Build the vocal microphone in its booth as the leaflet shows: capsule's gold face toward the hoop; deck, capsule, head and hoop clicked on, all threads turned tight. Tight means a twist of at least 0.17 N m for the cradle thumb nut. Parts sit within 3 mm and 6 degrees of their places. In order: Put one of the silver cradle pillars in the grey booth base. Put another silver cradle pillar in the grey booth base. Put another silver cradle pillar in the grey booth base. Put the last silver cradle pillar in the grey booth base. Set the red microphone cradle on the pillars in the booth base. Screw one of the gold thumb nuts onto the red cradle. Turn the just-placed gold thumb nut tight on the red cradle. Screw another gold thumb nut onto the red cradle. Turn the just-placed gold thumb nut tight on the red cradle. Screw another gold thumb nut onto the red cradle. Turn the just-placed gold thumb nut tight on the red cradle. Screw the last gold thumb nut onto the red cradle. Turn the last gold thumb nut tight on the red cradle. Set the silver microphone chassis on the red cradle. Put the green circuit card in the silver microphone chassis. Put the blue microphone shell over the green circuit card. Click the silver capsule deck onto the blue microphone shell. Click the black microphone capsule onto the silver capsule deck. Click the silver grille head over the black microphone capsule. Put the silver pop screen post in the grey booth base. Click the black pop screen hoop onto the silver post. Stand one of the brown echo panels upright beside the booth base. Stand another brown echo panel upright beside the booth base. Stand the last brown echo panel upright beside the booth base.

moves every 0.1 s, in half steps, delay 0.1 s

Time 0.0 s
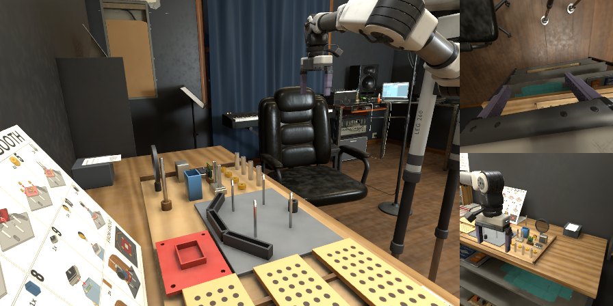C516 R575523502500600501542501409110e589476413

hold
B504500500
B513499500
B525498500
B537498501
B548497501
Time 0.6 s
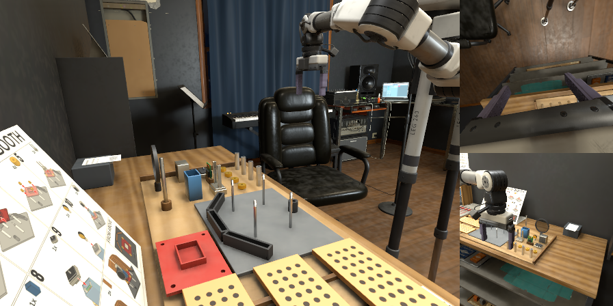C516 R569522499500600501542501409110e584476411

B556496501
B561496500
B563496501
B562496501
B559497501
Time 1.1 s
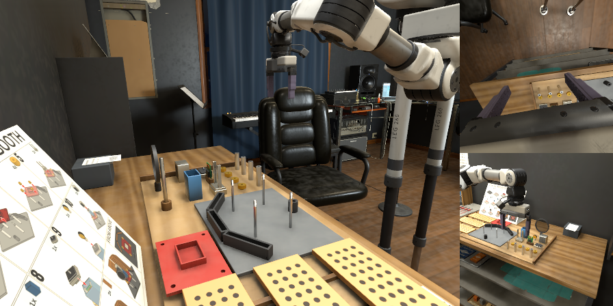C516 R538523487500600501543501410110e556476399

B553497500
B546497500
B536498501
B524499501
B511499500
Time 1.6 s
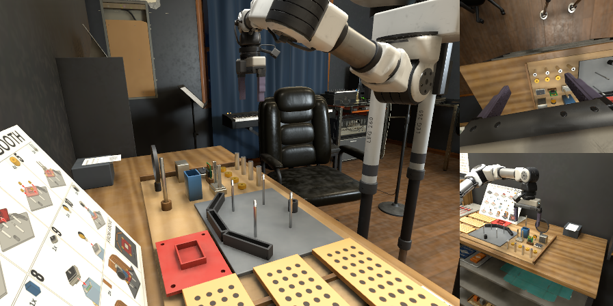C516 R515523477500600501543500410110e531476388

hold
hold
hold
hold
hold
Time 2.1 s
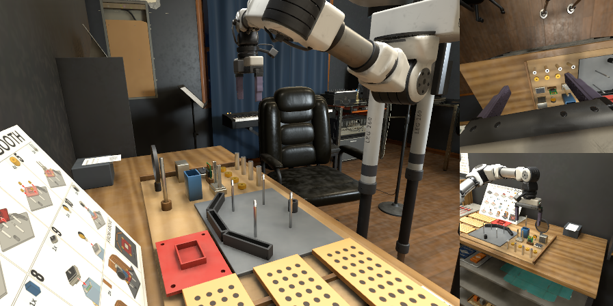C516 R514523477500600501543501410110e528476388

hold
R502506480500502500460
R502516459500504500460
R502524438500504500460
R502530423500506500500
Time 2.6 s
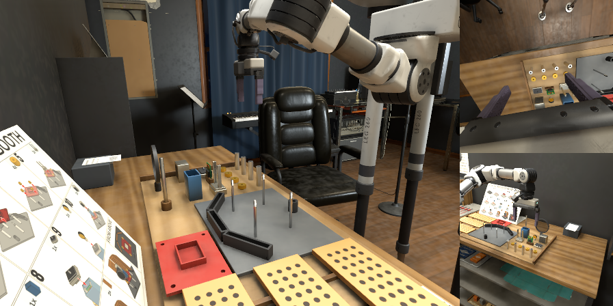C516 R514525471500600501541501409108e530477383

R502538417498506499460
R502544417498506499460
R503552421498506499465
R503558428
R504560439
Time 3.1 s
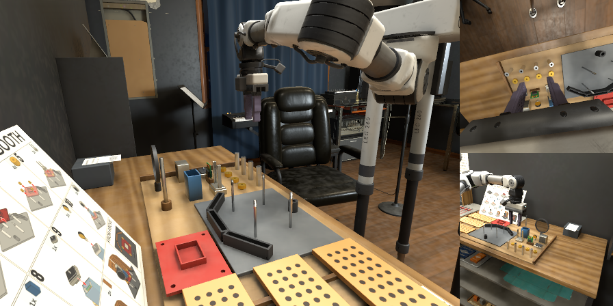C516 R515537449500600500536500407037e540487364

R503558449500500500500
R501546461
R501530475
R499516489
R499508496
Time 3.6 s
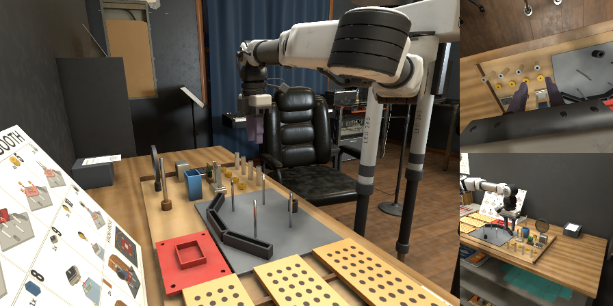C516 R515549438500600500536500407036e548495354

hold
hold
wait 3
R504522501
R508546500
R513564500
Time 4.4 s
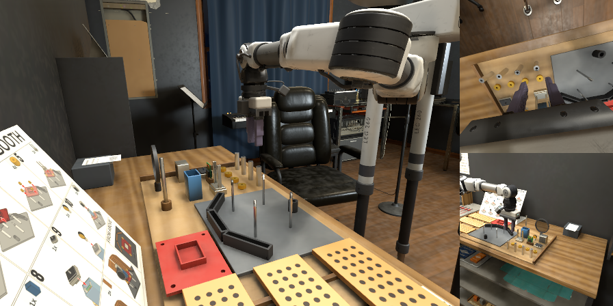C516 R515551438500600500536500407036e548497353

R512572502
R508566500
R504556501
R502542501
R500528500
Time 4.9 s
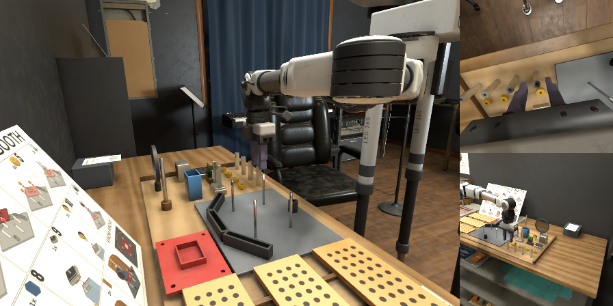C516 R517569438500600500536500407036e548505353

R501514498
R500504500
hold
R500500500500500500474
hold
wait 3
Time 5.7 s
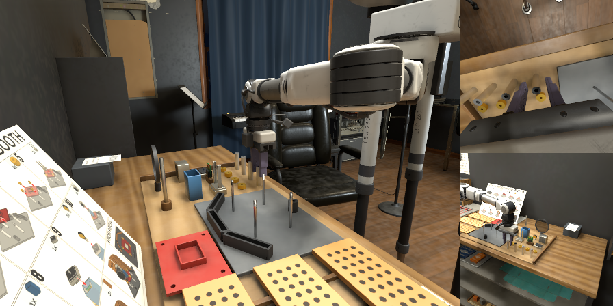C516 R517573438500600500536500407036e548506353

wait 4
R500500500500500500495
hold
hold
R500478500
R499456496
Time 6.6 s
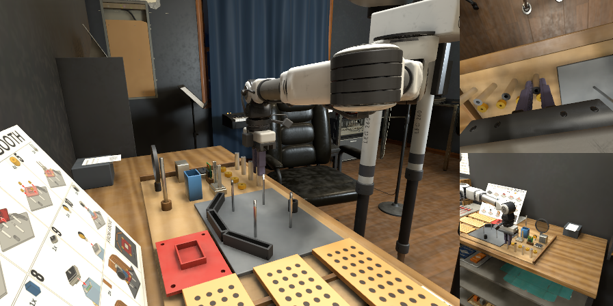C516 R517573438500600500536500407015e548506353

R499440477
R499436454
R499440435
R499450422
R500454416
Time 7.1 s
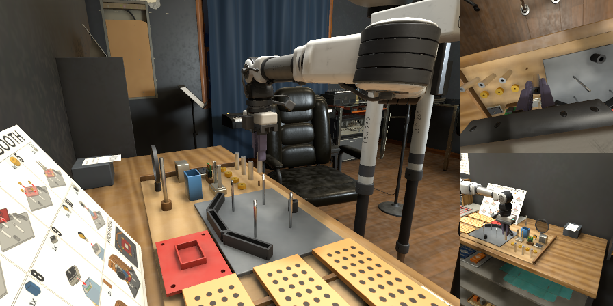C516 R517558429500600500536500407015e557499347

R500456416
R500462418
R498472424e556506479
R500490446e540512485
R499506468
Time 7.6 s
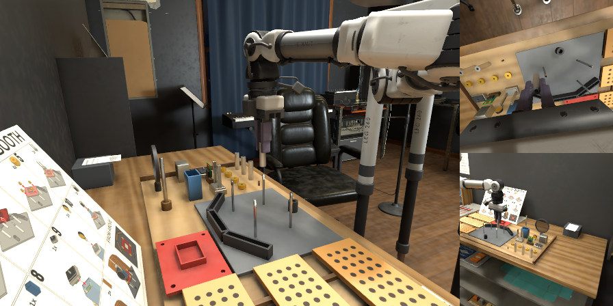C516 R517547407500600500536500407015e576498338

R498508485500500500500
hold
R501502498
hold
R500500500
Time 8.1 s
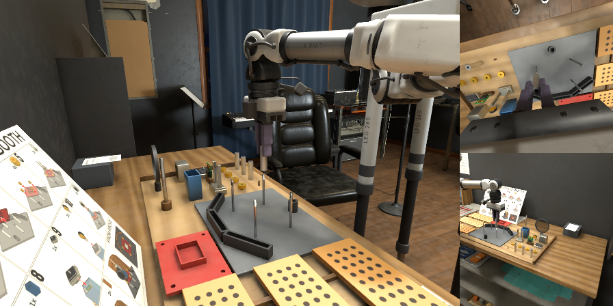C516 R517548402500600500536501407015e580499337

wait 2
R499506502
R498512501
R498514499
R500512500
R500510500
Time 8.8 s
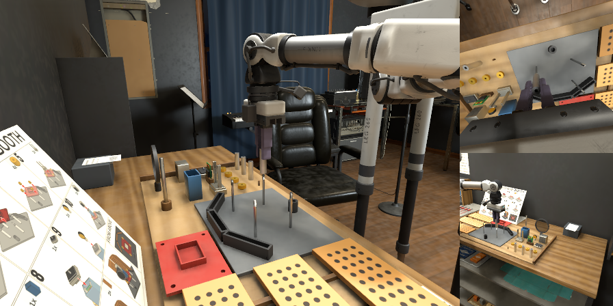C516 R516550402500600500536500407015e579500337

R500512500
R500526500
R500540500
R500548500
R500550500
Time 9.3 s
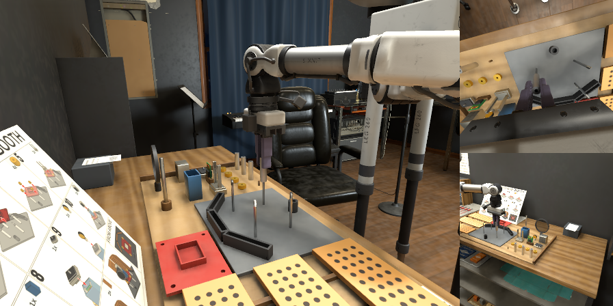C516 R516556402500600500536500407015e579503337

R500550500
R500548500
R500538500
R500524500
R502510501
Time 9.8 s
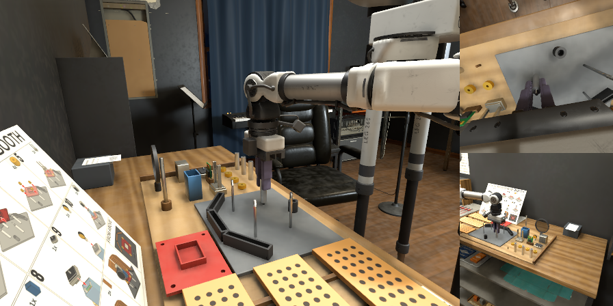C516 R516569402500600501536501407015e579510336

hold
hold
hold
R500502500500500500515
hold
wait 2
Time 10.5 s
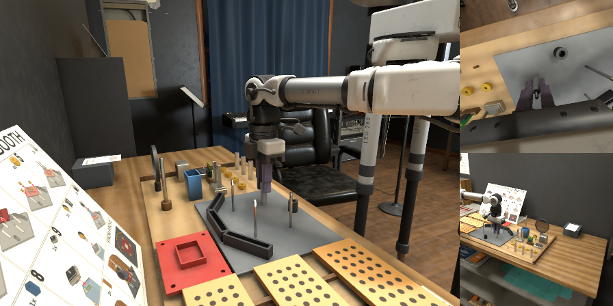C516 R516570402499600500536501407018e579510336

hold
hold
R500486500
R500466500
R498446506500500500506
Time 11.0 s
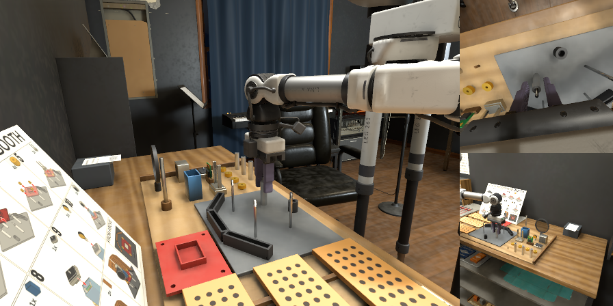C516 R516568402500600500536501407030e579510336

R497428518
R495440543
R494472574
R492500594
R491512598
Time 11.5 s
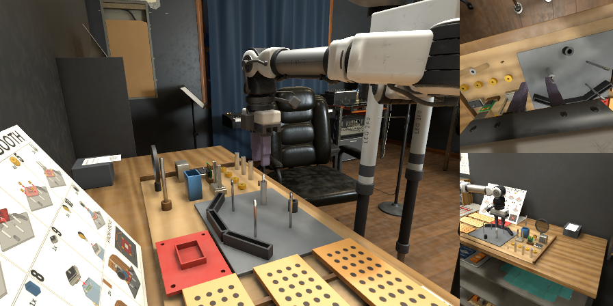C516 R515556414500600500536500407036e571502340

R492516596
R492516596
R491514593
R492514589e423510562
R493512573e440508553
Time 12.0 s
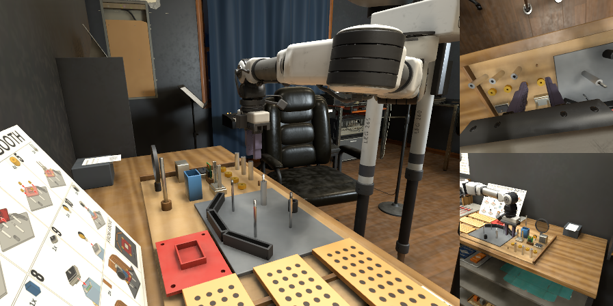C516 R513560440500600500537500407036e547500354

R495508551e462502536
R497504530e479500521
R499502516e488504513
hold
hold
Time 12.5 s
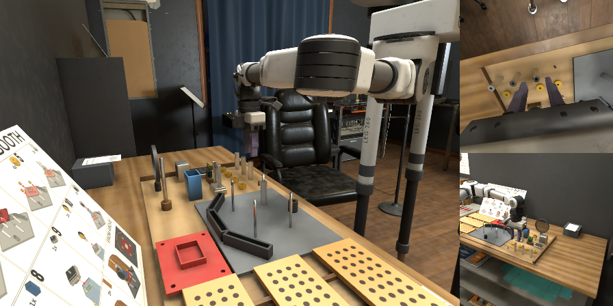C516 R512561451500600500537500407036e537502363

hold
hold
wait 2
R500516500
R500534500
R500542500
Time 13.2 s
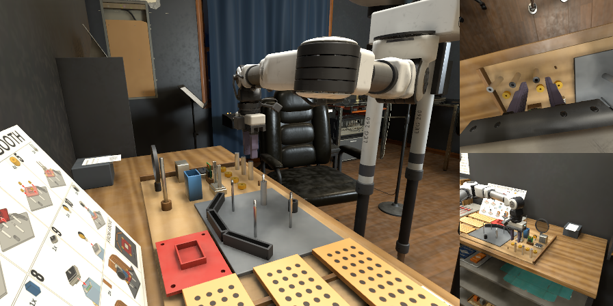C516 R512564451500600501536501407036e537502363

R500542500
R500534500
R500522500
R500510500
hold
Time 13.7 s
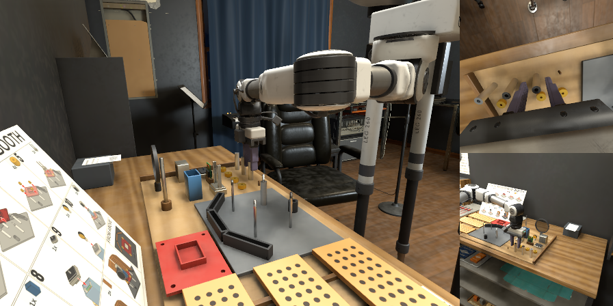C516 R512573451500600501536501407036e536507363

R500500500
R500500500500500500474
hold
hold
hold
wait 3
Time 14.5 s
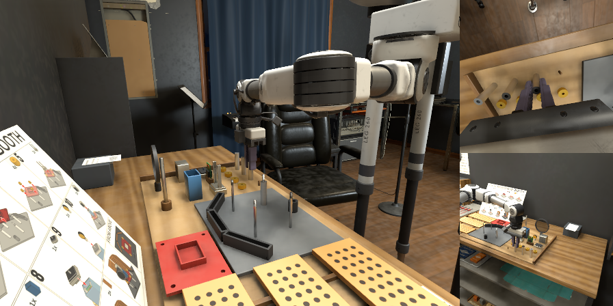C516 R512573451500600501536501407015e536507363

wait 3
R499474498
R498450491
R492440464
R482444434
R477454411
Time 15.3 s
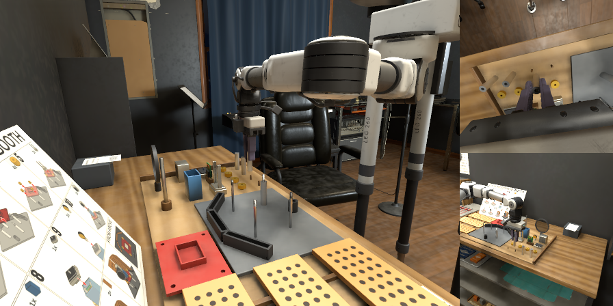C516 R511562445500600501536501407015e539503361

R475462403
R474466400
R474468400
R474468400
R476468401e555498471
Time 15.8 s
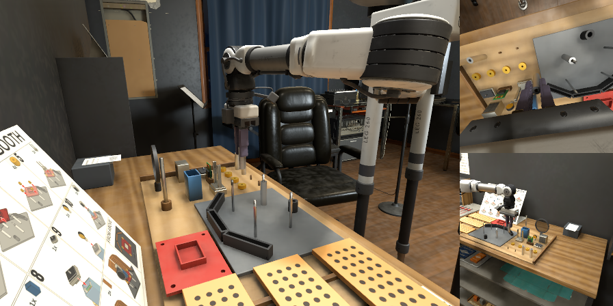C516 R504552419500600501536501407015e557499347

R477470403e546498478
R477476410e539500482
R482490434
R489506461
R493510481
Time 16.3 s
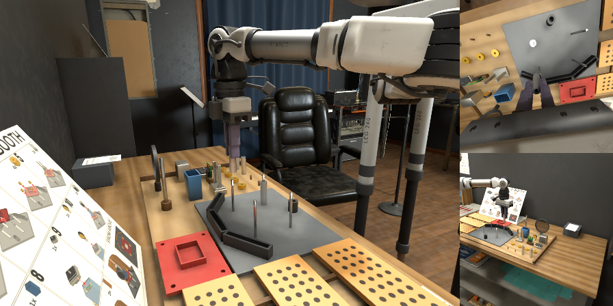C516 R498547396500600501536501407015e569499341

R498504493
hold
R500500500
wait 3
R500506500
R500512500
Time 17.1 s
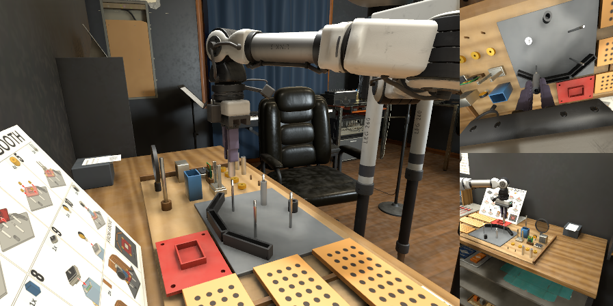C516 R498548395500600500536501407015e570500340

R500514500
R500512500
R500512500
R500514500
R500526500
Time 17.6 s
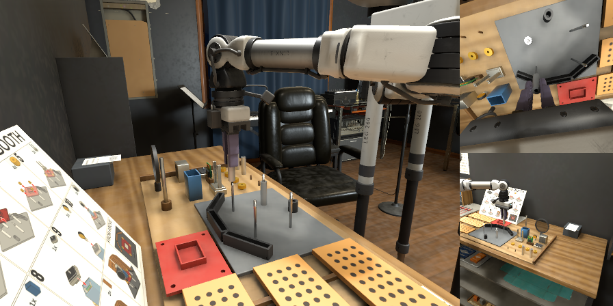C516 R497551395500600500536501407015e570501340

R500538500
R500548500
R500550500
R500552500
R500548500
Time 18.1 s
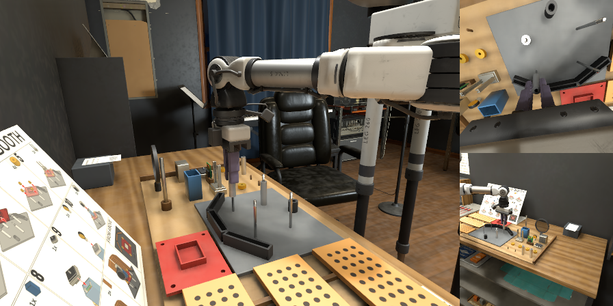C516 R497562395500600501536501407015e570507340

R500538500
R501524498
R501510498
hold
R500502500
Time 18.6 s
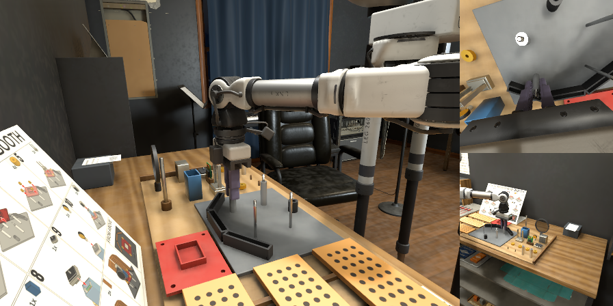C516 R498570395499600501536501407015e570511340

hold
R500502500500500500515
hold
hold
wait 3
R500496500
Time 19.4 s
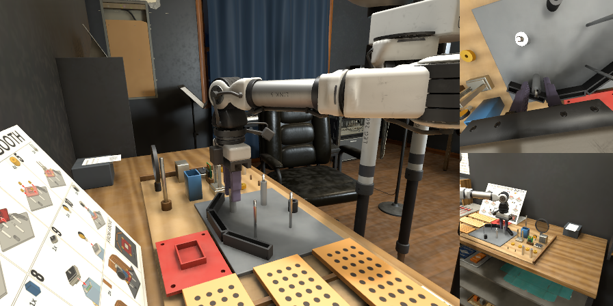C516 R497571395499600501536501407030e570511340

R500474500
R501448504500500500506
R504432522
R507434546
R509460574
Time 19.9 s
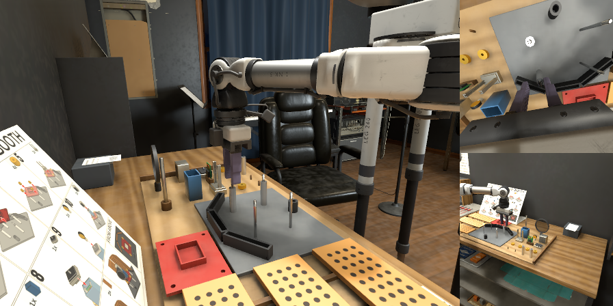C516 R498559398499600501537501407030e569506340

R512492598
R513508608
R515510609
R516510607e429502547
R514512607e427506553
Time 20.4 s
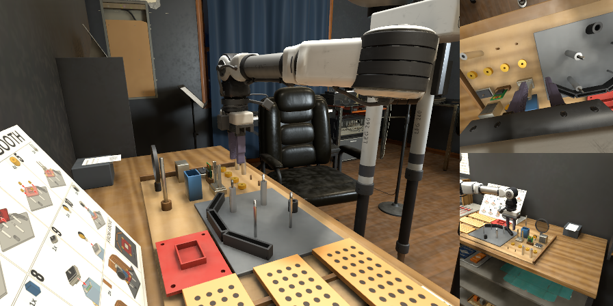C516 R502557425500600500536500407036e554502348

R516512607e427504561
R516512607e430500566
R514510605e432504571
R512510598e441500570
R509508574e458498556
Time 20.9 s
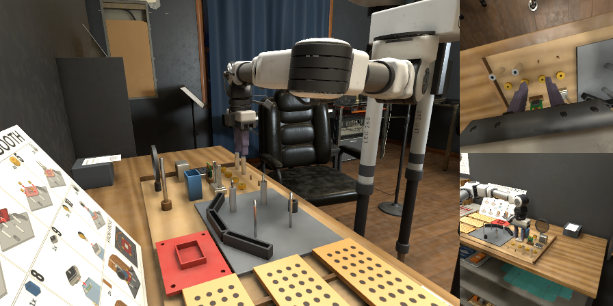C516 R506560454500600500536500407036e535502365

R506504548e471504539
R503500526
R501502511
R501502502
hold
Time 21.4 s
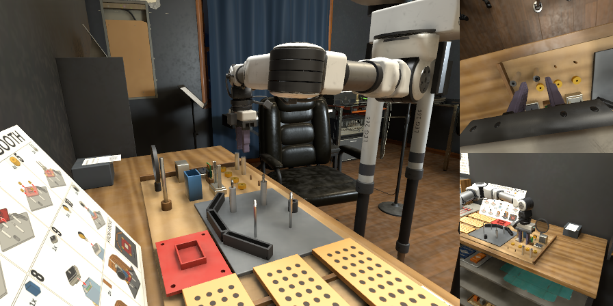C516 R507562464500600500536500407036e528503375

hold
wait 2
R500516500
R500534500
R500542500
R500542500
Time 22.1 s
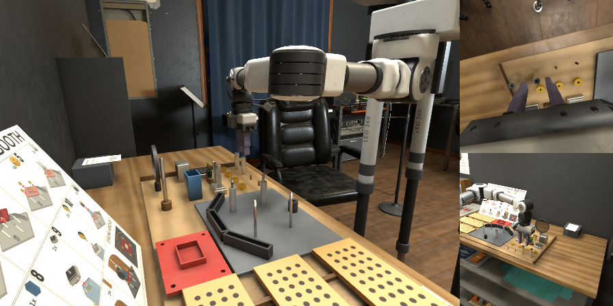C516 R507565463500600501536501407036e528504375

R501534498
R500522500
R500510500
hold
R500500500
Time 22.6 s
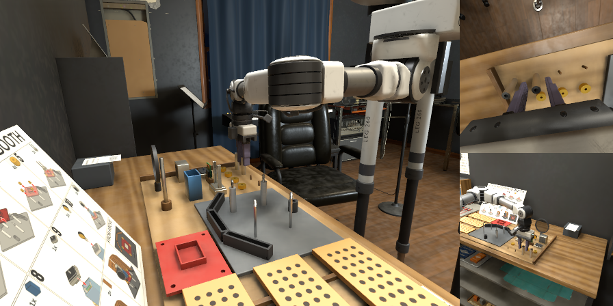C516 R507573463500600501536501407036e527508375

R500500500500500500474
hold
hold
hold
hold
hold
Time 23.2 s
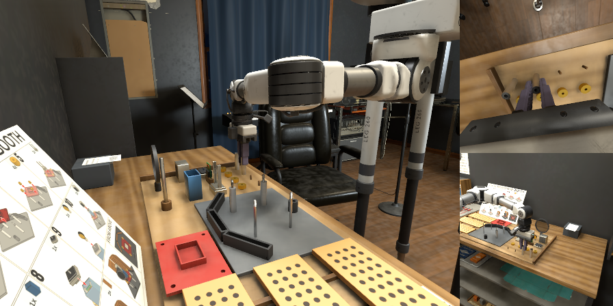C516 R507573463500600501536501407015e527508375

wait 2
R501476498
R502452492
R508442467
R513444435
R520454414
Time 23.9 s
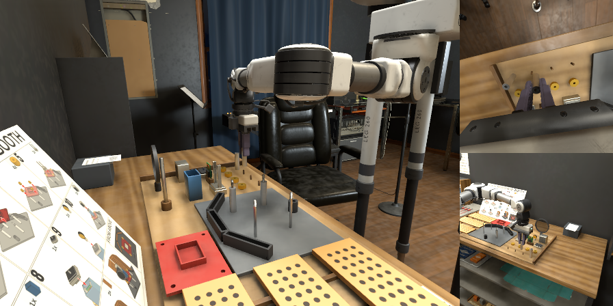C516 R509563458500600501536501407015e530504372

R522466406
R521470402e578498428
R522470400
R522470400
R521470402
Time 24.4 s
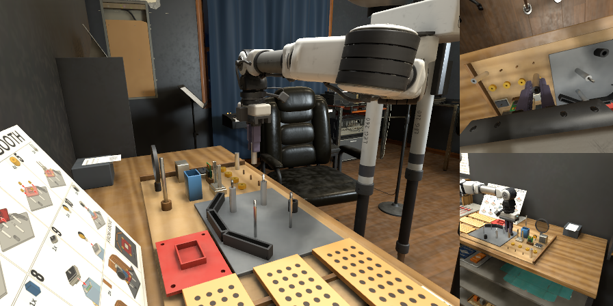C516 R514553432499600501536501407015e550501351

R523470403
R523472403
R522480400
R523490398
R523498398e603486479
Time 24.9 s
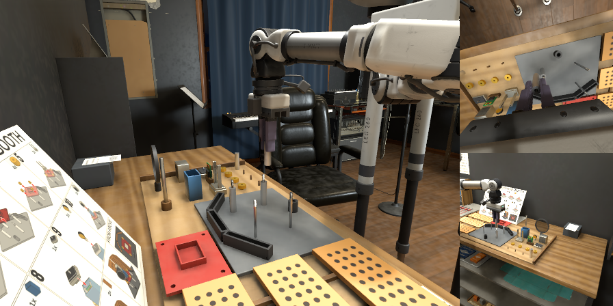C516 R520546405499600501536501407015e577501338

R523500398e600480486
R522498400e590494492
R521502410e575512495
R515506436
R508510461
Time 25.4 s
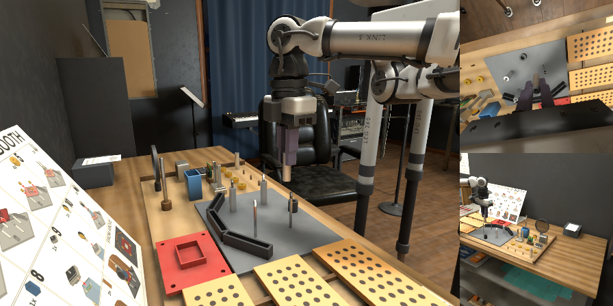C516 R526547379499600501536501407015e603501334

R504508480
R502504492
hold
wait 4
R498506499
R498512499
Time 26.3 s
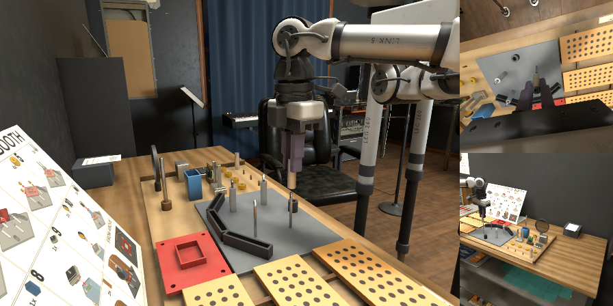C516 R527548375499600500536501407015e607503334

R498514499
R498512499
R500510500
R500514500
R500528500
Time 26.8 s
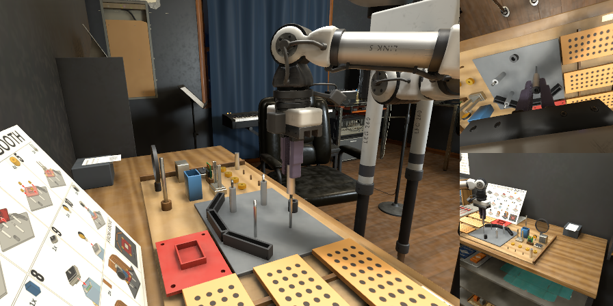C516 R526551375499600500536501407015e607504333

R500540500
R500548500
R500550500
R500550500
R500548500
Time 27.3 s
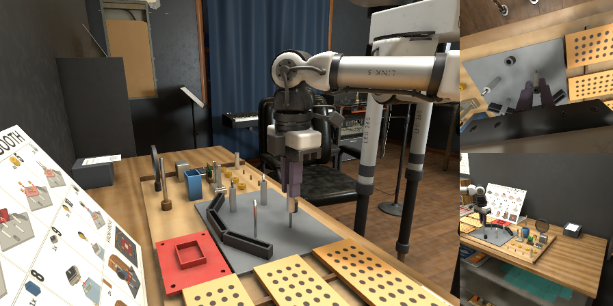C516 R526562375499600501536501407015e607509333

R500536500
R500522500
R500510500
hold
hold
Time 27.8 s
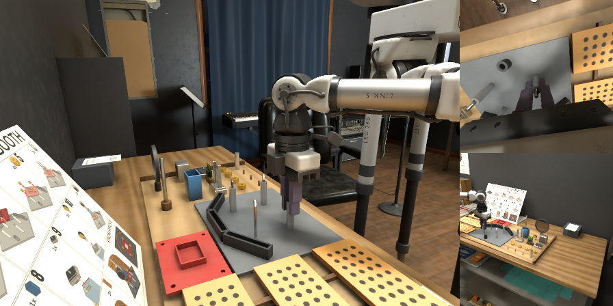C516 R526570375499600500536501407015e607513333

R500502500500500500515
hold
hold
hold
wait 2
R500486500
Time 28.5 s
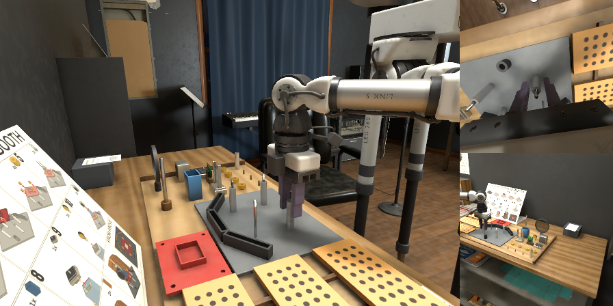C516 R526570375499600500536501407030e607513333

R500462500
R497440511499500498506
R493430531
R486444559500500500500
R478474585
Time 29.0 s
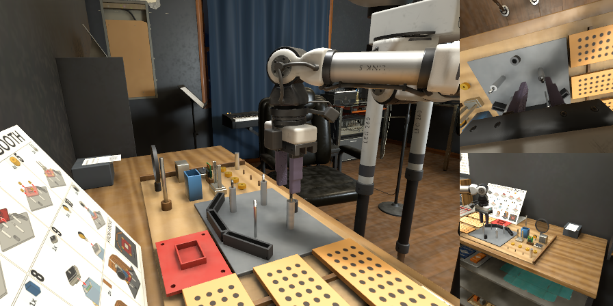C516 R525557380500600500536500407036e604507333

R476494601
R474500605
R474502605e395496522
R474502605
R474504605
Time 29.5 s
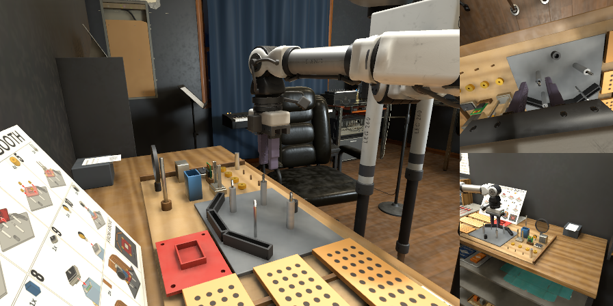C516 R519556407500600500536500407036e579502337

R474506605
R474508605
R475510603
R475510603
R474510605
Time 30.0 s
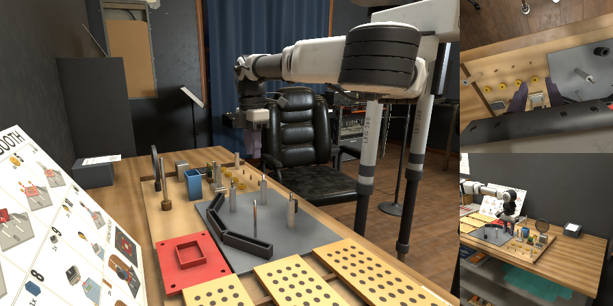C516 R512558436500600500537500407036e551500351

R474510605
R472508605501500502500
R474508601
R476510599
R481508584
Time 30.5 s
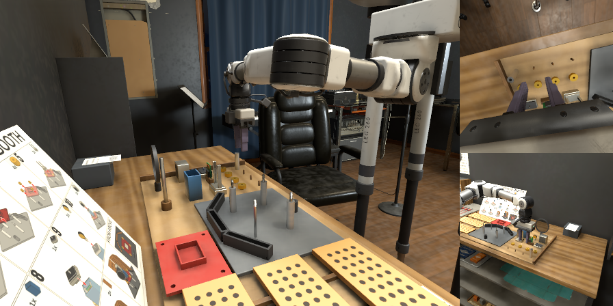C516 R505560464500600500537500407036e529500374

R486506560
R490502534
R495500515
R498500506
hold
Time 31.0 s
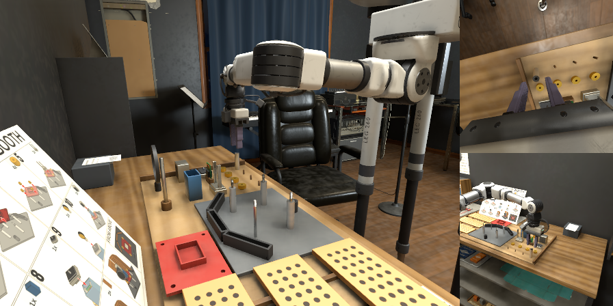C516 R503561476500600500537500407036e521500387

hold
hold
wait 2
R501518498
R502536499
R500542500e498528501
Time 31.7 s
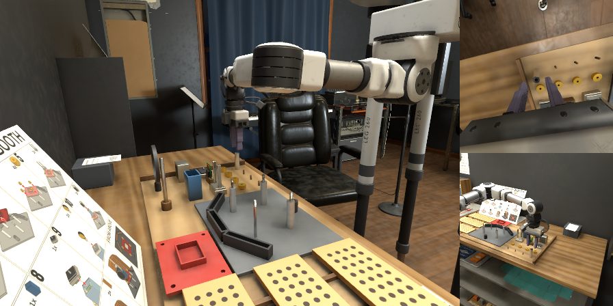C516 R503564476500600500537500407036e521501387

R500540500
R500534500
R500524500
R500512500
hold
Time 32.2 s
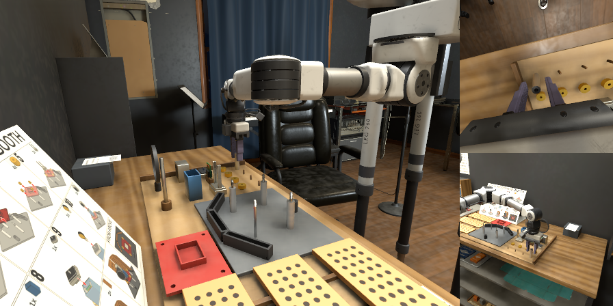C516 R503573476500600500536500407036e521507387

hold
R500500500500500500474
hold
hold
hold
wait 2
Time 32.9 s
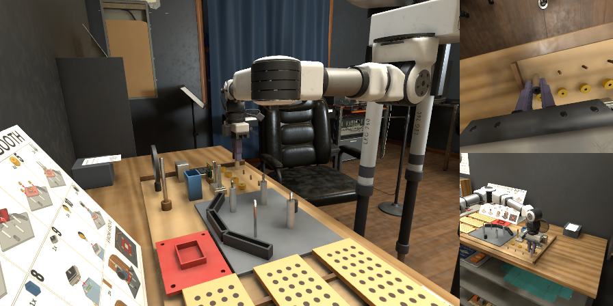C516 R502573476500600500536500407015e521507387

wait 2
R500476500
R502454494
R504448466
R505454437
R503466415
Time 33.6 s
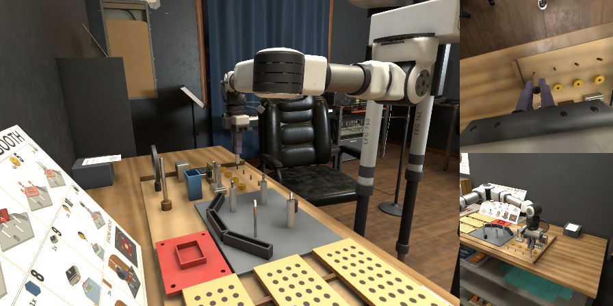C516 R503565473499600500536500407015e522503384

R504476405
R507484402
R507484400
R505484399
R505484401
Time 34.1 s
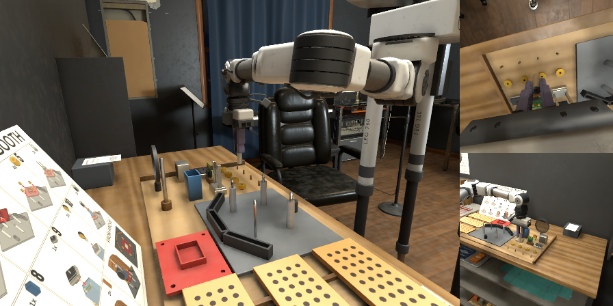C516 R504558448499600501536501407015e538500363

R505484401
R505484401
R507484402e573504451
R507484402e574508456
R505486401
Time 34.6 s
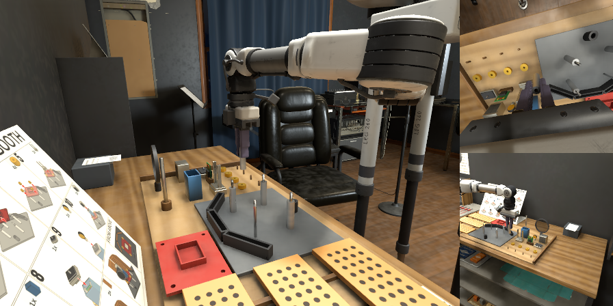C516 R505554421499600501536501407015e558500346

R505484401
R505484401
R505484401
R505484401
R505484401
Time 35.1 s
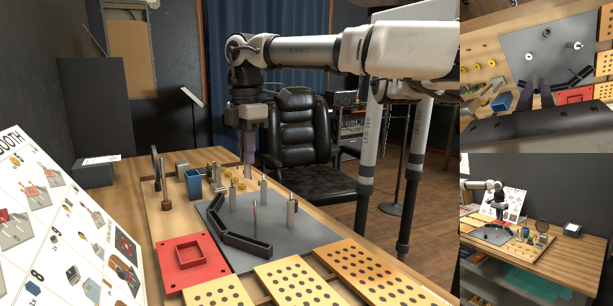C516 R507550393499600501536501407015e578501337

R506486406
R505490416
R504500439
R503508463
R501508484
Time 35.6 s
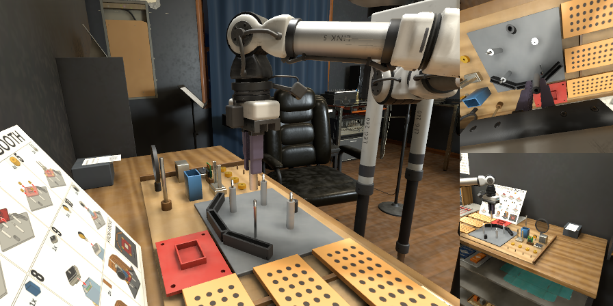C516 R508547370499600501536501407015e591501335

R500504494
hold
hold
R500500500
R500500500501500498500
hold
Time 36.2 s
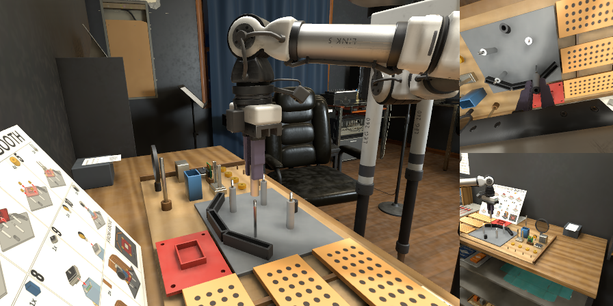C516 R508548368499600500536500407015e592502334

hold
R500506500
R500512500
R500514500
R500510500
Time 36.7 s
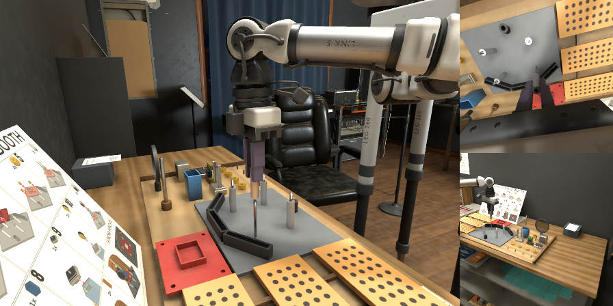C516 R508549368500600500536500407015e591502334

R500510500
R500514500
R500528500
R500540500
R500548500
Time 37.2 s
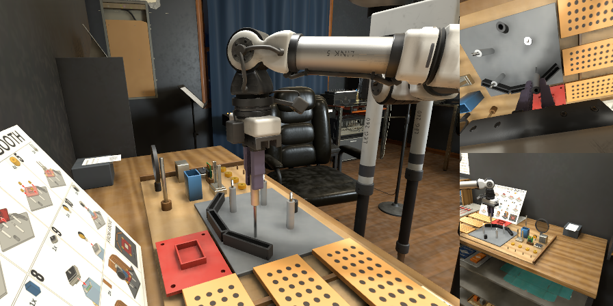C516 R508554368500600500536500407015e592505334

R501550498
R500550500
R500548500499500502500
R500536500
R500522500
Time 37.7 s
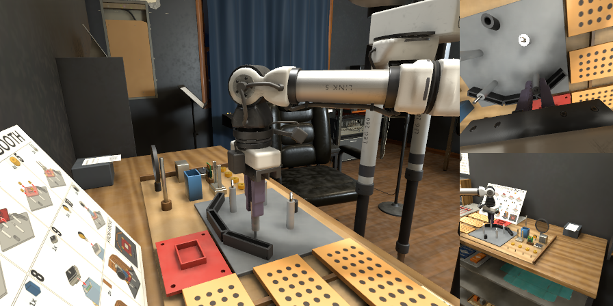C516 R508567368500600500537500407015e592511334

R500510500
R500504500
hold
hold
R500500500500500500515
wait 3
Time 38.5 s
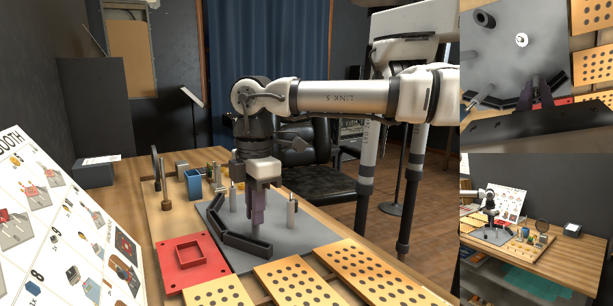C516 R508570368499600500537500407015e593513334

hold
hold
R494496498500500500540
R483486493500500500540
R466486481501500498532
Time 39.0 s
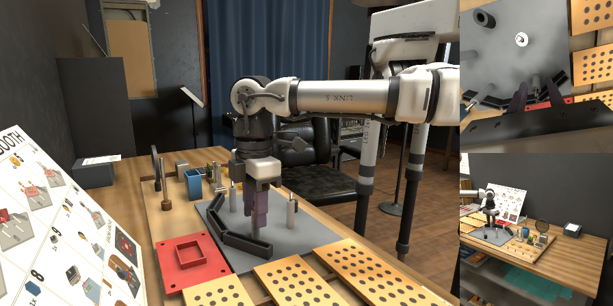C516 R507570367499600500537500407044e592513334

R444496471
R429506464e442506512
R424508462e442510514
R426506463
R429504464
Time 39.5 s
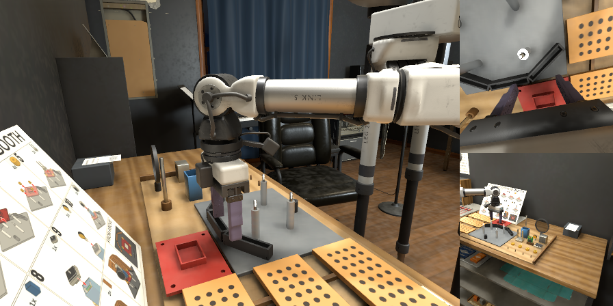C516 R492569360500600501537501407076e580512336

R442502470
R460502480
R476502489
R490500493
R495500496
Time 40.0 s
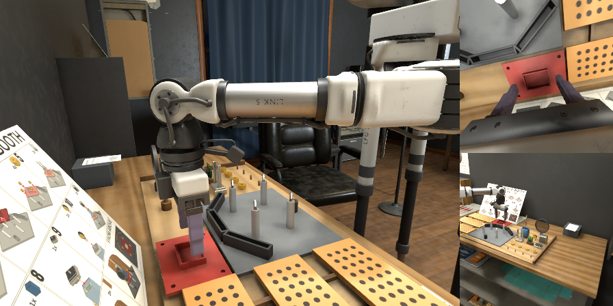C516 R479570353500600501537500407076e568512340

hold
hold
hold
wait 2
R499520502
R499538502
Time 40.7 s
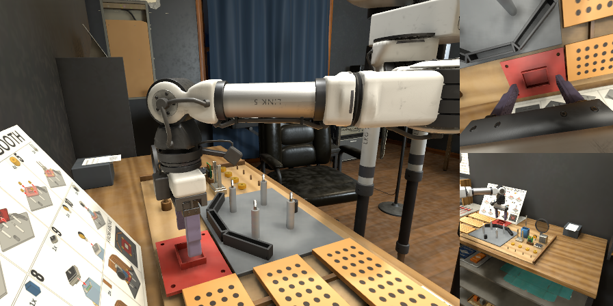C516 R478571353500600500537500407076e568512340

R499540502
R500530500
R500516500
hold
hold
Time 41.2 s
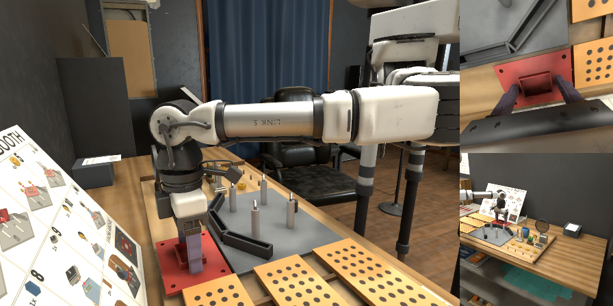C516 R478578353500600500537500407076e568516341

R502498501500500500474
hold
R500500500
hold
hold
hold
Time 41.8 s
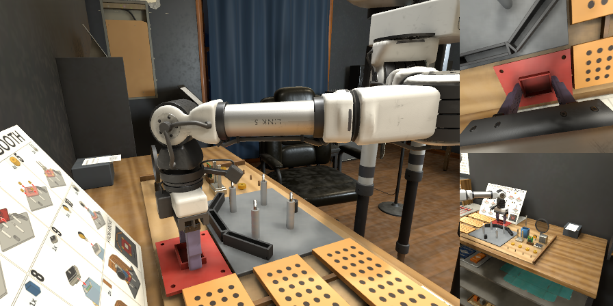C516 R478578353500600500537500407059e568516341

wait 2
R500478500
R501456502
R516438515
R534432533
R547430546
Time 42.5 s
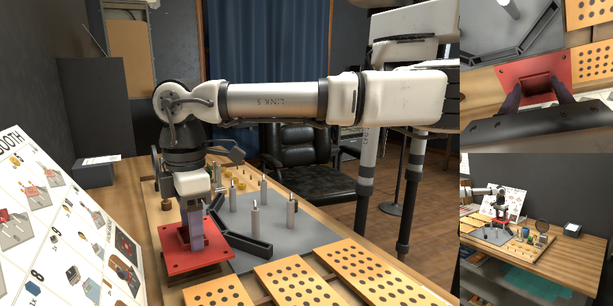C516 R481569355500600500537500407059e569512340

R554436550
R557446553e535478490
R562456558e532486491
R567474562
R570490565
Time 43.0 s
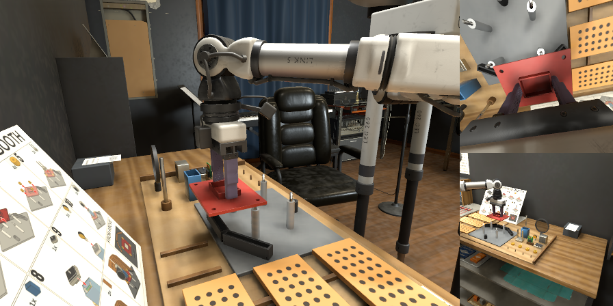C516 R496554370499600500536500407059e579505337

R566498564
R560500558
R544506542
R526510525
R513508512
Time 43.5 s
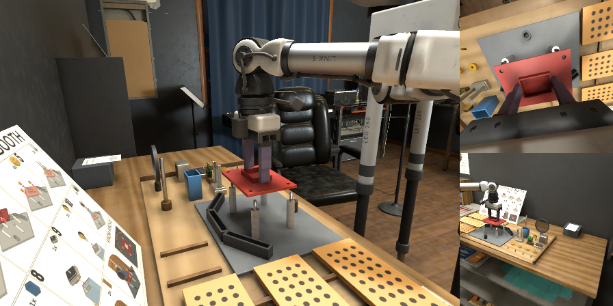C516 R511554384500600500536500407059e587504335

hold
R501500502
hold
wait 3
R501504498
R502510499
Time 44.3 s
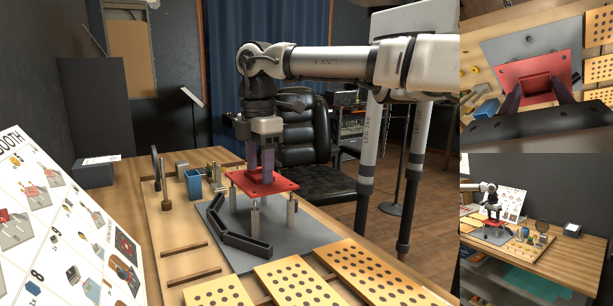C516 R512555385500600500536500407059e587505335

R502512501
R500510500
R500512500
R500516500499500502500
R500520500
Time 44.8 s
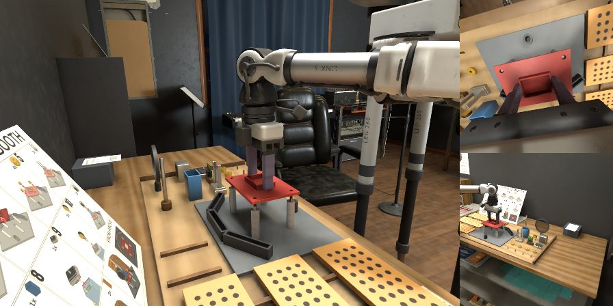C516 R512559385500600500537500407059e588507335

R502518501
R502510501
hold
hold
R500500500500500500514
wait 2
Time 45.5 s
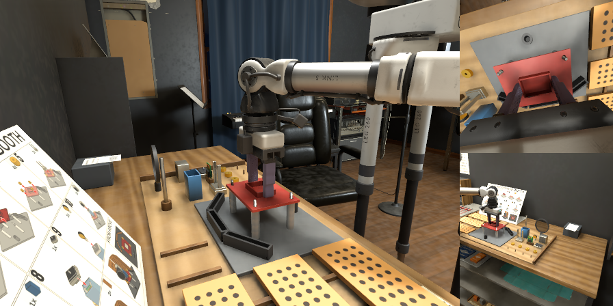C516 R512562385499600500537500407059e588509335

hold
hold
hold
R499488504
R498466508
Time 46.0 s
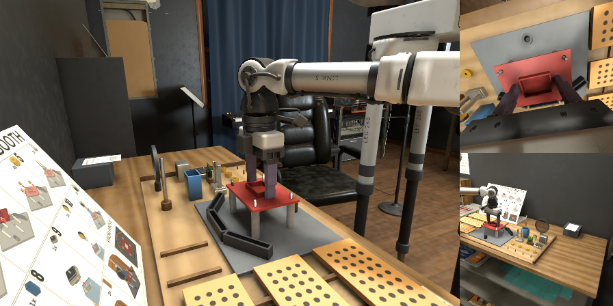C516 R512562385499600500537500407073e588509335

R493458523500492500468
R489468545500478500500
R485484562500468500500
R481496576500464500500
R479502582500464500500
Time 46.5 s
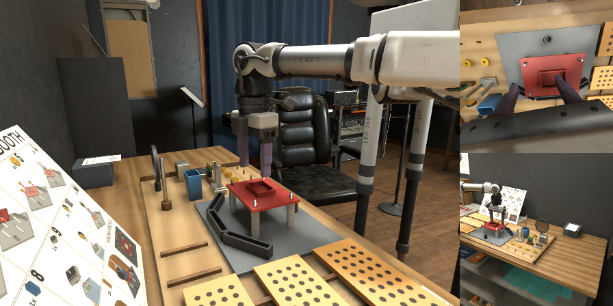C516 R510555396499600500552500415073e580503337

R479504582500464500500
R480506580502462501500
R480504580502462501500e431500534
R479502582502464501500
R479502582500464500500
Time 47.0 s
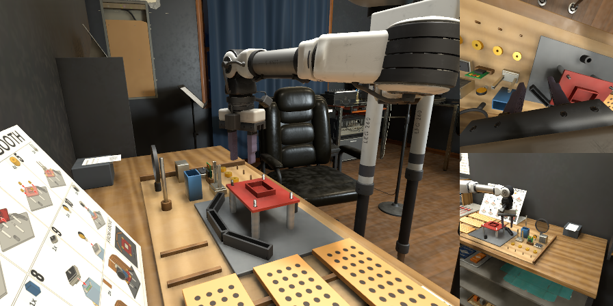C516 R504556418500600500579500438041e561500345

R480506580500464500500
R480512580502464501500
R480526580501464502500
R479542582499464502500
R480554580500464500500
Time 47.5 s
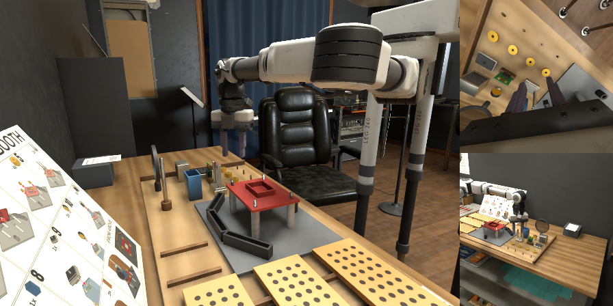C516 R499560440500600500595500468041e542499358

R481556576502464501500
R485548564501470502500
R488534547500480500500
R492520527502488501500
R497510511502494501500
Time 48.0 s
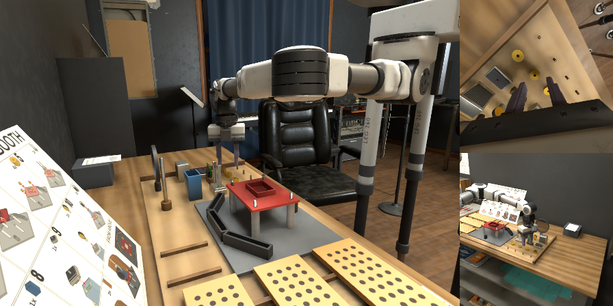C516 R495572458500600500600500494041e529504373

R499502504
R499500502
hold
hold
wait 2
R500520500500498500500
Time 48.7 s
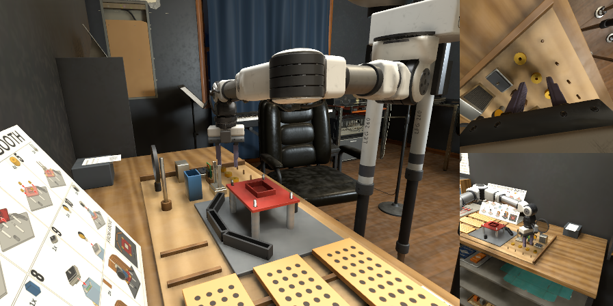C516 R495573458500600501600500496041e528505374

R502540501500496500500
R502542501
R500530500
R500514500
hold
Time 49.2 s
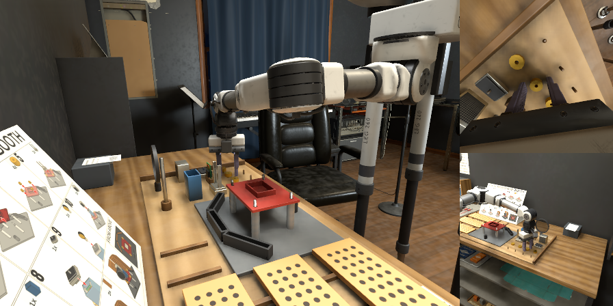C516 R495581459500600501600500498041e527509375

R500500500
R500500500500500500475
hold
hold
hold
hold
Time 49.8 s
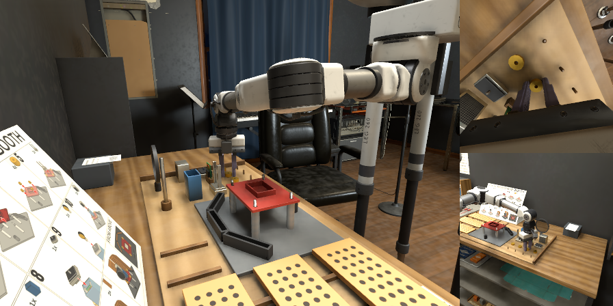C516 R495581459500600501600500498023e527509375

hold
hold
R500500500500500500504
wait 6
R501478496
R501454490500498500500
R505442468500488500500e521476471
R509440444500478500500
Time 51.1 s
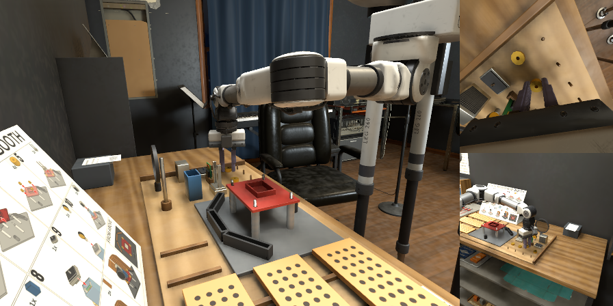C516 R495575457500600501600500499022e528507373

R512446424500470500500
R513454414498466499500
R513458410499464498500
R513458408501466498500
R515464408500466500500
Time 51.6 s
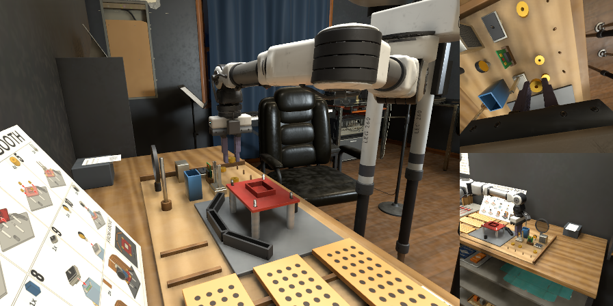C516 R498561435500600501596500529022e542499358

R515470408498464499500
R515480408498464499500
R514490406500466500500
R514496406500466500500
R514498406498464499500e571506467
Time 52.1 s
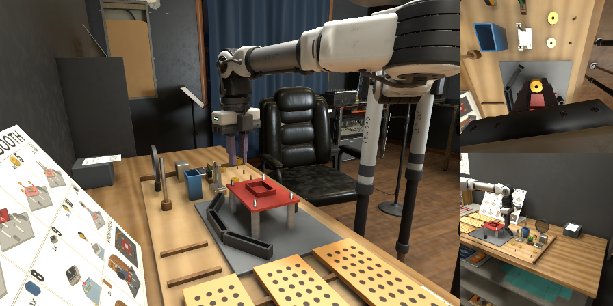C516 R502555409500600501581500559022e563495344

R515498408498464499500e569502473
R515498408500464500500e567498479
R513498408500464500500e564500482
R513500408500466500500
R513500410500466500500
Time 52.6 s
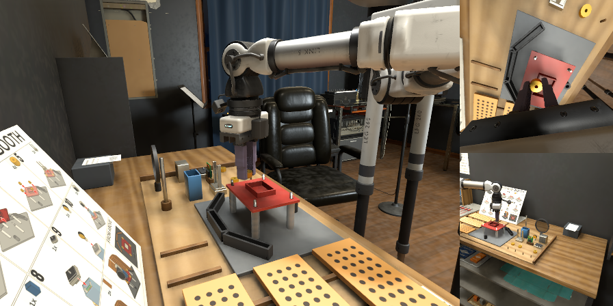C516 R506555384500600500556500583022e582496337

R513502416498468499500
R510510440498478499500
R505518468500484500500
R502514488500468500500
R501506496498444499500
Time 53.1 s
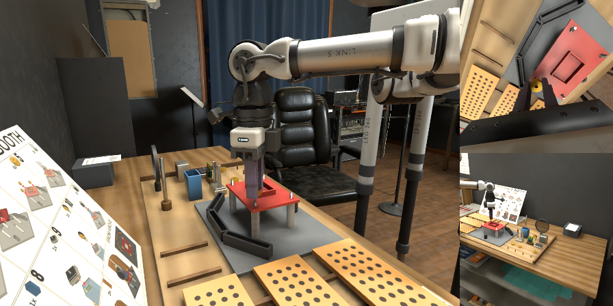C516 R508558368500600501534499594022e593497335

R500500500498418499500
R499500502500400500500
R500500500499392502500
R500500500499394502500e501486502
R500498500500410500500
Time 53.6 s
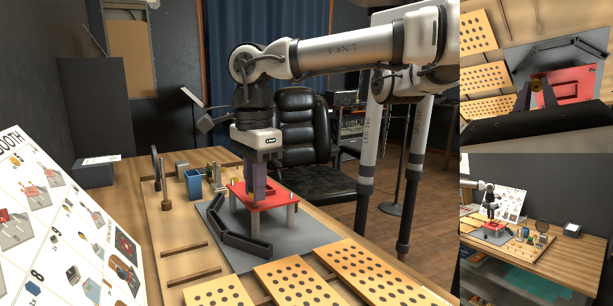C516 R508558368500600500452500588022e593493336

R500500500500432500500
R500500500500462500500
R500500500500486500500
hold
hold
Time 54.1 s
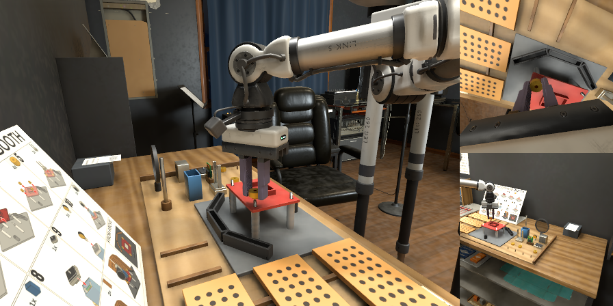C516 R508558368500600500420500559022e593490336

R500498500500500500500
hold
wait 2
R500506500
R499512502502500501500
R499512502
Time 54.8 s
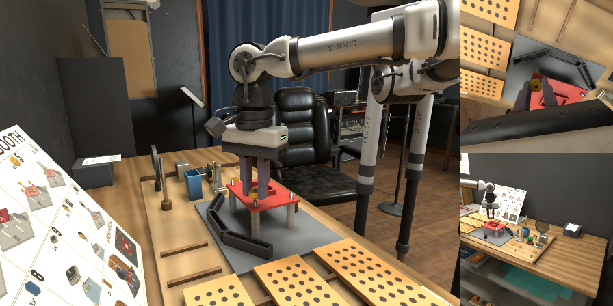C516 R508558368500600500420500559022e593491336

R500512500
R500512500
R500512500500504500500
R500506500500528500500
R500502500500558500500
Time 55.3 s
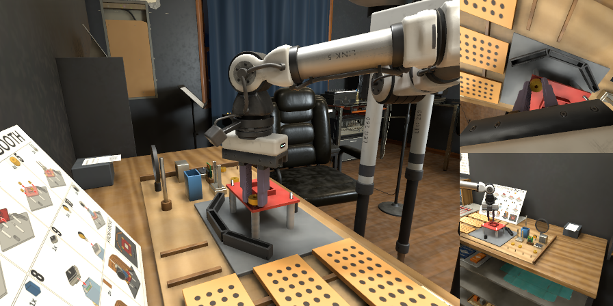C516 R508561368500600501420499560022e593492336

R500502500500584500500
R500502500500602500500
R500502500500610500500
R500502500502610501500
R500502500502610501500e501526496
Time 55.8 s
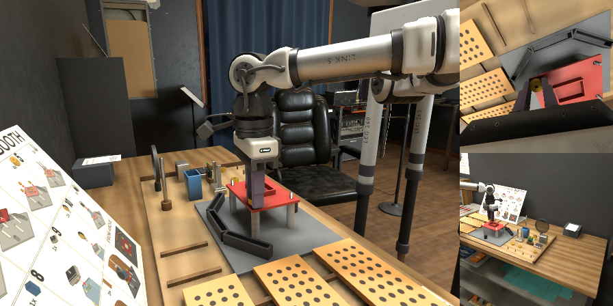C516 R508561368500600501487499599022e593495335

R500502500500612500500
R499502502502612501500
R499502502502610501500
R500502500502610501500
R500502500502612501500
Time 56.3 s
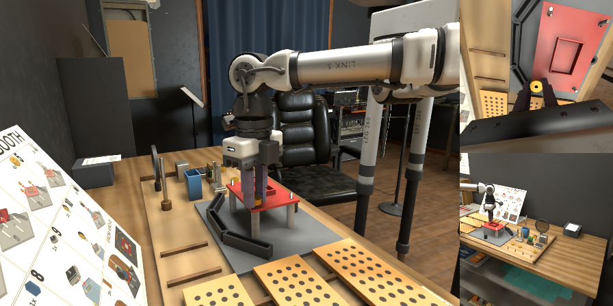C516 R508562368500600501579500562022e593500334

R502502501502612501500
R501502502502610501500
R501502502500610500500
R499502502500610500500
R501502502502610501500
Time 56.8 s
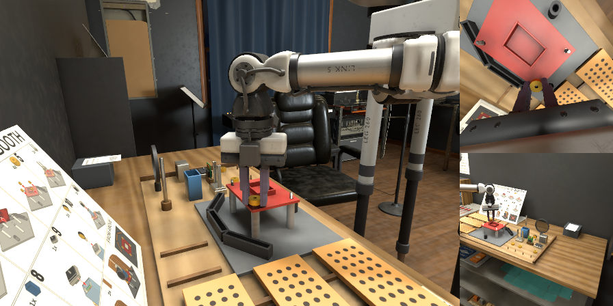C516 R508562368500600501593500463022e593503334

R502502501502612501500
R502502501502612501500e502516499
R501502502502608501500
R501502502500592500500
R501502502500572500500
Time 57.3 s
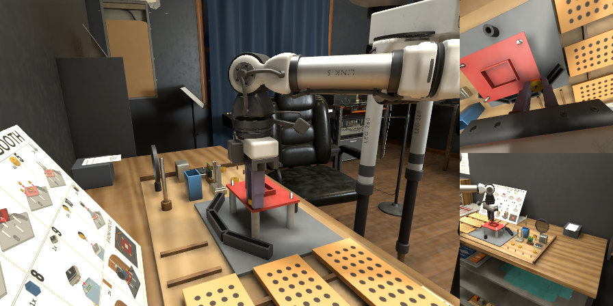C516 R508562368500600501515501401022e592506334

R502502501502542501500
hold
hold
hold
R501502502501500498510
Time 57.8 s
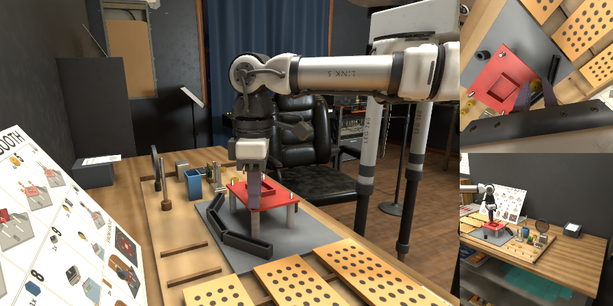C516 R508562368499600501481501402022e593506334

R502502501501500498508
R502502501500498500500
hold
hold
R498502499
R498502499500486500500
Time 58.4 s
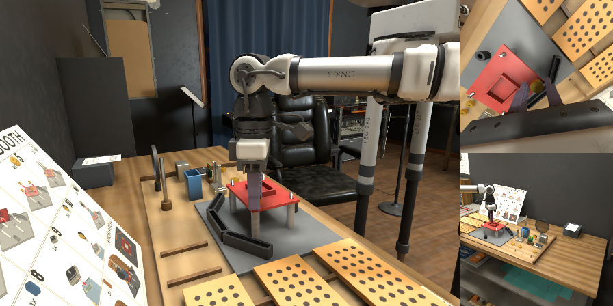C516 R508562368500600501481501402032e593506334

R500500500500460500500
R500500500500430500500
R500500500500406500500
R500500500500394500500e500500500
R500500500500390500500
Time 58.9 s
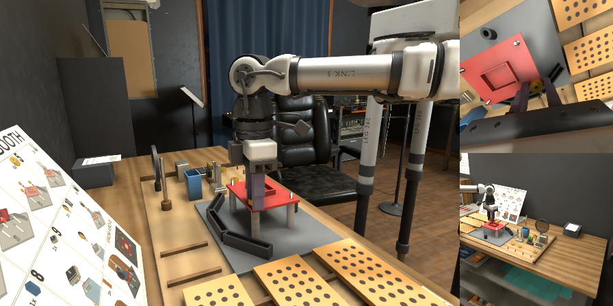C516 R508562368500600501529501404030e593505334

R500500500500390500500
R500500500501390498500
R499500502500390500500
R500500500500390500500
R500500500500390500500
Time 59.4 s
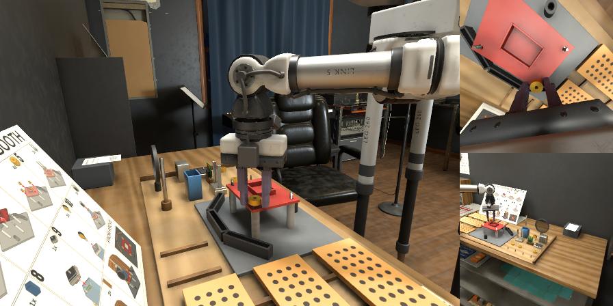C516 R508562368500600501597500476030e592503334

R500500500500390500500
R500500500500390500500
R500500500500388500500
R500500500500388500500
R500500500500390500500e502494501
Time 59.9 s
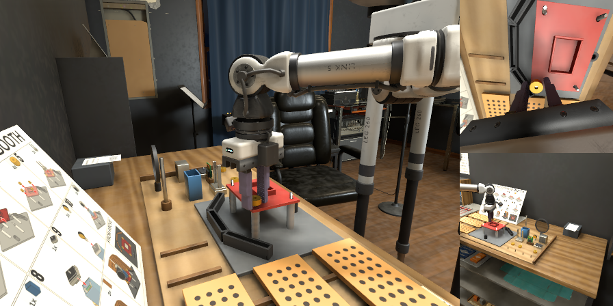C516 R508562368500600501569500572030e593500334

R500500500500390500500
R500500500500390500500
R500500500500390500500
R500500500500390500500
R500500500501390498500
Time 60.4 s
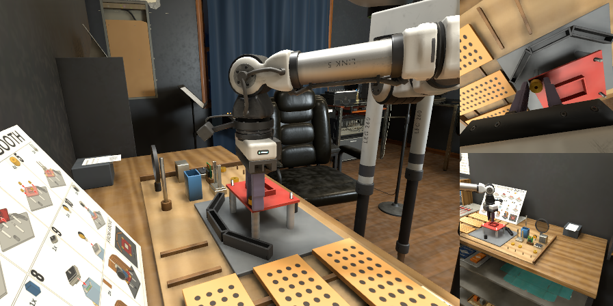C516 R508562368499600501473499596030e593497335

R500498500501390498500
R500500500500390500500
R500500500498390499500e501484502
R500500500498390499500
R500500500500390500500
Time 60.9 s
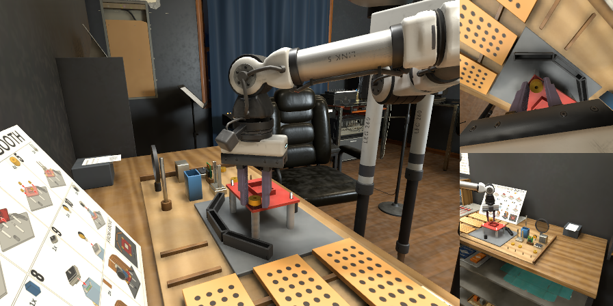C516 R508562368500600501403500525030e592492336

R500500500500400500500
R500500500500418500500
R500500500500444500500
hold
R500500500500494500500
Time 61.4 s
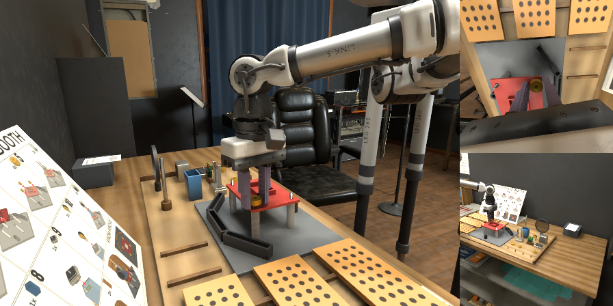C516 R508562368500600501416500446030e592487337

hold
R500500500500500500485
hold
hold
hold
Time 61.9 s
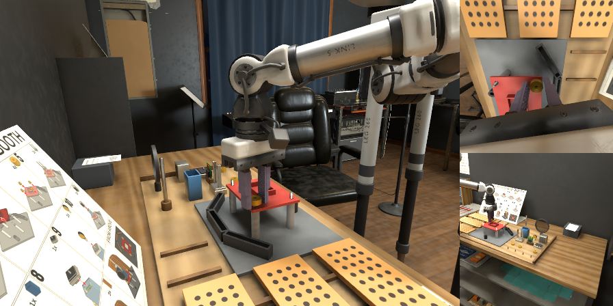C516 R508562368500600501417500444024e592487337

R500500500
hold
R500500500500516500500
R500500500500544500504
R500500500500572500500
R500500500500594500500e500526494
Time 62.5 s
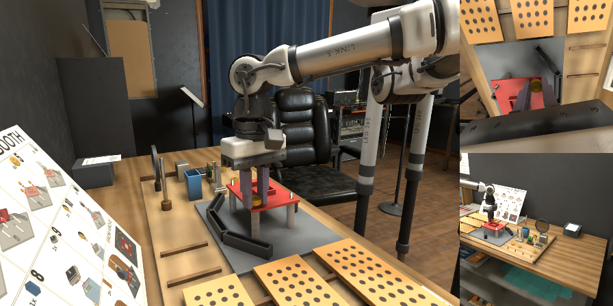C516 R508562368500600501410500457022e592487337

R500500500500606500500
R500500500502608501500
R500500500502610501500
R500500500500610500500
R500500500500610500500
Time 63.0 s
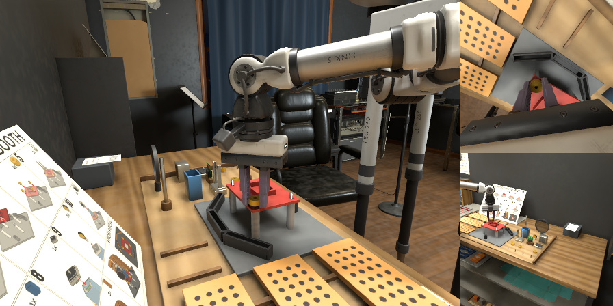C516 R508562368500600501413499550022e592493336

R500500500502610501500
R500500500502612501500
R500500500500612500500
R500500500502610501500
R499500502502610501500e499522498
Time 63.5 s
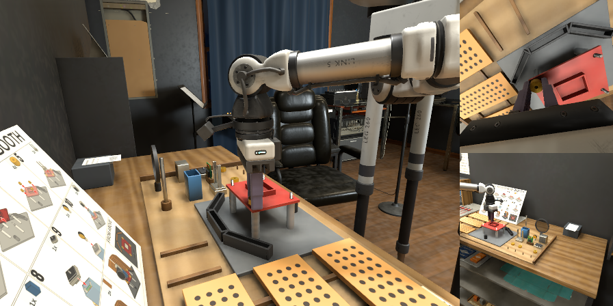C516 R508562368500600500500500600022e592497335

R500500500502610501500
R500500500502610501500
R500500500502610501500
R499500502502610501500
R499500502502610501500
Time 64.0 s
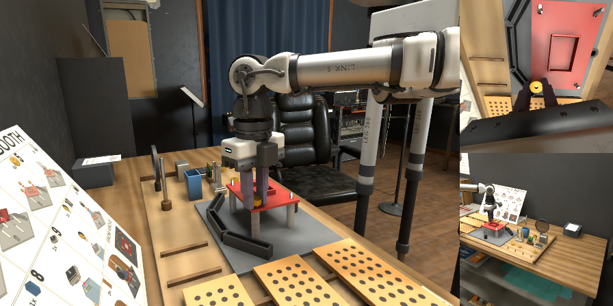C516 R508562368500600501586500551022e593501334

R499498502502612501500
R499498502502612501500
R500498500502610501500
R500498500502610501500
R499498502502610501500
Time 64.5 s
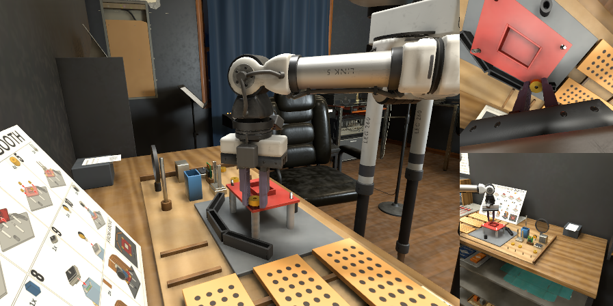C516 R508562368500600501587500451022e592504334

R499498502501610502500
R499498502501610502500e502516499
R500498500500602500500
R500498500500584500500
R500498500502556501500
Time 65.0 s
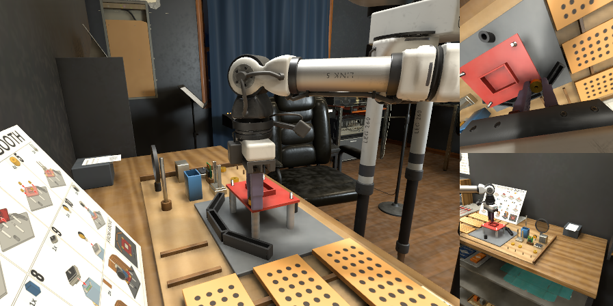C516 R508562368500600501505501400022e592507334

R500498500500526500500
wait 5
R502496501
hold
hold
R500496500500500500510
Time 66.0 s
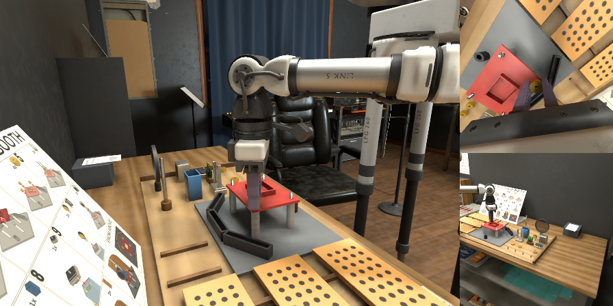C516 R508562368500600501479501402022e592507334

R500496500500500500508
hold
hold
hold
hold
R500502500500486500500
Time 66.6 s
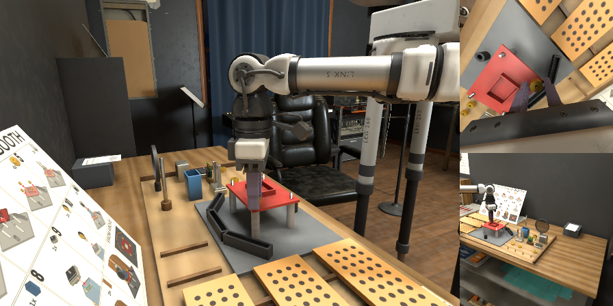C516 R508562368500600501479501402030e592507334

R502500501500460500500
R502500501500430500500
R500500500500406500500
R500500500500394500500
R500500500500390500500
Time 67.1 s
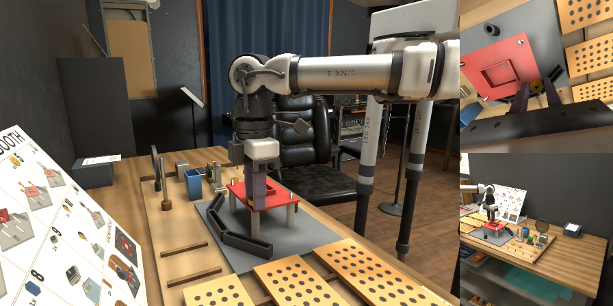C516 R508562368500600501537501407030e593505334

R500500500500390500500e500500500
R500500500500390500500
R499500502500390500500
R499500502500390500500
R500500500500390500500
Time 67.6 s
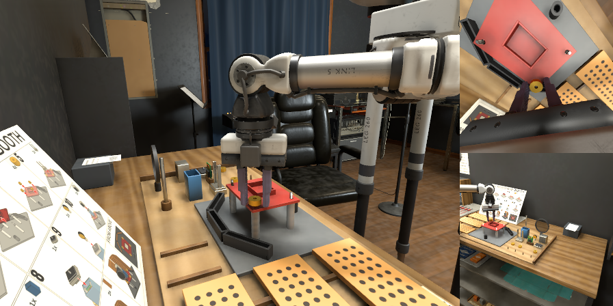C516 R508562368500600501599500485030e593504334

R501500498500390500500
R500500500500390500500
R500500500500390500500
R500500500500390500500
R500498500500390500500
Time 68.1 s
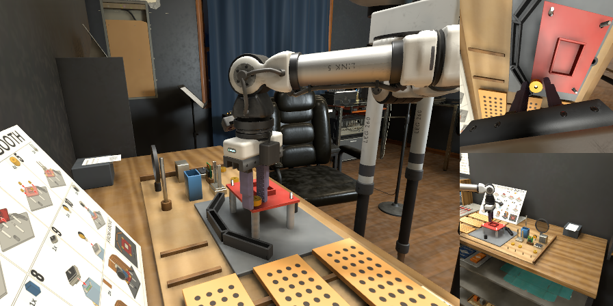C516 R508562368500600501563500578030e593500334

R500500500500388500500
R500500500500388500500
R500500500500390500500
R500500500500390500500e499492502
R500500500500390500500
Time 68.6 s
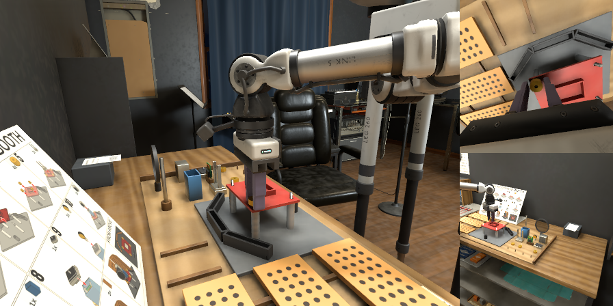C516 R508562368500600501464499593030e593496335

R500498500500390500500
R500498500500390500500
R500500500501390498500
R500502500501390498500
R500500500500390500500
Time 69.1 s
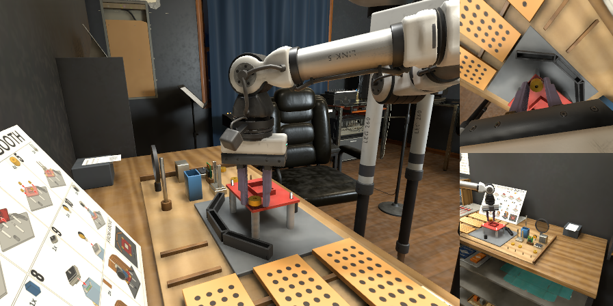C516 R508562368500600501401500517030e593492336

R500500500498400499500
R500500500500418500500
R500500500500446500500e499496502
R501500498500476500500
R500500500500494500500
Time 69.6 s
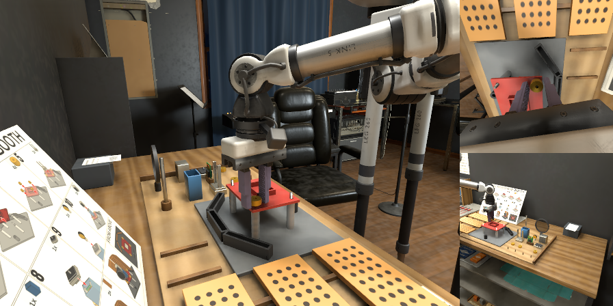C516 R508562368500600501416500446030e592487337

hold
R500500500500500500485
R500500500
hold
hold
hold
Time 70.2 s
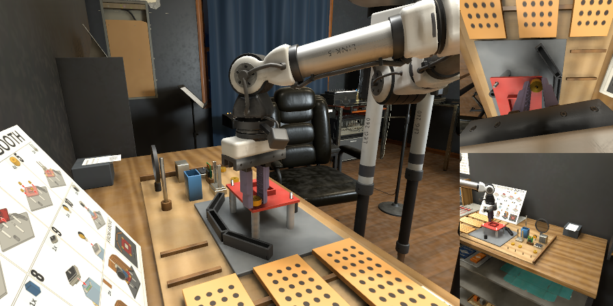C516 R508562368499600501416500445023e592487337

hold
R500500500500516500500
R500500500500542500504
R500500500500570500500
R500500500500592500500
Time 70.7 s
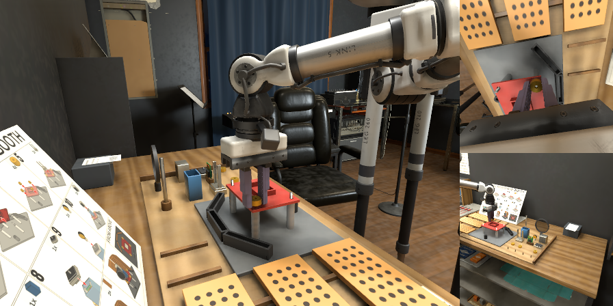C516 R508562368500600501406500465022e592488337

R500500500500606500500
R500500500500610500500
R502500501500610500500
R502500501500610500500
R502500501500610500500e504522495
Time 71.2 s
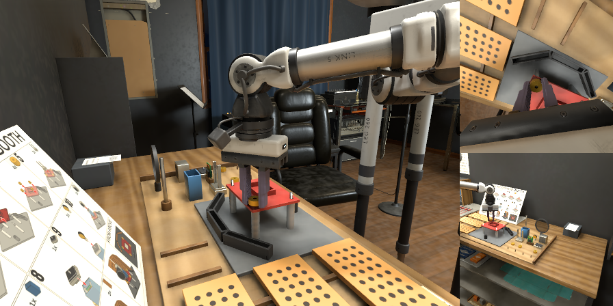C516 R508562368500600501420500559022e592493336

R502500501502610501500
R502500501502612501500
R502498501502612501500
R502498501502610501500
R502498501502610501500
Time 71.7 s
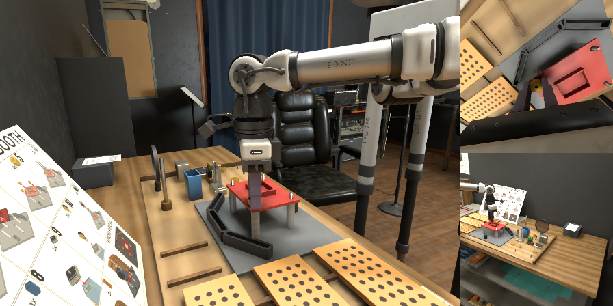C516 R508562368500600501511499599022e593498335

R502498501502610501500
R502498501500610500500
R502498501500610500500
R500498500502610501500
R500498500502612501500
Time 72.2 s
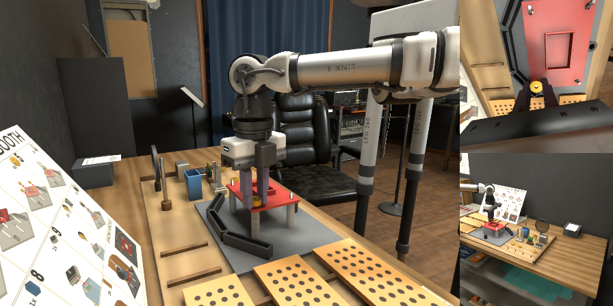C516 R508562368500600501591500541022e593501334

R500498500500612500500e503518497
R500498500500610500500
R500498500500610500500
R500498500502610501500
R500498500502610501500
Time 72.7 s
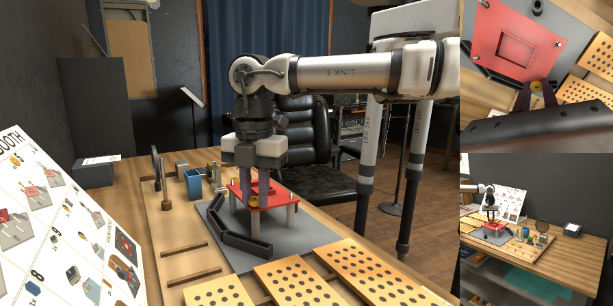C516 R508562368500600501581500442022e592504334

R500498500499610502500
R500498500499610502500
R500498500502600501500
R500498500502584501500
R500498500500556500500
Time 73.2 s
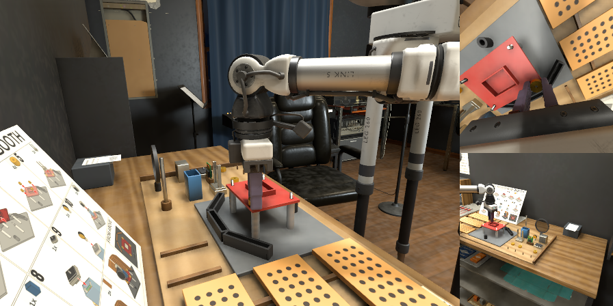C516 R508562368500600501497501400022e592506334

R500498500500524500500
R500498500500506500500
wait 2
R500498500500500500510
R500498500500500500508
hold
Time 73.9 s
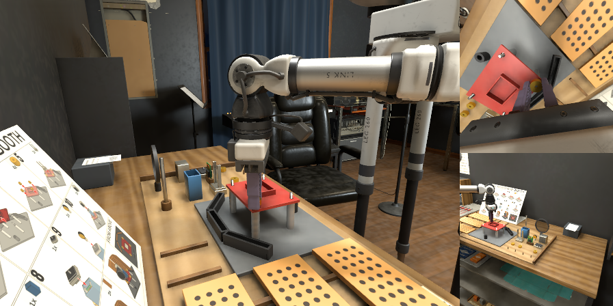C516 R508562368500600501479501402022e592506334

hold
hold
hold
R500500500500486500500
R500500500500458500500e500504500
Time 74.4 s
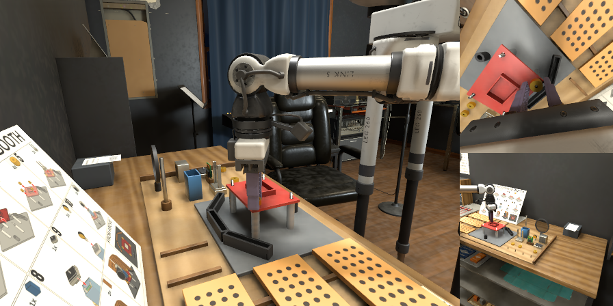C516 R508562368500600501480501402030e592506334

R502500501500430500500
R500500500500408500500
R500500500500394500500
R499500502500390500500
R500500500500390500500
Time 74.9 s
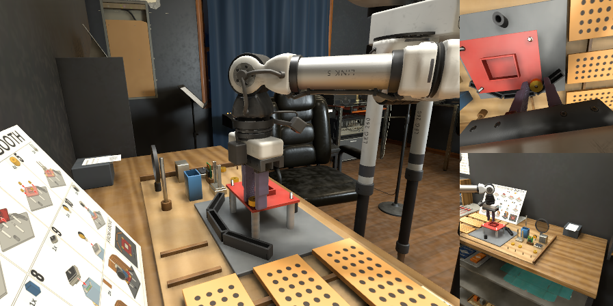C516 R508562368500600501555501416030e593505334

R500500500500390500500e500498500
R500500500500390500500
R499500502500390500500
R500500500500390500500
R500500500500390500500
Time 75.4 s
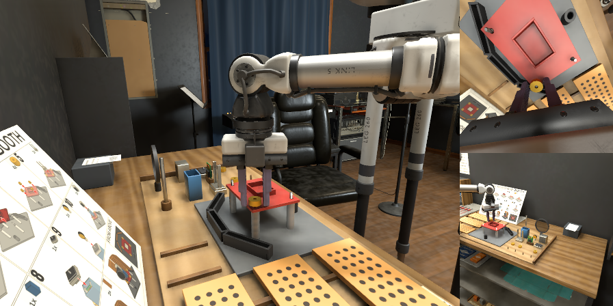C516 R508562368500600501600500505030e593503334

R500500500500390500500
R500500500500390500500
R500500500500388500500
R500500500500388500500
R500500500500390500500
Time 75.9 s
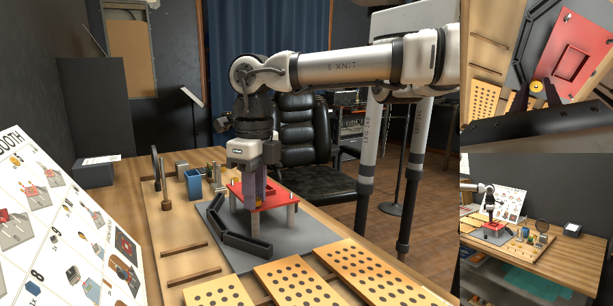C516 R508562368500600501546500589030e593500334

R500500500500390500500
R500500500500390500500
R500500500500390500500e499492502
R500500500500390500500
R500498500500390500500
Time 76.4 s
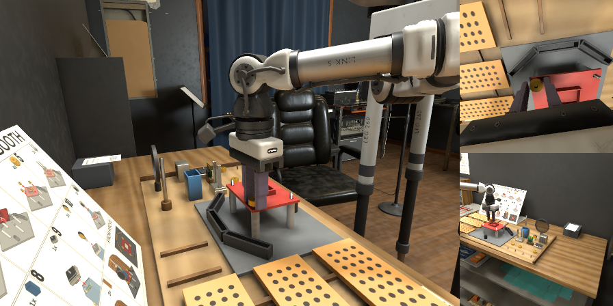C516 R508562368500600501446499584030e593496335

R500498500500390500500
R500500500500390500500
R500502500501390498500
R500500500501390498500
R500500500500400500500
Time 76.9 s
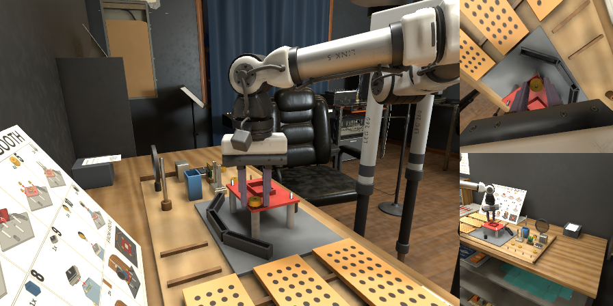C516 R508562368500600501400500497030e592491336

R501500498500418500500
R500500500500444500500e499494502
hold
R500500500500494500500
hold
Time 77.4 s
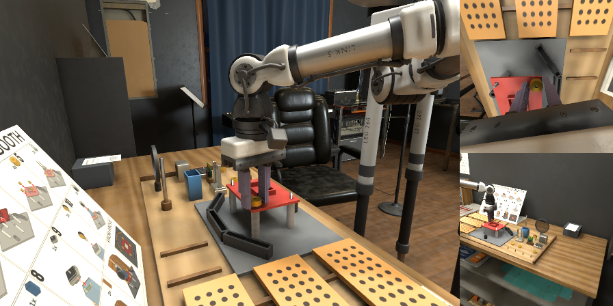C516 R508562368500600501416500446030e592488337

R500500500500500500485
hold
hold
hold
hold
hold
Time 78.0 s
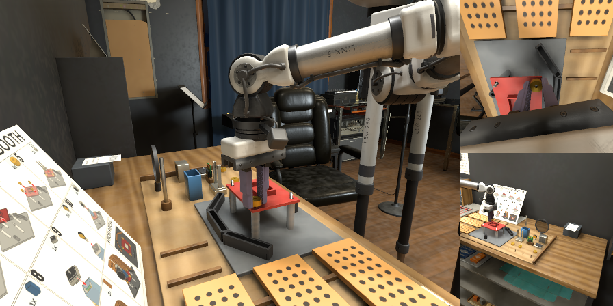C516 R508562368500600501416500446023e592488337

R502500501500516500500
R502500501500542500500
R502500501500570500504
R500498500500592500500
R500498500500606500500
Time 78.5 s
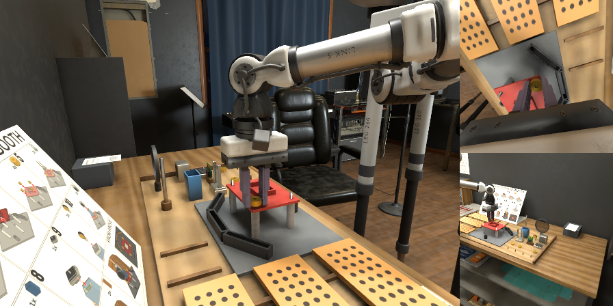C516 R508562368500600501402500481022e592489337

R500498500500610500500
R500498500500610500500
R500498500502610501500e502528494
R500498500502610501500
R500498500502610501500
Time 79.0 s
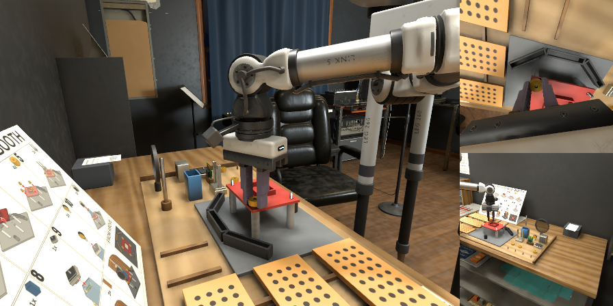C516 R508562368500600501434499575022e592495335

R500498500501612502500
R500498500501612502500
R500498500502610501500
R500498500502610501500
R500498500502610501500
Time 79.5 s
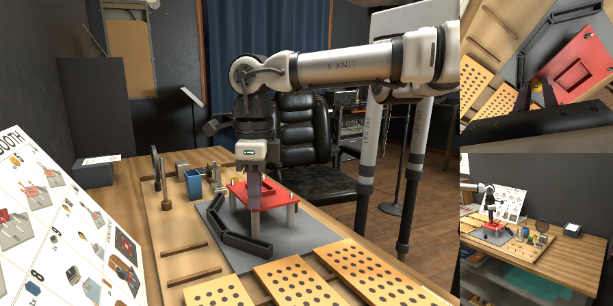C516 R508562368500600501531499595022e593499335

R499498502502610501500
R499498502502610501500
R499498502502610501500
R500498500502610501500
R500498500502612501500
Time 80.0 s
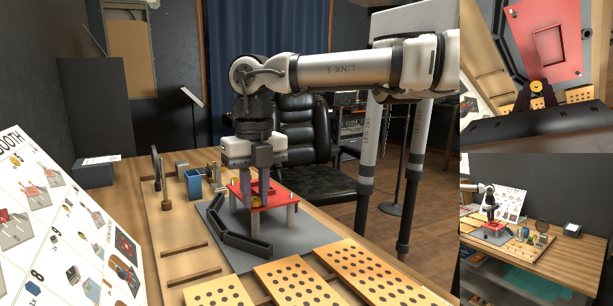C516 R508562368500600501598500521022e593502334

R499498502502612501500
R501498502500610500500
R501498502500610500500e501518498
R502498501502610501500
R502498501502610501500
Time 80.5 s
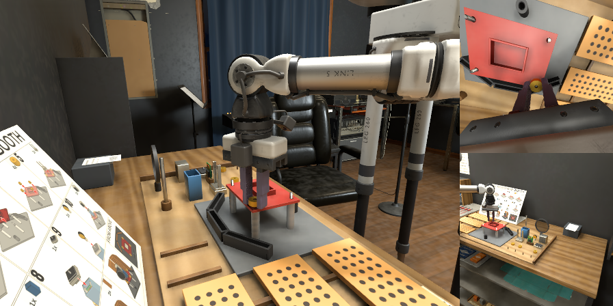C516 R508562368500600501567500426022e592505334

R502498501502610501500
R501498502502602501500
R502498501500584500500
R502498501500554500500
R502498501502524501500
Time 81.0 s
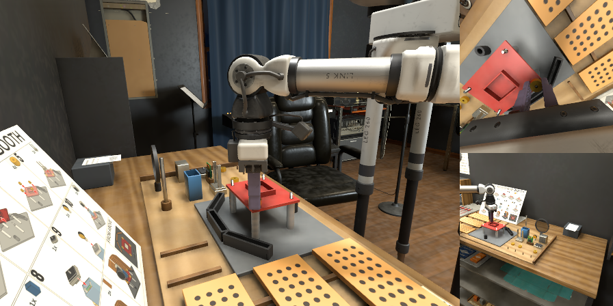C516 R508562368500600501484501401022e592507334

hold
hold
R502498501500500500510
R502498501500498500508
hold
hold
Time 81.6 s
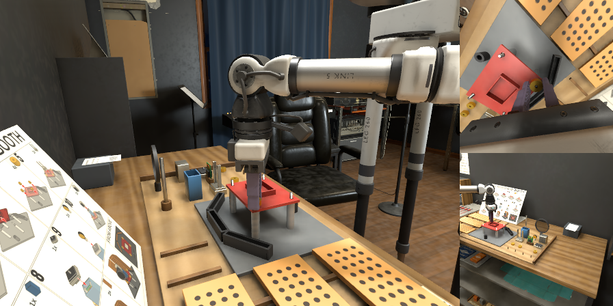C516 R508562368500600501479501402032e592507334

R500500500500496500500
R500500500500474500500
R500500500500444500500
R500500500500418500500
R500500500500400500500
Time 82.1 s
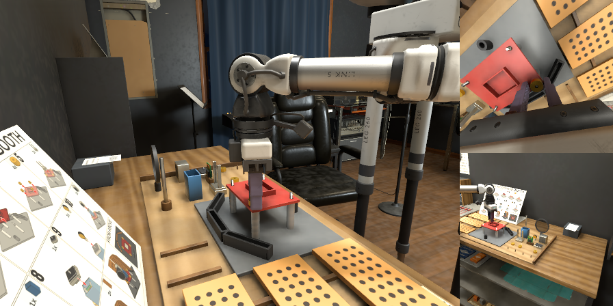C516 R508562368500600501508501400030e593507334

R500500500501392498500
R500500500501390498500e500498500
R500500500500388500500
R500500500500388500500
R500500500500390500500
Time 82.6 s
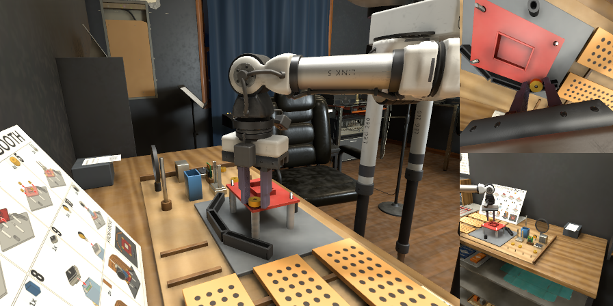C516 R508562368500600501589501455030e593505334

R500500500500390500500
R500500500500390500500
R500500500501390498500
R500500500501390498500e498492501
R500500500500390500500
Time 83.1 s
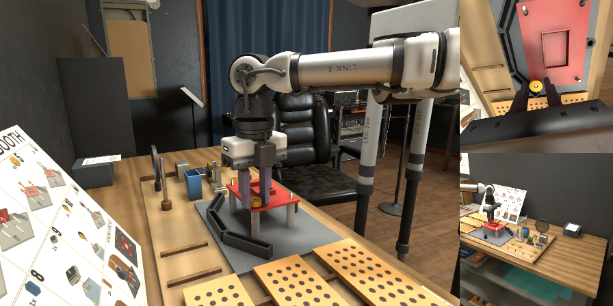C516 R508562368500600501584499554030e593501334

R500500500498390499500
R500498500498390499500
R499500502500390500500
R500500500500390500500e502492501
R501500498500390500500
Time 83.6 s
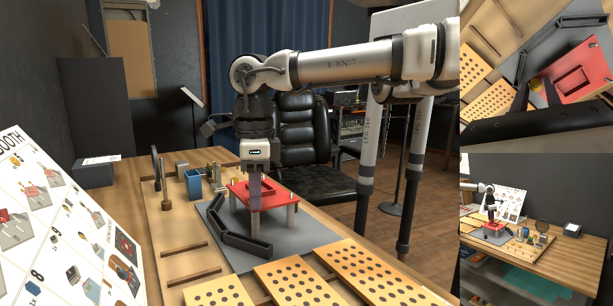C516 R508562368500600501496499600030e593498335

R500500500500388500500
R500500500500388500500
R500500500500390500500
R500500500500390500500
R500500500501390498500
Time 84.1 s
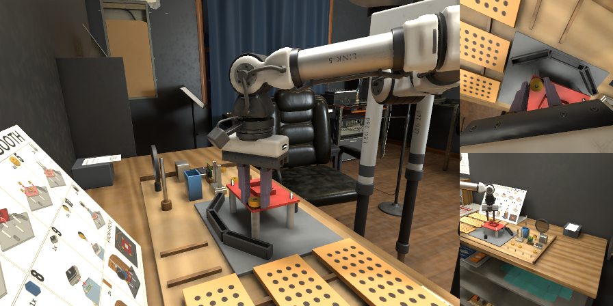C516 R508562368499600501411499546030e593494335

R500498500501390498500e497486503
R500500500500394500500
R500500500498408499500
R500500500498430499500
R500500500500462500500
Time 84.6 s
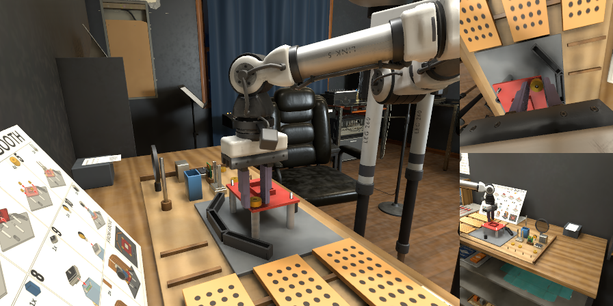C516 R508562368500600500410500455030e592489337

R500500500
R500500500500498500500
R500500500500500500485
hold
hold
hold
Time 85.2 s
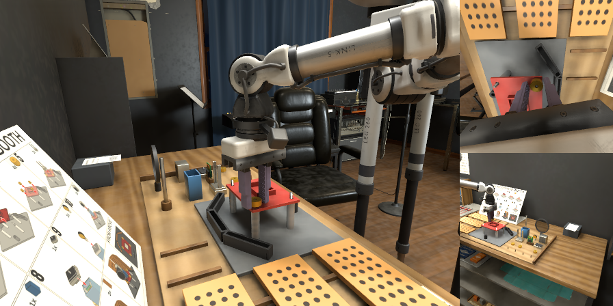C516 R508562368500600501416500446030e592488337

hold
hold
R500500500500504500500
R500500500500524500504
R500500500500548500500
R500500500500576500500
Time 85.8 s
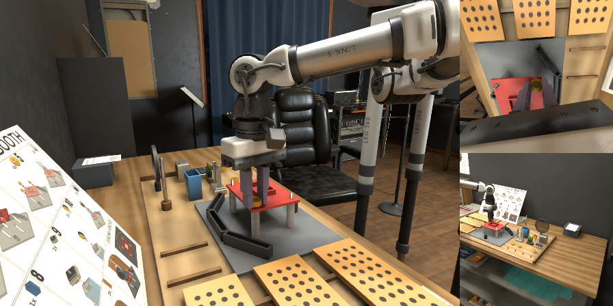C516 R508562368500600501412500453022e592488337

R500500500500598500500
R500500500500608500500e502526494
R502500501500612500500
R502500501502612501500
R502500501502610501500
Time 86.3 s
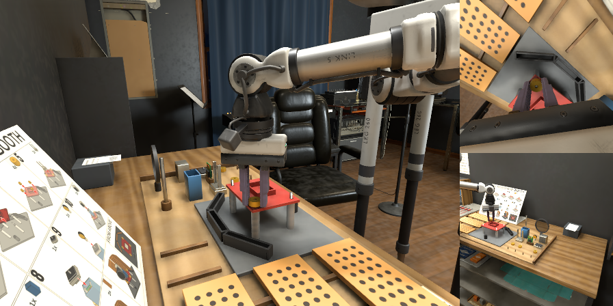C516 R508562368500600500408500539022e593494336

R502500501500610500500
R502500501500610500500
R502498501502610501500
R502498501502610501500
R502498501502610501500
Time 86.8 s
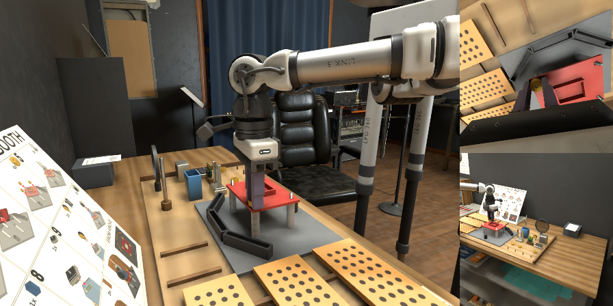C516 R508562368500600501487499599022e593497335

R502498501500610500500
R502498501500612500500
R502498501502612501500e501518498
R502498501502610501500
R500498500500610500500
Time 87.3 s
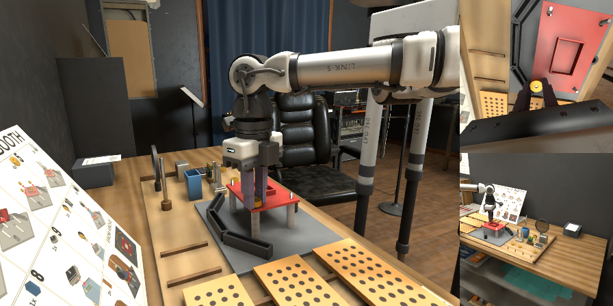C516 R508562368500600501579500561022e593501334

R500498500500610500500
R500498500500610500500
R500498500500610500500
R500498500502610501500
R500498500502612501500
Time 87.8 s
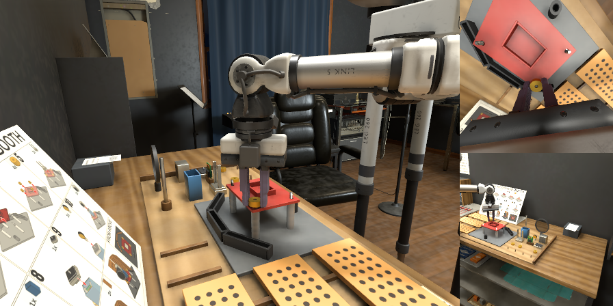C516 R508562368500600501593500463022e592504334

R500498500500608500500
R500498500499588502500
R500498500502564501500e502510499
R500498500500538500500
hold
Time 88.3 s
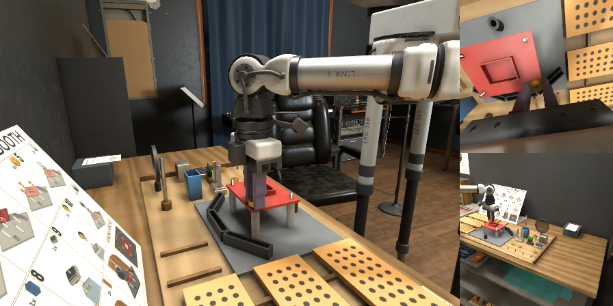C516 R508562368500600501533501406023e593506334

hold
R502498501500502500510
hold
hold
hold
hold
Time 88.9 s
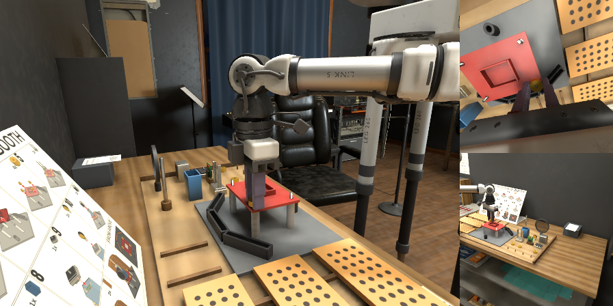C516 R508562368500600501527501404032e592506334

hold
R498498499
R500476500
R500456506500500500507
R495464536500494500500
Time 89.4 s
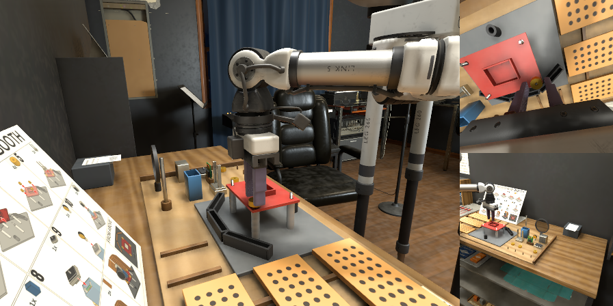C516 R508558368500600501527501404033e592505334

R491486572500488500500
R489498593500484500500
R488500601500482500500
R488502603500482500500
R488506603500484500500
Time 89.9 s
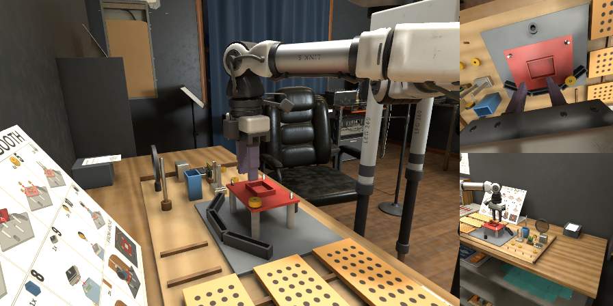C516 R506555390500600500539500408040e582501336

R488514601502484501500
R489522599502482501500
R489532599500482500500e423516533
R489536597500484500500e421518541
R490538595500484500500
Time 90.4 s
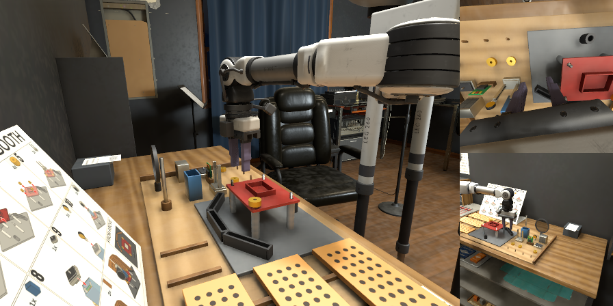C516 R503561417500600500553500415040e561501344

R488538595499484502500
R489538593501484502500
R491536585502486501500
R493526563500490500500
R495518543500494500500
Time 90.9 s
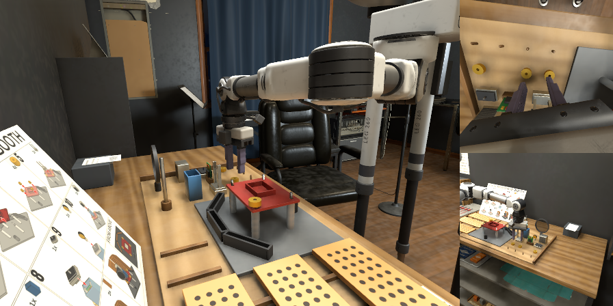C516 R500571441500600500565500424040e541505359

R497508522502496501500
R498504508
hold
hold
hold
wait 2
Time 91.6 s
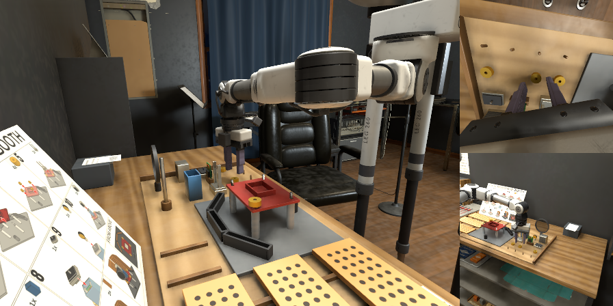C516 R500573446500600501567501425040e537506363

hold
hold
R499502502
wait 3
R500522500500496500500
R500542500498492499500
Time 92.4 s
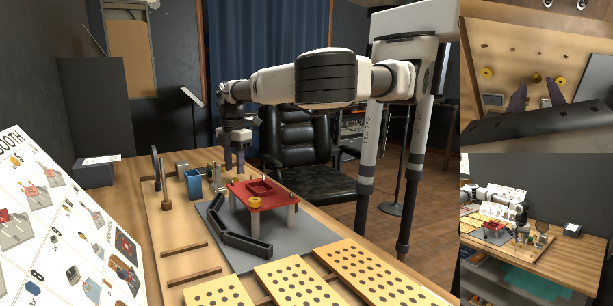C516 R500573446500600501567501426040e537506363

R500542500498494499500
R500530500
R500516500
hold
hold
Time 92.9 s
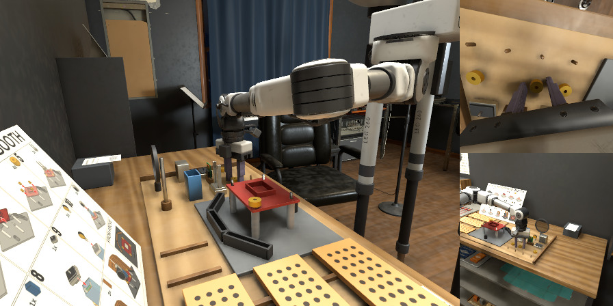C516 R500582446500600500570500428040e536510364

R500500500500500500476
hold
hold
hold
hold
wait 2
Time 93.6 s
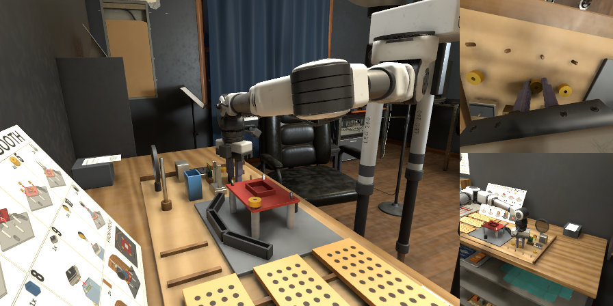C516 R500582446500600500569500428022e536510364

hold
R501474496
R503448489500498500500
R513440471500486500500
R521444450500472500500
R527452433500464500500e560478447
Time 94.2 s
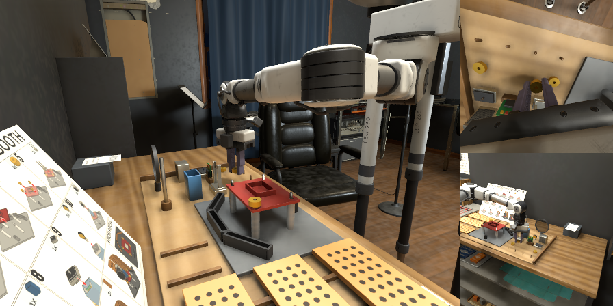C516 R501572441500600500575500433022e539505361

R529460425500464500500e569484444
R530462421500462500500
R530462421500462500500
R532462422501462498500
R532464422501462498500
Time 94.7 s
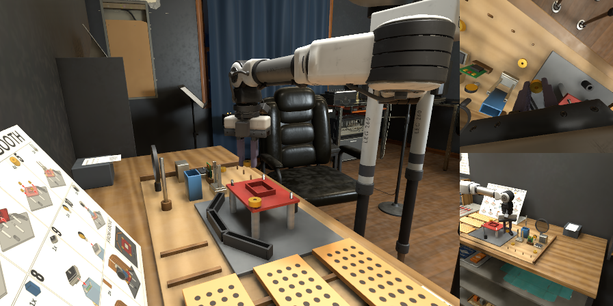C516 R509560420499600500593501464022e558500346

R530474421500462500500
R530484421498462499500
R530492421498462499500
R530496421500462500500
R532500422500462500500
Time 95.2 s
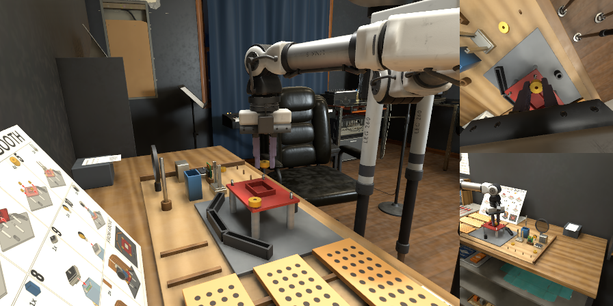C516 R518555399499600500600501499022e582496337

R531500424501462498500
R530500423501462498500
R529502425500464500500e572508497
R521512444498472499500e553510497
R513518464498478499500e527510500
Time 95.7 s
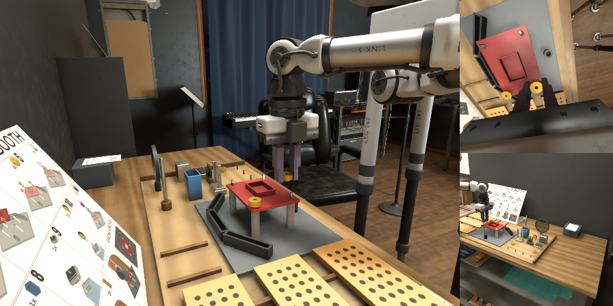C516 R526555378500600501594500534022e604497334

R505514483498470499500
R502504494500452500500
R500500500500426500500
R499500502499406502500
R499500502499398502500
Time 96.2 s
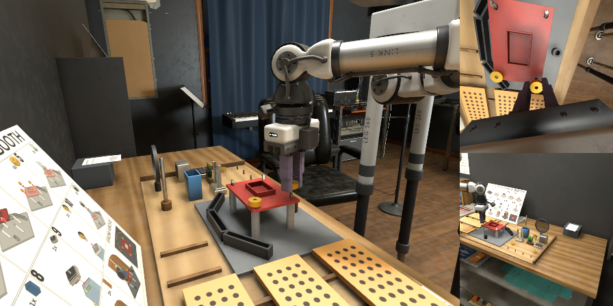C516 R527558375500600500567500574022e608497334

R500498500500394500500
R501498498500394500500
R500500500500394500500
R502500501500394500500
R500500500500398500500
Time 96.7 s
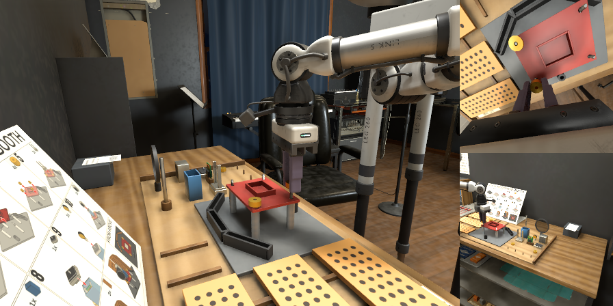C516 R527558375500600500475500597022e608490336

R500500500500416500500e501482504
R500500500500440500500
R500500500500468500500
R500500500500488500500
hold
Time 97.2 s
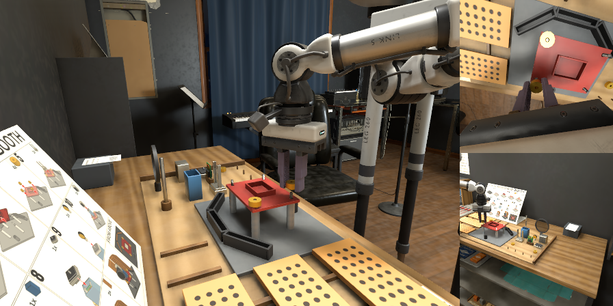C516 R527558375500600501426500567022e608485337

hold
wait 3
R498504499
R496508499499500502500
R498510499
R500510500
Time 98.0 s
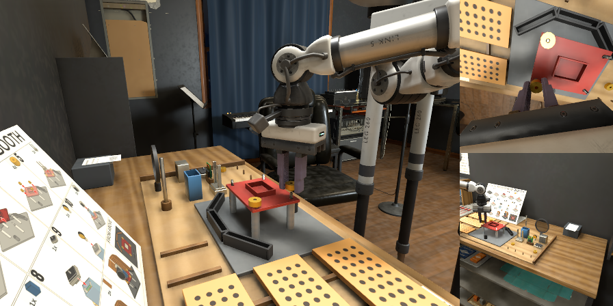C516 R526559375499600500426499567022e608486337

R500510500
R500510500
R500510500
R500508500500504500500
R500504500500528500500
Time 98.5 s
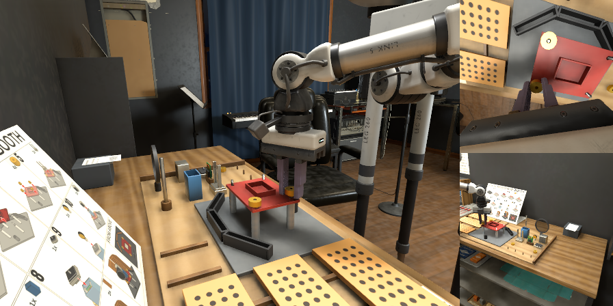C516 R526562375499600500426499567022e608487336

R500502500500556500500
R500502500500582500500
R500502500500600500500e502526494
R500502500500608500500
R500502500500612500500
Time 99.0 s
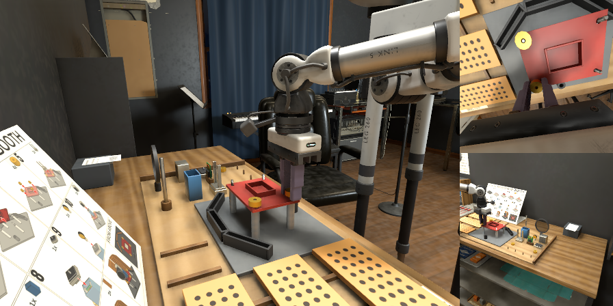C516 R526562375499600501475499597022e608491336

R500502500500612500500
R500502500500610500500
R500500500499610502500
R500500500499612502500
R501500498500612500500
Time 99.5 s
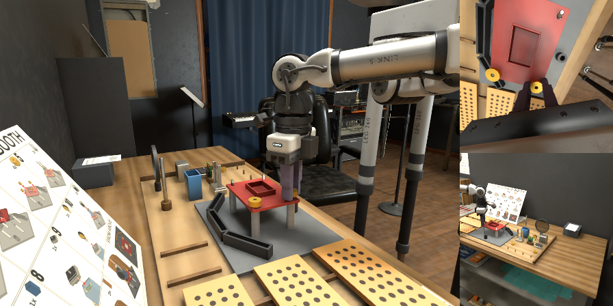C516 R526562375499600501571500571022e608496335

R499500498500610500500
R499500498499610502500
R499500498499610502500
R498500499499610502500
R498500499499610502500e496520499
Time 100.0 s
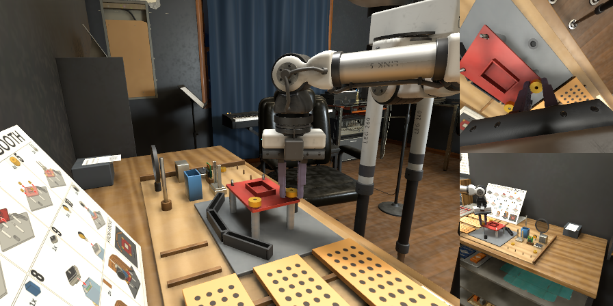C516 R527562375499600501597501474022e608500334

R498500499499610502500
R498500499499610502500
R498500499499610502500
R498500499499608502500
R498500499499592502500
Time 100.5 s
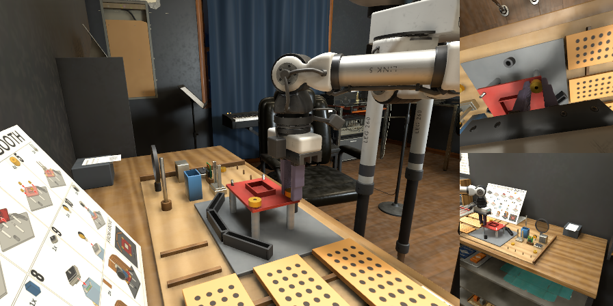C516 R527562375500600501527501404022e608504334

R498500499499570502500
R498500499499540502500
hold
hold
hold
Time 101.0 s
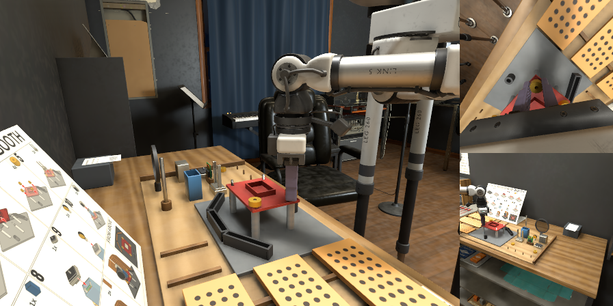C516 R527562375500600500473500404022e608505333

R498500499499500502510
R498500499499500502508
hold
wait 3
R499500502
hold
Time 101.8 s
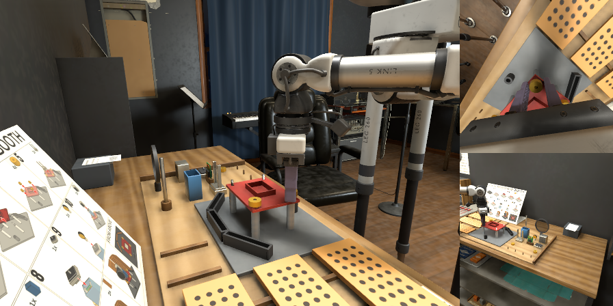C516 R526562375499600500473500404030e608505333

R502500501500486500500
R502500501501458498500
R500500500502430499500e500500500
R500500500502408501500
R500500500500394500500
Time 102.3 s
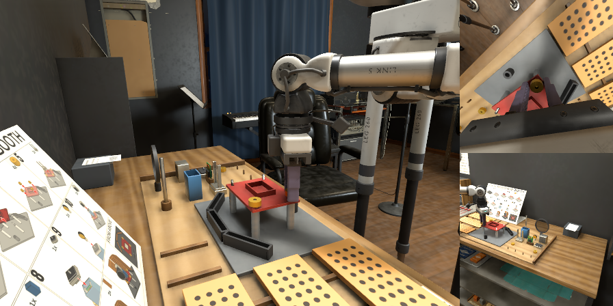C516 R527562375500600501502501400030e608505334

R500500500500390500500
R500500500500390500500
R500500500500390500500
R500500500500390500500
R500500500500390500500e502490501
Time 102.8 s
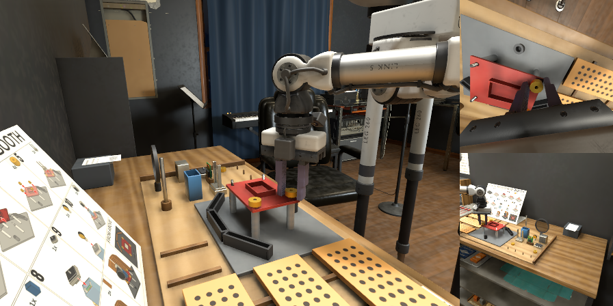C516 R527562375499600501586501450030e608501334

R500498500502390501500
R500500500502390501500
R500500500500388500500
R500500500500388500500
R500500500500390500500
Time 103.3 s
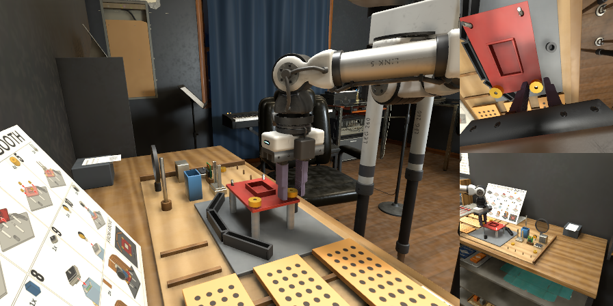C516 R527562375499600500587501550030e608497334

R500500500502390501500
R500500500502390501500e501488502
R500500500500390500500
R500500500500390500500
R500500500500390500500
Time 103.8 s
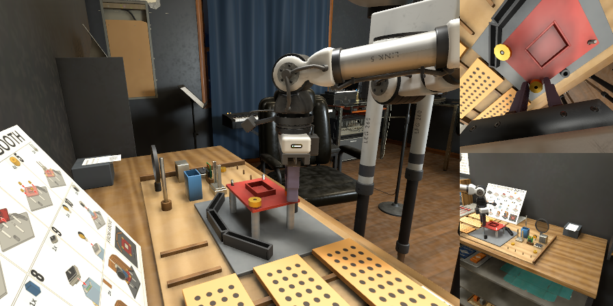C516 R527562375499600500501500600030e608492335

R500500500500390500500
R500500500502390501500
R500500500502390501500e501484504
R501498498500390500500
R500500500500390500500
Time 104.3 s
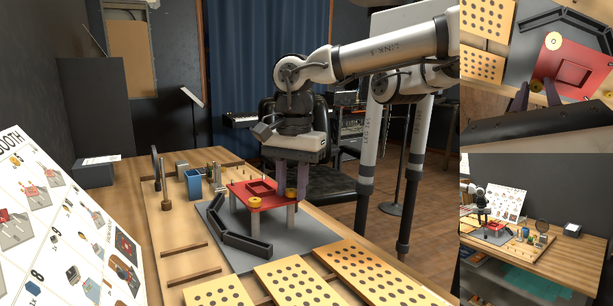C516 R527562375499600501414499551030e608487337

R500500500501390498500
R500500500501400498500
R500500500500418500500e499490504
R500500500500444500500e503508497
R500500500500474500500
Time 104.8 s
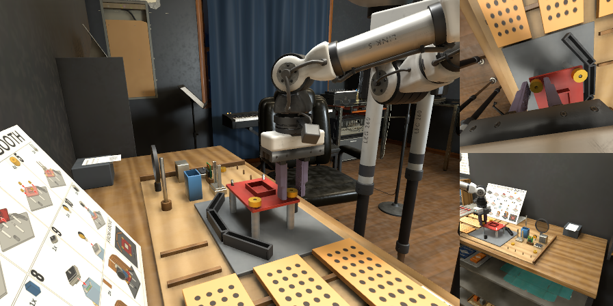C516 R527562375499600500408500461030e607481338

hold
hold
R500500500500502500485
hold
hold
hold
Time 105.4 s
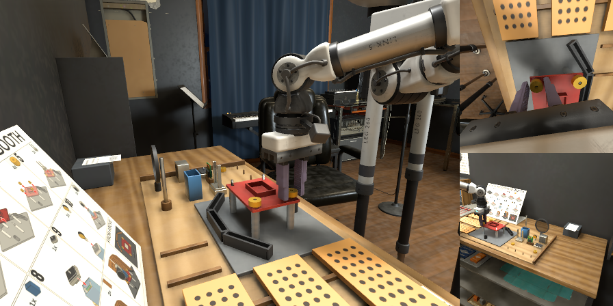C516 R527562375499600500413500451030e607482338

hold
hold
R500500500500516500500
R500500500500544500504
R500500500500572500500
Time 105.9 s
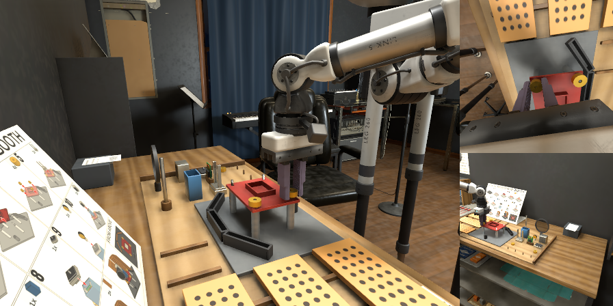C516 R527562375499600500409500459022e607482338

R500500500500594500500
R500500500500606500500e505530491
R500500500500610500500
R500500500500610500500
R500500500500610500500
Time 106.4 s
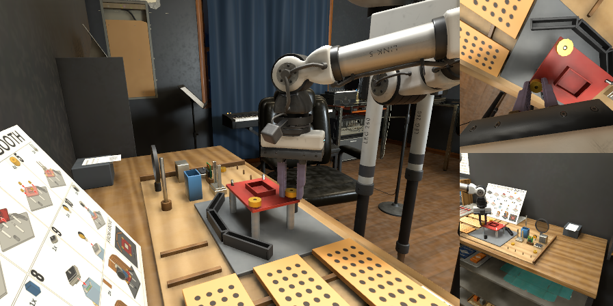C516 R527562375500600500412499548022e608488336

R500500500500610500500
R500500500500612500500
R500500500500612500500
R500498500500610500500
R500498500500610500500
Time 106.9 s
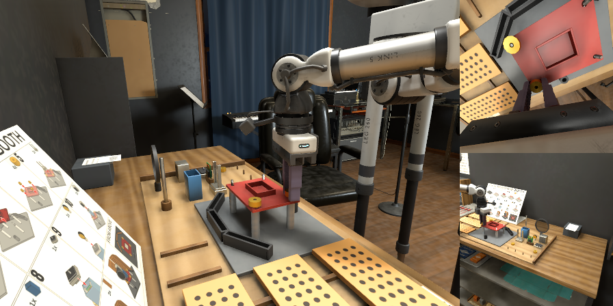C516 R527562375499600500498500600022e608493335

R500498500500610500500
R499498502500610500500
R499498502500610500500
R499498502500610500500e499526496
R500498500500612500500
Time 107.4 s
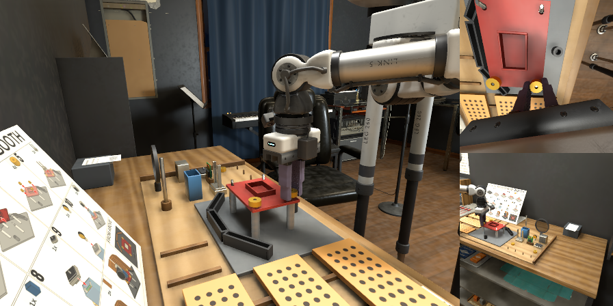C516 R527562375499600500585500553022e608498334

R500498500500612500500
R499498502500610500500
R499498502500610500500
R499498502500610500500
R499498502500610500500
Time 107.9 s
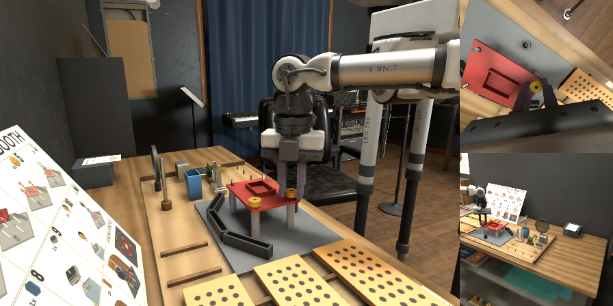C516 R527562375499600500588501453022e608503334

R500498500500610500500
R500498500500612500500
R499498502500612500500
R499498502500602500500
R499498502500584500500
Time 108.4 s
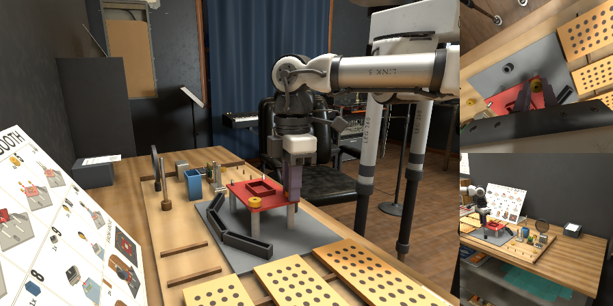C516 R527562375499600500504500400022e608505333

R500498500500558500500
R500498500500528500500
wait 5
R500496500
hold
hold
R500496500500500500510
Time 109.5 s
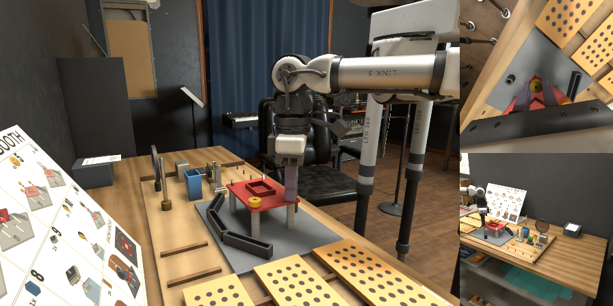C516 R527562375499600500469500405022e608506333

R500496500500500500508
hold
hold
R500500500500484500500
R500500500500458500500e500502500
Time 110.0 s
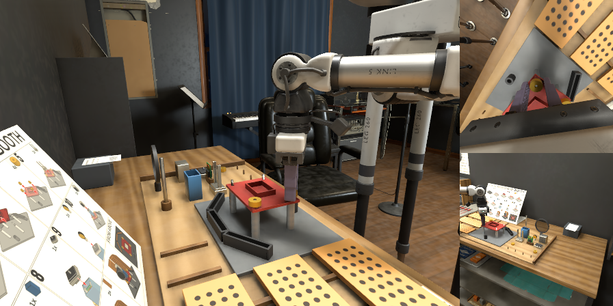C516 R526562375499600500471500404030e608506333

R502500501500430500500
R499500502502408501500
R500500500502396501500
R500500500500390500500
R500500500500388500500e498492501
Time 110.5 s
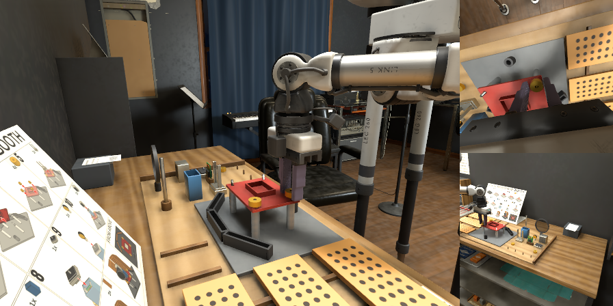C516 R527562375499600501546501411030e608505334

R500500500500390500500
R500502500500390500500
R500500500502390501500
R500500500502390501500
R500500500501390498500
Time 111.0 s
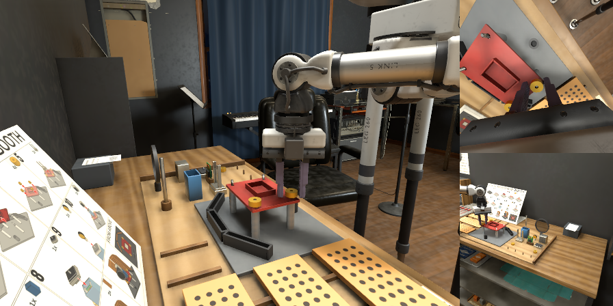C516 R526562375499600501600501496030e608501334

R500500500501390498500
R500500500500390500500
R500500500499390502500
R500500500500390500500e502492501
R500500500502388501500
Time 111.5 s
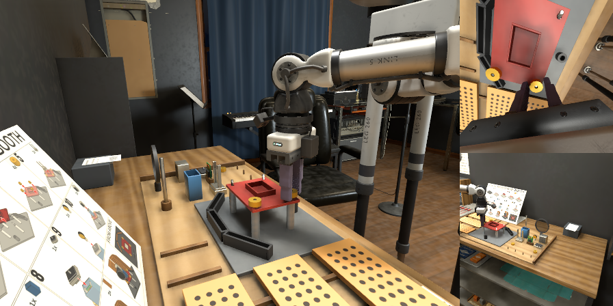C516 R527562375499600500554500584030e608496334

R500500500500388500500
R500500500500390500500
R500498500500390500500
R500500500500390500500
R500500500500390500500
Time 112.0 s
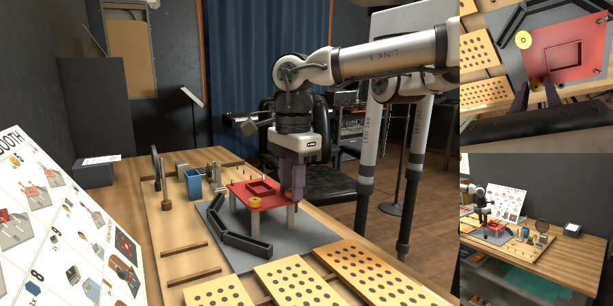C516 R527562375499600500454499589030e608492335

R500500500500390500500
R500500500500390500500
R500500500502390501500
R500500500500390500500e501482504
R500500500500400500500
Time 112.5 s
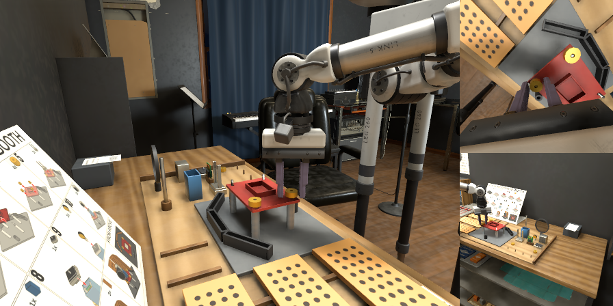C516 R527562375499600501400499506030e608486337

R500500500500418500500
R500498500500444500500
R500498500500476500500
R500500500
R500500500500500500500
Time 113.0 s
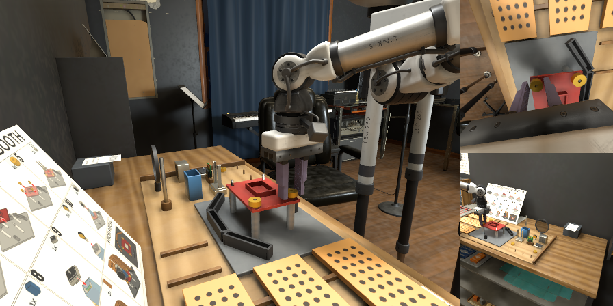C516 R527562375499600500411499454030e607482338

R500500500500500500485
hold
hold
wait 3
R500500500500514500504
R500500500500542500500
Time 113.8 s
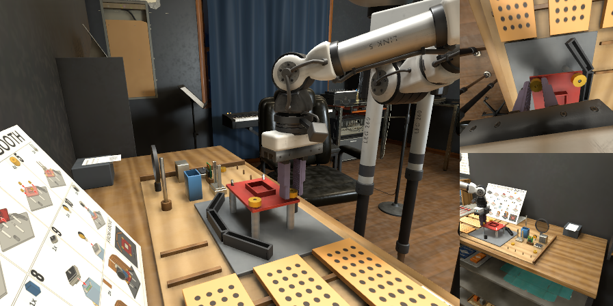C516 R527562375499600500411499454022e607482338

R500500500500570500500
R500500500500592500500
R500500500500606500500
R500500500500610500500
R500500500500610500500e502530492
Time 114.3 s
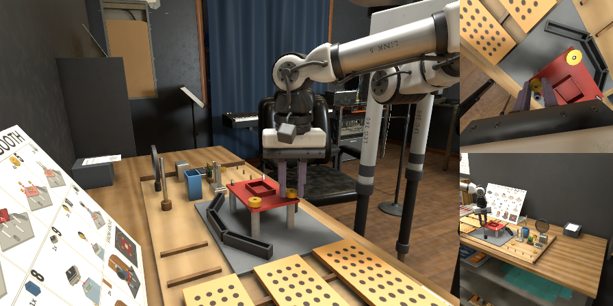C516 R527562375499600501402499521022e608486337

R500500500500610500500
R500500500500610500500
R500500500499610502500
R500500500499610502500
R500500500500610500500
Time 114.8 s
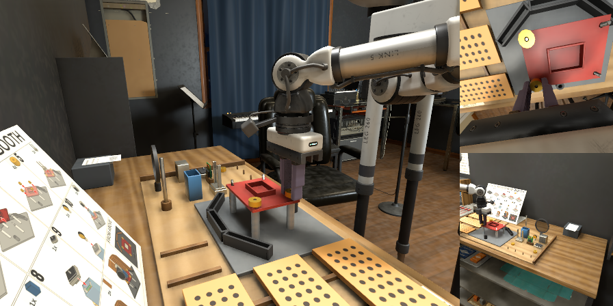C516 R527562375499600501469499595022e608493335

R500500500500610500500
R499500502500612500500
R499500502500612500500
R499500502500610500500
R499500502499610502500
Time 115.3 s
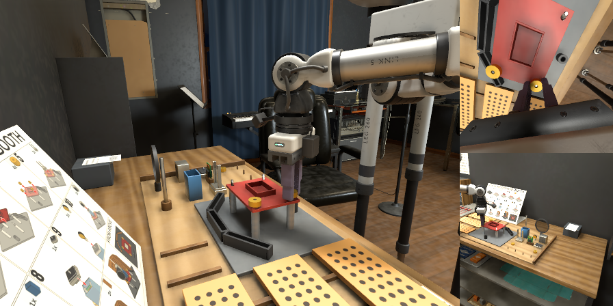C516 R527562375499600501566500575022e608497334

R499500502499610502500
R499500502500610500500e497524497
R499500502500612500500
R499500502500612500500
R499500502500610500500
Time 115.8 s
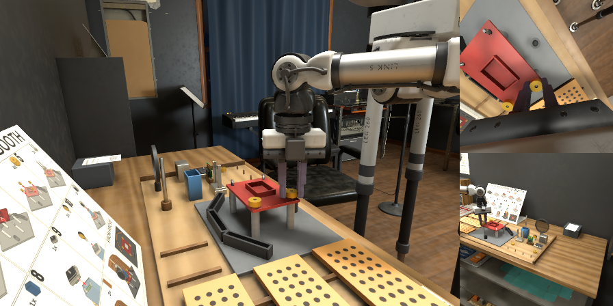C516 R527562375499600501598501480022e608502334

R499500502499610502500
R499500502499610502500
R499500502500612500500
R499500502500612500500
R499500502500600500500
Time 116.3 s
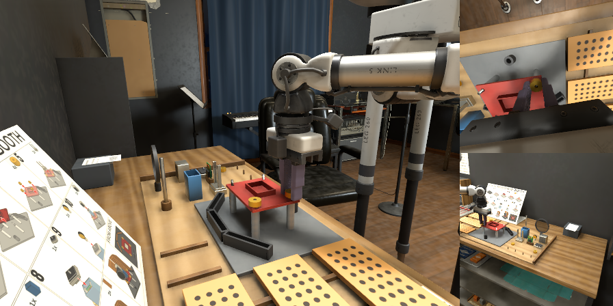C516 R526562375499600501532501405022e608505333

R500500500500582500500
R500500500500554500500
R500500500500524500500
hold
hold
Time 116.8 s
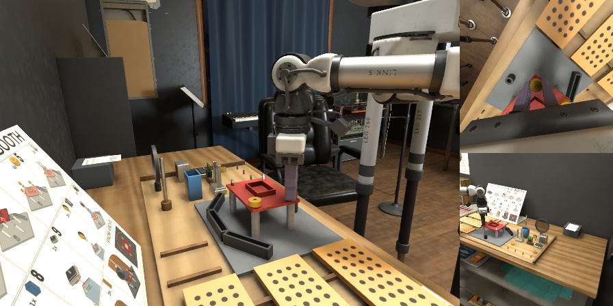C516 R526562375499600501470501405022e608506333

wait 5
R500502500500500500510
R500502500500500500508
hold
hold
hold
hold
R500498500500486500500
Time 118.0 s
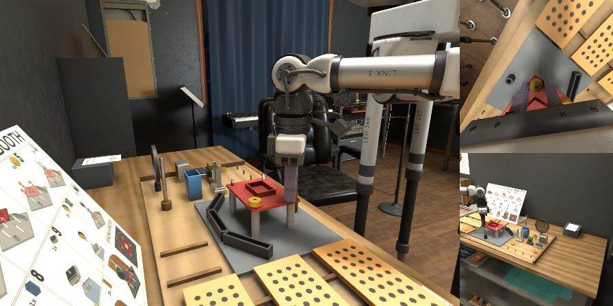C516 R526562375499600501470501405030e608507333

R500498500500460500500e500502500
R500500500500430500500
R500500500500406500500
R500500500500394500500
R500500500500390500500
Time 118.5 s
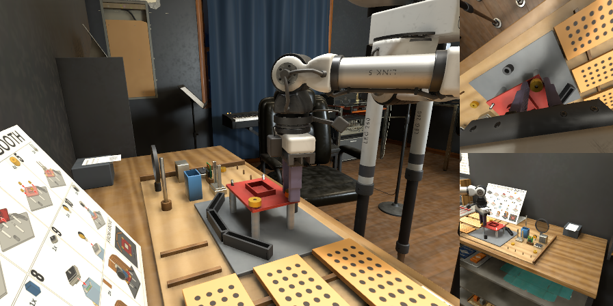C516 R526562375499600501518501402030e608506333

R500500500500390500500
R500500500500390500500e500496500
R500500500502390501500
R500500500502390501500
R500500500500390500500
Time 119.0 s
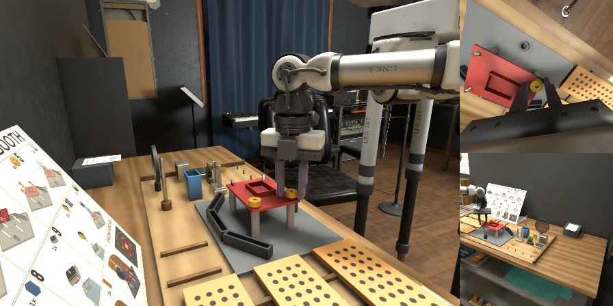C516 R526562375499600501594501465030e608503334

R500500500500390500500
R500500500500390500500
R500500500500390500500
R500500500502390501500
R500500500502390501500
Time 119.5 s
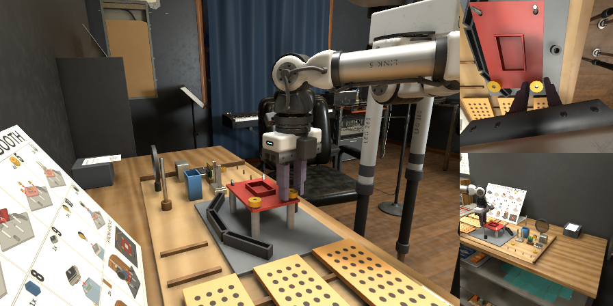C516 R526562375499600500577501563030e608498334

R500500500500388500500
R500500500500390500500e499488502
R500500500500390500500
R500500500500390500500
R500500500500390500500
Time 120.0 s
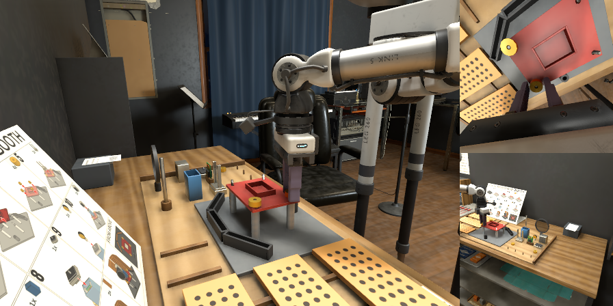C516 R526562375499600500484499599030e608494335

R500500500502390501500
R500500500502390501500
R500500500500390500500
R500500500500390500500e496482505
R500500500501388498500
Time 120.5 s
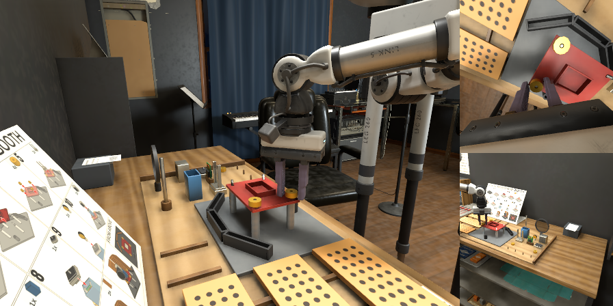C516 R526562375499600500407499536030e608488336

R500500500501398498500
R500500500500418500500
R502498501500446500500
R500498500500476500500
hold
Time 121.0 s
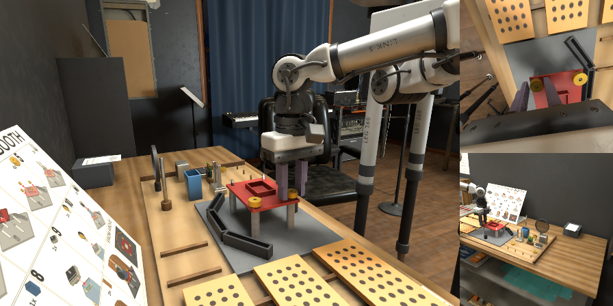C516 R527562375499600500410500456030e607483338

hold
R500500500500500500485
hold
hold
hold
hold
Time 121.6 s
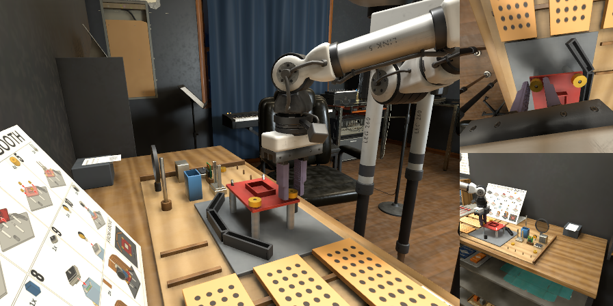C516 R527562375499600500411500454023e607483338

hold
R500500500500516500500
R500500500500542500504
R500500500500570500500
R500500500500594500500
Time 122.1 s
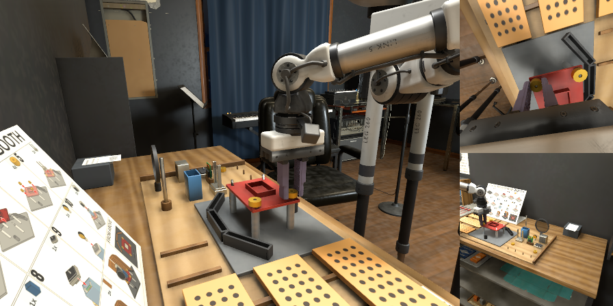C516 R527562375499600500404500474022e607484337

R500500500500606500500e505530491
R500500500500610500500
R500500500500610500500
R500500500499610502500
R500500500499610502500
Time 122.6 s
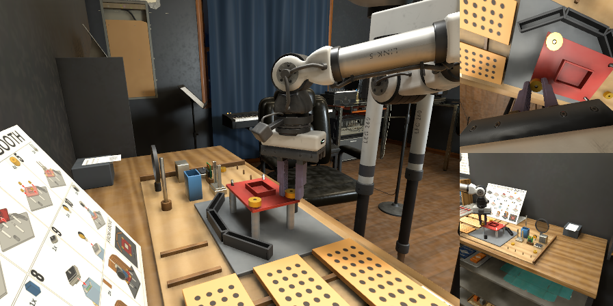C516 R527562375499600500426499567022e608490336

R500500500500610500500
R500500500500610500500
R500500500500610500500
R500500500500610500500
R500500500500610500500e501522496
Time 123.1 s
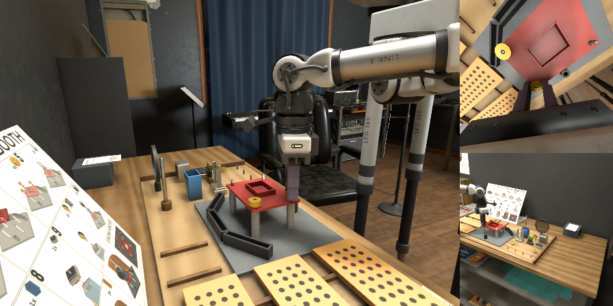C516 R527562375499600501520500598022e608495335

R499500502500612500500
R499500502500612500500
R499500502500610500500
R499500502500610500500
R499500502500610500500
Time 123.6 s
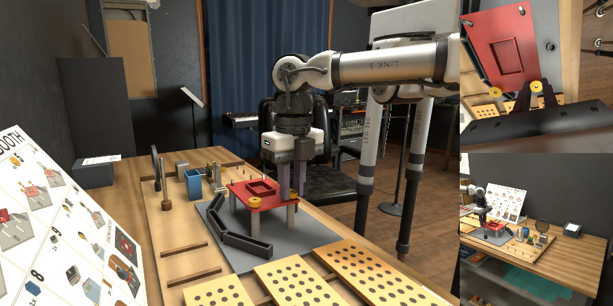C516 R527562375499600501595500532022e608500334

R499500502500610500500
R499500502500612500500
R499500502499612502500
R499500502499610502500e498520499
R499500502500610500500
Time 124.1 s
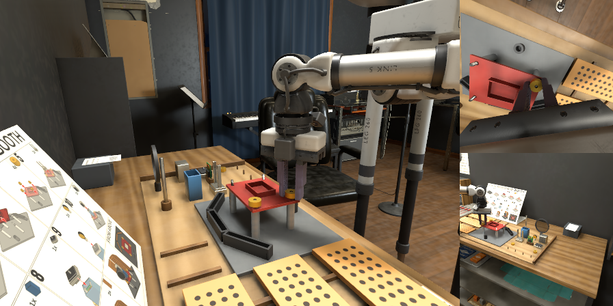C516 R527562375499600500575501434022e608503334

R499500502500610500500
R499500502500610500500
R500500500500602500500
R500500500500584500500
R500500500500556500500
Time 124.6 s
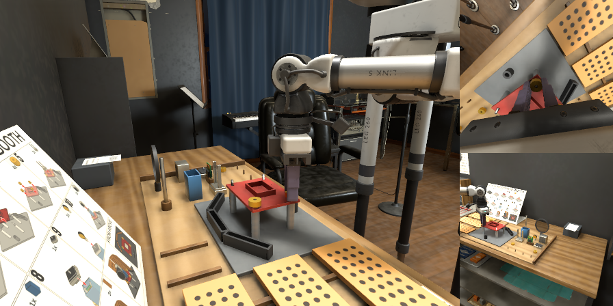C516 R527562375499600501486500401022e608507333

R500498500500524500500
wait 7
R500496500500500500510
R500496500500500500508
hold
hold
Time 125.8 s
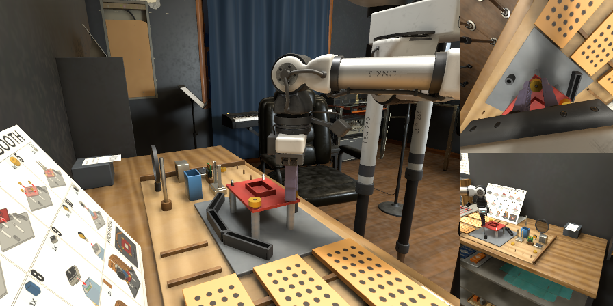C516 R527562375499600501470500405022e608507333

hold
hold
R500502500500486500500
R500502500500460500500
R502500501500430500500
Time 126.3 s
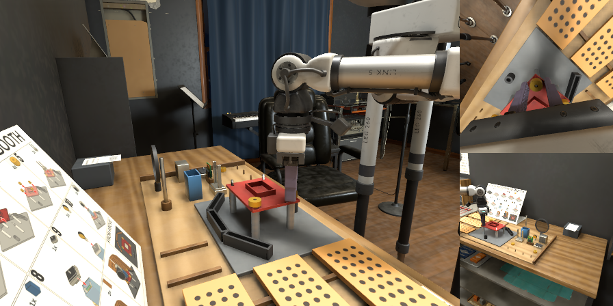C516 R526562375499600501478500403031e608507333

R502500501500406500500e504498499
R500500500500394500500
R498500499502390501500
R500500500502390501500
R500500500500390500500
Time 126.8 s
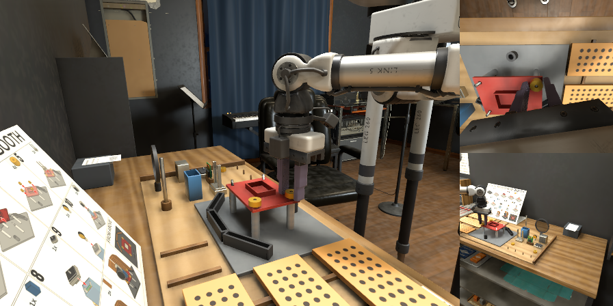C516 R526562375499600501564501423030e608505333

R500500500501390498500
R500500500500390500500
R500500500500390500500
R500500500502390501500
R500500500502390501500e504492501
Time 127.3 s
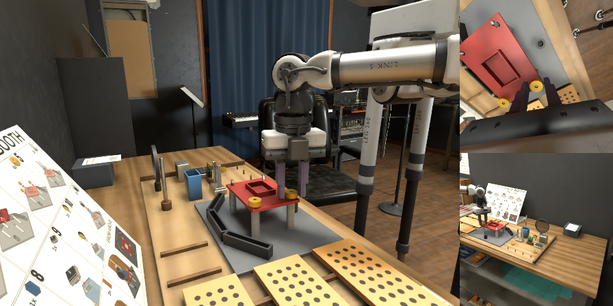C516 R527562375499600501599501516030e608501334

R500500500500390500500
R500498500500390500500
R500498500500390500500
R500500500500390500500
R500502500500390500500
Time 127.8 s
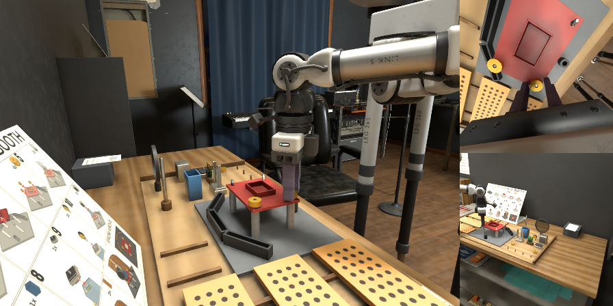C516 R527562375499600500536500593030e608497334

R500500500500388500500e499488502
R500498500502388501500
R500500500502390501500
R500500500500390500500
R500500500500390500500
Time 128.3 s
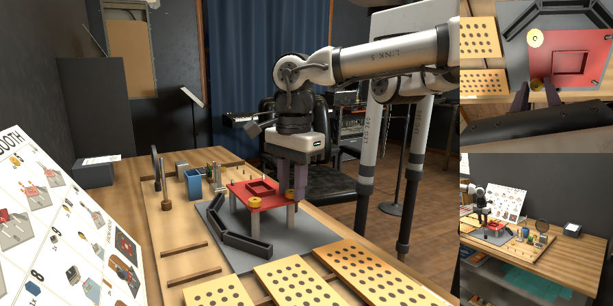C516 R527562375499600501437499578030e608492335

R500500500500390500500
R500500500500390500500
R500500500500390500500
R500500500500400500500e499484504
R500500500502418499500
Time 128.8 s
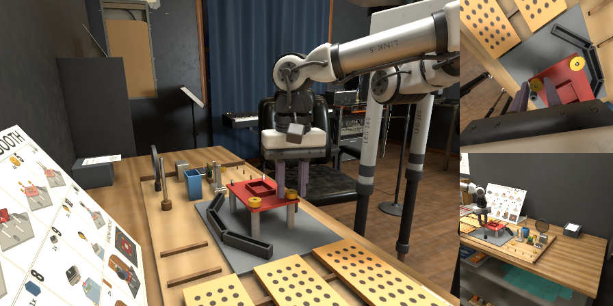C516 R527562375499600500401499486030e608485337

R500500500502446501500
R500500500500476500500
hold
hold
R500500500500500500485
hold
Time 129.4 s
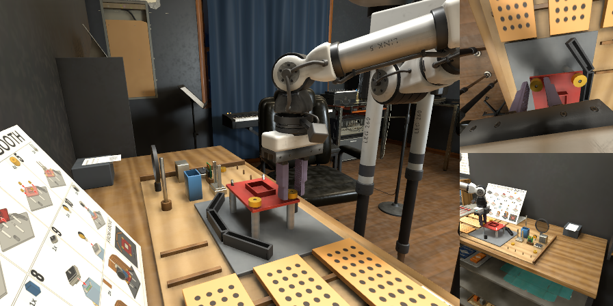C516 R527562375499600501411500454030e607483338

hold
hold
hold
hold
R500500500500512500500
R500500500500536500500
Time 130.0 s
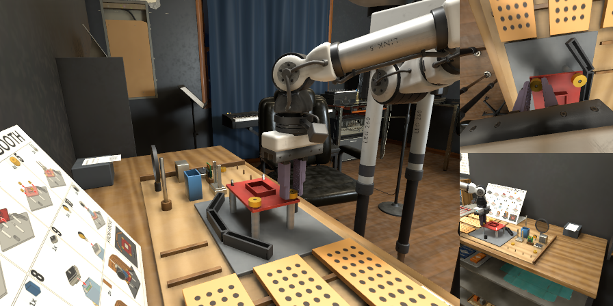C516 R527562375499600501411500454022e607483338

R500500500500564500504
R500500500500590500500
R500500500500604500500
R500500500500610500500
R500500500499610502500
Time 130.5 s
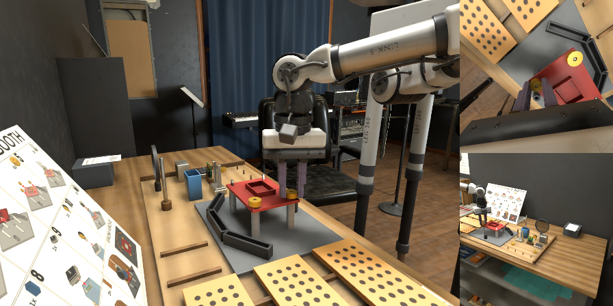C516 R527562375499600501402499518022e608487336

R500500500499610502500e502530494
R500500500499610502500
R500500500500612500500
R500500500500612500500
R500500500499610502500
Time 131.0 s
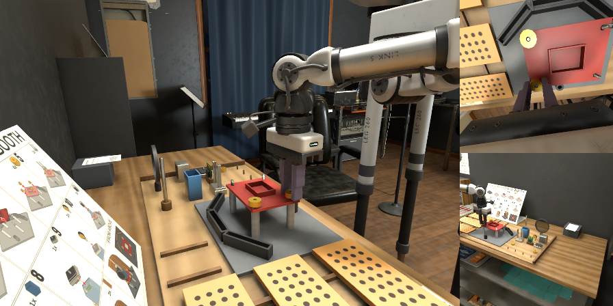C516 R527562375499600501466499594022e608493335

R500498500499610502500
R500498500500610500500
R500498500500610500500
R500498500500610500500
R500498500500610500500
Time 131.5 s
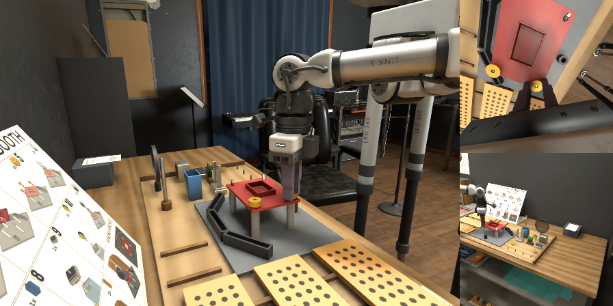C516 R527562375499600501564500577022e608498334

R500498500499610502500e501522498
R500498500499612502500
R500498500499612502500
R500498500500610500500
R500498500500610500500
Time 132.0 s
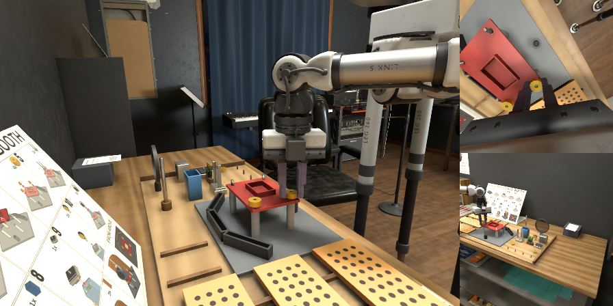C516 R527562375499600501599501483022e608503334

R500498500499610502500
R500498500499610502500
R500498500499598502500
R500498500500578500500
R500498500500552500500
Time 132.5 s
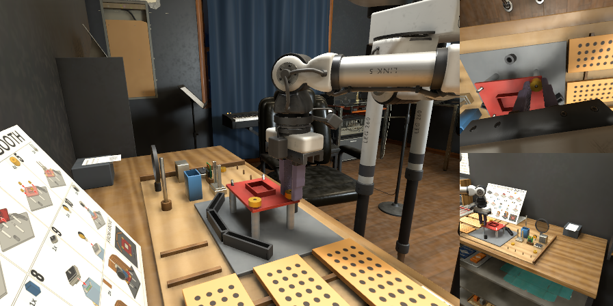C516 R527562375499600501539501408022e608505333

R500498500500524500500
hold
hold
R500498500500504500510
hold
hold
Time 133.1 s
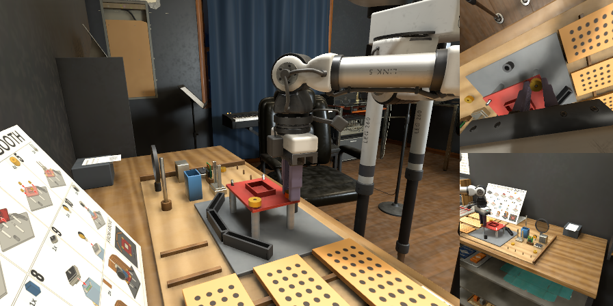C516 R526562375499600501518501402023e608506333

hold
hold
R500500500500500500500
R500496500
R502478501
R498460506500502500508
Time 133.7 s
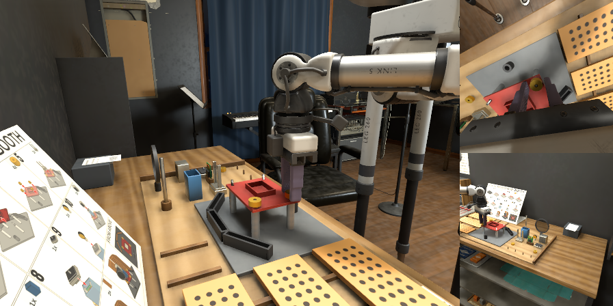C516 R526561375499600501517501402033e608505333

R488466532500504500500
R475482561500506500500
R467494582500506500500e417494504
R464500591500508500500e405496509
R463502593500508500500e399492517
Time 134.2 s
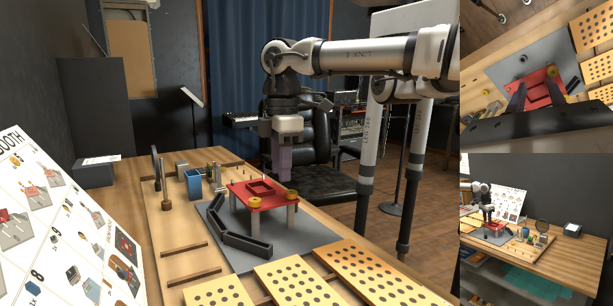C516 R522555387499600501513501401041e596501334

R463504593500508500500e399494522
R464512591500508500500
R466524590500508500500
R468540584500508500500
R470552579502508501500
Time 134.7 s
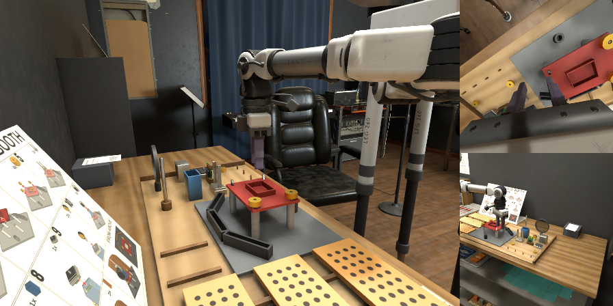C516 R512558412500600500506500400041e569500341

R470554572501508502500
R474552565499506502500
R481540551500504500500
R488526534
R493512517
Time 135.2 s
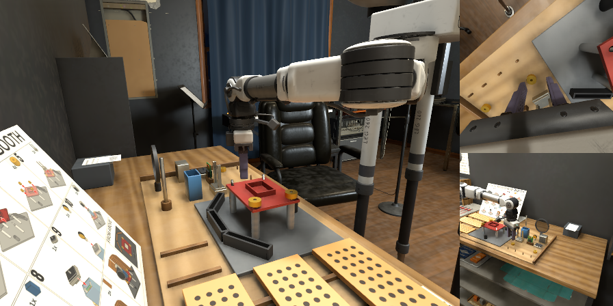C516 R505571431500600500500500400041e549506351

R498504506
R499502502500502500500
hold
hold
hold
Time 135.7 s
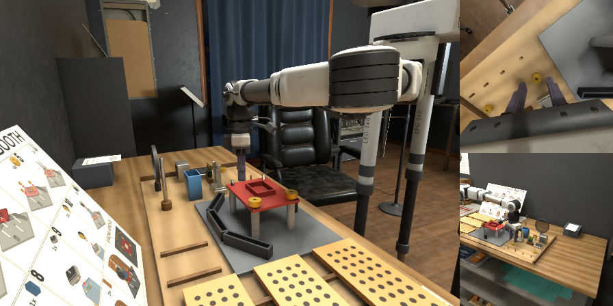C516 R504573433500600500499500400041e547507353

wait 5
R500522500499500502500
R500542500
R500542500502502501500
R500530500
R500516500
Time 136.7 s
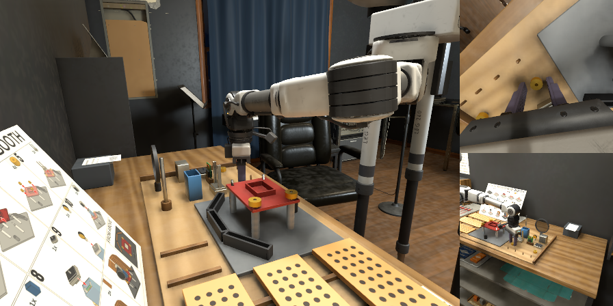C516 R504580433499600501498501400041e547510353

hold
hold
R500500500500500500475
hold
hold
hold
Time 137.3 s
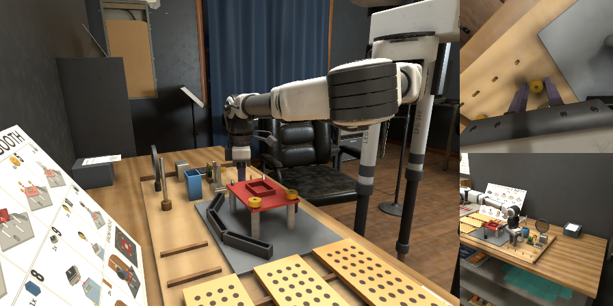C516 R504582433499600501498501400026e547511353

hold
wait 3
R502476499
R504454495500498500500
R504450487500488500500
R508456480500478500500e521484486
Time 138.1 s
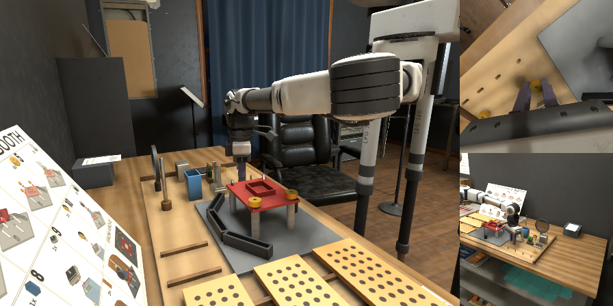C516 R505577432499600501498501400022e548509352

R509464476500472500500
R510472474500468500500
R511476472499464498500
R511476470499464498500
R511478470500466500500
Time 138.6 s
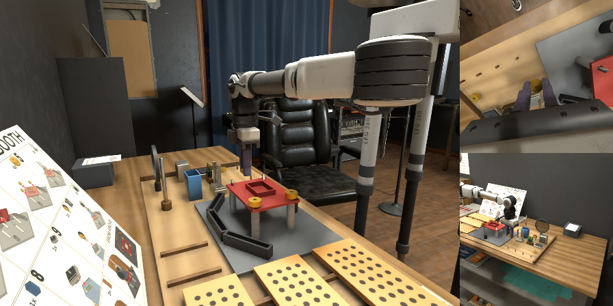C516 R507567426499600500525500403022e554504348

R512478468500466500500
R514476469500464500500
R513478471500466500500
R511478470500466500500
R512478468500464500500
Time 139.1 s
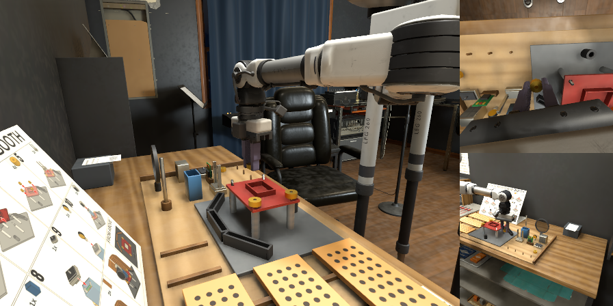C516 R511561417499600500555501417022e563500343

R512478468500466500500
R514478469501466498500
R512484468501466498500
R511492470500466500500
R511496470498466499500
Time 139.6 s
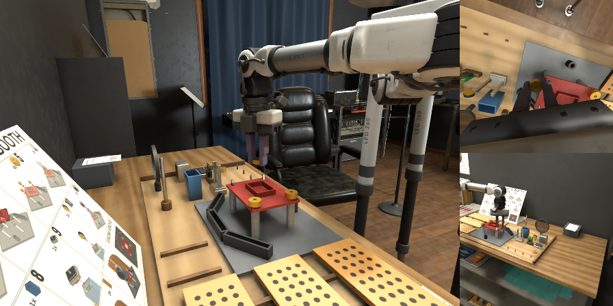C516 R514555409500600501580500439022e573496340

R511500472498466499500
R509510478500476500500
R506518487500482500500
R502514494500470500500e506508495
R501506498500452500500
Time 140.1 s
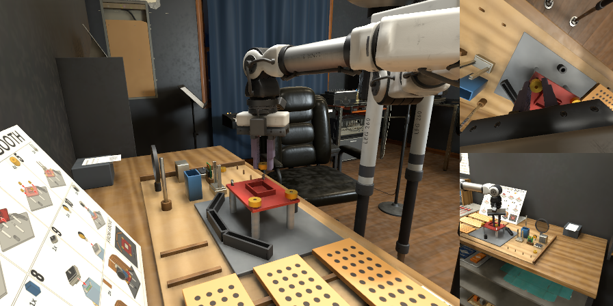C516 R516557402500600500593500462022e580496338

R500500500499426502500
R500500500499404502500
R500500500500394500500
R500500500500392500500
R500498500499390502500
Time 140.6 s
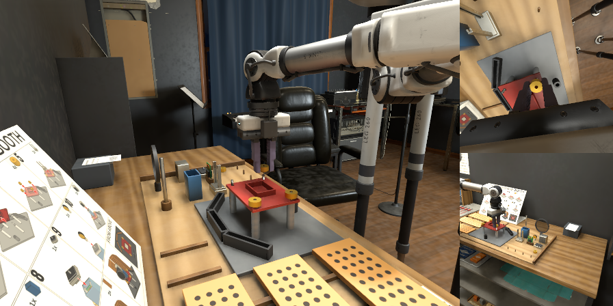C516 R516558402500600500594500535022e580492338

R500498500499390502500
R500500500500392500500
R500500500500392500500
R500500500499392502500
R500500500499396502500e502478507
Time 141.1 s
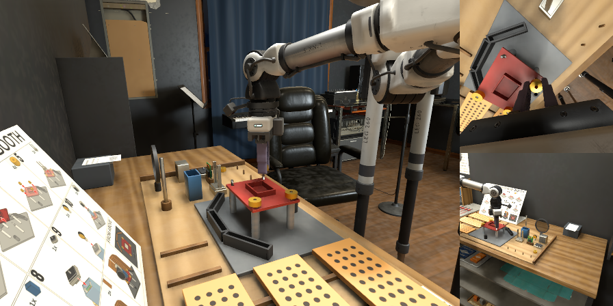C516 R516558402500600500519500598022e581485340

R500500500500414500500e502496501
R500500500500440500500e500522492
R500500500500468500500
R500500500500488500500
hold
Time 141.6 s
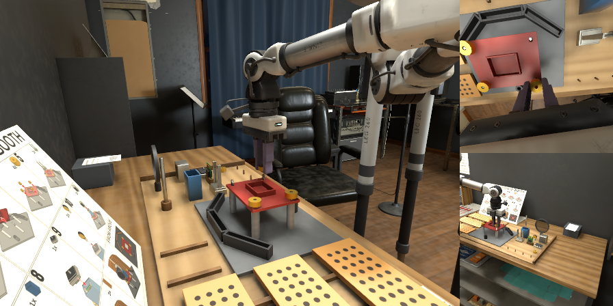C516 R516558402500600500453500588022e581485340

hold
R500498500500500500500
hold
R500500500
hold
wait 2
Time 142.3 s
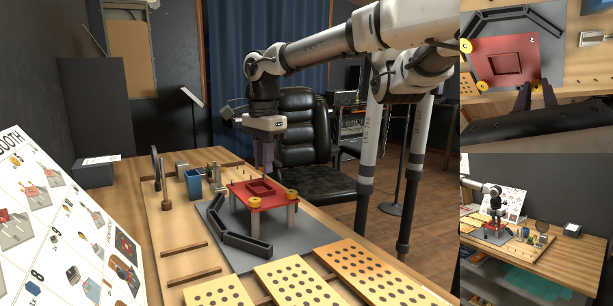C516 R516558402500600500452500588022e581484340

R500504500
R500510500502500501500
R500512500
R500510500
R500508500
R500508500
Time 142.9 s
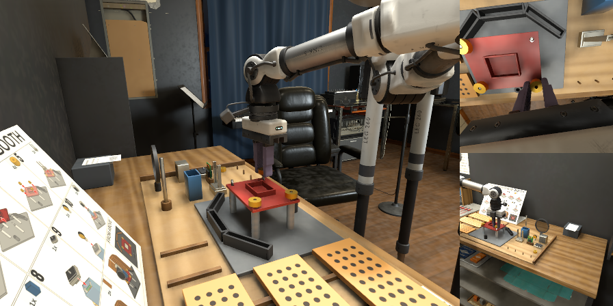C516 R516560402500600501452499588022e581486340

R500510500
R500510500500504500500
R500506500500528500500
R500504500500556500500e500520494
R500504500500582500500
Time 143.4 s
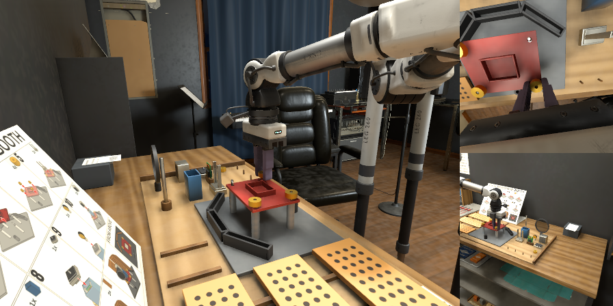C516 R516562402500600501459499591022e580487339

R500504500500600500500
R500504500500610500500
R500504500502612501500
R500504500502612501500
R500504500500612500500
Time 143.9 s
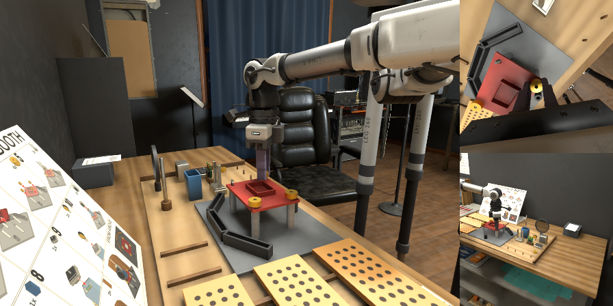C516 R516562402500600501547499588022e580493338

R500504500500612500500
R500504500502612501500
R500504500502612501500e501526496
R500502500500612500500
R500502500500612500500
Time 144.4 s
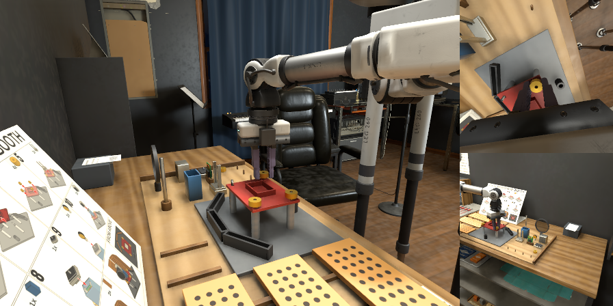C516 R516562402500600501600500504022e580498337

R500502500500612500500
R500502500500610500500
R500502500502612501500
R500502500502612501500
R500502500500610500500
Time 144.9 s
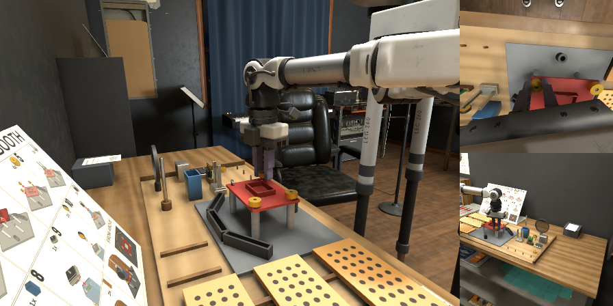C516 R516562402500600501553501415022e580502337

R502502501500610500500e496522501
R500502500500608500500
R500502500500594500500
R500502500500572500500
R500502500500540500500
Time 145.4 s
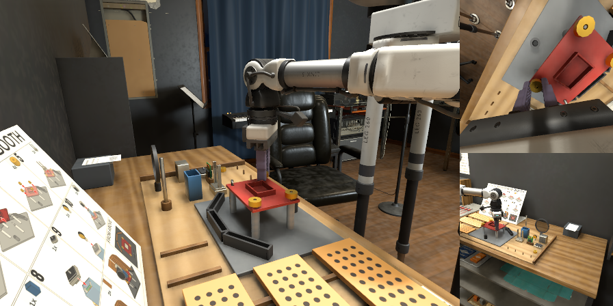C516 R516562402500600501459500409022e579506337

hold
hold
R500502500500500500510
R500502500500500500508
hold
hold
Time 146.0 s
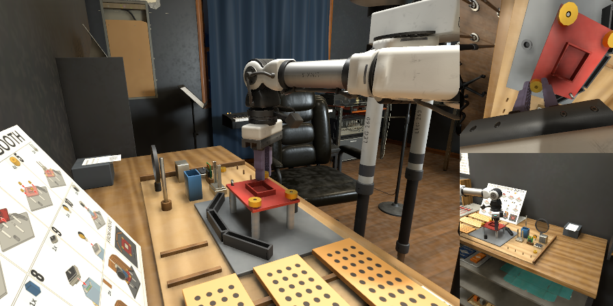C516 R516562402500600500443500418022e579506337

hold
hold
R502500501500496500500
R500500500500472500500
R500500500500444500500
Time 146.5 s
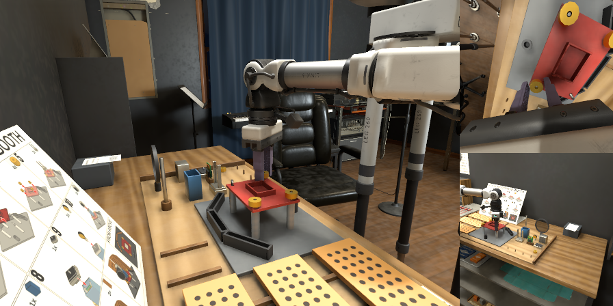C516 R516562402500600501444500417030e579506337

R500500500500418500500
R500500500500400500500
R500500500500392500500
R500500500500390500500
R500500500500390500500
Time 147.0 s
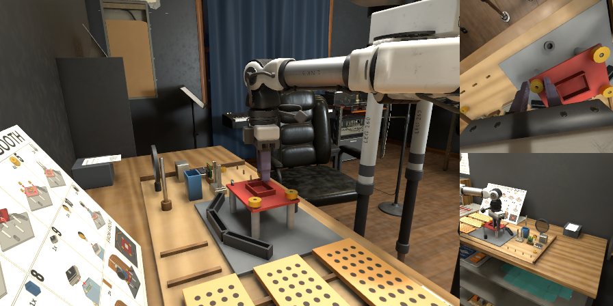C516 R516562402500600501519501402030e580503337

R500500500500390500500
R500500500500390500500
R500500500500390500500e499494502
R500500500502388501500
R500500500502388501500
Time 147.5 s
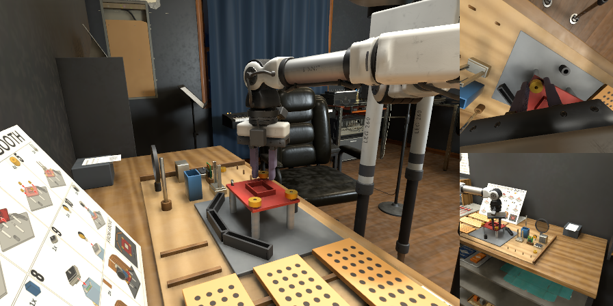C516 R516562402500600500594500467030e580500337

R500500500500390500500
R500500500500390500500
R500500500500390500500
R500500500501390498500
R500500500501390498500
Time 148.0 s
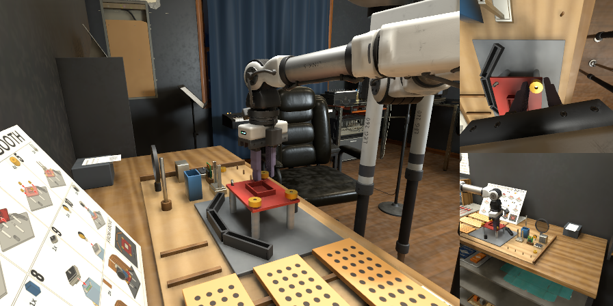C516 R516562402499600501576500565030e580495338

R500500500500390500500
R500500500498390499500
R500500500500390500500e501486502
R500500500500390500500
R500500500500390500500
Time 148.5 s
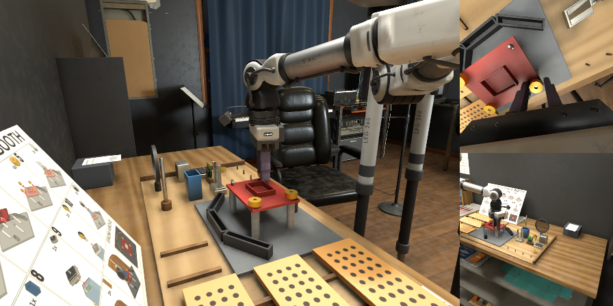C516 R516562402500600501482499598030e580490339

R500500500500390500500
R500500500500390500500
R500500500500390500500
R500498500500392500500
R500498500501408498500e498486506
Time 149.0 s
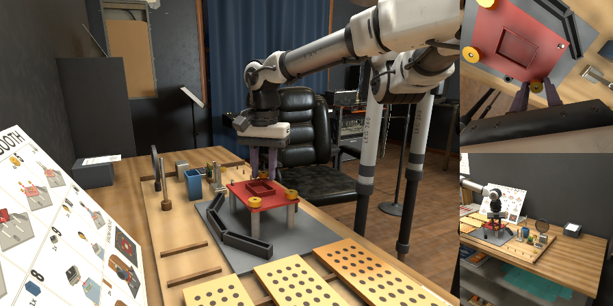C516 R516562402499600501406499535030e581483341

R500500500501430498500e497520495
R500502500500460500500e498530491
hold
hold
R500500500500502500485
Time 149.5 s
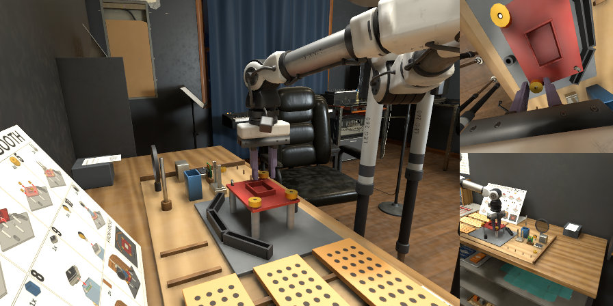C516 R516562402500600501402500481030e581485340

hold
hold
hold
hold
hold
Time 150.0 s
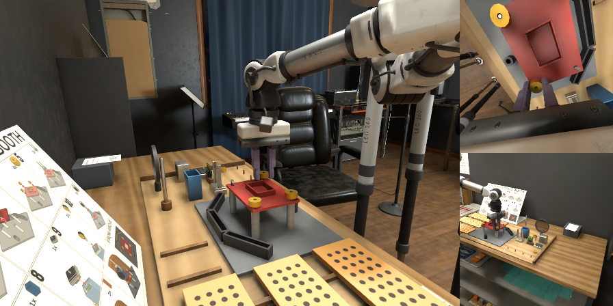C516 R516562402500600501402500482023e581485340

R500500500500504500500
R500500500500528500504
R500500500500558500500
R500500500500586500500
R500500500500602500500
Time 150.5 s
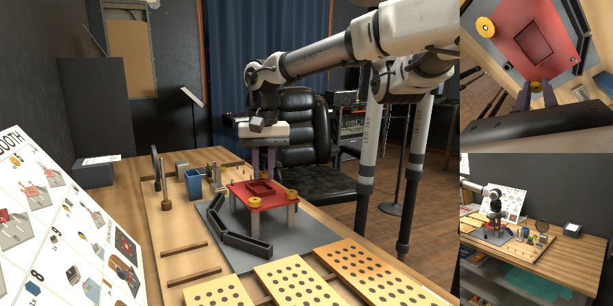C516 R516562402500600501401500512022e581486340

R500500500500608500500
R500500500500610500500e500528492
R500500500500610500500
R500500500500610500500
R500500500502612501500
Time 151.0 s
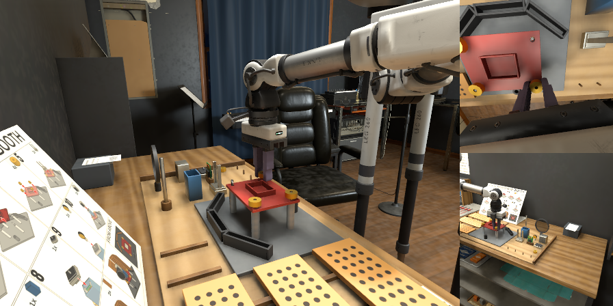C516 R516562402500600501459499591022e580492338

R500498500502612501500
R500498500500610500500
R500498500502610501500
R500498500502610501500
R500498500502610501500
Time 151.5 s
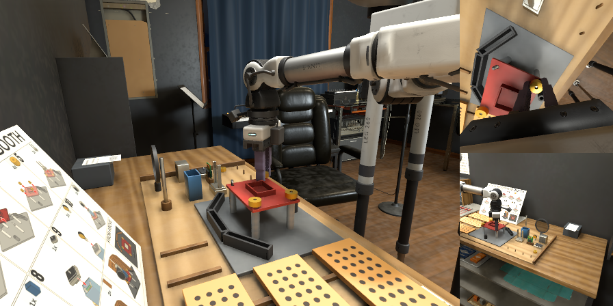C516 R516562402500600501558499581022e580497337

R500498500502610501500e504522495
R500498500500610500500
R500498500500610500500
R500498500502612501500
R500498500502612501500
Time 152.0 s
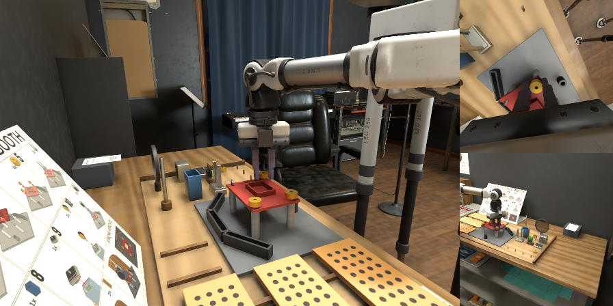C516 R516562402500600501600500491022e580501337

R500498500502610501500
R500498500500610500500
R500498500500610500500
R500498500502610501500e503518497
R500498500502610501500
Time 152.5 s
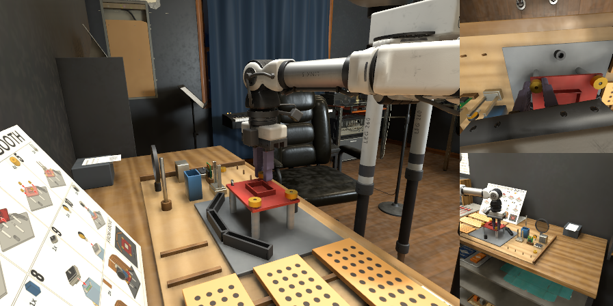C516 R516562402500600501542501409022e579504337

R500498500502610501500
R500498500502608501500
R500498500500594500500
R500498500502574501500
R500498500502542501500
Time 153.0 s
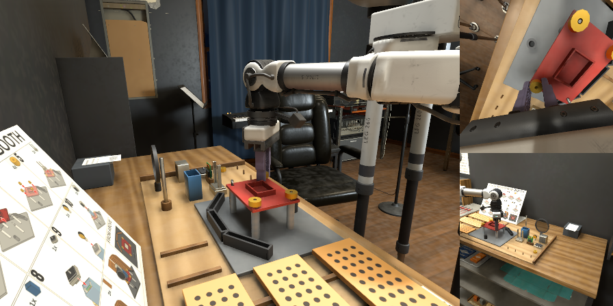C516 R516563402500600501451501413022e579507337

R500498500500516500500
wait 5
R500496500
hold
hold
R500496500500498500510
R500496500500498500508
hold
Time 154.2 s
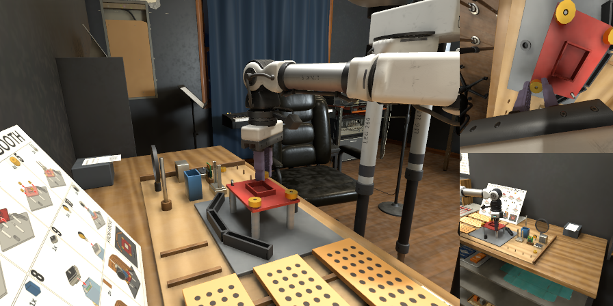C516 R516563402500600501440501420022e579508337

hold
R500500500500486500500
R500502500500460500500
R502500501500432500500
R502500501500408500500e499496502
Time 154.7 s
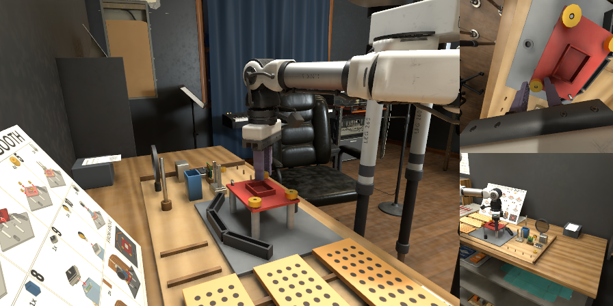C516 R516562402500600501452501412030e579507337

R500500500500394500500
R500500500500390500500
R500500500500390500500
R500500500500390500500
R500500500500390500500e502494499
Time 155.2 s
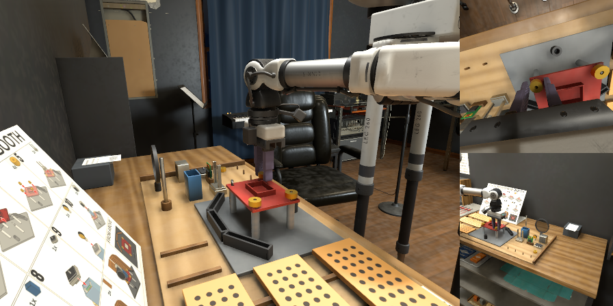C516 R516562402500600501545501411030e580505337

R500500500501390498500
R500500500501388498500
R500500500500388500500
R500500500500390500500
R500500500500390500500
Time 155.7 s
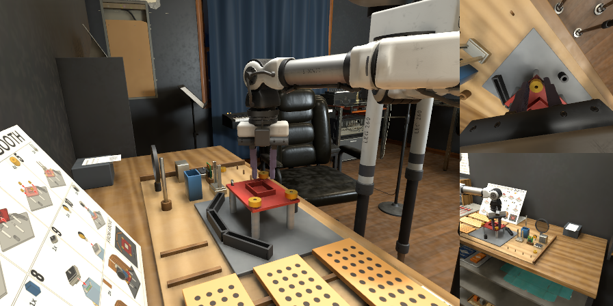C516 R516562402500600501600500494030e580501337

R500500500500390500500
R500500500500390500500e499486504
R500500500500390500500
R500500500500390500500
R500500500500390500500
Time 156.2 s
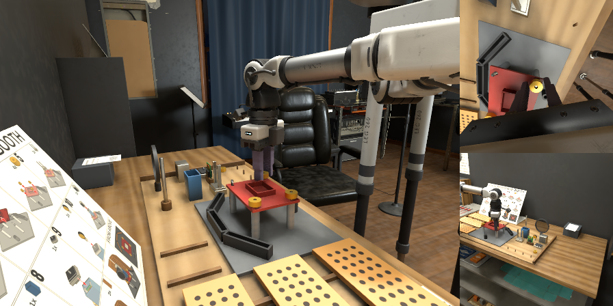C516 R516562402500600501556499583030e580497337

R500500500500390500500e499486504
R500498500500390500500
R500498500501390498500
R500500500501390498500
R500500500500390500500
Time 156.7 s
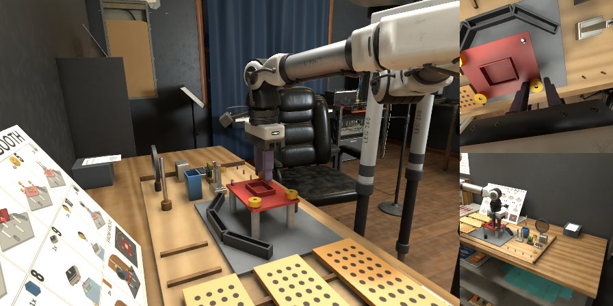C516 R516562402500600501457499590030e580492338

R500500500498388499500e501482502
R500500500498388499500
R500500500500400500500
R500500500500418500500
R500500500500446500500
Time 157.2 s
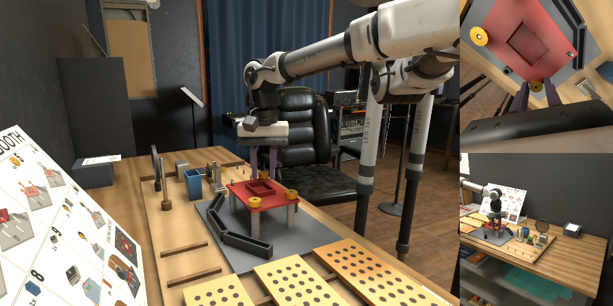C516 R516562402500600501401500510030e580486340

R500500500500476500500
hold
hold
R500500500500500500485
hold
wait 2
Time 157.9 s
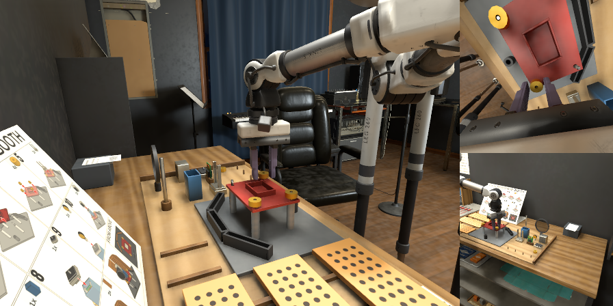C516 R516562402500600501401500485030e580484340

hold
hold
R500500500500516500500
R500500500500542500500
R500500500500568500504
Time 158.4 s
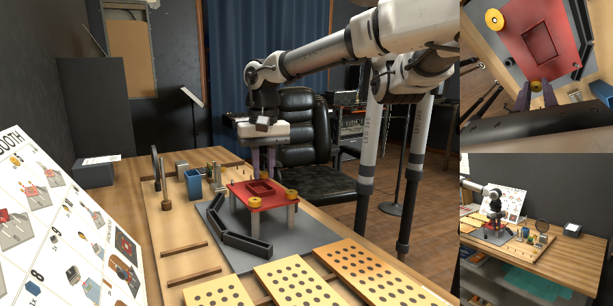C516 R516562402500600501400500494022e580485340

R500500500500592500500
R500500500500606500500
R500500500500610500500
R500500500500610500500e500530492
R500500500502610501500
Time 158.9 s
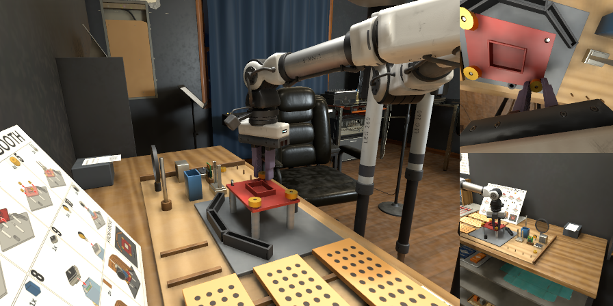C516 R516562402500600501434500575022e580489339

R500500500502610501500
R500500500500610500500
R500500500502610501500
R500500500502610501500
R500500500502610501500
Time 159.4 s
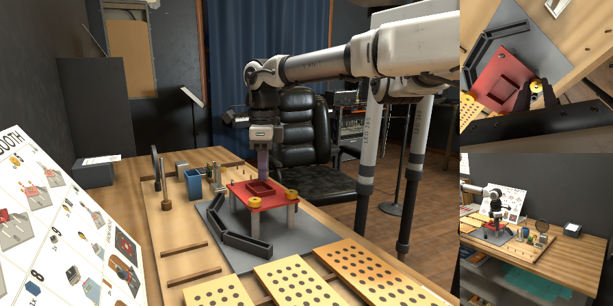C516 R516562402500600501532499595022e580496338

R500500500502612501500
R500500500500612500500
R500500500500610500500
R500500500502610501500e498522499
R500500500502610501500
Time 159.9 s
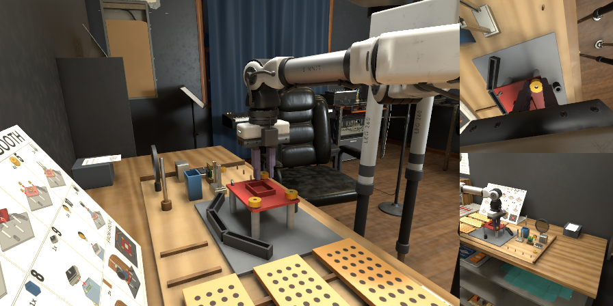C516 R516562402500600501598500520022e580500337

R500498500500610500500
R500498500500610500500
R500498500500610500500
R500498500500612500500
R500498500502612501500
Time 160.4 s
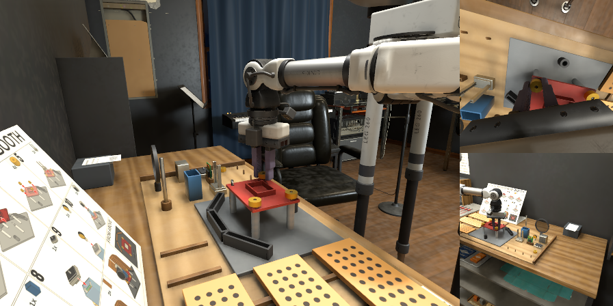C516 R516562402500600501567500426022e580504337

R500498500502610501500e503520497
R500498500502610501500
R500498500502610501500
R500498500502600501500
R500498500502582501500
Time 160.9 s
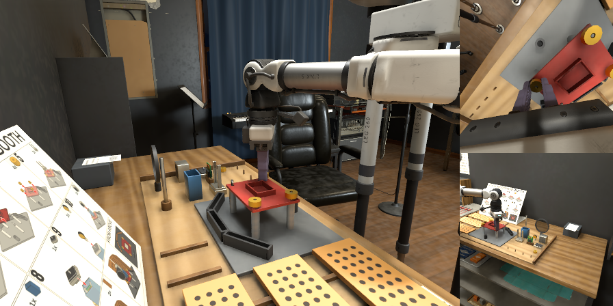C516 R516562402500600501470501404022e579507337

R500498500500554500500
R500498500500524500500
hold
hold
R500498500500500500510
R500498500500500500508
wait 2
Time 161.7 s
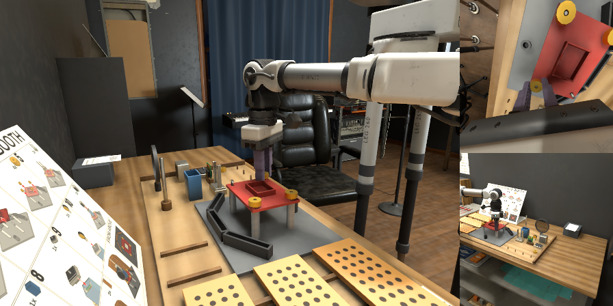C516 R516562402500600501441501419022e579508337

hold
hold
R500500500500496500500
R500500500500472500500
R502500501500444500500
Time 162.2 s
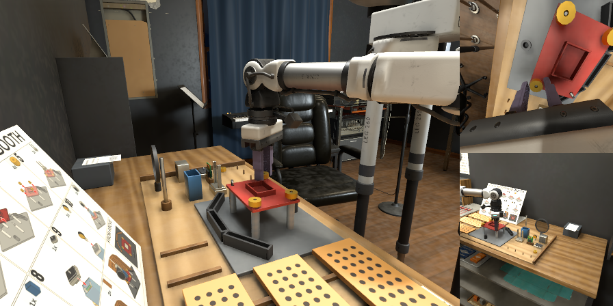C516 R516562402500600501442501419030e579508337

R502502501500418500500
R500500500500400500500e502500499
R500500500500392500500
R500500500500390500500
R500500500500390500500
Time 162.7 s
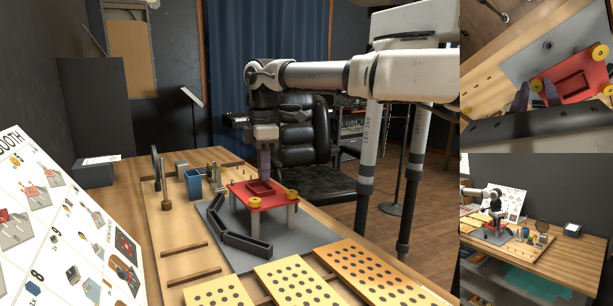C516 R516562402500600501516501401030e580507336

R500500500500390500500
R500500500500390500500
R500500500500388500500
R500500500500388500500
R500500500500390500500
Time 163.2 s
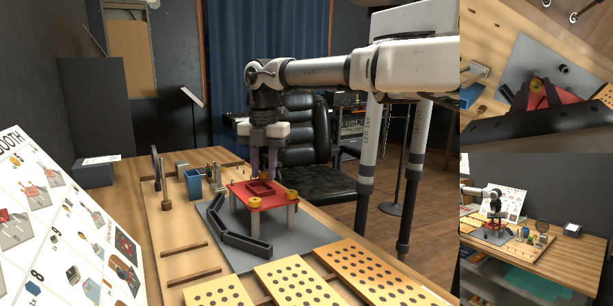C516 R516562402500600501593501464030e580503337

R500500500500390500500
R500500500500390500500
R500500500500390500500e499492502
R500500500500390500500
R500500500500390500500
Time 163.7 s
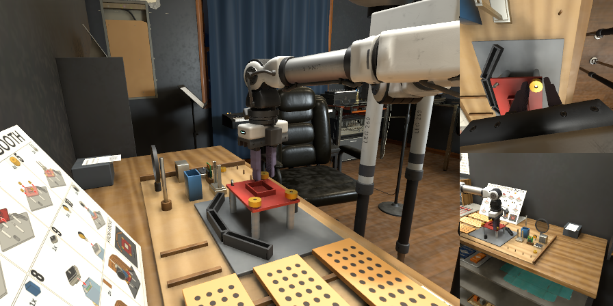C516 R516562402500600500578500563030e580499337

R500498500500390500500
R500500500500390500500
R500500500500390500500
R500500500500390500500
R500500500500390500500
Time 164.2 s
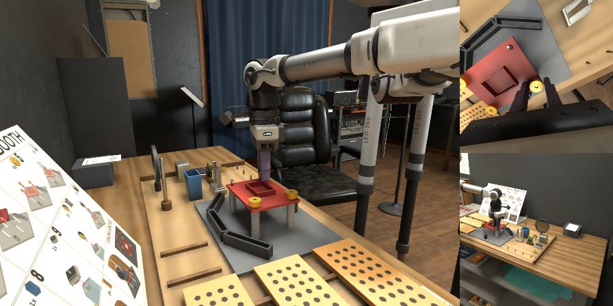C516 R516562402500600501485499599030e580494338

R500500500500390500500e501486502
R500500500500388500500
R500500500500388500500
R500500500500394500500
R500500500500410500500
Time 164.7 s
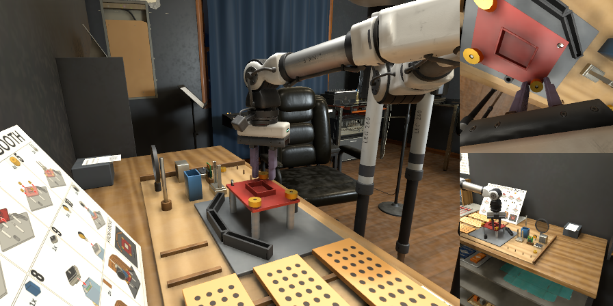C516 R516562402500600501407499537030e580488339

R500498500500430500500
R500500500500460500500
R500500500
hold
R500500500500500500485
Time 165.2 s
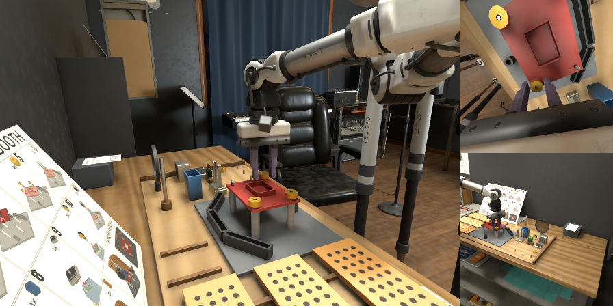C516 R516562402500600501401500484030e581484340

hold
hold
hold
hold
hold
R500500500501506498500
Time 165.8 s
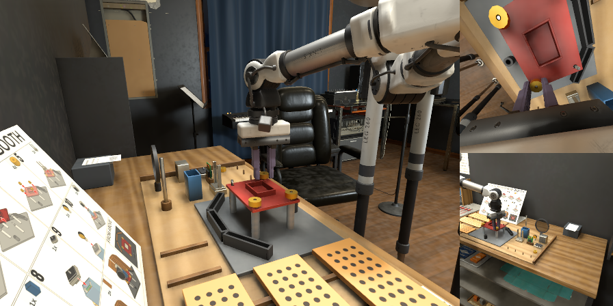C516 R516562402499600501401500484022e581484340

R500500500501528498504
R500500500500556500500
R500500500500582500500
R500500500500600500500e500528492
R500500500500608500500
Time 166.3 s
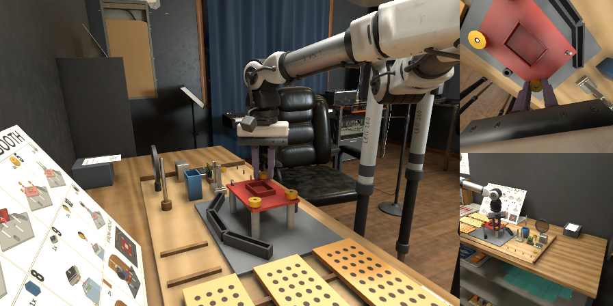C516 R516562402500600501405500533022e580487340

R500500500500610500500
R500500500500612500500
R500500500500612500500
R500500500500610500500
R500500500502610501500
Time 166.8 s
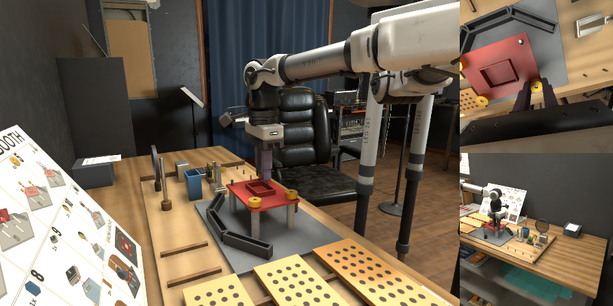C516 R516562402500600501481499598022e580493338

R500500500502610501500e499526498
R500500500502610501500
R500500500502610501500
R500498500500610500500
R500498500500610500500
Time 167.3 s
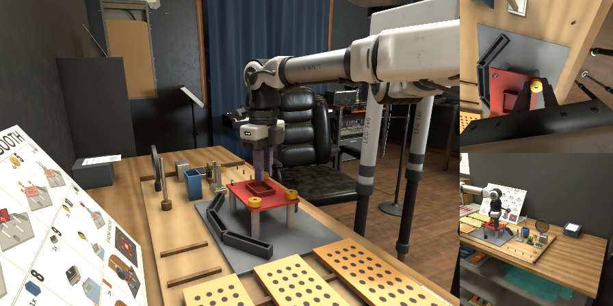C516 R516562402500600501575500567022e580498337

R500498500500612500500
R500498500500612500500
R500498500502610501500
R500498500502610501500e501522498
R500498500500610500500
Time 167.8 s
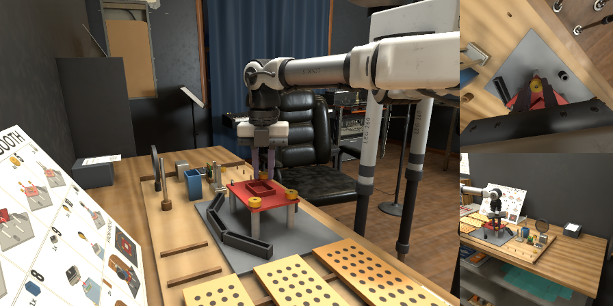C516 R516562402500600501595500469022e580502337

R500498500500610500500
R500498500500610500500
R500498500500610500500
R500498500502612501500
R500498500502612501500
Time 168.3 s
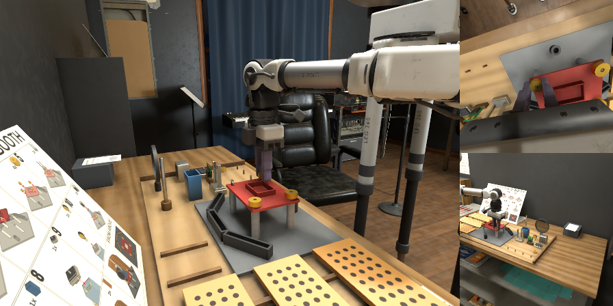C516 R516562402500600501521501402022e579506337

R500498500500608500500
R500498500500592500500
R500498500502570501500
R500498500502540501500e502512499
hold
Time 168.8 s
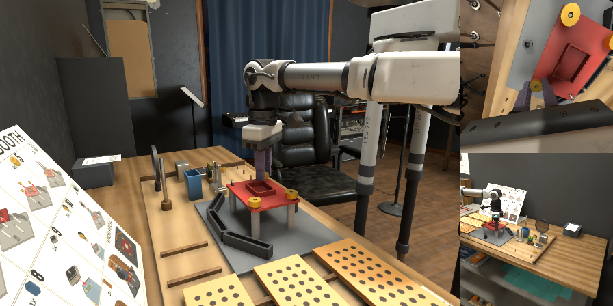C516 R516562402500600501442501418022e579508337

hold
hold
R500498500500500500510
R500498500500500500508
hold
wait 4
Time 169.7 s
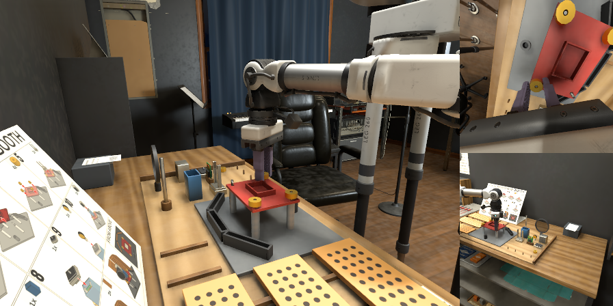C516 R516562402500600501440501420031e579509336

hold
R500500500500496500500
R500500500500472500500
R500500500500444500500
R500500500500418500500
R500500500500400500500
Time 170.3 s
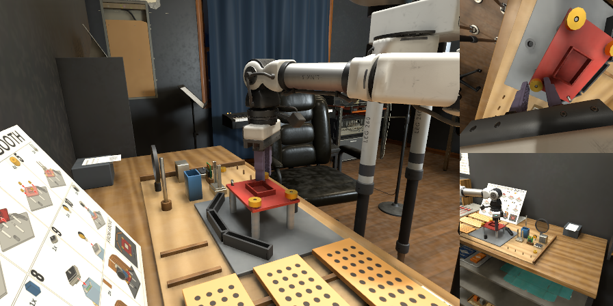C516 R516562402500600501459501409030e579508336

R501500502500392500500
R502500501500390500500
R500500500500390500500
R500500500501390498500
R500500500501390498500e500498500
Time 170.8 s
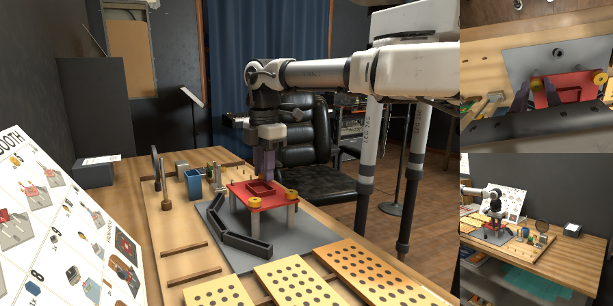C516 R516562402500600501554501416030e580505337

R500500500500388500500
R500500500500388500500
R500500500500390500500
R500500500500390500500
R500500500500390500500
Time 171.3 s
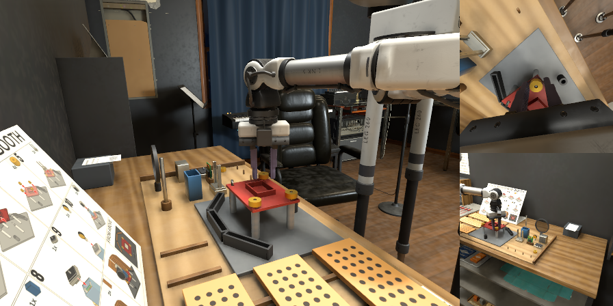C516 R516562402500600501600500505030e580502337

R500500500500390500500
R500500500500390500500
R500500500500390500500
R500500500500390500500e499486504
R500500500500390500500
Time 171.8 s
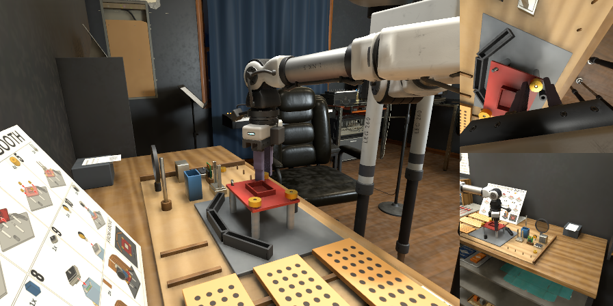C516 R516562402500600501547499588030e580497337

R500500500500390500500
R500500500500390500500
R500498500501390498500
R500498500501390498500e499484504
R500500500500388500500
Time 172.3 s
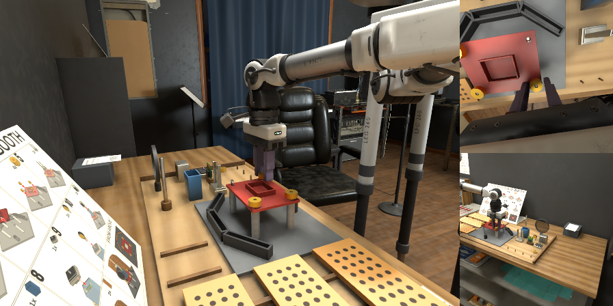C516 R516562402500600501447499585030e580492338

R500502500500388500500
R500500500498394499500
R500498500500410500500
R500500500500430500500
R500500500500460500500
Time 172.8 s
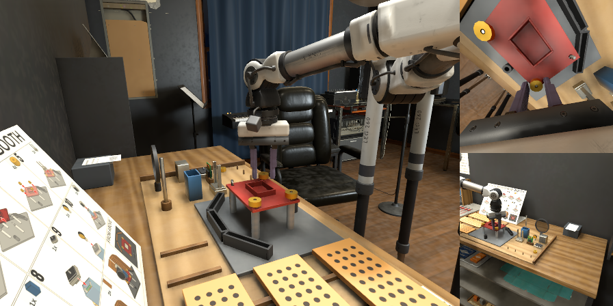C516 R516562402500600501400500503030e581486340

R500500500
hold
R500500500500500500485
hold
hold
hold
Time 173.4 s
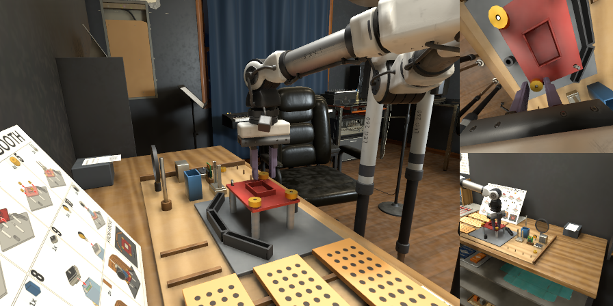C516 R516562402500600501401500485030e581484340

hold
hold
R500500500500504500500
R500500500500524500504e499512498
R500500500500550500500
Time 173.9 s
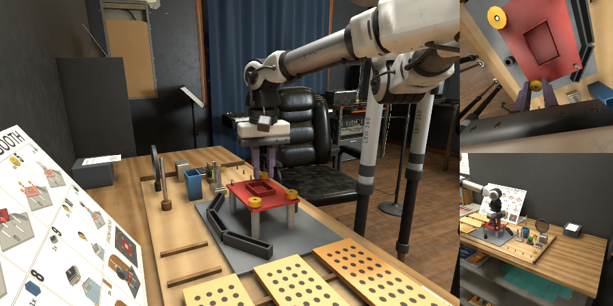C516 R516562402500600501401500489022e580485340

R500500500500578500500
R500500500500598500500
R500500500500608500500
R500500500500610500500
R500500500500610500500e497528495
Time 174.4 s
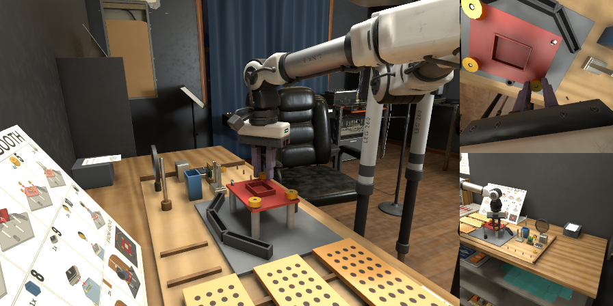C516 R516562402500600501425499566022e580490339

R500500500500612500500
R500500500500612500500
R500500500502610501500
R500500500502610501500
R500500500502610501500
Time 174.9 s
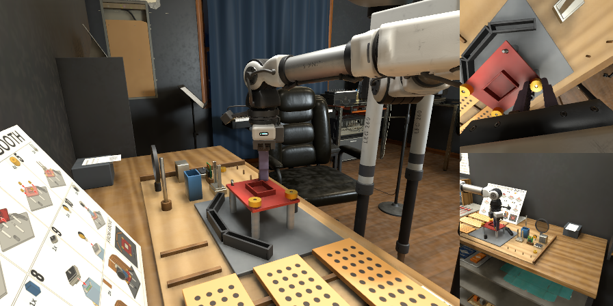C516 R516562402500600501519499598022e580496338

R500500500502610501500
R500500500502610501500
R500500500500610500500
R500500500500610500500e499522498
R499500502502612501500
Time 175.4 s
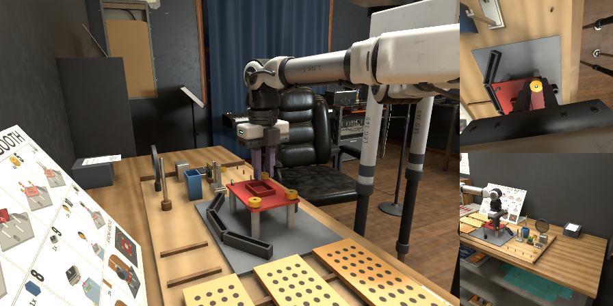C516 R516562402500600501594500533022e580500337

R499500502502612501500
R500500500500610500500
R500500500500610500500
R500500500500610500500
R500500500500610500500
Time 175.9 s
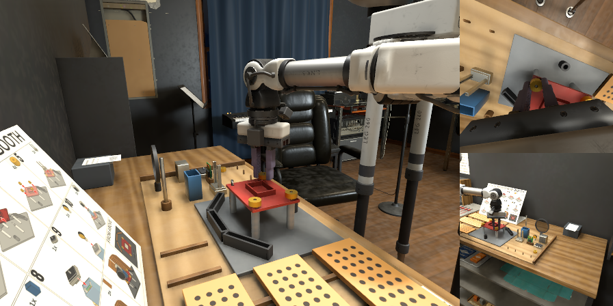C516 R516562402500600501576501435022e580504337

R502500501502610501500
R502498501502608501500e500518500
R502498501500590500500
R500498500500566500500
R500498500500536500500
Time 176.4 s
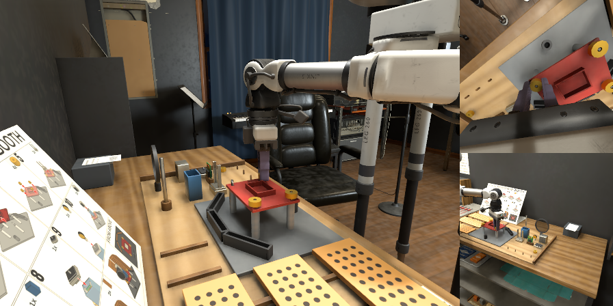C516 R516562402500600501495501400023e579507337

R500500500500514500500
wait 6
R500502500500502500510
hold
hold
hold
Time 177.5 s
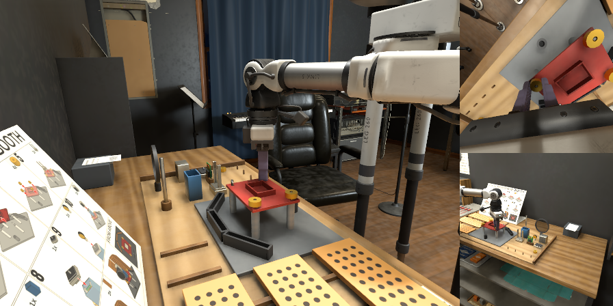C516 R516562402500600501485501401023e579508337

hold
hold
R500486500
R500464500
R495460515500494500500
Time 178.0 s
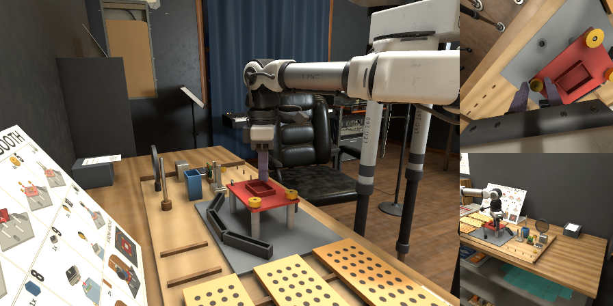C516 R516561402500600501484501401033e579507337

R485472543500484500500
R473492567500474500500
R467508582500468500500
R465518588500466500500
R464524590500466500500
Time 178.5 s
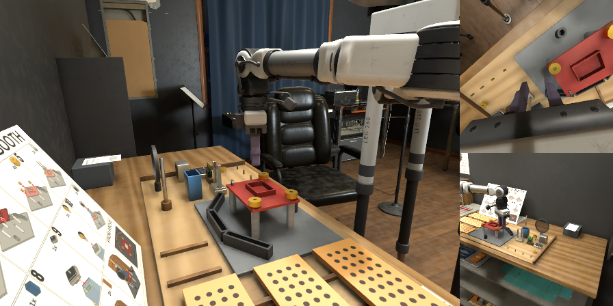C516 R511556415500600501502501400033e565502342

R464528590500466500500
R464528590499466502500
R464528590499466502500
R464526590502466501500
R464528590502466501500e432518571
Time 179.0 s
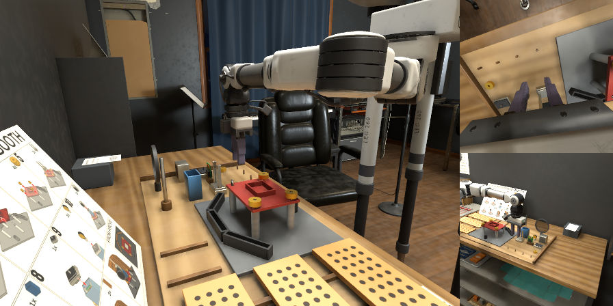C516 R502563440500600500533500406033e541502358

R465528588499466502500e438518573
R468526586499466502500e443514579
R468524584502468501500e453516573
R473522569502474501500e462514564
R482516547500482500500e477508543
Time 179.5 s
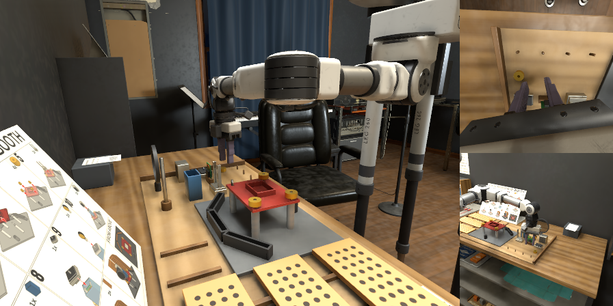C516 R493571464500600500562500421033e525506379

R489508528499488502500e486504527
R494504513
R496500505
hold
hold
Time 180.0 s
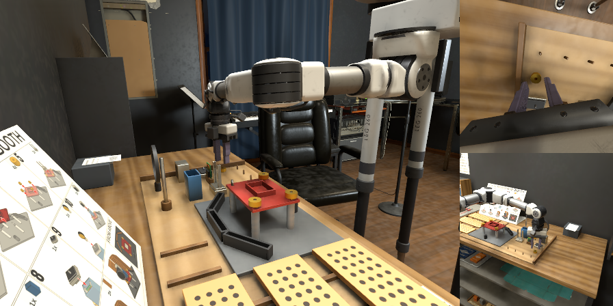C516 R490573471500600500569500428033e521508386

hold
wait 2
R500520500500498500500
R500540500
R500542500
R500530500
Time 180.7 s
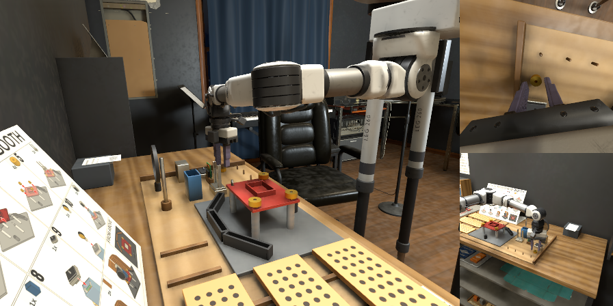C516 R490577471500600500570500428033e521510387

R500514500
R500504500
hold
R500500500500500500483
hold
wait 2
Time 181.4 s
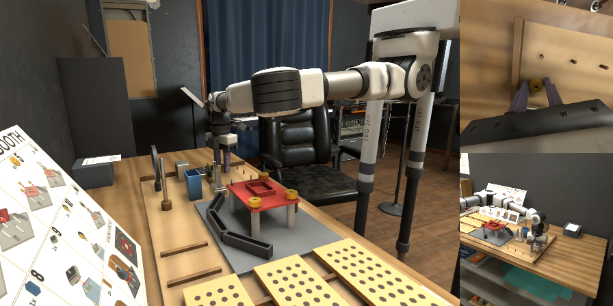C516 R490582471500600500570500428033e521512387

hold
hold
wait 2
R501476498
R500454494500498500500
R503442476500490500500
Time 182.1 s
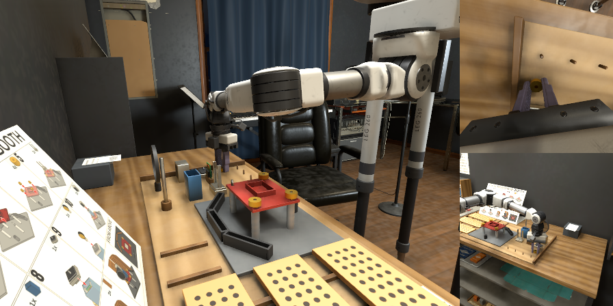C516 R490580471500600500570500428022e521511386

R506444458501480498500
R506450439501472498500
R507460427500466500500
R509466423500464500500
R509468421500466500500
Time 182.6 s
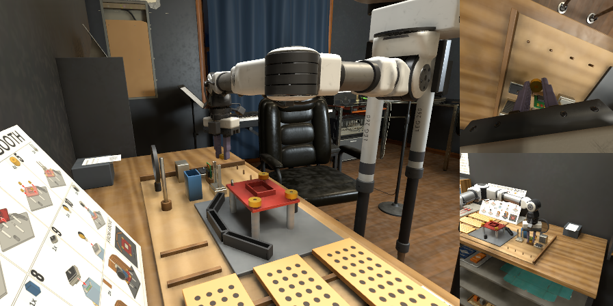C516 R491566458500600501583500444022e527503375

R509466421498466499500
R509466421498464499500e547488447
R509474423500464500500e552492447
R509482423500466500500e552490451
R509488423501466498500
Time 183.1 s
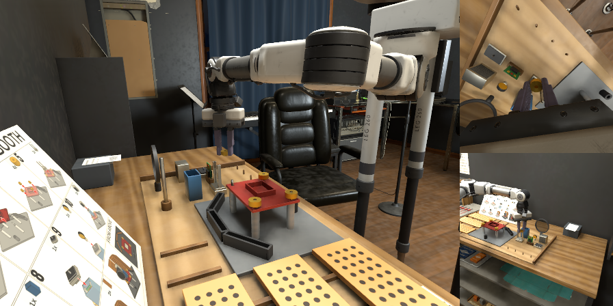C516 R493557437500600501597501474022e541499359

R509496421501464498500
R509498421498464499500
R509498421498466499500
R509498423500466500500
R509500423500464500500
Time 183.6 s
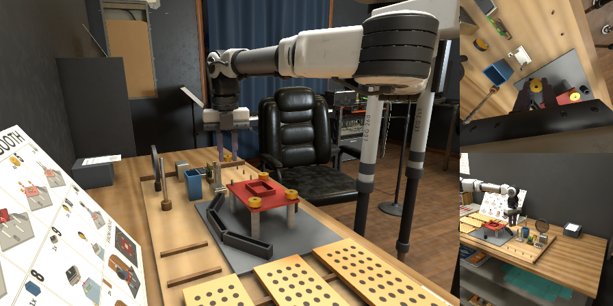C516 R496555416500600500600500507022e556498347

R509500423500464500500
R507500427500468500500
R506510447498476499500
R503518470498482499500
R502514488500462500500
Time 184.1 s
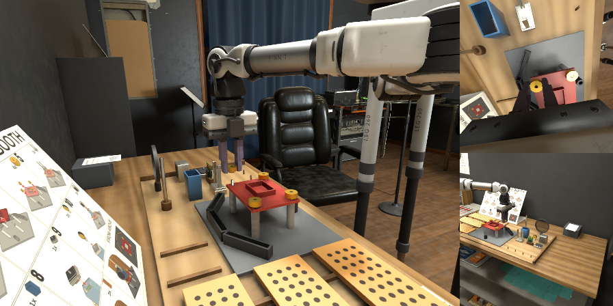C516 R498556397500600501593500537022e569498341

R499504496499436502500e502504499
R500500500499412502500
R499500502500398500500
R500500500500392500500
R500500500500390500500
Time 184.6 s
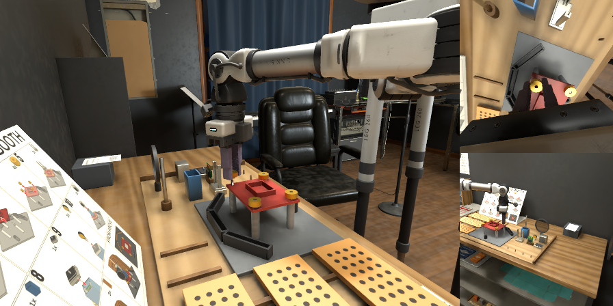C516 R498558395500600500552500586022e570497340

R500500500500390500500
R500498500500392500500
R500498500500404500500
R500500500500424500500
R500500500500456500500
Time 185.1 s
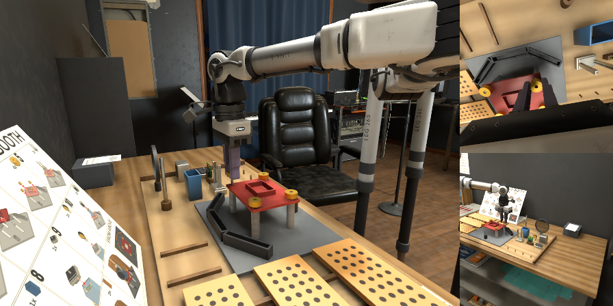C516 R498558395500600501456499590022e571492341

R500500500500482500500
hold
hold
hold
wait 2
R500506500
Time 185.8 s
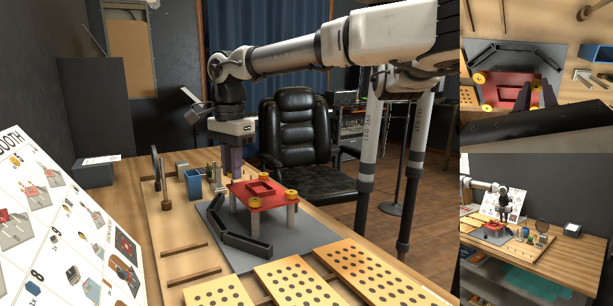C516 R498558395500600501439499579022e571491341

R500510500
R500512500
R500512500
R500512500
R500512500500504500500
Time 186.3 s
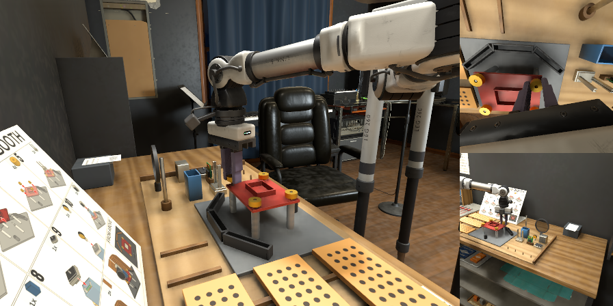C516 R498561395500600501439499579022e570493341

R500508500500528500500
R500504500500558500500
R500504500500584500500
R500504500500602500500e499522498
R500504500501610498500
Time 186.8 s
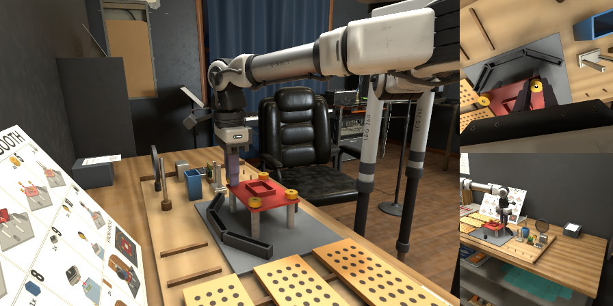C516 R498562395500600500483500599022e570494341

R500504500501612498500
R500504500500612500500
R500502500502612499500
R500502500502612499500
R500502500500612500500
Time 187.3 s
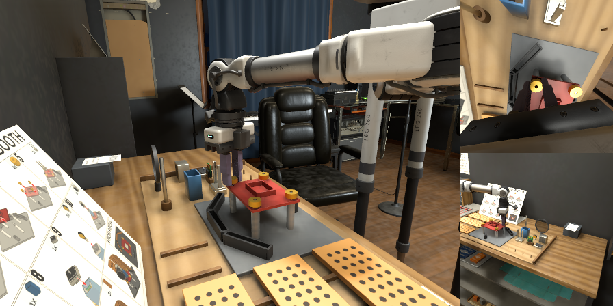C516 R498562395500600500577500564022e570498340

R502502501500612500500
R502502501502612499500
R502502501501610498500
R502502501501610498500e496518501
R502502501501612498500
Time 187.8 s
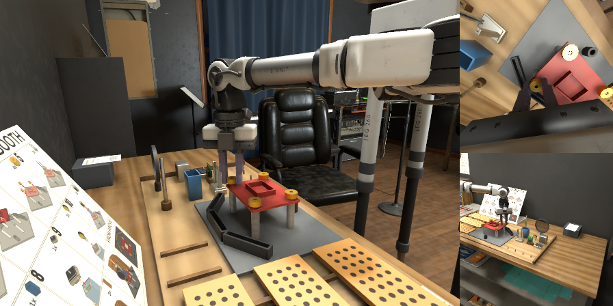C516 R498562395500600500594500466022e570500340

R502502501501612498500
R502502501501612498500
R502502501501612498500
R502502501501610498500
R502502501501606498500
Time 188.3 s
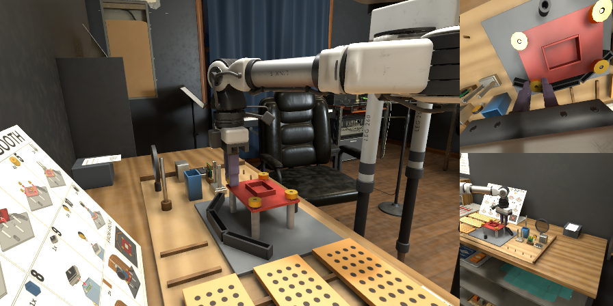C516 R498562395500600500518500402022e570503340

R502502501501592498500
R502502501501574498500
R502502501501542498500
R502502501501514498500
hold
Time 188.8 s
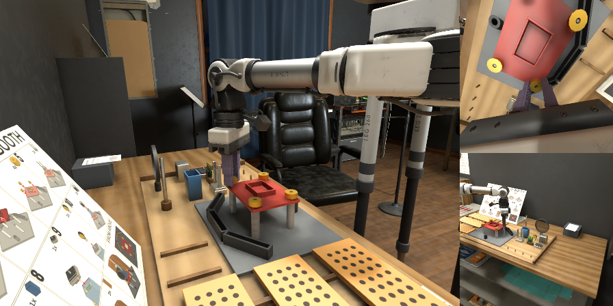C516 R498562395500600500455500411022e570504340

hold
R502502501501498498510
R502502501501498498508
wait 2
R500500500500484500500
R500500500500460500500
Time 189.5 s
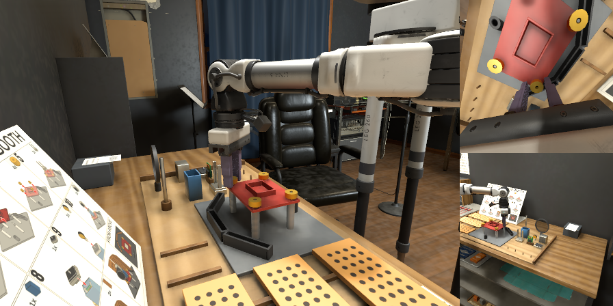C516 R498562395500600501455501411030e570505340

R500500500500432500500e500502500
R500500500500406500500
R500500500498394499500
R501500498498390499500
R500500500500390500500
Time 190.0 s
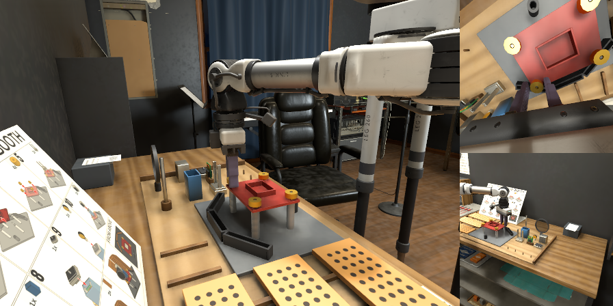C516 R498562395500600500522500402030e570504340

R500500500500390500500
R500500500500390500500e502498499
R500500500500390500500
R500500500500390500500
R500500500498388499500
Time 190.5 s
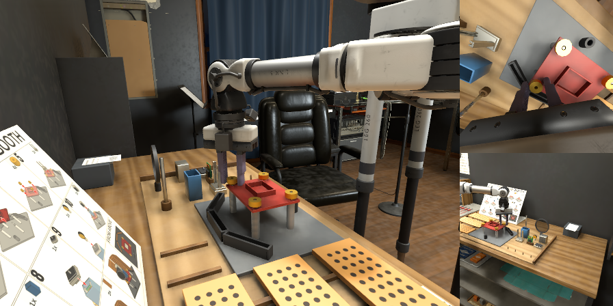C516 R498562395500600501595500469030e570502340

R500498500498388499500
R500500500499390502500
R500500500499390502500
R500500500500390500500e499494502
R498500499500390500500
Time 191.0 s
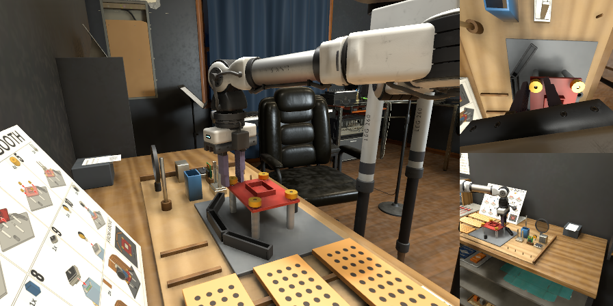C516 R498562395500600501574500567030e570498340

R500500500500390500500
R500500500498390499500
R500500500498390499500e500492500
R500500500500390500500
R500500500500390500500
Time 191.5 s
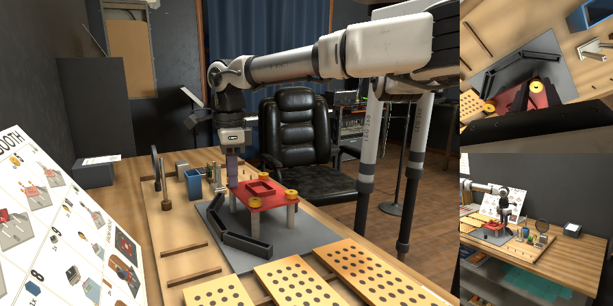C516 R498562395500600500480500598030e570496341

R501500498498390499500
R500500500498390499500
R500500500499390502500
R500500500499388502500
R500500500500398500500
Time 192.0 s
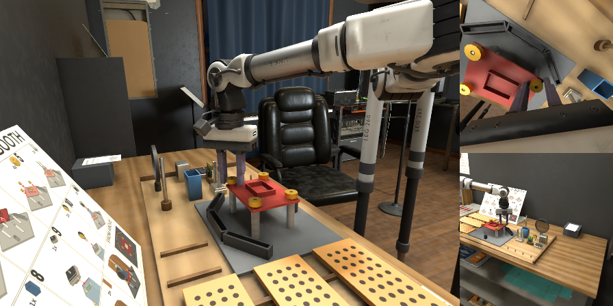C516 R498562395500600500405500532030e570491341

R500500500500418500500e497494503
R500500500500446500500
R500500500500476500500
hold
hold
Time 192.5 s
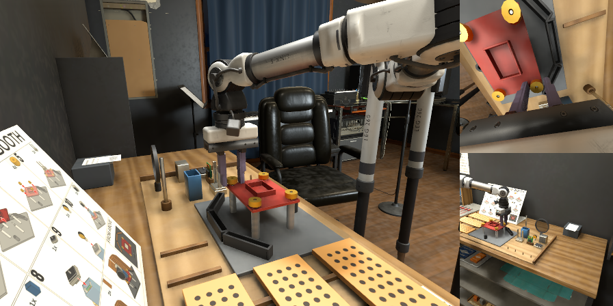C516 R498562395500600501405500469030e570489342

R500498500500500500485
hold
R500500500
hold
hold
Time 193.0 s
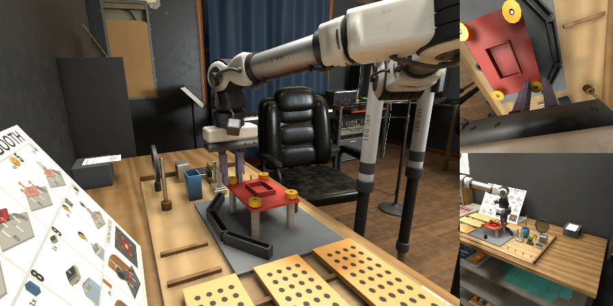C516 R498562395500600500405500468022e570489342

hold
R502500501501516498504
R502500501501544498500
R502500501500572500500
R502500501500594500500
R502500501501606498500
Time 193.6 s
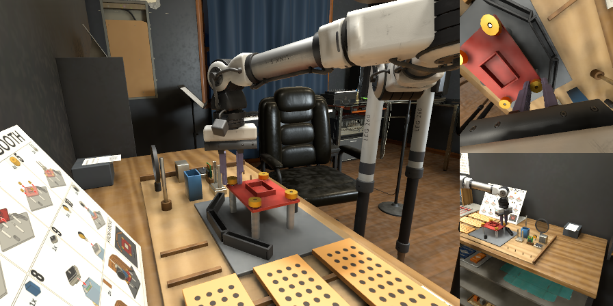C516 R498562395500600500400500507022e570490342

R502500501501610498500
R502500501501610498500
R502500501501612498500
R502500501501612498500
R502500501501610498500e502524494
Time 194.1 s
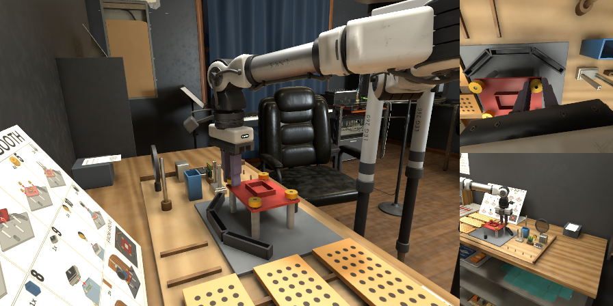C516 R497562395500600500455500590022e570494341

R502500501501610498500
R502500501501612498500
R502500501501612498500
R502500501501610498500
R502500501501610498500
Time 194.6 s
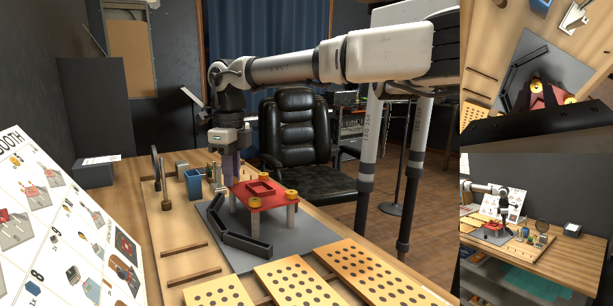C516 R497562395500600500555500584022e570498340

R502500499501610498500
R502500499501612498500
R502500501501612498500
R502500501501610498500
R502500501501610498500e498518499
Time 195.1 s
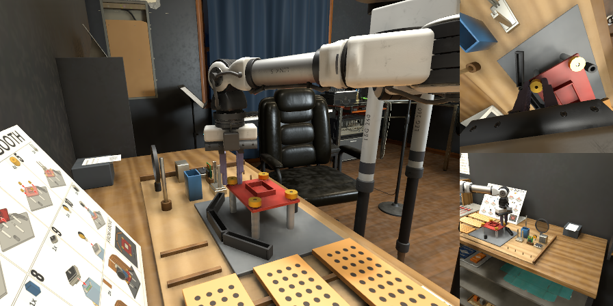C516 R498562395499600500600501494022e570500340

R501500498501610498500
R501500498501610498500
R500500500501610498500
R500500500501610498500
R500500500501610498500
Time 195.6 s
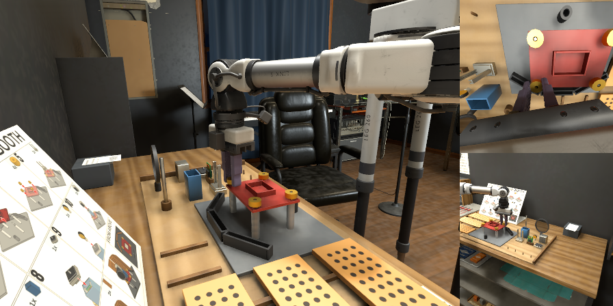C516 R498562395500600501546501411022e570503340

R500500500500610500500
R500500500500602500500
R500500500500584500500
R500500500500556500500
R500500500500526500500
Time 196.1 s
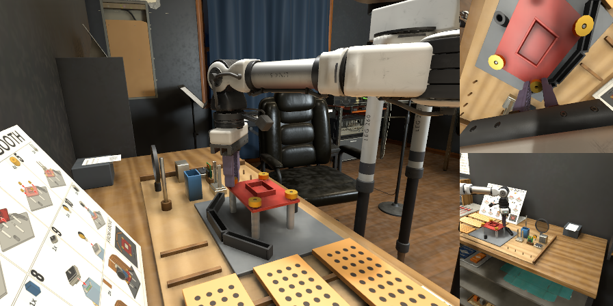C516 R498562395500600500459500409022e570504340

hold
hold
R500500500500500500510
R500500500500500500508
hold
hold
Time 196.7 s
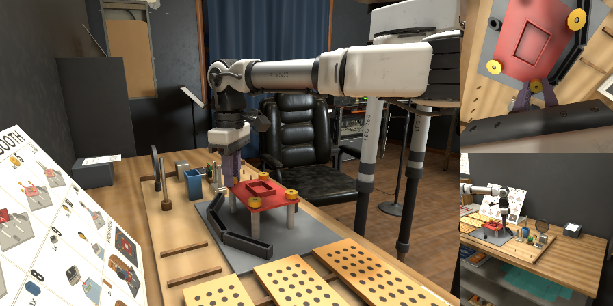C516 R498562395500600500453500412031e570504340

R500500500500494500500
R500500500500472500500
R500500500500446500500e498504501
R500500500500418500500
R500500500500398500500
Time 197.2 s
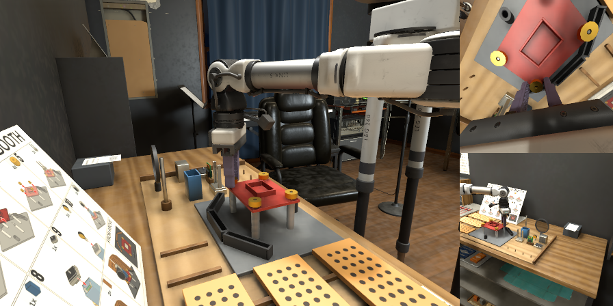C516 R498562395500600500481500402030e570505340

R500500500500392500500
R500500500500390500500
R500500500500390500500
R500500500498390499500
R500500500498390499500
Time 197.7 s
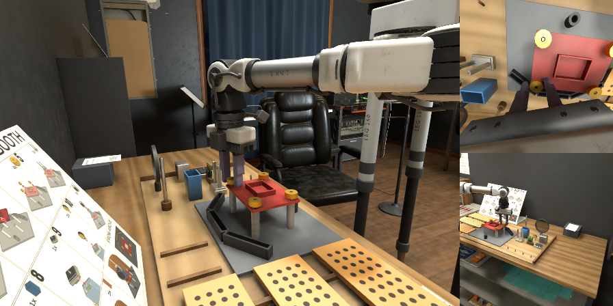C516 R498562395500600501574500432030e570503340

R500500500500390500500e502500499
R500500500500390500500
R500500500500388500500
R500498500499388502500
R500498500499390502500
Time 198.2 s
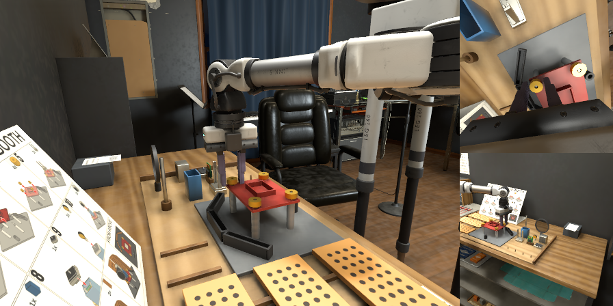C516 R498562395500600501595499530030e570501340

R500500500500390500500
R500502500500390500500
R500500500498390499500
R500500500498390499500
R500500500500390500500
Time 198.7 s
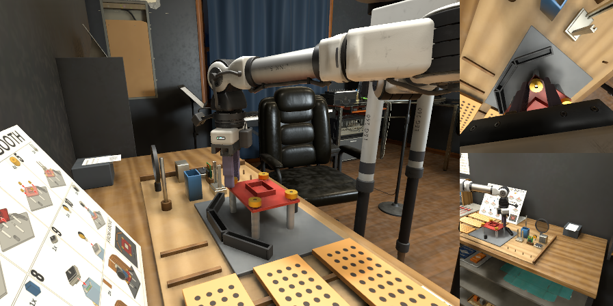C516 R498562395500600500522500597030e570497340

R500500500500390500500e502494501
R500500500500390500500
R500500500500390500500
R500500500498390499500
R500500500498390499500
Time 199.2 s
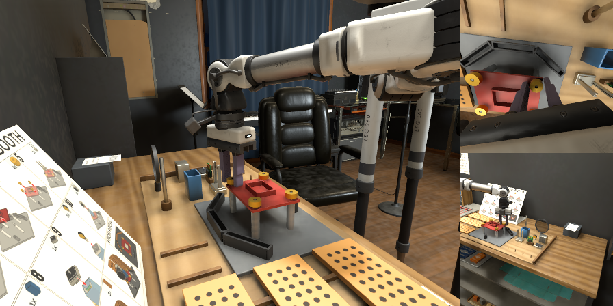C516 R498562395500600501427500569030e570494341

R500498500500390500500
R500500500500392500500e502490501
R500500500498408499500
R500500500498430499500
R500500500500460500500
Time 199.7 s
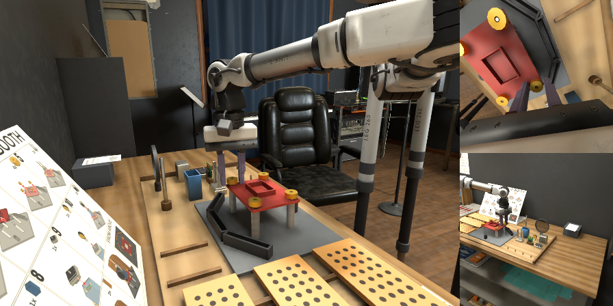C516 R498562395501600500402501481030e570490342

hold
hold
R500500500500500500485
hold
hold
hold
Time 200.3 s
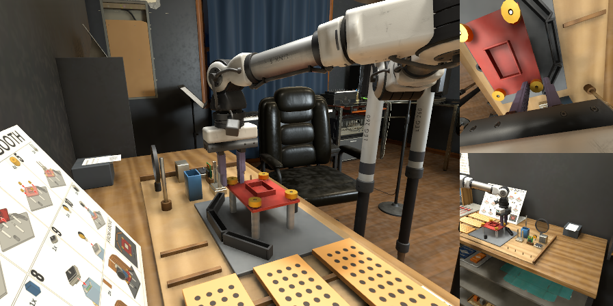C516 R498562395501600501405501470023e570489342

hold
hold
R500500500500506500500
R500500500500528500504
R500500500500556500500
R502500501500582500500
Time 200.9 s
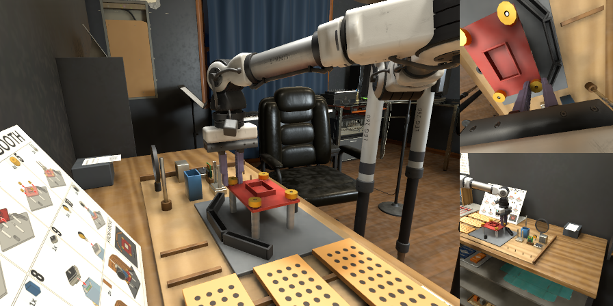C516 R498562395501600501402501479022e570489342

R502500501500600500500
R502500501502608501500
R502500501502610501500e501522496
R502500501500610500500
R502500501500612500500
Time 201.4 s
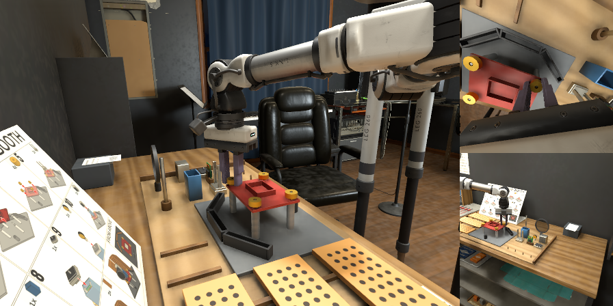C516 R498562395500600500423500564022e570493341

R502500501502612499500
R502500501502610499500
R502500501500610500500
R502500501500610500500
R502500501502610499500e501516498
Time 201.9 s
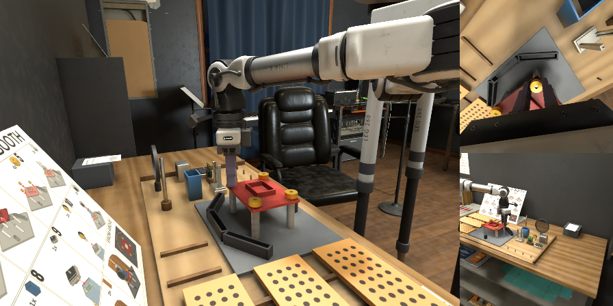C516 R497562395500600500517500599022e570497340

R502498501502610499500
R502498501501610498500
R502498501501610498500
R502498501501610498500
R502498501502612499500
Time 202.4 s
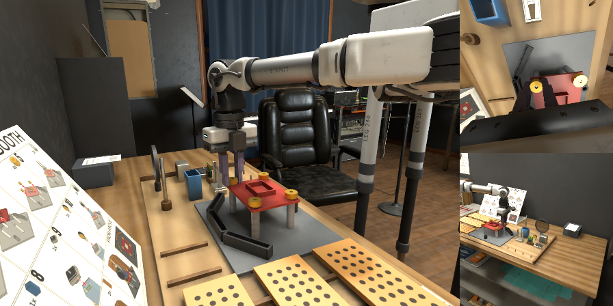C516 R498562395500600500594500535022e570500340

R502498501502612499500
R500498500501610498500
R500498500501610498500
R500498500501610498500
R500498500500610500500e501514498
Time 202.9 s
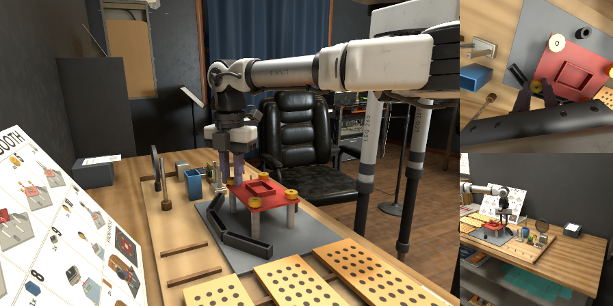C516 R498562395500600501577500437022e570502340

R500498500500610500500
R500498500500610500500
R500498500502608499500
R500498500502592499500
R500498500500570500500
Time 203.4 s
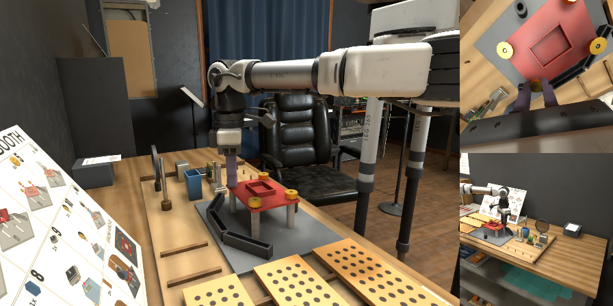C516 R498562395500600500485500401022e570505340

R500498500500540500500
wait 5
R500496500
hold
hold
R500496500500500500510
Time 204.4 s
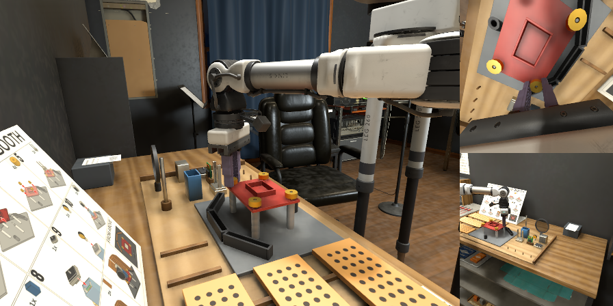C516 R498562395501600500454500411022e570505340

R500496500500500500508
hold
hold
hold
hold
R500502500500486500500
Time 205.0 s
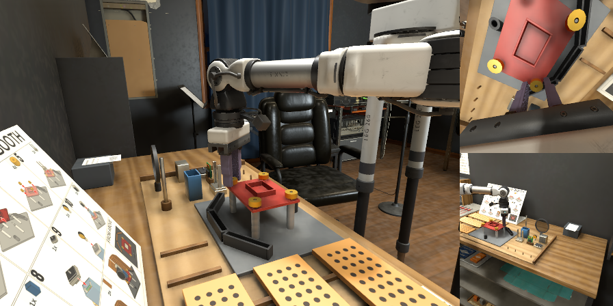C516 R498562395501600500454500411030e570505340

R500500500500460500500
R500500500500430500500
R500500500500406500500e502500499
R500500500500394500500
R500500500500392500500
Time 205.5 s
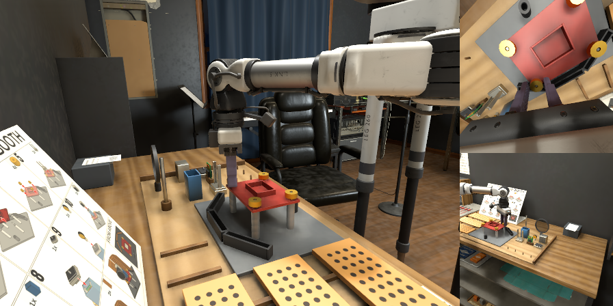C516 R498562395501600501511501401030e570504340

R500500500498390499500
R500500500498390499500
R500500500500390500500e502500499
R502500501500390500500
R502500501500390500500
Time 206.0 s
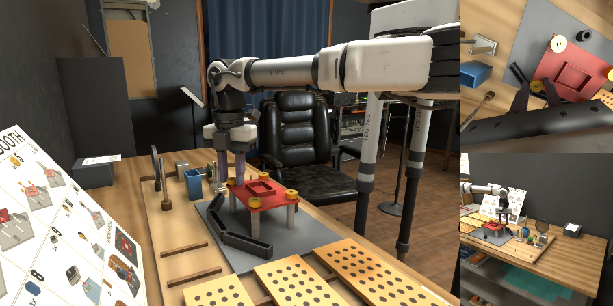C516 R498562395500600501591500458030e570502340

R500500500498390499500
R500500500498388499500
R500500500499388502500
R500500500499390502500
R500500500500390500500
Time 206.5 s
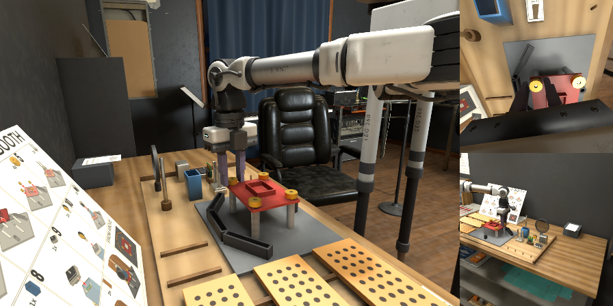C516 R498562395500600501581500558030e570499340

R498500499500390500500
R500500500498390499500e500496500
R500500500498390499500
R500500500500390500500
R500498500500390500500
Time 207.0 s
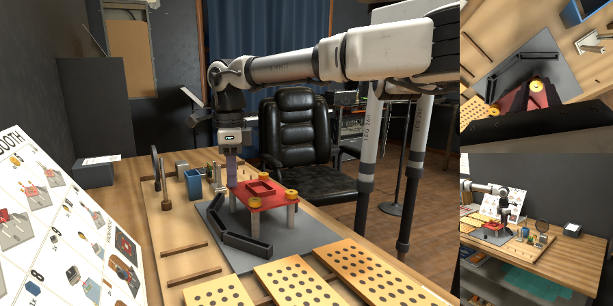C516 R498562395500600500491500600030e570497340

R500498500500390500500
R500500500498390501500
R500502500498390499500
R500500500500390500500
R500500500500388500500
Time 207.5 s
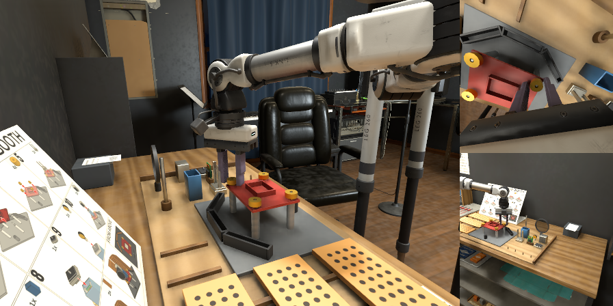C516 R498562395500600500410500543030e570492341

R500500500498400499500
R500500500498418499500e499490502
R500500500500444500500
hold
R500500500500496500500
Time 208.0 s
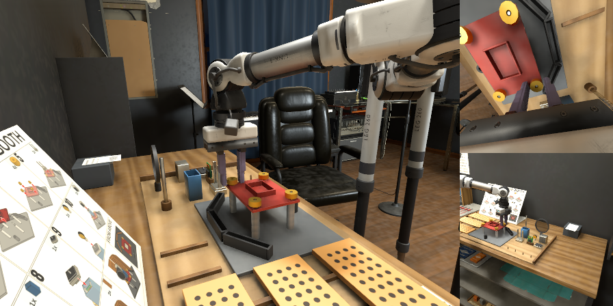C516 R498562395501600500404501471030e570489342

R500500500500500500500
R500500500500500500485
hold
hold
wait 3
R500498500500514500500
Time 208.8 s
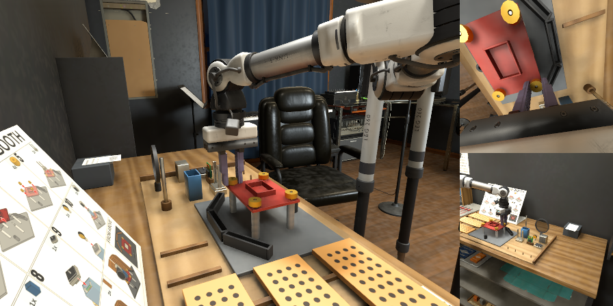C516 R498562395501600500405501470022e570489342

R500498500500542500504
R500498500500570500500
R500498500500592500500
R502498501502606501500
R502498501502610501500
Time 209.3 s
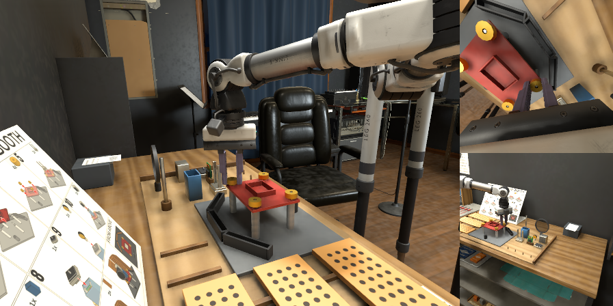C516 R498562395500600500402500518022e570491342

R502498501500610500500
R502498501501610498500e499524496
R502498501502610499500
R502498501502610499500
R502498501500612500500
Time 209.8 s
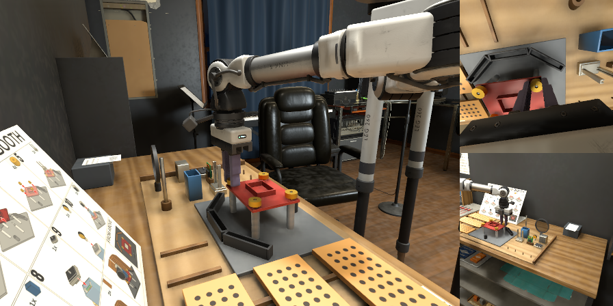C516 R497562395500600500466500594022e570496341

R502498501500612500500
R502498501501610498500
R502498501501610498500
R502498501502610499500
R502498501502610499500
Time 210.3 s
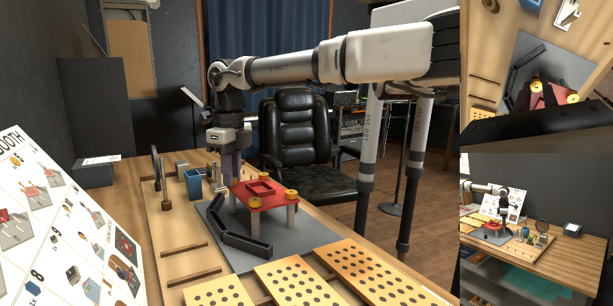C516 R497562395500600500564500577022e570498340

R502498499501610498500
R502498501501610498500e498516499
R500498500501610498500
R500498500501612498500
R500498500501612498500
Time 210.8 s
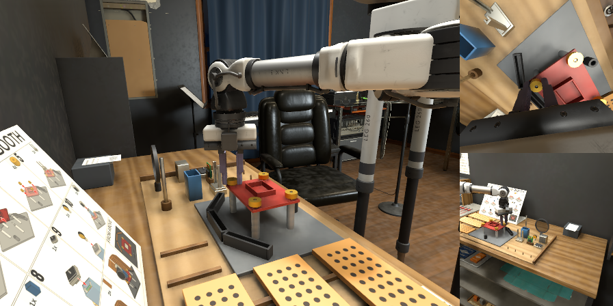C516 R498562395500600500599500484022e570502340

R500498500501610498500
R500498500501610498500
R500498500501610498500
R500498500502610501500
R500498500502610501500
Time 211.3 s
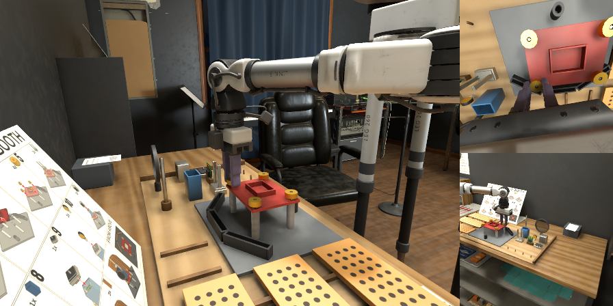C516 R498562395500600500535500406022e570503340

R500498500500600500500
R500498500500584500500
R500498500500556500500
R500498500500524500500
Re498508501
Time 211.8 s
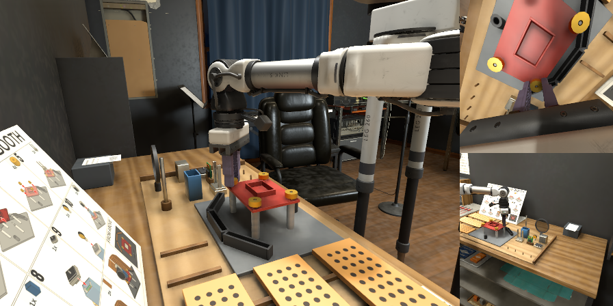C516 R498562395500600500455500410022e570504340

hold
hold
R500498500500500500510
R500498500500500500508
hold
hold
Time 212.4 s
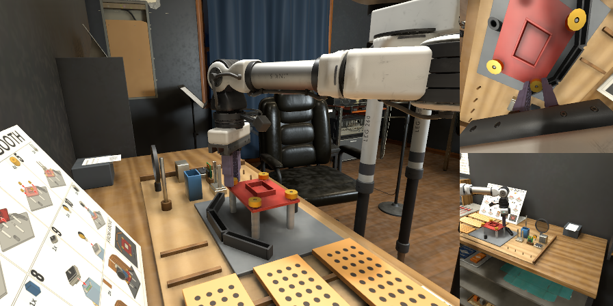C516 R498562395500600500453500412022e570506340

hold
hold
R500500500501486498500
R500500500500460500500
R500500500500430500500
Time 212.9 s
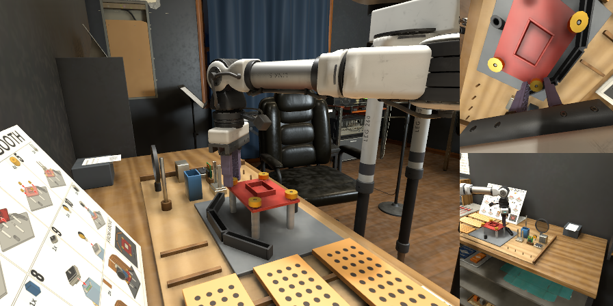C516 R498562395501600500461501408030e570505340

R500500500500406500500
R500500500500394500500
R500500500500392500500
R500500500500390500500e502496499
R500500500498390499500
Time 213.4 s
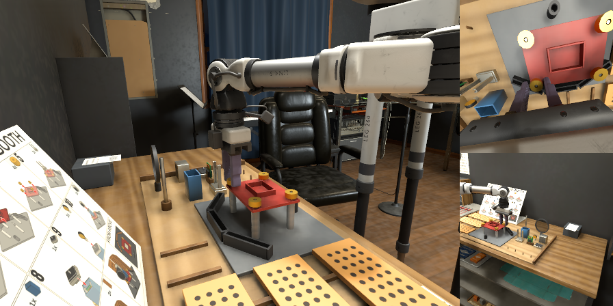C516 R498562395500600501549501413030e570503340

R502500501498390499500
R500500500500390500500
R500500500500390500500
R500500500500390500500e502496499
R500500500499390502500
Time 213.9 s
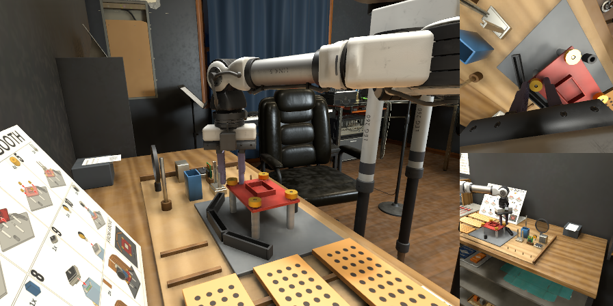C516 R498562395501600501600499498030e570501340

R500500500498388499500
R500500500498388499500
R500500500500390500500
R500500500500390500500
R500500500500390500500e502494501
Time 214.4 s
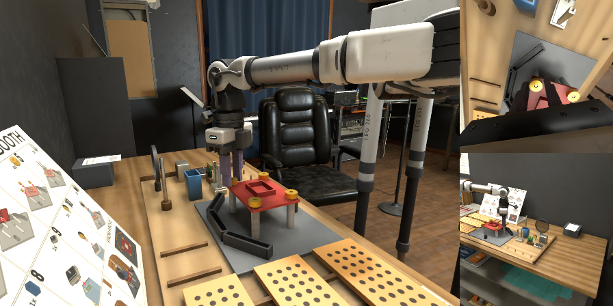C516 R498562395501600501552499586030e570498340

R500500500498390501500
R500500500498390499500
R500498500500390500500
R500500500499390502500
R500500500498390499500
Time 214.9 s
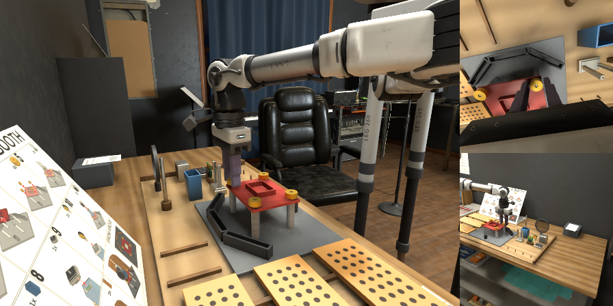C516 R498562395500600501452500588030e570495341

R500500500500390500500e499490502
R500500500500390500500
R500500500500390500500
R500500500498400499500
R500500500498418499500
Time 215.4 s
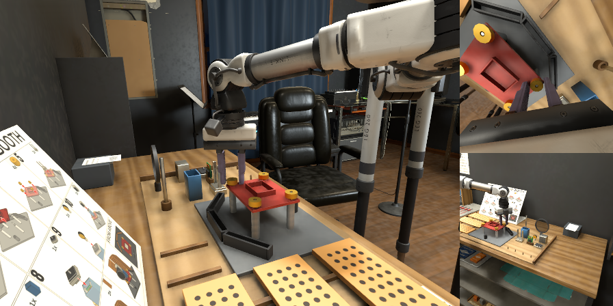C516 R498562395500600501400500504030e570491341

R500500500500444500500
R500500500500474500500
hold
hold
R500498500500502500485
hold
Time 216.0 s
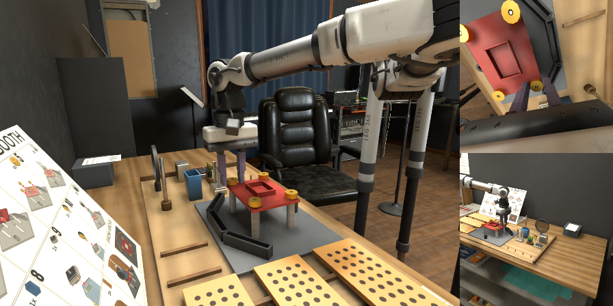C516 R498562395501600500405501470030e570488342

R500500500
hold
hold
hold
R500500500500512500500
R500500500500536500504
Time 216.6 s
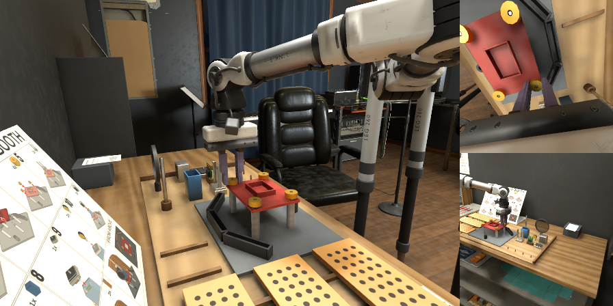C516 R498562395500600500404500471022e570488342

R500500500500564500500e501516496
R500500500502590501500
R502500501502604501500
R502500501500610500500
R502500501500610500500
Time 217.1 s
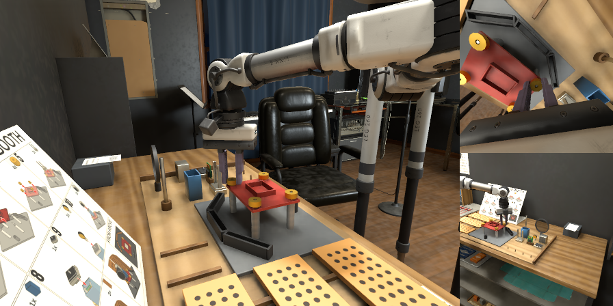C516 R498562395500600500406500535022e570492341

R502500501501610498500
R502500501501610498500
R502500501502610499500e501520496
R502500501502610499500
R502500501501612498500
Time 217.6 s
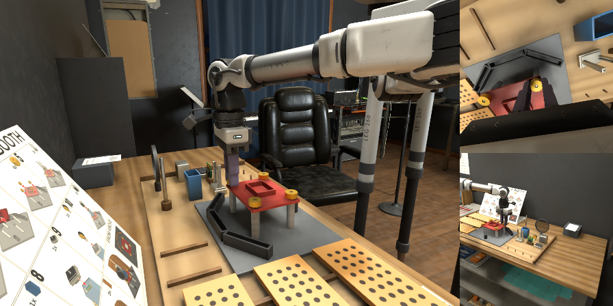C516 R497562395500600500483500599022e570496341

R502500501501612498500
R502500501502610499500
R502500501502610499500
R502500501501610498500
R502500501501610498500
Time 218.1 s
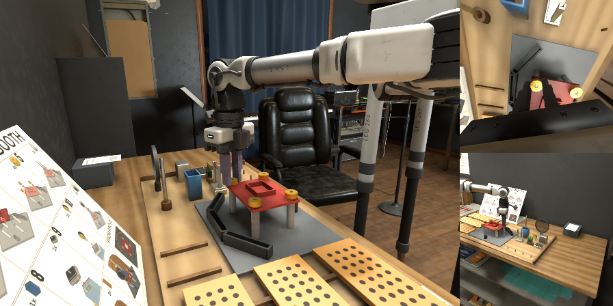C516 R498562395500600500577500564022e570499340

R502500501501610498500e498518499
R500500500501610498500
R500500500501610498500
R500500500501610498500
R500500500501612498500
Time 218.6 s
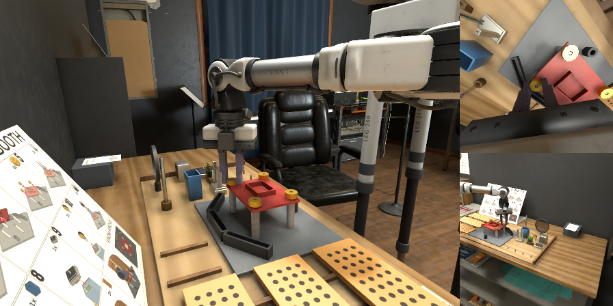C516 R498562395500600500594500466022e570502340

R500500500501612498500
R500500500501610498500
R500500500501598498500
R500500500502578501500
R500500500502550501500
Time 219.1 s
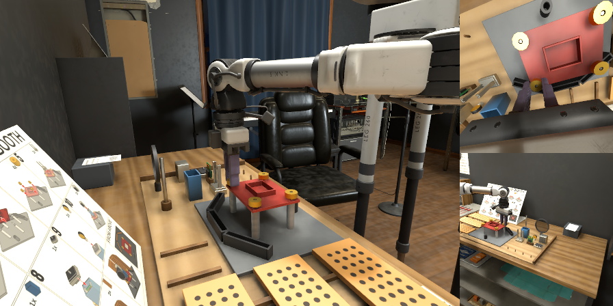C516 R498562395501600500522500402022e570504340

R500500500500524500500
hold
hold
hold
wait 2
R500502500
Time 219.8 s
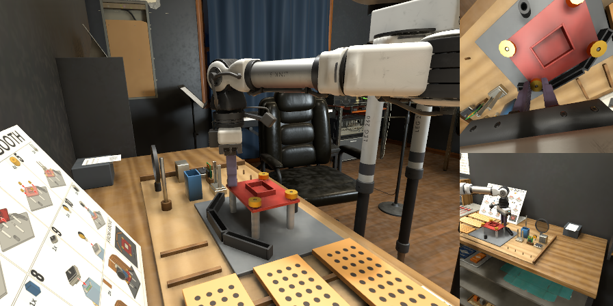C516 R498562395500600501500501400023e570504340

hold
hold
R500502500500502500510
hold
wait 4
R499488502500500500529
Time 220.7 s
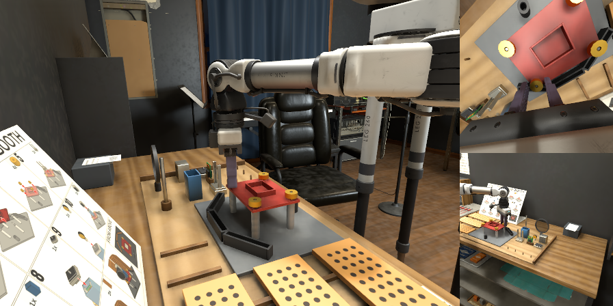C516 R498562395500600501499501400033e570505340

R498468506500498500500
R492462527500492500500
R482474559500480500500
R473488584500474500500
R470496591500470500500
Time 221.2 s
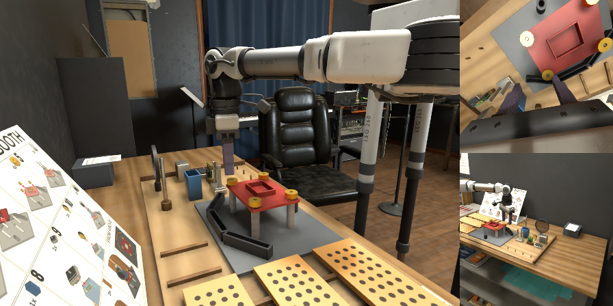C516 R495555404500600501509501400062e565501342

R472500592499470502500
R473500588499472502500
R478500573500476500500e444502541
R483500549500484500500
R491500529500490500500
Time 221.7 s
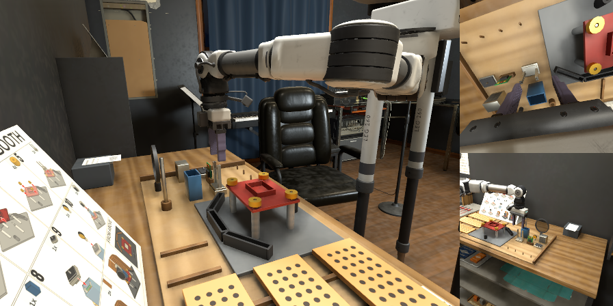C516 R488555426500600500534500406062e546499355

R496500513
R498500506
hold
hold
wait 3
R500518500501500502500
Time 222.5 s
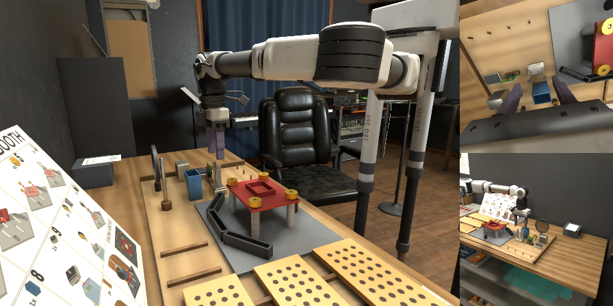C516 R487555429500600500537500407062e543499357

R499538498
R499548498
R500546500
R499536502
R502526501
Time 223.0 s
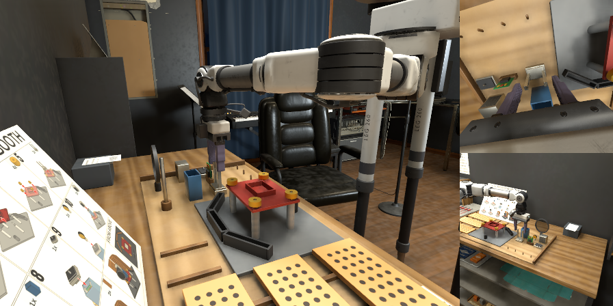C516 R487564429499600501537501407062e543503357

R500512500
hold
hold
R500500500500500500472
hold
hold
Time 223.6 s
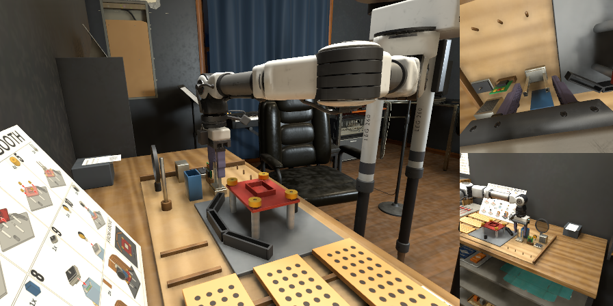C516 R487568429499600501537501407062e543505357

hold
hold
hold
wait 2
R501476498
R504452493
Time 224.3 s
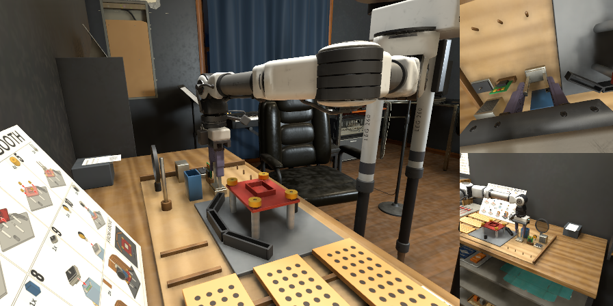C516 R487568429499600501537501407044e543505357

R514432473
R527426454
R535428440
R541434433
R543442427
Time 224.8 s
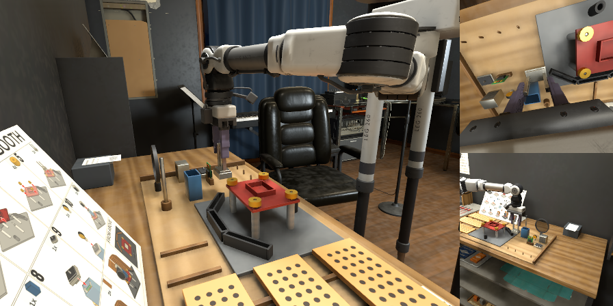C516 R492551420499600501537501407044e552496350

R544450424
R546470418499500498500
R549490415
R549500415
R545502422
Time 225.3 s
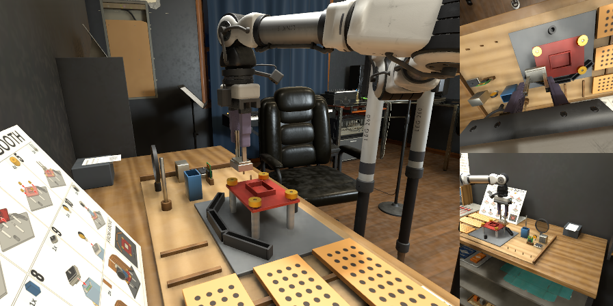C516 R504541398499600500536500407044e573493340

R533508445
R518514468
R507512485
R504504495
R502500499
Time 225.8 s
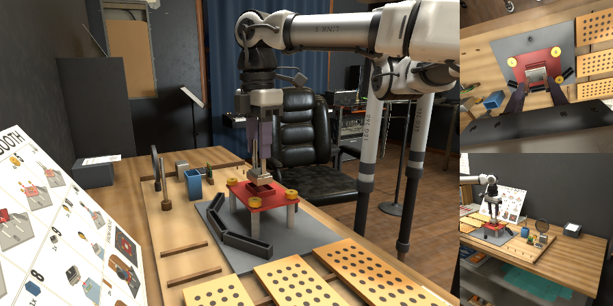C516 R512543385500600500537500407044e587496335

hold
hold
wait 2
R500506500
R500512500
R500512500501500502500
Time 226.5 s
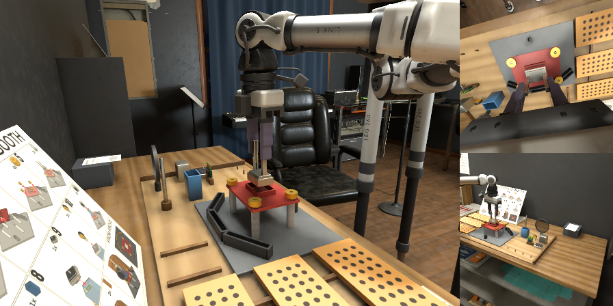C516 R512544385500600500537500407044e587497335

R500508500e505516497
R500508500
R500510500
R500512500
R500512500
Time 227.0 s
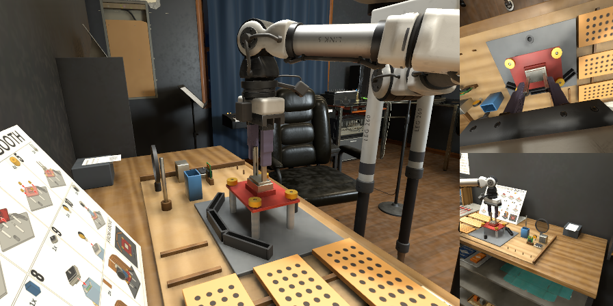C516 R512547385499600501537501407044e588500335

R500508500
hold
hold
R500500500500500500515
hold
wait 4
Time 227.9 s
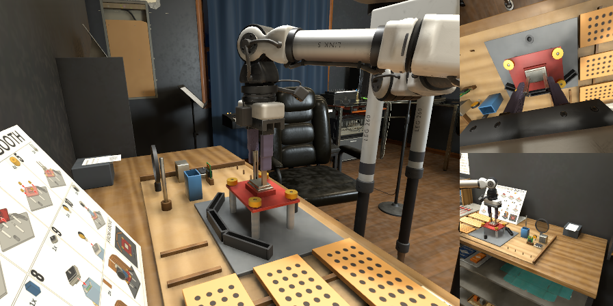C516 R512549385499600501537501407044e588501335

hold
hold
R500496500
R500476500
R499454502500498500463
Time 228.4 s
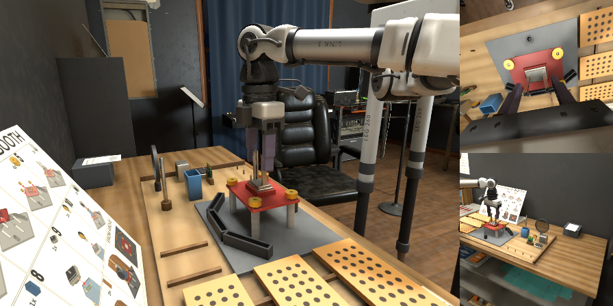C516 R512548385499600501537501407059e588501335

R495446511500494500500
R489452522501486498500
R481472534501476498500
R476492545500466500500
R474502551500462500500
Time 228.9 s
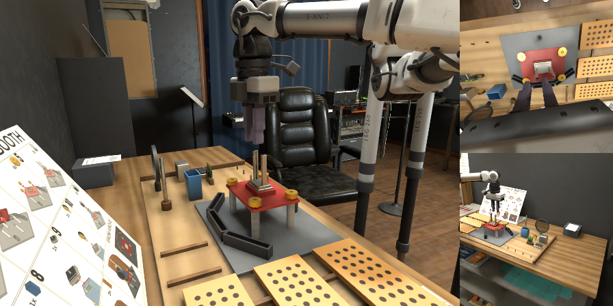C516 R509537390499600501549501413022e583493337

R474502553500464500500
R474508551500464500500
R472514550502462501500
R472520550502462501500
R474524551500464500500
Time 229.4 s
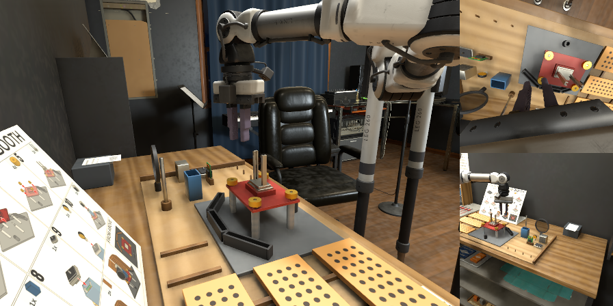C516 R502539405500600501577501436022e570489342

R474526551500464500500
R474526553499464502500
R474526551499464502500
R472526550500462500500
R472526550502462501500
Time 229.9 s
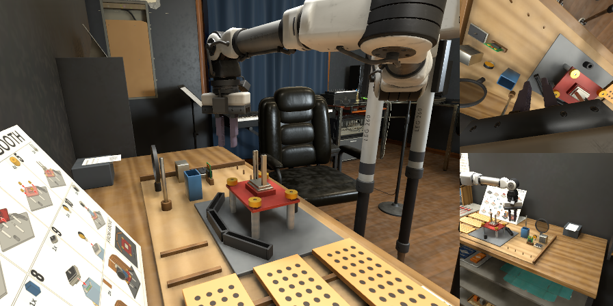C516 R495546419500600500594501466022e556487349

R474526551502464501500
R474526551500464500500
R474526553500464500500
R472526552499464502500
R472524550501462502500
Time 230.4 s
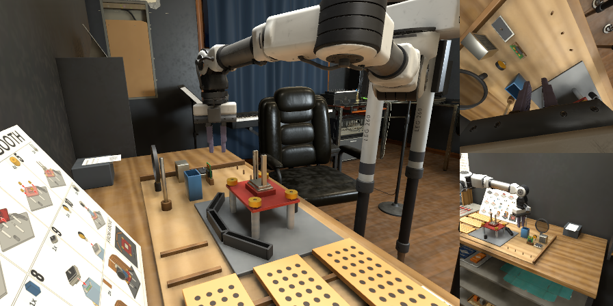C516 R488554433500600501600500500022e543488359

R474524551502462501500
R475526549500464500500
R478522544500470500500
R484516533502478501500
R490510520501486502500
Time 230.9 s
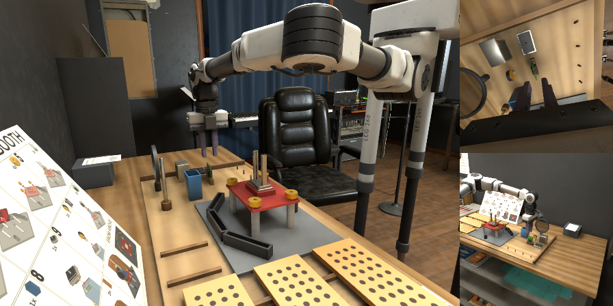C516 R481560446500600501595500532022e533490370

hold
R498500501500498500500
hold
hold
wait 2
R502516501
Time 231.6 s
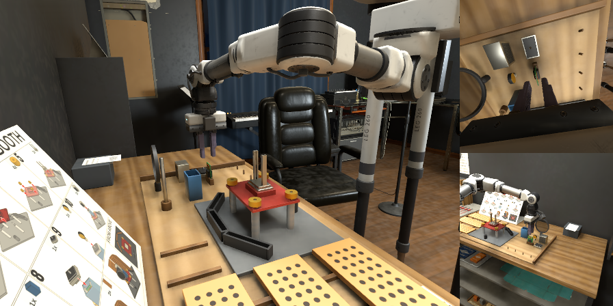C516 R480561447500600501593500537022e531491372

R502532501499502498500
R500540500
R500540500
R500532500
R500520500
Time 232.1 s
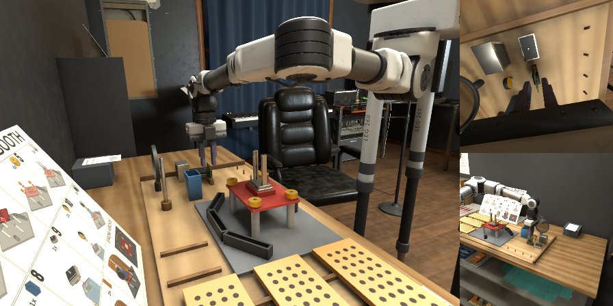C516 R480569447501600500593499536022e530495373

R500510500
hold
hold
R500500500500500500478
hold
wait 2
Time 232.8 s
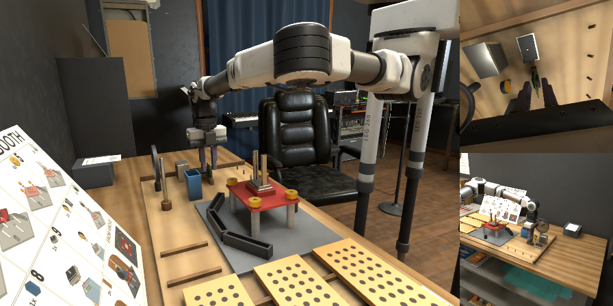C516 R480572448501600500593499536022e529496373

hold
hold
hold
hold
R500476500
R504450495
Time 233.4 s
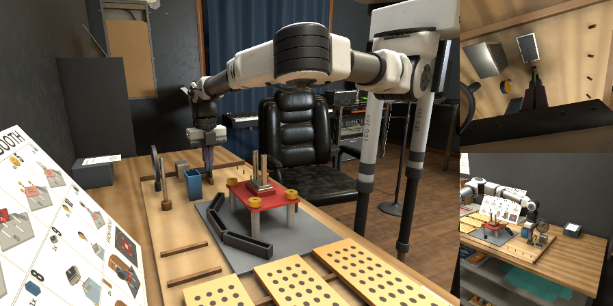C516 R480572448501600500593499536001e529496373

R514432475
R525428451
R534434435
R540444424
R541446420
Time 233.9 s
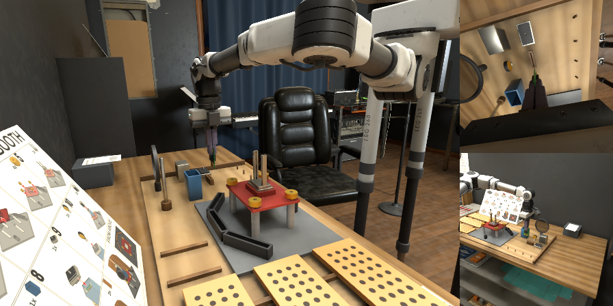C516 R485555438500600501593500536001e538487365

R543446419
R543448419
R541448419
R541448420
R541448420
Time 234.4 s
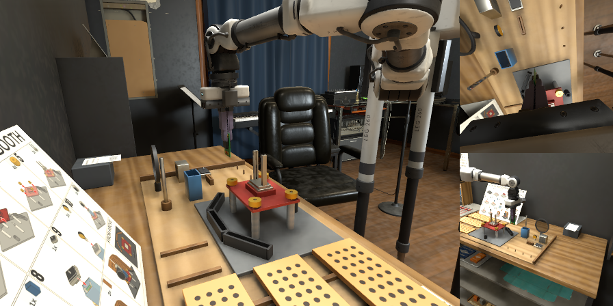C516 R496541416500600501593500536001e559480350

R541446419
R543450419
R543466419500498500500
R540484422
R528500442
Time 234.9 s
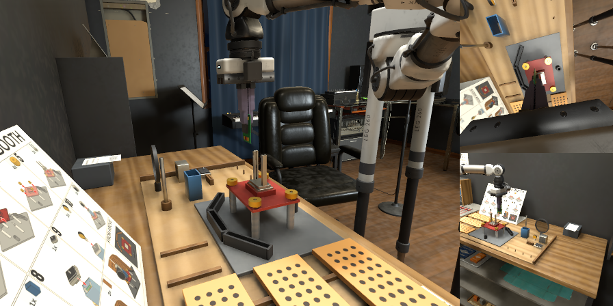C516 R508528394500600501593500536001e582477342

R517510465
R507512483
hold
R501502498
hold
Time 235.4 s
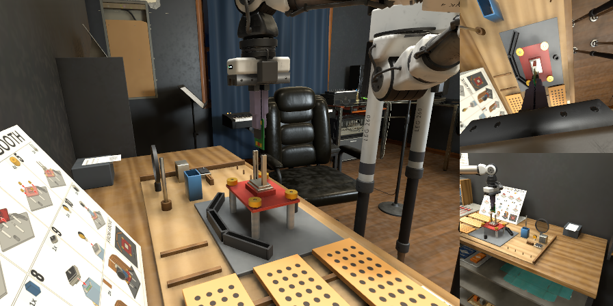C516 R512529385500600501593500537001e590480339

hold
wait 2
R500504500
R500510500498502499500
R500512500
R500510500
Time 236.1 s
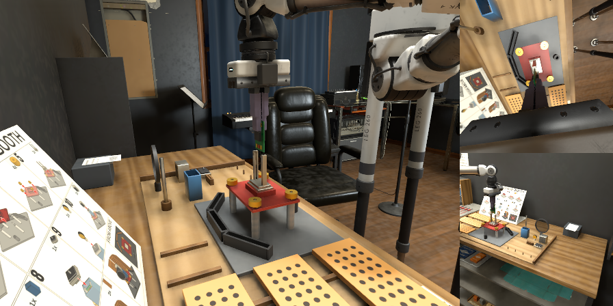C516 R512530385500600500593500536001e590480339

R500510500
R500508500
R500504500
hold
hold
R500518500
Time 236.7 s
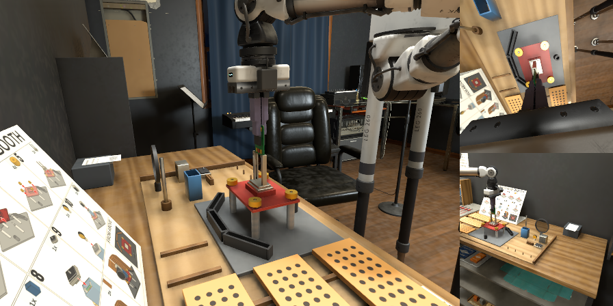C516 R512532385500600500593500536001e590481339

R500534500
R500542500
R500544500
R500542500
R500538500
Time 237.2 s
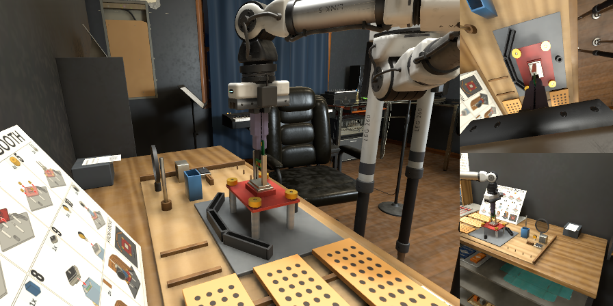C516 R512541385500600500593500536001e589485338

R500528500
R500518500
R500508500
hold
hold
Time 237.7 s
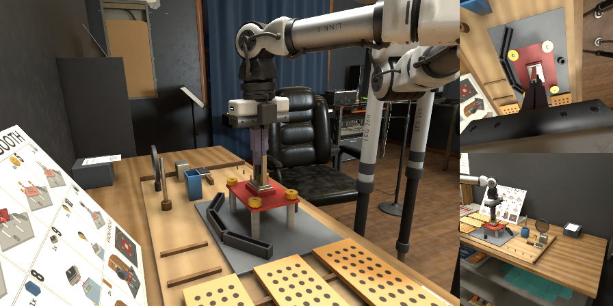C516 R512547385500600500593500536001e589488337

R500500500500500500511
hold
hold
hold
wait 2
R497490503500502500540
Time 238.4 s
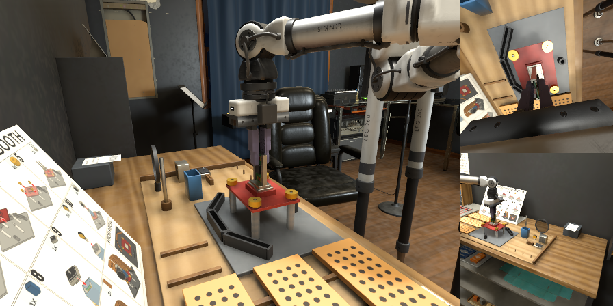C516 R512547385500600500593500536012e589488337

R491472510500510500540
R480462517500520500540
R472460525500530500530
R469466528500534500500
R467478532500536500500
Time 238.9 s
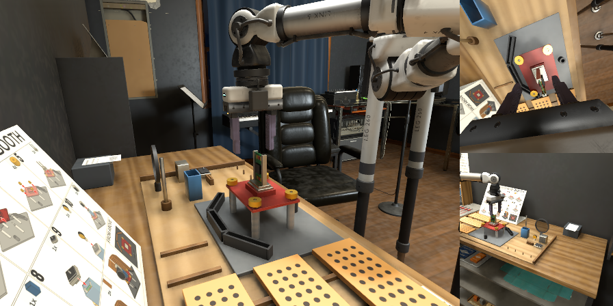C516 R508540388500600500597500522069e584485338

R465490531500536500500
R465498531500536500500
R466506529500536500500
R466516529500536500500
R466522529500538500500
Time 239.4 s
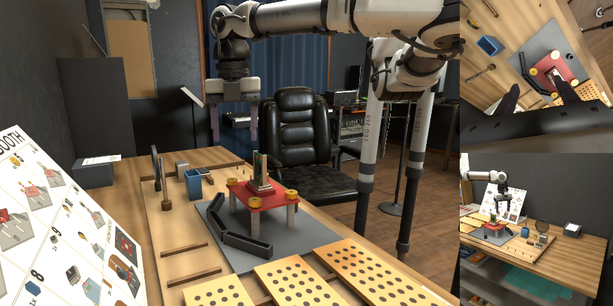C516 R499538397500600500599500488070e571486342

R465524531500538500500
R465526531500536500500
R466526529502536501500
R466526529502536501500
R466528529499536502500
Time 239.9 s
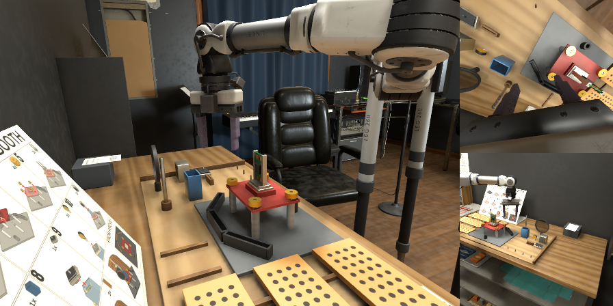C516 R490544405500600500589500454070e559491347

R465526531499536502500
R467526532500536500500
R468526530500536500500
R466526529499536502500
R466526529500536500500
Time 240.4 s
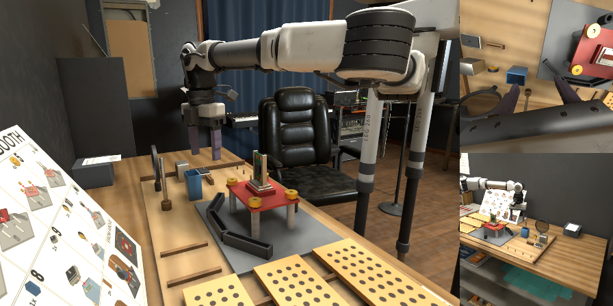C516 R481552414500600500568500427070e548496353

R466526529500536500500
R469524528502534501500
R472520525502528501500
R480514517499520502500
R491508510499510502500
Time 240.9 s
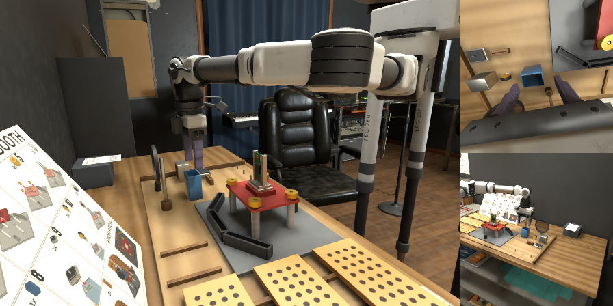C516 R472558421500600501542501409070e539501360

hold
hold
R500500500500500500500
hold
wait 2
R500518500500502500500
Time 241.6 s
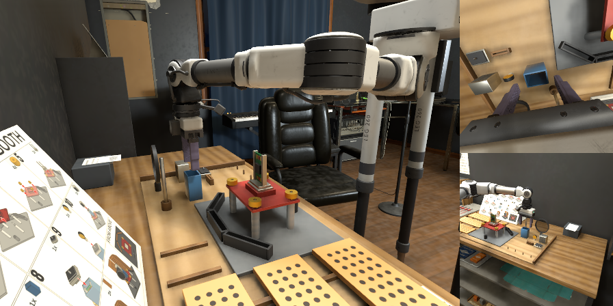C516 R471559423499600500537501407070e538501361

R500536500
R500546500
R500546500
R500536500
R500524500
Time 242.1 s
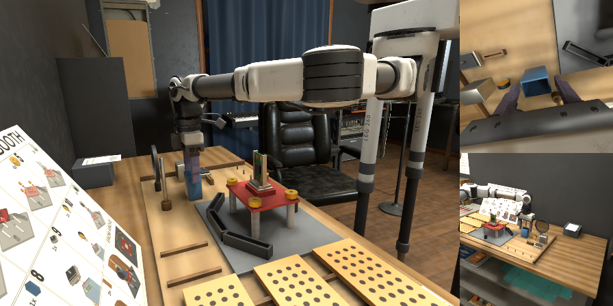C516 R471569423500600500537501407070e538505361

R500512500
R500504500
hold
R500500500500500500474
hold
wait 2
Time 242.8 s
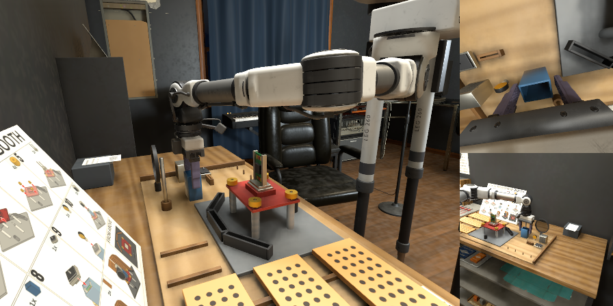C516 R471572423499600501537501407070e538507361

hold
hold
hold
hold
R502476499500500500504
R506450494
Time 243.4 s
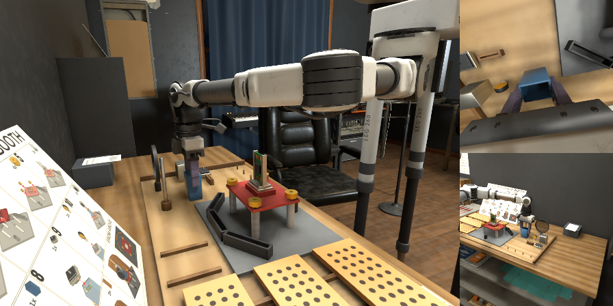C516 R471571423500600501537501407052e538507361

R520430481e520474481
R537422467
R549424454
R557428448
R560430447
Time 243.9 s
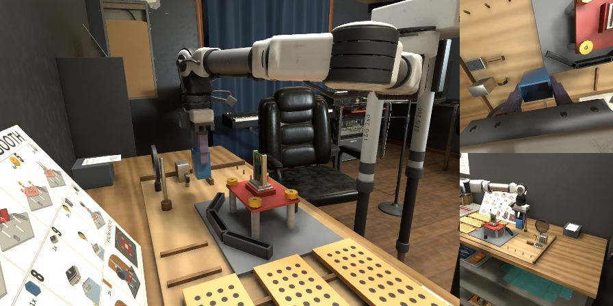C516 R480552414499600501537501407052e546499355

R558432447
R558432447
R560432447
R562434446
R563440444e582452479
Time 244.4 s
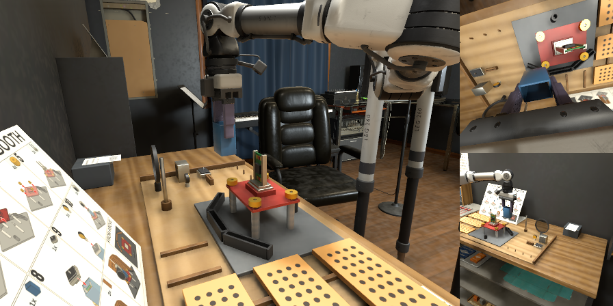C516 R496533400499600500536501407052e564491344

R566462441e592456480
R566486441499500498500
R547504454
R527512473501500498500
R512510489
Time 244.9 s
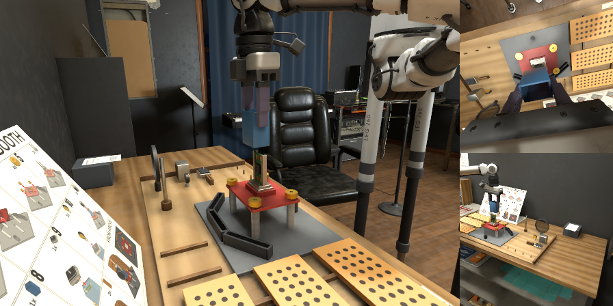C516 R511528386499600500536500407052e586485338

R506504495
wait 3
R500500500
hold
hold
R500506500
R500512500
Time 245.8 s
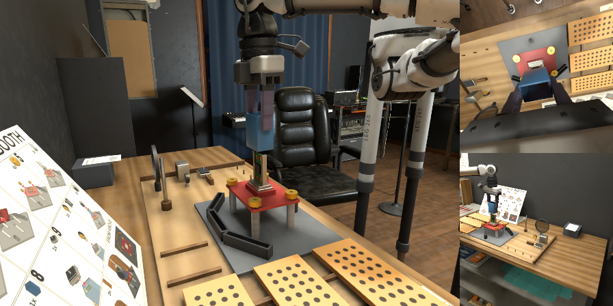C516 R512529385500600500536500407052e588486337

R500512500
R500510500
R500510500
R500508500
R500504500
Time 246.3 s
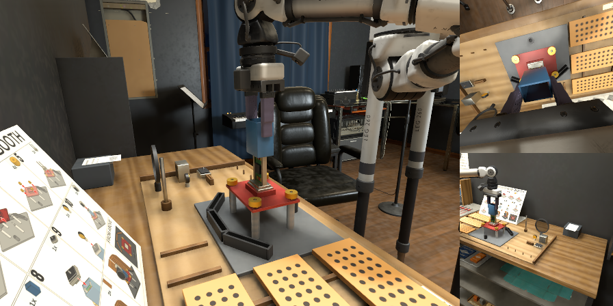C516 R512532385500600500536500407052e588488337

hold
hold
R500518500
R500536500
R500544500
R499544502
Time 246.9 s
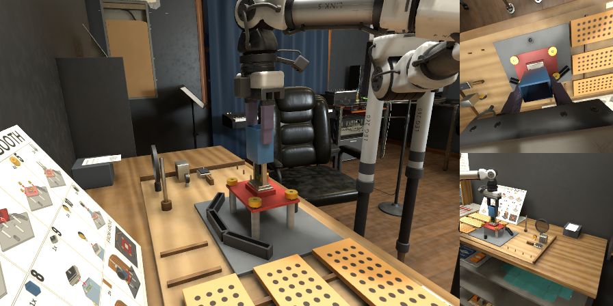C516 R512536385500600500536500407052e588490337

R499544502
R500542500
R502532501
R502520501
hold
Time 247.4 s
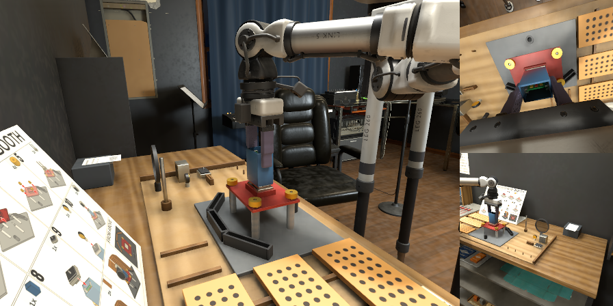C516 R512548385500600500536500407052e588495336

hold
R500502500500500500515
hold
hold
hold
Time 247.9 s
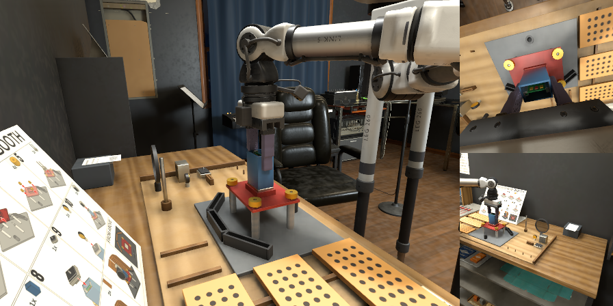C516 R512549385499600500536500407052e588496335

hold
hold
R500494500
R498474499
R498454501500500500485
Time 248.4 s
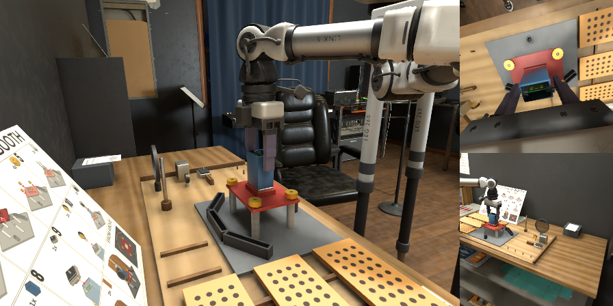C516 R512548385500600500536500407067e588496335

R495448511500494500500
R489452524500486500500
R479472542500476500500
R472492556500468500500
R469500562500464500500
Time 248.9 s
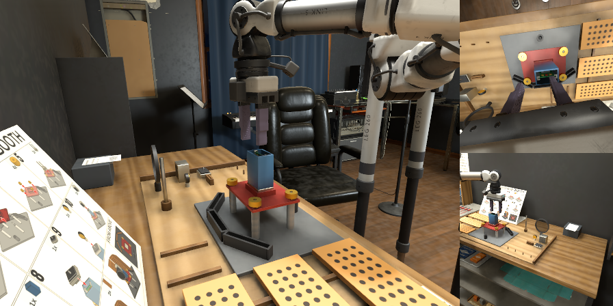C516 R509537392500600500549500413052e583489338

R469502562500464500500
R471508562500464500500
R471516562501464502500
R469522562501464502500
R468526564500464500500
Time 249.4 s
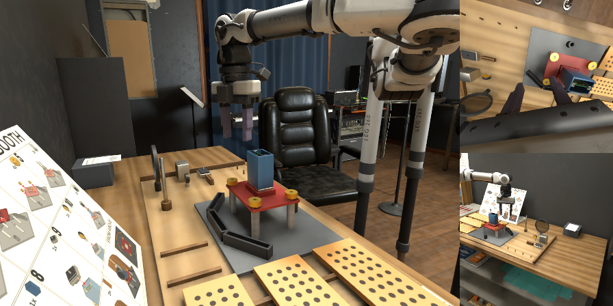C516 R501540409499600500575501434052e567484345

R468528564500464500500
R469528562502464501500
R469526562502464501500
R469526562500464500500
R469528562499464502500
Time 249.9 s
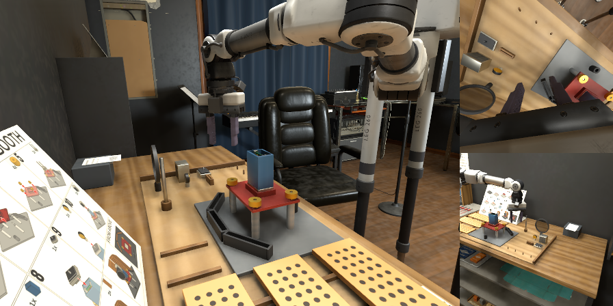C516 R492547426500600500593500464052e551483355

R469528562499464502500
R471526562500464500500
R468526564502464501500
R469528562502464501500
R469528562499464502500
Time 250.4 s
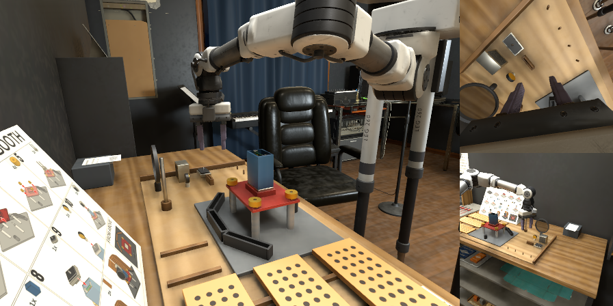C516 R484555443501600500600499498052e536484368

R468528564499464502500
R471528562500464500500
R472530556502464501500
R475534549501468502500
R484536531499482502500
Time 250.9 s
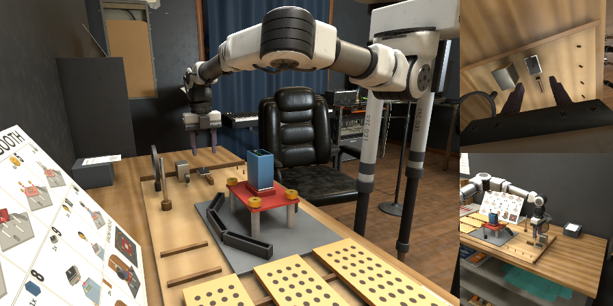C516 R476563460501600501595499532052e525488383

R494534513
R499524504
R499510502
R498502499
hold
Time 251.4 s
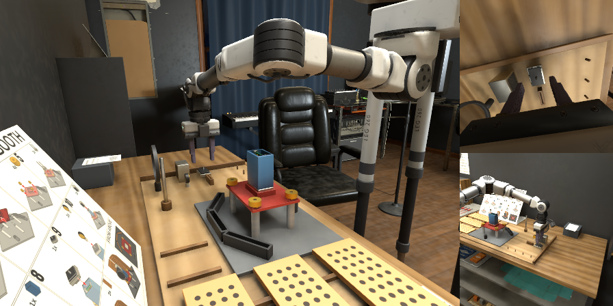C516 R474569463500600500593500536052e522492388

hold
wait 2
R502516501
R502534501502498499500
R500542500
R500542500500500500500
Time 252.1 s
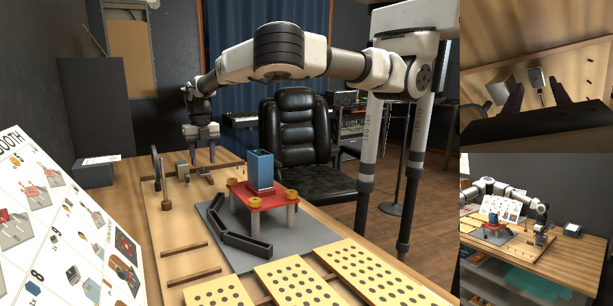C516 R474573463500600501593499537052e522494388

R500532500
R500522500
R500512500
hold
hold
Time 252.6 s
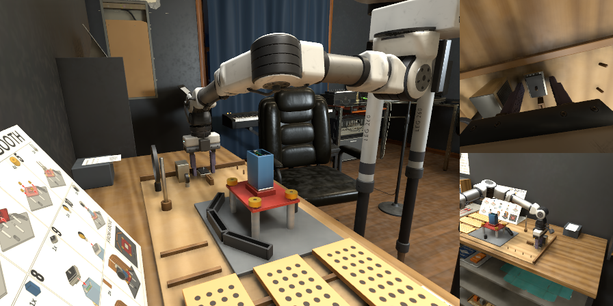C516 R474580463500600501593499537052e521498388

R500500500500500500474
hold
hold
hold
hold
hold
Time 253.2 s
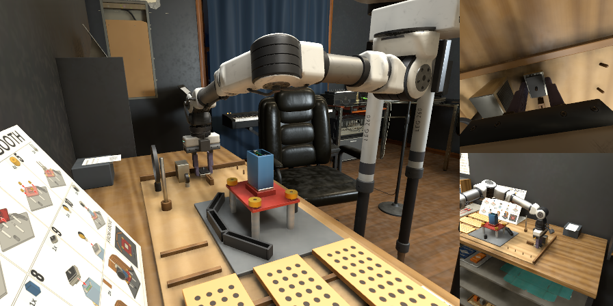C516 R474580463500600501593499537035e521498388

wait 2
R503474497
R505448489
R517436465
R530436442
R538442424
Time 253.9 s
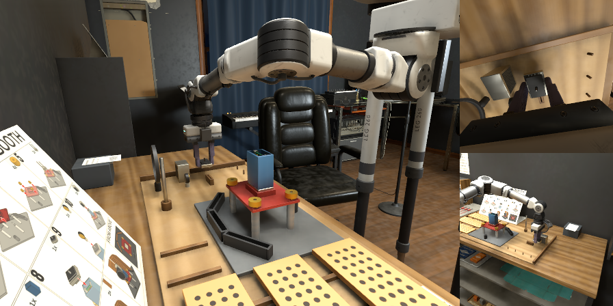C516 R477570457500600501593500537035e524493384

R542448417
R543452415
R543452415
R543452415
R543452415e575484437
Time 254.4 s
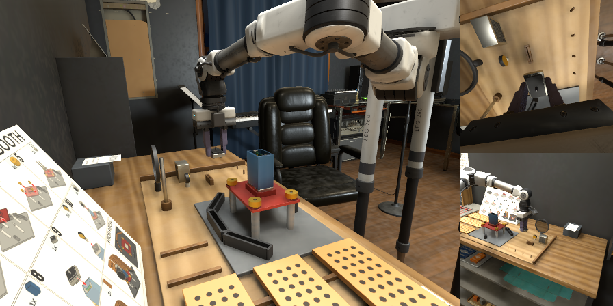C516 R488556435500600501593500537035e540482365

R543452415e575504437
R543452413e580500443
R543452413e583490452
R543452415
R543454415
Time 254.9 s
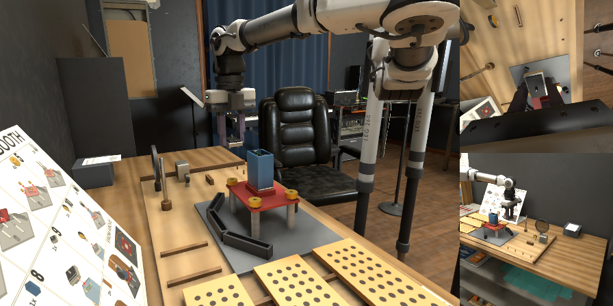C516 R500542411500600501593500536035e562480348

R543458413
R543474413
R540492416
R529506438
R517512465
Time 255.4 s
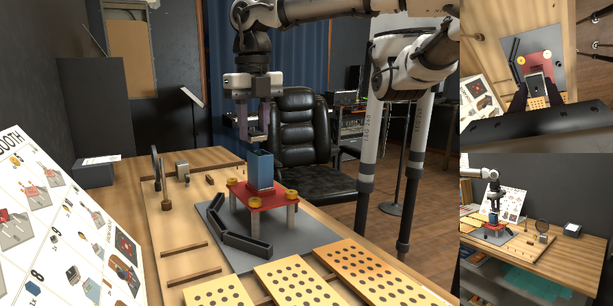C516 R511535388500600501593500537035e586479340

R507510485498502499500
R502506492
hold
hold
hold
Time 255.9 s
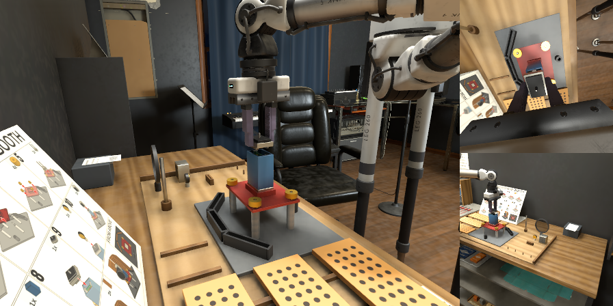C516 R512537385500600500593500536035e590481339

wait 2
R502504501500498500500
R502510501
R502512501
R499510502
R499508502
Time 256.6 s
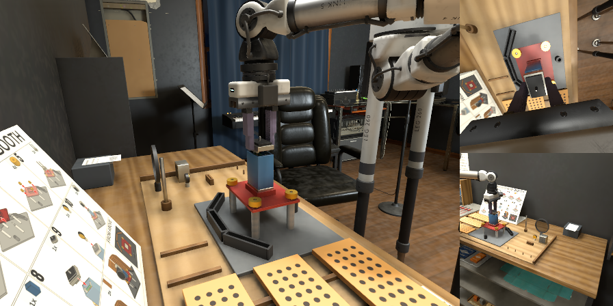C516 R513539385500600500593500537035e590482338

R500508500502500501500
R500508500
R500508500
R500506500
hold
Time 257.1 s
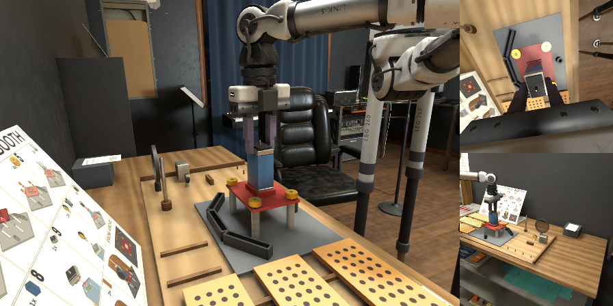C516 R512541385500600501593500537035e590483338

hold
R500510500
R500514500
R500518500
R500520500
R500522500
hold
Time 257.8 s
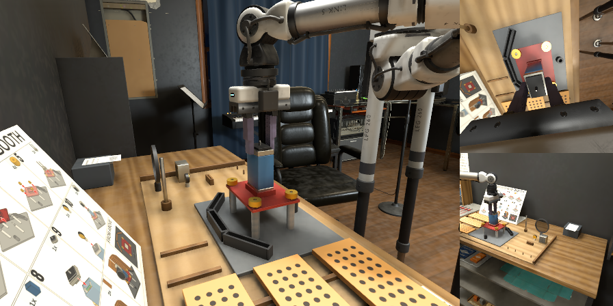C516 R512541385499600501593500537035e590483338

hold
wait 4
R501514502
R501506502
R499500502
R499494502
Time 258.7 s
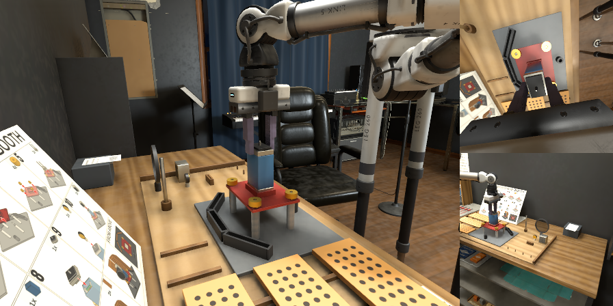C516 R512541385500600501593500537035e590483338

R501492502
R501490502
hold
hold
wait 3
R500502500
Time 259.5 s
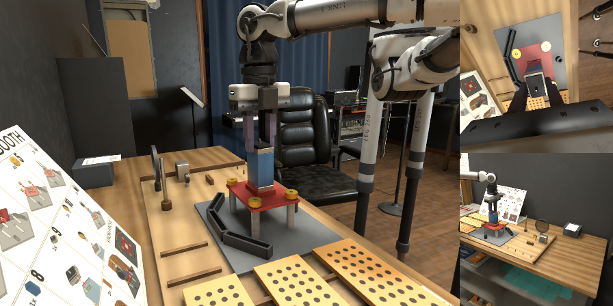C516 R512540385499600500593500537035e590482338

R500508500502500501516
hold
hold
hold
R500498500
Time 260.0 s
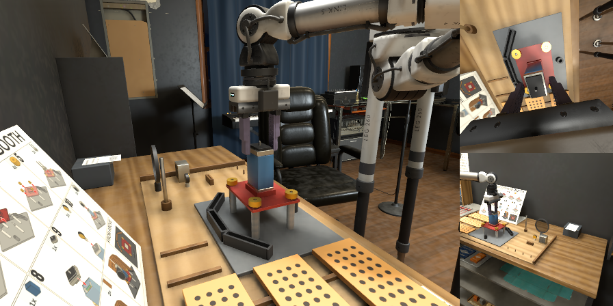C516 R512541385499600501593500537051e591483338

R500476500
R496456505500500500477
R474460530
R452480554
R439508569
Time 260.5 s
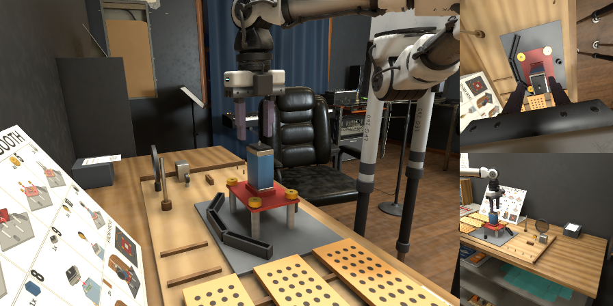C516 R509534389499600501593500537041e588480339

R437530571
R437542571
R437546571500500500500
R439548571
R439550571
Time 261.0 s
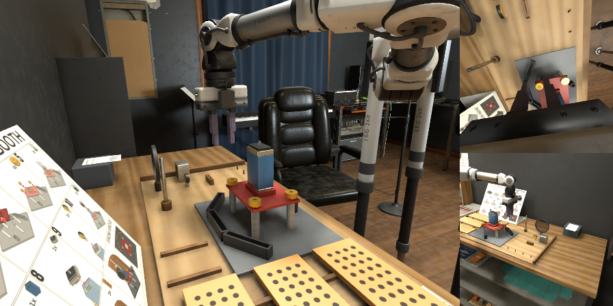C516 R492543409500600501593499537028e563480348

R437548571
R437548571499502502500
R439548571
R439548569
R440546567
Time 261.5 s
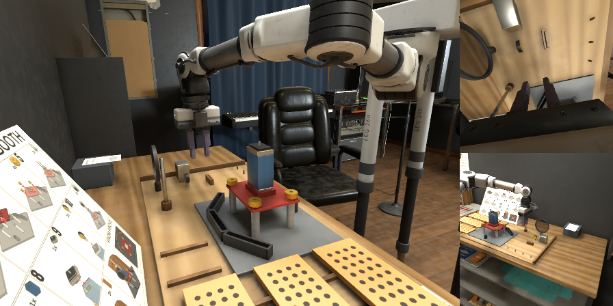C516 R475556429501600500593499536028e540487363

R443542562
R459536544
R476528524
R488516511
R496506505
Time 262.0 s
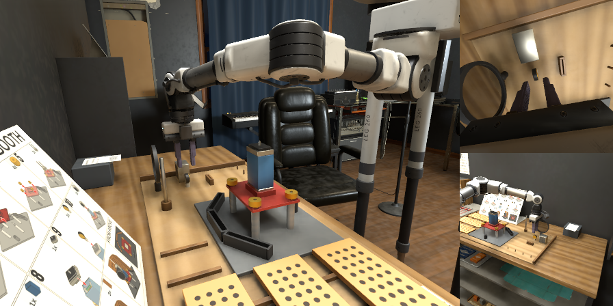C516 R464566441500600500593499536028e528495376

hold
R500500500
hold
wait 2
R500516500
R498534499
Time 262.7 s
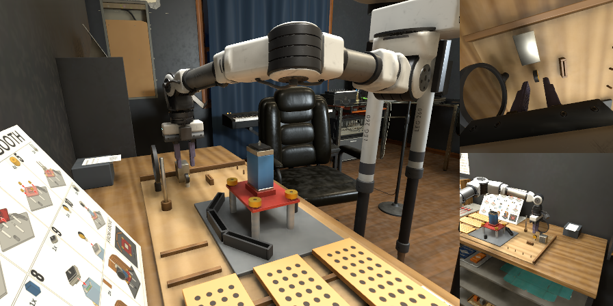C516 R464566441500600501593500536028e527495377

R498544499
R500542500
R500532500
R500522500
R500512500
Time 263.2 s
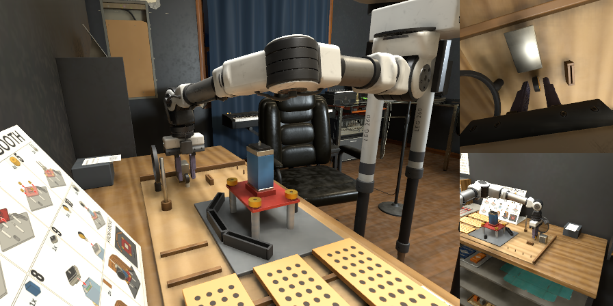C516 R464577441500600501593500536028e526500377

hold
hold
R500500500500498500472
hold
hold
hold
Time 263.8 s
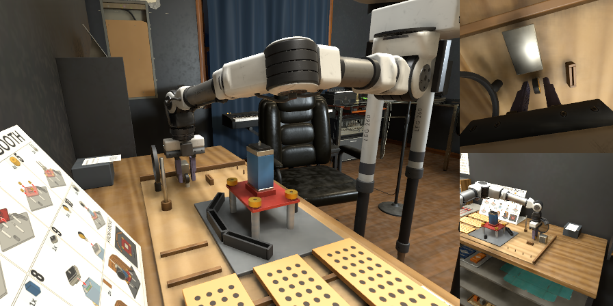C516 R464578441500600500593500537028e526501377

hold
hold
hold
hold
R500476500
R502450499
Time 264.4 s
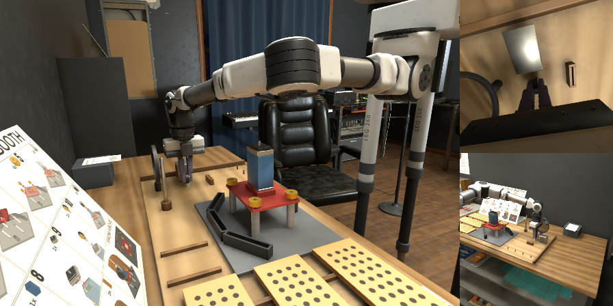C516 R464578441500600501593500537009e526501377

R510428488
R520420477
R536428459
R551442442
R558450434501500498500
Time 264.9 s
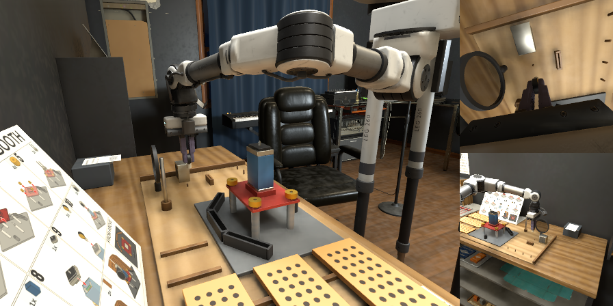C516 R468560436499600500593500537009e532491371

R560454433
R560454434
R560454434
R560454433
R558452432
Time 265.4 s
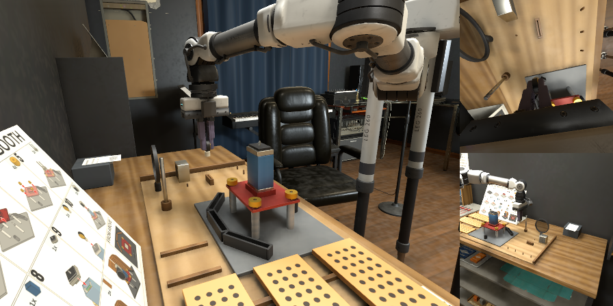C516 R484547418499600501593500537009e550482355

R558452432
R560454433
R560454433
R558454434
R557458436
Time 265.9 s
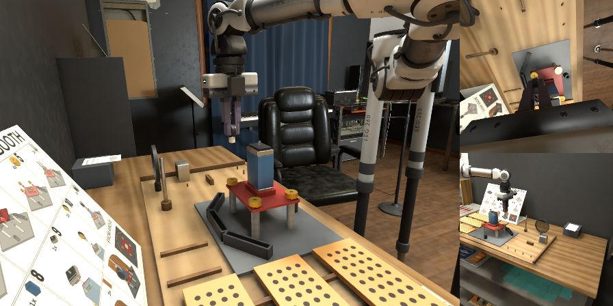C516 R500534399499600501593500537009e573477345

R554468439
R539486455
R523504473
R510508486
hold
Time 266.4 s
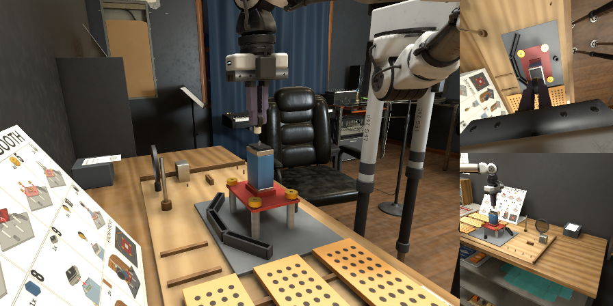C516 R512527386500600501593500537009e590476340

hold
R500500500
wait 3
R500506500
R498512499
R499512498
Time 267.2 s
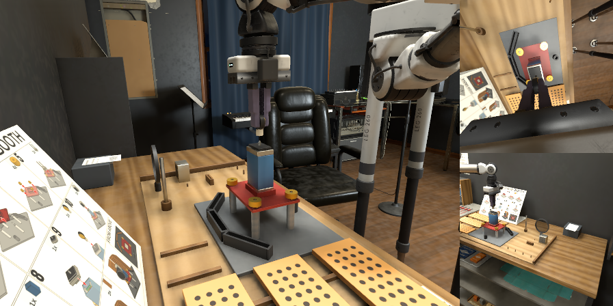C516 R513528385500600501593500537009e591477340

R501510498
R500508500
R500508500
R500508500
R500510500
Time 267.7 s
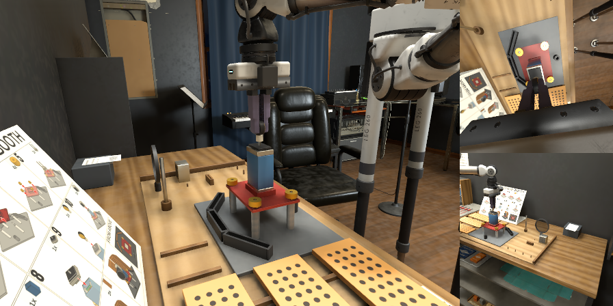C516 R512531385500600501593500537009e591478339

R500510500
R500510500
hold
R500506500
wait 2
R500510500
R500512500
R500516500
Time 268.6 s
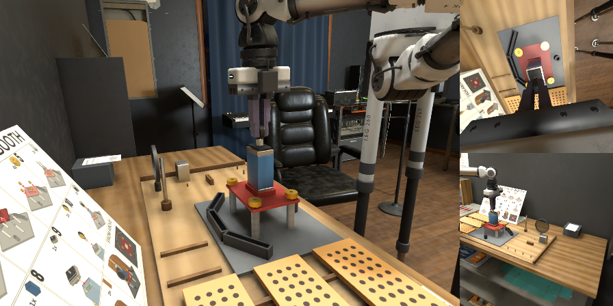C516 R512533385500600500593500537009e591479339

R500518500501498498500
R500520500
hold
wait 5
R500512500
R500504500
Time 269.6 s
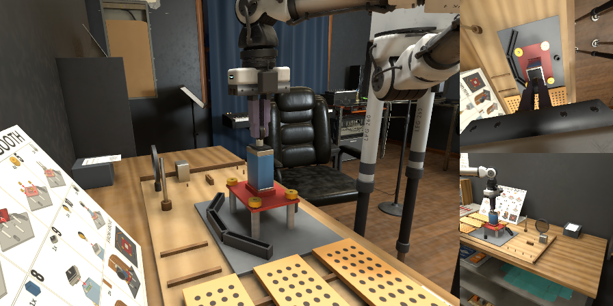C516 R512533385500600500593500537009e591479339

R500500500
R500494500
R500492500
R500492500
hold
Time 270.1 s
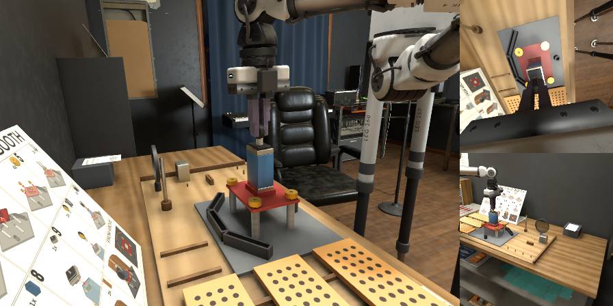C516 R512532385500600500593500537009e591479339

hold
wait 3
R502502501
R502506501500500500513
R500506500
hold
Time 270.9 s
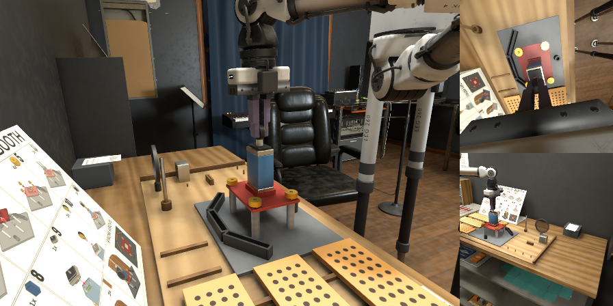C516 R512533385500600500593500537009e591479339

hold
R499496502500500500530
R493480510
R483462522
R466462544
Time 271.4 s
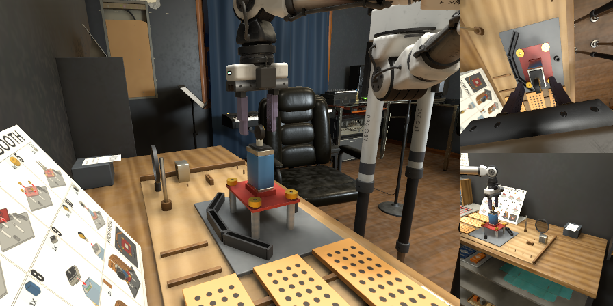C516 R511530386500600500593500537052e590478340

R451476565
R442506574e410512521
R442532574e402540520
R442546574502502501500
R441548576
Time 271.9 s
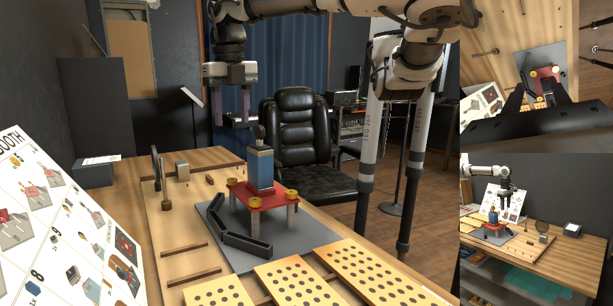C516 R498531404501600501593499537052e569478346

R441546576
R442546574
R442546574
R442546574
R441546576
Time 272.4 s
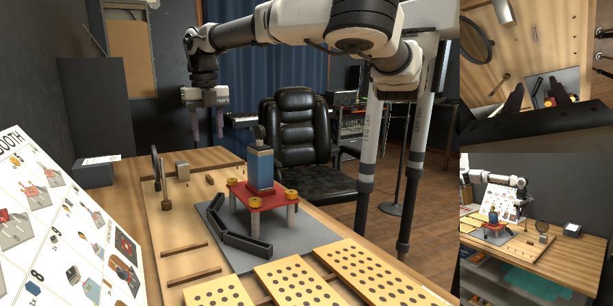C516 R482543425501600501593499537052e547484358

R439546576
R442546574
R442546574
R443544572
R446542567
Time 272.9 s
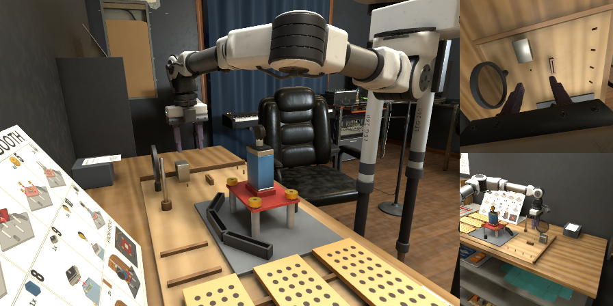C516 R466556446501600501593499537052e528491377

R460532550
R474520532
R485510516
R494504506
R498500501
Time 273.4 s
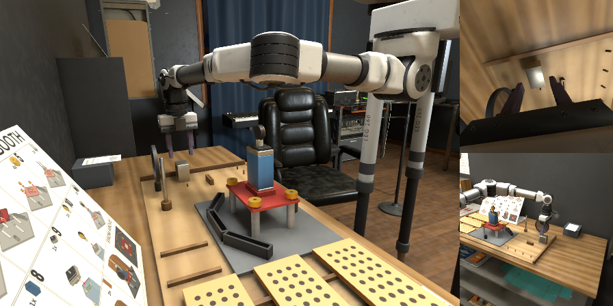C516 R458562456501600501593499537052e520496390

hold
hold
R500500500
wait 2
R500518500
R500538500
R500548500498500501500
R500546500
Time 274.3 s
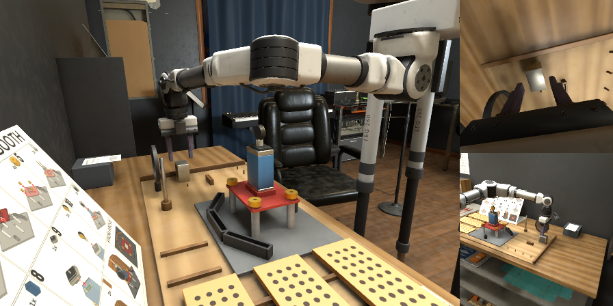C516 R458566456501600501593499537052e520498390

R499536502500500500500
R500526500
R500514500
hold
hold
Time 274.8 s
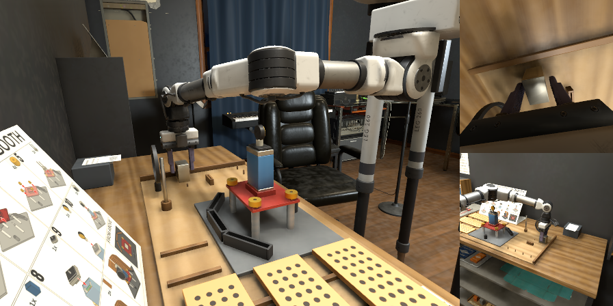C516 R458575456500600500593500537052e519503391

R500498500500500500474
hold
R500500500
hold
hold
hold
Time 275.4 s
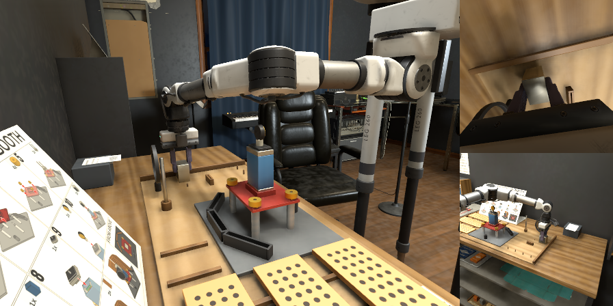C516 R458575456500600500593500537036e519503391

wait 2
R501476498
R504448495
R517428480
R531422461
R543428442
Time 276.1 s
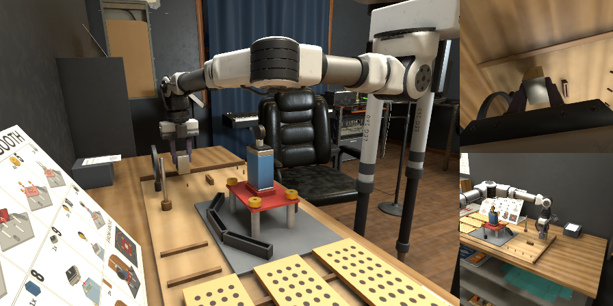C516 R459565455500600500593500537035e521497388

R552440432
R557444428
R557444428
R556444427
R556444427
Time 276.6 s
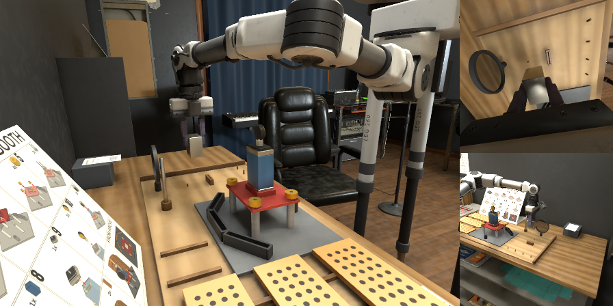C516 R473548437499600500593501537035e535486369

R556444427
R557444428
R557444429
R556444427
R556444427
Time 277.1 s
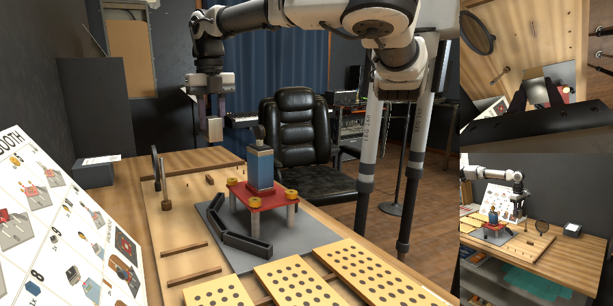C516 R488533417499600500593501536035e554479354

R556444427
R556444427
R556446427
R558464426
R556484427
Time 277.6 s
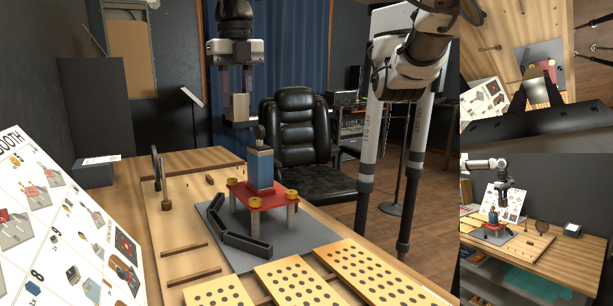C516 R503518397499600500593501536035e576474345

R539502447
R521514471
R508514488
R503506497
hold
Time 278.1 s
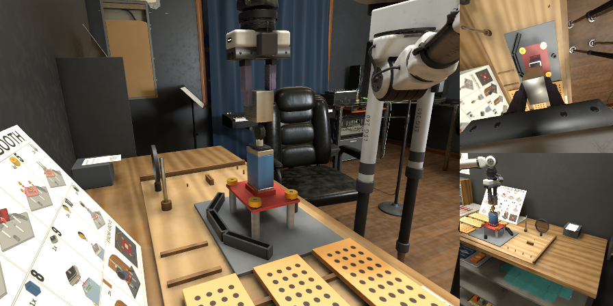C516 R512518385500600500593500536035e589477340

R500500500
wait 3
R501508498
R501518498
R500530500
R500538500500498500500
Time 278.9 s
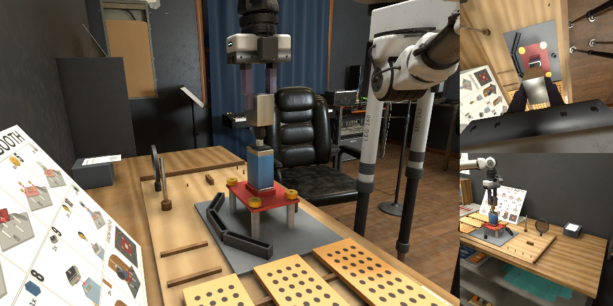C516 R512520385500600500593500536035e589478340

R500538500
R500532500500500500500
R500524500
R500514500
R500512500
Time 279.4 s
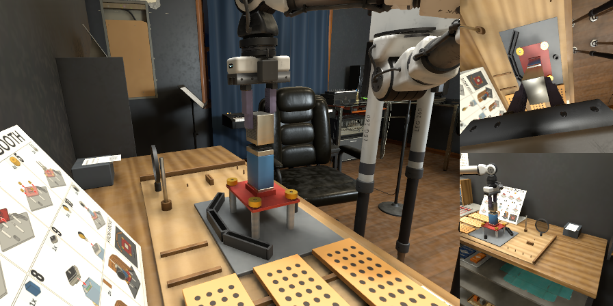C516 R512529385500600500593500537035e589482338

R500514500
hold
R500506500
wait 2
R500512500
R500516500
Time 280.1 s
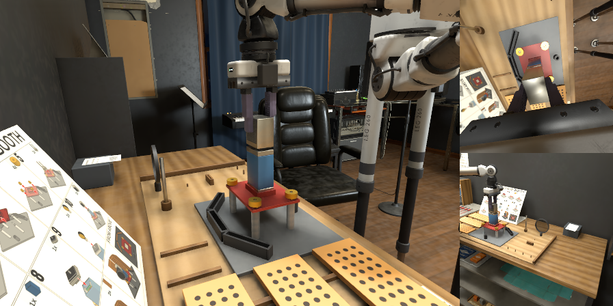C516 R512530385500600500593500537035e589483338

R500520500
R500522500
R500518500
R500518500
hold
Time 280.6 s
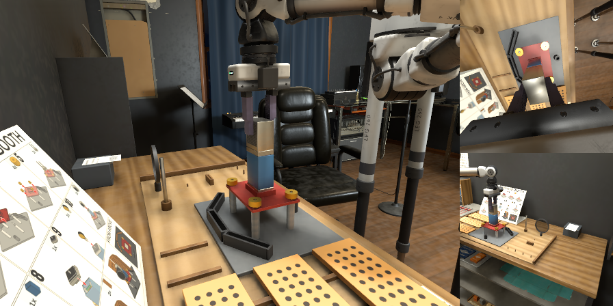C516 R512531385499600500593501537035e589484338

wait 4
R500510500
R500504500
R500498500
R500494500
R500492500
R500492500
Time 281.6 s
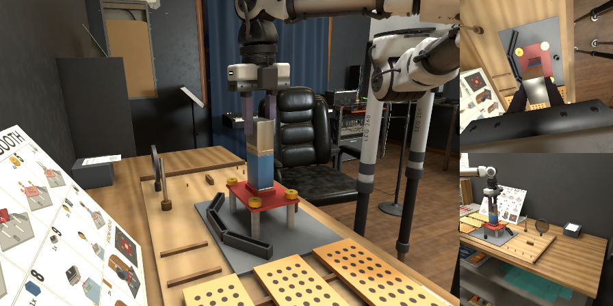C516 R512531385500600500593500537035e589484338

R500494500
hold
hold
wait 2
R500502500
R500506500500500500516
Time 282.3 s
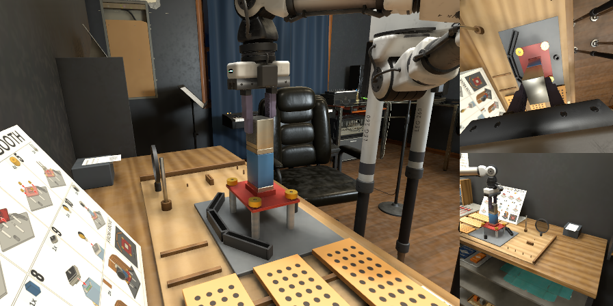C516 R512531385500600500593500537035e589483338

R500506500
hold
hold
R500496500
R500476500
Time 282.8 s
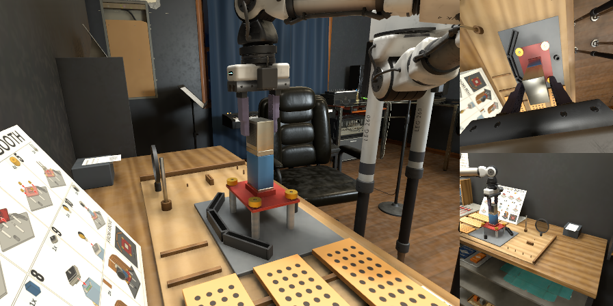C516 R512531385500600500593500537051e589484338

R500456500500500500481
R491448503500506500500
R477452508500512500500
R457472516500522500500
R441492522500532500500
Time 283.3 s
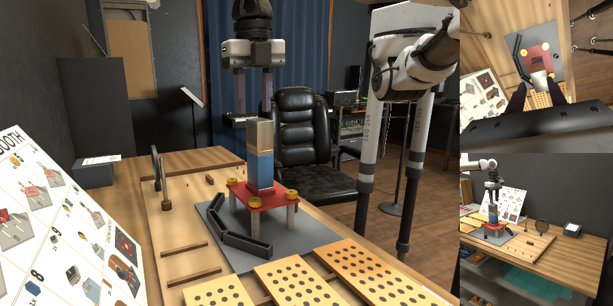C516 R509520386500600500595500531034e587479340

R434502524500536500500
R434504524500534500500
R434514524500534500500
R434526524499536502500
R434536524499536502500
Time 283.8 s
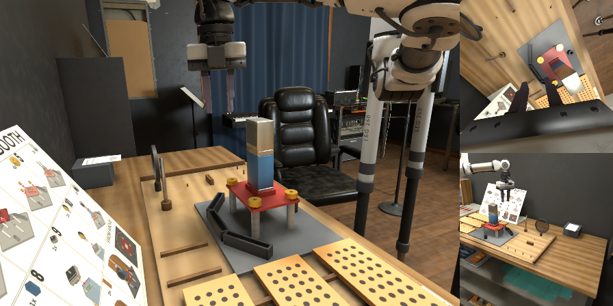C516 R491522393500600501600500498032e568481345

R434540524500534500500
R434540524500534500500
R434540524499536502500
R434540524499536502500
R434540524500534500500
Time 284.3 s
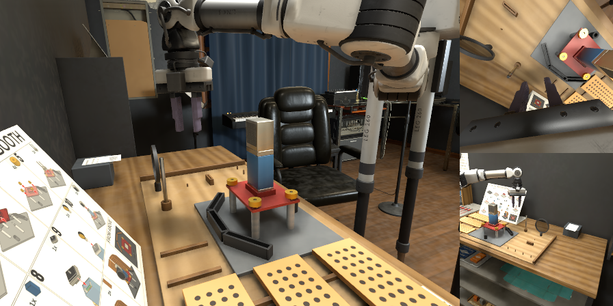C516 R473533399500600500594500465032e551488353

R434540524499534502500
R439538523501534502500
R452530519501526502500
R465520512499518502500
R481510507500510500500
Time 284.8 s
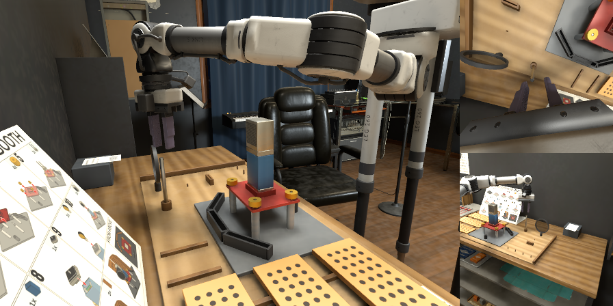C516 R458542405500600501580500440032e538494363

R493504504500504500500
hold
hold
hold
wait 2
R498518499499500502500
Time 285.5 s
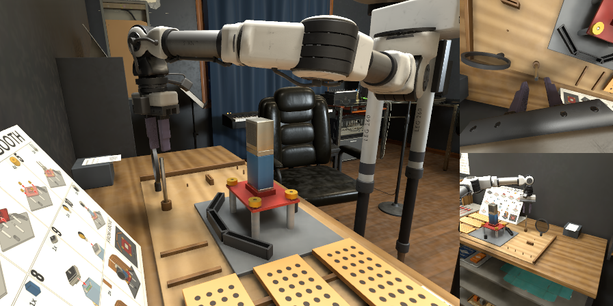C516 R456543406500600501578500437032e536495365

R498538499
R501548498
R500546500
R500538500
R500526500
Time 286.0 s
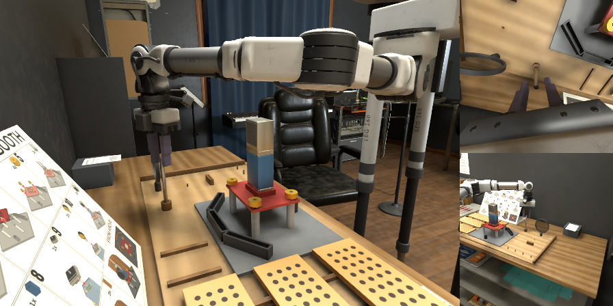C516 R456553406499600500578501437032e536499364

R500514500
hold
hold
R500500500500500500474
hold
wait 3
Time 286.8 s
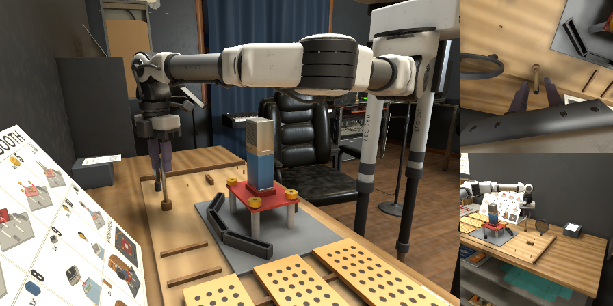C516 R456556406499600500578501437030e536501364

hold
hold
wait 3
R500476500
R504450499
R520430498500504500500
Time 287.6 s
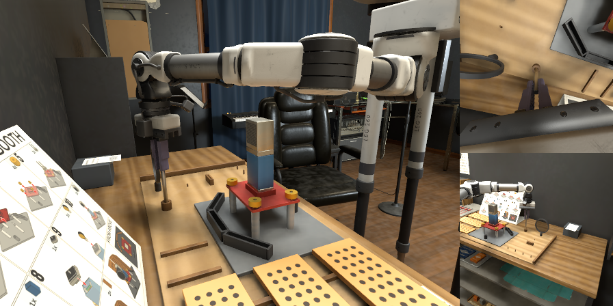C516 R456554406500600500578501438009e536500364

R540420493500508500500
R557422490500512500500
R569428487500514500500
R575432487500514500500
R575432487501514498500e556460467
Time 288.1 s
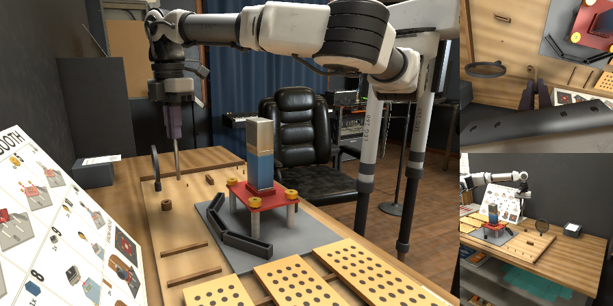C516 R467534404499600500573501431009e545490357

R575430487501514498500e558448474
R577430488501516498500e561450477
R577432488501516498500
R575432487501514498500
R575432487501514498500
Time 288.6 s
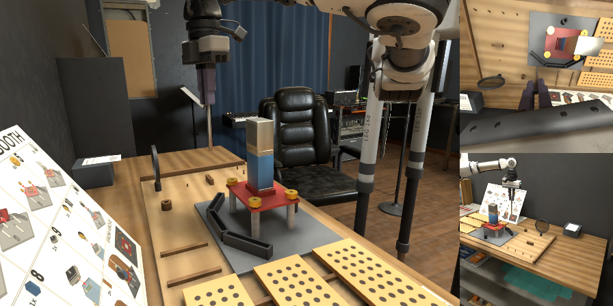C516 R488516400499600500562501422009e561479350

R575432487501516498500
R575430487501516498500
R577438488501516498500
R577470486500514500500e562490483
R575510487500514500500e577494480
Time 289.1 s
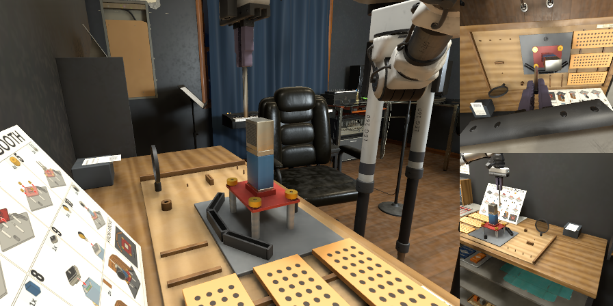C516 R508498397499600501551501414009e575473345

R560552489501512498500e565512478
R540584493501508498500e543538475
R528598496501506498500e534546477
R528598496501506498500e544524486
R531596495500506500500e545520489
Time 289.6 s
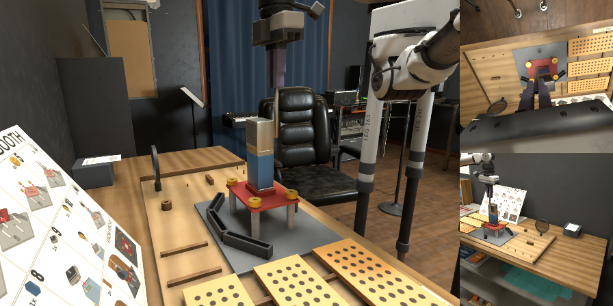C516 R523513394500600500542501409009e591479339

R531594495500506500500e538536484
R529592494500506500500
R525584495500504500500
R518564497500502500500
R511542499500502500500
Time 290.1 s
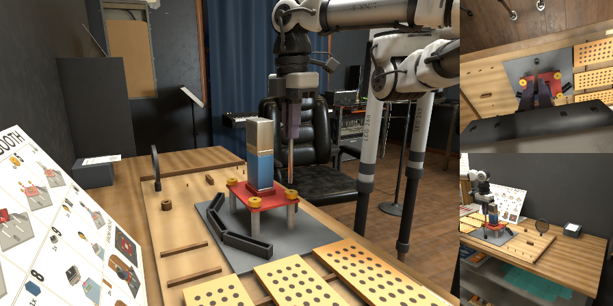C516 R530538393500600500537500407009e600489335

R504522499
R502508501
hold
hold
hold
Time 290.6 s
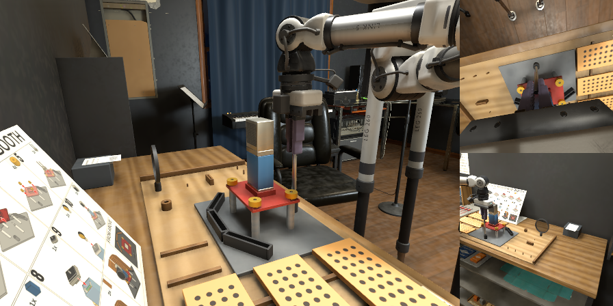C516 R532544393500600500537500407009e602492335

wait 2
R498506499
R498510499
R500512500
R500510500499500502500
R501508498
R501510498
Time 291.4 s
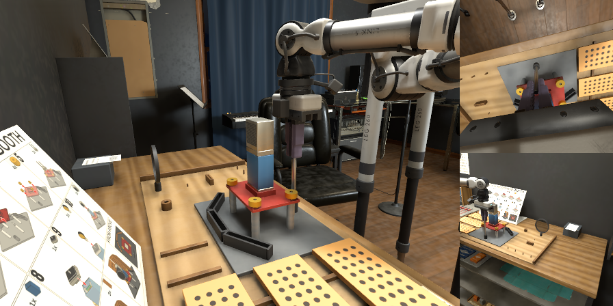C516 R532547393499600500537500407009e602493335

R500520500
R500528500
R500524500
R500518500
hold
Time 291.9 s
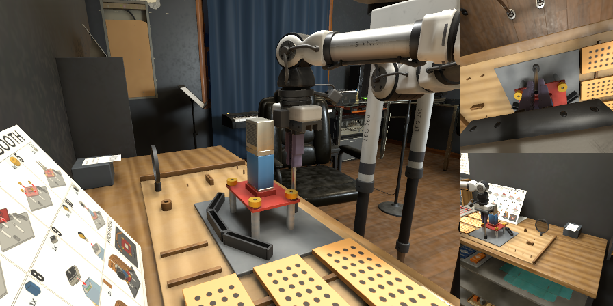C516 R532552392499600500537500407009e602496334

R500502500
hold
hold
R500500500500500500521
hold
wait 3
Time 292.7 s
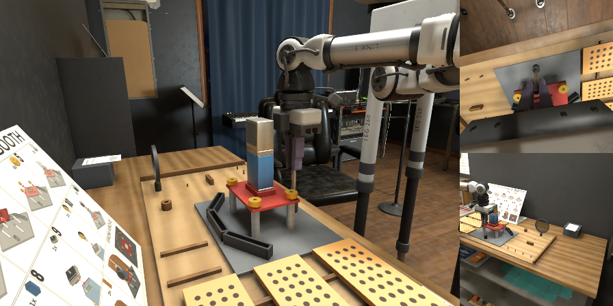C516 R532553392499600500537500407019e602496334

hold
R500486500
R500462500
R493436504500496500504
R478416510500490500500
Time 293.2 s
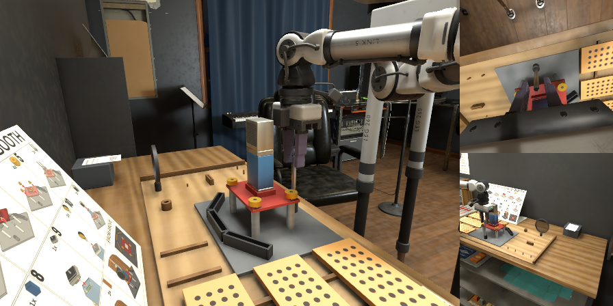C516 R532550392499600500537500407030e602494334

R461412519500482500500
R444418527501472498500
R431426534502466499500
R426436536502464501500
R426460536500462500500
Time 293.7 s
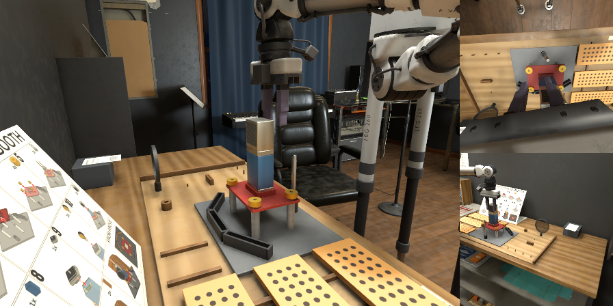C516 R520527398500600501555501416034e588480339

R427488534500462500500e424482529
R425510534499462502500e419508526
R424522536499462502500
R424524536499462502500
R426524536499462502500
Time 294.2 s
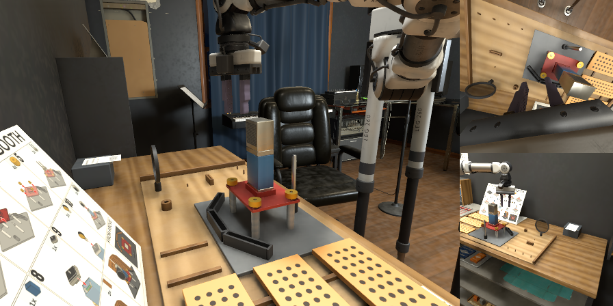C516 R500524408500600500581500441034e567475348

R426524536499462502500e427528532
R424524536502462501500e427538534
R423526535502464501500
R425526534499464502500
R426524536499462502500
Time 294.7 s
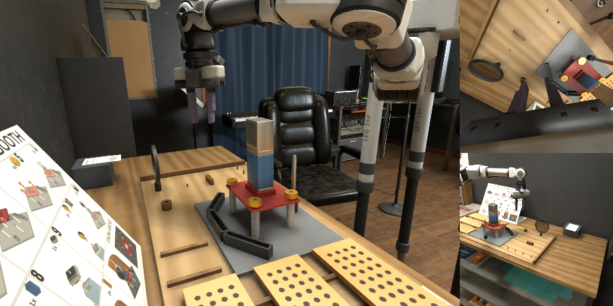C516 R479531418500600501596500473034e548479359

R424524536499462502500
R424526536499462502500
R424526536499462502500
R425524534499464502500
R425524534500464500500
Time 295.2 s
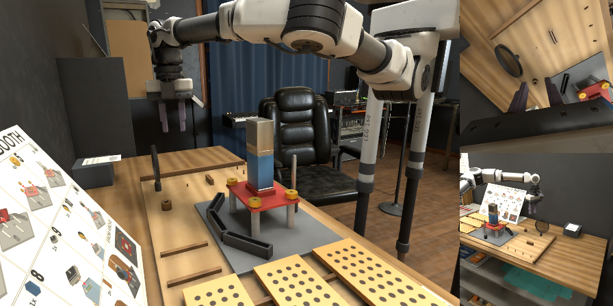C516 R459537428500600500600500509034e532482375

R434522530500466500500
R451518525499474502500
R469510514501486502500
R484504506501494502500
R494502500499498502500
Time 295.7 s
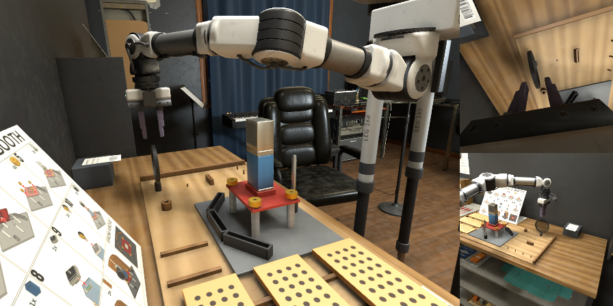C516 R444542436501600501594499535034e522487390

hold
hold
hold
hold
hold
R501516502500498500500
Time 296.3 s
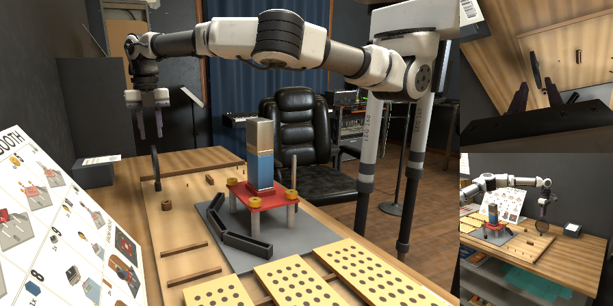C516 R443543436500600501593500536034e522487391

R501532502
R500540500
R500538500
R500530500
R500520500
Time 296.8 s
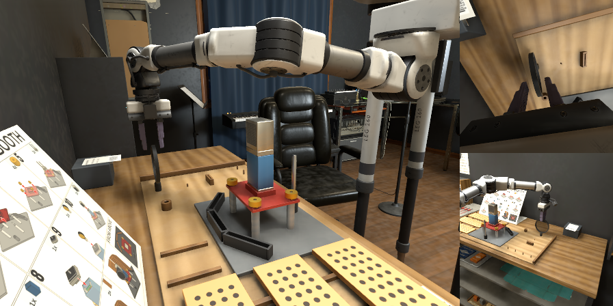C516 R443551436500600501593500537034e521491390

R500510500
hold
hold
R500500500500500500466
hold
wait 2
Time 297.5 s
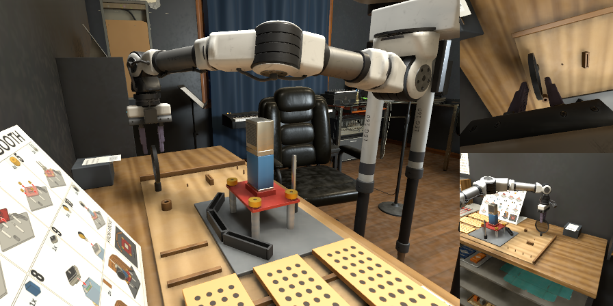C516 R443553436500600500593500537029e521492390

hold
hold
hold
hold
R502474501
R507448498
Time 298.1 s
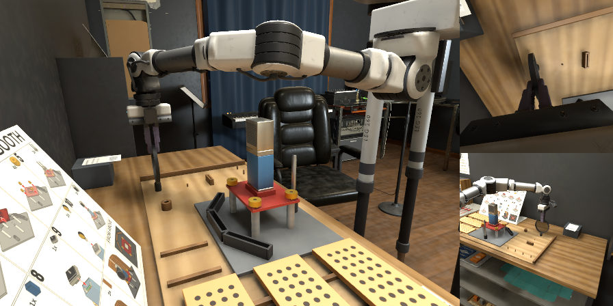C516 R443553436500600500593500537009e521492390

R527432485
R551430476
R569432466
R579438461501500498500
R581440460
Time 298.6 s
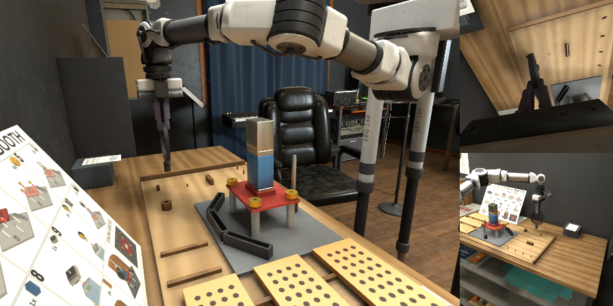C516 R455535430499600500593501536009e529482381

R581442460
R581442460e560478441
R581442460e557492442
R581442460e562488448
R583442460
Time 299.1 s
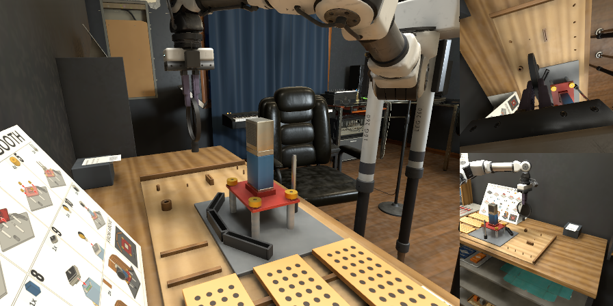C516 R477519419499600501593501536009e545474364

R582442462
R581442462
R581442460
R581444460
R586458457
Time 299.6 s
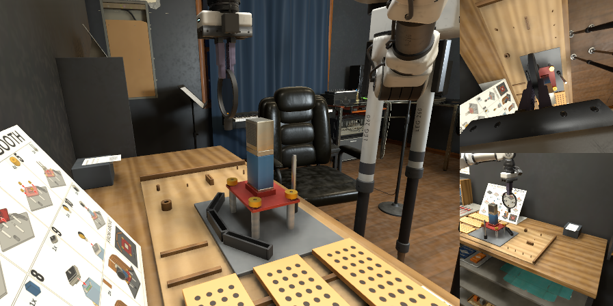C516 R499503408499600500593501536009e564468353

R591478456
R589512456
R584542458e592524465
R579556461e591530469
R571554465
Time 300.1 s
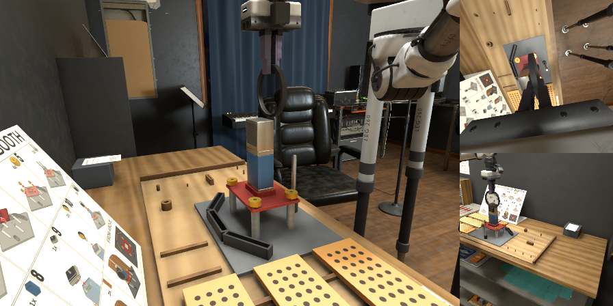C516 R522505397499600500593501537009e588470343

R549544475
R529534488
R514520496
R505508497
hold
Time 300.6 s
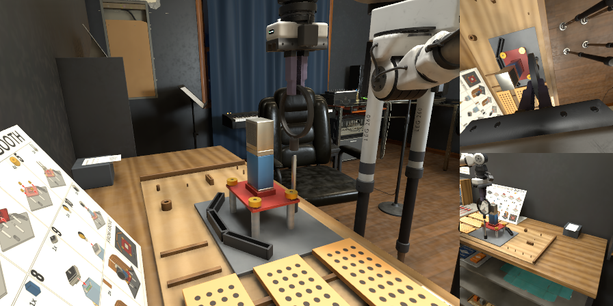C516 R532514393500600500593500536009e601478338

hold
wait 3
R500504500
R500510500
R498512499
R498510499
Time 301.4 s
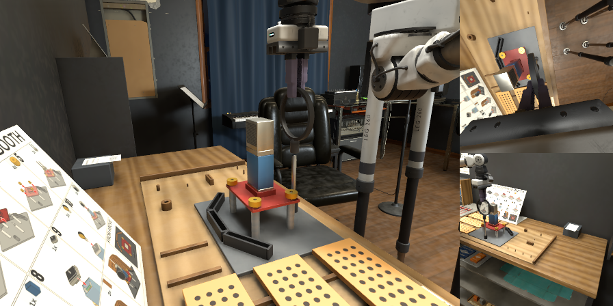C516 R532515392500600500593500536009e601479338

R500510500
R500510500
R500516500
R500522500
R500518500
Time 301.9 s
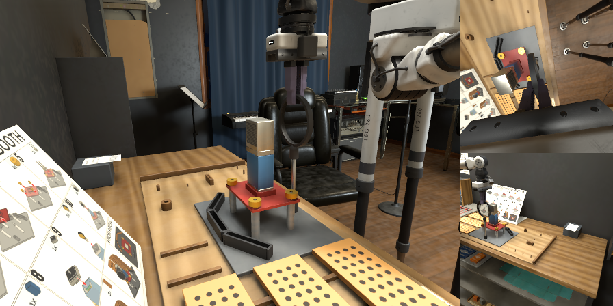C516 R532519392500600501593500536009e601481338

R500512500
R500506500
R500504500
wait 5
R500508500
R500514500
R500518500
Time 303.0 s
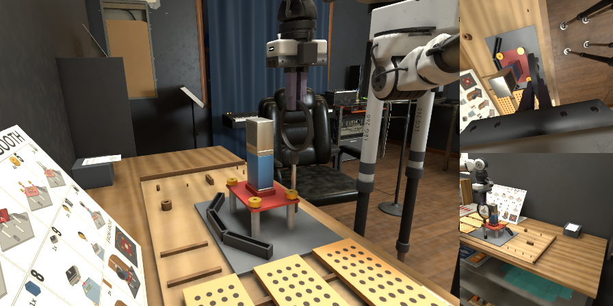C516 R532521392500600500593500537009e601482337

R500520500
R500522500
hold
R498522499
hold
hold
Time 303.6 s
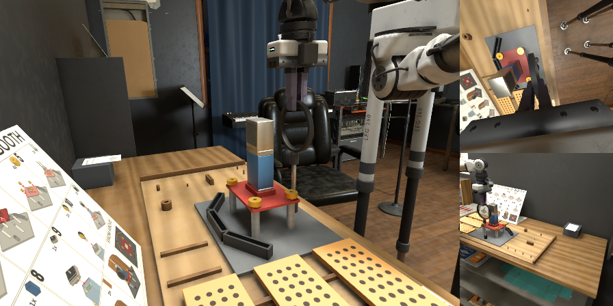C516 R532521392499600500593501537009e601482337

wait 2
R500516500
R500512500
R498506499
R500502500500500500525
R500500500
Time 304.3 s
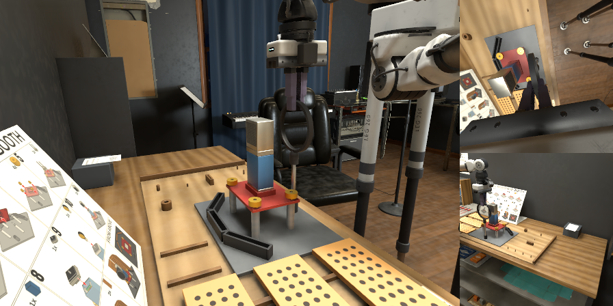C516 R532521392500600500593500537009e601482337

hold
hold
hold
hold
R500498500500500500540
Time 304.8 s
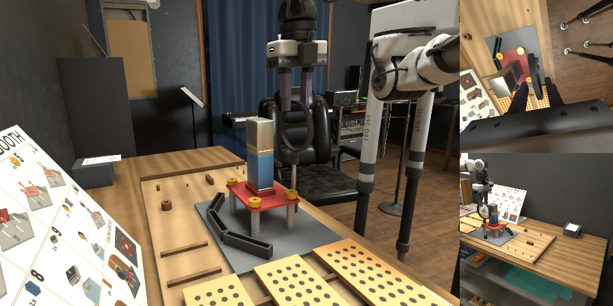C516 R532521392499600500593500537034e602482337

R498480493500500500540
R494460484500500500540
R487450459501500498537
R479454433e520476508
R474470415e528472511
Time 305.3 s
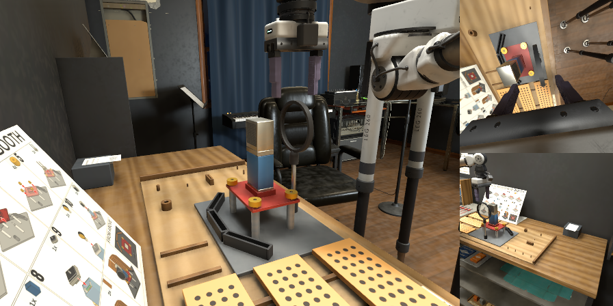C516 R530513386500600501593500537074e602480338

R473490410e518492503
R475522417e509520492
R477554430
R483576447e513526491
R486588456e518512497
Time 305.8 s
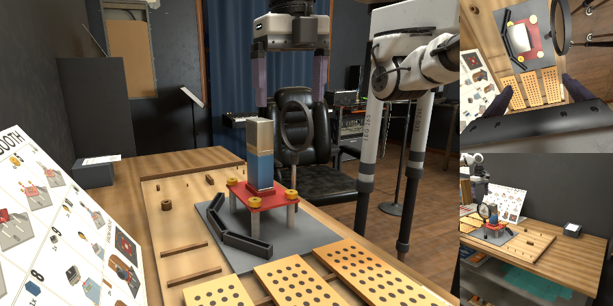C516 R523518364500600501593499536099e606481338

R489592461e512524493
R489592461e505540489
R487592460
R487592460
R488592465
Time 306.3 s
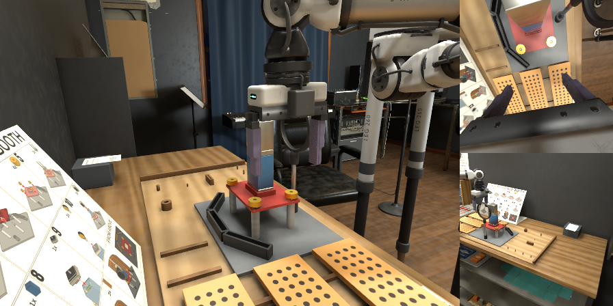C516 R519543353500600501593499537099e608489335

R490592465
R491588468
R492582472
R494562479
R496540484
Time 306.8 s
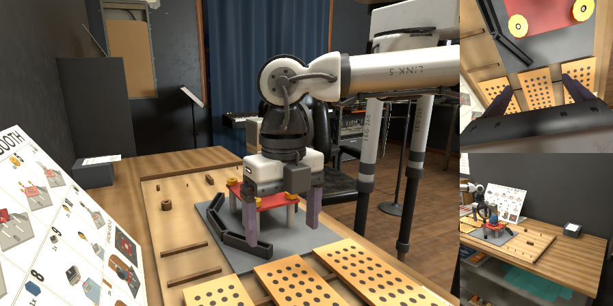C516 R517566345500600501593499537099e607501334

R498520491
R499508498
hold
hold
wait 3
R495522511
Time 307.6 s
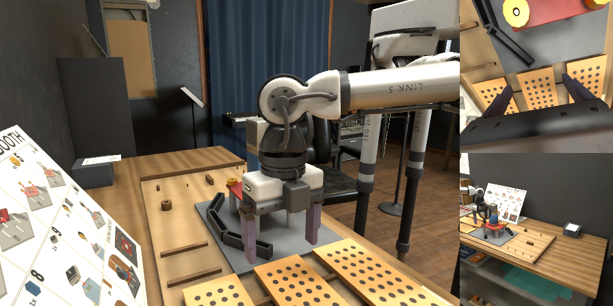C516 R516570343500600500593500537099e606504333

R490540520
R491542516
R496532507
R499518502
hold
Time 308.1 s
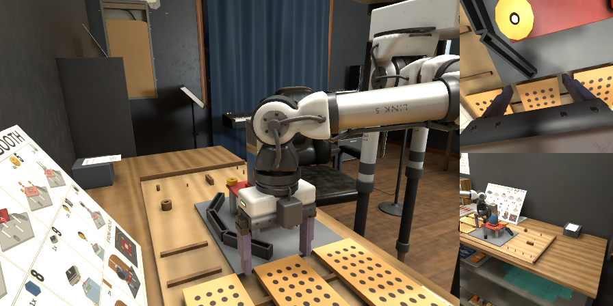C516 R515578346500600500593500537099e604508333

hold
R502500501499500502497
R502500501499500502496
R500500500500500500500
R500500500501500498497
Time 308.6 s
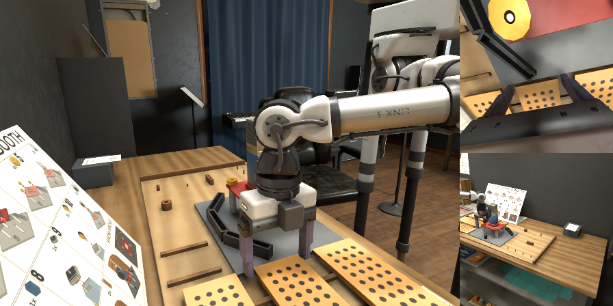C516 R515579346499600500593501537095e604509333

hold
R500500500500500500497
hold
R500500500500500500497
hold
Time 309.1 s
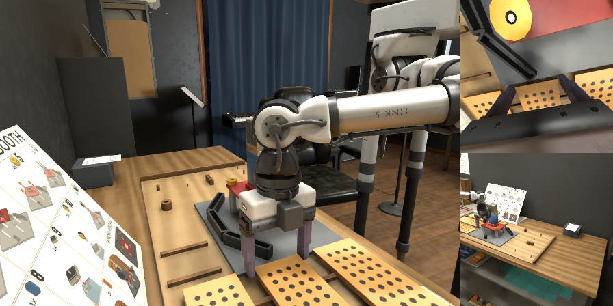C516 R515579346500600500593500537086e604509333

R500500500500500500497
hold
hold
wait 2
R501476498
R502450494
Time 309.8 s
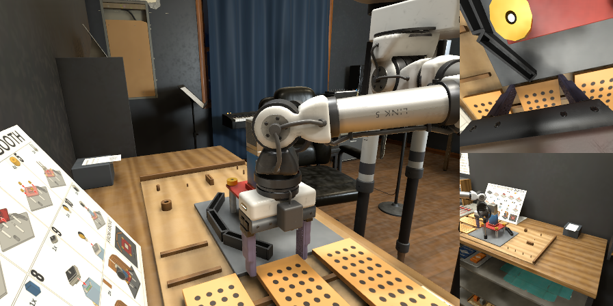C516 R515579347500600501593500537085e604509333

R503428490500500500496
R507418485500500500509
R509412478
R511414470e513466504
R514418460
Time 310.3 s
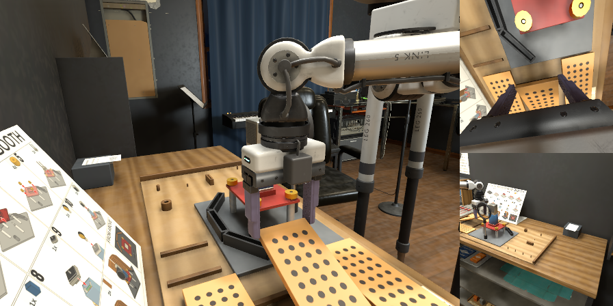C516 R516558342500600501593500537085e607499334

R518424455
R520428448
R522432442
R526438435
R527446431
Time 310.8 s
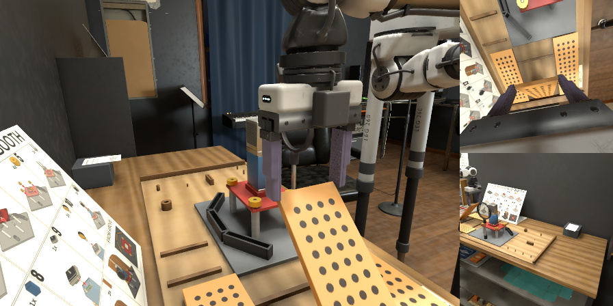C516 R522538328500600501593500537085e611490335

R528452427
R530460423
R531468419
R531474419
R529482425
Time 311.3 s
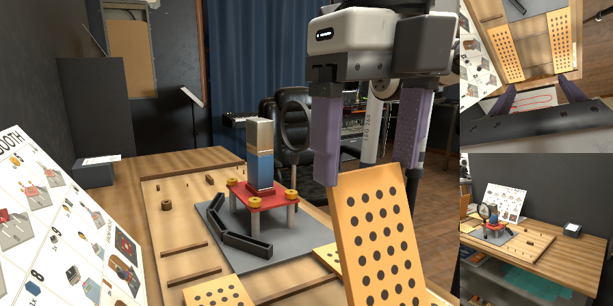C516 R530526307500600501593500537085e614486337

R525490437
R517502459
R508510481
R502512494
R501508496
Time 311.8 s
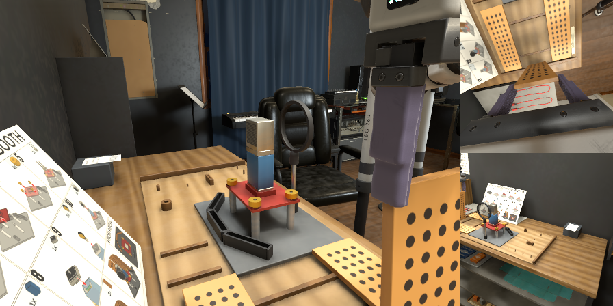C516 R534525296500600500593500537085e613486337

hold
hold
hold
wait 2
R498478501500500500490
R492452506500496500500
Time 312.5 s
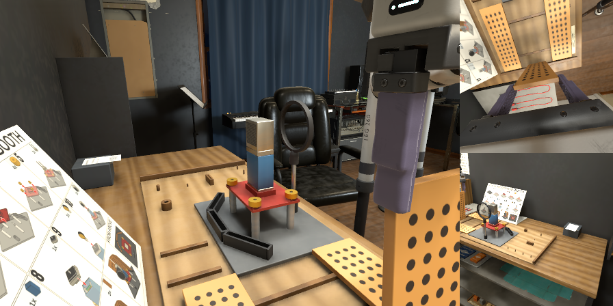C516 R535525295500600500593500537085e613486337

R474436523501488498500
R454438540501480498500
R436460558499478498500
R427484568499478498500
R425498574501478498500
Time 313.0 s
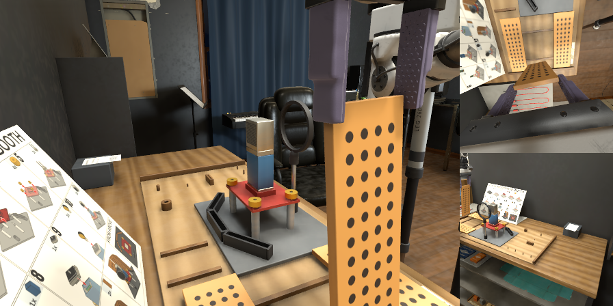C516 R523512306502600500587499550084e604478338

R425500574501478498500
R424500573501478498500
R424500573499478498500
R424500573499478498500
R424500573498480499500
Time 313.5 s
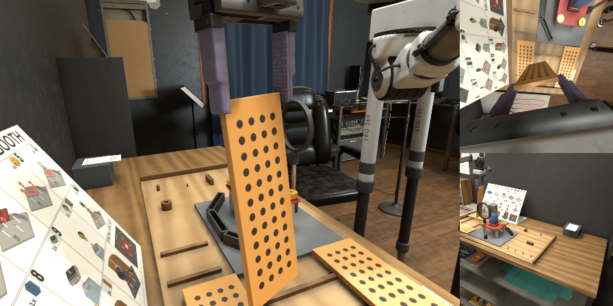C516 R503512326504600501574496567084e589475341

R425500575500480500500
R427500576501478498500
R434500580499478498500
R442500587499478498500
R456500595498478499500
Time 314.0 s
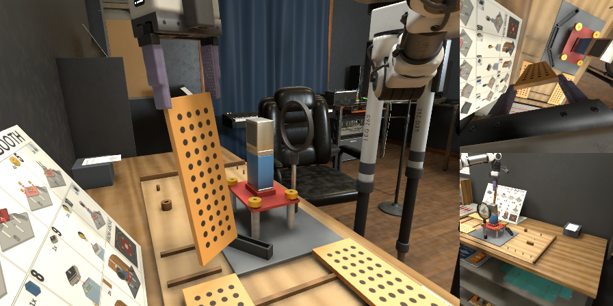C516 R483512347506600501559495581084e570474347

R470500600498478499500
R479500602499478498500
R483500604499478498500
R483500606499476498500
R487502605499476498500
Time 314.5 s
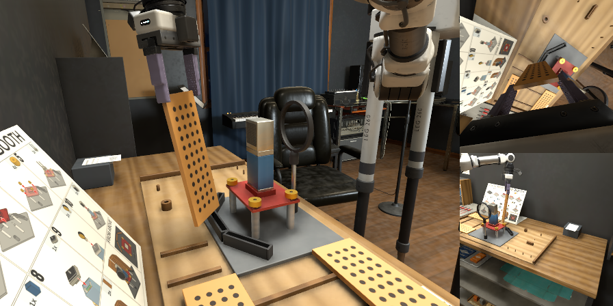C516 R476512375508600501540496592084e560471354

R497508599499480498500
R508514590499482498500
R513514567501488498500e490504505
R514512542500494500500e494520494
R511508520500496500500e496518493
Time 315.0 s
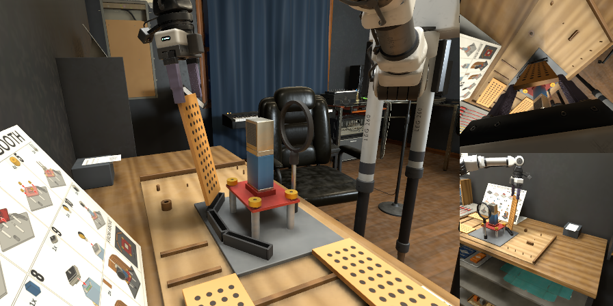C516 R477515398510600501525496597084e553469360

R506504506
hold
hold
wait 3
R499502502
R498506501
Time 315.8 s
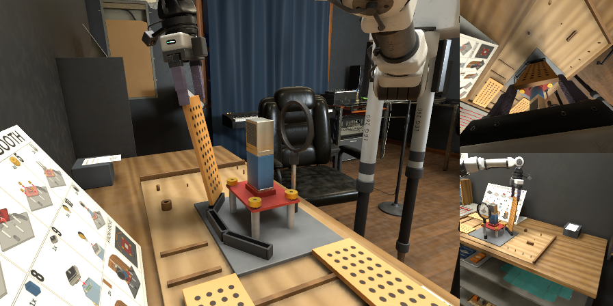C516 R478516400510600501523496597084e553471359

R498508499
R500506500
R500504500
R497504497
R495502496
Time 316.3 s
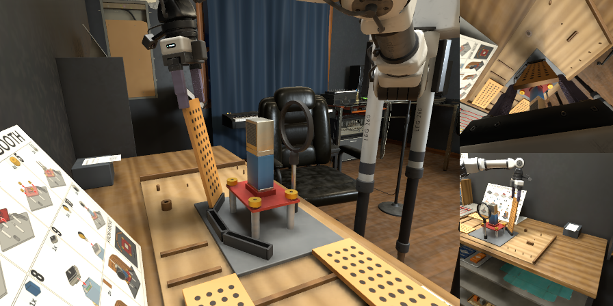C516 R478518400510600501523496597084e552472359

R497502497
R506502495501500504500
R518502495503500509500
R529502494504500516500
R533504493503500518500
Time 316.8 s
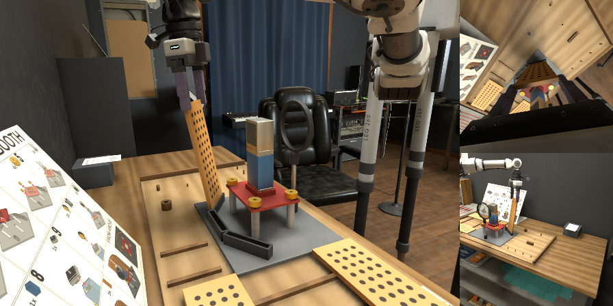C516 R480518399505600503523496597084e555472356

R533508493504500516500e550522461
R531510493504500514500e541540460
R523512494503498509500e530532471
R513512498503498505500
R504510499
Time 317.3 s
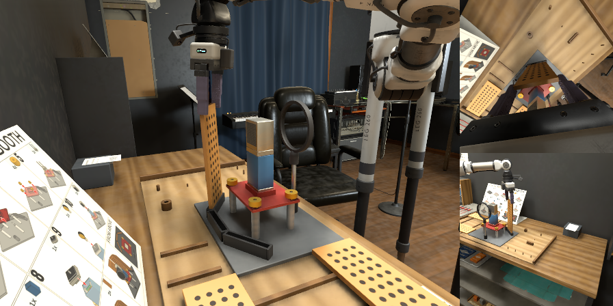C516 R488521397491599506523496597084e568478346

R502508501
hold
hold
hold
R501502498
R499502496501500498510
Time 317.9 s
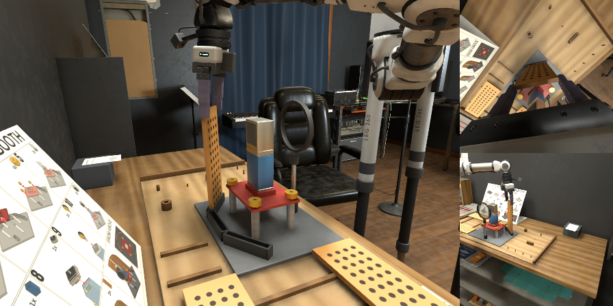C516 R488522397491599506523496597084e569479346

R499502498501500498506
hold
R500502500498500499500
R500498500
R500484500
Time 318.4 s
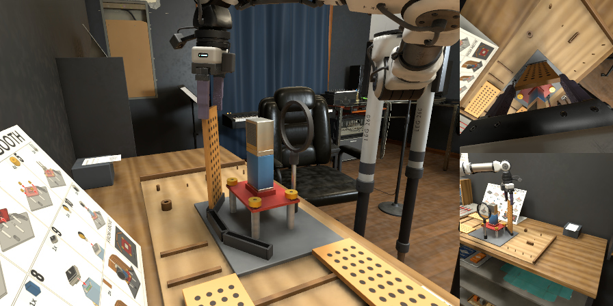C516 R488522397491599506523496597090e569479346

R500470500
R500464500
R500464500
R500466500
R501472496500502500509
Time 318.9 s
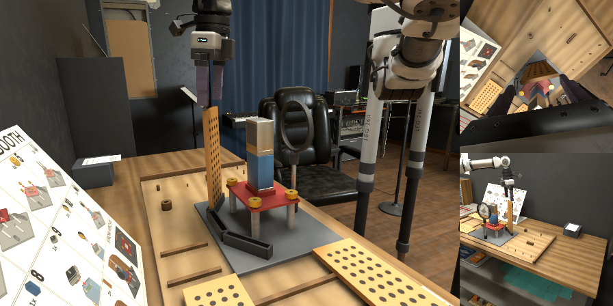C516 R488515397491599506523496597090e569476347

R501484477500510500500
R501498454498520499500
R501506435496528499500
R502510423494532498500
R503514421496534499500
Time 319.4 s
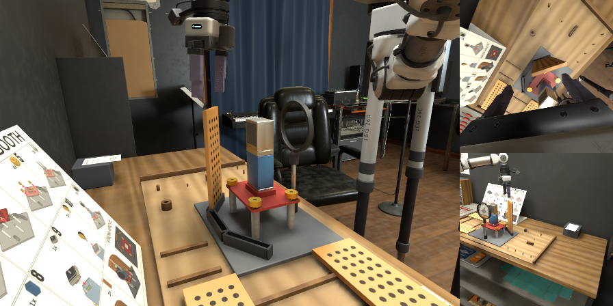C516 R488512388492600506536497593099e571477345

R502522423496534499500
R503544430497530497500
R501566434497528497500
R502578438496526499500
R502580440496524499500
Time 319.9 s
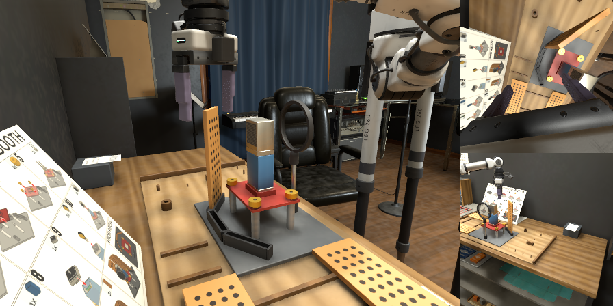C516 R489522368496600505562499578099e575485341

R501580442496524499500
R501582442498524499500
R503582442498526499500
R503580442497526497500
R501580442497524497500
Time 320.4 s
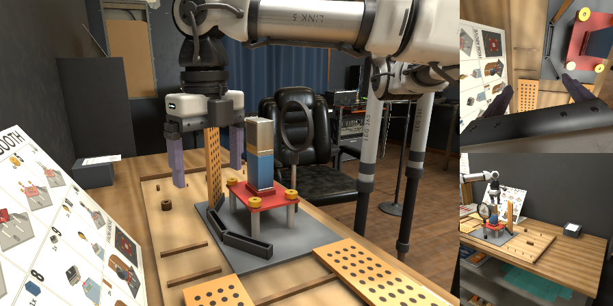C516 R489544352498600503579500561099e579498337

R501582442498524499500
R502578444498524499500
R503570449496522499500
R501552463498516499500
R501534475498510499500
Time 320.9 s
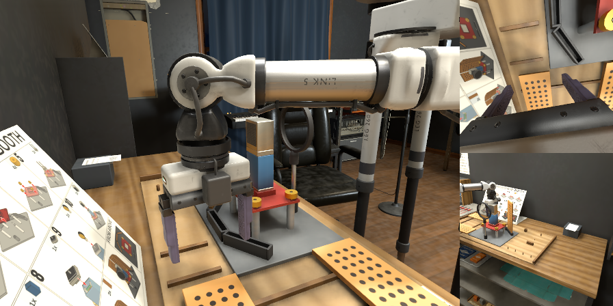C516 R489565336500600501591500542099e580508336

R500518487
R500508494500502500500
hold
hold
hold
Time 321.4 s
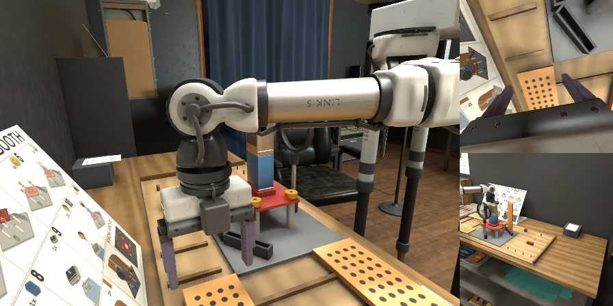C516 R489571333500600501593500537099e580510336

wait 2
R496520513
R491538524499502502500
R492542520
R498532508
R499518502
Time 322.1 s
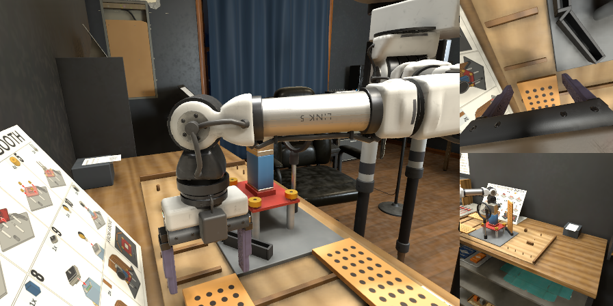C516 R488577336499600500593500536099e579513337

hold
hold
R500500500500500500497
R500500500500500500496
hold
R500500500500500500497
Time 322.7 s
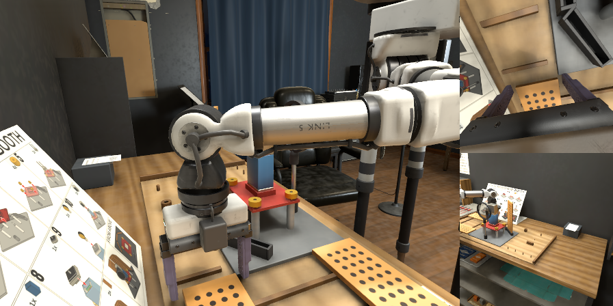C516 R488579336499600500593501536095e579514337

hold
R501500498500500500497
hold
R500500500500500500497
hold
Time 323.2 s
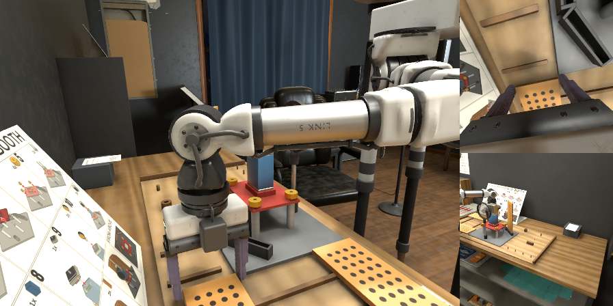C516 R488579336499600500593501536089e579514337

R500500500500500500497
hold
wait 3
R501476498500500500496e498496499
R501450496500500500509
R505428491
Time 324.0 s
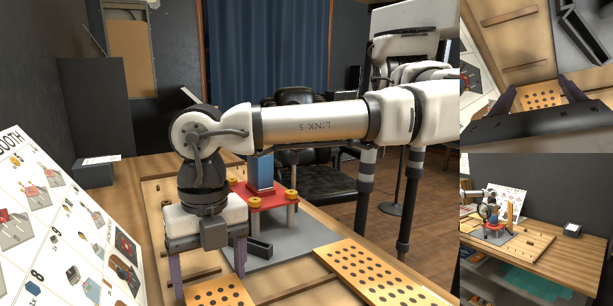C516 R488577336499600501593500536085e579514337

R507414485
R509412478
R511414470
R516418461
R518422455
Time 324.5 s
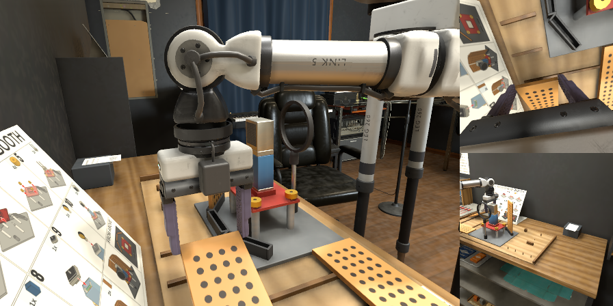C516 R490555331499600500593501536085e581503336

R520428448
R522432442
R526440435
R527446431
R528452427
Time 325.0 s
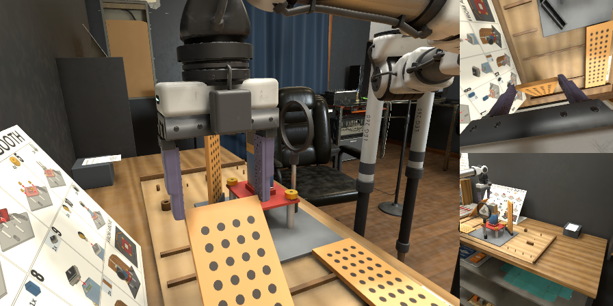C516 R496536316499600501593500536085e583494337

R530458423
R531466419
R533474420
R529482425
R525490437
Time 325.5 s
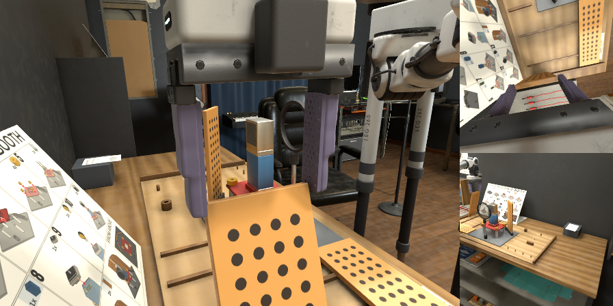C516 R504525295499600501593501536085e581488339

R516500461
R508510481
R502512492
R499512496
hold
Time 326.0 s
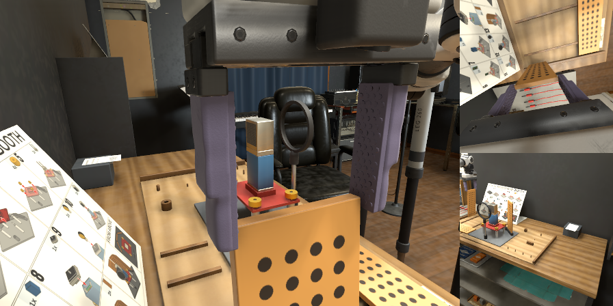C516 R508524285499600500593501536085e577487340

R499508502501500498500
R499506502
hold
hold
R499480502500500500490
R498456508
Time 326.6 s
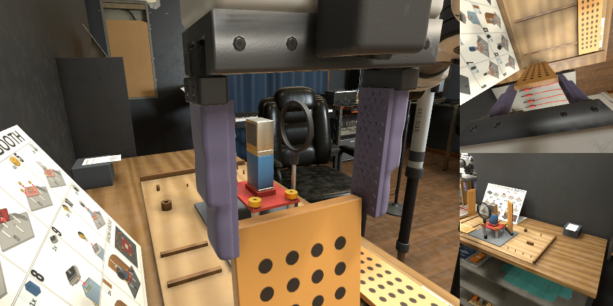C516 R508525285500600500593500536085e577488340

R493436531
R488436553
R482456574
R477482591
R476496601501498498500
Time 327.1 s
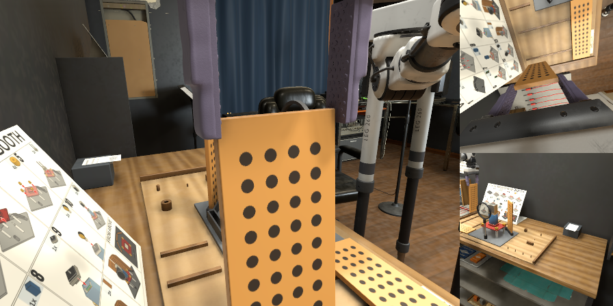C516 R505512296500600500593500536084e579481341

R476500601502494499500
R475500591502486501500
R475500576502476501500
R478500560502470499500
R479500548501466496500
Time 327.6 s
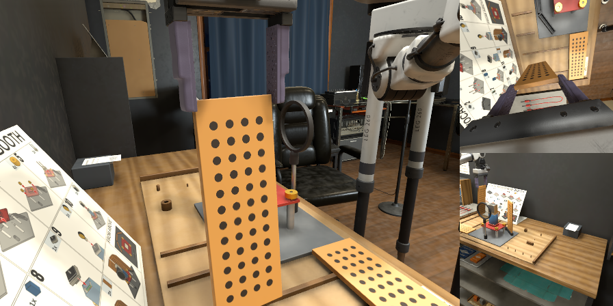C516 R499511321500600501589500546084e583480340

R479500542501464496500e484504506
R480500540501464498500e482502505
R481500540501464498500
R481500540501464498500
R481500540501466498500
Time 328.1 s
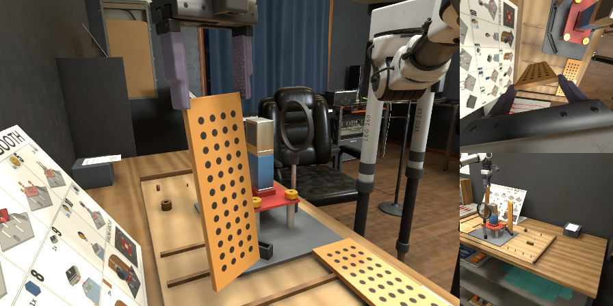C516 R493511332502600502569497573084e578479342

R481500540501466498500
R481500540501464498500
R483500541501464498500
R484500539499464498500
R484500539499464496500
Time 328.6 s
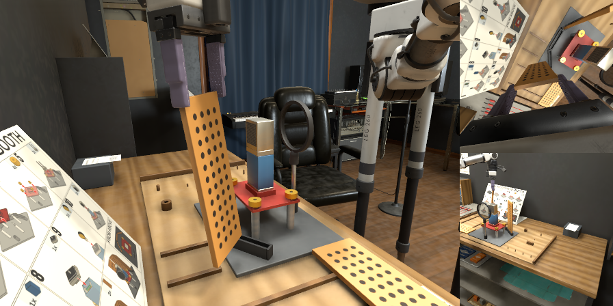C516 R488511344504600504541495591084e573477344

R484500539501464496500
R485500537501464498500
R484500539499464498500
R486500540499464496500
R486502538499466496500
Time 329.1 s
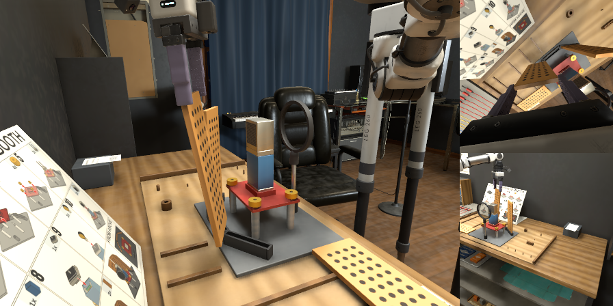C516 R484511354506600505507495600084e569475347

R488504540499466498500
R489508545499464498500
R492510548499466496500
R495512544499472496500
R495512536499480498500
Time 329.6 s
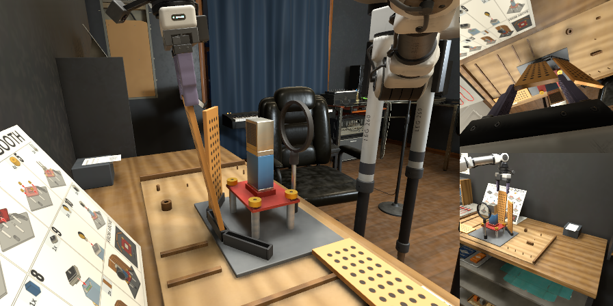C516 R481513366508600506474496596084e565473350

R497508522500488500500
R502504509
hold
R500500500
hold
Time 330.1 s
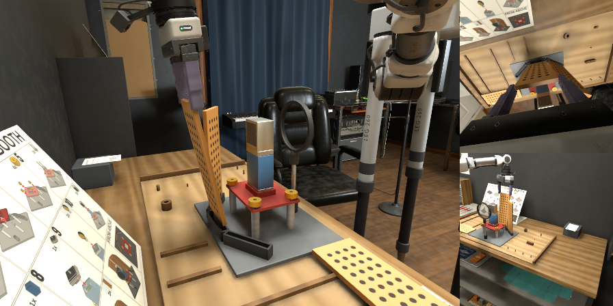C516 R481515371508599507464496593084e564473351

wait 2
R500502500
R499506502
R499508502
R498506499
R499504498
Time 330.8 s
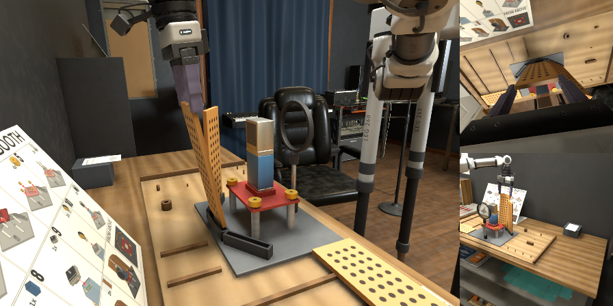C516 R481517372508599507464496593084e564473350

R499504498
R499504496
R500502494
R507500498499498504500
R517500507495498509500
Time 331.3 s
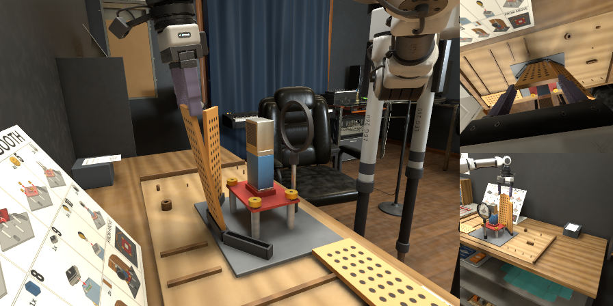C516 R480518371508599507464496593084e564474350

R528502513493500515500
R533504514493500517500
R534508512495500515500e549512475
R530510511496500513500e537530474
R520512508495500509500e527524481
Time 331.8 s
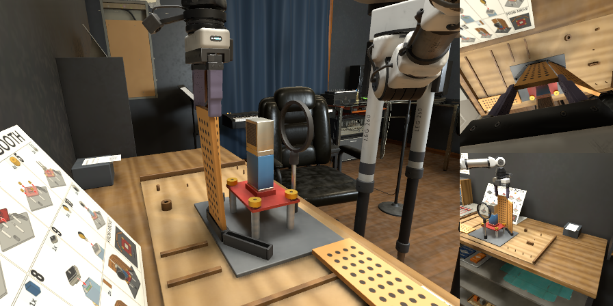C516 R488519374493600501464496593084e576474345

R511512505
R506510502500500500500
R502508501
hold
hold
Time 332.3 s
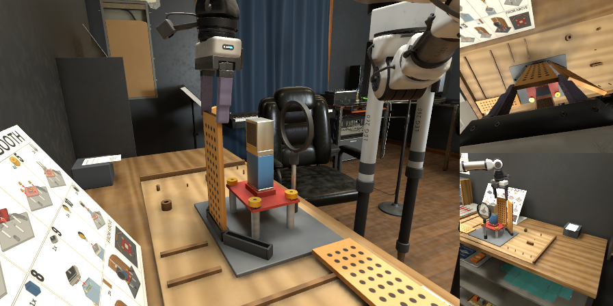C516 R490522375490599500464497593084e580477342

hold
R501500498
R503500497500500500510
R502502499500500500506
hold
hold
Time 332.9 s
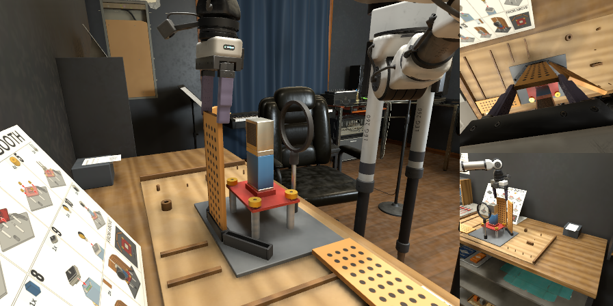C516 R491522375489599500464496593092e580478342

R500496500
R500484500
R500470500
R500464500
R500464500
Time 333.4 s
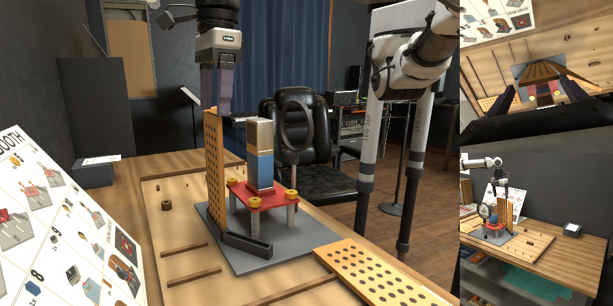C516 R491518375490599500464497593090e580476343

R500466500
R502472499500498500509
R517486493502484499500
R531500486502472499500
R540506485502466499500
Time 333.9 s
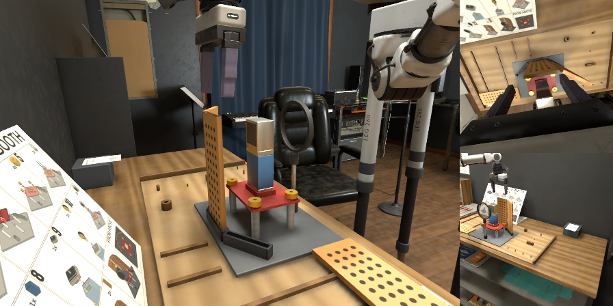C516 R493511373490600500456496590094e581472344

R543508484503464497500
R543508484503464497500
R541508483503464497500e537512488
R540510485502464499500e530528484
R538516484502464499500e533522487
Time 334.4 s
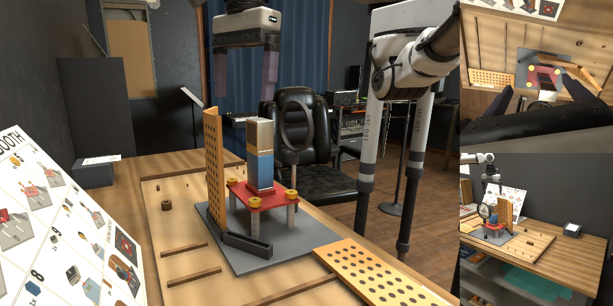C516 R504513369492600500429495570099e592472342

R541528483503464497500
R545540482503464497500
R545552482502464499500
R543560482502464499500
R543564484501466496500
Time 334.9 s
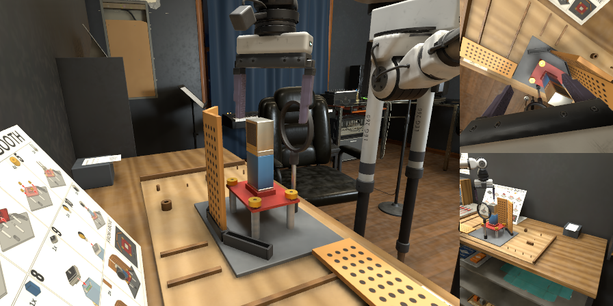C516 R516524364494600500409495542099e604476339

R543566484501466496500
R543566484502464499500
R543568484502464499500
R543572484501464498500
R543574484501464498500
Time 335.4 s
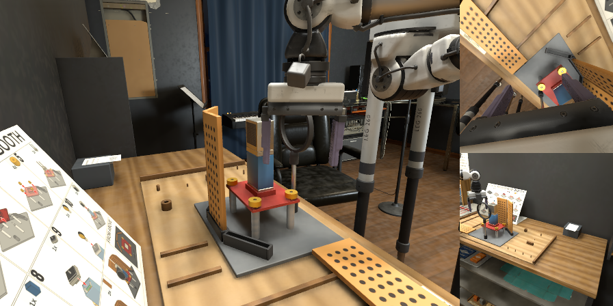C516 R527542360496600500400496509099e617481338

R543576484501464496500e536530498
R543576484501464496500
R541576483501466498500
R538570484501468498500
R531554488501474498500
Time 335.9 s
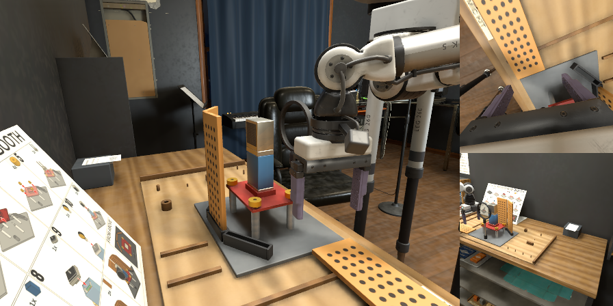C516 R539563355499600500403499475099e627489339

R521538492499482498500
R512520495498490499500
R505508497500496500500
hold
hold
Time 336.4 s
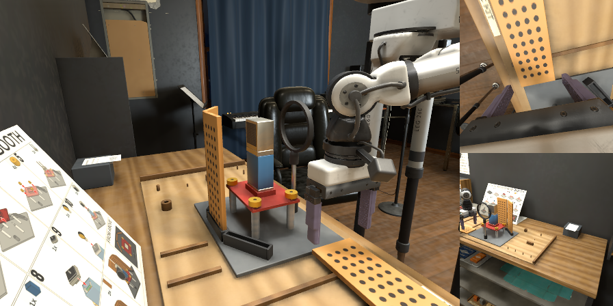C516 R543570354500600500407500464099e630492339

hold
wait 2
R497520511
R491540522
R492542519499500502500
R498532508
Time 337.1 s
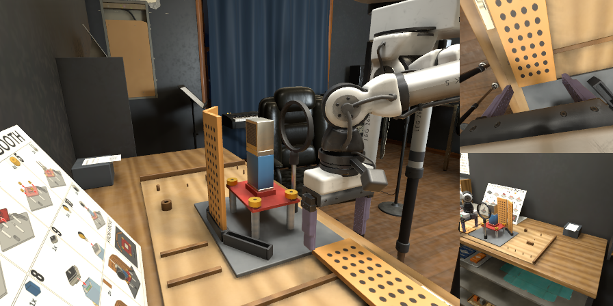C516 R542576357500600500407500464099e628494338

R499516502
hold
R500502500
R500500500500500500497
R500500500
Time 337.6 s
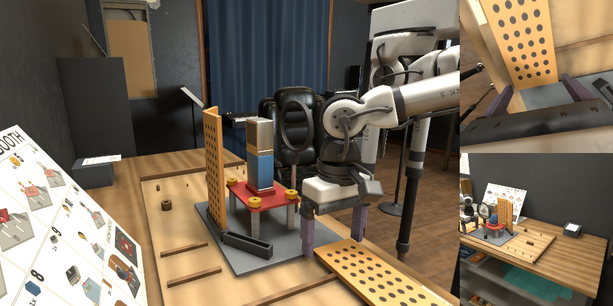C516 R542579357499600500407499464099e627496337

hold
hold
R500500500500500500497
hold
R500500500500500500497
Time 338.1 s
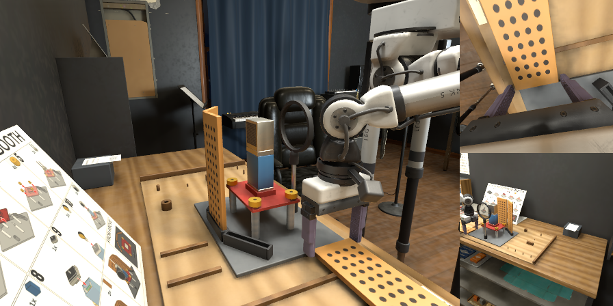C516 R542579357499600500407499464093e627496337

hold
R500500500500500500497
hold
R500500500500500500497
hold
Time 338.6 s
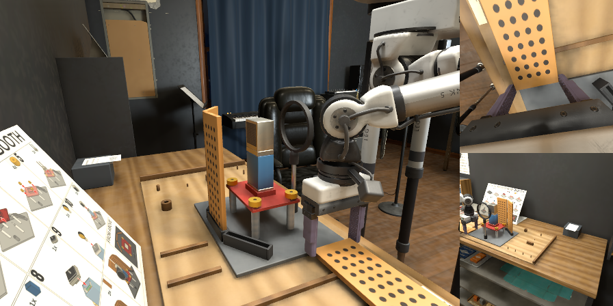C516 R541579357499600500407499464085e627496337

hold
hold
R501476498
R501450496
R503430490
R507418485e521464515
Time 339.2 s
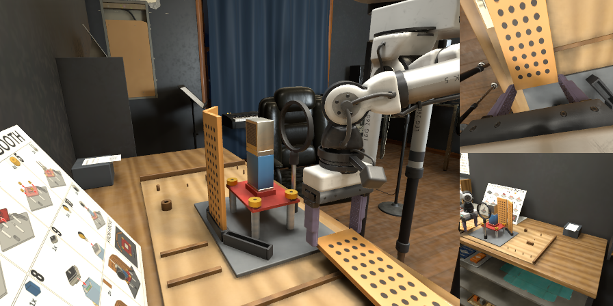C516 R542572356499600500407499464085e628493338

R509412478e526466516
R511414470
R514418460
R518424455
R520428448501500498500
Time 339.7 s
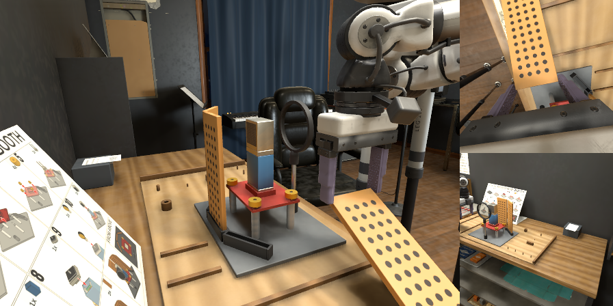C516 R545549348499600500407499464085e635483343

R522434442
R526440435
R527446431
R528452427
R530458423
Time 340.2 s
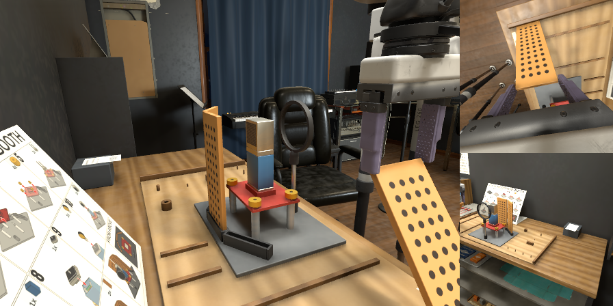C516 R551532331499600501407500464085e641478347

R533468420
R533474420
R529484425e497510495
R524490436
R515502458
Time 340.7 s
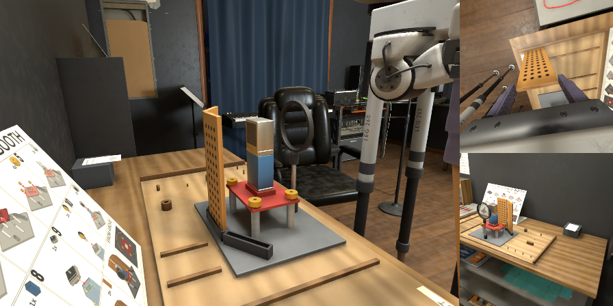C516 R559524310499600501407500464085e641478348

R508510481
R502512494
R501510496
hold
hold
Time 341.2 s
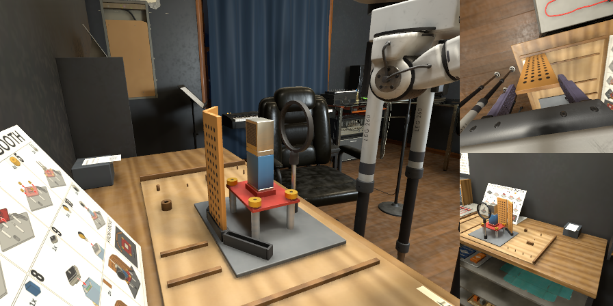C516 R561525306500600500407500464085e641479347

hold
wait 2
R498476501500502500490
R493452502502506499500
R476438511505518497500
R456438522507528496500
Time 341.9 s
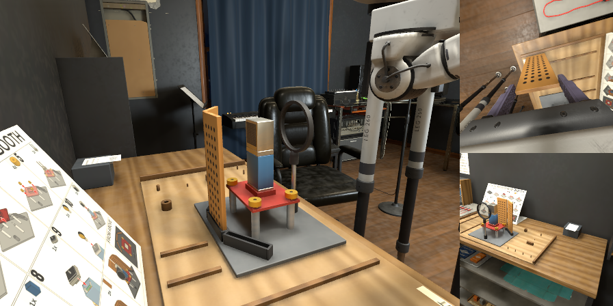C516 R560519306500600502406501467084e640477347

R435460537509534497500
R420484549509536497500
R415498554511536497500
R413500553511534499500
R415502554513534500500
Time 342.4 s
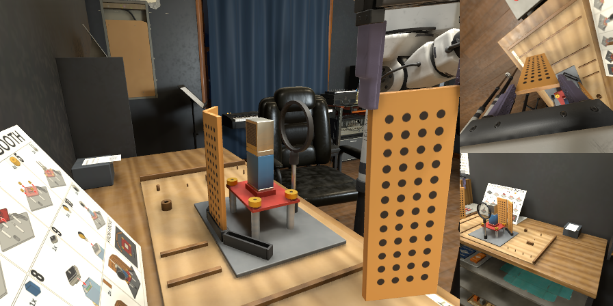C516 R540512318506599510400506500084e622474342

R415502554513534500500
R413502553512534502500
R415502554512534502500
R415502554512534502500
R415504554512534502500
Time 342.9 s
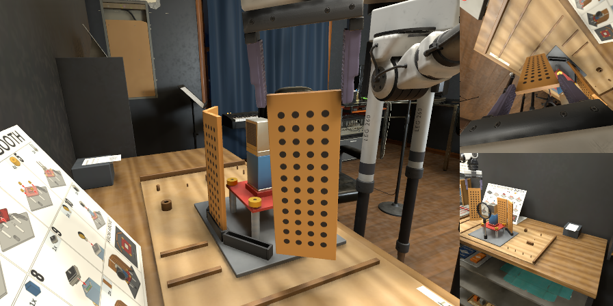C516 R517512333510598519405504532084e600476339

R421510553512532502500
R430516552511528503500e432512511
R449516543508518502500e454496513
R468514530504510501500e472494510
R485506516
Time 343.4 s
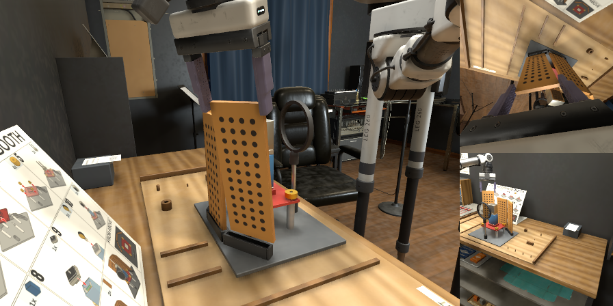C516 R499516346515596525416498554084e579479342

R494504506
hold
hold
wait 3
R501502498502502501500
R501504498503502503500
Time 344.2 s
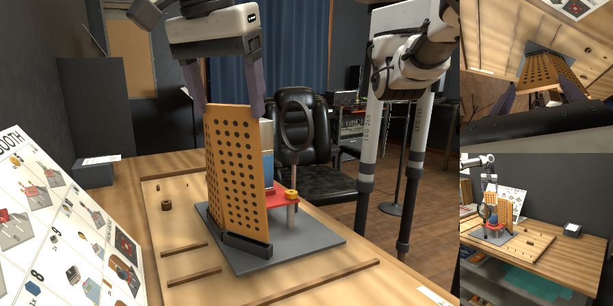C516 R498517348514596525417498555084e578479342

R501506498
R501506498
R501506498
R501504496
R502502494
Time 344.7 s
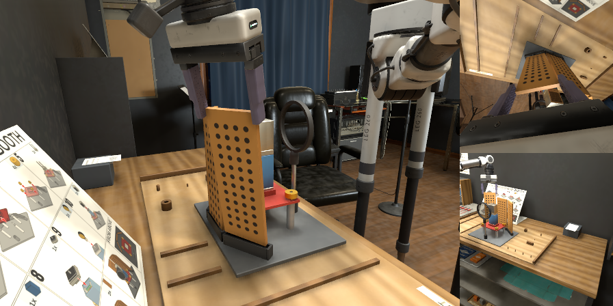C516 R498518347513596526417496556084e578480342

R503502497
R506502506495500503500
R510500516490500505500
R516500524488500507500
R518504529487500509500
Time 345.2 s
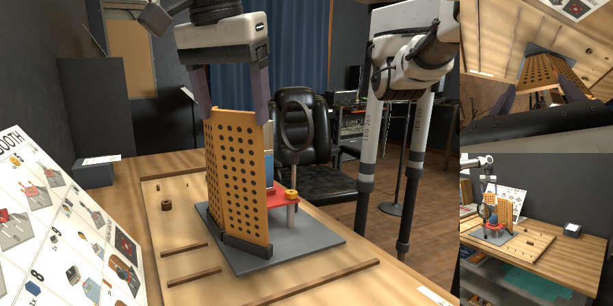C516 R500519349511597522417497556084e581479341

R518506529486498510500
R517508526487498509500
R511510518490500505500
R505512510
R503510505
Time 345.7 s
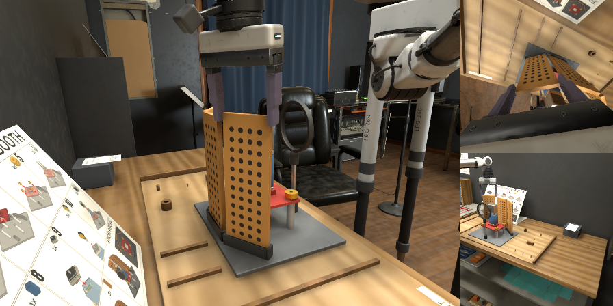C516 R504521355503599511417497556084e591476340

R501508502500500500500
hold
hold
R501500498
R502500499500500500510
R502500499500500500506
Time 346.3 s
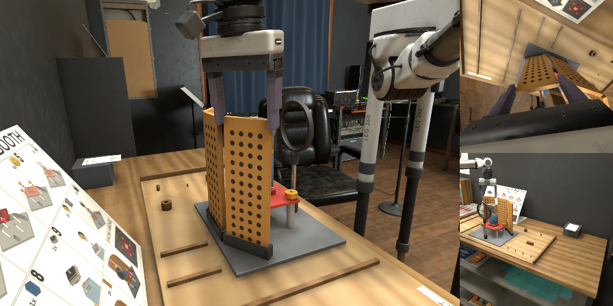C516 R504522356503599511417497556084e591476340

hold
hold
hold
hold
R500498500
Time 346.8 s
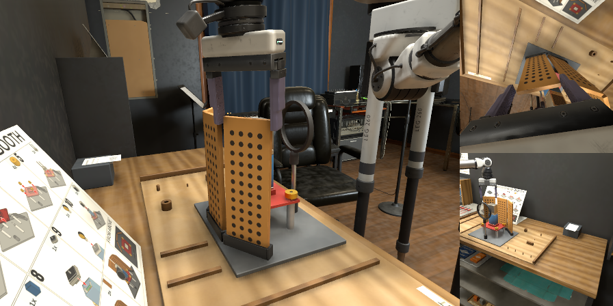C516 R504522355503599511417496556090e592476340

R500486500
R500472500
R500464500
R499462502
R500466500
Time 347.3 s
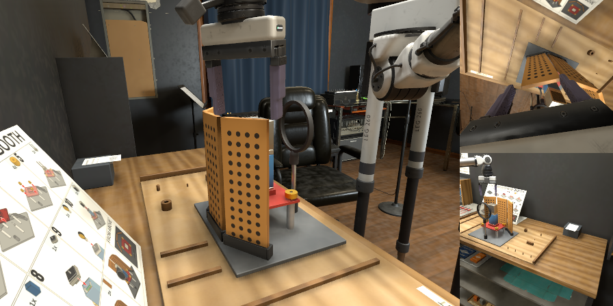C516 R504517355503599510417497556090e591474341

R502468501
R507468496
R520466489
R542468477
R562470467
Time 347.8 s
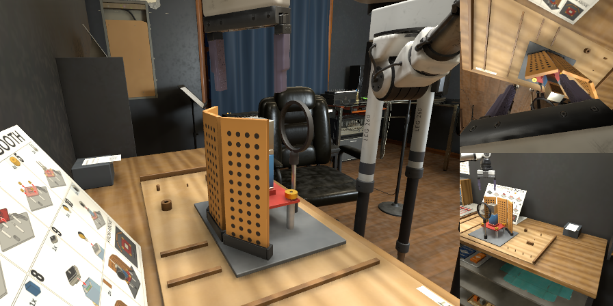C516 R506508354503599510417497556090e593470343

R570472463
R564474467
R547482475
R530488484
R515494492
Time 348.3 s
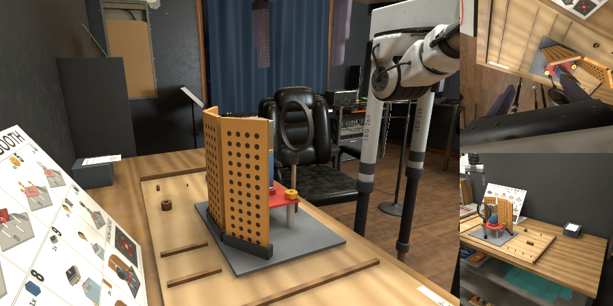C516 R522501346503599510417496556090e607468343

R507496496
hold
hold
hold
hold
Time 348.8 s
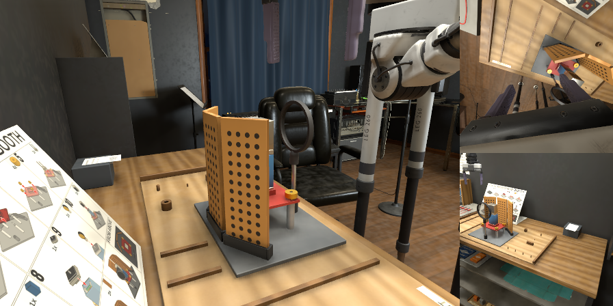C516 R524500345503599510417497556090e609468343

hold
hold
hold
hold
hold
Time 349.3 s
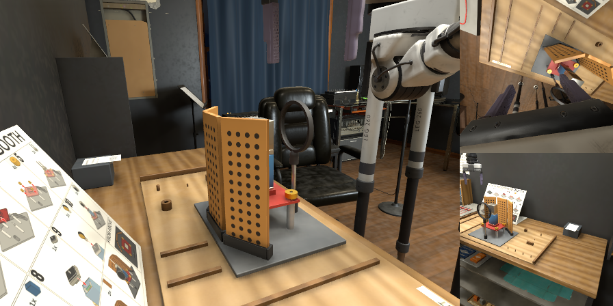C516 R524500345503599510417497556090e609468343

done
